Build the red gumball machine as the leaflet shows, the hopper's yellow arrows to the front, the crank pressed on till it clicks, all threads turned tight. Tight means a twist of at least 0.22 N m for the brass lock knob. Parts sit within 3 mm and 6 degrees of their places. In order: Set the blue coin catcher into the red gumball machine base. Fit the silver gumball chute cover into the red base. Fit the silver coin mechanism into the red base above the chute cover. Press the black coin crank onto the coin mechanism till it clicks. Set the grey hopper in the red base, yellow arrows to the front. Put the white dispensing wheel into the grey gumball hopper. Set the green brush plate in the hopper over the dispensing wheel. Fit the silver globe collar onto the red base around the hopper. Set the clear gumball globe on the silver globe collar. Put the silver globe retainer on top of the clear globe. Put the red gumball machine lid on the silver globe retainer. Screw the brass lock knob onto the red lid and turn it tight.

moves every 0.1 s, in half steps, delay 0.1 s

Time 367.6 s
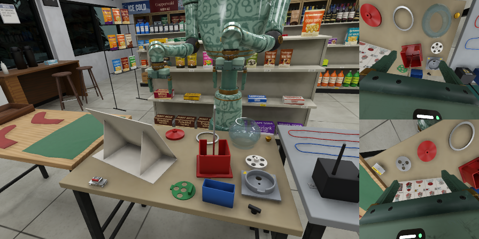C525 R468578504500600500590500456110e516525558 L549564458500600501590500456110e608520498

hold
R498498499499498502500
R493496492499492504500
R484490478499482512500
R472480461497470520500
R461470443495458526500
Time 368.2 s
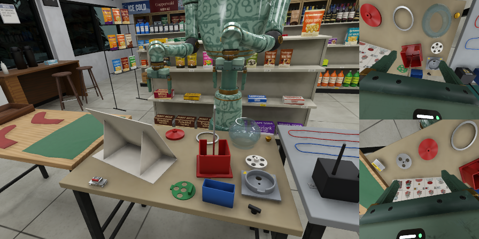C525 R465577501494600499593505465110e515525556 L549564458500600501590500456110e608520498

R451458423495446536500e473492477
R447446407496436545500e469488474
R443428389498426556500e466484469
R444408372501416566500e464482465
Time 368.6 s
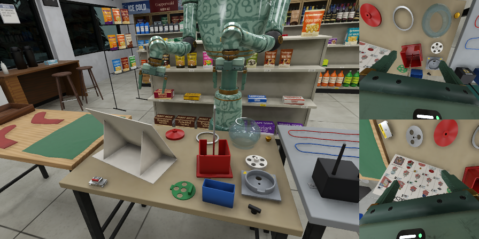C525 R456569486472596491596528499110e510523552 L549564458500600501590500456110e608520498

R452388358503410575500e461478463
R464368345506406585500e456474462
R483350337510402596500e453468459
R510338334516400608500e452464461
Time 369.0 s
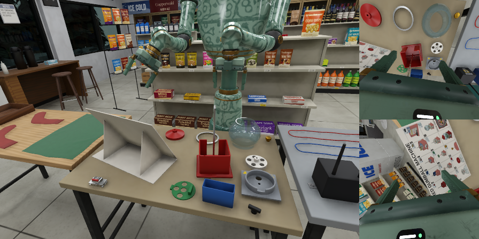C525 R445547457440572465552568552110e501518544 L549564458500600501590500456110e608520498

R539334339519402620500e451460463
R567340352521406628500e449456464
R593354367522410637500e447452467
R612382389522416640500
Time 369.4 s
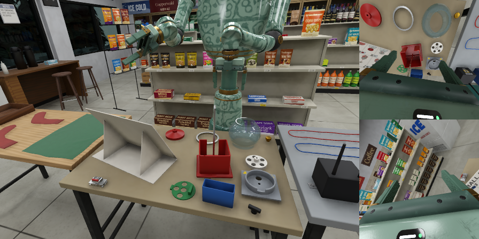C525 R451512423437525427447556564110e491509535 L549564458500600501590500456110e608520498

R626412410523420648500
R627448435522424650500
R615488461521426648500
R591526486517430646500
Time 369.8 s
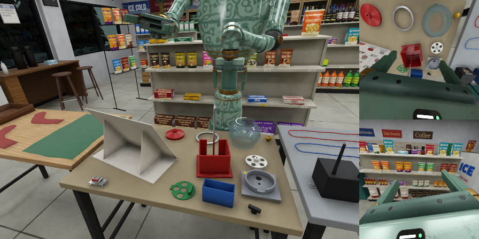C525 R476493403480495402411460520110e480497529 L549564458500600501590500456110e608520498

R560556507517434640500
R533574525517434636500e462440491
R509580537515432636500e461428488
R484576548512430630500e467428487
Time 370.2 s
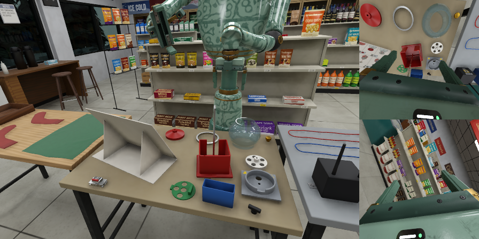C525 R490505403529519406504402481110e469481526 L549564458500600501590500456110e608520498

R457574557513428625500e474430488
R432562564515432612500e479434492
R412548566516436598500e483438492
R404536568519442584500e485444496
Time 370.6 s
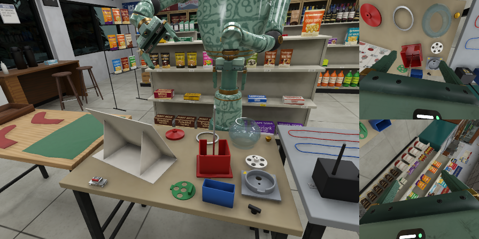C525 R482518413538555425577437493110e465470525 L549564458500600501590500456110e608520498

R402524566520450573500e486452502
R409512561520458560500e488458499
R421504551518466546500e494466498
R436500542515474534500e494478501
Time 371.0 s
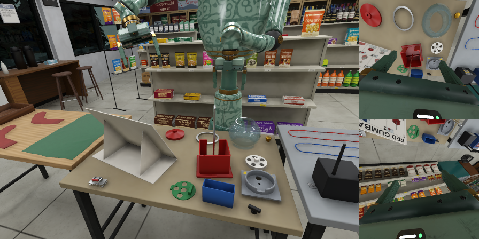C525 R462524427524581447597485521110e461460525 L549564458500600501590500456110e608520498

R457498530512482521500e497486500 L502498501
R477498517508490513500e500490497
R492496507
hold
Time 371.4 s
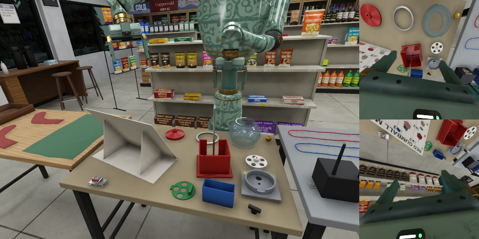C525 R452524434516589457594500534110e460456525 L549564458500600501590500456110e608520498

hold
hold
R500500500
L497496500
L490486497502498507500
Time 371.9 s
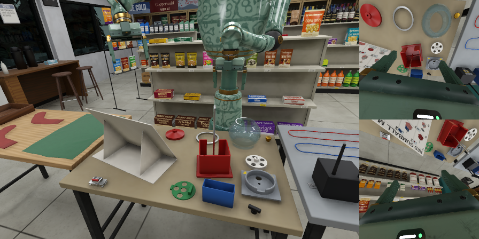C525 R452524434515589457594500534110e460456525 L549564458500600501590500456110e608520498

L479472494505496514500
L469456491507494520500
L461446488508492526500
L454438488508490529500
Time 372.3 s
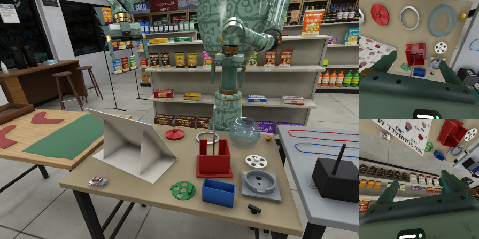C525 R452524434515589457594500534110e460456525 L545558457491600504591509459110e606519497

L451432485509488532500
L449426484510488533500
L451426485512490534500
L452426487510490533500
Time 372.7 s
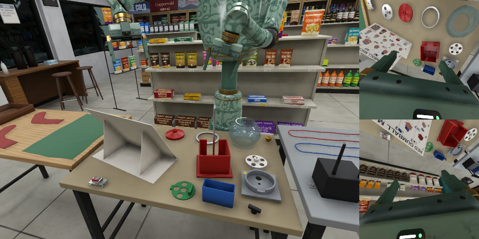C525 R452524434515589457594500534110e460456525 L534544453469595509589532468110e601517495

L454422488510488533500
L458420489510488533500
L463418489510490533500
L470416490510490533500
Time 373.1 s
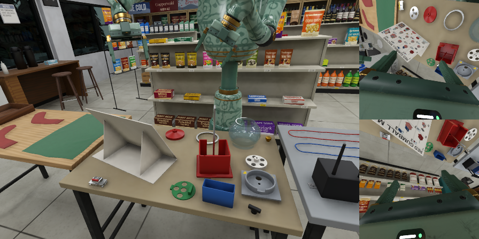C525 R452524434515589457594500534110e460456525 L524527451446583513580555479110e597514493

L475416493510490533500
L481426496508490529500e499494492
L487442498506492522500e508496486
L491458498505496516500
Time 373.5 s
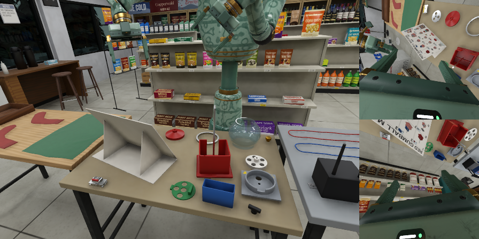C525 R452524434515589457594500534110e460456525 L519510449428568515567573489110e595512490

L496472499504498511500
L497484500502498507500
L497492500
L500496500
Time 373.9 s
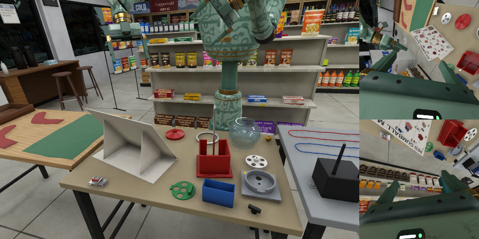C525 R452524434515589457594500534110e460456525 L517504449422561515561579493110e596511489

hold
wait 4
L500498503
hold
hold
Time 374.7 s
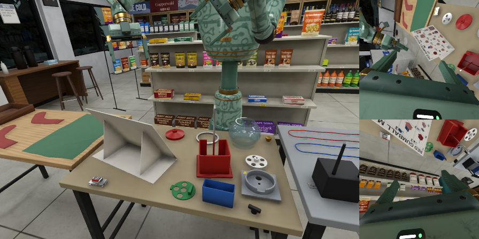C525 R452524434515589457594500534110e460456525 L517503449422561515560579493110e595511489

hold
B500497504
B500490516
B500481532
B500473546
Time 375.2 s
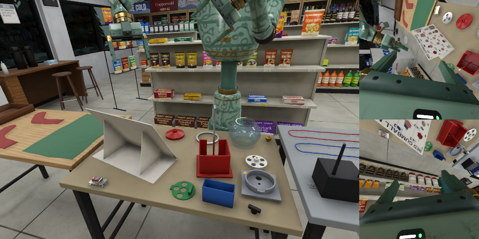C525 R454524431517589458593500537110e459456524 L519503448421561512561579495110e595511490

B500465558
B501459567
B502456572
B502457572
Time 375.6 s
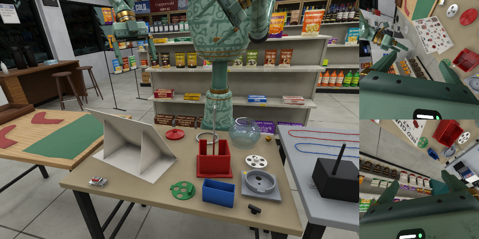C525 R465524416525589462583500555110e452456507 L525503446421561496560579507110e592511503

B501458570
B501463563
B501468553
B500476539
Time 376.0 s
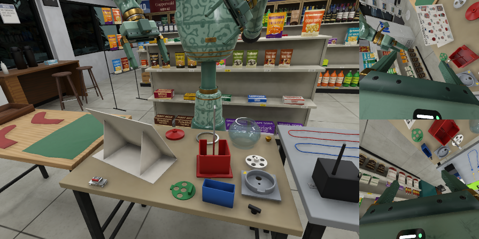C525 R478524404532589467572500570110e449456491 L531503445423561481558579519110e586511513

B500485524
hold
B500499502
L506500502 B499500502
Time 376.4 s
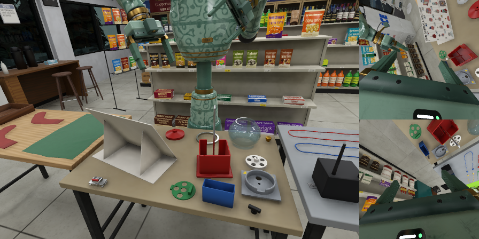C525 R481524401533589469569500573110e448456487 L532503444424561478557579521110e585511515

R503498502 B500498504
B500496505
B500495507
B500495509
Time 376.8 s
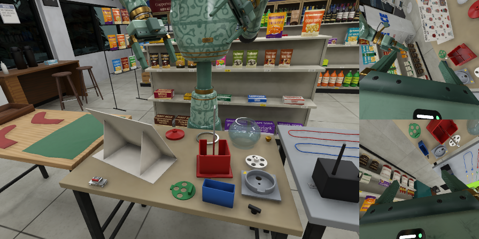C525 R483524401533589469568500574110e448456486 L534504444424561477557579522110e585511516

B500494510
B500493511
B500493513
B500492514
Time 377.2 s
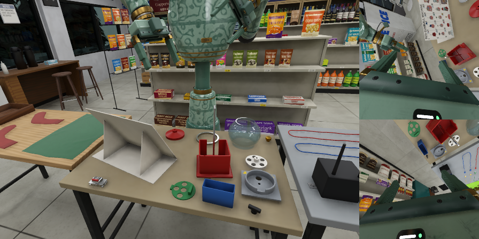C525 R486524399534589470565500576110e448456483 L535504444425561474556579524110e583511518

B499491514
B499491515
B500490516
B500490517
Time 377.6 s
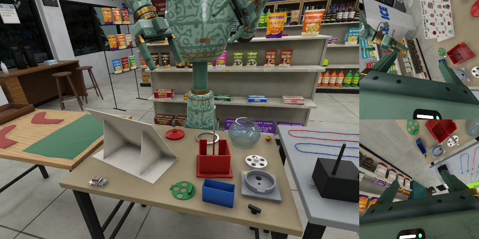C525 R489524397536589472562500579110e448456479 L536504445426561471555579526110e581511520

B500490517
B500489518
B500489518
B500489518
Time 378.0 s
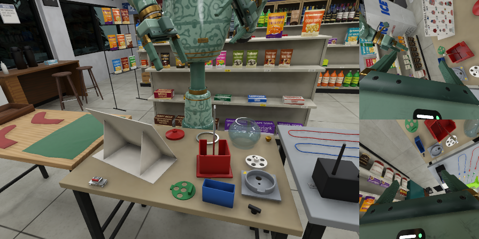C525 R494524395537589474557500582110e448456474 L538504445428561467553579529110e579511522

B500489518
B500489518
B500490518
B500490517
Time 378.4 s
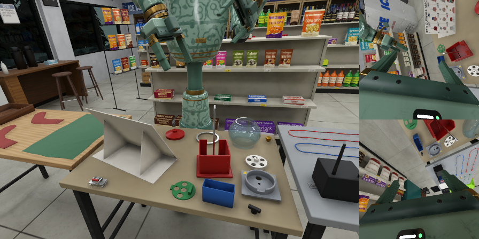C525 R498524393538589476553500585110e448456471 L540504445429561464552579532110e577511524

B499490516
B499490516
B500491515
B500492514
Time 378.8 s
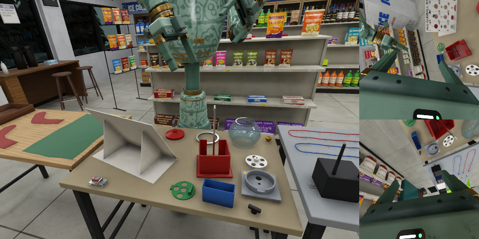C525 R502524391540589478549500587110e449456466 L542503445431561460550579534110e575511527

B500492513
B500493512
B500494511
B500495509
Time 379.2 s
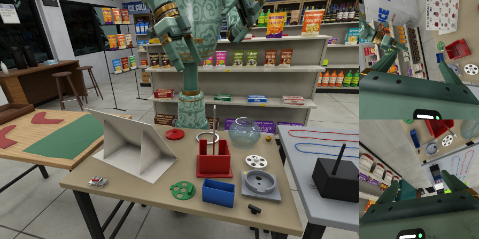C525 R506524390540589479546500589110e449456463 L543504445433561458549579536110e573511528

B500495508
B500496506
B500497504
B500498503
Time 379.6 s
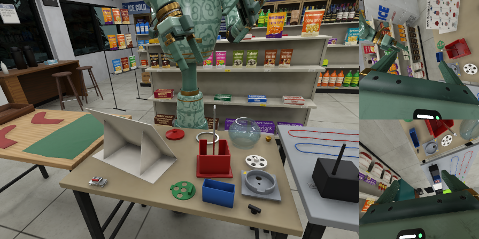C525 R507524389541589480544500590110e450456461 L544504446434561456548579537110e572511529

hold
hold
hold
hold
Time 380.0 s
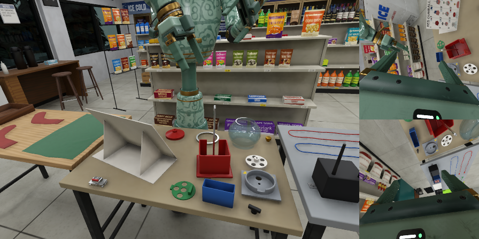C525 R508524389541589480544500590110e450456461 L544504446434561456548579537110e572511529

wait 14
R499500502 L499500502
R500506503e497514500 L500506500e518508503
R502514501e496530502 L500514500e533516503
R500522500e496540502 L502520501e538522503
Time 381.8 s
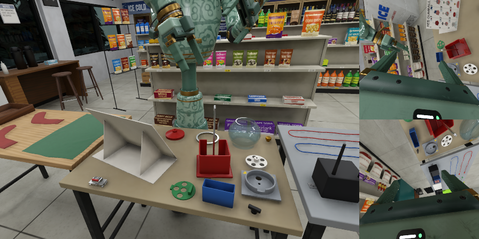C525 R508526389541589480544500590110e450459461 L544505446434561456548579537110e575513529

R500526500e496542502 L502526501e532526504
R500534500e496548502 L499534502e532532504
R499540502e497554500 L499540502e530538503
R499546502e499558502 L499546502e529542505
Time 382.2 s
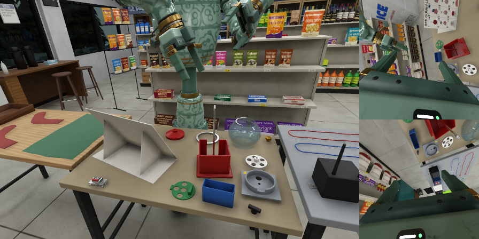C525 R508532389541589480544500590110e449467461 L544511446434561456548579538110e580517530

R500552500e500560503 L500550500e527542508
R500552500e502558501 L500548500e524540505
R502544501e499552502 L500542500e519540502
R500542503e497550500 L502542501e519540502
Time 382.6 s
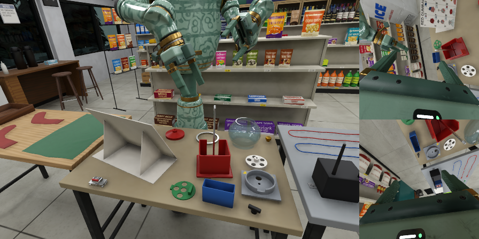C525 R508543389541589480544500590110e449479461 L544522445434561456548579538110e586526531

R499540502e497548500 L499542502e518540503
R500538500e498546499 L499538502e517538500
R500540500e498548499 L499538502e516538499
R499542502e497550500 L502542501e514540501
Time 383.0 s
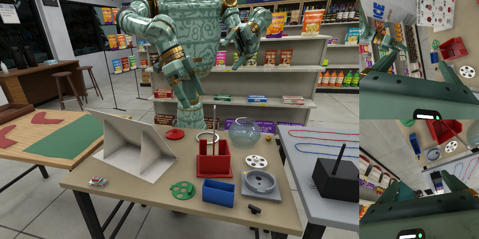C525 R508553389541589480544500590110e448492461 L544532446434561456548579538110e591536531

R499542502e497548500 L502542501e514540501
R500538500e497544498 L499538502e514538498
R502542501e498548499 L499540502e514540498
R502540501e497548498 L500542500e516540499
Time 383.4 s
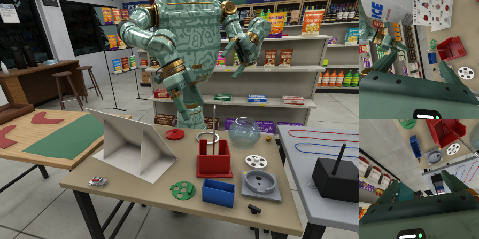C525 R508561389541589480544500590110e448500461 L544540446434561456548579538110e593543531

R500542500e497550498 L500544500e514540501
R499542502e497550498 L500542500e513540500
R500542503e497548498 L500538500e513538500
R500542503e497546498 L499540502e514538498
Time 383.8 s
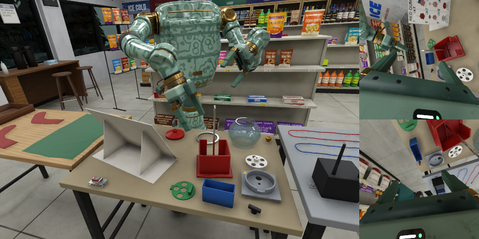C525 R508571389541589480544500590110e447513461 L544551445434561456548579538110e596553530

R500538500e495544496 L499538502e514538498
R500542500e497548498 L502542501e514540498
R499542502e495548496 L502542501e514540498
R499540502e495546496 L500540500e514538498
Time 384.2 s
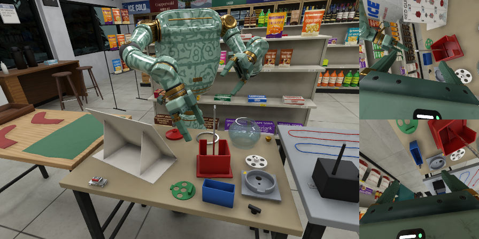C525 R508579389541589480544500590110e446520460 L544558445434561456548579538110e599559530

R500540500e497548498 L499540502e514538498
R502540501e498548496 L499540502e514538498
R500538503e494546495 L500538500e512538497
R499538502e494544495 L500538500e512538497
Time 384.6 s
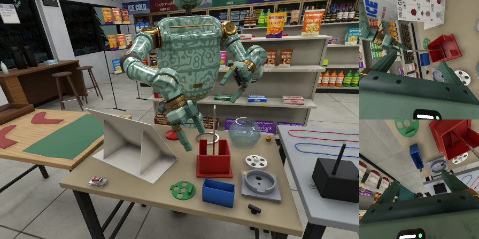C525 R508588389541589480544500590110e445531460 L544567445434561456548579538110e601567530

R499542502e495548496 L499540502e514538498
R500538500e496546495 L499538502e515536496
R500536500e495544494 L500536500e515536496
R499540502e495546494 L500540500e515538496
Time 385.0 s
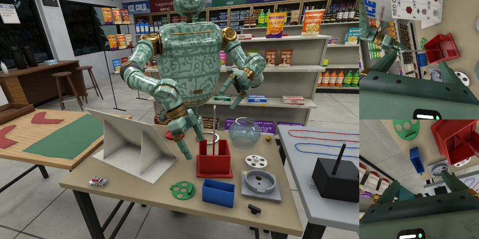C525 R508597389541589480544500590110e443542459 L544576445434561456548579538110e605577529

R500542503e494548495 L499542502e517538498
R499540502e495548494 L500540503e518536496
R500538500e495548494 L500536500e516534495
R500536500e495548494 L500536500e516534495
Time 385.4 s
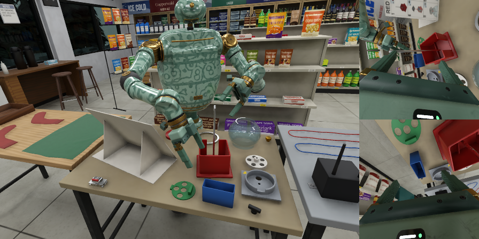C525 R508605389541589480544500590110e442550458 L544584445434561456548579538110e608583528

R502536501e495548494 L499538502e519534494
R500536503e492548494 L499536502e522532494
R500530503e490544493 L499530502e522530491
R499522502e492538494 L499522502e522524491
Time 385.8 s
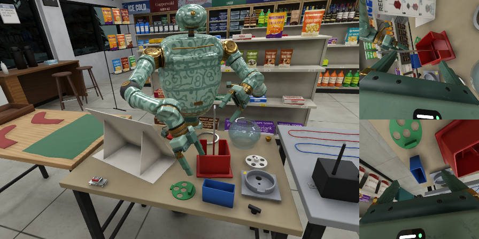C525 R508613389541589480544500590110e440561457 L544592445434561456548579538110e612590527

R500514500e496528495 L499514502e519512494
R500506500e501516498 L502508501497502500500e517500498
L500502503e512494501
L500500503500500500500
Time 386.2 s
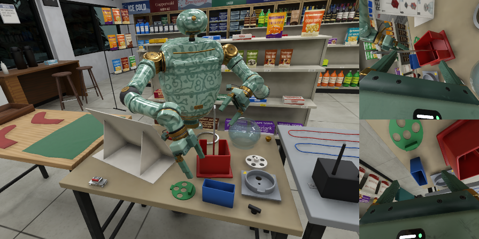C525 R508615389541589480544500590110e439567456 L544595445434561456548579537110e616593525

L499500502
hold
hold
R508484499500498500460 L502480497493498500500
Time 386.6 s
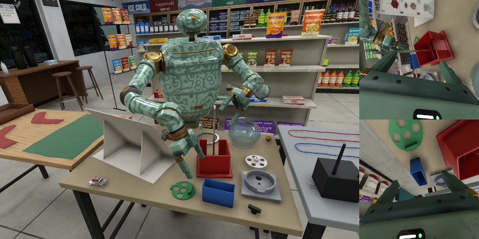C525 R508616389541589480544500590110e439567456 L544595446434561456548579537110e616592525

R520472497500494500460 L504458491484496501500
R533474493500492500460 L506438485479492502500
R542490491500492500460 L509426482474492501500
R539514492500492500466 L509426482474492501500
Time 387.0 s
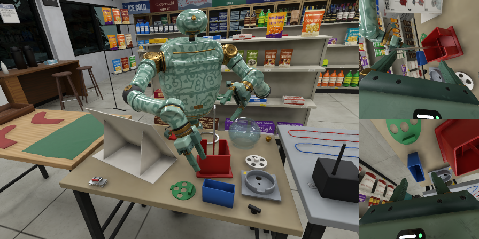C525 R513611388542589482540500592047e443565454 L545585443435555447546584530110e617591525

R526536495500492500500 L506436485476492502500e493500492
R517540498500494500500 L504448488482494501500e492502494
R511528498500496500500 L503464492487496500500
R506514499 L504480495
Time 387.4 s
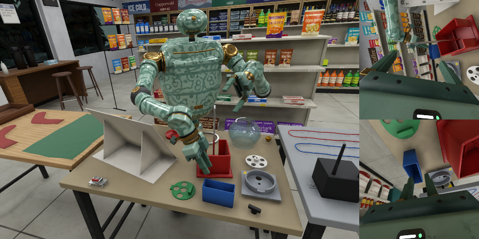C525 R518618387542589484535500594028e452566454 L546573440438545436545588519110e616590523

R503508500 L501490498496498502500
hold
hold
hold
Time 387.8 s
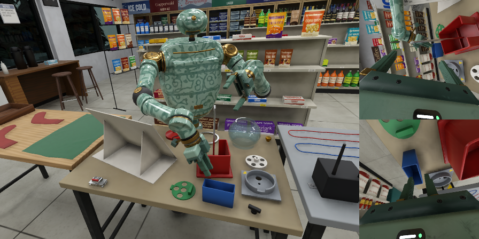C525 R519619386542589485535500594028e454567454 L547571439438543434543588517110e616590522

hold
R504514501
R510530497
R516544495
R519548494501500498500
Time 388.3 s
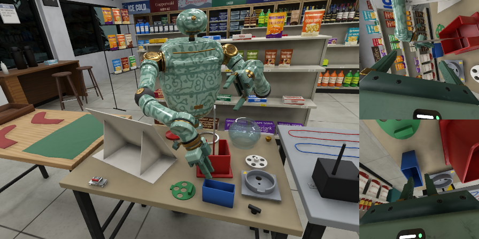C525 R521625386542589485534500594028e458569454 L546571439438543434543588517110e616590522

R518544496
R514530495
R510518497
R504510498
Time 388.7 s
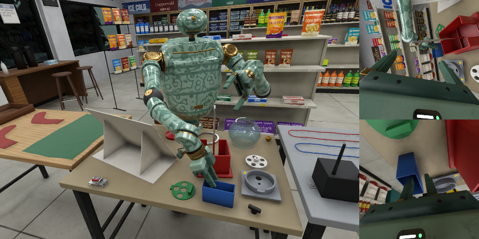C525 R524632385543589486534498594028e465570455 L547571439438543434543588517110e616590522

R501504498
R500500500
hold
hold
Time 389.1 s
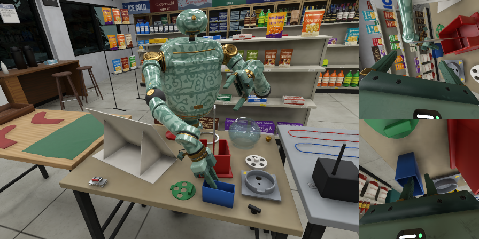C525 R524633385543589485534499594028e467570455 L547571439438543434543588517110e616590522

hold
R500500500500500500472
hold
hold
hold
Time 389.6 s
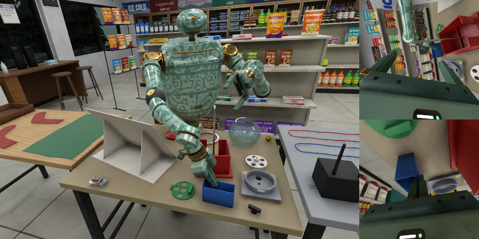C525 R524633384543589485534499594002e468570455 L547571439438543434543588517110e616590522

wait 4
R500496503
hold
hold
hold
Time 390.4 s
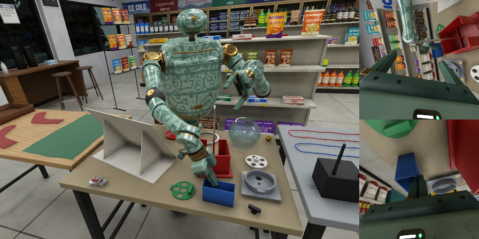C525 R525633385543589485534499594002e467570455 L547571439438543434543588517110e616590522

R499480502
R499460504
R499442514500496500500
R499432527500494500500
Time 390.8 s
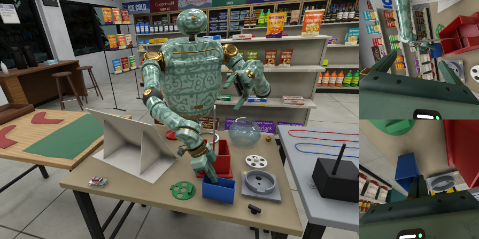C525 R524628385543589485534499594002e464570455 L547571439438543434543588517110e616590522

R501424546500490500500
R500422560500486500500e434480495
R500426570500482500500
R501432578501482498500
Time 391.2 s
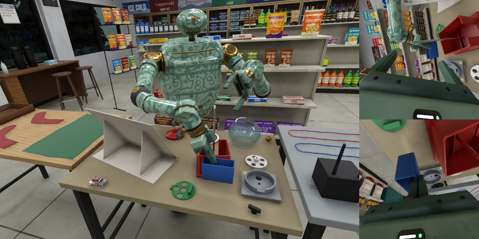C525 R524612395544589488527500596002e452567454 L547571439438543434543588517110e616590522

R502446587501482498500
R500460593502482501500
R500480583502486501500
R499492567503488500500
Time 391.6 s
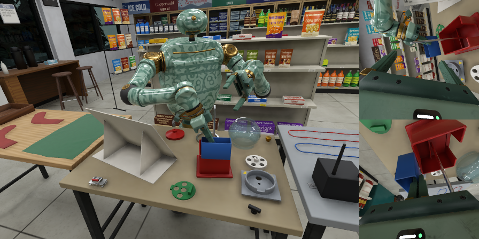C525 R525601415545589493514501599002e439564455 L547571439438543434543588517110e616590522

R500500550501490498500
R501500536
R502498521500498500500
R502498511502498501500
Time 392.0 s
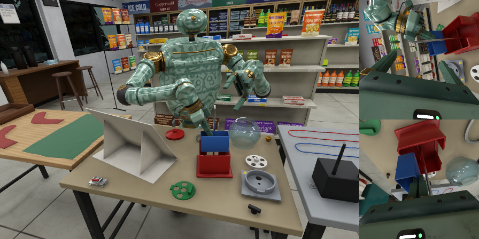C525 R525602423545589495510500600002e436564456 L546571439438543434543588517110e616590522

hold
hold
R499498502
hold
hold
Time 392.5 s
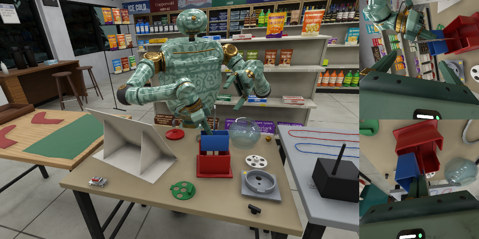C525 R525601423545589496509500600002e436564456 L547571439438543434543588517110e616590522

hold
R500514500498500499500
R500528500496502499500
R500528500
R500518500498500499500
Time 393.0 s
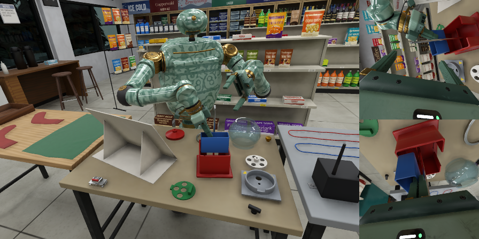C525 R525605423545589494510501600002e435567457 L547571439438543434543588517110e616590522

R502510501
R499506502
R499502502
hold
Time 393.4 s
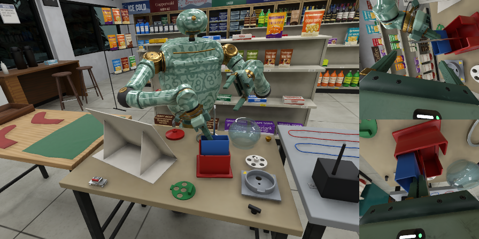C525 R525608423546589494510501600002e435568457 L547571439438543434543588517110e616590522

hold
R500512500
R500526500
R499544502
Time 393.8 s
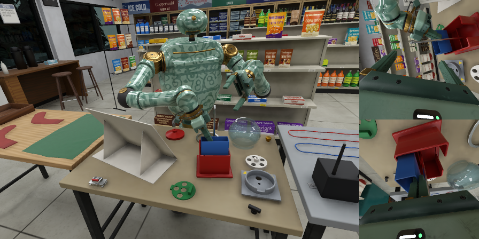C525 R525611423546589494510501600002e436569458 L547571439438543434543588517110e616590522

R500556503
R500564503
R500562500
R500550500
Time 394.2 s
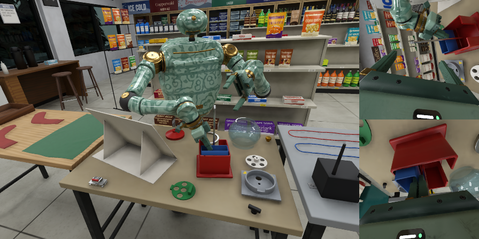C525 R525622423546589495509501600002e436574460 L547571439438543434543588517110e616590522

R499536502
R499524502
R499516502
R500508500
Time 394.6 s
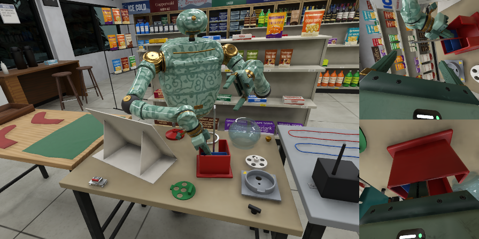C525 R525629423546589494510501600002e437578462 L547571439438543434544588517110e616590522

R502506501
hold
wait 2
R500500500500500500500
hold
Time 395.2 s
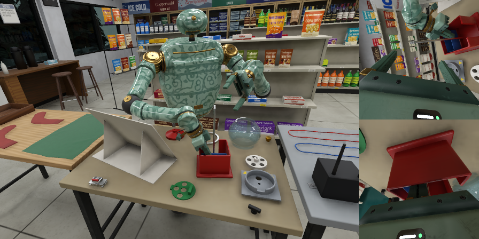C525 R525630423545589494510502600002e437578462 L546571439438543434543588517110e616590522

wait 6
R499500502500500500512
hold
R500502503
hold
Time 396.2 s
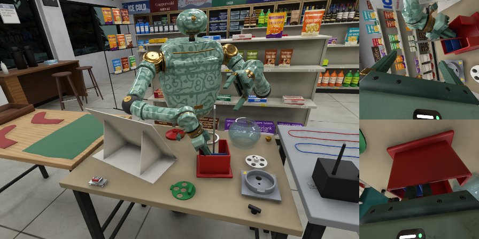C525 R525631423545589494510502600014e437578462 L547571439438543434543588517110e616590522

hold
hold
R497494500
R489476502
R480460503
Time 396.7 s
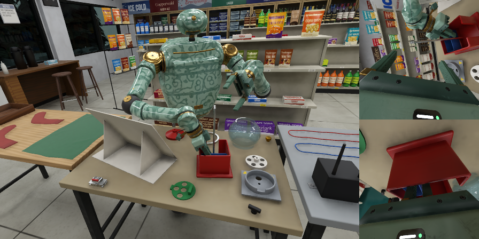C525 R525629423545589494510502600014e436578462 L547571439438543434543588517110e616590522

R475454503
R478458503
R484470501
R492482501
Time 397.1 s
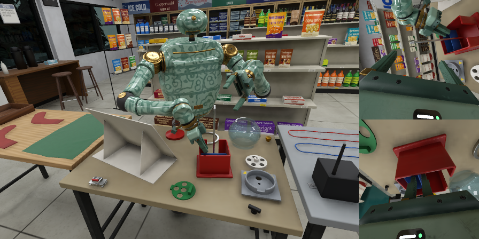C525 R520621424545589494510502600014e432574461 L546571439438543434543588517110e616590522

R497490500
R499496502
hold
hold
hold
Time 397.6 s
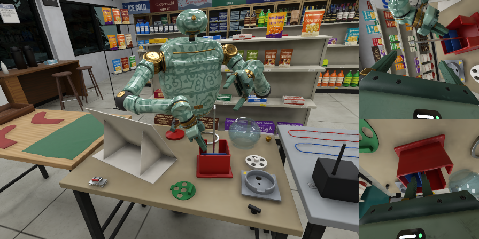C525 R520620424545589494510502600014e431573461 L547571439438543434543588517110e616590522

R498498499500500500540
R487486490502504501540
R474472481504506505532
R461456468503508510500
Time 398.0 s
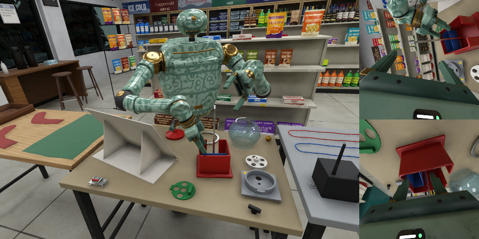C525 R517617422544590494512500599061e430571461 L547571439438543434543588517110e616590522

R452446461503510512500
R442436454505514514500
R437430450505514516500
R436428449505514516500
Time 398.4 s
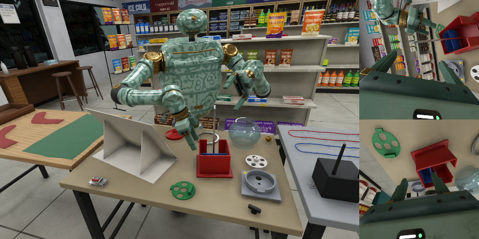C525 R507606414536593494520499598061e428564459 L547571439438543434543588517110e616590522

R434426448505516516500
R433426449505516516500
R433428449504514515500
R429432451504514515500
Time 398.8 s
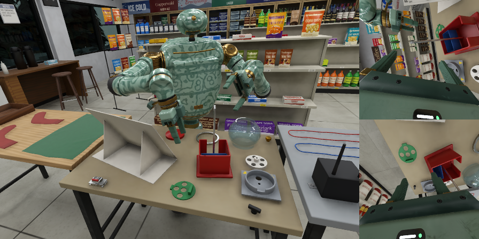C525 R493590403524597494530498595061e428552456 L547571439438543434543588517110e616590522

R421440452505516516500
R409458461505516516500
R401476472505514516500
R392502486505514516500
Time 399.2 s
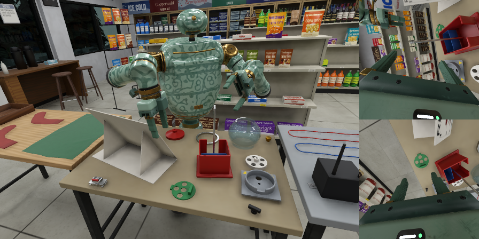C525 R475580394513599496541498591061e429543455 L547571439438543434543588517110e616590522

R394526500505514516500
R398546513504512515500
R406554519502510511500
R410560522501506506500
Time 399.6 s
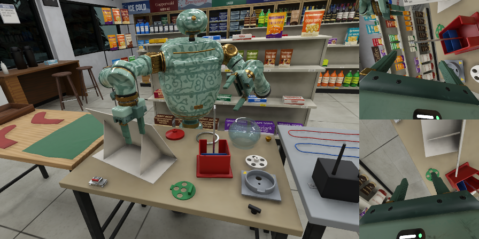C525 R453586395502600499550500587061e421543458 L547571439438543434543588517110e616590522

R413560522
R413560522
R415560523
R428550518
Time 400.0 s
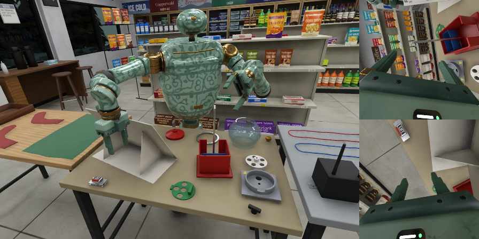C525 R434599400500600499551500586061e409549467 L546571439438543434543588517110e616590522

R442540517
R460526513
R471518508
R484510505
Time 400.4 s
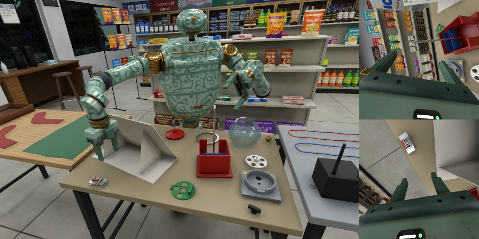C525 R423607403501600499551500586061e403551473 L546571439438543434543588517110e616590522

R490506503
hold
hold
hold
B499498501
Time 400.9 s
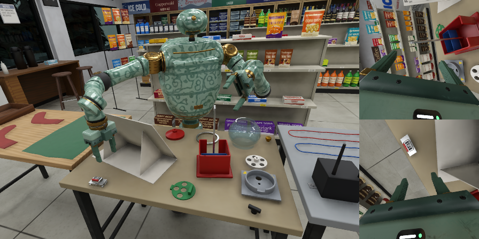C525 R421608403500600499551500586061e402552474 L546571439438543434543588517110e616590522

B494493504
B488486509
B482479513
B478473517
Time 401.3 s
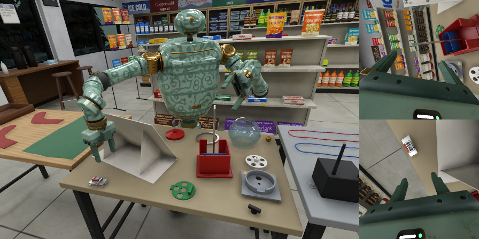C525 R418608404500600499549500587061e398552473 L543571443440543433543589518110e610590527

B475468519
B473466521
B472466521
B474468519
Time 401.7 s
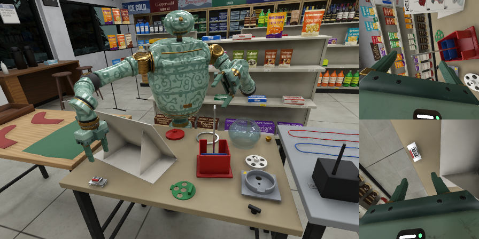C525 R412608404500600499545500590061e389552473 L534571450443543430542588520110e599590536

B477471517
B482477514
R503500500 B487484510
B493491506
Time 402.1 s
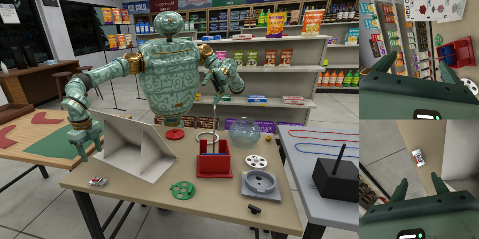C525 R405608405501600499540500592061e378552472 L525571456447543427541588522110e584590547

hold
hold
hold
hold
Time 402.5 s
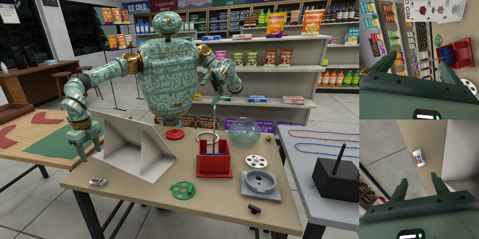C525 R406608405500600499540500592061e378552472 L525571457447543427541588522110e583590548

hold
hold
Re498484499
Re497476500
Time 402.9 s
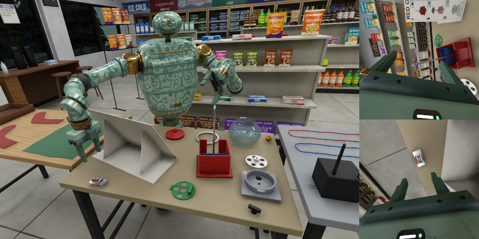C525 R406608405500600500540500592061e378550472 L525571457447543427541588522110e583590548

Re498472499
Re500472497
Re501474496
Re501476498
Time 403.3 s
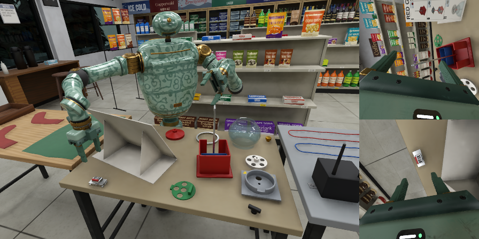C525 R406608405500600499540500592061e378545471 L525571457447543427541588522110e583590548

Re504476495
Re504472498
Re504476498
R500498500
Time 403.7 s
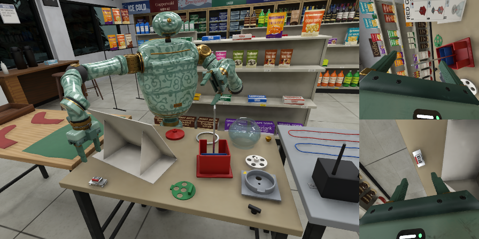C525 R405608405500600499540500592061e378541471 L525571457447543427541588522110e583590548

hold
hold
R498516503501498506500
R495536506503494510500
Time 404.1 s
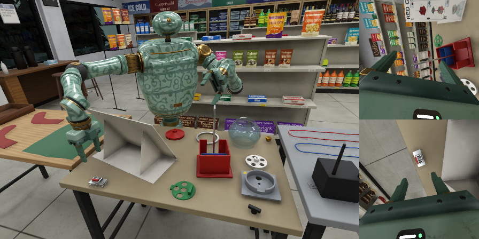C525 R405609405500600499539500592061e378539471 L525571457447543427541588522110e583590548

R493556510506490515500
R490566513507488518500
R490564513507486518500
R490556510505488516500
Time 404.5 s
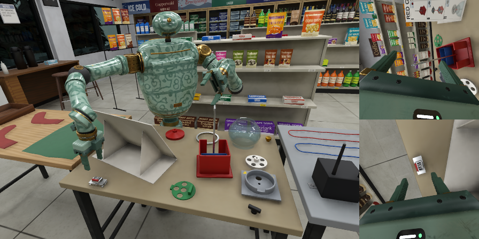C525 R404621407489599504532500595061e382542468 L525571457447543427541588522110e583590548

R491542508503492512500
R495528506501494508500
R498516503
R499508502500498503500
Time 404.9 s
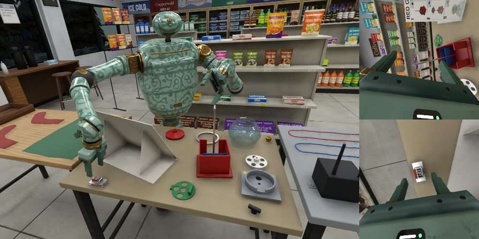C525 R402630408480598505527500596061e386546466 L525571457447543427541588522110e583590548

R500502500
Re504494498
hold
hold
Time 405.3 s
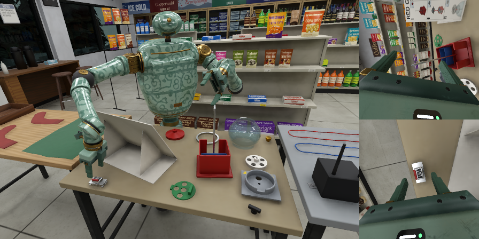C525 R402630408480598505526500597061e387546465 L525571457447543427541588522110e583590548

hold
R499516502
R499534502
R497552500
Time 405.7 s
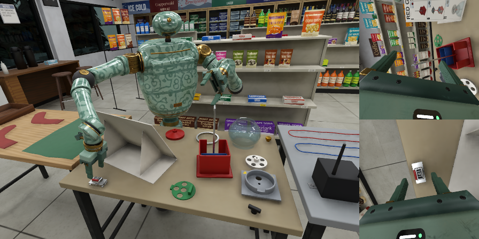C525 R402634408480598505526500597061e388548465 L525571457447543427541588522110e583590548

R496560499498500499500
R494552501
R493538502
R496522502
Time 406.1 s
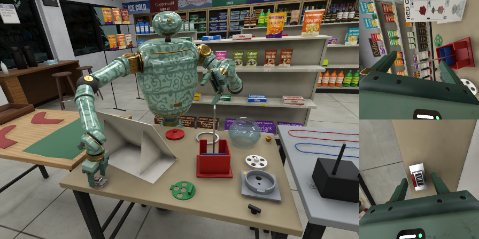C525 R401644408480598505526500597061e391553464 L525571457447543427541588522110e583590548

R499512502
R499504502
hold
hold
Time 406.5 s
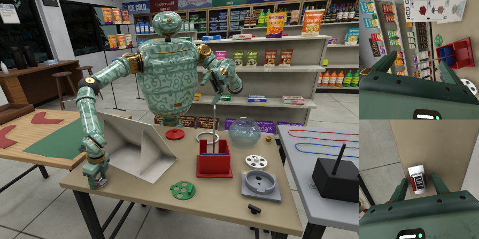C525 R401647408480598505526501597061e392555464 L525571457447543427541588522110e583590548

hold
R500500500500500500460
R500500500500500500460
R500498500500500500460
R500498500500500500490
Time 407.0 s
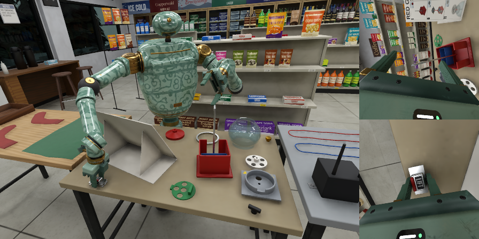C525 R401647408480598505526500597034e392555464 L525571457447543427541588522110e583590548

R500498500500500500490
R502498501500500500490
hold
hold
R499500502
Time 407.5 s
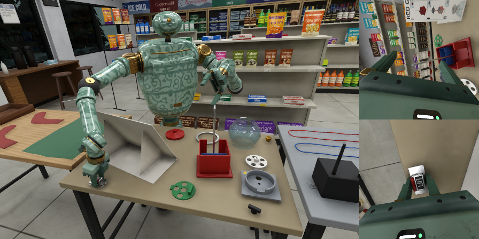C525 R401647408480598505526500597034e392555464 L525571457447543427541588522110e583590548

hold
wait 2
R500478500 L502486501506496499460
R504458501500502497500 L502470504512494497460
R521444496502504494500 L504456505521490496460
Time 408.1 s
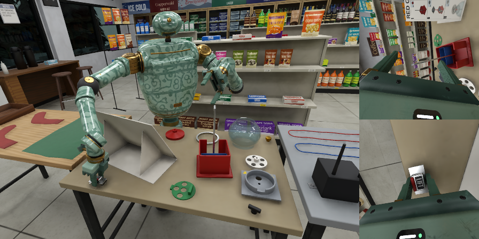C525 R401643408481598505527501596034e390553464 L525568457449546427541587527074e585586546

R542438491502508491500e505466494 L505446506526488495481
R566436485504512485500e518468489 L506436505530486493500
R582438482503516480500 L507430508533486493500
R588442479504518478500 L506428509535484494500
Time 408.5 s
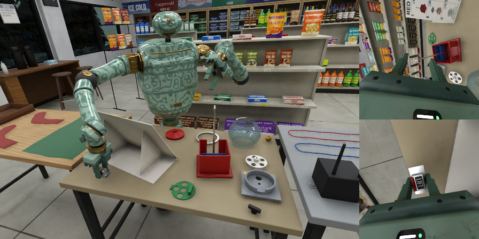C525 R412631406490599507533496594034e391548463 L527557458458562433542578546055e588572537

R591442479504518475500 L504426511535484494500
R591440479504518475500 L506426509535484494500
R591442479503518477500 L507428510533484493500
R591440479503520477500 L504436511529486492500e474398481
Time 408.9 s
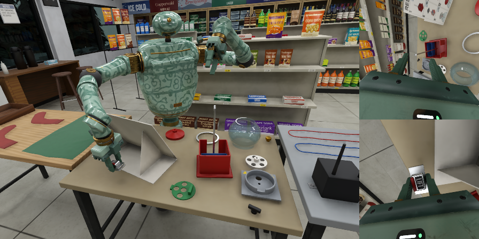C525 R433617400510599510545486588034e400544459 L529540459471581449538559571055e588538528

R591440479504520475500 L503448510522490494500e477422490
R591440479505518476500 L501462506515494496500e482442497
R591440476503518477500e551502489 L502472504511494498500e487460498
R593440477503518477500e552508491 L502486504
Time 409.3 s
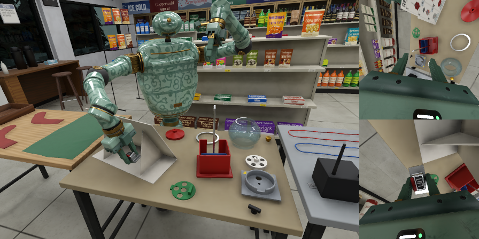C525 R450606396526596511553477582034e408543457 L529532460477588458536548580055e584526527

R588442479503518477500e550508493 L500494503503498500500
R589440482503518477500e552504494
R588438489503518477500
R589438502504518475500
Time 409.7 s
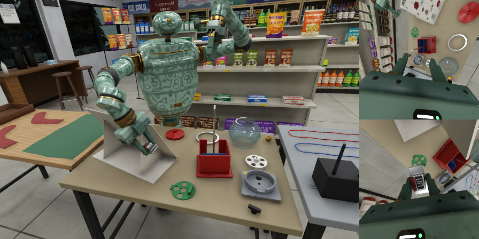C525 R469594391544590508558465573034e419544455 L529531461477589460534546582055e583523527

R589436512504518475500
R584438528504518475500 L499498502
R579438542504518475500
R569442558504518475500
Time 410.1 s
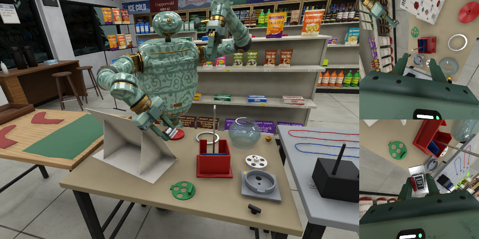C525 R488581394559581503561453564034e420542455 L530531461477589459534546582055e583523527

R564444568505518476500e444488508
R558448576505518476500e440486513
R554452581504518475500
R552452584504518475500
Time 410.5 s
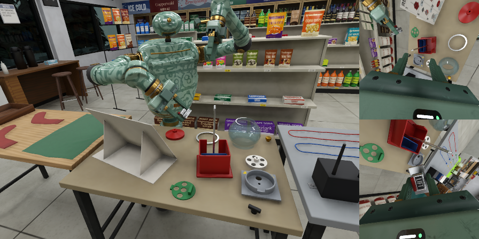C525 R503568410573568494559440554034e406539457 L529531461477589459534546582055e583523527

R550452583505518476500
R550452583505518476500
R550454583503518477500
R550454580503518477500
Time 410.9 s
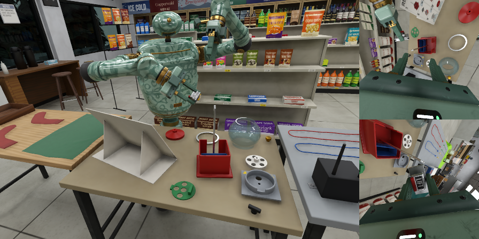C525 R513559425582556487556430545034e401537459 L529531461477589459535546582055e583523527

R548454579505516476500
R550454580505518476500
R548454579504518478500
R541456566503516480500
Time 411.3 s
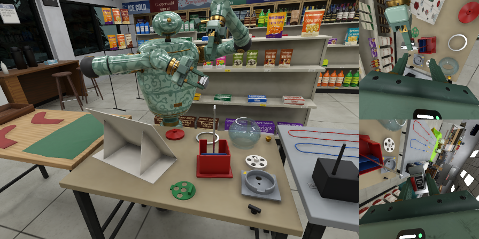C525 R524550442588542477548420536034e403532459 L529531461477589459535546582055e583523527

R531466551503512482500
R523476535502508487500
R516484525502506491500
R508490516501504496500
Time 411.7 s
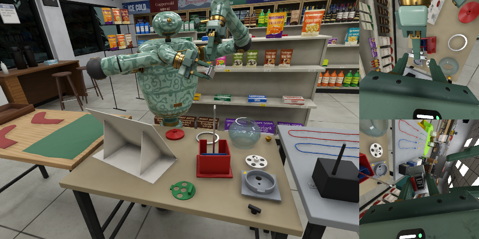C525 R531543452590533470541415531034e410534457 L529531461477589459535546582055e583523527

R504494508500502497500
hold
hold
hold
L495514496501500498500
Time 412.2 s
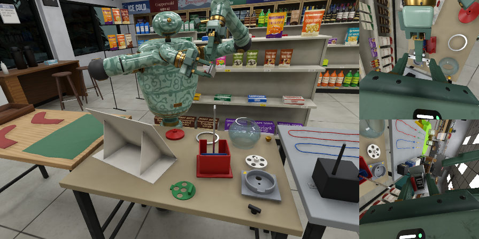C525 R531542454590531469540414531034e412534456 L529531461477589459535546582055e583523527

L490530490502500497500
L485544484504500498500
R499498502 L483550482504498498500
L486546485
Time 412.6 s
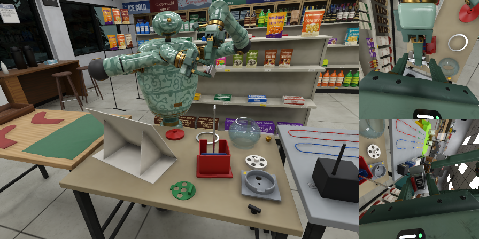C525 R531542454590531469540414531034e412534456 L528537459479590461535544582055e581526525

L490534487
L494520491
L496510495
L497504500
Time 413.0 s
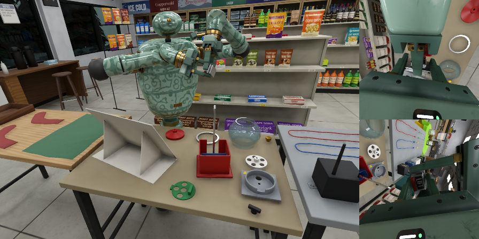C525 R531542454590531469540414531034e412534456 L525545455479590462535543583055e580531523

L499502502
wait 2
L502498501500500500460
L500498503500500500460
L499498502500500500460
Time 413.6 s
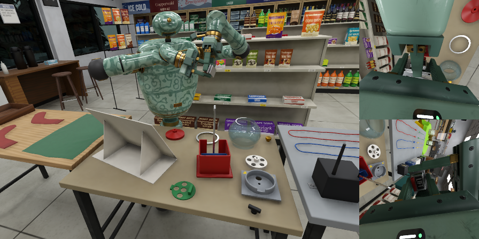C525 R531542454590531469540414531034e412534456 L525545455479590462535543583055e580531523

hold
hold
L500498500498500499461
hold
hold
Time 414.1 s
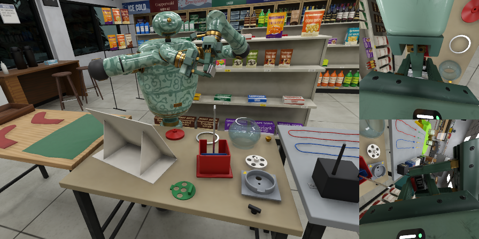C525 R531542454590531469540414531034e412534456 L525545455480590462535543583039e580531523

R499500502502500501517
hold
hold
hold
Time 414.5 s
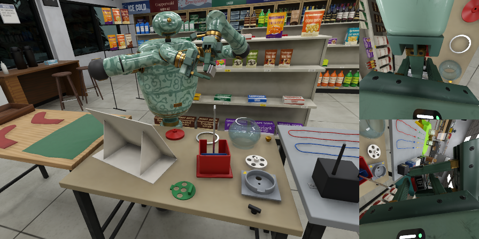C525 R531542454590531469541414530051e412534456 L525545455480590461535544583039e580531523

L500500503
hold
R495496504
R470488513
R444480521
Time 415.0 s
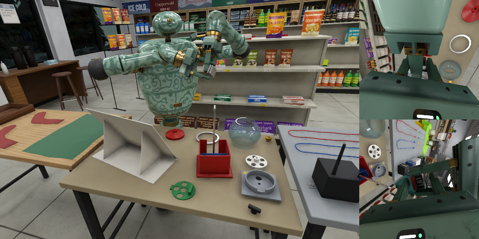C525 R530542454590532469541414530051e411534456 L525545455480590461535544583039e580531523

R444480518e444482515
R459486514
R478492509
R488494506
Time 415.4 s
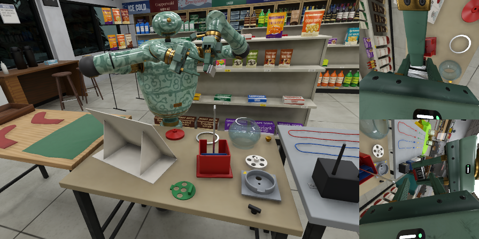C525 R520538458590531469541414531051e401531459 L525545455480590461535544583039e580531523

R493496502
hold
hold
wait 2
B502505495
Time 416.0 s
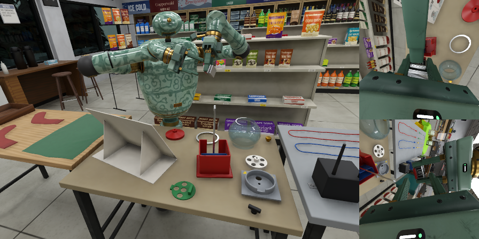C525 R519538458590531469541414530051e400531460 L525545455480590461535544583039e580531523

B505513486
B509522476
B512531466
B516539457
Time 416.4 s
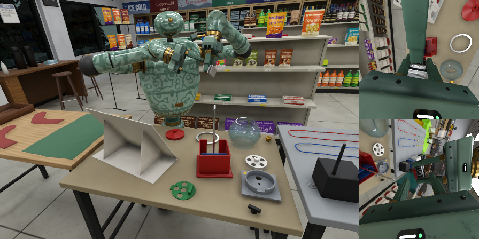C525 R520538457589531466542414529051e401531463 L526545454478590462538543582039e583531519

B520545449
B523551443
B524556438
B526560433
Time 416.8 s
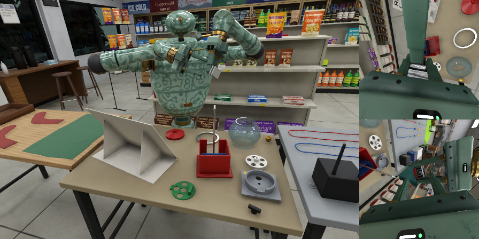C525 R523538452583531453545414523051e406531475 L528545448473590466549544575039e594531504

B529564429
B530565428
B529564429
B528563429
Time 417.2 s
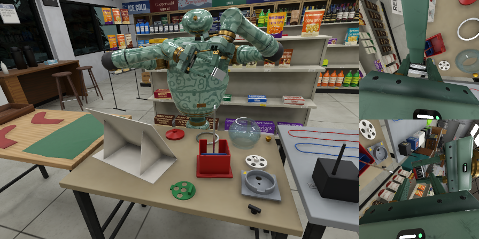C525 R526538444572531438549414513051e416531490 L531545439467590472564544564039e607531481

B526559433
B525556438
B522551443
B519544451
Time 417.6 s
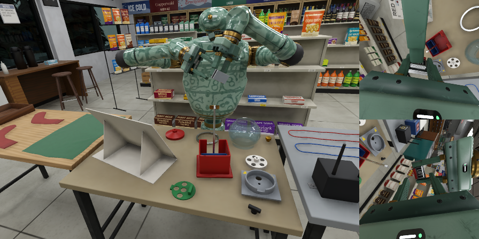C525 R527538436558531424551414503051e429531503 L530545430462590479575544550039e613531456

B516537458
L496496505500500500500 B513530467
B508521477
L499498502 B504512488
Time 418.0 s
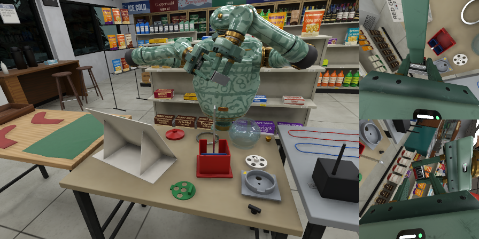C525 R527538430547532418551414496051e438531510 L530545424459590484581544540039e615531439

hold
hold
hold
hold
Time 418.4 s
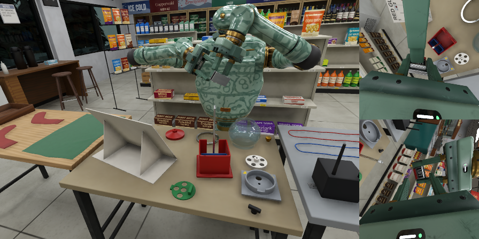C525 R526538430546531417551414495051e439531511 L529545424459590485582544538039e615531437

hold
hold
hold
R494506508506502499540
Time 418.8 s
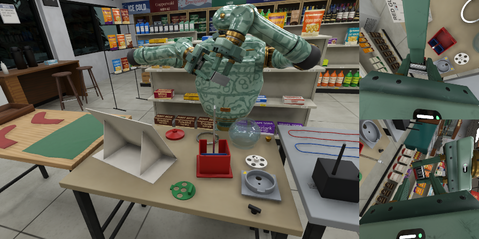C525 R527538430546531417551414495051e439531511 L529545423459590485582544538039e615531437

R488516516512506501540
R482524524519508502540
R477528527526510502520
R473534532532510501500
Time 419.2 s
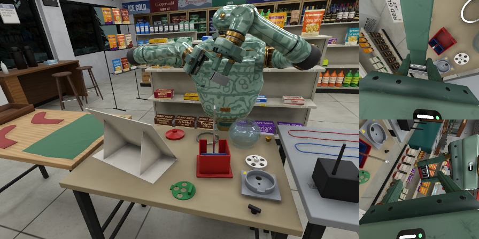C525 R524542433542540419550415484110e438529514 L529545424459590485582544538039e615531437

R471540535536508499500
R469544534537506498500
R468546529535504497500
R470548517534500495500
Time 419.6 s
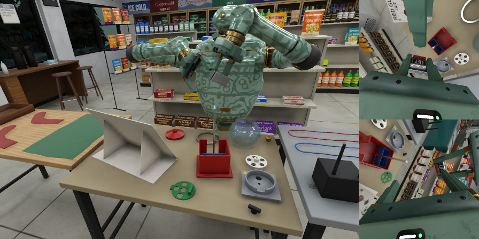C525 R518550439538557427548421463110e437527518 L529545424459590485582544538039e615531437

R472550507535496494500
R476550495536494489500
R479546484532494487500 L500502503
R483542477531492486500 L500514513498504496500
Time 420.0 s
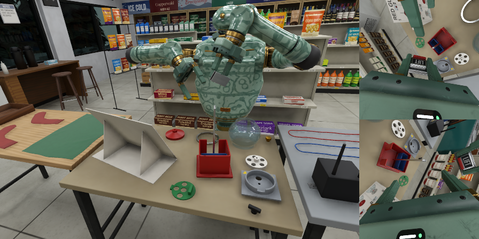C525 R511562440545572447544431443110e436531519 L529545424459590485582544538039e615531437

R485540474530490483500 L502530524498506493500
R486538472527488481500 L502546537496510489500
R487536470524488475500 L503558545495512486500
R489532469521486473500 L502570554495516484500
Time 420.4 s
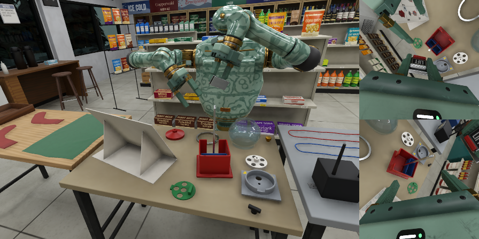C525 R508570434558574467540438433110e438537513 L530553429463592485586540532039e615534436

R489530469518486473500 L501580556494516481500e486532499
R492524474513490477500 L501584551493516480500e480536500
R493518480508494479500 L503586545493518482500e482538501
R496512485505496484500 L504590538493518482500e482542504
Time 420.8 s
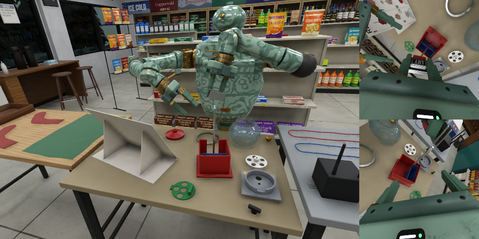C525 R506576428574565481535439429110e441545506 L530570440474595484594529520039e612541436

R497508490503496490500 L504594531494518481500e478546506
R499504494502498494500 L505596524493516480500e477550507
R500504497e504516495 L504596518492516481500
L503596512493516482500
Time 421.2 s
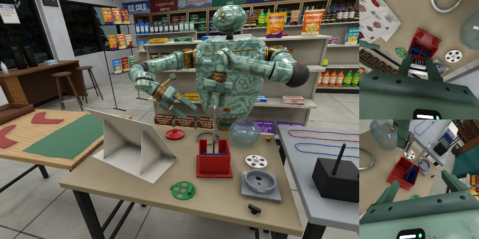C525 R505578426579560484532438428110e443547505 L531588445484597482598517508039e609549437

L503592510493516482500
L504580508494514485500
L504564505494512488500
L502544504496508492500e492532511
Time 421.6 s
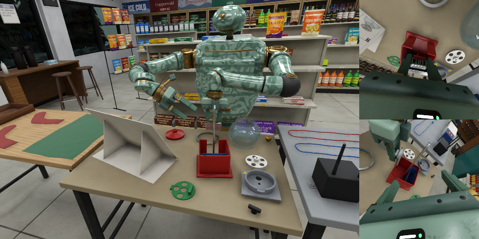C525 R505578426579560484532438428110e443548505 L532608447494597478600505496039e605560440

L502530504496506495500
L500518503
L502508501
L502502501501500498500
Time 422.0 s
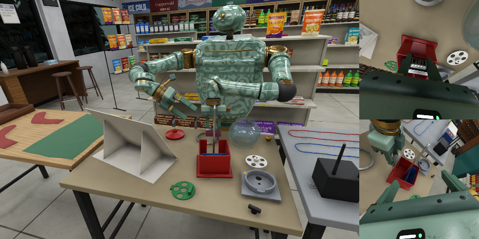C525 R505578426579560484532438428110e443548505 L532615448498597476600500491039e603565442

hold
hold
hold
L500500500501498498500
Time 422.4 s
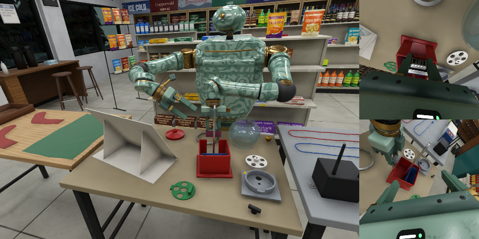C525 R505578426579560484532438428110e443548505 L532616448498597477600499491039e603565442

L498506499505498496500
L498512499505498496500
L498518499
L500518500501500498500
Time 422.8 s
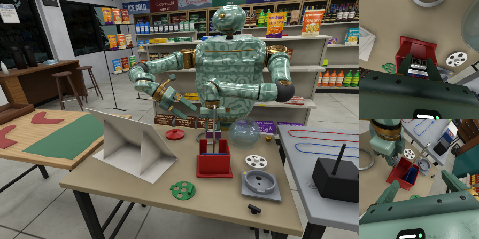C525 R505578426579560484532438428110e443548505 L532618448501598479600498492039e602565442

L502514501
L500508500
L500506500
hold
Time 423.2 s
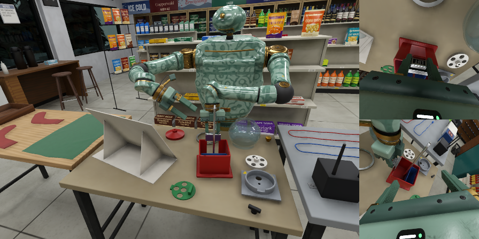C525 R505578426579560484532438428110e443548505 L532621448501598480600497492039e602567443

L502500501
hold
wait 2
L500514500
L500534500
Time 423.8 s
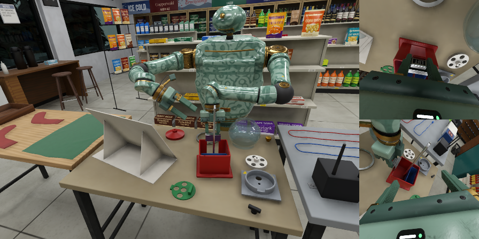C525 R505578426579560484532438428110e443548505 L532621448501598480600497492039e602568444

L502554501
L502566501
L500572500
L500564500
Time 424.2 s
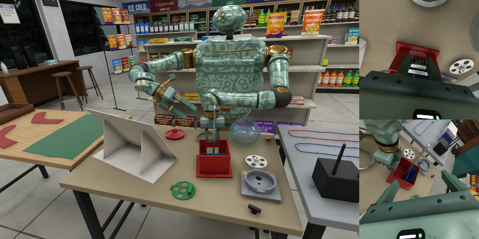C525 R505578426579560484532438428110e443548505 L532632448501598480600497492039e603575446

L500544500
L500526500
L500514500
L500506500
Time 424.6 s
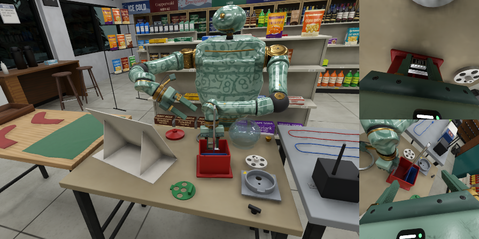C525 R505578426579560484532438428110e443548505 L532642448501598480600497492039e603580449

hold
hold
hold
L500500500500500500500
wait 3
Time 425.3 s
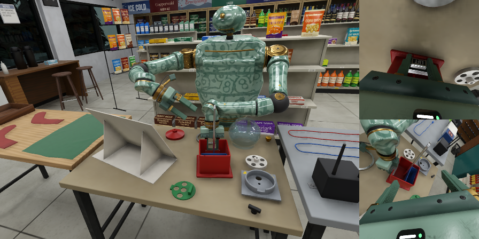C525 R505578426579560484532438428110e443548505 L532642448500598479600498492039e603581449

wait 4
L500500500500500500510
L502502501
L502504501501500498500
hold
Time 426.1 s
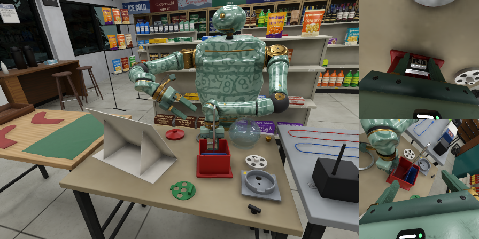C525 R505578426579560484532438428110e443548505 L532643448501598479600498492049e603581449

hold
hold
L500494503
L501476506
L501456508
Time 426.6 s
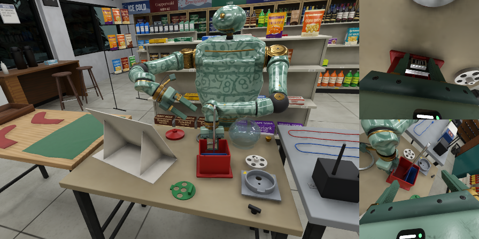C525 R505578426579560484532438428110e443548505 L532643448501598480600497492049e603581449

L500450510
L500456510
L500468507
L499478504
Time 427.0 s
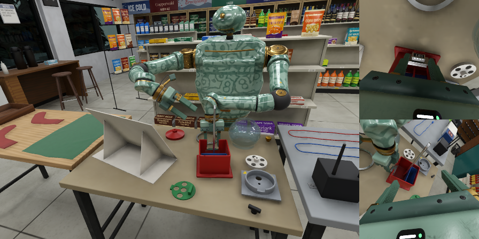C525 R505578426579560484532438428110e443548505 L532633450501598479600497492049e602576447

hold
hold
R498500503500498500490
R486504515
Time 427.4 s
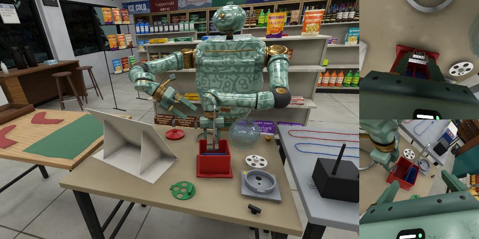C525 R505578426579560484532438428107e443548505 L532631450501598480600497492049e602574446

R473508529e483518530
R457514547e473522549
R444520558
R434524568
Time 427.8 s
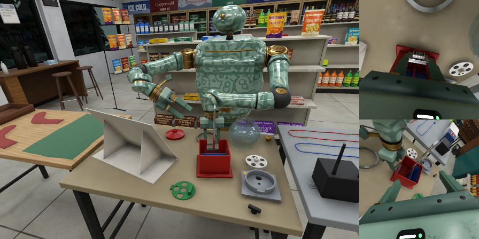C525 R500580432579560484533438428100e440551511 L532631450501598480600497492049e602574446

R430524572
R425526576
R425526576501500498500
R426528577
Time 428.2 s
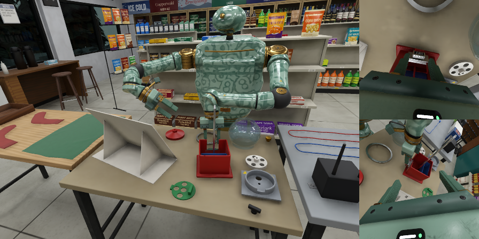C525 R485586447579560484532438428100e433552527 L532631450501598480600497492049e602574446

R429526574502502497500
R439522564504504495500e493504565
R450518553504506495500e500524553
R454518548504506495500e504534548
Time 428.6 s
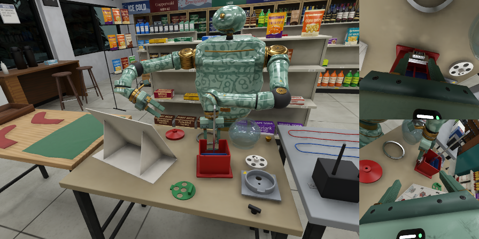C525 R469592463580558483529438427100e431553546 L532631450501598480600497492049e602574446

R451520548505508496500e507536548
R449522551505512496500e507528553
R442524557507514498500e511528556
R437528563510516500500e511518556 L500498503
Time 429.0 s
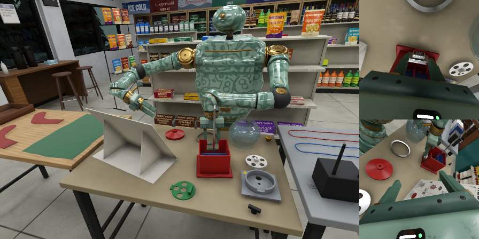C525 R458596474580556479522440423100e432559557 L532631450501598480600497492049e602574446

R431536568513518502500e512510557
R427538573515518506500e512502554
R426540574517520508500e511500548
R427542573520520510500e511502541
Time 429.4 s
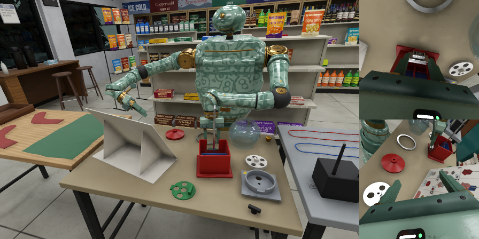C525 R445602487576560474513447416100e434561566 L532631450501598480600497492049e602574446

R427544573522518514500
R426544574524518515500
R425546576527518518500
R425546576528516519500
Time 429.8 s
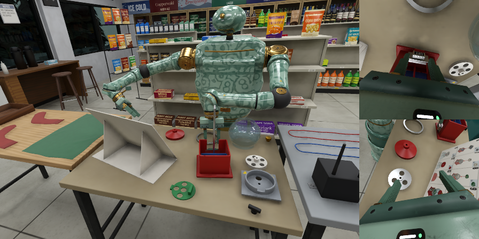C525 R430611502567570474505461408100e437561574 L532631450501598480600497492049e602574446

R425546576530514520500
R424546578532512521500
R427544573532510521500
R437536563527508521500
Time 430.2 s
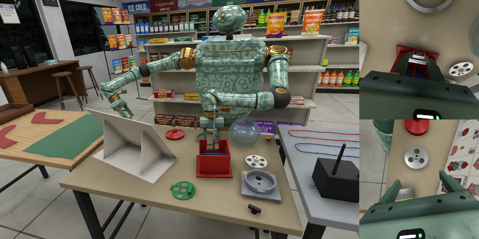C525 R414621519554583483498481402100e437559575 L532631450501598480600497492049e602574446

R451528551522506517500
R467522537517504510500
R476514525510502507500
R485508514506500505500
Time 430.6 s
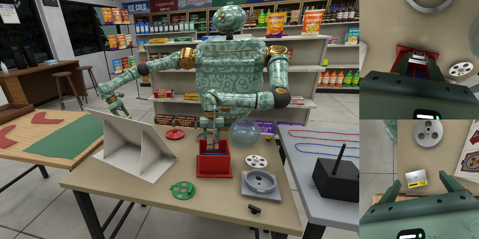C525 R403627530544590495495497400100e435557573 L532631450501598480600497492049e602574446

hold
R499500502
hold
hold
R502502501
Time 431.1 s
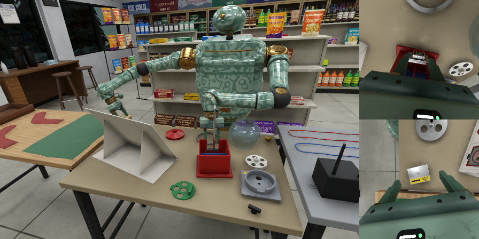C525 R401628532543590498495500400100e435557572 L532631450501598480600497492049e602574446

R503512502
R508522503
R512534504
R515542504499498502500
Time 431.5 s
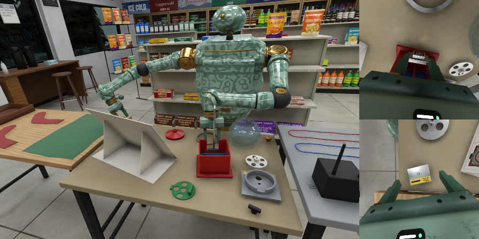C525 R402631532542591498495500400100e435558572 L532631450501598480600497492049e602574446

R518546503
R519544502
R517534500
R512526501
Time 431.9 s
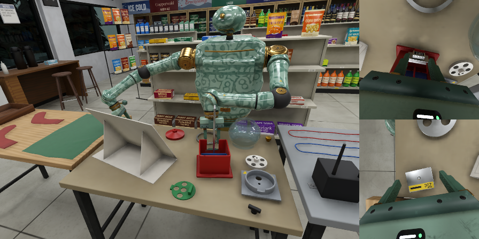C525 R405641533542591498496500400100e437563573 L532631450501598480600497492049e602574446

R507516500
R504508501
R503502500
hold
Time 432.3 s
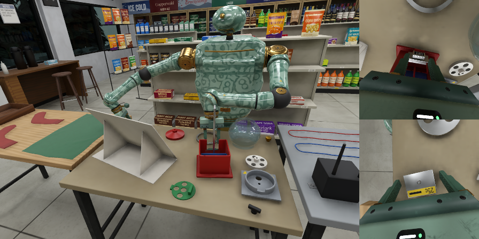C525 R407645533542591498496500400100e438565573 L532631450501598480600497492049e602574446

R500500500500500500460
R500500500500500500460
R502498501500500500460
R502498501500500500460
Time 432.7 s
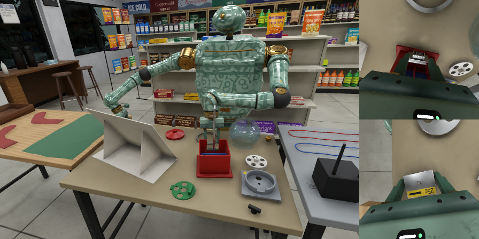C525 R407645533542591498496500400069e438565573 L532631450501598480600497492049e602574446

R500498500500500500490
R500498500500500500490
R500498500500500500490
hold
hold
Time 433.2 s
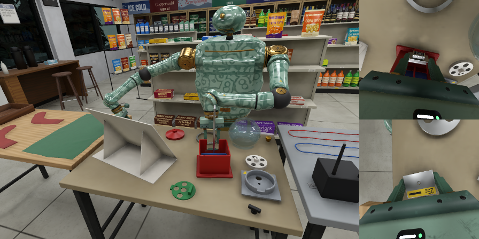C525 R407645533542591498496500400070e438565573 L532631450501598480600497492049e602574446

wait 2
R502478501e500494507 L510490503503504502500
R505460496 L522480507505512506500
R525452484496494502500 L536470509507518510500
R549454469493488502500 L545464514509522512500
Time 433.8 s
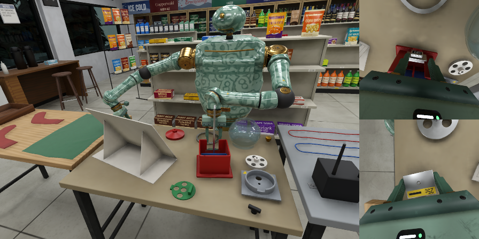C525 R408640532542591498496500400070e438563575 L534628451497598482599500486049e605574445

R568464456489482504500 L552456514510526513500
R578476446486480505500 L555452517510530513500
R583480443485478506500 L557450518510530513500
R587482441484476505500 L560448517512530514500
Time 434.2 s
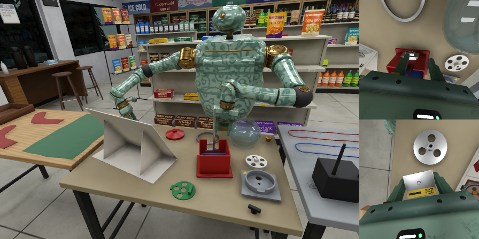C525 R422633522538592496510492401070e440562581 L545619454485598491594511467049e622572442

R587482441482476507500 L559448515512532514500
R585482441482476507500e502514497 L558448513512532514500e580492510
R585482441484476505500e497510488 L556448509513530512500e576490515
R586482440484476505500e490502477 L555446504513530512500e574484516
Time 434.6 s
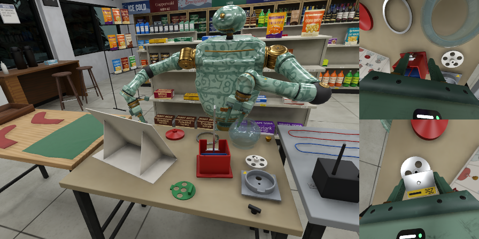C525 R443629508534594491530481407070e441564582 L559606457473596507581526447049e644569443

R586482440482476507500e484494468 L552442497510530513500e570478518
R585484441482476507500e480488460 L550442490512530514500
R581484443484476505500e475476451 L544444481510530513500
R577484445486478505500e475480443 L537448475510528513500
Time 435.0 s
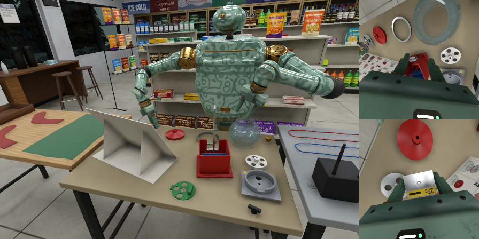C525 R458627496531594487546473415070e438563576 L568595456467592520566538435049e655566446

R573484447486480505500e490518447 L530450467512528511500
R574484446485480506500e506560452 L526450462512528511500
R579484442484478505500e518584443 L523452463509526512500
R582482442482476507500e525584434 L521460468507520510500
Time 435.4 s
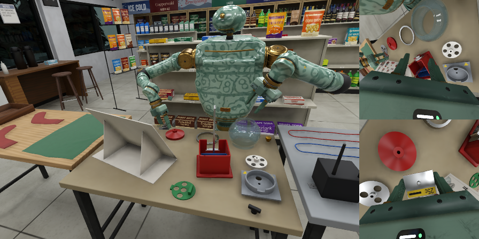C525 R474624485529594482559468426070e436566565 L574585448464587534548548427049e660561447

R586482440482474507500e531580423 L517468475507516508500
R586480440484476508500e536570417 L510476483506512505500
R587480441485476506500e540560410 L506486489503508502500
R587480441482476507500e544552408 L504494495
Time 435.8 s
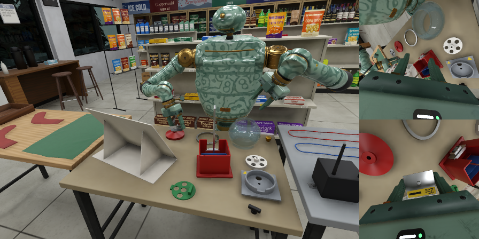C525 R492620472527593476573464442070e442583549 L577578443463583542536554425049e660558447

R587482441482476507500e548544411 L504496498500502500500
R586482442484476505500e552536414 L503498500
R586480442484476505500e558528416
R588480444482474507500e563522417
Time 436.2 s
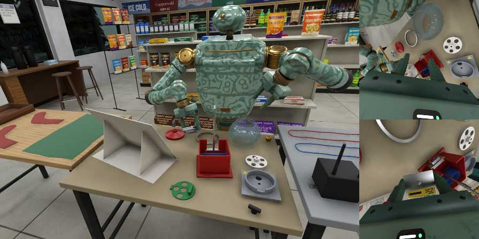C525 R511617458527592470584462461070e452593529 L578578442464583543535555424049e660557446

R589478449484476508500e564516423
R592476454485476506500
R594472466484476505500
R597470475482476507500
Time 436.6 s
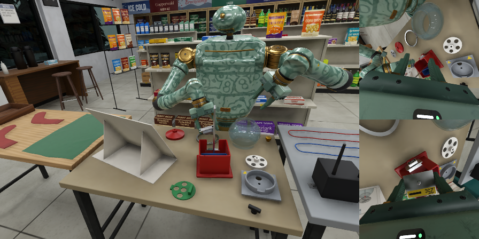C525 R530612447528590465591464481070e465596512 L578578442464583543535555424049e660557446

R597466488482476507500e567500445
R597460501484476505500e567496451
R598458514484476505500e562490454
R594456521485476506500e561484456
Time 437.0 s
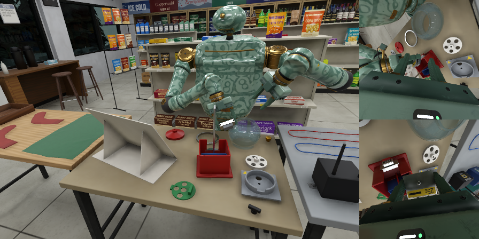C525 R551605445530586460595468502070e479596499 L578578442464583543535555424049e660558446

R583460526485478506500
R569466522489480504500
R551474516490486503500
R536480512493490502500
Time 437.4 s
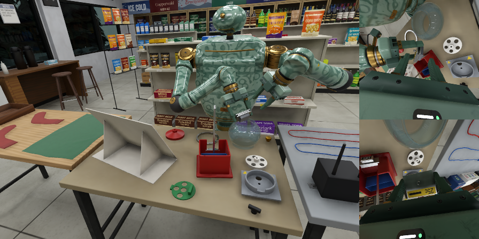C525 R569597449532584456594474520070e493591489 L578578442464583543535555424049e660557446

R523486510
R511492506498496499500
R505496504
R502498501
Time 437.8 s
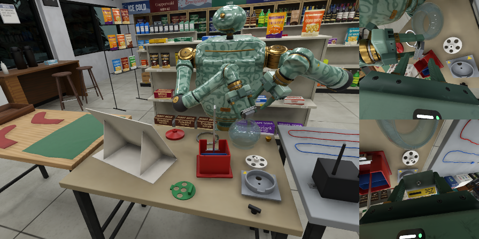C525 R572595451534583455594475524070e495590488 L578578442464583543535555424049e660558446

hold
hold
R499498502499500502500
hold
hold
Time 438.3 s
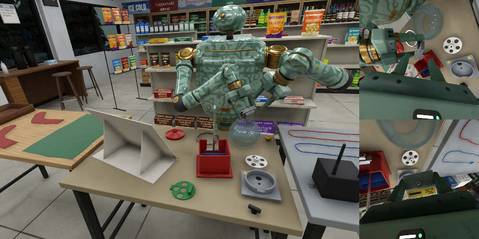C525 R572595450533583455594475524070e495590488 L578578442464583543535555424049e660558446

L496512509
L490526517497502498500
L483538525
L481544528498502496500
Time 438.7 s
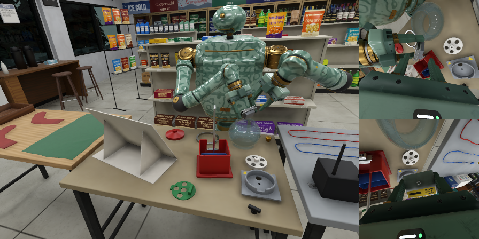C525 R572595451533583455594476524070e495590488 L576582445465584542535553423049e659560447

L485540524
L488530516498502499500
R502498501 L493520510
L495510506
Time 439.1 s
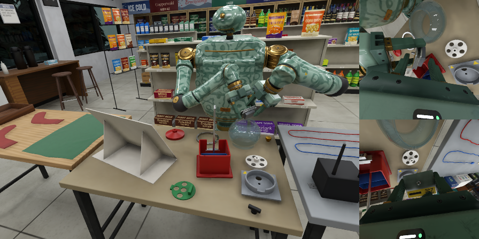C525 R572595451533583455594476524070e495590488 L573589449467585542535552422049e658565447

hold
hold
L502500501500500500460
L502500501500500500460
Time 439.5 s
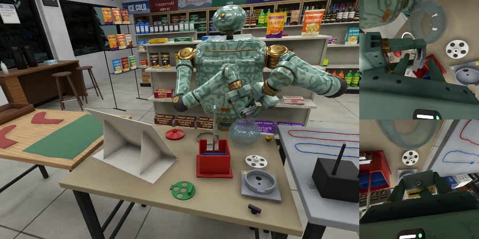C525 R572595451533583455594476524070e495590488 L573590449467585542535552422048e658565447

L499498502500500500466
L499498502
hold
hold
R500500500502500501520
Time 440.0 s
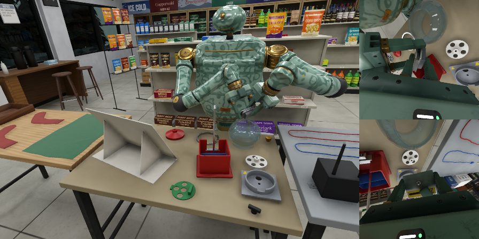C525 R572595451533583455594475524070e495590488 L573590449467584542535552422026e658565447

hold
hold
hold
hold
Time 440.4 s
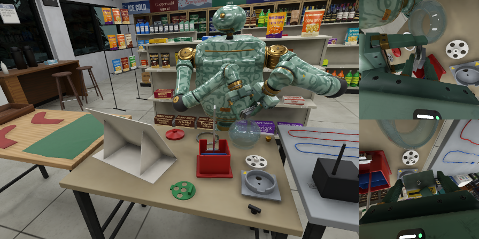C525 R572595450533583455594476524090e495590487 L573591449467585542535552422026e658565447

hold
R494484511
R482458524
R478448529
R482454524e483464480
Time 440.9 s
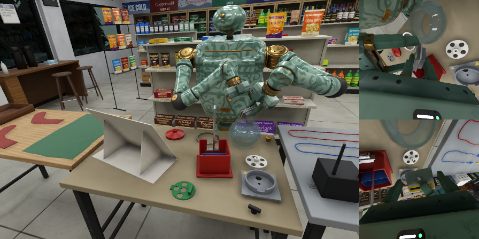C525 R570589454533583455594476524090e494587485 L573591449467585542535552422026e658565447

R488470516e490476487
R493482510e492482491
R495490506500500500500
R499496504
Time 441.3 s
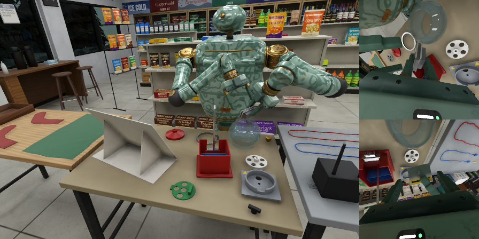C525 R567584457533583455594476524090e490580482 L573591449467585542535552422026e658565447

hold
hold
R482492507504502495520 L488502499496502502500
R465486513508504489500 L475508496489506504500
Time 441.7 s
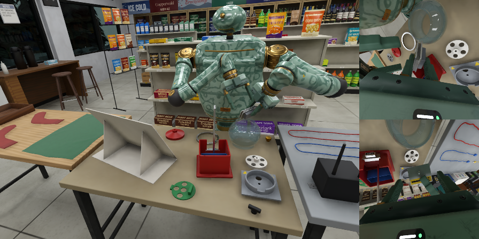C525 R567584457533583456594475524090e490580482 L573591449467585542535552422026e658565447

R444480521512506481500 L462516494484510505500
R433476525515508476500e429512534 L454518491480512507500
R421472528519510474500e419514547 L446522489477516507500
R412470526521510473500e413512559 L441524488474516508500
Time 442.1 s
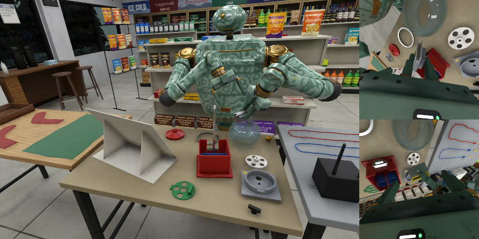C525 R555579461544581461590460516110e479581487 L565594448466588533526543413026e652568446

R409470514521510473500e417514570 L438524489473516509500
R408474498522512471500e429518574 L438526489472518511500e446540505
R413480476522512471500e449520567 L440524487473518509500e447540507
R417484454522510471500e466518552 L440524487473516509500
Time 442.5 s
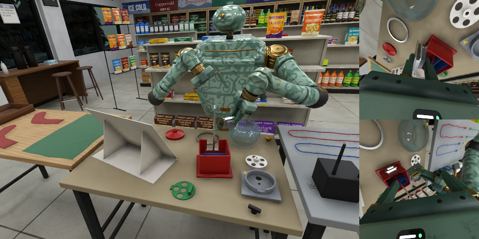C525 R533573462559575470578438500110e459585504 L550601445463591519510524403026e637577446

R424490438520510470500e484514531 L440524487473516509500
R435494431519512472500e496512515 L441524488473516509500
R448496436515510476500e504506501 L450520490477514507500
R461498448513508482500e506500495 L459514491482512507500
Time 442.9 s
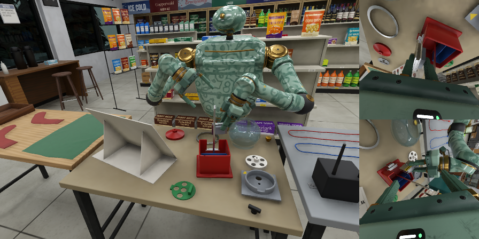C525 R520571450571566474565425487110e457587509 L538606443459591508498508400026e629583447

R473498462510506487500 L472510494488508506500
R482498474507504490500 L482506497489506504500
R489498484504504495500 L488504499
R495498494501502498500 L494502501497502500500
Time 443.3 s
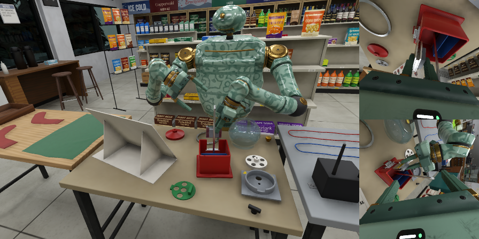C525 R514571443576561476557420479110e458586507 L532608441456590502492498400026e623587450

hold
R500500500
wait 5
L500496500
hold
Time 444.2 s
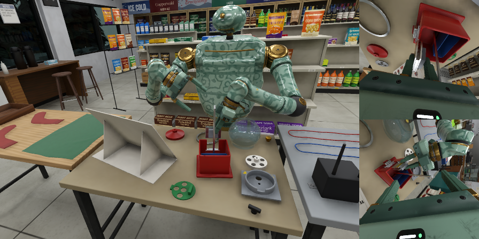C525 R514571442576561476557420479110e458586507 L532608441456590502492498400026e623587450

hold
hold
L500500503501502498500
L499504504502502497500
L499510504
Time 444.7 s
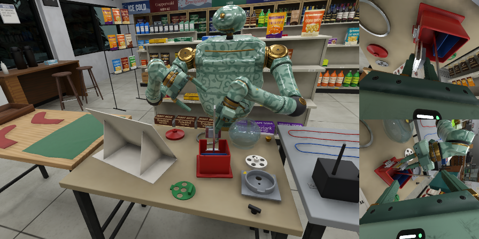C525 R514571442576561476557420479110e458586507 L532609442457590503491499400026e622586450

L500516503
L502516501
L502512501
L500508500500500500500
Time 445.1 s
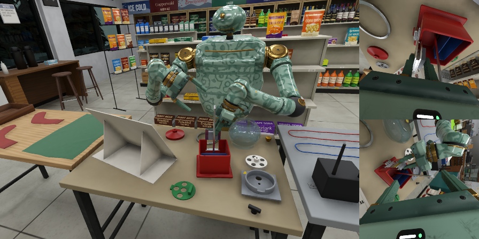C525 R514571442576561476557420479110e458586507 L532612442458591503491499400026e622588451

L500504500
hold
L502498501500500500500
hold
hold
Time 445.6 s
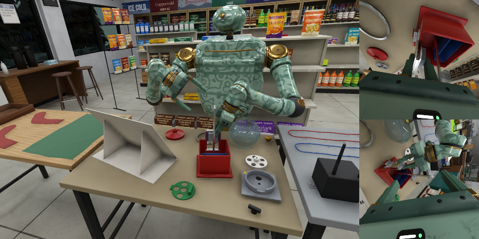C525 R514571442576561476557420479110e458586507 L532613442458591504491500400026e622588451

hold
L500514500
L500530500
L500548500
L502554501
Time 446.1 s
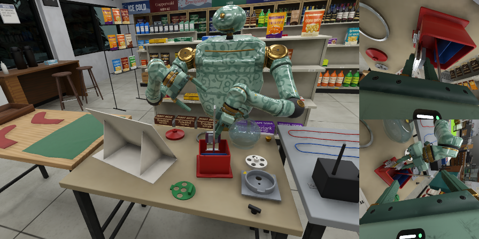C525 R514571442576561476557420479110e458586507 L532616442458591504491500400026e623590452

L503542500
L503524500
L500510500e498510509
L500506500
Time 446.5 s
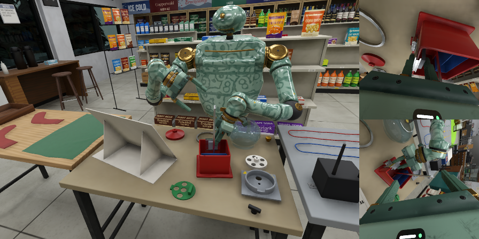C525 R514571442576561476557420479110e458586507 L532625442458591504491500400026e624594456

hold
L501502498
hold
hold
L500500500
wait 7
L500500500500500500510
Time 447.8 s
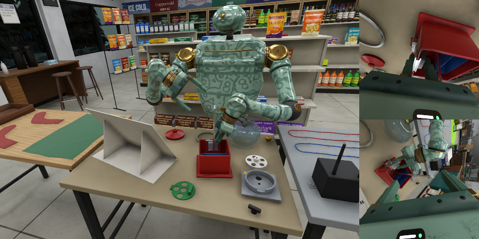C525 R514571442576561476557420479110e458586507 L532626442458591504491500400026e623595457

hold
L500500500
hold
L502500501
hold
L503494500
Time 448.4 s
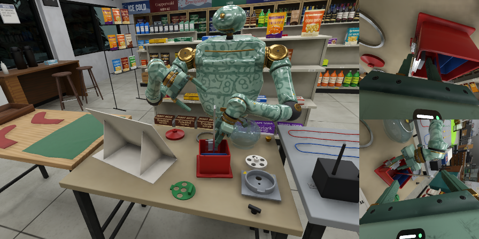C525 R514571442576561476557420479110e458586507 L532626442458591504491500400036e623595457

L510476500
L517460500
L522456501
L520458500
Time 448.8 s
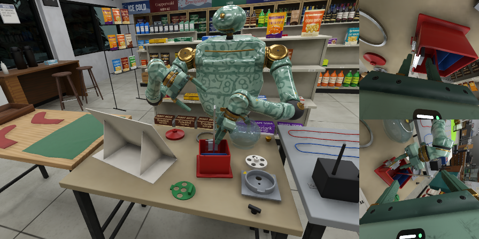C525 R514571442576561476557420479110e458586507 L535621442458591504491500400036e625593455

L514468501
L508480499
hold
L502498501
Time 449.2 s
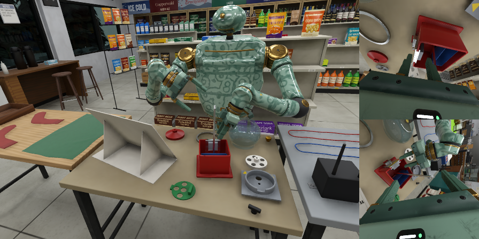C525 R514571442576561476557420479110e458586507 L537615441458591504491500400036e628590452

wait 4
L499500502
hold
hold
R500498503500500500460 L501500498500498500530
R500498503500500500460 L505498484499494502500
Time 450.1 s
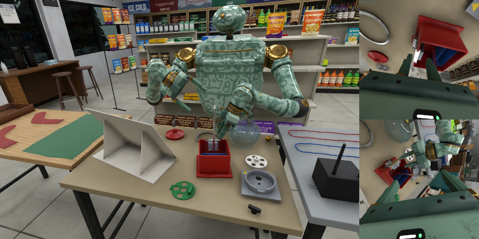C525 R514571442576561476557420479110e458586507 L537615442458591504491500400036e628590452

R500500500500500500460 L511498466499488504500
R500500500500500500460 L519498449497482508500
R502500501500500500462 L521498436496476509500e520510510
L525498424496472509500
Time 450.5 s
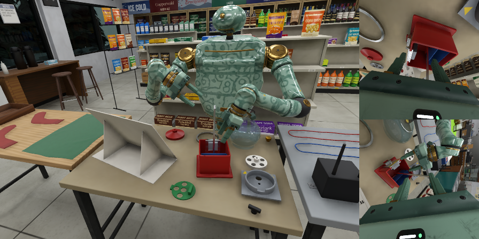C525 R514571442576561476557420479035e458586507 L539615435455589499499499400066e630590452

L528498416494468511500
L531498413494466511500
L529498412494466511500
R500498500 L529498412493468512500
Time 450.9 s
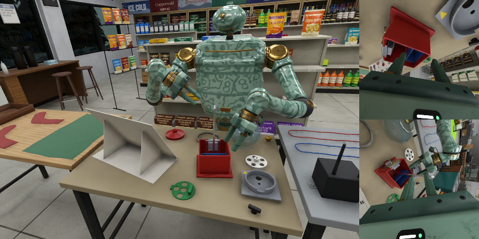C525 R514571442576561476557420479026e458586507 L544615418450586486521497402066e634591454

L531498413493468512500
L532502411494466511500
L530506415494468511500
L528512416494468511500
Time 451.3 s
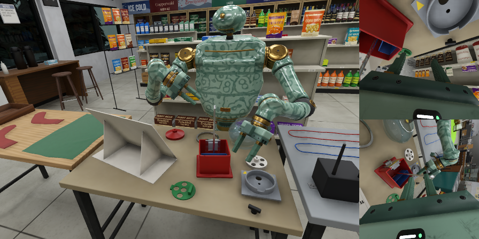C525 R514571442576561476557420479026e458586507 L550615398449581471544496410066e636591454

L529522419494468511500
L528536426493468512500
L524546435493468512500
L517550450494472511500
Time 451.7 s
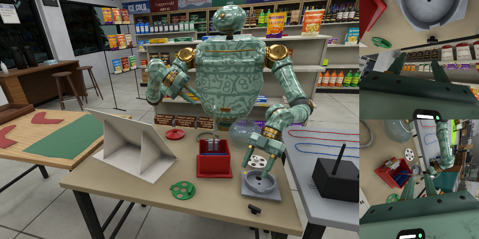C525 R514571442576561476557420479026e458586507 L556620381451575457564498423066e634592455

L511546468497478508500
L507534480498482506500
L505522486498488503500
L503514492499494502500
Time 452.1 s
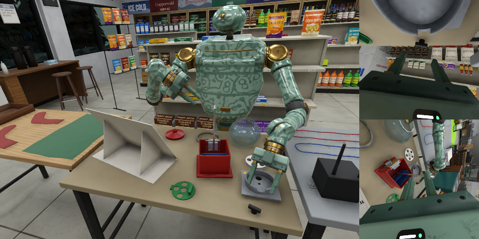C525 R514571442576561476557420479026e458586507 L559629373455571447576500435066e631595457

L500508497499496502500
L500502500
hold
hold
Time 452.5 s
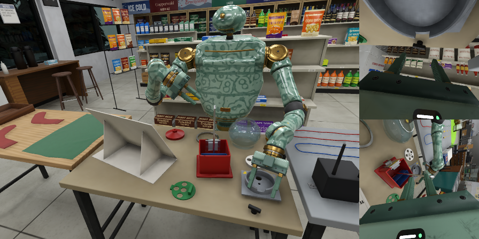C525 R514571442576561476557420479026e458586507 L559632371456570445578501438066e630596458

hold
L495510496
L490520490
L484530485501498498500
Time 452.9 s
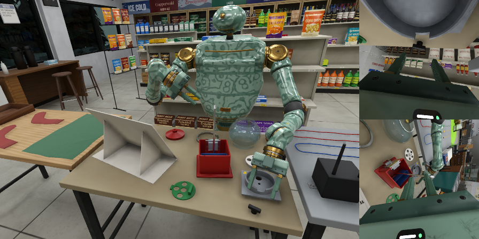C525 R514571442576561476557420479026e458586507 L559633371456571445578501438066e629596458

L480536483
L478538479500496500500
L478536479
L482528481
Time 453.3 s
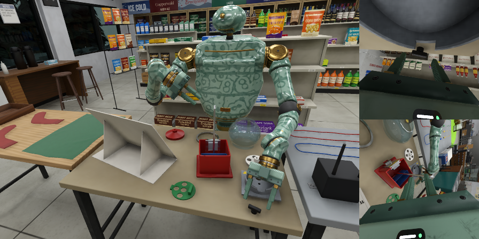C525 R514571442576561476557420479026e458586507 L554641366457571444580501440066e622594456

L488520486
L493510492
L496506495
hold
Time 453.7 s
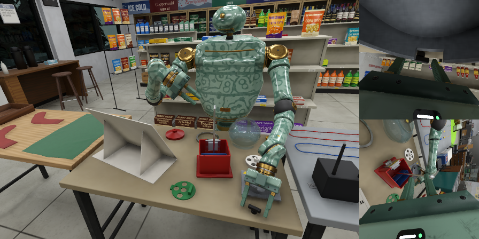C525 R514571442576561476557420479026e458586507 L552645364457571444580500440066e615591454

hold
hold
L500498503500500500460
L500498503500500500460
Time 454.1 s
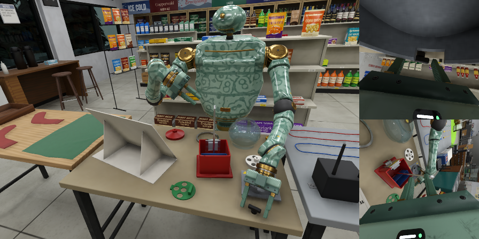C525 R514571442576561476557420479026e458586507 L552645363457571444580500440051e614591454

L502500501500500500460
L500500500500500500490
L500500500500500500490
L500500500498500499490
hold
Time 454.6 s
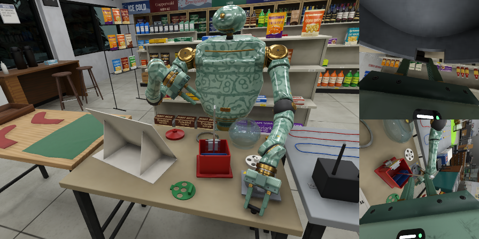C525 R514571442576561476557420479026e458586507 L552645363457571444580500440040e614591454

L500500500500500500500
hold
hold
hold
R502506497506504499500 L500480503
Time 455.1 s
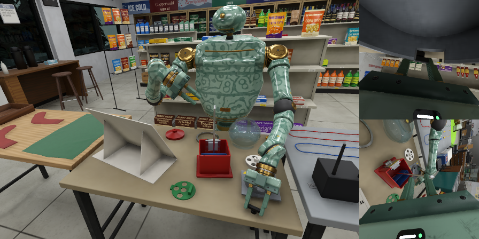C525 R514571442576561476557420479026e458586507 L552645363457571444580500440040e614591454

R506514489510510500500 L501458506
R508522483517516500500 L502446517499508494500
R510528480522518501500 L506448532498516489500
R511532476524522501500 L505454546499524484500
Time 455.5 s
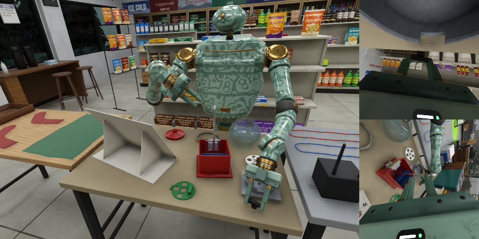C525 R515574440574562476555422470026e459586507 L552638365457571444579499438040e618592454

R512534474526524502500 L505462554499528482500
R512536471529524502500e518500483 L505464556498532479500
R512538471529524502500 L507468558497534478500
R512536474527524501500 L508470556497532478500
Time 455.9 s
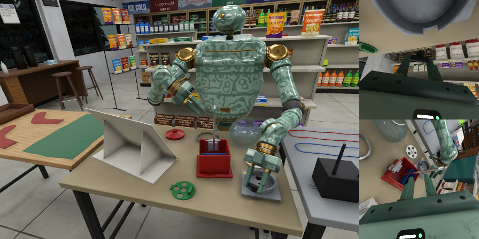C525 R517581434570567477548431446026e461586504 L553629376457576451564488424040e627593455

R512538474529526502500 L507470558495532476500
R511536473528526503500 L504470558495532476500
R512536471528524503500 L503470555495532476500
R511536473527524501500 L503472555495532476500
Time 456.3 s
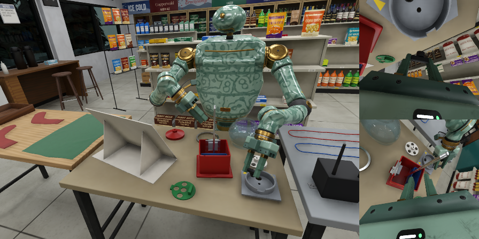C525 R520590427565573479535447423026e465584498 L555623389460582459539475412040e634591454

R512536474527524501500 L499474557495532476500
R512536474526524502500e524498478 L498476559495530476500
R512536474528526503500e528496476 L497476558494530478500
R512536474529526502500 L495480556493530477500
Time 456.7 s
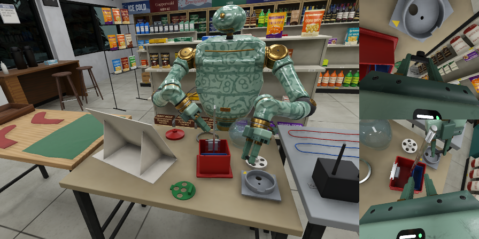C525 R522598421562577484521465409026e470583494 L555617401465586463514466407040e637589453

R512534474529524502500 L491482556493530477500
R512536474526524502500 L488484556493530477500
R512534474526524502500 L485486556491530476500
R511528478522522501500 L483490555491530476500
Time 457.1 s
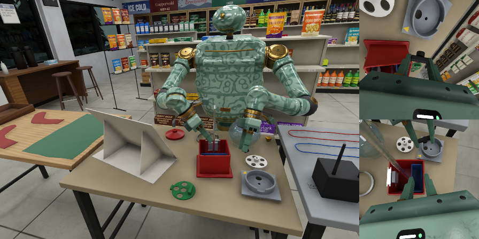C525 R524605416559580490506483402026e474581489 L554614411471589464491460409040e636587451

R508520483517516500500 L480490553491528476500
R506516489514512501500 L477492553491528476500
R503510492509508502500 L477494550490528477500
R502506497504506501500 L477496550490528477500
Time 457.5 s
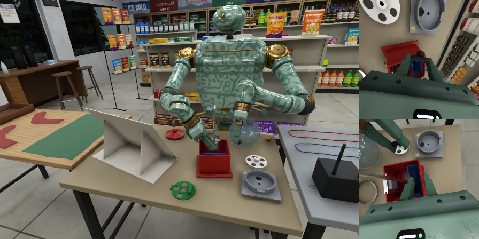C525 R526610412558581494493498400026e479579485 L550612422479590463464457417040e630585449

R501502498 L474498551490530477500
L474498548490528477500
L474500548490528477500
L472500547487528478500
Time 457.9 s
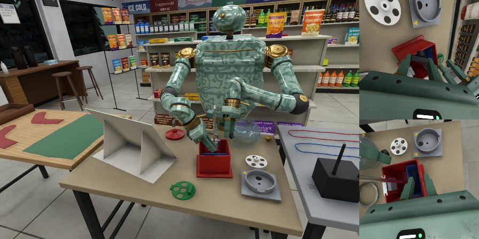C525 R526611412557582495490500400026e480578485 L545611433486590459441459431040e622583447

L473500545487528478500
L472502547487528478500e449472491
L472506547488528479500e448464489
L473510545488526479500e446458489
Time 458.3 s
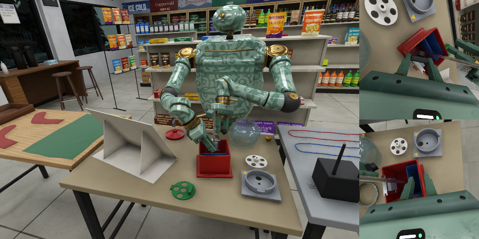C525 R526611412557582494490500400026e480578485 L540612442492587452422464449040e612579446

L475514543487528478500e444462495
L475518539487528478500e444466501
L478526536486528479500e450480510
L484534528486528479500
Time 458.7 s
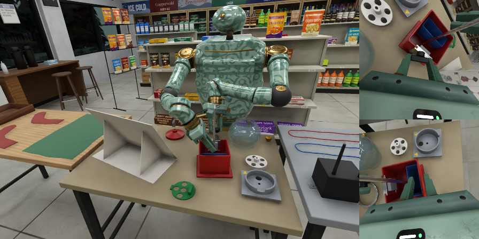C525 R526611412557582494491500400026e480578485 L534616452495582443407476472040e597570446

L490542517486528479500
L496548509486528479500
L498548503484528481500
L500542500488524483500
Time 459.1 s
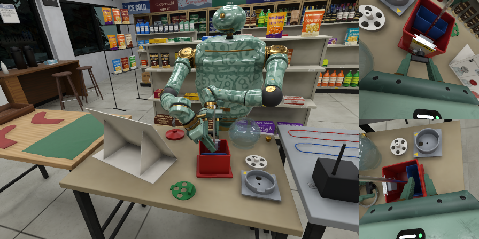C525 R526611412557582494491500400026e480578485 L532624455495577436401487492040e594573449

L500532500490518487500
L500522500492512491500
L500516500495510494500
L500508500498506496500
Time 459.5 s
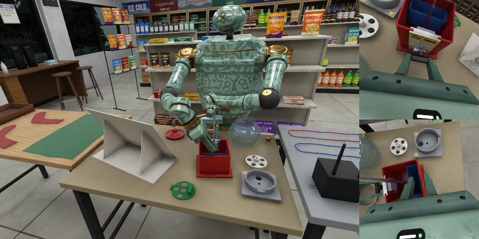C525 R526611412557582494491500400026e480578485 L532631455494572431400498507040e593577451

L500504500498502499500
hold
hold
hold
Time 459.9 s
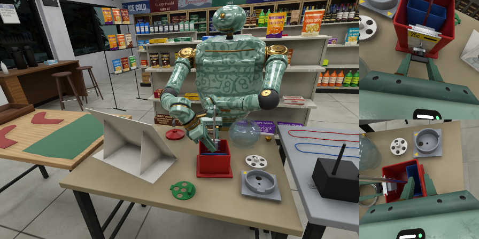C525 R526611412557582494490500400026e480578485 L532633455493571430400500509040e593577452

R503512500
R506528499
R510540500
R514542501499500502500
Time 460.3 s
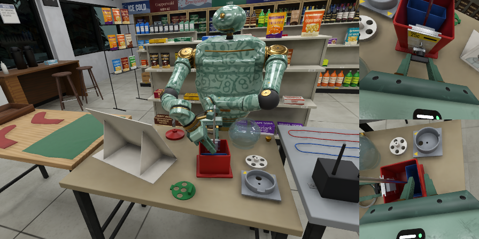C525 R527614411558582494491500400026e481579485 L532633455493571430400499509040e593577452

R517534500
R516526499
R510516500
R507506500
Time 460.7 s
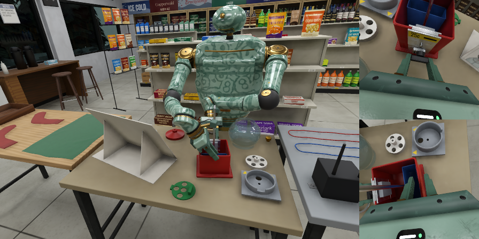C525 R530622411557582494491500400026e484582485 L532633455493571430400499509040e593577452

R503502500
hold
hold
R502498501500500500474
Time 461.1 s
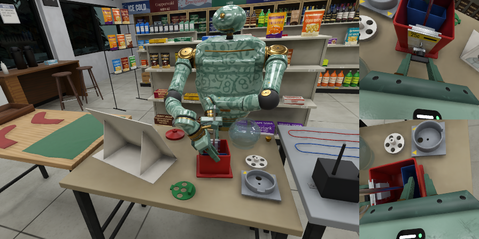C525 R531623411557582494491499400026e485582485 L532633455493571430400499509040e593577452

hold
hold
hold
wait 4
L501500488498500499500
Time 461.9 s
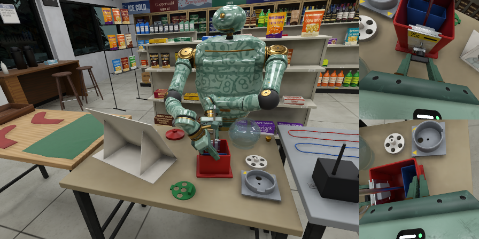C525 R531623411557582494491500400005e485582485 L532633455493571430400499509040e593577452

L503502477497500498500
L502502474
L500500483
L500498490
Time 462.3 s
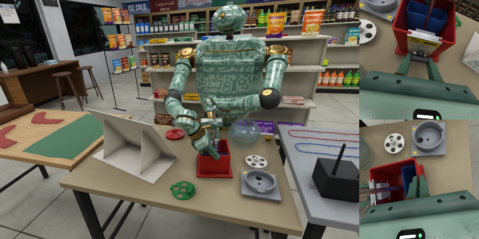C525 R531623411557582494491500400005e485582485 L532633451494570429400501509040e594577451

L499498494
L501500496
hold
hold
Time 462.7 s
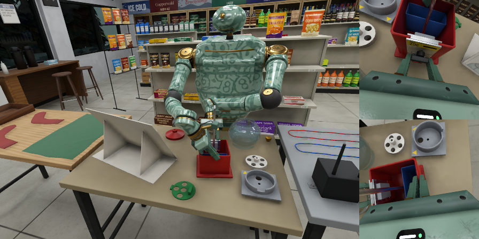C525 R531623411557582494491500400005e485582485 L532633449494570429400501509040e594576450

hold
L500500497
L499498494
L499498492
L500498490
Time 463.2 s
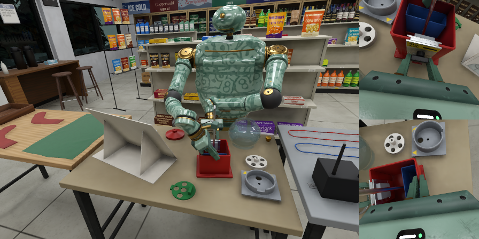C525 R531623411557582494491500400005e485582485 L532633448494570429400501509040e594576450

L501498488499502502500
L499498484
L500498480
L498498479
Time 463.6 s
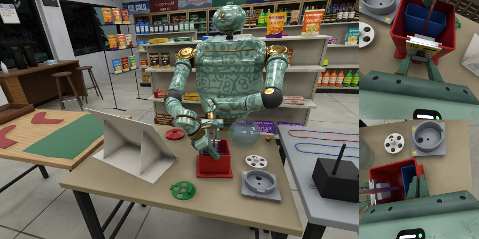C525 R531623411557582494491499400005e485582485 L532633448493571430401500510040e595575449

L498498479
hold
hold
L500498487
L501498496
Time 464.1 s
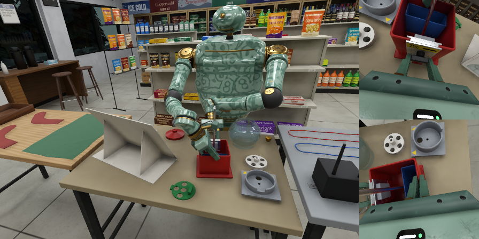C525 R531623411557582494490499400005e485582485 L532633448493571430400500510040e595575449

L502498501
L502498507
L501498508
hold
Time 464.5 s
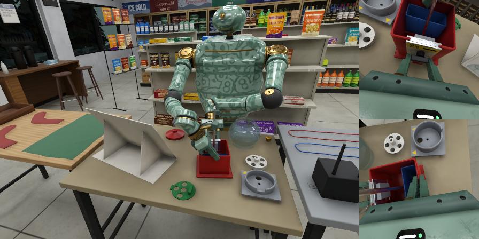C525 R531623411557582494490499400005e485582485 L532633448493570429400500510040e595576449

hold
L502498501500500500500
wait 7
Le503508502
Le519538514
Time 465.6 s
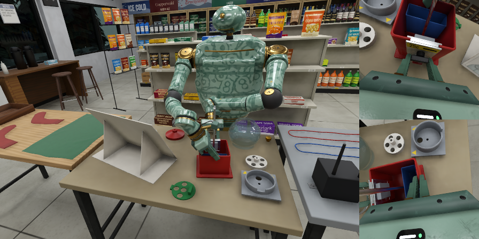C525 R531623411557582494490499400005e485582485 L532633448493570429400500510040e595576450

L502498501e533568530
Le534580541
L503498500e531576549
L503498500497500500500e527570553
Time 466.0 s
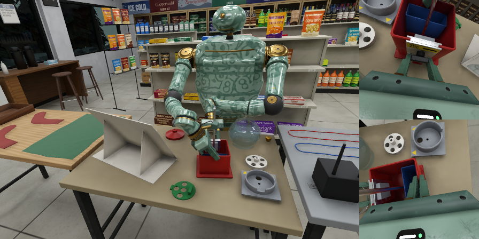C525 R531623411557582494490499400005e485582485 L532633448493571430401500510040e600587455

L503500500e521562556
L504500498e517558558
Le513552560
Le510544560
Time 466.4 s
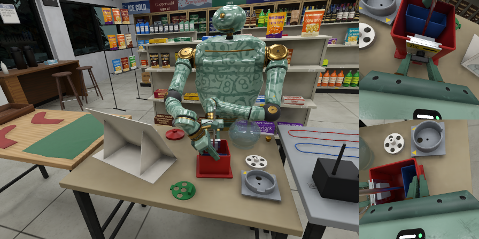C525 R531623411557582494490499400005e485582485 L531633448492570429401500511040e605601466

R500498503500500500519 L506500499498498499513e505534549
R502498501 L500498500500500500500
hold
hold
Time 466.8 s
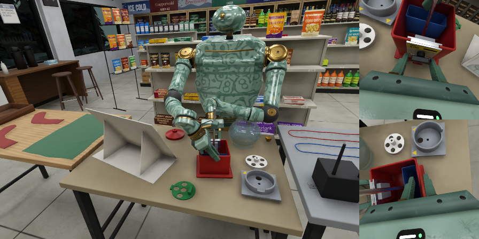C525 R531623411557582494491499400024e485582485 L531632448492571430401500511053e606604471

hold
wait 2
Le497480475
L498500503e493460452
Le488448443
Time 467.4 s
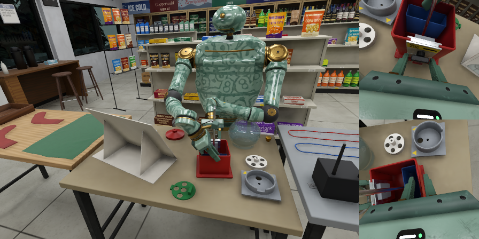C525 R531623411557582494490499400024e485582485 L531633448492571430401500511053e605603469

L499498502502500501500e484444445
L498498503e480438447
Le475430451
Le479442464
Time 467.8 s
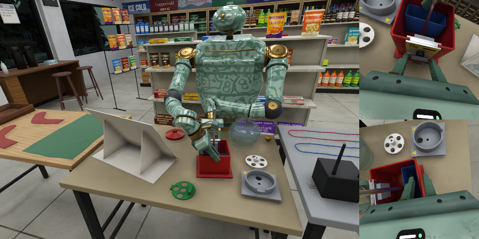C525 R531623411557582494490499400024e485582485 L531633448492570430401499511053e602591457

hold
hold
hold
R492482501 L501492506506500499500
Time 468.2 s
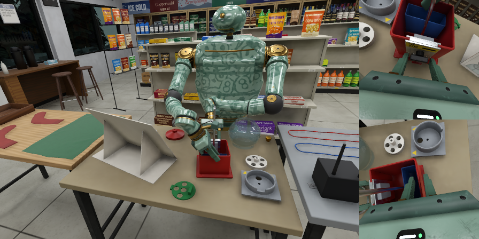C525 R531623411557582494490499400024e485582485 L531633448492571430401499510053e599584453

R482464504 L501484508514500498500
R473446509496498499500 L500474513521500498500
R467440517493496500500 L502470517527502498500
R468440529483492500500 L508464516532500497500
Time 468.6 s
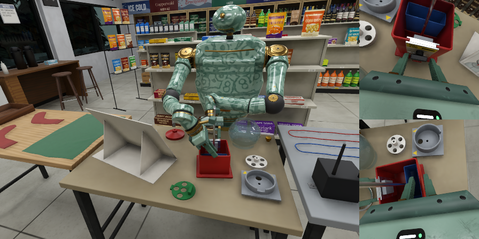C525 R527615412557582493491497400024e478580487 L531629450493578438401499510053e600582451

R472450537473488499500 L518460513532500497500
R473456542468484499500 L543458503524502498500
R476458542468484499500 L568462486513504500500
R479460542468484499500 L585468474506504499500
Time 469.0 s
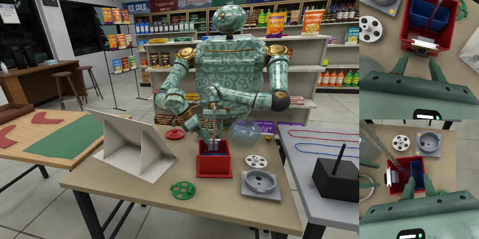C525 R521605419558580483499480402024e469583494 L536622452494589454401499511053e605578447

R477460543467484497500 L593474467498506499500
R477460543467484497500e467524553 L592480462496506499500
R476458545467484497500e472522554 L592484452494506501500
R477460543468486499500e473516552 L585494441496504499500
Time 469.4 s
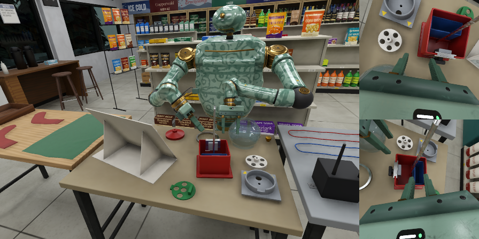C525 R515595429561573469510454412024e460589508 L557615444492589456401499516053e632574443

R477460543468484499500e475514553 L576502430494504498480
R476460545468484499500e479514552 L562512421494506498500
R475458543467484497500 L554518415494506498500
R477458543467484497500 L545524411494506501500
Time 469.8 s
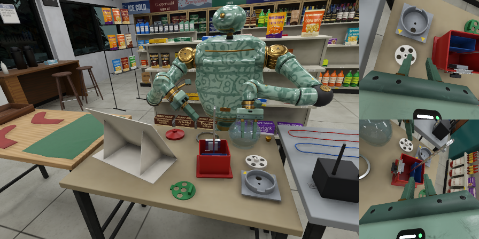C525 R511588437564566461518437424024e456591517 L570616431490588453402499519033e647574447

R477458543466484499500 L539528409494506501500
R476458545467486500500 L533532410494506501500
R476458545468486499540e494512548 L529532409494506501500
R476458545467484497540e499514544 L524528423494506501500
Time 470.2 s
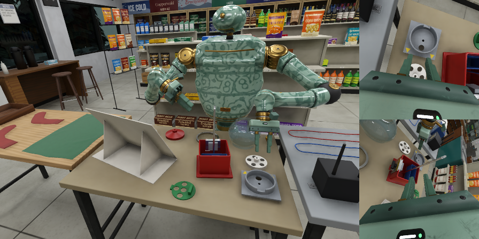C525 R505578448569554452526419447024e452593530 L579623409488586451403500524033e657573451

R477458543467484497540e500514543 L519522439
R481464538474486498540e500510533 L513516457497502500500
R484472531478490499540 L507510470497502500500
R489480522484492498510 L505506484
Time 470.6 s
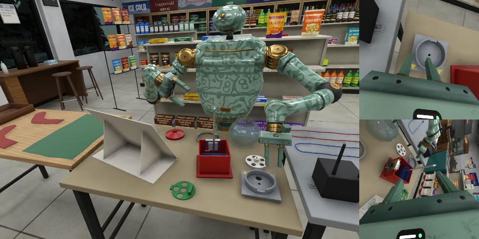C525 R501570457575543449530410469109e452596538 L582628397486585449404500527033e658574451

R494484515488494499500 L502502494
R497490508 L501502498
R498496503
R499498502
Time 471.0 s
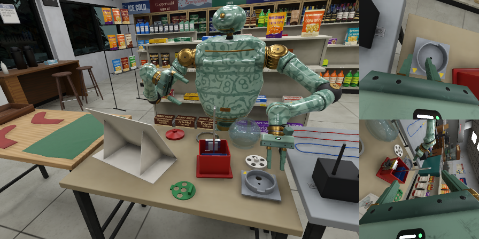C525 R499567459577539449531408476110e452596540 L583628395486585449404500527033e658574451

hold
L499498502
hold
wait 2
L500514497
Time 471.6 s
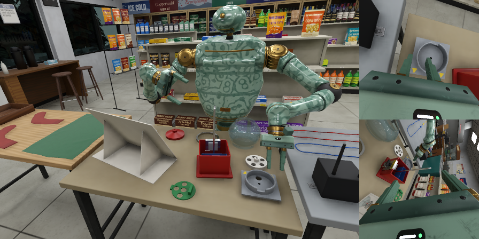C525 R499567459577539449531408476110e452596540 L583628395486585449404500527033e657574451

L500532493
L498550489
L496554485
L495546484
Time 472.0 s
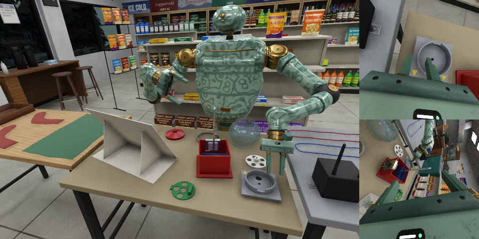C525 R499567459577539449531408476110e452596540 L582636393486585449404500527033e655577451

L498532483
L498520489
L499510494
L498504499
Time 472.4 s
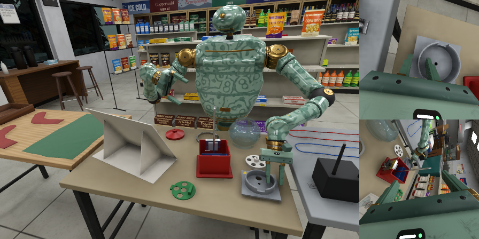C525 R499567459577539449531408476110e452596540 L582642390486585449404500527033e652579451

hold
hold
L500498500500500500466
hold
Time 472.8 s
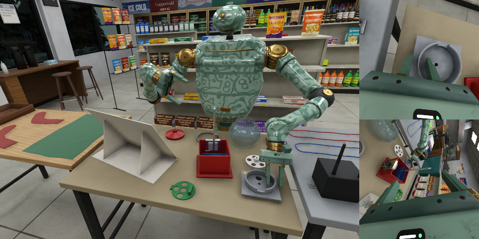C525 R499567459577539449531408476110e452596540 L582643390486585449404500527033e652580451

hold
hold
hold
hold
L499478502
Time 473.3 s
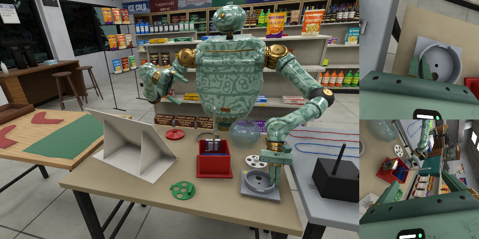C525 R499567459577539449531408476110e452596540 L582643390486585449404500527007e652579451

L499456502
L494434505
L489418512499498502500
L481404516499496502500
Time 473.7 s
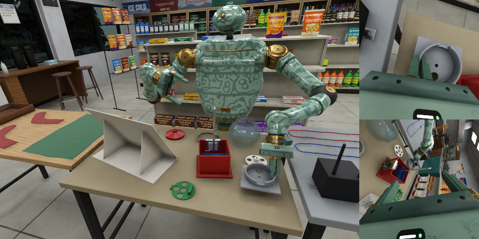C525 R499567459577539449531408476110e452596540 L581633391486585449404500527007e653577450

L476398519500496500500
L472394521500494500500
L470392523500494500500
L472394524500494500500
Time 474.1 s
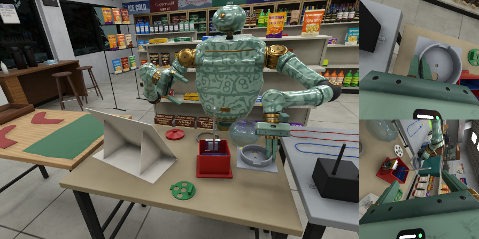C525 R499567459577539449530408476110e452596540 L576612395488584448403500523007e652569446

L472394524
L470394523502496501500
L470394523502494501500
L470392523499494502500
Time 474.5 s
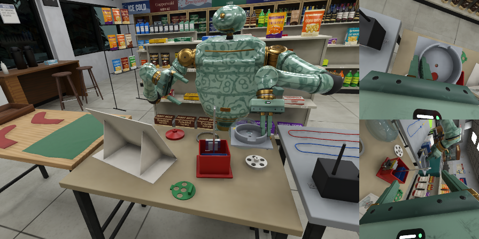C525 R499567459577539449530408476110e452596540 L570590399490585448402500520007e647559441

L471392525499494502500
L467396527500494500500
L460400533502494501500
L450414540
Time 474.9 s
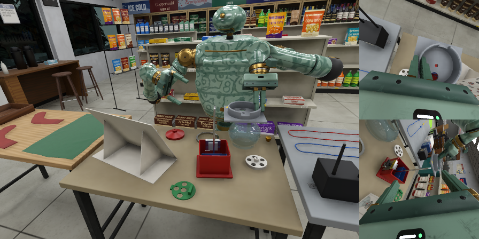C525 R499567459577539449531408476110e452596540 L563568405492584447401501516007e639543437

L437432550500496500500
L427468557500494500500
L420498562
L431516555500496503500
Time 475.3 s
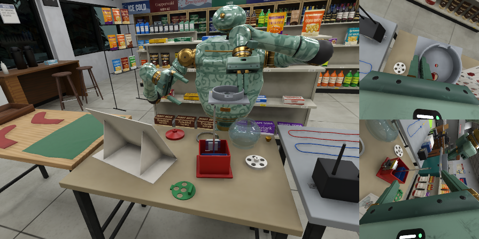C525 R499567459577539449531408476110e452596540 L550557415494584447401501512007e626528437

L447518543
L464516531502498501500
L473510522
L485504514
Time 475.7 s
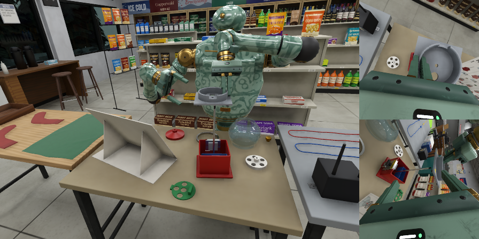C525 R499567459577539449531408476110e452596540 L539561424495585447400501510007e613524438

L492502507
hold
hold
L500498503
hold
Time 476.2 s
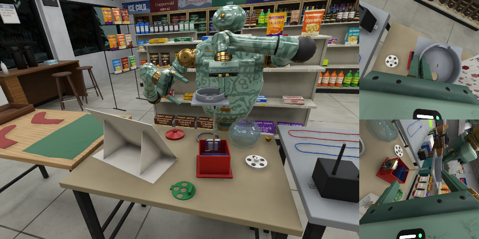C525 R499567459577539449531408476110e452596540 L538562425495585447401500510007e611524439

hold
hold
L510500500497498500500
L517502500497496500500
L520504500497494500500e512506497
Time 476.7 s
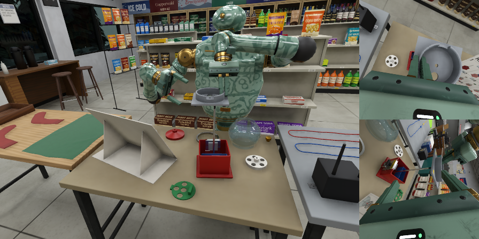C525 R499567459577539449530408476110e452596540 L539562425496584446400501509007e612524438

L520504500500494500500e510506497
L513502500500496500500e508500499
hold
hold
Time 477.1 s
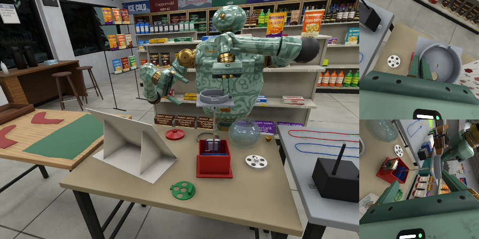C525 R499567459577539449530408476110e452596540 L542563425497584446400501506007e614525438

hold
L500500503
L500504503
L499508502
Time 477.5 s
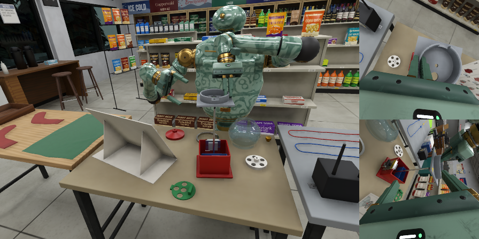C525 R499567459577539449531408476110e452596540 L542563425498584445400501506007e614524438

L500510500
L500510500
L502510501
L502510501
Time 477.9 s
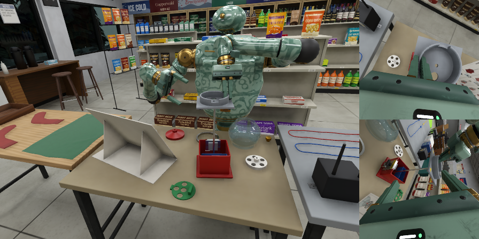C525 R499567459577539449530408476110e452596540 L542565425498584445400501506007e614526438

L502510501
L500510500
L499510502
L499510502
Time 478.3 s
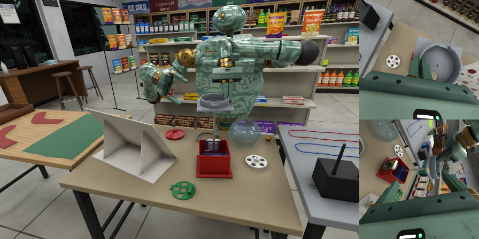C525 R499567459577539449531408476110e452596540 L542568425498584445400501506007e614528437

L502498501
L499496502
hold
hold
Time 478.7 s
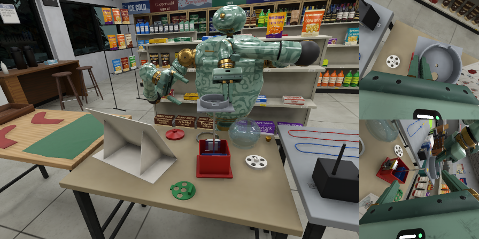C525 R499567459577539449530408476110e452596540 L542568425498584446400501506007e614528437

hold
hold
L500488503
L500480503
L502476501
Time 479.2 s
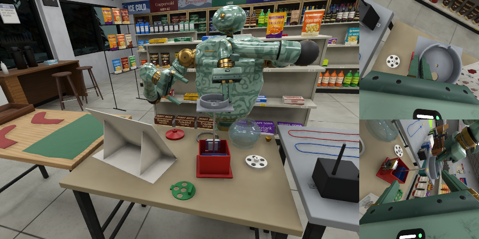C525 R499567459577539449530408476110e452596540 L542567425497584445400501506007e614526438

L502480501
L500484500
L500490500
hold
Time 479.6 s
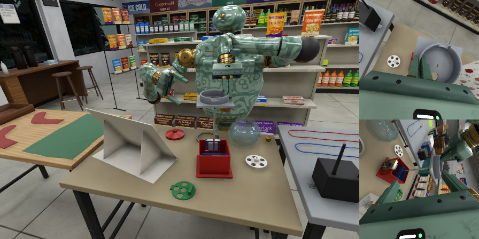C525 R499567459577539449531408476110e452596540 L542563425498584445400501506007e614524438

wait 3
L502498501
L502498501501500498500
L503496500
hold
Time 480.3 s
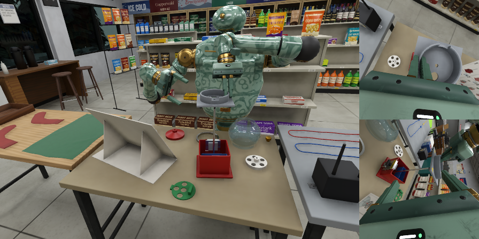C525 R499567459577539449531408476110e452596540 L542563425498584446400501506007e614524438

L502498501
hold
hold
L502498501502500501500
L502502501
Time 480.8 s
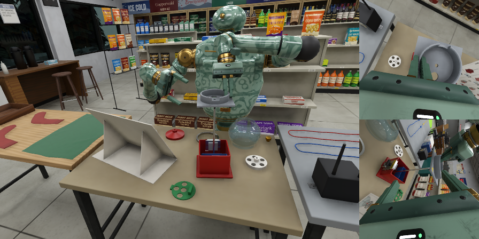C525 R499567459577539449530408476110e452596540 L542563425498584446400502506007e614524438

L499508502
L499510502
L500510503
L502510501
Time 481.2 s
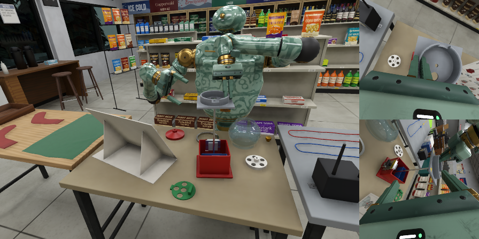C525 R499567459577539449530408476110e452596540 L542565425498585447400501506007e614525438

L502510501
L500510500
L499510502
L500510503
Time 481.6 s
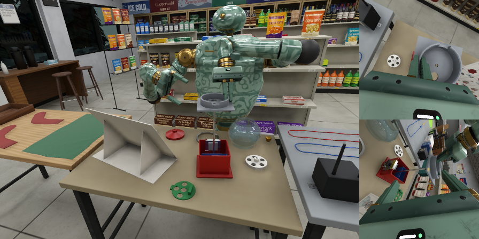C525 R499567459577539449531408476110e452596540 L542568425498585447400501506007e614526438

L502508501
L502510501
L500510500
L499510502
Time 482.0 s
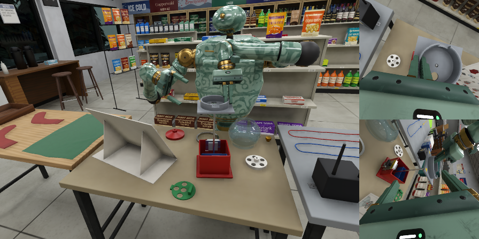C525 R499567459577539449530408476110e452596540 L542570425498585447400501506007e614529437

L500510503
L500510503
hold
hold
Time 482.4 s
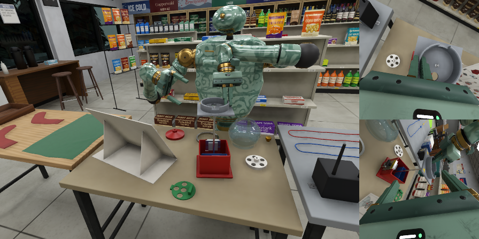C525 R499567459577539449531408476110e452596540 L542572425498584447400501506007e614530437

hold
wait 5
L500512503
L502530501
L500552500e502550494
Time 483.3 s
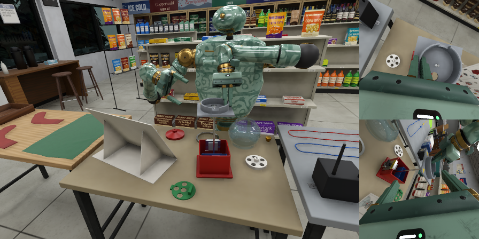C525 R499567459577539449531408476110e452596540 L542573425498584446400501506007e614530437

L500566500e501558496
L502574501e498558499
L500572503
L500574503
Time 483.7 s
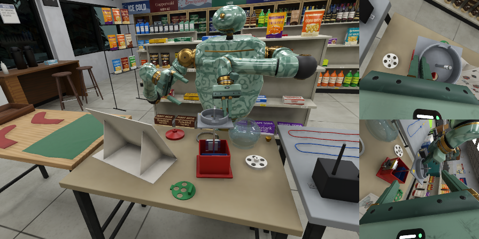C525 R499567459577539449531408476110e452596540 L542587424498585447400502506007e614541436

L500574500
L500572500
L502572501
L502570501
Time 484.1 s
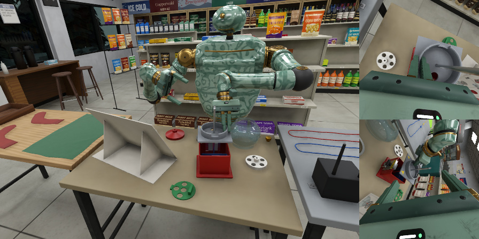C525 R499567459577539449531408476110e452596540 L542603425498585447400502506007e614553437

L500562500
L500544500
L500524503
L502514501
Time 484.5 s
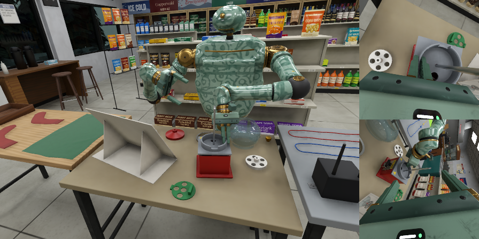C525 R499567459577539449531408476110e452596540 L542616425498584446400501506007e614561439

L501508498
L500504500
hold
hold
hold
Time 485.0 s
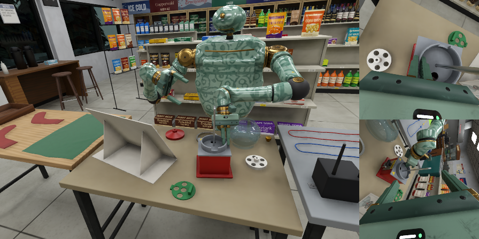C525 R499567459577539449531408476110e452596540 L542617425498585447400501506007e614562439

L500500500500500500500
hold
hold
hold
L500498500
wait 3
L500500500500500500510
L500502500
L500504500
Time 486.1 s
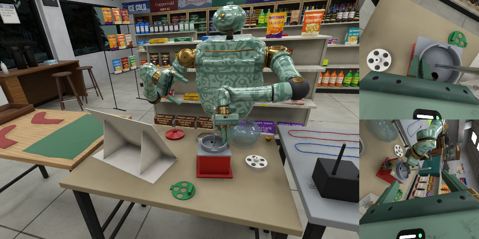C525 R499567459577539449531408476110e452596540 L542617425498585447400501506009e614562439

L500502500497500500500
L502500501
L502500501500500500500
L502496504
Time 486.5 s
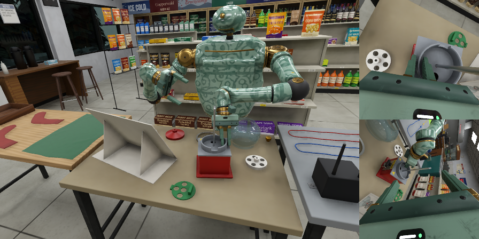C525 R499567459577539449531408476110e452596540 L542618425498584446400501506017e614563439

L502478514
L500462523
L499456527
L499460527
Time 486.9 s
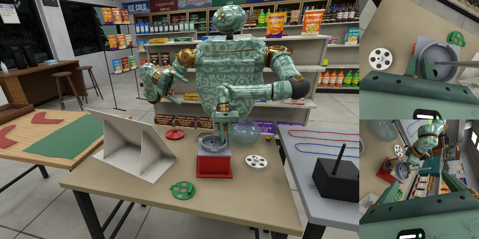C525 R499567459577539449531408476110e452596540 L543614427498584446400501506017e614560438

L501472518
L502484511
L501492506
hold
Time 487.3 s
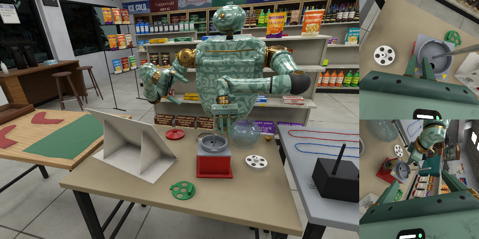C525 R499567459577539449530408476110e452596540 L543608431498584446400501506017e613555438

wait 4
L500500500
hold
hold
L502498501500500500532
L506492499507500500500
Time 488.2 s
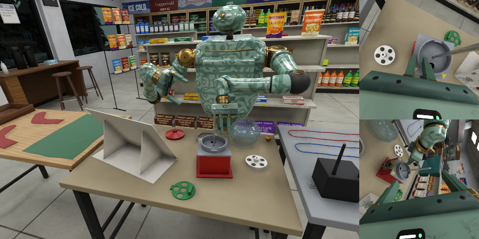C525 R499567459577539449531408476110e452596540 L543608431498584446400501506017e612555438

L511484498514498501500
L520478497521498498500
L525476497527500501500
L535488494532500501500
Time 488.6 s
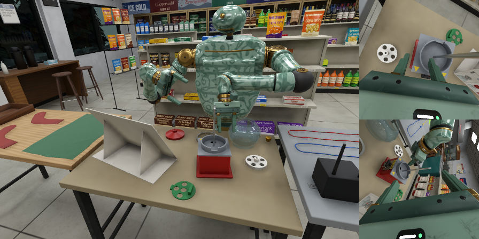C525 R499567459577539449530408476110e452596540 L545604431499590457400501505049e618552436

L542504491536498499500
L544520491537498498500
L542528491537498501500
L540532493537498501500
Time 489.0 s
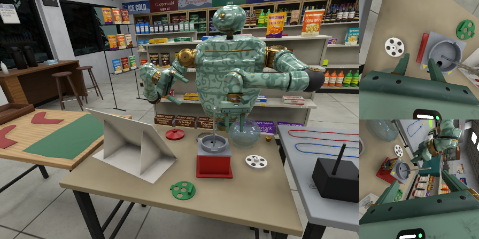C525 R499567459577539449530408476110e452596540 L553605429499598478400500505049e626554436

L540534493537498501500
L538536493536498499500
L538536493536498499500
L536536495538498499500
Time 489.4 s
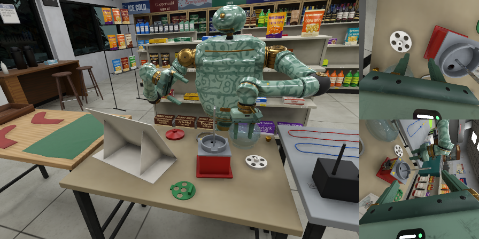C525 R499567459577539449531408476110e452596540 L561612427499600506400499503049e633559438

L538534493537498501500
L536534495536498499500
L536534495537498498500
L536534495537498498500
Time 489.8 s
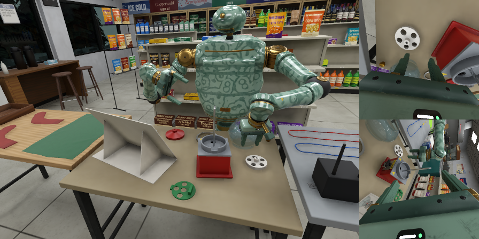C525 R499567459577539449531408476110e452596540 L570621426500593536400499501049e634564440

L535532494536498499500
L531526496530500500500
L524520495523500500500
L517514498516500499500
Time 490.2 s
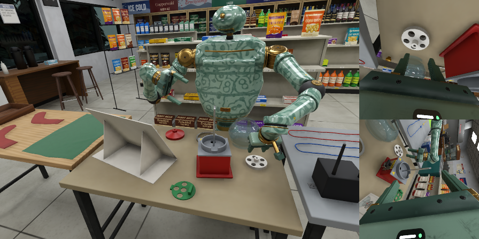C525 R499567459577539449531408476110e452596540 L577627424500581558400500500049e629567440

L511510498510500500500
L508506499507500500500
hold
L502500501
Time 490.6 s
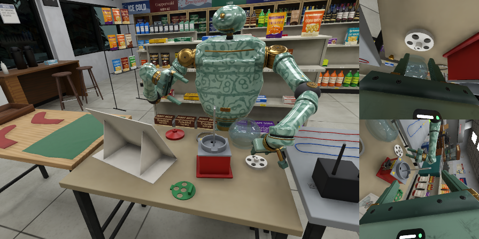C525 R499567459577539449531408476110e452596540 L579629424500577564400500500049e627568440

hold
hold
hold
L502514507501498498500
L504530515
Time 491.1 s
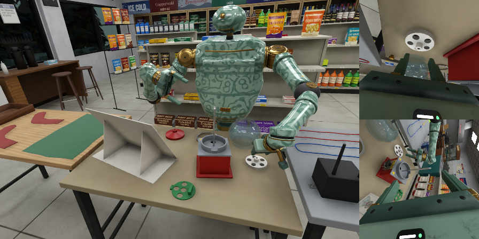C525 R499567459577539449531408476110e452596540 L579629424500577564400500500049e627568440

L502544524
L503550530
L502544527
L502530521
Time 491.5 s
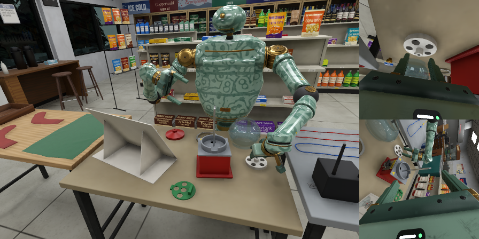C525 R499567459577539449530408476110e452596540 L579638428500576565400501499049e628574443

L500518517
L500510510
L499502504501500498500
hold
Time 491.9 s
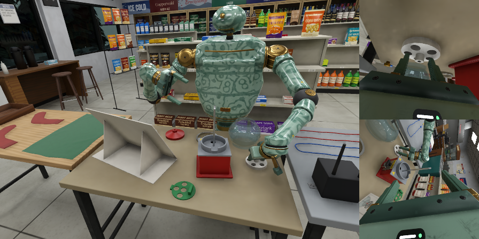C525 R499567459577539449531408476110e452596540 L580643432500576565400501499049e629577444

L500498500
hold
L502500501500500500460
L502500501500500500460
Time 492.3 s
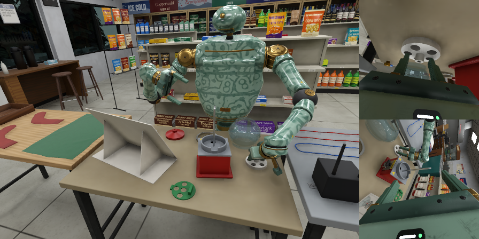C525 R499567459577539449531408476110e452596540 L580643432500576565400501499047e629577444

L500500500500500500460
L500498500500500500479
hold
hold
hold
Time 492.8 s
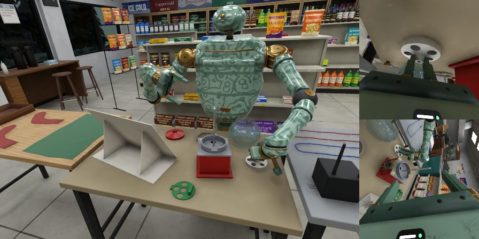C525 R499567459577539449531408476110e452596540 L580642432500576565400501499021e629577444

hold
L499480502
L499458502499498502500
L494442501500492500500
L487432500500484500500
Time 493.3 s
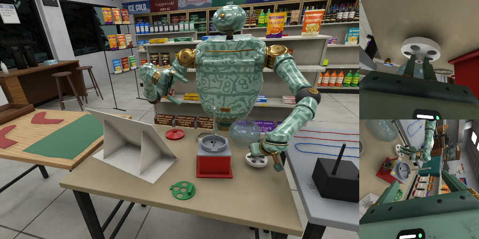C525 R499567459577539449530408476110e452596540 L579637432499576564400501498021e631575443

L482428501500474500500
L476428502500466500500
L473430502502462501500
L472428501502462501500
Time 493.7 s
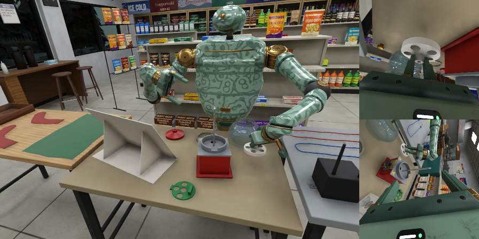C525 R499567459577539449530408476110e452596540 L574620432484577562404501474021e640567442

L473430499502462501500
L473430499500462500500
L474430501500462500500
L474430501502462501500
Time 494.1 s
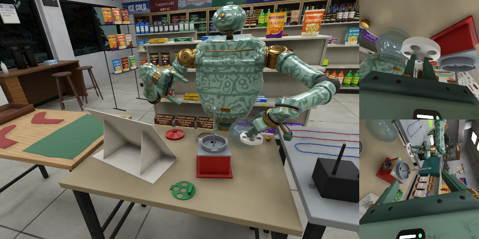C525 R499567459577539449530408476110e452596540 L569608432470577556413501451021e645562441

L474430498502462501500
L474428498502462501500
L474428498499464502500
L476430499499464502500
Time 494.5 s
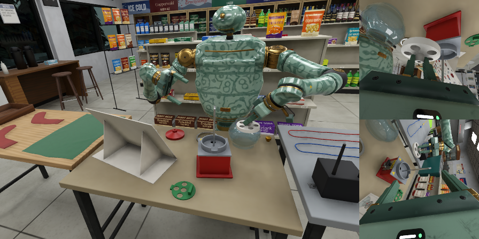C525 R499567459577539449530408476110e452596540 L563593432455577546430501429021e651557442

L476430499500462500500e519460502
L474430498502462501500
L474432498500464503500
L475432496499464502500
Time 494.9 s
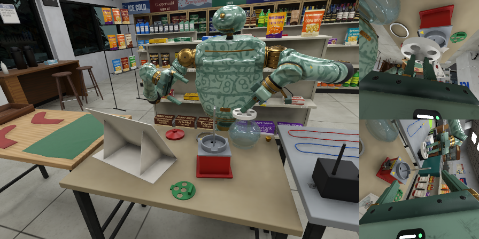C525 R499567459577539449530408476110e452596540 L558578431444577531452501412021e654549442

L471430495500462500500
L466434499500462500500
L460438500500462500500
L457442500502462501500
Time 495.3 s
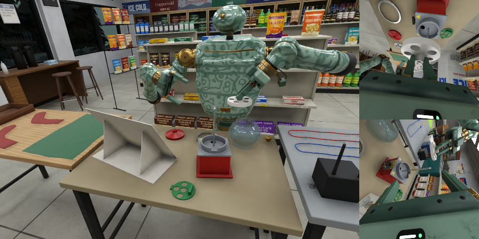C525 R499567459577539449531408476110e452596540 L551564431438577514479501402021e654540441

L450452500500464503500
L442462501499464502500
L436476502500462500500
L433488502500462500500
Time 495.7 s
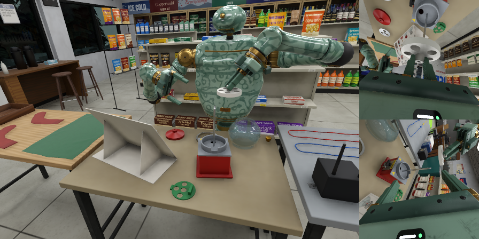C525 R499567459577539449531408476110e452596540 L540555430436577497506500400021e647531440

L442496501499468502500
L453498502500476503500
L469500501502482501500e467476500
L479498502500486500500
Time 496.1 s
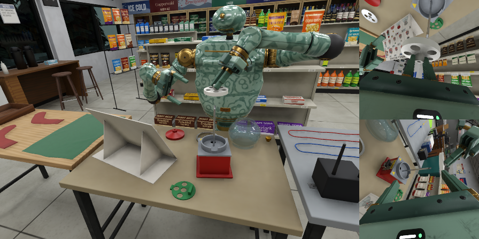C525 R499567459577539449531408476110e452596540 L527555431439577482528501404021e633522439

L487498500
L494500501500496500500
hold
hold
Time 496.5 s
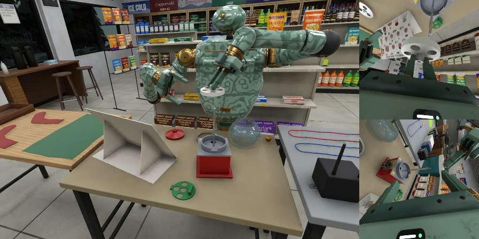C525 R499567459577539449531408476110e452596540 L526555431439577479533500405021e631520439

hold
L503508492
L508520483
L510536480
L509546484
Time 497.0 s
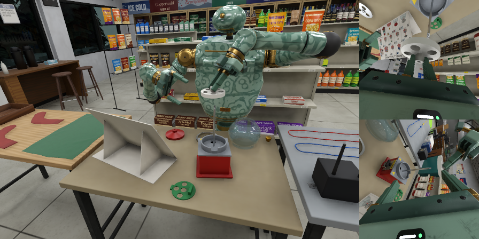C525 R499567459577539449530408476110e452596540 L526557429439577480532501405021e632522438

L506544492
L502534497
L500522500
L502514501
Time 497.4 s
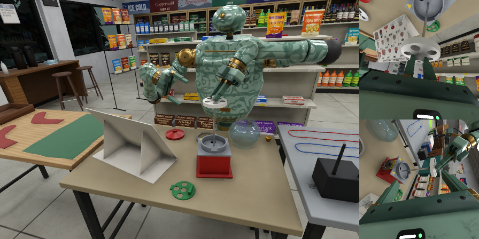C525 R499567459577539449531408476110e452596540 L527567426439577480532500405021e633529437

L502508501
L502506501
hold
L499500502
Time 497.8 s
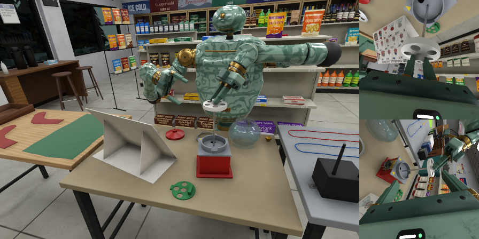C525 R499567459577539449531408476110e452596540 L528568426439577480532501405021e634530437

hold
hold
hold
L502514501
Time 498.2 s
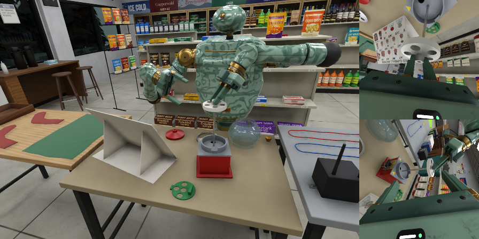C525 R499567459577539449531408476110e452596540 L527569427439577480532500405021e633530437

L502532501
L502554501
L500566500
L500574500
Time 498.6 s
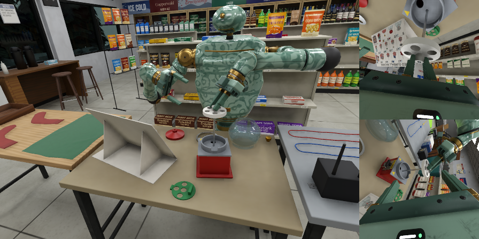C525 R499567459577539449531408476110e452596540 L527577427439577480532500405021e634534437

L500574500
L502574501
L502574501
L502576501
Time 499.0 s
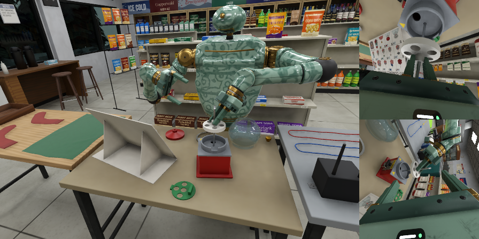C525 R499567459577539449531408476110e452596540 L527595427439577480532501405021e633547436

L500574500
L500570500
L502564501
L502544501
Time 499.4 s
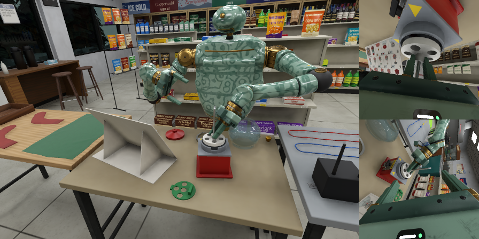C525 R499567459577539449531408476110e452596540 L527609427439577480532500405021e633554437

L500524500
L500512500
L502506501
L502502501
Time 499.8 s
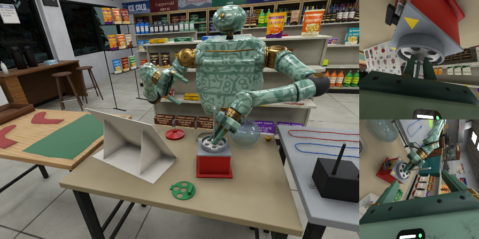C525 R499567459577539449531408476110e452596540 L527614427439577480532500405021e632559438

hold
hold
L500498500
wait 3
L500500500500500500512
hold
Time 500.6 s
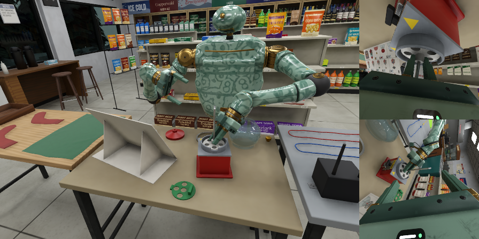C525 R499567459577539449530408476110e452596540 L528614426439577480532501405023e632559438

L502502501
hold
hold
hold
L505492504
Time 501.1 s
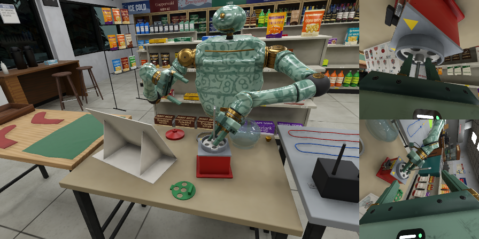C525 R499567459577539449531408476110e452596540 L528615426439577480532501405033e633559438

L517478508
L527464511
L532460511
L527466511
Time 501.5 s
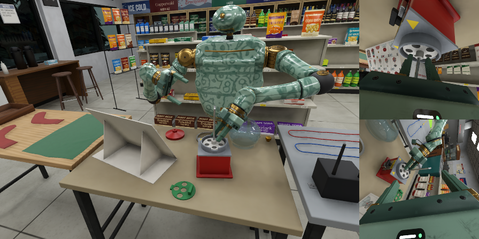C525 R499567459577539449530408476110e452596540 L532610428439577480532501405033e636557438

L517476508
L509486504
hold
hold
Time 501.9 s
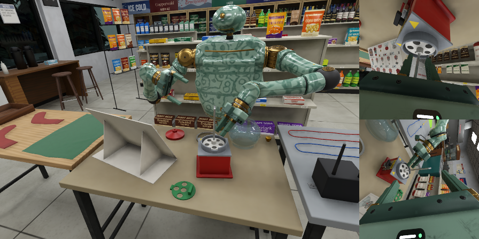C525 R499567459577539449530408476110e452596540 L535605429439577480532501405033e640554438

hold
L515486504
L532472504
L548460506
L558452509
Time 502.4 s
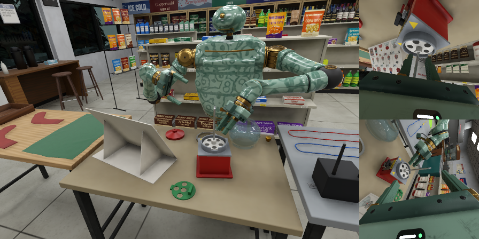C525 R499567459577539449530408476110e452596540 L538602429439577480532501405033e644552439

L568442509501498496500
L576438510503496490500
L580436510508490483500
L583436513511486478500
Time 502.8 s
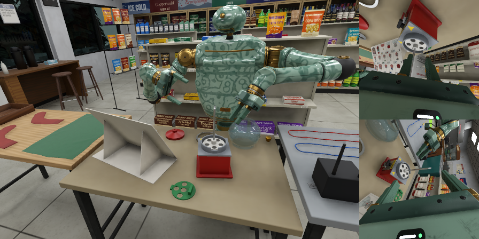C525 R499567459577539449530408476110e452596540 L552591431442579479534500406033e657543443

L584436511514486475500
L584438511514484475500
L584438511512484474500
L582438512512484474500
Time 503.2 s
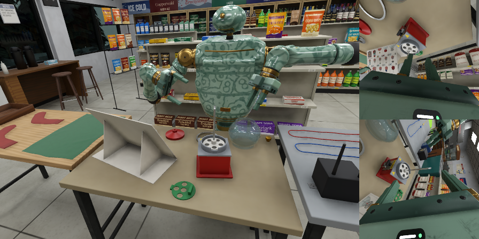C525 R499567459577538449530408476110e452596540 L570577433457588481544502410033e666530449

L570446510513488477500
L557458508509490482500
L542470504506492485500
L528478503504494491500
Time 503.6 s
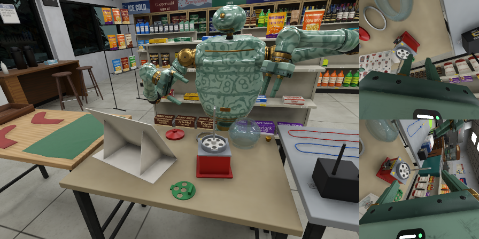C525 R499567459577538449530408476110e452596540 L585566435473595484552501415033e671522454

L518486503504496495500
L510494503502498497500
hold
hold
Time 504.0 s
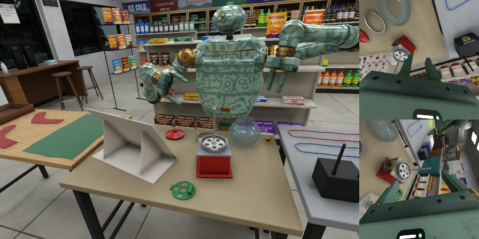C525 R499567459577539449530408476110e452596540 L589563435478596486555500416033e672520456

hold
B500500497
B500500486
B500499471
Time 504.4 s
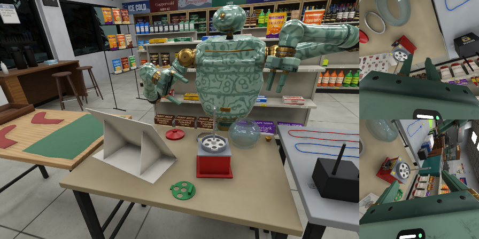C525 R499567460576539448530408476110e452596540 L588563435478597486554500416033e672519456

B500499457
B500499445
B500499436
B500499429
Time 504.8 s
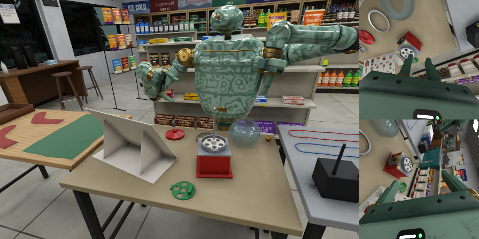C525 R485567473567539437526408471110e452596560 L570563434476597490540500408033e655519440

B500499426
B499499426
B499499430
L502498501 B500499437
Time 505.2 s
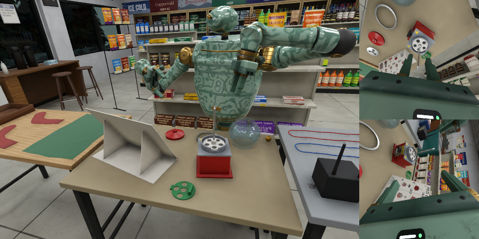C525 R472567490554539425520408467110e456596579 L548563436475597495522500402033e636519428

B500499448
B500499460
B500499474
B500500489
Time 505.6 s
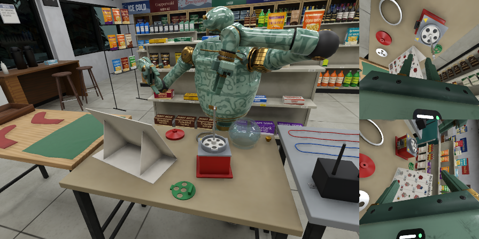C525 R465567505542539418515408465110e462596597 L532563441474597498508500400033e616519420

hold
hold
hold
hold
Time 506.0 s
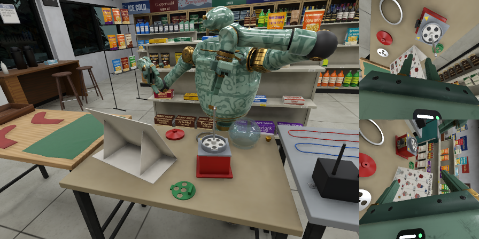C525 R465567506542539418515408464110e463596599 L531563441474597498507500400033e613519419

L492500484500502500535
L484500465499504502500
L475498446500506503500
L468500433500508503500
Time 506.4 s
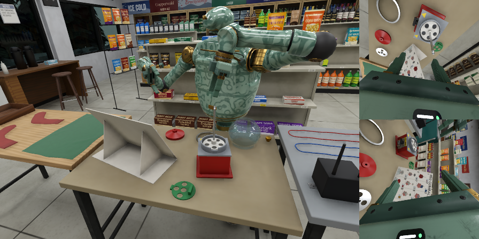C525 R465567506542539418515408464110e463596600 L528563436473596499505500400068e613520418

L462508424500510503500
L460520420499510504500
L462540424499510504500
L466558432499510504500
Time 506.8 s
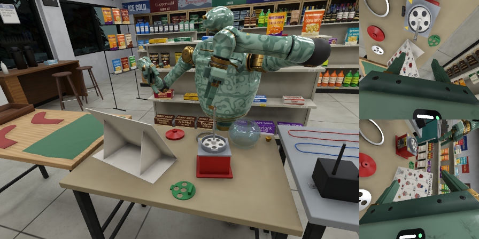C525 R465567506542539418515408464110e463596600 L519568418471596502496501400068e607526416

L472572441499510504500
L476580449499510504500
L480586457499512504500
L481588463498510506500
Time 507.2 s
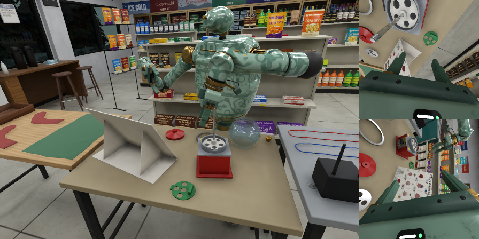C525 R465567506542539418515408464110e463596600 L514582408470595505489502401068e603533415

L482590464498510506500
L482590464499510504500
L482592464499510504500e474542501
L483590467499510504500
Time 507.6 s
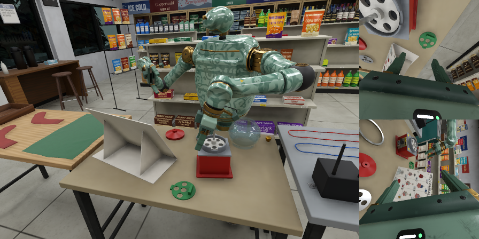C525 R465567506542539418515408464110e463596600 L510601401467594508481501402068e599544414

L483590467499512504500
L483588467499512504500
L485578471499508504500
L488562476498506503500
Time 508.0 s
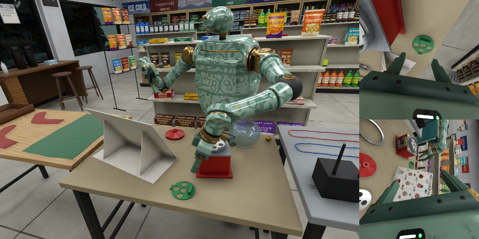C525 R465567506542539418515408464110e463596600 L506622393465593511472501404068e590556416

L492542484498504503500
L496530489499504502500
L496518495
L497506498
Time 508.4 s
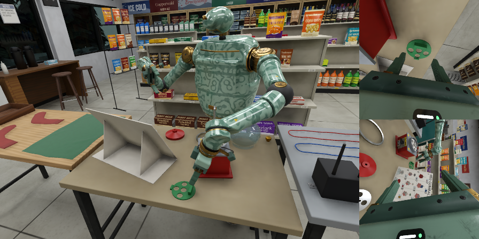C525 R465567506542539418515408464110e463596600 L505629390465593512470500405068e587560418

hold
hold
hold
L497516500
L492536501
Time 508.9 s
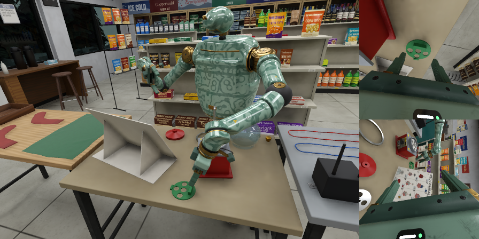C525 R465567506542539418515408464110e463596600 L504629390464593511470500405068e586561418

L486554505
L482558507
L485552506
L488538503
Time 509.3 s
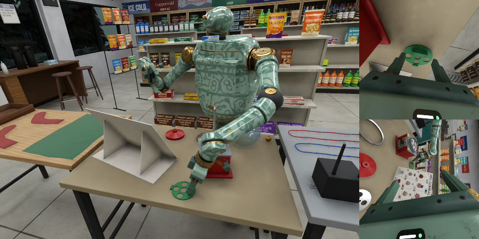C525 R465567506542539418515408464110e463596600 L501641391465593512469500405068e580566421

L492524501
L496512502
L499504502
hold
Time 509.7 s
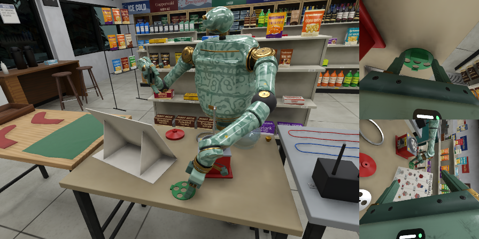C525 R465567506542539418515408464110e463596599 L500645391464593511470500405068e576570424

hold
L500498500500500500460
L500498500500500500460
L500498500500500500460
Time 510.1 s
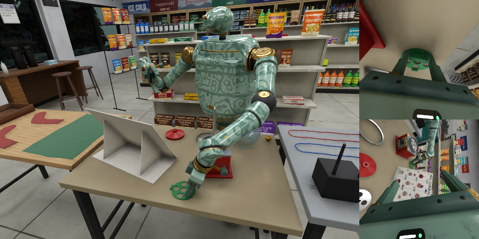C525 R465567506542539418515408464110e463596600 L500645391464593511470500405043e576570424

L500500500500500500490
L500498500500500500490
L502498501500500500490
hold
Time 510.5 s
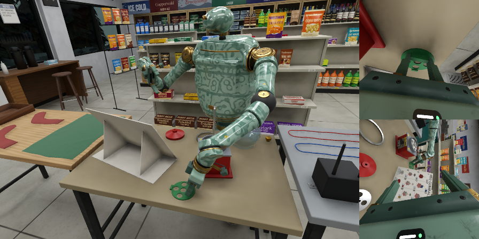C525 R465567506542539418515408464110e463596599 L499645391465593511470500405042e576570424

hold
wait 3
L500482500
L500464500e511474488
L502444501
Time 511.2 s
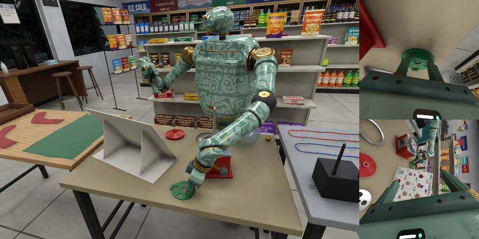C525 R464567506542539418515408464110e463596599 L500643391464593511470500405042e577567422

L500430503
L502420501
L500414500
L502410501
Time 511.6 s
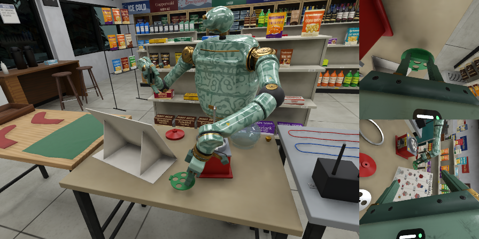C525 R465567506542539418515408464110e463596600 L500628391465593511470500405042e582559419

L500410503
L502422501
L499440502
L500458500e501474496
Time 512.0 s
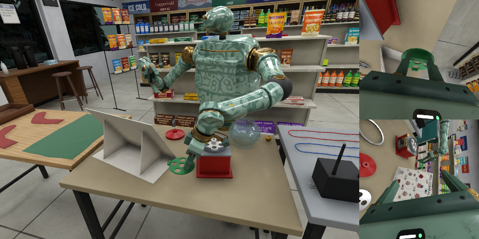C525 R465567506542539418515408464110e463596600 L500612392465593511470500405042e584553417

L500470500
L500480500
L502490501
L502496501
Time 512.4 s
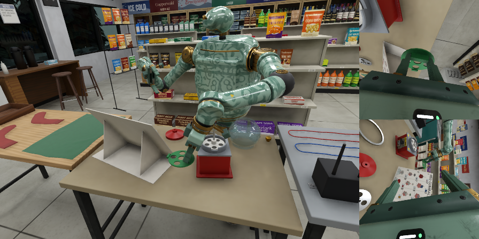C525 R465567506542539418515408464110e463596599 L500605391465593511470500405042e585549416

hold
hold
R502496501e494488511 L500496500
R502486501e484454538 L500486500e499500504
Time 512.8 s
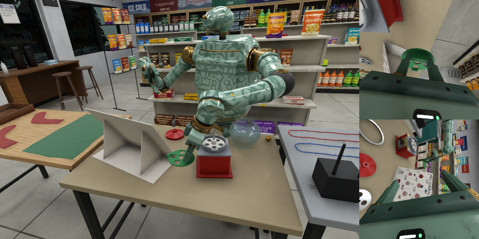C525 R465567506542539418515408464110e463596600 L500605391465593511470500405042e585549416

R502472501e479424554 L502470501e498494509
R502460504e481406551 L502456504e496484512
R502450504e483402545 L502448501e495474514
R500446503e483404535 L501446498e495470514
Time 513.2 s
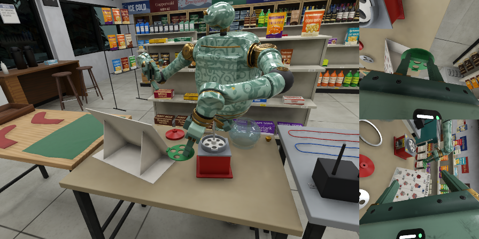C525 R465558507542539418515408464110e458576611 L500596392465593511470500405042e584545418

R500452500e489420524 L500452500e494470511
R500460500e496436515 L500460500e496470512
R500460500e500442513 L502462501e494468511
R499458502e499438512 L502460501e494466511
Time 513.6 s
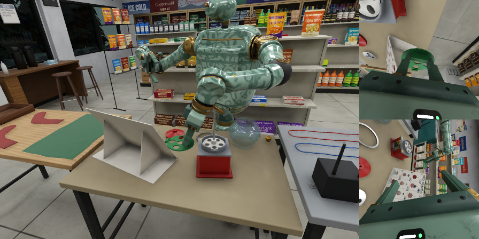C525 R465549506542539418515408464110e457561615 L500587392465593512469500405042e582538421

R502458501e499440512 L500458500e494466511
R502460501e500444510 L500462500e494468511
R500462500e501446508 L500462500e494468511
R500462500e500446507 L502462501e494468511
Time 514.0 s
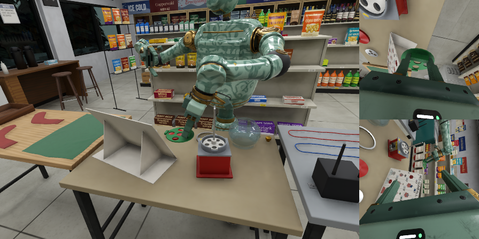C525 R465540506542538418515408465110e456548616 L500579391464593512469500405042e581531423

R500460500e500446507 L502460501e492466511
R500458500e500444507 L500458500e492466511
R500458500e500444507 L500460500e492466511
R500464500e501446508 L500466500e490470513
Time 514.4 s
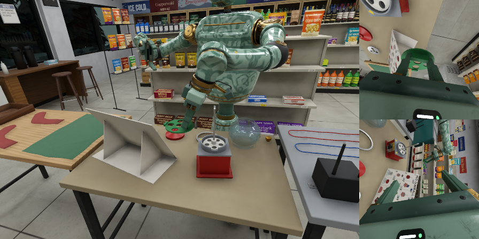C525 R465532506542538418515408465110e456536618 L500570392465593512469500405042e579524426

R500474500e504452508 L500474500e490474513
R499486502e502466507 L502486501e493488510
Re499484504 Le496500505
hold
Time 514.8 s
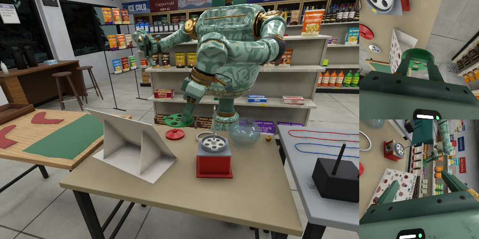C525 R465529506542539418515408464110e456530619 L500567392465593512469500405042e578521428

hold
L500496500
hold
B500500504
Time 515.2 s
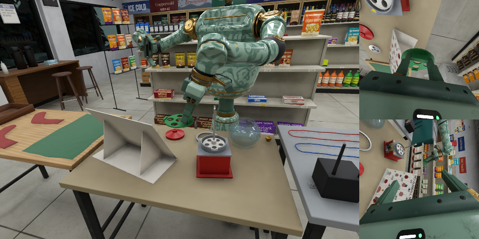C525 R464529506542539418515408464110e456529619 L500567392465593512469500405042e578521428

B500500515
B500500530
B501501544
B501501556
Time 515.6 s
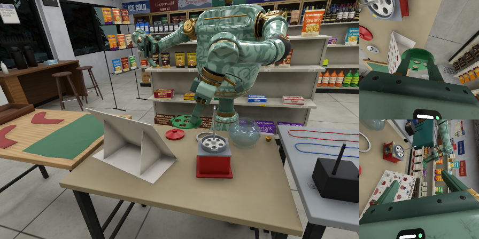C525 R467529500547538420517408466110e453529614 L509567388464593509475500403042e583521428

R504498498 B501501564
B501501571
B501501573
B501501573
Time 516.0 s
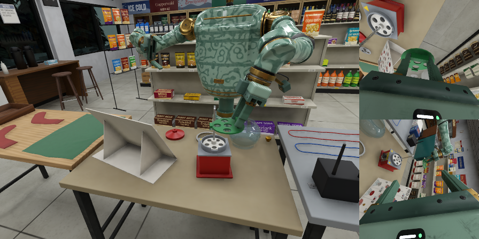C525 R478529480561539431524408469110e443529591 L541567378463593502494500400042e605521432

B501501569
B501501561
B501501552
B500500539
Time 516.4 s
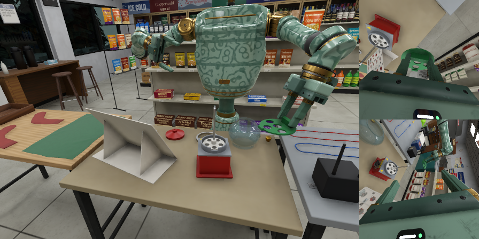C525 R495529462575539446530408475110e436529559 L578567375463593494516500401042e631521443

B500500523
B500500509
hold
hold
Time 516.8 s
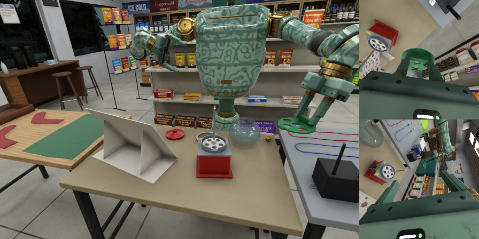C525 R498529459577539449531408476110e436529553 L585567376463593493520500402042e635521446

hold
hold
L490498510500492500500
L479496522500484500500
L467496533500478500500
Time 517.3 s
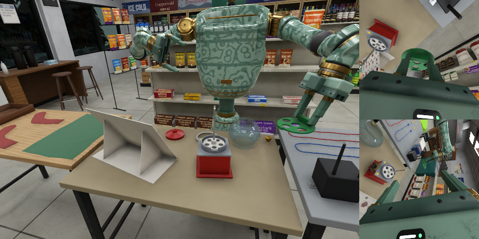C525 R498529459577539449531408476110e436529553 L584567376464593492522500402042e636522446

L459496541500474500500
L451496548500468503500
L447496553500464503500
L446496555502462501500
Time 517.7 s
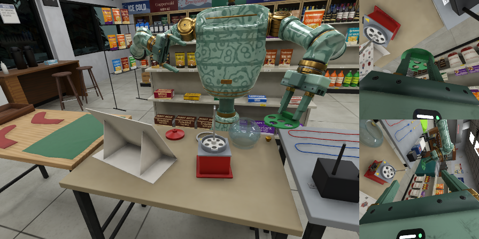C525 R498529459577539449531408476110e436529553 L576566385466593485540499409042e641525448

L443496555502462501500
L443496555502462501500
L443496555502462501500
L446494555500462500500
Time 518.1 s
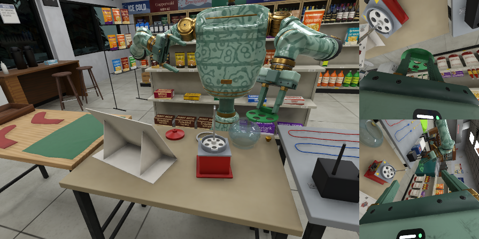C525 R498529459577539449531408476110e436529553 L564566397472593476564500423042e641526448

L446496555500462500500
L445496556502462501500
L445496556502462501500
L444496558502462501500
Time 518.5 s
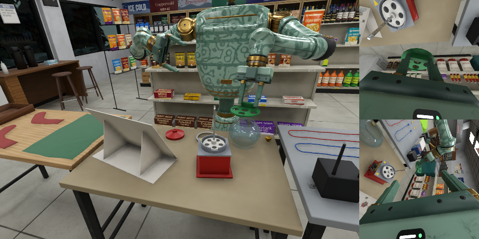C525 R498529459577539449531408476110e436529553 L553565408479593469583499444042e633525446

L444496558502462501500
L447496557502462501500
L448496556500462500500
L457496547500468500500
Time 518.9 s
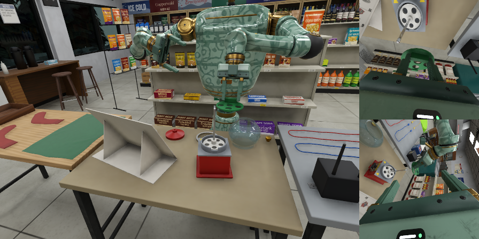C525 R498529459577539449531408476110e436529553 L541565420489593464595500469042e620522445

L465496536502476501500
L475498529502482501500
L483498520500488500500
L490498510499492502500
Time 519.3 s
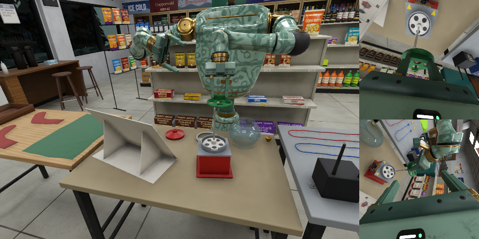C525 R498528459577539449531408476110e436529553 L534564429496593463599500488042e608518446

L495500506
hold
hold
hold
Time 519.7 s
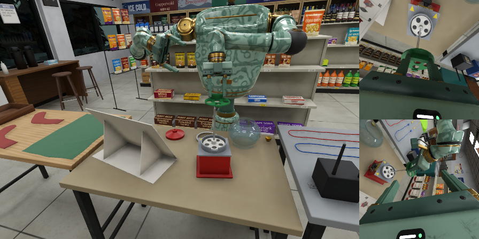C525 R498528459577539449531408476110e436529553 L532564430497592462600500492042e606518447

L492502514501498498500
L485508524
L487518520500500497500
L496528509
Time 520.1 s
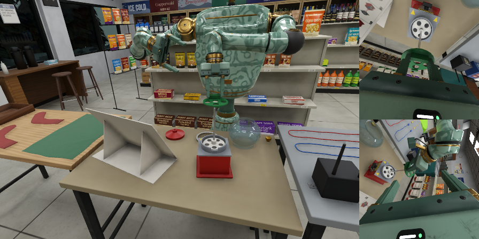C525 R498529459577539449531408476110e436529553 L530565433498593463600499493042e604518447

L500538503
L503548500
L502562501
L500574500
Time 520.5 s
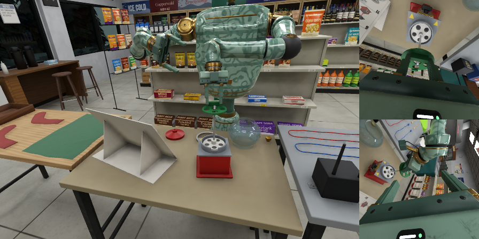C525 R498528459577539449531408476110e436529553 L530575434499593463600498492042e603523449

L500582500
L502582501
L502580501
L502578501
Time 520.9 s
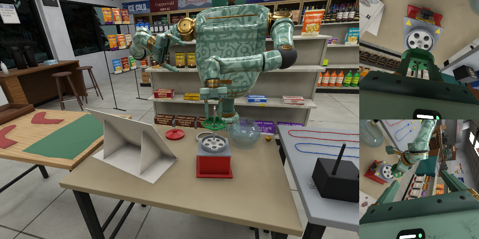C525 R498528459577539449531408476110e436529553 L530594434499593463600498492042e603535453

L499564502
L499546502
L502530501
L502518501
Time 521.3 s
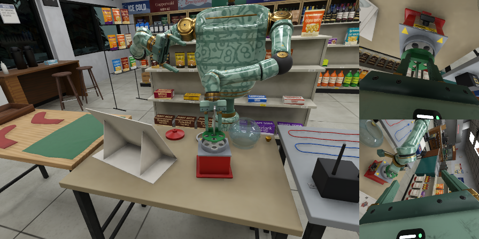C525 R498528459577539449531408476110e436529553 L530605434499593462600498492042e602539456

L502508501
L500502500
hold
hold
hold
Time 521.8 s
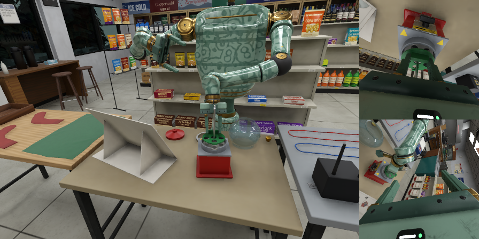C525 R498528459577539449531408476110e436529553 L530606434498593462600499492042e602540457

L501516498
L501534498
L501532498
L500518500
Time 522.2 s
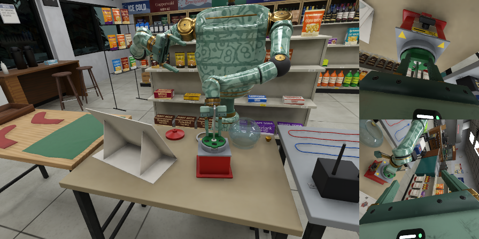C525 R498529459577539449531408476110e436529553 L530611433498593462600499492042e601542458

L502510501
L502506501
hold
hold
hold
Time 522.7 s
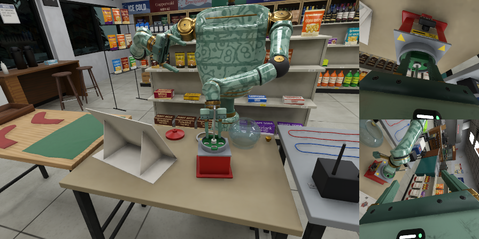C525 R498528459577539449531408476110e436529553 L530613433498593462600499492042e601543459

L500502500500500500510
L500502500500500500507
hold
hold
hold
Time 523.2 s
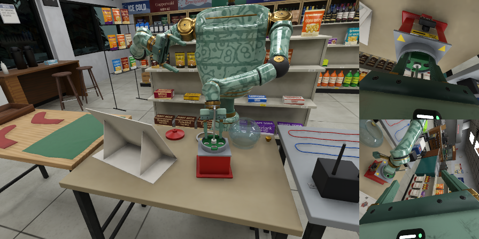C525 R498529459577539449531408476110e436529553 L530613433498593463600499492052e601543459

hold
L502486504
L502468511
L501454518
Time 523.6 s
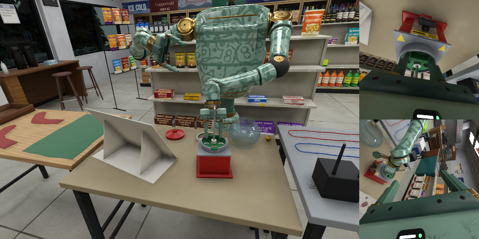C525 R498528459577539449531408476110e436529553 L530612434498593462600499492049e601543459

L502452521
L501462516
L500474510
L501486506
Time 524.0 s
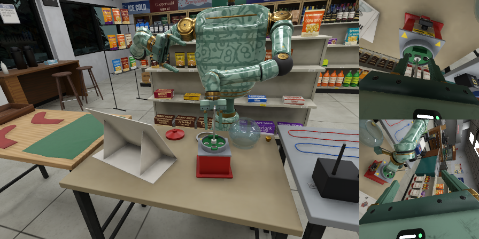C525 R498528459577539449531408476110e436529553 L530603437498593462600499492049e603541456

L500494503500500500500
hold
hold
R504516505498496506460 L518496496503504502500
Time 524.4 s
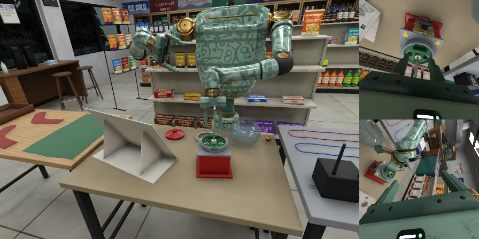C525 R498528459577539449531408476110e436529553 L530601438498593462600499492049e603540456

R507534510494492511460 L534492491507508508500
R512550514492490517460 L552488484510514510500
R514562518490488520464 L566484479513518512500e597486478
R513576522489484524500 L578480476516520515500
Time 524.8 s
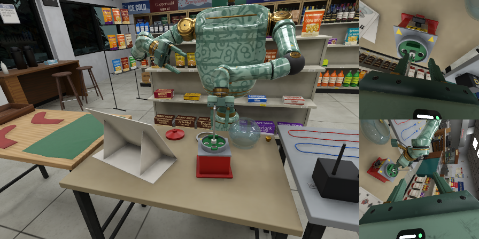C525 R500537461576543451540410482070e437531554 L538600436490594468599505485049e613540453

R515582524487482528500 L585478474518522516500
R515586524485482529500 L588480474518522516500
R515586524488484529500 L588480474518522516500
R515586524488484529500 L588478474518522516500
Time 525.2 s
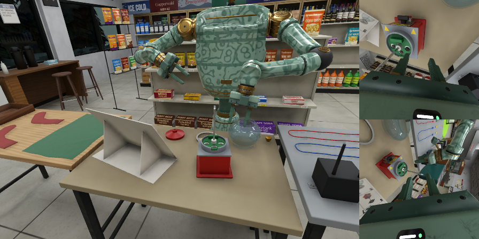C525 R503554466572554456558419497034e438535557 L556595430475596484594519471049e638536451

R513586525488482529500 L589476475518524516500
R512584524487482528500 L588478476516524515500
R513584522487482528500e520534510 L585478477516522515500
R513586522488482529500e522536511 L574482478516518512500
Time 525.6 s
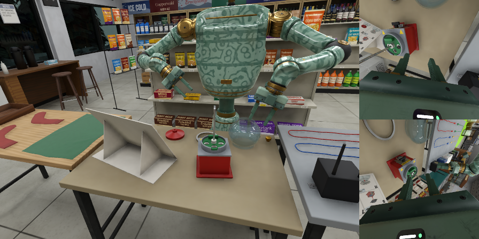C525 R506575471564565460575435514034e442542560 L577590424462592503584536459049e661531457

R512586524487482530500e523534513 L560484483513516510500
R512584521487484528500 L541488489510512507500
R513584522487484528500 L528492493506508505500
R513584522487484530500 L517496498503504502500
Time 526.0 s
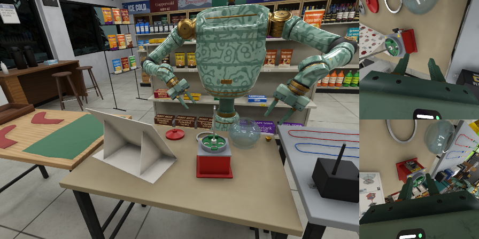C525 R508591475556573461583451528034e446548562 L586587421457589513578544455049e665529459

R512584521487482530500 L508498499502502501500
R510584523487482528500
R510584523487482528500 L501500498
R512584521487484528500
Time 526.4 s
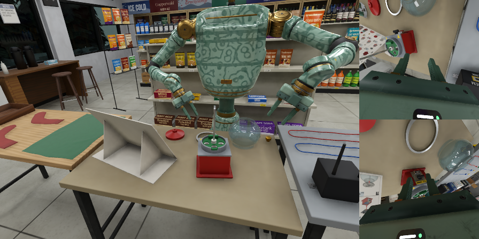C525 R511609479545580460586473543034e452555564 L588587420456589515576546455049e666529459

R513580520487484528500
R511568518489486524500
R508554516492488521500
R504540511494492515500
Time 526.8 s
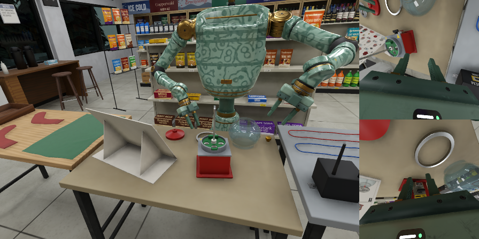C525 R514627483533584458583495555034e461562568 L588587420456589515577546455049e666529459

R504528508496494509500
R502516504
R499506502498500503500
R500502500499500502500
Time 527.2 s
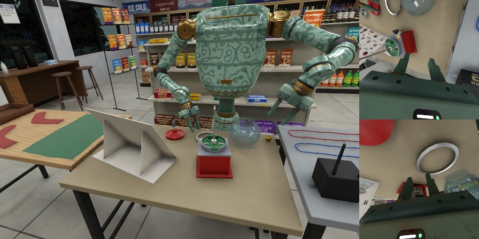C525 R514631484531585456582500557034e463564569 L588587420456589515577546455049e666528459

hold
hold
hold
R505514494
R510530487
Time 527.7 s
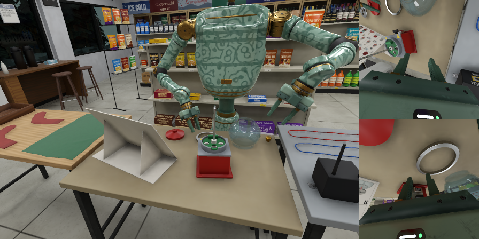C525 R514631484531585456582500557034e463564569 L588587420456589515577546455049e666529459

R513546480
R515554476
R516546479
R511532486
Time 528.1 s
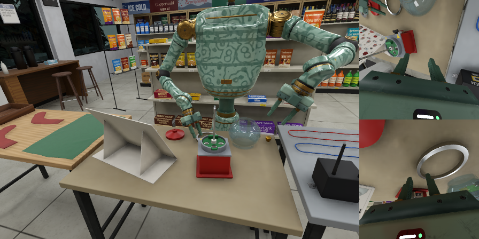C525 R517640480531585456582500557034e468568564 L588587420456589515577545455049e666529459

R507520490 L500498503
R504510495
R501504498
hold
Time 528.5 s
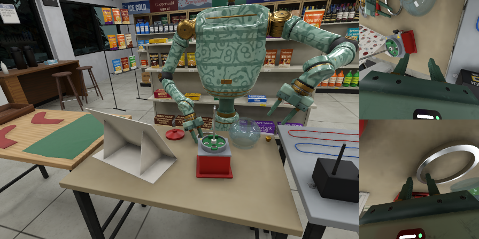C525 R518645478531585456582500557034e472571561 L588587420456589515577545454049e666528459

hold
R500500500502500501466
hold
hold
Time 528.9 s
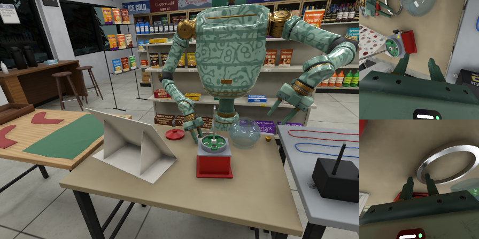C525 R518646478530585457582500557016e472571561 L588587420456589515577546455049e666528460

hold
hold
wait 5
R499482502
R500460500e493496512
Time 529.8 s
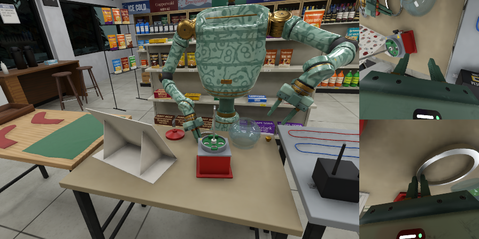C525 R518645478530585457582500557008e472570561 L588587420456589515577546455049e666528459

R499438494
R500422487
R500408477
R501404473
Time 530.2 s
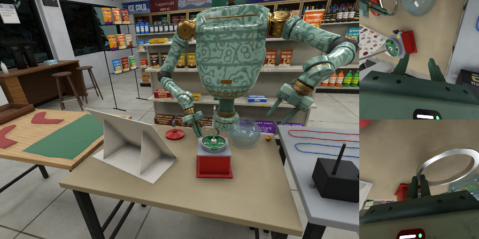C525 R518633476530585457582500557008e469569562 L588587420456589515577546455049e666529459

R499400469
R499398469498502499500
R499400469498508499500
R497400468500514500500
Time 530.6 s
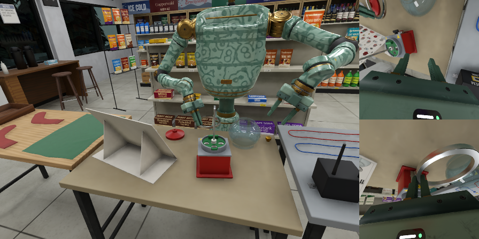C525 R518613470530585456582500557008e465566557 L588587420456589515577546455049e666529459

R497400468500520500500
R495400466500526500500
R495400466500530500500
R495400466500530500500
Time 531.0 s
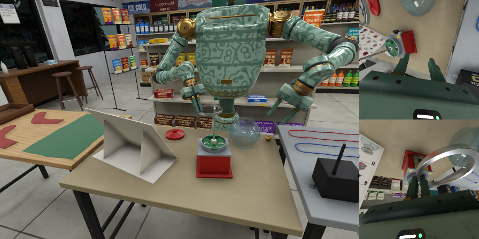C525 R517589463522585452591500542008e465565543 L588587420456589515577546455049e666529459

R495402466500528500500e517486418
R495404461500528500500
R493414447500530500500
R492428434502530501500
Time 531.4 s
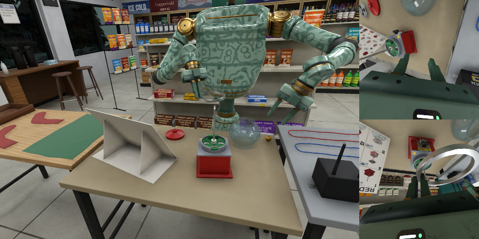C525 R516570456513585448597500524008e467562529 L588587420456589515577545454049e666528459

R492456418500530500500
R490488410500528500500
R492510421498524499500e541498463
R494518438498518499500e535504477
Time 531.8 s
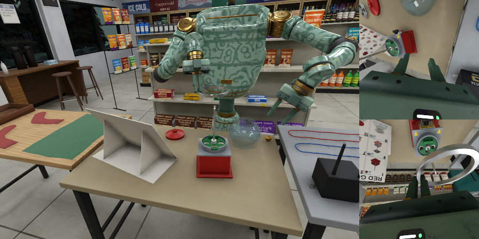C525 R513561437500585448600501501008e474555509 L588587420456589515577545455049e666528459

R495520456498514499500
R495514471497510500500
R498508483
R499504492500502500500
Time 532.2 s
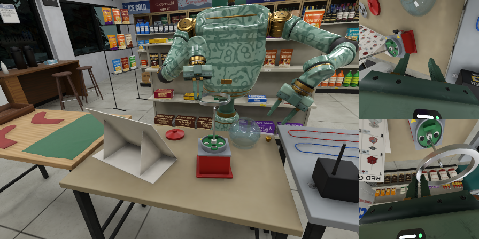C525 R512564429495585448600500492008e477555507 L588587420456589515577546455049e666529459

hold
hold
hold
R503504500
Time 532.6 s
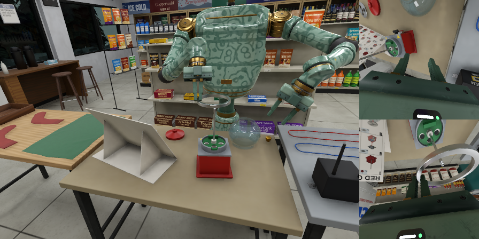C525 R512565427495585448600501491008e478555506 L588587420456589515577546455049e666529459

R507510498502500501500
R507520498
R503528500
R502542501
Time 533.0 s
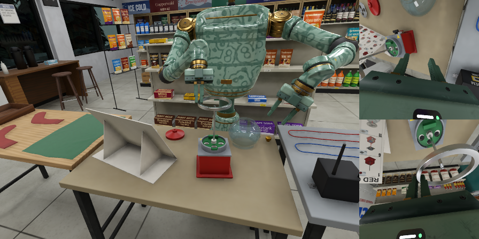C525 R513568427494585448600501491008e479555506 L588587420456589515577546455049e666529459

R500556503
R500568503
R502574501
R500578500
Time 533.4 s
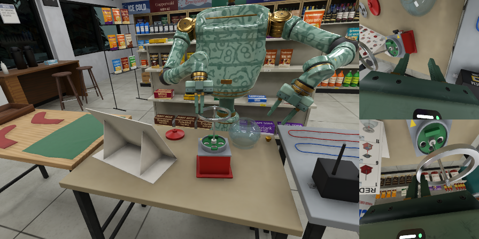C525 R513581427494585449600502491008e479559511 L588587420456589515577546455049e666529459

R500578503
R500578503
R500576503
R499560502
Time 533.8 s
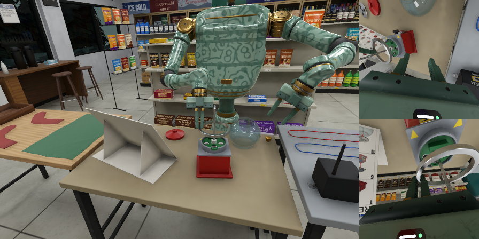C525 R513600427494585448600502491008e480563516 L588587420456589515577546455049e666529459

R500544503
R502528501
R502518501
R502508501
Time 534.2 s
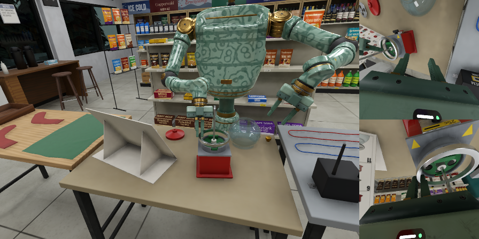C525 R513607427494585448600502491008e480564518 L588587420456589515577546455049e666529459

hold
hold
R499498502
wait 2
R499502502500502503500
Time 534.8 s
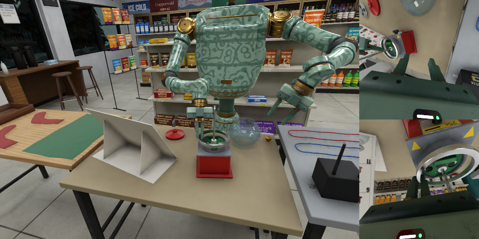C525 R513608427494585448600501491008e480565518 L588587420456589515577546455049e666529459

R499504502500502507500
R500506503499502512500
R503504502501500516500e511498488
R502502501502500517500
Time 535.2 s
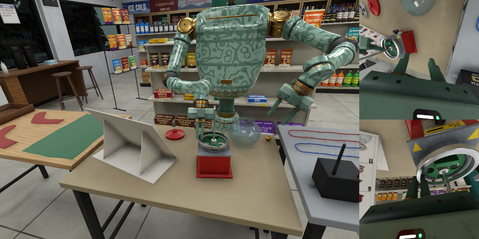C525 R513609427488585448599508489008e482565518 L588587420456589515577546455049e666529459

R502502501502500517500
R503502500501500516500
R503500500500500510500
R500500500500500507500
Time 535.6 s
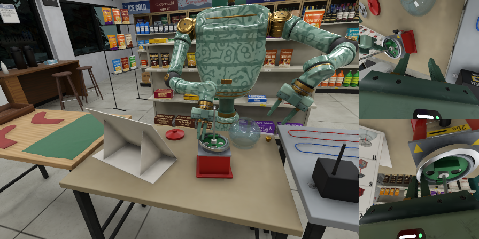C525 R514609427477583450597520490008e486565515 L588587420456589515577546455049e666529459

hold
hold
R500498500500500500500
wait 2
R499498502500500500512
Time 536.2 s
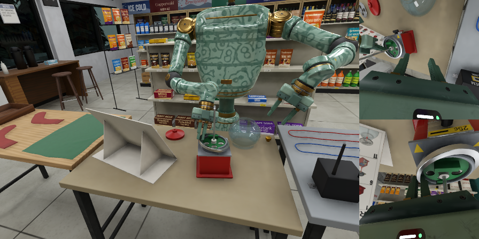C525 R514610427476583450597522490008e486565514 L588587420456589515577546455049e666529459

hold
hold
R502500501
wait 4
R502488507
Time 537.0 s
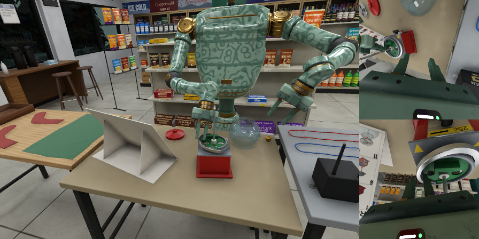C525 R514610427476583450597522490020e486565514 L588587420456589515577546455049e666529459

R507472518
R511460526
R512458527
R510466520
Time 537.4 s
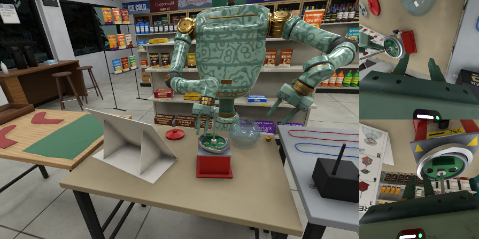C525 R515605430476583450597522490020e486566516 L588587420456589515577546455049e666529459

R508476513
R504488508
hold
hold
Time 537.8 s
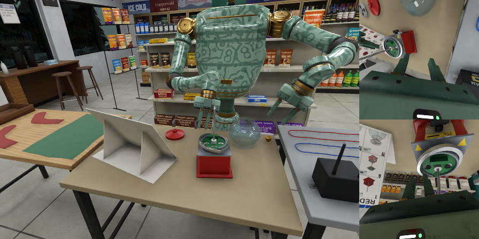C525 R517599433476583450597522490020e487567518 L588587420456589515577546455049e666529459

hold
R496506492500500500480
R490512483
R487520475
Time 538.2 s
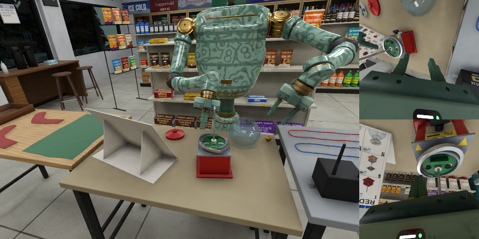C525 R516601432476583450597522490000e487567517 L588587420456589515577546455049e666529459

R485524471
R488520473e493486482
R490516480
R494514488
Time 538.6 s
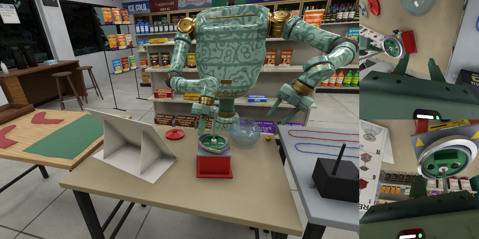C525 R513605426476583450597522490000e486564513 L588587420456589515577546455049e666529459

R497516498
R497516500
R497514500
R499512502
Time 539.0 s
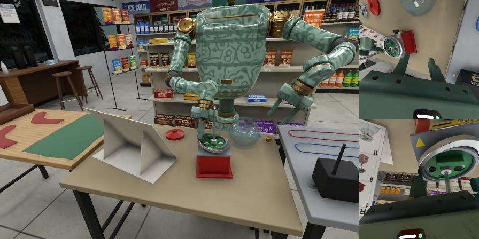C525 R513608425476583450597522490000e486564513 L588587420456589515577546455049e666529459

R499510502
hold
hold
hold
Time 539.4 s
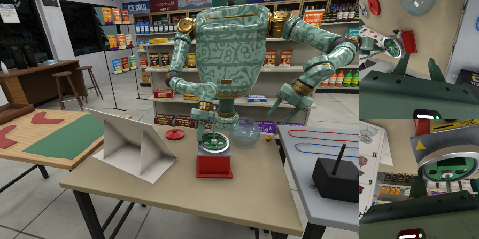C525 R512610425476583450597522490000e486564513 L588587420456589515577546455049e666529459

R502500501500500500520
hold
hold
R502502501
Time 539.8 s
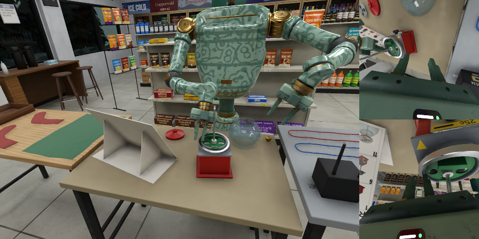C525 R512610425476583450597522490020e486564513 L588587420456589515577546454049e666529459

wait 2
R504492508
R510474517
R512460524
R511456526
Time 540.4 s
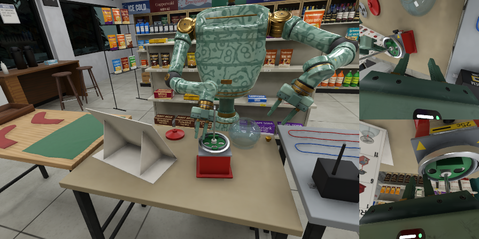C525 R514606428476583450597522490020e486565515 L588587420456589515577546455049e666529459

R509466522
R506478515
R505488506
R502494501
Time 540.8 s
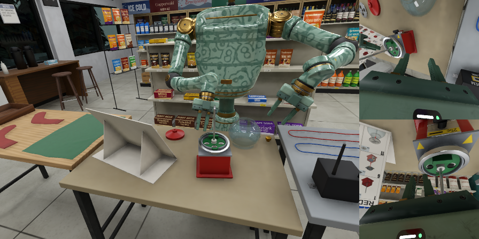C525 R515600432476583450597522490020e486566517 L588587420456589515577546455049e666529459

hold
hold
hold
R500500503498510499514
R501502506496518495500e512504501
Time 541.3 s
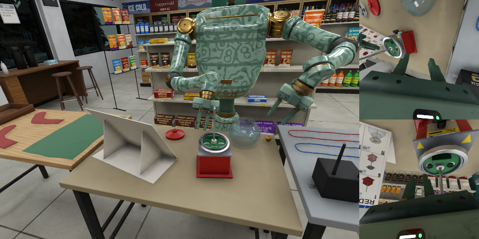C525 R515600432476583450597522489020e487567517 L588587420456589515577546455049e666529459

R501504508496526492500
R500506510496530492500
R500506510496534492500
R500506510496534492500
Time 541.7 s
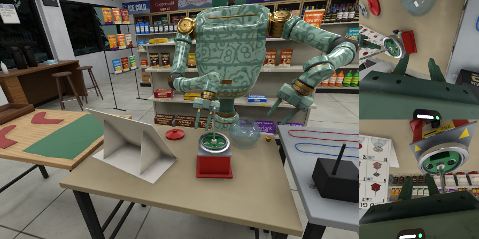C525 R516601433471583452595517473034e491568518 L588587420456589515577546455049e666528459

R502506511496534492500
R500506510495534494500
R500506510495534494500
R502506511496534492500e529506505
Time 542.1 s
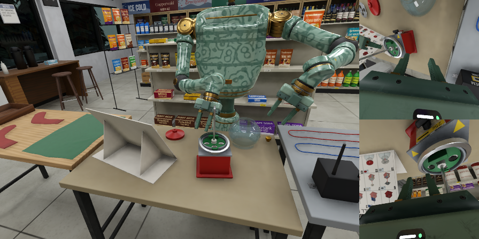C525 R516602435465584458585510449034e499571519 L588587420456589515577546455049e666528459

R502506511494534491500
R501506508494532491500
R501510508496526495500
R502512507498518496500
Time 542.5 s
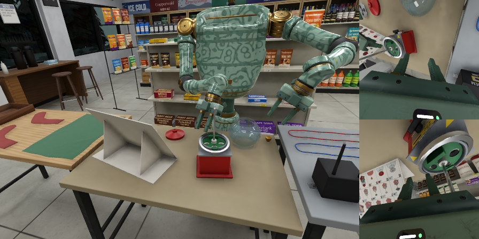C525 R516604437461585464571503429034e505572520 L588587420456589515577546455049e666529459

R499518504500510497500
R499524502
R500522500
R500512500
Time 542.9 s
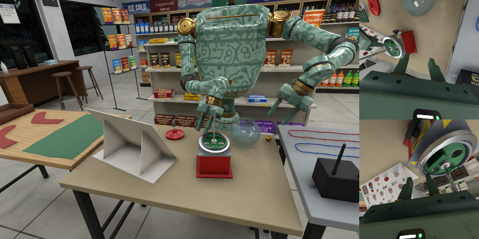C525 R516608438459585467564501423034e507572521 L588587420456589515577546455049e666528459

R500504500
hold
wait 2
R500500503
R500502503
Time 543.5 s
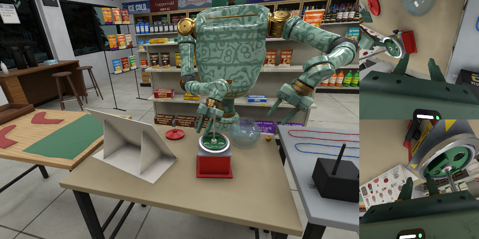C525 R516610438459585467564501423034e507572521 L588587420456589515577546455049e666528459

R498502503
R496502505
R496502505
R496500505
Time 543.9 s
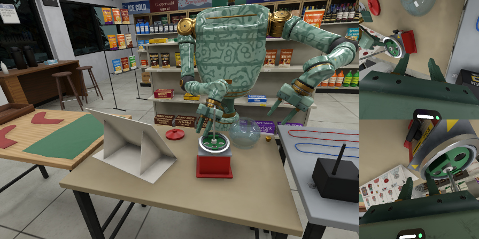C525 R516610438459585467564501423034e506573521 L588587420456589515577546455049e666529459

R496498505
R496500505
R496500505
R496500505
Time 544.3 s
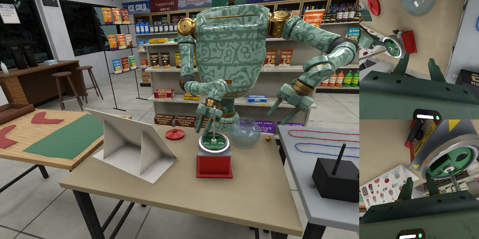C525 R515610439460585467564501424034e506573522 L588587420456589515577546455049e666528460

R499498502500500500500
hold
hold
R499500502
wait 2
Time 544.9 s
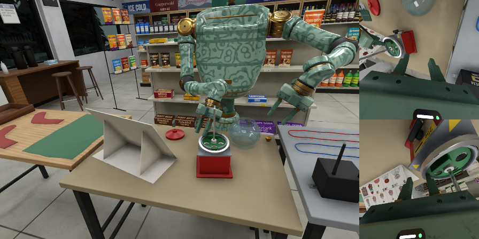C525 R515610439460585466564500424034e506573522 L588587420456589515577546455049e666529459

R500498500
R501498498
R505498496
R505500496
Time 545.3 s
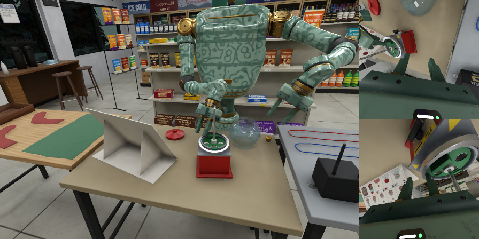C525 R515610439460585467564501423034e506573522 L588587420456589515577546455049e666528459

hold
hold
hold
R502480501501498498500
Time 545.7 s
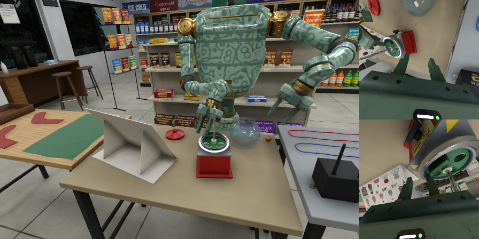C525 R516610438460585467564501423034e507573521 L588587420456589515577546455049e666529459

R504464501504496498500
R512472501509486494500
R518488503516476492500
R518498503517472490500
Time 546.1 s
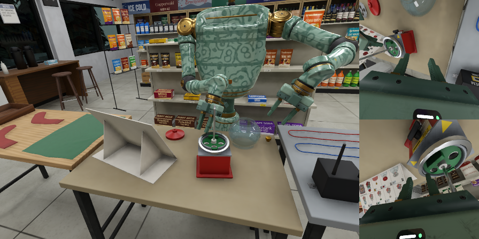C525 R518605439466589469572503430034e508572520 L588587420456589515577546455049e666529459

R519500504518472489526
R519500504520472490500e496492485
R521500506520472490500
R519500504518472489500
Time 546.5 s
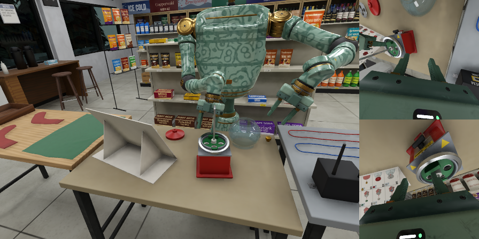C525 R522605439477594475584505445060e508571519 L588587420456589515577546455049e666529459

R521500506518472489500
R521498506520472490500
R521498506520472490500
R518498506518472489500
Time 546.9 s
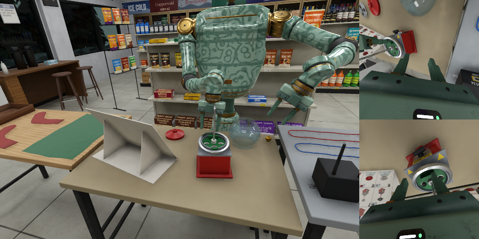C525 R526605440489598485593505464060e509570515 L588587420456589515577546455049e666529459

R518498506518472489500
R515498506517476490500
R512500504513482492500
R508506503508490496500
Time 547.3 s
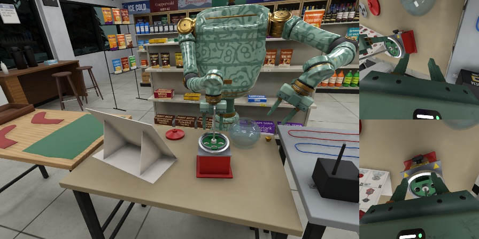C525 R530605441499600498599500485060e512567511 L588587420456589515577546455049e666529459

R503514502504496498500
R502516501500498500500
R499512502
R499504502500500500500
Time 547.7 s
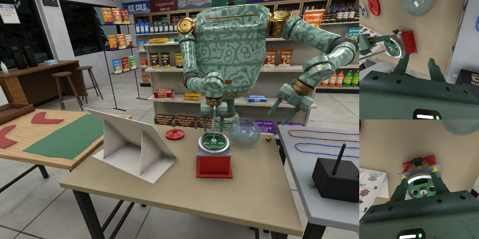C525 R530608441500600499599500487060e511566510 L588587420456589515577546455049e666529459

R500500500
hold
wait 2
R499502502
R499504502
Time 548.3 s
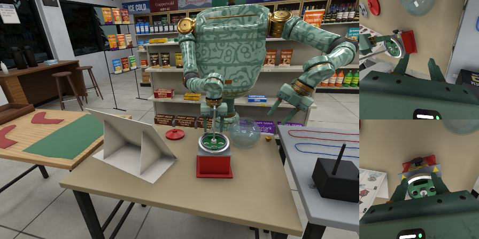C525 R530608441500600499599500487060e511566510 L588587420456589515577546455049e666529459

R500508503
R502510501
R502510501
R500512503
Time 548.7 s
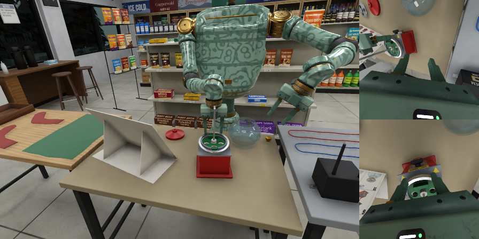C525 R530610441500600499599500487060e511566511 L588587420456589515577546455049e666528459

R500514503
R500510500
R502508501
R500510503
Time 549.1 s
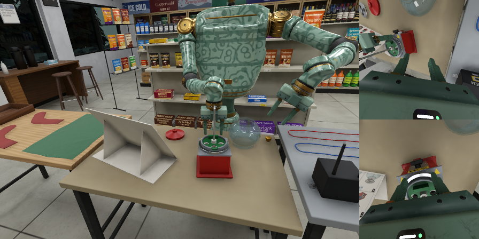C525 R531612442500600500599500487060e510567511 L588587420456589515577546455049e666529459

R499510502
R500508500
R500504500
hold
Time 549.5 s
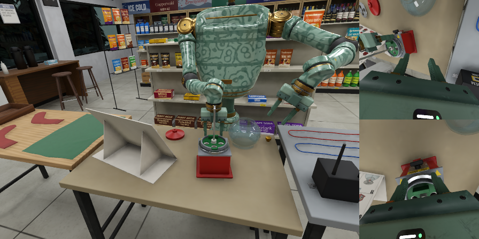C525 R531614442500600500599500487060e510567511 L588587420456589515577546455049e666529459

hold
hold
R497484508 L496504519498504496540
R492470514498502499500e496508512 L491508541494508491540
R478462519496506492500 L487514560492514487540
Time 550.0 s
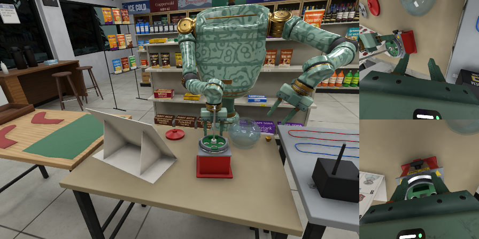C525 R530614442500600499599500487060e510567512 L588588422457589515577545454055e666529460

R460462520492510487500 L483518575489518484524
R444466521489512482500 L479520587489520482500
R437468520487514478500 L479522594488522479500
R429468521485514476500 L478524599488522479500
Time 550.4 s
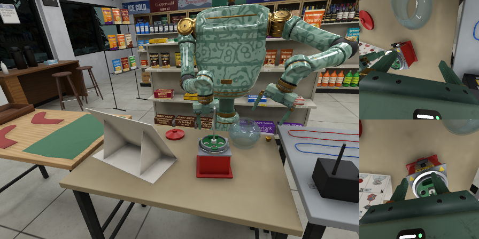C525 R523606446509599493598490481060e505571518 L585591437469594513575532442110e667529460

R424468520487514475500 L480524600488522479500
R424466520488510476500 L479522597488522479500
R426466522488506479500 L479520594488522479500
R434472521490504483500 L480518583489520482500
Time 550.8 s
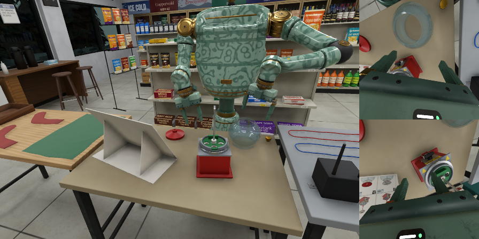C525 R508599451525595481592471474060e496574528 L581596457486599507567515428110e660533458

R450478517494504485500 L485514564491516486500
R464484511497502488500 L491510546496510489500
R475488506 L495508534498508493500
R486492505500500497500 L497504520
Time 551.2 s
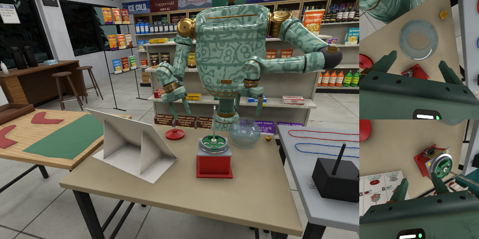C525 R496594455535590475587459474060e488574533 L578600472498600501559502419110e649537455

R493496502 L497502510500502497500
R499498502 L499500504
hold
hold
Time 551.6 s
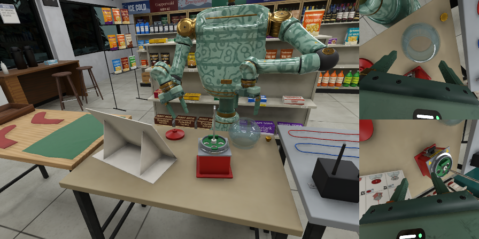C525 R494593455536590475587458474060e486574534 L577600474500600500557500418110e646537454

hold
L503516500
L504536498501500498500
L507552498
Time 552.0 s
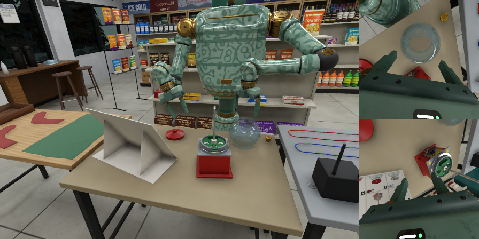C525 R494593455536590475587458474060e486574534 L577603474500600500557500418110e647538455

L506560499501500498500
L504552501
L503538500
L500524500
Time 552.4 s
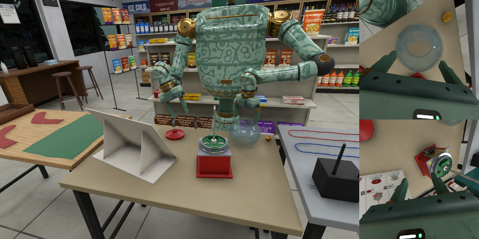C525 R494593455536590475587458474060e486574534 L578615474502600501557500418110e647545459

L499514502
hold
L500500500
L500500500498500499495
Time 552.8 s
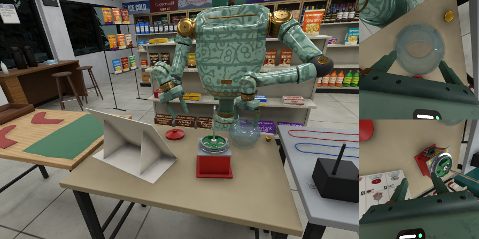C525 R494593455536590475587458474060e486574534 L578617474501600501557500418110e647546459

hold
L500498500500500500495
hold
L502498501500500500495
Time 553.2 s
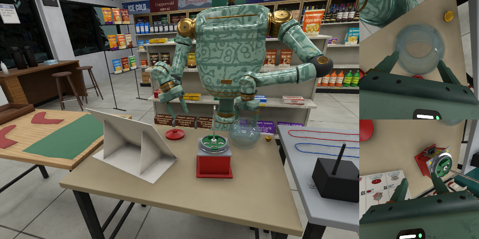C525 R494593455536590475587458474060e486574534 L578617474502600500557499418100e647546459

hold
L500500500500500500495
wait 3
L500480500
L498458499
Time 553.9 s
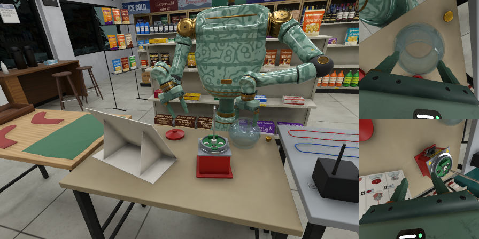C525 R494593455536590475587458474060e486574534 L578617474502600500557499418097e647546459

L492436494
L485420486500502500500
L474408478500504500500
L467406470499506502500
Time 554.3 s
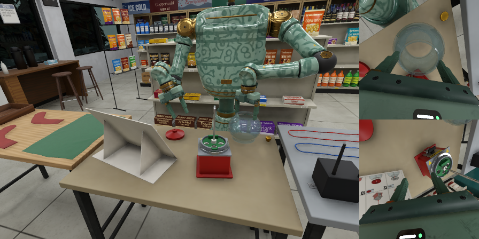C525 R494593455536590475587458474060e486574534 L577604472502600500557499418097e646539455

L465402466499506502500
L465402466500506500500
L464402468500506500500e468436473
L464404468
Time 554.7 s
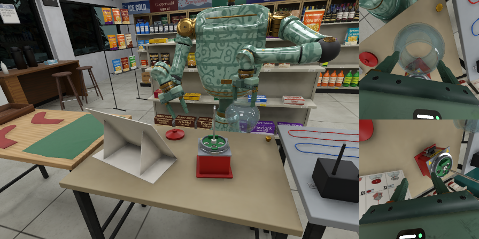C525 R494593455536590475587458474060e486574534 L569582465502600500553499415097e638522446

L464404468499504502500
L464402465499506502500
L465404466499506502500
L464406465499504502500e472440494
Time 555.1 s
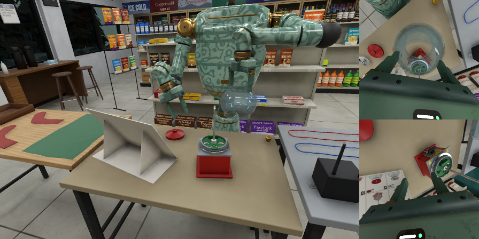C525 R494593455536590475587458474060e486574534 L562564458501600500550500414097e633511444

L460408460500504500500
L455414456500506500500
L446424449499506502500
L439438441499504502500
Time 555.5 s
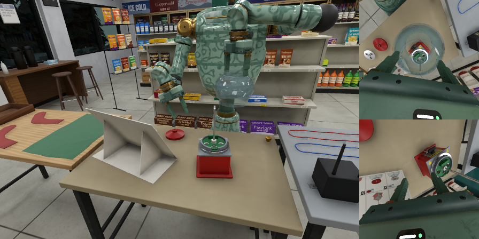C525 R494593455536590475587458474060e486573534 L553545450501600501547500412097e625498443

L434458432499504502500e427488507
L430476430499504502500
L439492439499504502500
L452498451497504500500
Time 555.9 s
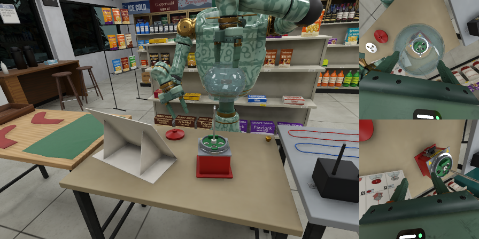C525 R494593455536590475587458474060e486574534 L539535436501600501544501410097e610493445

L467500465
L477500475
L486502485
L493502492
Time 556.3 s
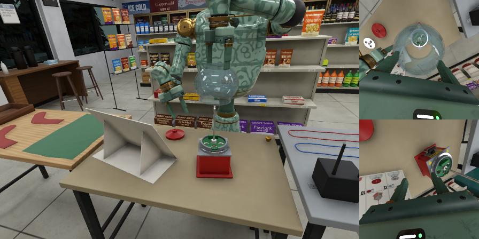C525 R494593455536590475587458474060e486574534 L531535428500600501542500409097e599494448

hold
hold
hold
hold
L501502498502500497500
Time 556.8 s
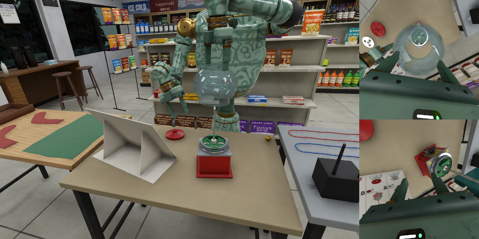C525 R494593455536590475587458474060e486574534 L530535427500600500542500409097e598494448

L501506498504500495500
L500514500504500495500
L499524502
L502536501
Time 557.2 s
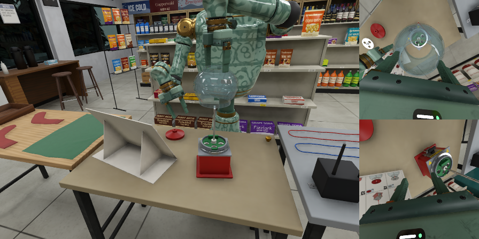C525 R494593455536590475587458474060e486574534 L530537427503600502542501409097e596495449

L502548501500498500500
L502564501
L499576502
L499582502
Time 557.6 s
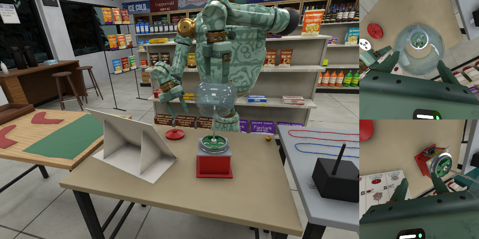C525 R494593455536590475587458474060e486574534 L530548427503600502543501410097e596501448

L502582501
L502584501
L502582501
L499564502
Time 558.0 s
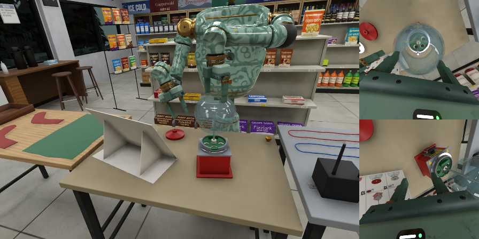C525 R494593455536590475587458474060e486574534 L530568427503600503543501410097e597516449

L499546502
L500530503
L502518501
L502508501
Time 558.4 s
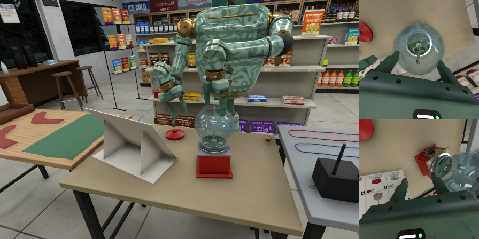C525 R494593455536590475587458474060e486574534 L530578427503600502543501410097e596520451

hold
hold
hold
L500514503498502499500
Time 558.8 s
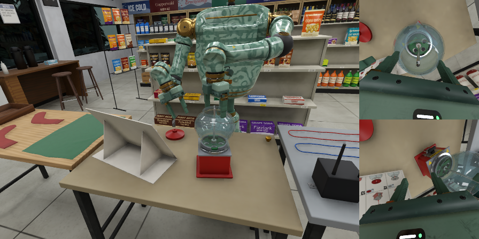C525 R494593455536590475587458474060e486574534 L530579427503600502543501410097e596520451

L499530504496502499500
L499530504
L502518501
L502510501
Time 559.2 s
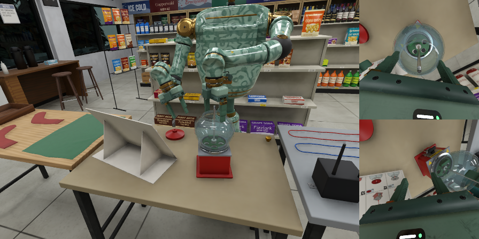C525 R494593455536590475587458474060e486574534 L530584427504600501542499409097e596523452

L500504500
hold
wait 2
L500498500
hold
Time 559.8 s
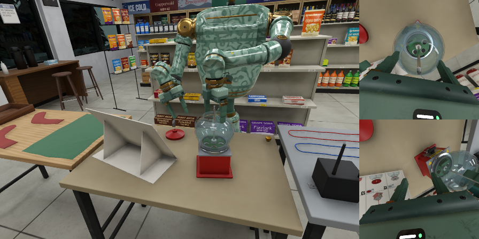C525 R494593455536590475587458474060e486574534 L530585427504600501542499409097e596523452

hold
hold
L500500500500500500513
L500502500
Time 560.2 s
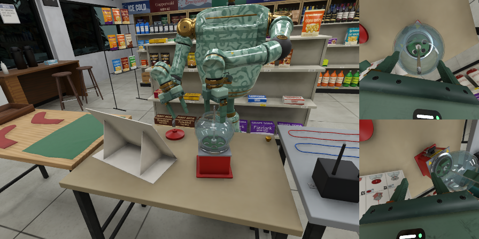C525 R494593455536590475587458474060e486574534 L530585427504600501542499409097e596523452

L502504501
L500504503
hold
hold
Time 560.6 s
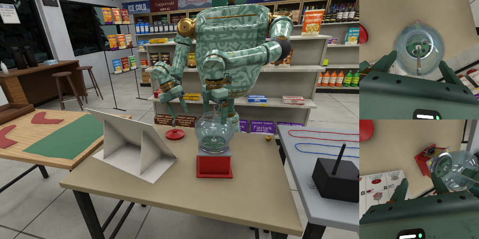C525 R494593455536590475587458474060e486574534 L530585427504600501542499409110e596524452

hold
L500482500
L500460500
L499448502
L499452502
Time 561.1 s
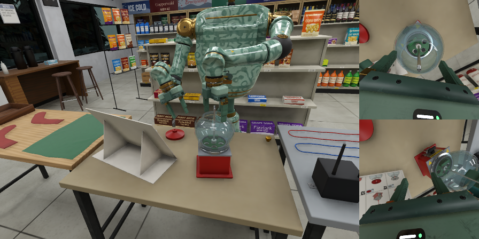C525 R494593455536590475587458474060e486574534 L530582427504600501542499409110e596522451

L500462500
L500474500
L500486500
hold
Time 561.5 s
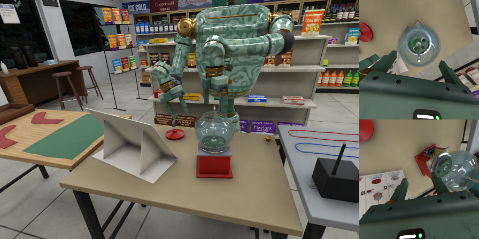C525 R494593455536590475587458474060e486574534 L529574427504600501542499409110e596517450

hold
R486508515503506502490 L517498500503498502500
R471518528506510505500 L534500498508492506500
R457528543510514510500 L551508499513488510500
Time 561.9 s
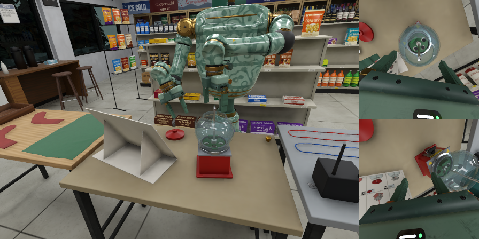C525 R492594457535591476587459471050e485574536 L531573427503600502543501410110e601518448

R448536556513518512500e488506546 L561520499516484512500
R439542564516522515500e491506551 L571532496519482514500
R432546569518524516500e489504554 L574540496521478516500
R429548574520524517500e488502556 L578546494519476514500
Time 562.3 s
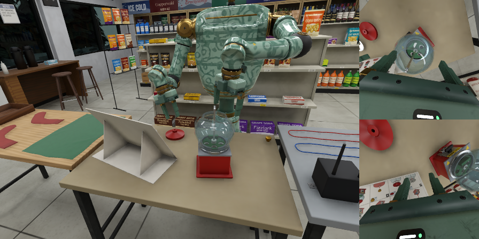C525 R482601467525595480585469458050e483575544 L543577426494599512552514415110e614522446

R429546574520524517500e490500553 L575548494516476515500
R429546574520524517500e493498550 L575550494515476516500
R428548576518524516500e494498548 L576552492515474516500
R429548574518522516500 L577552491512474514500
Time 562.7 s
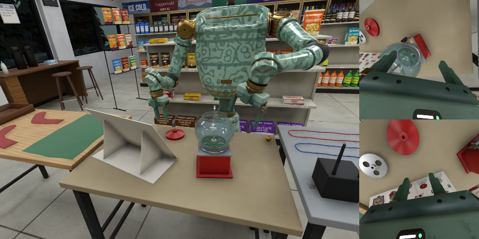C525 R466612485509599492577488438050e481575558 L561589425477595524564533431110e637533450

R429546574515518514500 L574550491510474513500
R433544572508510509500 L574550491509472512500
R434544571 L574550491507472510500
R445538559 L564542491506476509500
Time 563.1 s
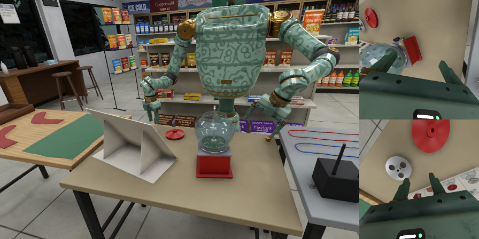C525 R453621499501600500571499429050e479573566 L574598423465590525572543446110e649538455

R456528545 L550534493502482507500
R469520531 L535524494502486504500
R477514523 L525518497500490503500
R488508513 L514510498
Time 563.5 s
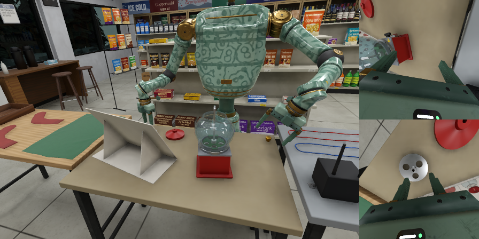C525 R443628509501600500571499430050e477571573 L586606421457587522577548458110e657541461

R494504508 L507504500500498500500
L503500500500498500500
L500500500
hold
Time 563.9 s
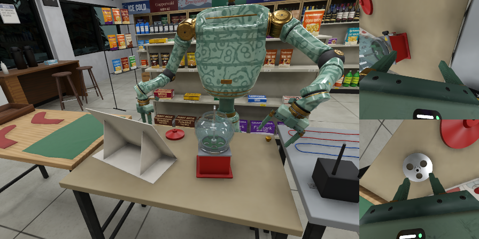C525 R441629511501600500571499429050e476570575 L588607421456587521578549460110e659541462

hold
R500500500500502500500
hold
hold
R500516503
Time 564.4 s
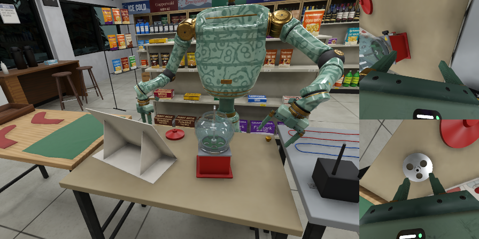C525 R441629511501600500570499429050e476571574 L588607421456587521578549460110e659541462

R501534506
R500550507
R498558506500502503500
R499552504
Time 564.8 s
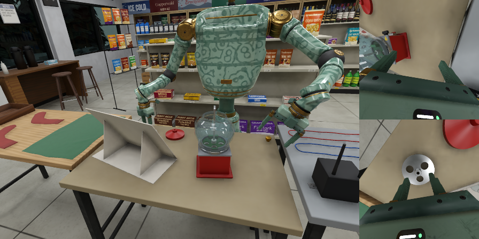C525 R441635512501600500570499429050e477571574 L588607421456587521578549460110e659541462

R500538503
R500522500
R500512500
R500506500
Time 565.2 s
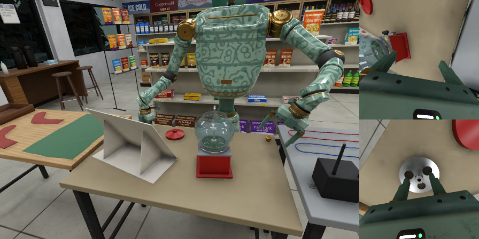C525 R441644512500600500570500428050e478572572 L588607421456587521578549460110e659541462

hold
hold
R500502500500500500460
R500502500500500500460
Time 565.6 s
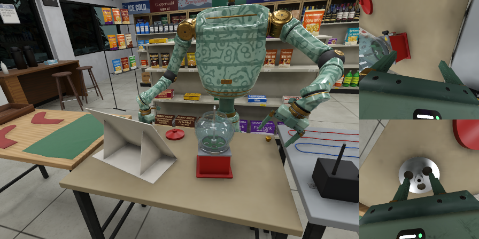C525 R441645512500600500570500428050e478572572 L588607421456587521578549460110e659541462

R500502500500500500462
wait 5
R499498502 L500496500
R499488502e500486500 L500484500e499488502
R500472500e494466501 L500468500e496474505
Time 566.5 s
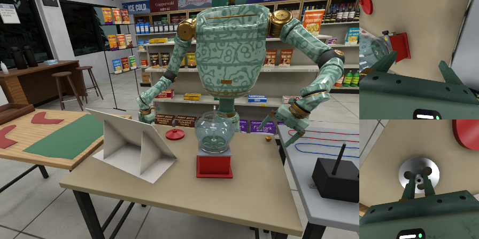C525 R441645512500600500570500428021e478572572 L588607421456587521578549460110e659541462

R500456500e490452503 L500456500e496462505
R500444500e490450507 L500448503e499458504
R500446500e490452507 L502450501e499458504
R500454500e492454504 L502456501e498460503
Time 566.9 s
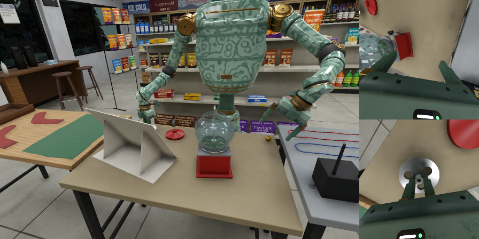C525 R441634512499600500570500428021e476561573 L588597421456587521578549460110e658531463

R502460501e493456502 L500460500e498462503
R500460500e493456502 L500460500e498462503
R499458502e493456502 L500460500e498462503
R499458502e493454502 L500460500e498462503
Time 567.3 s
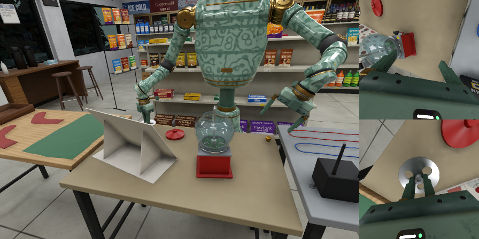C525 R441627512499600500570500428021e475554574 L588589420456587521578549460110e658525463

R502460501e493454502 L502460501e498462503
R502458501e492452504 L502458501e498462503
R502462501e492452501 L500464500e495464504
R500476500e491458498 L499478502e492474504
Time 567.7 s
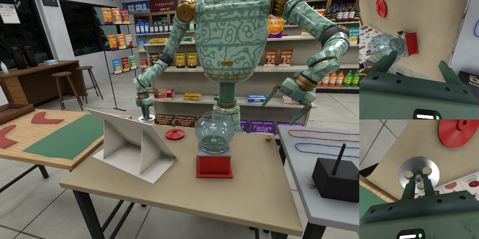C525 R441618512499600500570500428021e474544574 L588580420456587521578549460110e657517464

R500490500e491476498
hold
hold
hold
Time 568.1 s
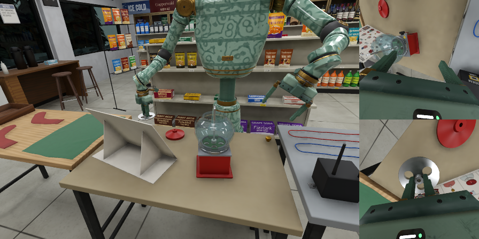C525 R441616512500600500570500428021e472539574 L588578421456587521578549460110e656514464

hold
R511488488500500497500
R523478473499498492500
R537470458498496489500
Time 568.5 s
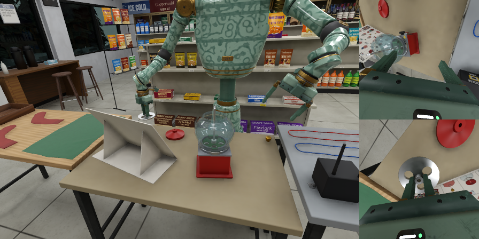C525 R442615511500600500570500428021e472539574 L588578421456587521578549460110e656514464

R548464446500494487500
R557458438498492486500
R561454433499492484500
R563452430499490484500
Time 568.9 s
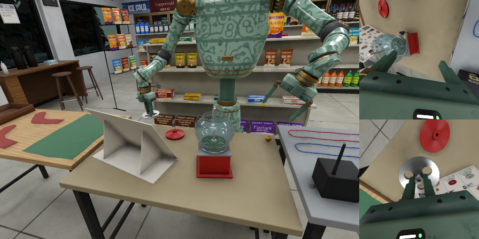C525 R451607500509600499572493431021e472540568 L588578420456587521578549460110e656514464

R560452430498488486500
R562450429498486489500
R562452431497486490500
R562452431499484492500e514502435
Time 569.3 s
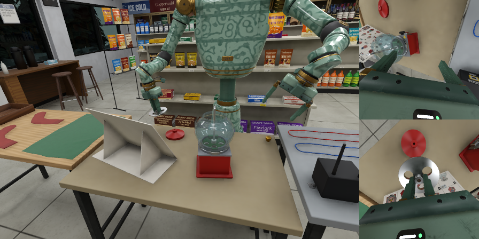C525 R466596483520598499578484439021e473541552 L588578420456587521578549460110e656514464

R561452433498484493500
R559452432498482496500
R559450429498482496500
R558452431497482498500
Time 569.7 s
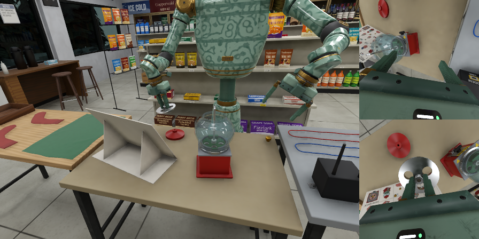C525 R478586468523597501584480449021e476539537 L588578420456587521578549460110e656514464

R558452431497482500500
R559452432498482503500e531480423
R559452432498480503500
R556454432496480505500
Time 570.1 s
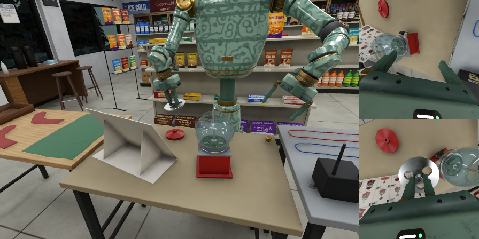C525 R489577455523597503589480460021e479536525 L588578420456587521578549460110e656514464

R556454429496482509500
R557456428494482511500
R557458428496482512500
R560466427495484514500
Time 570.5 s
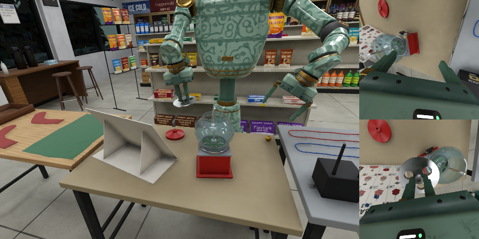C525 R501568440517599503595485473021e487529509 L588578420456587521578549460110e656514464

R557474428494484515500
R549484435494486515500
R539492449496490512500
R528496463496494509500
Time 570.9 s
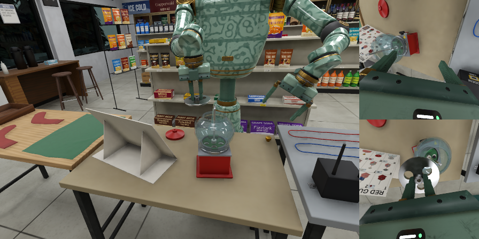C525 R513563425506600502599495485021e498517494 L588578420456587521578549460110e656514464

R519498474495496506500
R511500486
R505500494499498502500
R501498498
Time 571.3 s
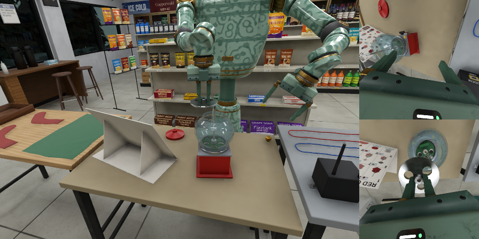C525 R517563418501600500599499489021e504510489 L588578420456587521578549460110e656514464

hold
hold
hold
R512500511
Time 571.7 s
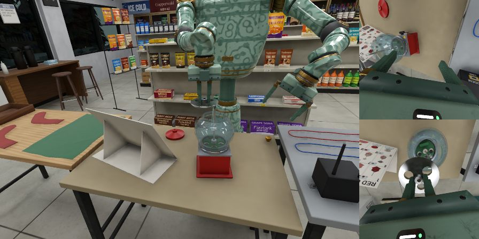C525 R518563418500600500599500489021e504509489 L588578420456587521578549460110e656514464

R529502522
R545504534
R554508541
R543518533
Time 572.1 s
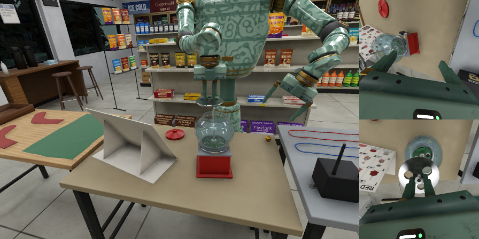C525 R524564423500600500599500489021e505514492 L588578420456587521578549460110e656514464

R526526519
R508524509
R502518504
R499512502
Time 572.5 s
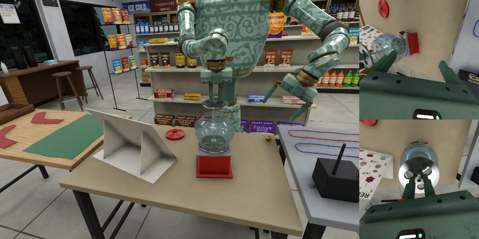C525 R529568426500600500599500489021e507519495 L588578420456587521578549460110e656514464

R502508501
hold
hold
hold
R500512500
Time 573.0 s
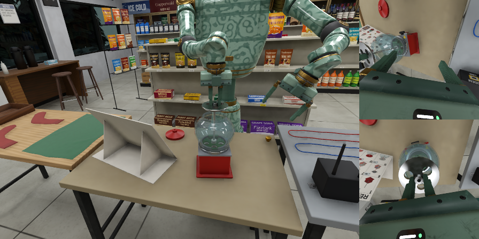C525 R529570426500600500599500489021e508519495 L588578420456587521578549460110e656514464

R500526500
R499538502
R500544503
R500534503
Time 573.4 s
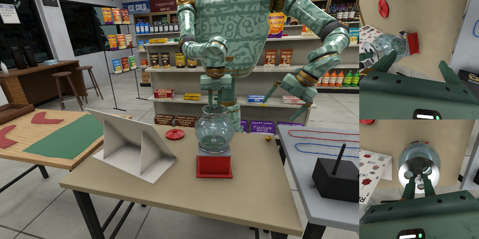C525 R529575426500600501599500489021e508520495 L588578420456587521578549460110e656514464

R502520501
R502510501
R502506501
hold
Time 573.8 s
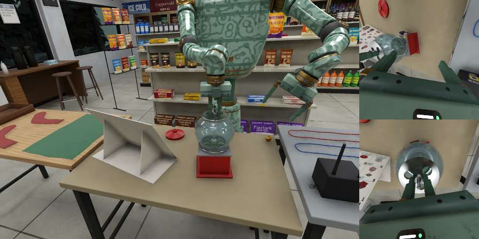C525 R529581426500600500599500489021e509520496 L588578420456587521578549460110e656514464

hold
hold
R500498500
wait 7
R500500500500500500513
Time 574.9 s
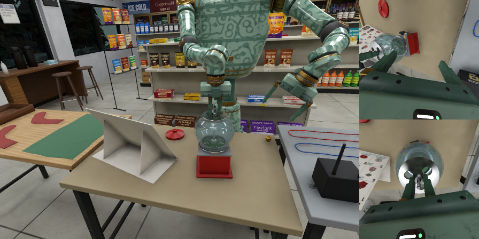C525 R529581426500600500599500489021e509520495 L588578420456587521578549460110e656514464

R500502503
R500504503
hold
hold
hold
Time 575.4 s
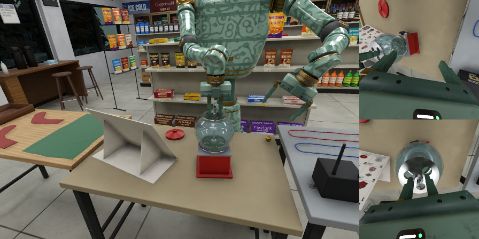C525 R529581426500600500599500489034e509520496 L588578421456587521578549460110e656514464

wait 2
R499498502
R499480502
R499458502
R499448502
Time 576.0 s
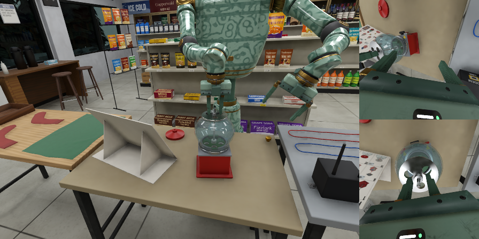C525 R529578426500600500599500489034e508520496 L588578420456587521578549460110e656514464

R499454502
R500466500
R501480498
R500490500
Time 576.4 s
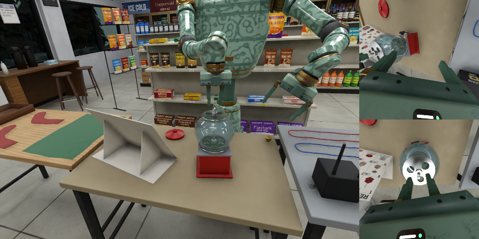C525 R529569426500600500599500489034e508520496 L588578420456587521578549460110e656514464

hold
hold
R499500504500500500524
R491500518
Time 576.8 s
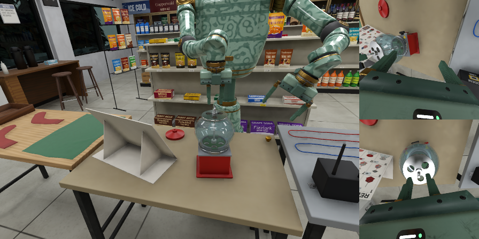C525 R529569427500600500599500489049e508520495 L588578420456587521578549460110e656514464

R478502536500498500500
R466510555
R459520567501496498500
R454536578501494498500
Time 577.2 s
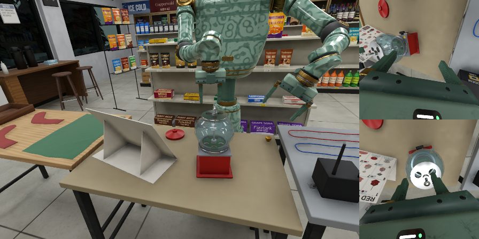C525 R523571437500600500600500491058e502529505 L588578420456587521578549460110e656514464

R452548579500494500500
R452558579500494500500
R452562579502494501500
R454564578502494501500
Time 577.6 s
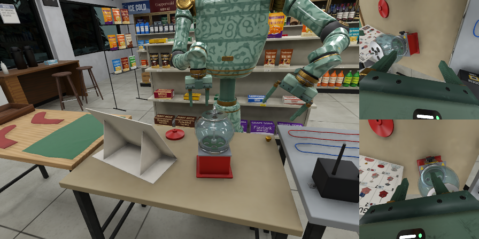C525 R514581451501600499600499495058e494538518 L588578420456587521578549460110e656514464

R454566578503494500500
R455564576501494498500
R455564576500496500500
R453566575500496500500
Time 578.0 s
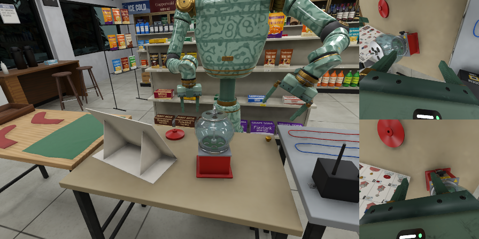C525 R503596470500600500600500499058e483543539 L588578420456587521578549460110e656514464

R455566576500494500500
R455562576500494500500
R455562576500494500500
R453564575500494500500
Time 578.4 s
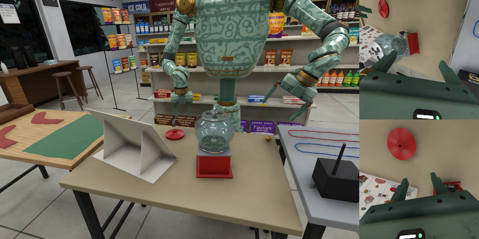C525 R495608484500600500600500503058e477543552 L588578420456587521578549460110e656514464

R456562572500494500500
R463552562
R469542551500498500500
R478530536500498500500
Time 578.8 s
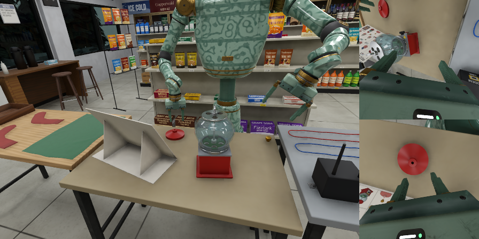C525 R486622499501600500600499507058e471540565 L588578421456587521578549460110e656514464

R486520525
R494512515500498500500
R497506508
hold
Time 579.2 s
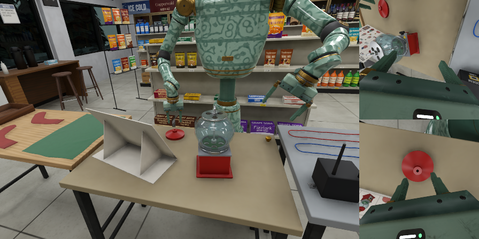C525 R483625503501600500600499509058e471539567 L588578421456587521578549460110e656514464

R499500502
hold
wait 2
R500514500
R497532500
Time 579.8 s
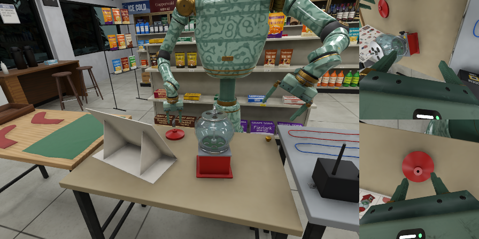C525 R483625503500600500600500508058e471539567 L588578421456587521578549460110e656514464

R496548499500500503500
R494556498
R497550500
R499536502
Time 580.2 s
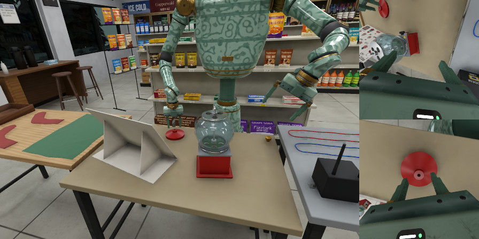C525 R482635503500600501600500508058e474542564 L588578421456587521578549460110e656514464

R500522500
R500512500
R500504500
hold
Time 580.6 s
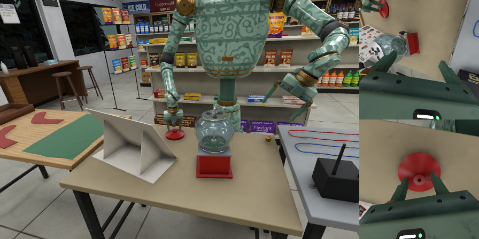C525 R482640503499600500600501508058e476543561 L588578421456587521578549460110e656514464

hold
R500500500500500500460
R500500500500500500460
R500500500500500500460
R499498502500500500471
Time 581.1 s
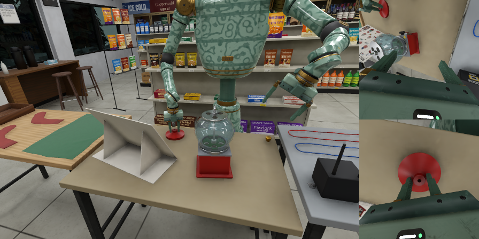C525 R482640503499600500600500508029e476543561 L588578421456587521578549460110e656514464

hold
hold
hold
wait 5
R501478498
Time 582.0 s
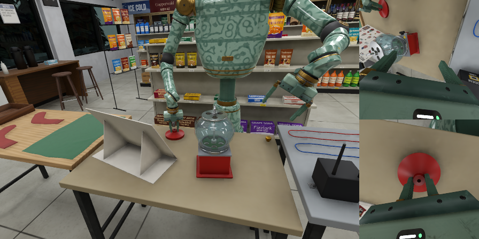C525 R482640503500600500600500508029e476543561 L588578420456587521578549460110e656514464

R501456498
R502438497
R504424491500502500500
R506412482500504500500
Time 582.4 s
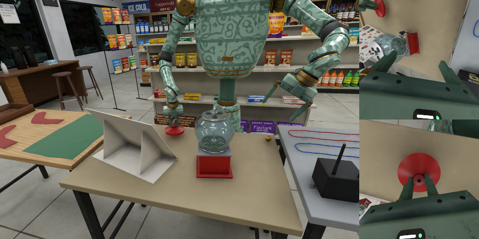C525 R483628502499600500600501508029e472540566 L588578421456587521578549460110e656514464

R510404477500504500500
R512402474500504500500
R511398468501506498500
R513402462501506498500
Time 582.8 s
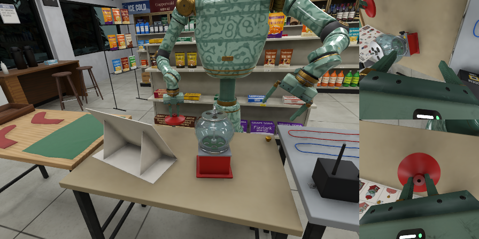C525 R485610497499600500600501505029e469538566 L588578420456587521578549460110e656514464

R517408455500504500500
R521416446500504500500
R525422437500506500500
R530430427500506500500
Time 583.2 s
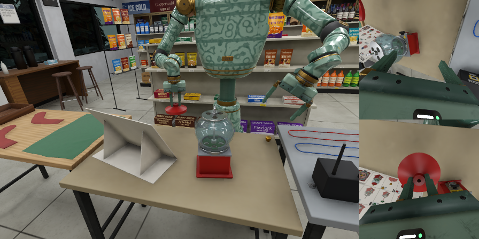C525 R488591487499600500600501501029e467537559 L588578421456587521578549460110e656514464

R532438421500504500500
R533446417500504500500
R532452414500506500500
R535456411
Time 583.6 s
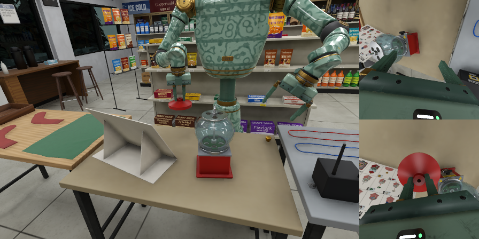C525 R495579470499600500600501497029e470537540 L588578420456587521578549460110e656514464

R536456409498504499500
R536456409498506499500e545476411
R535458411498506499500
R536458412497504500500
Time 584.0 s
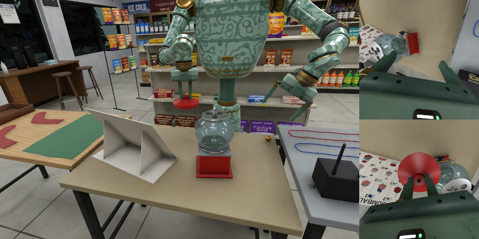C525 R503569449500600501600500493029e480531515 L588578420456587521578549460110e656514464

R534458415497504500500
R530464427500504500500
R523472443500504500500
R517480458
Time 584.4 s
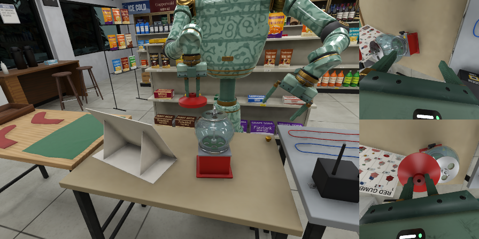C525 R508562434500600501600500491029e487523503 L588578420456587521578549460110e656514464

R511486473497502500500
R506492485
R500494493
hold
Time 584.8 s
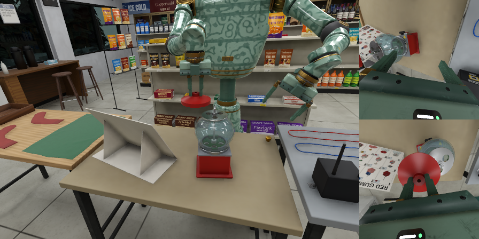C525 R510560428500600500599500489029e492518497 L588578420456587521578549460110e656514464

R500498500
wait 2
R518500499
R538500499
R561502496
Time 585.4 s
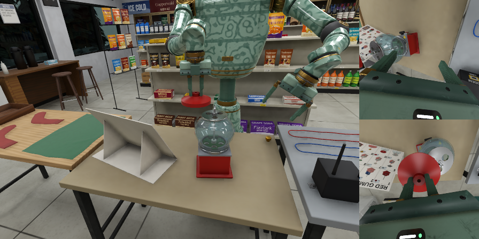C525 R512560428500600500599500489029e493518497 L588578420456587521578549460110e656514464

R574504496501500498500
R569508495
R552514497
R527524498
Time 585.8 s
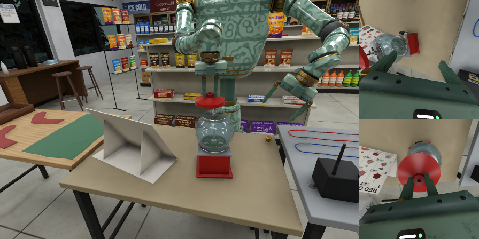C525 R526561427500600501599500490029e501516494 L588578420456587521578549460110e656514464

R509532502
R499536502
R499534502
R502528501
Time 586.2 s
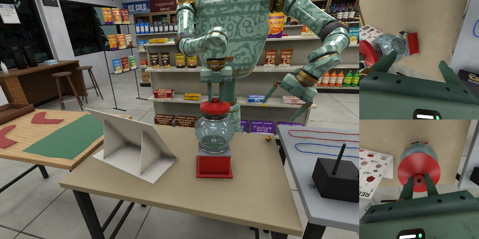C525 R529568426500600501599500490029e504517494 L588578420456587521578549460110e656514464

R502518501
R502508501
hold
hold
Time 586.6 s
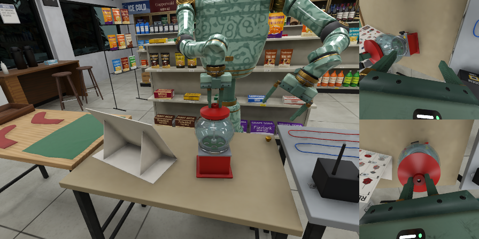C525 R529572426500600501599500490029e505518494 L588578420456587521578549460110e656514464

hold
R500508500
R500516500
R502516501
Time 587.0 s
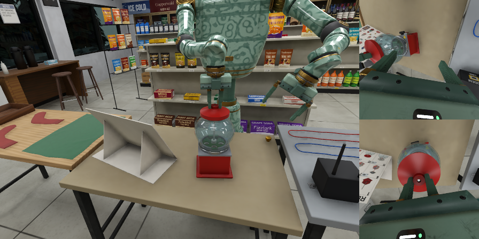C525 R529574426500600501599500489029e505518494 L588578421456587521578549460110e656514464

R502514501
R502510501
R500506500
hold
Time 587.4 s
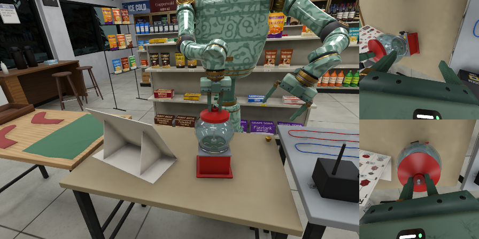C525 R529576426500600500599500490029e505518494 L588577421456587521578549460110e656514464

hold
hold
R500500500
hold
hold
hold
R500498500
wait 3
R500500500500500500513
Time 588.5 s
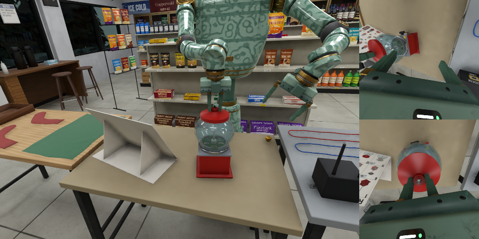C525 R529576426500600501599500490029e505518494 L588578420456587521578549460110e656514464

R500502500
R502504501
hold
hold
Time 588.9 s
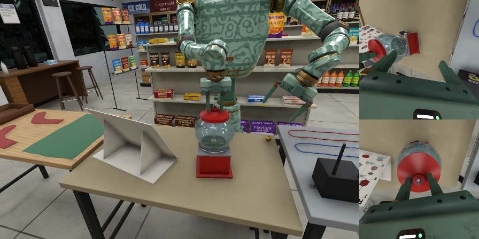C525 R529577426501600501599500490042e506518494 L588578420456587521578549460110e657514464

hold
R499496502
R499476502
R500456500
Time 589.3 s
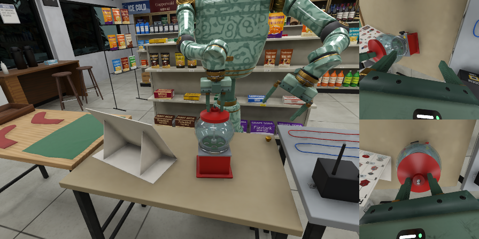C525 R529576426500600501599500490042e506518494 L588578420456587521578549460110e656514464

R500448500
R500454500
R500466500
R500480500
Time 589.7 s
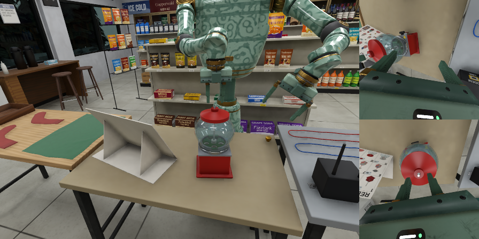C525 R529566426501600500599500490042e504517494 L588578420456587521578549460110e656514464

R500490500
hold
R500498503
hold
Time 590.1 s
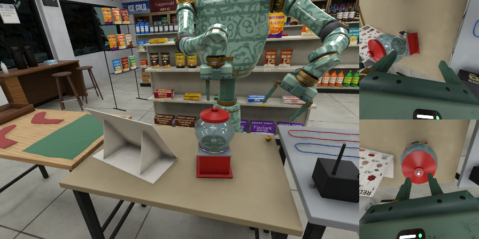C525 R529564426500600501599500490042e504517493 L588578420456587521578549460110e656514464

hold
R489508514499504494500 L504504511501494498495
R478516529497506488500 L509510522502486497500
R463524545494508481500 L513514535503478492500
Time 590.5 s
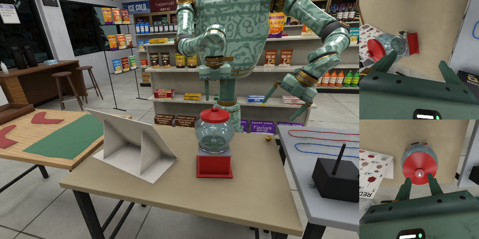C525 R527566429505600500599495487042e500521497 L589579422456588519580548464110e659514466

R455528556492508474500 L515518544504474491500
R448532566493510470500 L517520550504470491500
R444534571493512467500 L519524554503468490500
R440538573491512466500 L521526556504466488495
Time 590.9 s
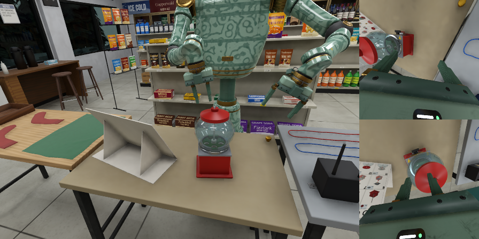C525 R518571440522597493596477482042e490531510 L592582431459590513588543481105e665514470

R443540572491512466500 L521524556506466489500
R444544571491512466500 L522524557506466489495
R446550565491512468500 L522526557506466489500
R451560558491512468500e495522589 L521528556506466489495
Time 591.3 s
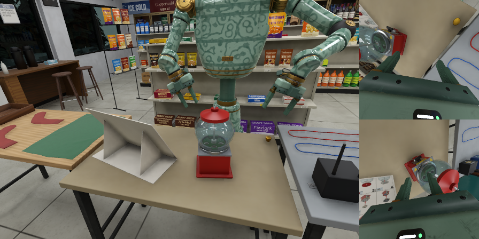C525 R506580455544588483585453477042e478540534 L596588443464593507593536505095e673514476

R457570553491512466500e510520576 L522528554506464489500
R467580540491512466500e520518550 L523528553504466488495
R474586531491512468500e525514524 L522532554504466488500
R484578521492510474500 L520536550506464489495
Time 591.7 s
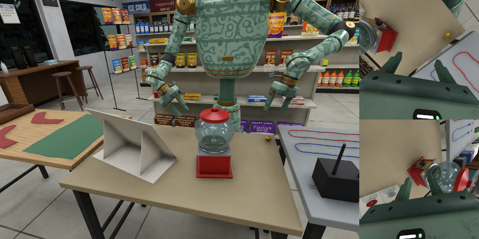C525 R497596465563573473568432474042e479544549 L601594454471596501591527530085e678514482

R491564516493508480500 L521538548506464489500
R493544510495506486500 L521542546506466489495
R494530508497504490500 L519546544504466488500
R498516503499502494500 L518550539504466488495
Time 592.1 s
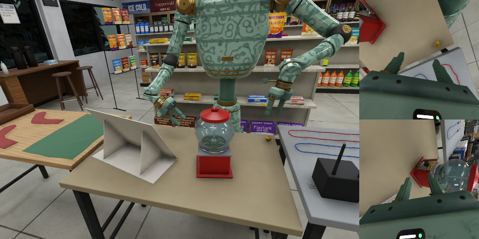C525 R495608469571562466556421474042e483545548 L606603465480598499582518554075e679518488

R499510502500500497500 L516554535504464488500
L515556529506464489495
L515560526506464489500
L515560524504466488495
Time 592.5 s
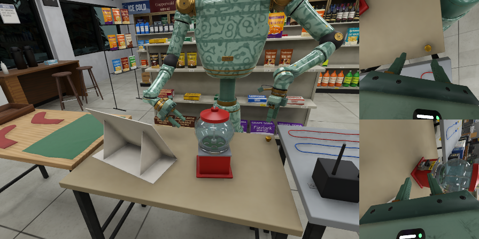C525 R495610469572560465554420474042e483545546 L609615472489599498566509574065e676524493

L513558522504468488500
L510550520504472491500
L508540513503476492500
L506528509502482494500
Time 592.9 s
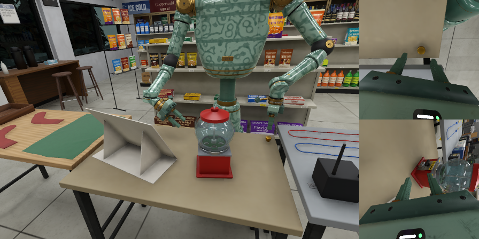C525 R495610469572560466554420474042e483545546 L612626476497600499548502587060e671531498

L505518506501490496500
L502510504501494498497
L500506503501496498497
hold
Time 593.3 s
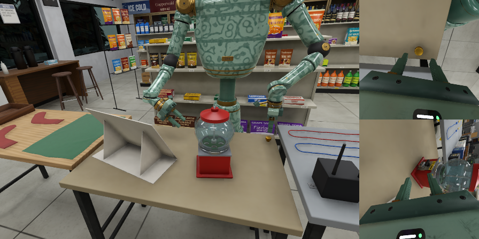C525 R495610469572560466554420474042e483545546 L613630477500600501541500591057e668534499

hold
hold
L502512501
L503526500499502502500
L503538500e484510498
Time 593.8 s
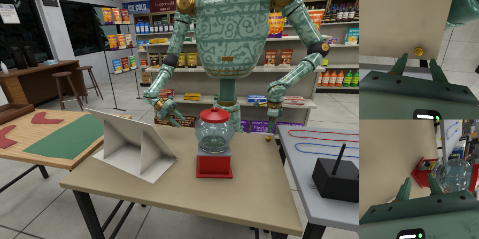C525 R495610469572560466554420474042e483545546 L613631477500600500541499591057e668534499

L503544500e478512496
L501548498
L501546498
L502538501
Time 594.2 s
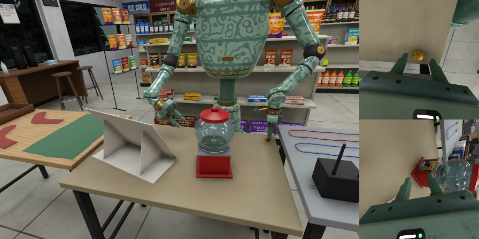C525 R495610469572560466554420474042e483545546 L613641477500600500542500591057e663537499

L502526501
L502518501
L499510502
hold
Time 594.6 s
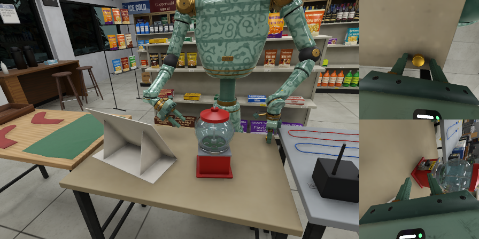C525 R495610469572560466554420474042e483545546 L613647477499600500542500591057e658540500

L500500500
L500500500500500500460
L500500500500500500460
L500500500500500500460
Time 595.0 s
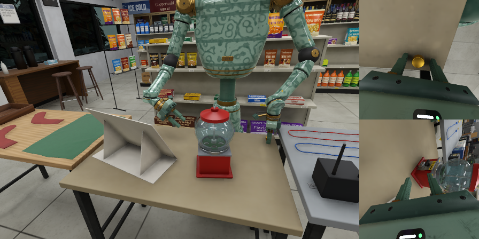C525 R495610469572560466554420474042e483545546 L613648477499600500542500591031e658540500

L500498500500500500490
L500498500500500500490
L500500500500500500490
hold
hold
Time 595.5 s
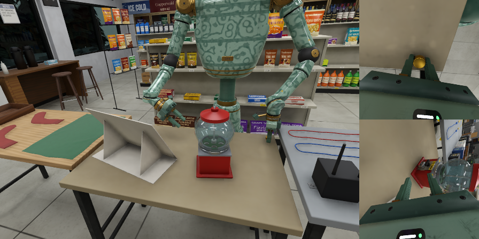C525 R495610469572560466554420474042e483545546 L613648477500600500542500591028e658540500

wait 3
L500478500
L498458499
L490444487
L478436473500502500500
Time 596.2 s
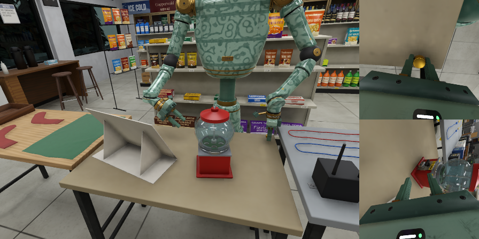C525 R495610469572560466554420474042e483545546 L613643477499600500542500591028e661538500

L463432459500504500500e504486468
L453432449500504500500
L446432442500504500500
L446432442
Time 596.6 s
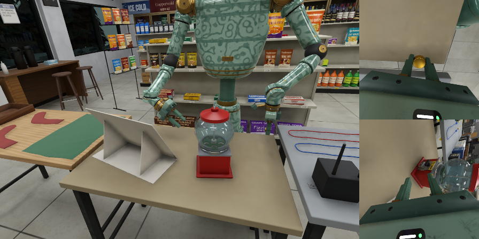C525 R495610469572560466554420474042e483545547 L606630469499600500544501590028e662536494

L448434443500504500500
L446434442500504500500
L445434443500504500500
L448434443500504500500
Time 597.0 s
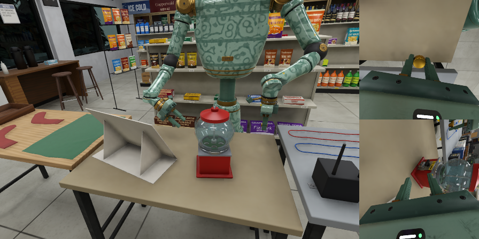C525 R495610469572560466554420474042e483545547 L594616457499600500546500589028e656535486

L448434443500504500500
L446432442500504500500e454480448
L448434443500504500500
L448434443500504500500
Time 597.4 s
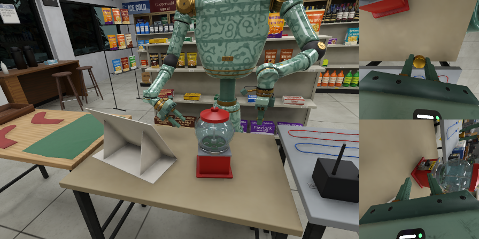C525 R495610469572560466554420474042e483545547 L583601445499600500549500587028e647532477

L448434443500504500500
L448434443500504500500
L447434445500504500500
L445434446500504500500
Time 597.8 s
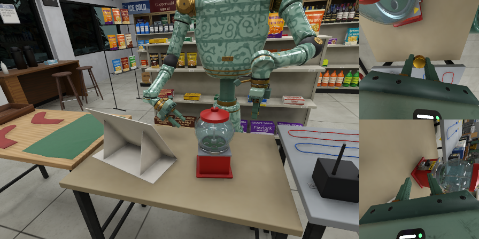C525 R495610469572560466554420474042e483545547 L572587432500600500552500586028e635526467

L440434450499504502500
L435438456499504502500
L426444469500504500500
L415450483500504500500
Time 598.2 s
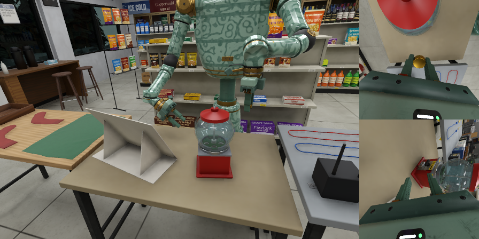C525 R495610469572560466554420474042e483545547 L559574422499600500554500584028e621518460

L408466508
L408482528499504502500
L426494534499504502500
L443498532
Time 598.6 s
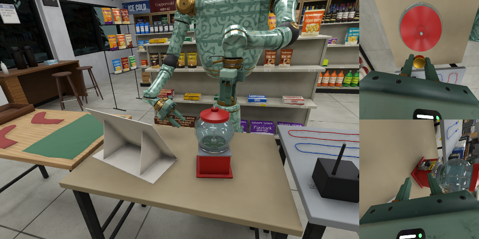C525 R495610469572560466554420474042e483545547 L538566423499600500557500582028e600511460

L459498524500502500500
L471498515
L483498510
L491500506
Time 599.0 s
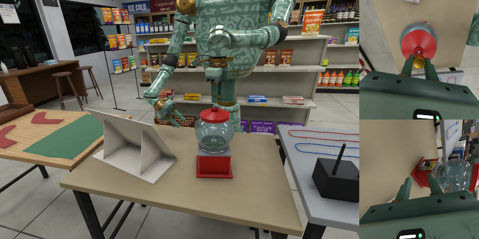C525 R495610469572560466554420474042e483545547 L530566428500600500558500582028e594509462

hold
hold
hold
hold
L505514496
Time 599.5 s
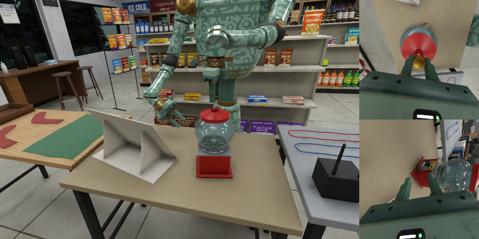C525 R495610469572560466554420474042e483545547 L529566428500600500558500581028e593509463

L508528493500500497500
L505528496
L501518498
L500510500
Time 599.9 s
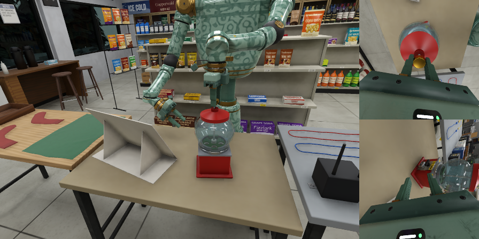C525 R495610469572560466554420474042e483545547 L530571427501600500558499582028e592510464

L502506501
hold
L503500500
hold
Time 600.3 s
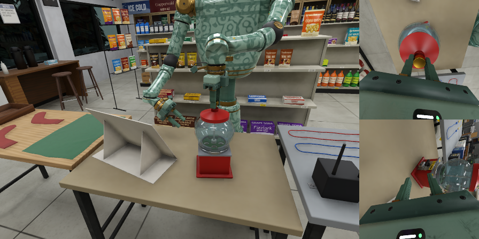C525 R495610469572560466554420474042e483545547 L530572427501600500558500581028e592510464

hold
L501500498500546500500
L501500498500592500500
L500502500500610500500
L500502500500614500500
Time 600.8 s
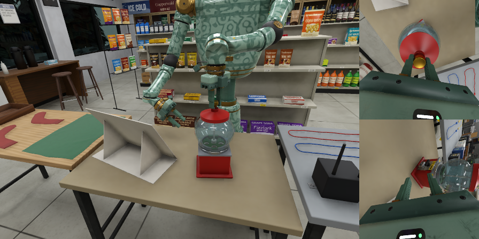C525 R495610469572560466554420474042e483545547 L530572427501600500586499550028e591510464

L500502500500612500500
L502502501500614500500
L502502501500612500500
L502502501500614500500
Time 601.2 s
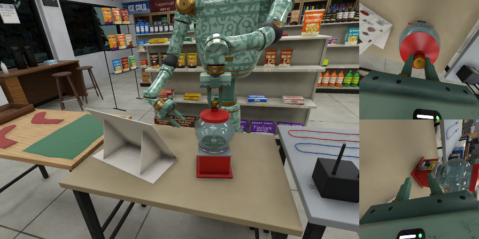C525 R495610469572560466554420474042e483545547 L529572427501600500595500470028e591509464

L503502502500612500500
L503502502500614500500e502494494
L503502502501612498500
L503502502500612500500
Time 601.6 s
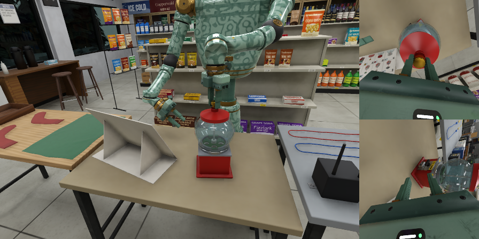C525 R495610469572560466554420474042e483545547 L529572427500600500542500409028e591509463

L505502504500612500500
L506502502500614500500
L506502502500614500500
L506502502498612499500
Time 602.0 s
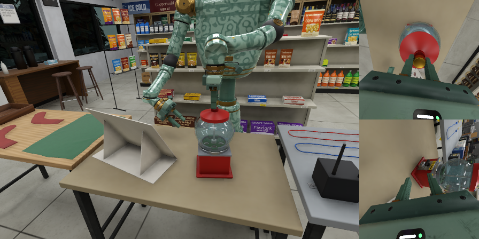C525 R495610469572560466554420474042e483545546 L529573428500600500462500407028e592508463

L506502502498612499500
L506502499500612500500
L506502499500614500500
L506502499498612499500
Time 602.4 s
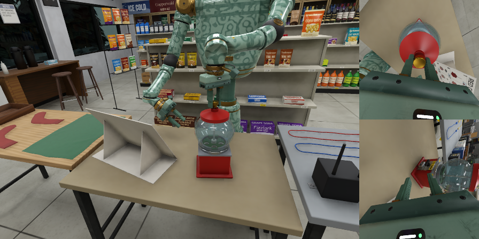C525 R495610469572560466554420474042e483545546 L529573428500600501406501465028e592508463

L506502499498612499500
L506502499500614500500
L504502498500612500500e504494495
L504502498500612500500
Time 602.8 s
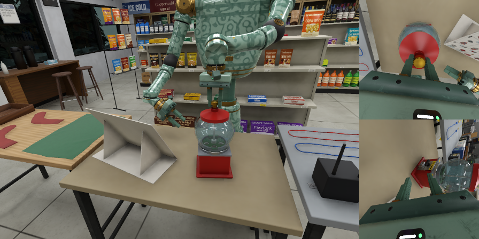C525 R495610469572560466554420474042e483545546 L530573428501600500416500554028e592508462

L504502498500612500500
L504502498500606500500
L502502497500568500500
hold
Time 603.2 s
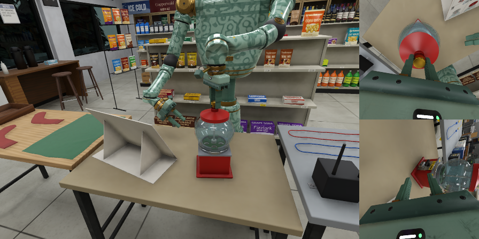C525 R495610469572560466554420474042e483545546 L530573428501600500467500594028e593508462

L503500500500504500500
hold
hold
L502498501
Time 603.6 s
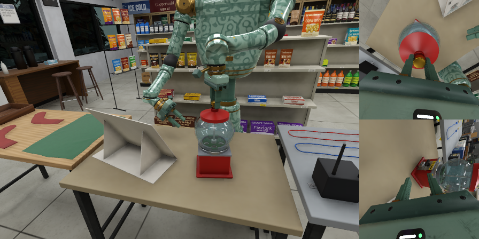C525 R495610469572560466554420474042e483545547 L530573428501600500472500596028e593508462

hold
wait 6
L502498501500500500511
hold
hold
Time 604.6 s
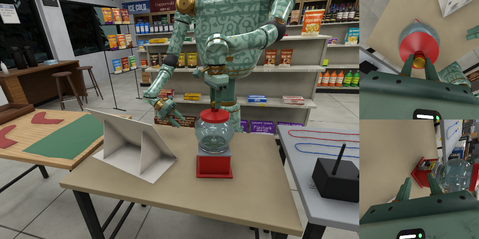C525 R495610469572560466554420474042e483545546 L530573428501600500472500596039e593508462

hold
hold
L499498502
L498494499
L498492499502472501500
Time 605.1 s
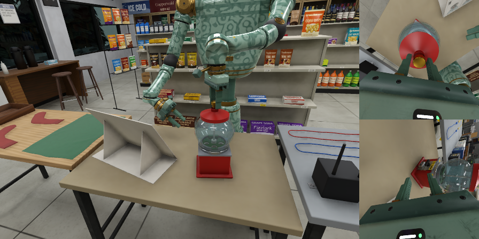C525 R495610469572560466554420474042e483545546 L530572428501600500472500596039e593508462

L500496500502428501500
L500498500500400500500
L500500500501392498500
L499500502501392498500
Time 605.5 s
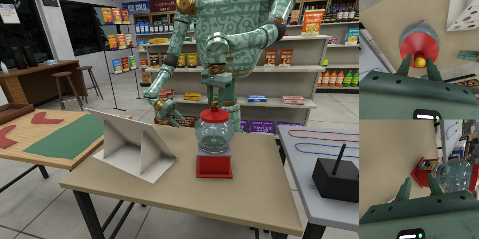C525 R495610469572560466554420474042e483545546 L530571427500600501427500568039e593507462

L502500501500392500500
L502498501498392499500
L503498500501390498500
L500498500501392498500e498494499
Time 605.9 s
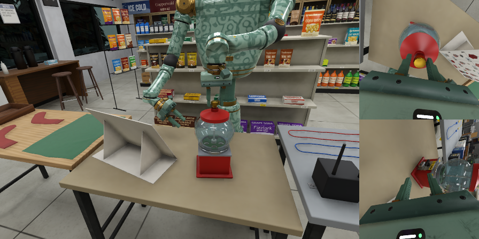C525 R495610469572560466554420474042e483545546 L530571428500600501400500495039e593508462

L500500500500390500500
L500500500500390500500
L502500501501392498500
L502498501501390498500
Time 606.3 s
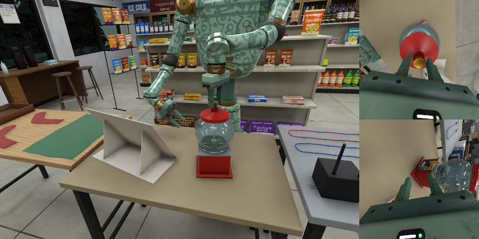C525 R495610469572560466554420474042e483545547 L530572427500600501434501424039e593508462

L500498503501390498500
L500500500500390500500
L500500500500390500500
L502500501501390498500e501498498
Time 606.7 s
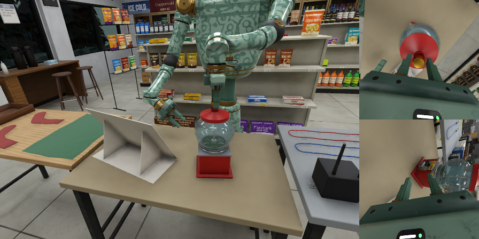C525 R495610469572560466554420474042e483545547 L530572427500600501509501400039e592509463

L500498503501390498500
L500498500501390498500
L500500500500390500500
L502500501500392500500
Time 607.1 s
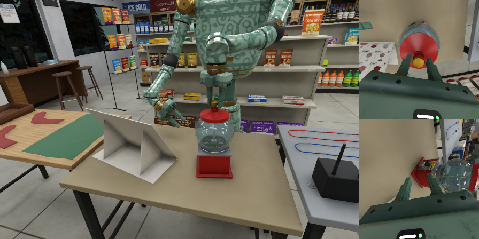C525 R495610469572560466554420474042e483545547 L530571427500600501578500437039e592509463

L502500501500390500500
L500498500501392498500
L500498500501392498500
L499498502500392500500e501498498
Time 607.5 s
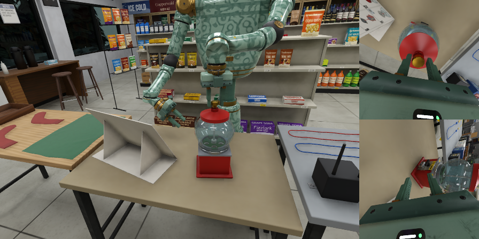C525 R495610469572560466554420474042e483545547 L530572427500600501599499512039e592510464

L500500503500390500500
L502500501500392500500
L500500500501390498500
L500498500500420500500
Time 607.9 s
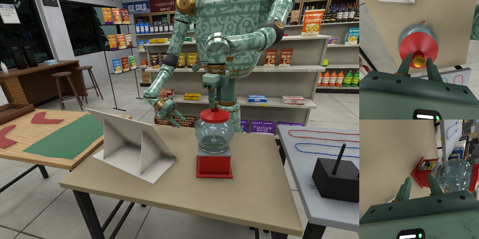C525 R495610469572560466554420474042e483545546 L530572428500600501560499580039e592510464

L500498500500464500500
hold
L500500500500500500485
L502500501
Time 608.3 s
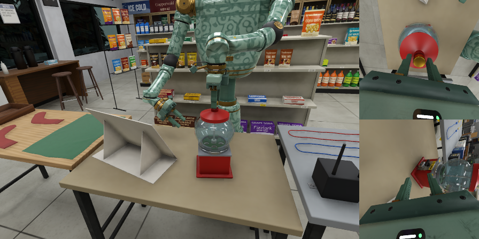C525 R495610469572560466554420474042e483545546 L530571427500600501537499593036e592510464

hold
hold
L502500501500500500495
L500500500500528500500
L500500500500572500500
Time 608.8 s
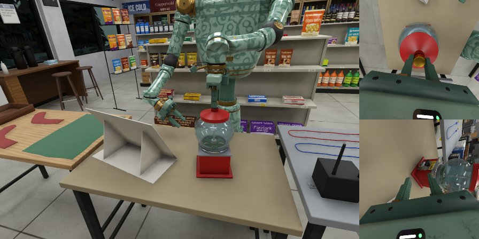C525 R495610469572560466554420474042e483545546 L530572427500600501539499592028e592510464

L500500503499598502500
L500500503499606502500
L500500503499610502500
L500500503499610502500
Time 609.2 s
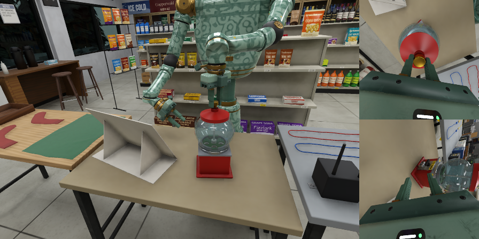C525 R495610469572560466554420474042e483545546 L530572427500600501589499545028e592510464

L502500504499610502500
L502500504500610500500e505494494
L503500502500610500500
L505500504500610500500
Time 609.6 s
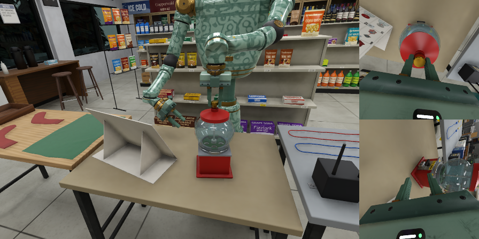C525 R495610469572560466554420474042e483545547 L529572427500600500594500467028e592509463

L505500504500610500500
L505500504500610500500
L506500502500610500500
L506500502500608500500
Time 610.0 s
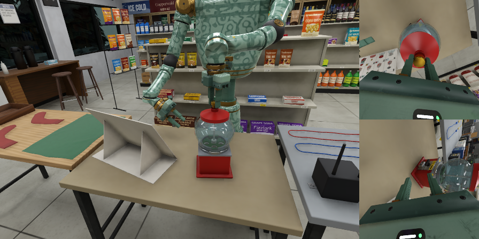C525 R495610469572560466554420474042e483545547 L529572427500600501541501409028e592509463

L506500502500610500500
L507500500498610499500
L507500500498610499500
L507500500498608499500
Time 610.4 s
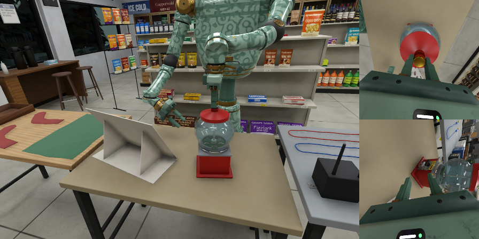C525 R495610469572560466554420474042e483545547 L529572428500600501464501407028e592509463

L507500498498610499500
L507500498497608500500
L505500496497608500500
L505500496499610502500e505492494
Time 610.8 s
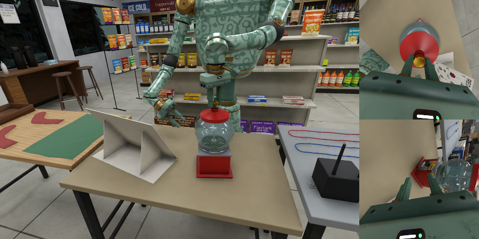C525 R495610469572560466554420474042e483545547 L529572428500600501408501462028e592508463

L505500496499610502500
L504500498499608502500
L502500497499608502500
L502500497499608502500
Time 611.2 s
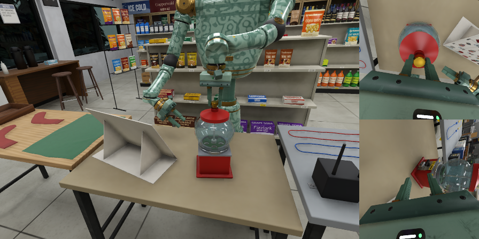C525 R495610469572560466554420474042e483545546 L530572428500600501408500540028e592507462

L502500497499610502500
L501500498499608502500
L501500498499582502500
L501500498500538500500
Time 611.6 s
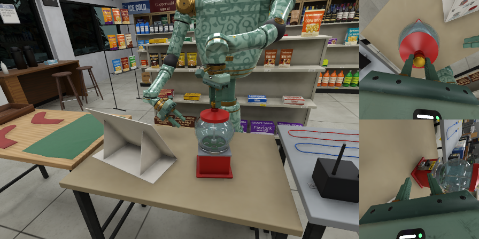C525 R495610469572560466554420474042e483545546 L530572428501600501463499593028e592507462

hold
hold
L500500500500500500511
hold
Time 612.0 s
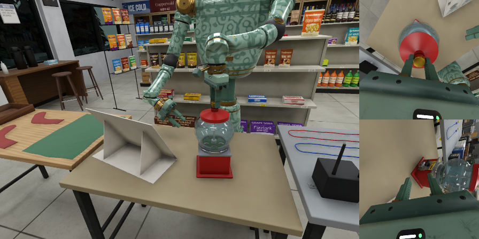C525 R495610469572560466554420474042e483545546 L530572428501600501472499596028e592507462

hold
L500498500
L500498500500490500500
L500498500500450500500
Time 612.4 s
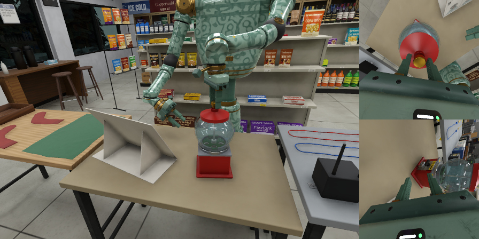C525 R495610469572560466554420474042e483545546 L530572427501600501471499596039e592507462

L500500500500412500500
L502500501500396500500
L500498503500392500500
L502498501500390500500e504498495
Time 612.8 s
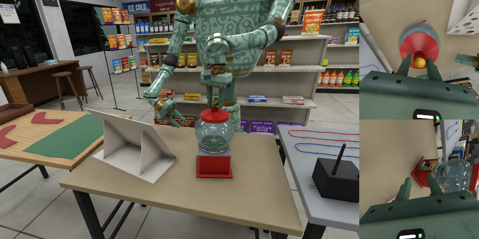C525 R495610469572560466554420474042e483545546 L530572427500600501420500560039e592508462

L500500500501392498500
L500500500501392498500
L499498502500390500500
L502498501500392500500
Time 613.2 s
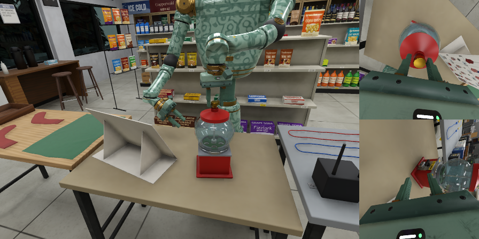C525 R495610469572560466554420474042e483545547 L530572427500600501401500485039e592508462

L502498501501390498500
L502500501501392498500
L500500500501392498500
L500500500501390498500e501494498
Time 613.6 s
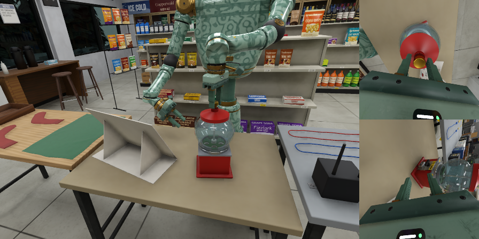C525 R495610469572560466554420474042e483545547 L530572427500600501442501418039e592508463

L500500500500390500500
L502498501500392500500
L502498501501392498500
L500500500501392498500
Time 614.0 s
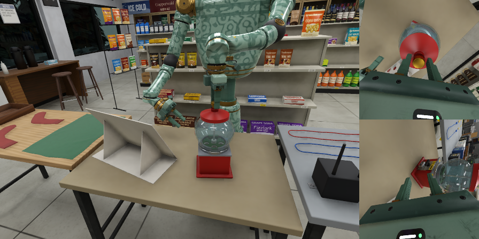C525 R495610469572560466554420474042e483545546 L530572427500600501529501404039e592508463

L499500502501392498500
L502500501500390500500
L502498501500390500500
L502500501501390498500
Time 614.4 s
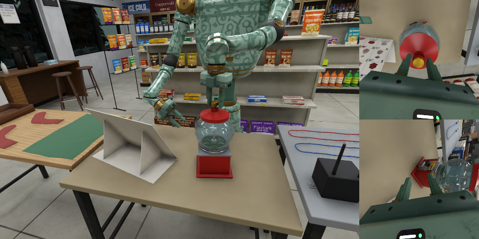C525 R495610469572560466554420474042e483545546 L530572427500600501589500454039e592509463

L499498502501390498500
L499498502500392500500
L500498500500392500500e503500500
L503500500500390500500
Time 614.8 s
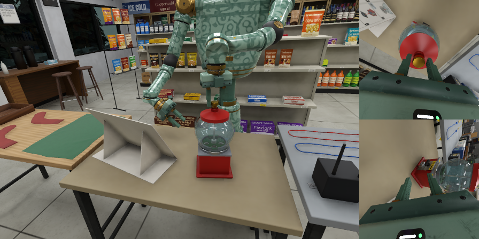C525 R495610469572560466554420474042e483545546 L530572428500600501595500532039e592510464

L502500501501392498500
L500500500501392498500
L499500502500400500500
L500500500500440500500
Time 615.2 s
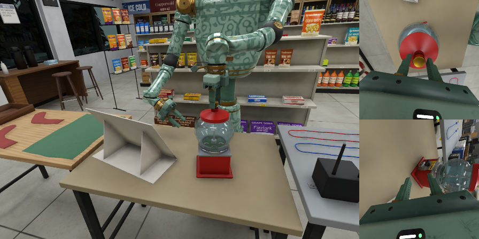C525 R495610469572560466554420474042e483545546 L530572427500600501553499585039e591510464

L502500501500478500500
hold
L502500501498500499485
hold
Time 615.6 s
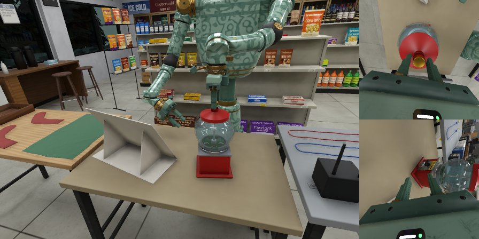C525 R495610469572560466554420474042e483545546 L530572428500600501536499593037e591511465

hold
hold
L502498501500510500495
L502498501500550500500
L502498501500588500500
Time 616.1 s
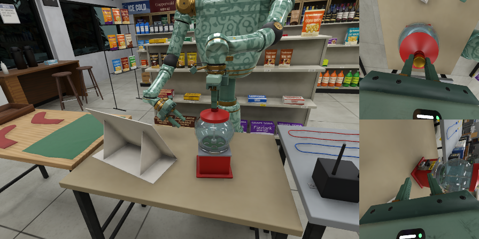C525 R495610469572560466554420474042e483545546 L530572427500600501539499592028e591511465

L502498501500604500500e503492492
L500498503499610502500
L500498503500610503500
L502498504502608501500
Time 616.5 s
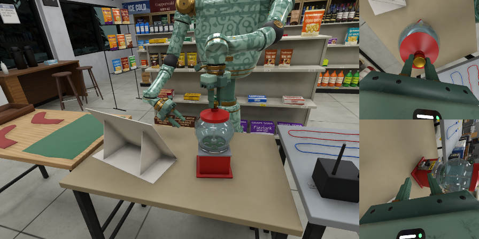C525 R495610469572560466554420474042e483545547 L530572427501600500590499544028e592510464

L502498504500610500500
L502498504499612502500
L503498502500612500500
L505498504500610500500
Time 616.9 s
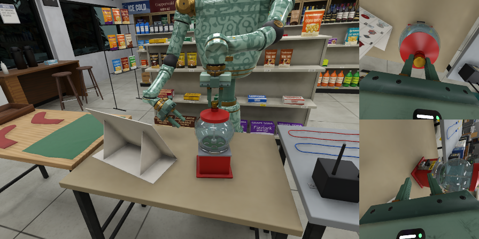C525 R495610469572560466554420474042e483545547 L529572427500600500594500466028e592509463

L505498504500608500500
L505498504500608500500
L506498502500610500500
L506498502500610500500
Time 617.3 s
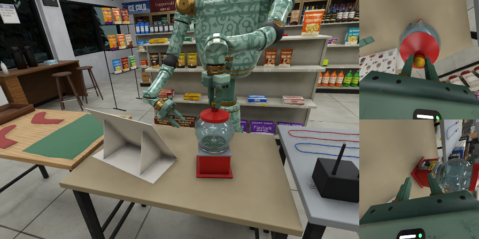C525 R495610469572560466554420474042e483545547 L529572427500600501542501409028e592509463

L506498502500610500500
L507498500498612499500e502492494
L507498500498610499500
L506498499498610499500
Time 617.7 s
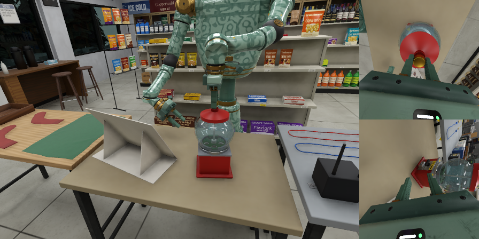C525 R495610469572560466554420474042e483545547 L529572428500600501463501407028e592508463

L506498499499610502500
L506498499499610502500
L505498496497608500500
L504498498497608500500
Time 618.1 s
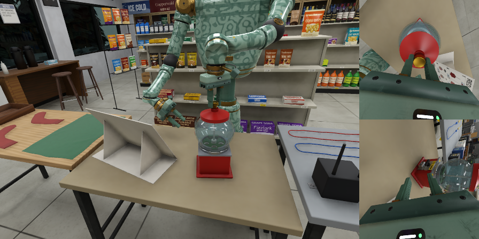C525 R495610469572560466554420474042e483545546 L529572428500600502407501462028e592508463

L504498498499610502500
L502498497499608502500
L502498497499608502500
L502498497499610502500
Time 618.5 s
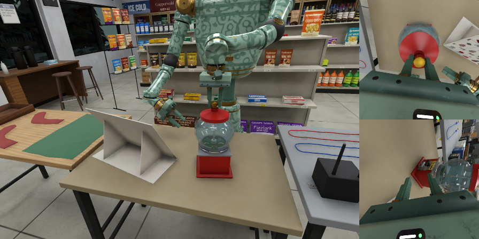C525 R495610469572560466554420474042e483545546 L530572428501600501408500540028e592508463

L501498498499608502500
L501498498500598503500
L501498498502560501500
hold
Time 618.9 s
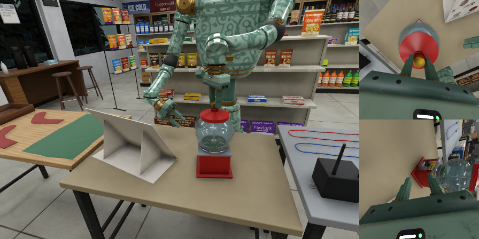C525 R495610469572560466554420474042e483545546 L530572428500600501463499593028e592508463

hold
L500498500500500500511
hold
hold
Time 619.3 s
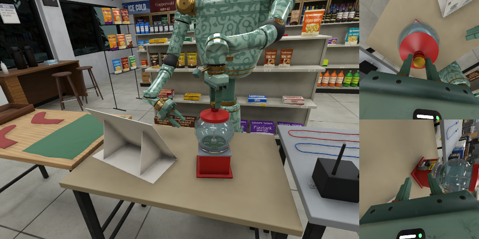C525 R495610469572560466554420474042e483545546 L530572427501600501472499596039e592508463

L500500500500472500500
L500500500500428500500e504496495
L500500503500400500500
L502498501500392500500
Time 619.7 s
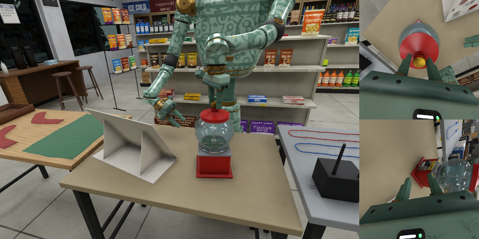C525 R495610469572560466554420474042e483545546 L530572427500600501449499586039e592507462

L502498501500390500500
L502500501501392498500
L500500500501392498500
L499500502500392500500
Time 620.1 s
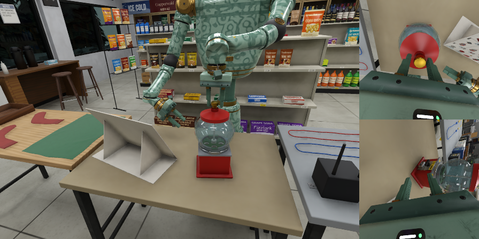C525 R495610469572560466554420474042e483545547 L530572427500600501401500514039e592508462

L500500500500392500500
L502498501500392500500
L502498501501390498500
L502500501501392498500e498494499
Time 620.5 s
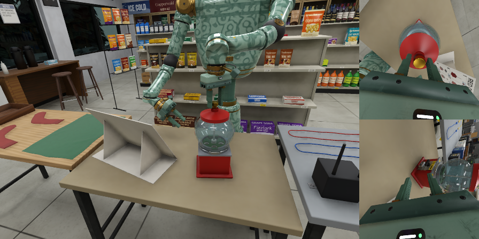C525 R495610469572560466554420474042e483545547 L530572428500600501421500439039e592509463

L500500500501392498500
L500498500500392500500
L500498500500390500500
L502500501501390498500
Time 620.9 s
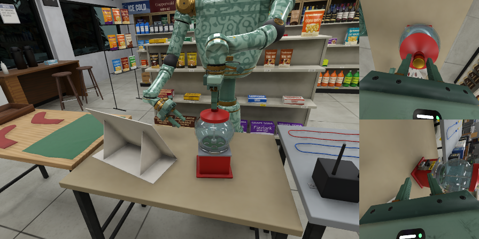C525 R495610469572560466554420474042e483545546 L530572427500600501488501401039e592508463

L502500501501390498500
L500500500500390500500
L499498502500390500500
L500500503501390498500
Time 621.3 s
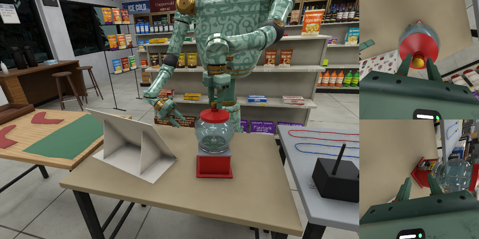C525 R495610469572560466554420474042e483545546 L530572427500600501564501423039e592509464

L502498501501392498500e501498498
L500500500500390500500
L500498500500390500500
L502500501500390500500
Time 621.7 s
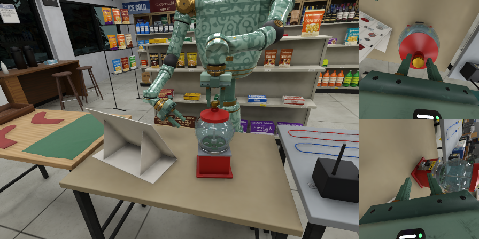C525 R495610469572560466554420474042e483545547 L530572427500600501598500482039e592509463

L502498501500390500500
L500500500501392498500
L500500500501392498500
L500500500500392500500e501500498
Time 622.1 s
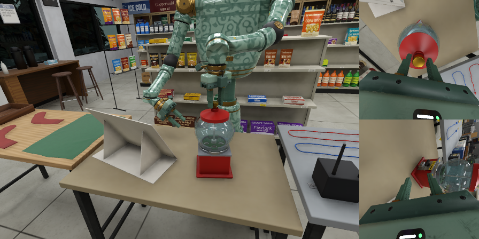C525 R495610469572560466554420474042e483545547 L530572427500600501581499559039e592510464

L502498501500420500500
L502498501500460500500
hold
L499500502500500500485
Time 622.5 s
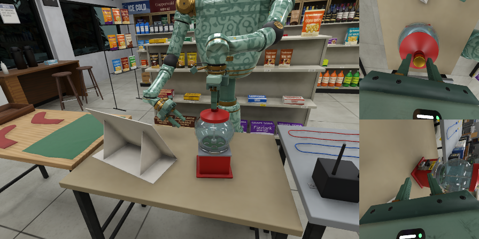C525 R495610469572560466554420474042e483545547 L530572427500600501537499593039e592510464

hold
hold
hold
hold
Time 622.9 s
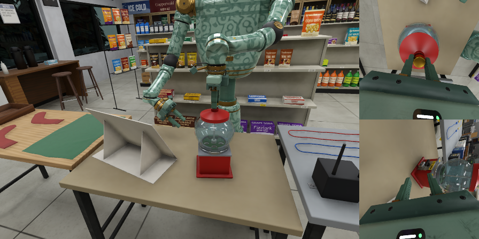C525 R495610469572560466554420474042e483545547 L530572427500600501536499593028e591510464

L502498501500528500495
L502498501500572500500
L502498501499600502500
L502498501499608502500
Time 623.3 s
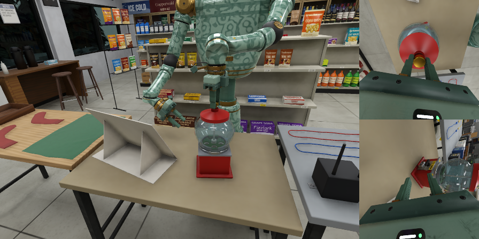C525 R495610469572560466554420474042e483545547 L530572427500600501572499569028e592510464

L502498501499610502500
L500498503500610500500
L502498504500610500500
L503498502499612502500
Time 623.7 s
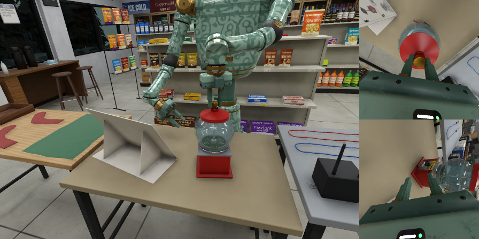C525 R495610469572560466554420474042e483545547 L529572427500600501600500497028e591509464

L503498502499610502500
L503498502500608500500
L505500504500610500500e502492494
L505500504500612500500
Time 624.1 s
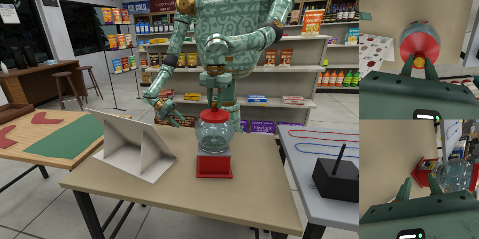C525 R495610469572560466554420474042e483545546 L529572427500600500566500425028e592509463

L506500502500608500500
L506500502500608500500
L506500502500610500500
L507500500500610500500
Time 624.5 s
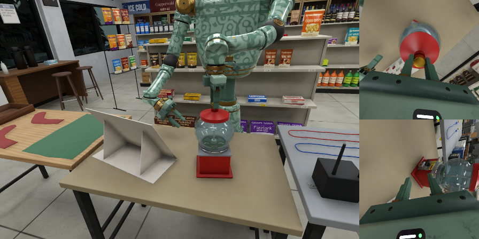C525 R495610469572560466554420474042e483545546 L529572428499600501492501400028e592508463

L506500499498610499500
L506500499498608499500
L506500499498610499500
L506500499497610500500
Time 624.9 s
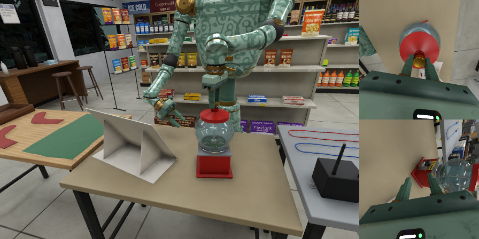C525 R495610469572560466554420474042e483545546 L529572428500600501430501429028e592508463

L504500498499608502500
L504500498499610502500
L504500498499610502500
L504500498499608502500
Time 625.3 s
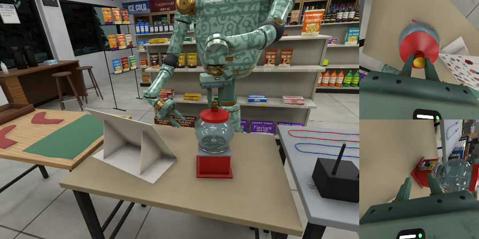C525 R495610469572560466554420474042e483545546 L529573428500600501400500501028e592508463

L502500497499608502500
L502500497499608502500
L501500498499610502500e506496495
L501500498499610502500
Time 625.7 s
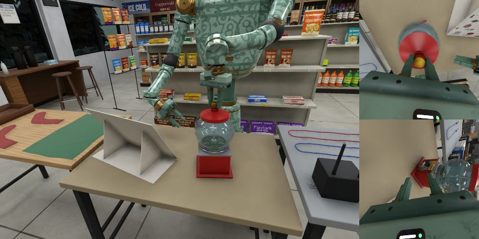C525 R495610469572560466554420474042e483545546 L530573428501600501431500572028e592508463

L501498498499582502500
L501498498500538500500
hold
hold
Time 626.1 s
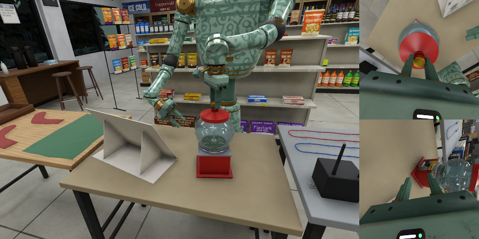C525 R495610469572560466554420474042e483545547 L530573428501600501472499596028e592507462

L500498500500500500511
hold
hold
L502500501500470500500
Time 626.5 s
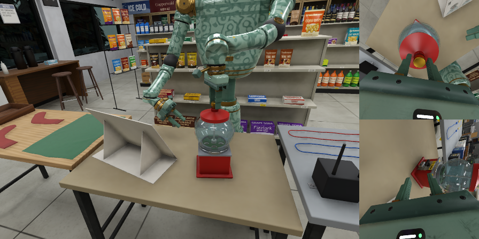C525 R495610469572560466554420474042e483545547 L530572427501600501472499596039e592507462

L502500501500426500500
L500500500500398500500
L500500500500388500500
L500500500500388500500
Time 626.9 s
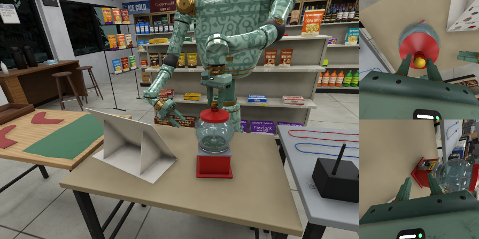C525 R495610469572560466554420474042e483545547 L530573427500600501419500559039e592508463

L502498501501386498500e501498498
L502498501501386498500
L500498500500388500500
L500500500500386500500
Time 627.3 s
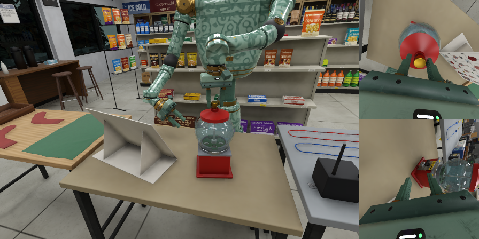C525 R495610469572560466554420474042e483545547 L530573427500600501402500480039e592508462

L502500501501386498500
L500500503501386498500
L499500502501388498500e500494500
L500498500500386500500
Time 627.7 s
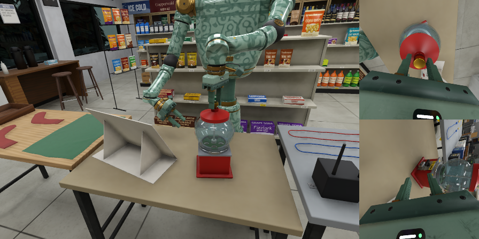C525 R495610469572560466554420474042e483545547 L530573428500600501449501414039e592508463

L501498498500386500500
L502500501501388498500
L500500503501386498500
L502500501501386498500
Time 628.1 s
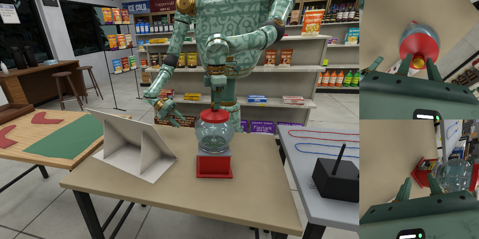C525 R495610469572560466554420474042e483545546 L530573427500600501519501402039e592508463

L500498500500386500500
L500498500500388500500
L502500501501388498500
L502500501501416498500
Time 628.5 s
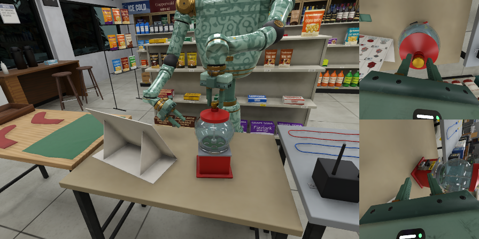C525 R495610469572560466554420474042e483545547 L530573427500600501590500456039e592509464

L499498502500460500500
hold
hold
L502500501500500500461
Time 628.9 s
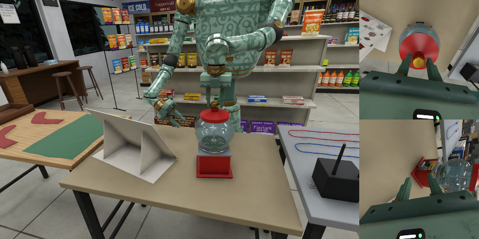C525 R495610469572560466554420474042e483545547 L530573427500600501596500473039e592510464

hold
hold
L503500500
hold
L503500500500530500500
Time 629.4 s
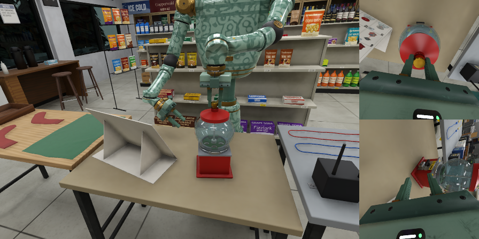C525 R495610469572560466554420474042e483545547 L529573428500600501596500473028e591510464

L503500500500574500500
L503500500500602500500e504492495
L503500500499612502500
L503500500499612502500
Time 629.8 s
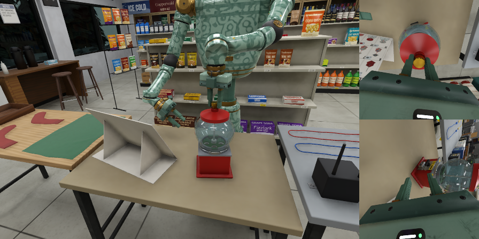C525 R495610469572560466554420474042e483545547 L529573428500600501575500434028e591509463

L503500500499616502500
L503500500500614500500
L503500500500612500500
L503500500500614500500
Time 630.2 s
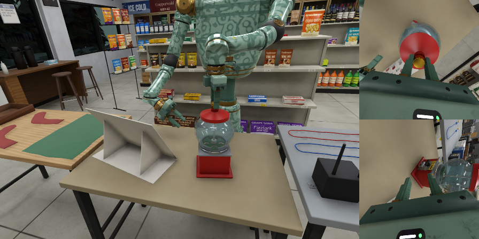C525 R495610469572560466554420474042e483545547 L529573428500600501502501400028e592509463

L503500500499614502500
L503500500499612502500
L503500500499612502500
L502500501497614500500
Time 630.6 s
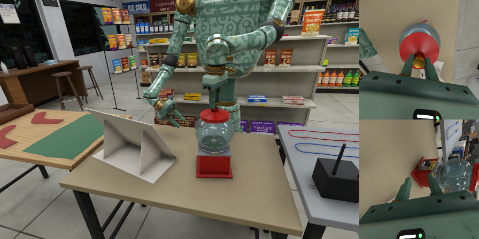C525 R495610469572560466554420474042e483545547 L529573427500600502428501431028e592508463

L502500501499614502500
L502500501499614502500
L502500501499612502500e508496496
L502500501500614503500
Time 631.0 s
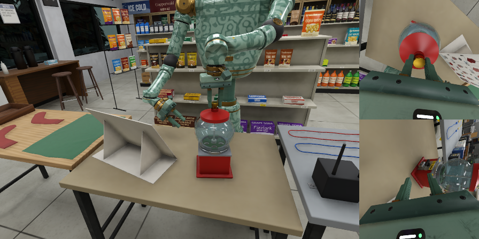C525 R495610469572560466554420474042e483545547 L529573427501600501400501507028e591508463

L503500500500616503500
L502500501500500500500
hold
hold
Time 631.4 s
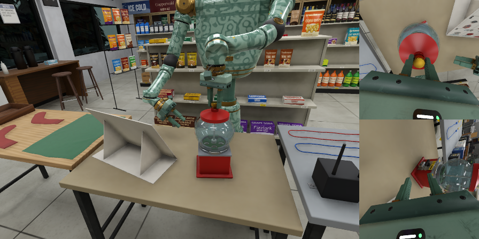C525 R495610469572560466554420474042e483545546 L529573427500600501413500548028e592508463

hold
hold
L502500501498500499500
L502500501498512499500
L502500501500524500500
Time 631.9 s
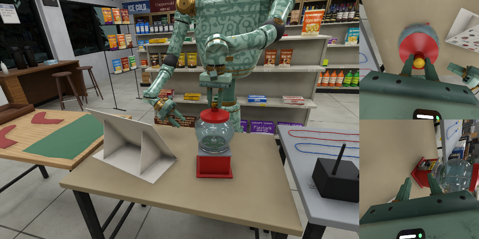C525 R495610469572560466554420474042e483545546 L529573427500600501412500547028e592508463

L502500501501532498500
L502500501500532500500
L502500501500522500500
hold
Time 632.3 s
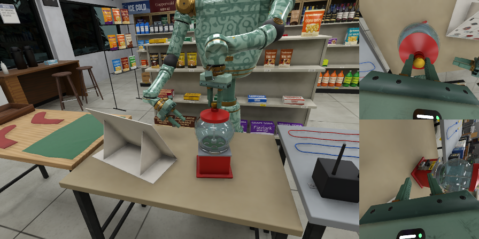C525 R495610469572560466554420474042e483545546 L529573428500600501423500564028e592508463

hold
L500500500498504499532
hold
L500498500500502500500
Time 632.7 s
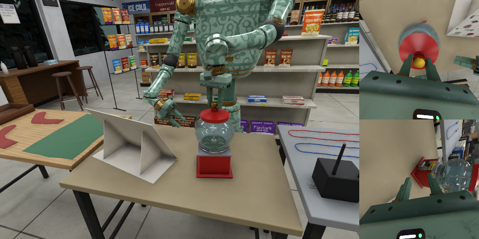C525 R495610469572560466554420474042e483545546 L529573427501600501424500565049e591508463

hold
hold
hold
L502494501
L500462500
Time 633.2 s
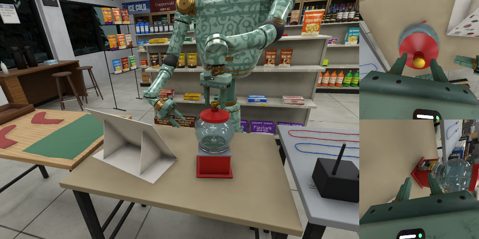C525 R495610469572560466554420474042e483545547 L529572427501600501425500566060e592507463

L500428500
L500410500
L500412500
L500430500
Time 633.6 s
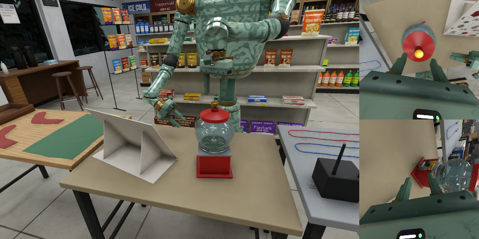C525 R495610469572560466554420474042e483545546 L529558427500600501425500566060e594504459

L500448500
L500468500
L502482501e502486494
L502492501e502490494
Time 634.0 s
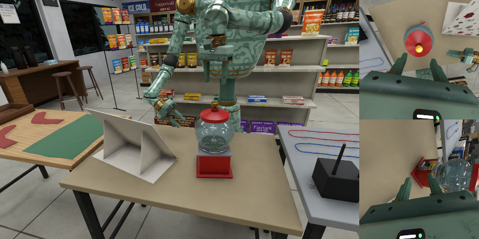C525 R495610469572560466554420474042e483545546 L529548427501600501424500566060e595499457

hold
hold
hold
hold
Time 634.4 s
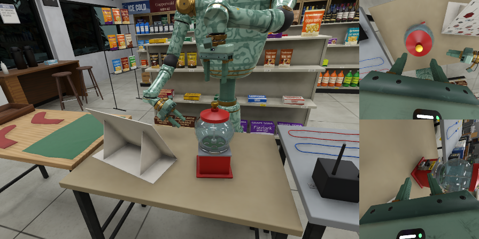C525 R495610469572560466554420474042e483545547 L529548427501600501425500566060e595498456

hold
hold
hold
hold
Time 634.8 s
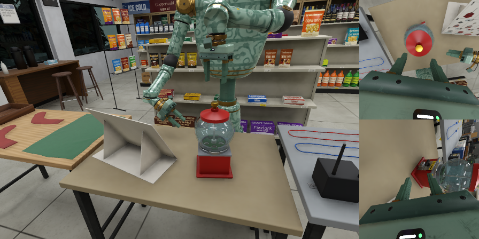C525 R495610469572560466554420474042e483545547 L529548427501600501425500566060e595498456

hold
hold
hold
hold
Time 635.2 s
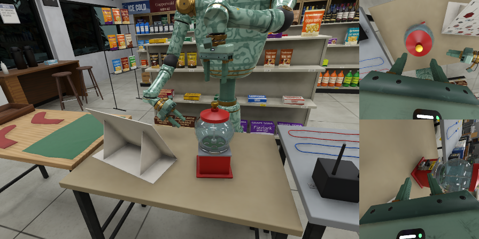C525 R495610469572560466554420474042e483545547 L529548427501600501425500566060e595498456

done
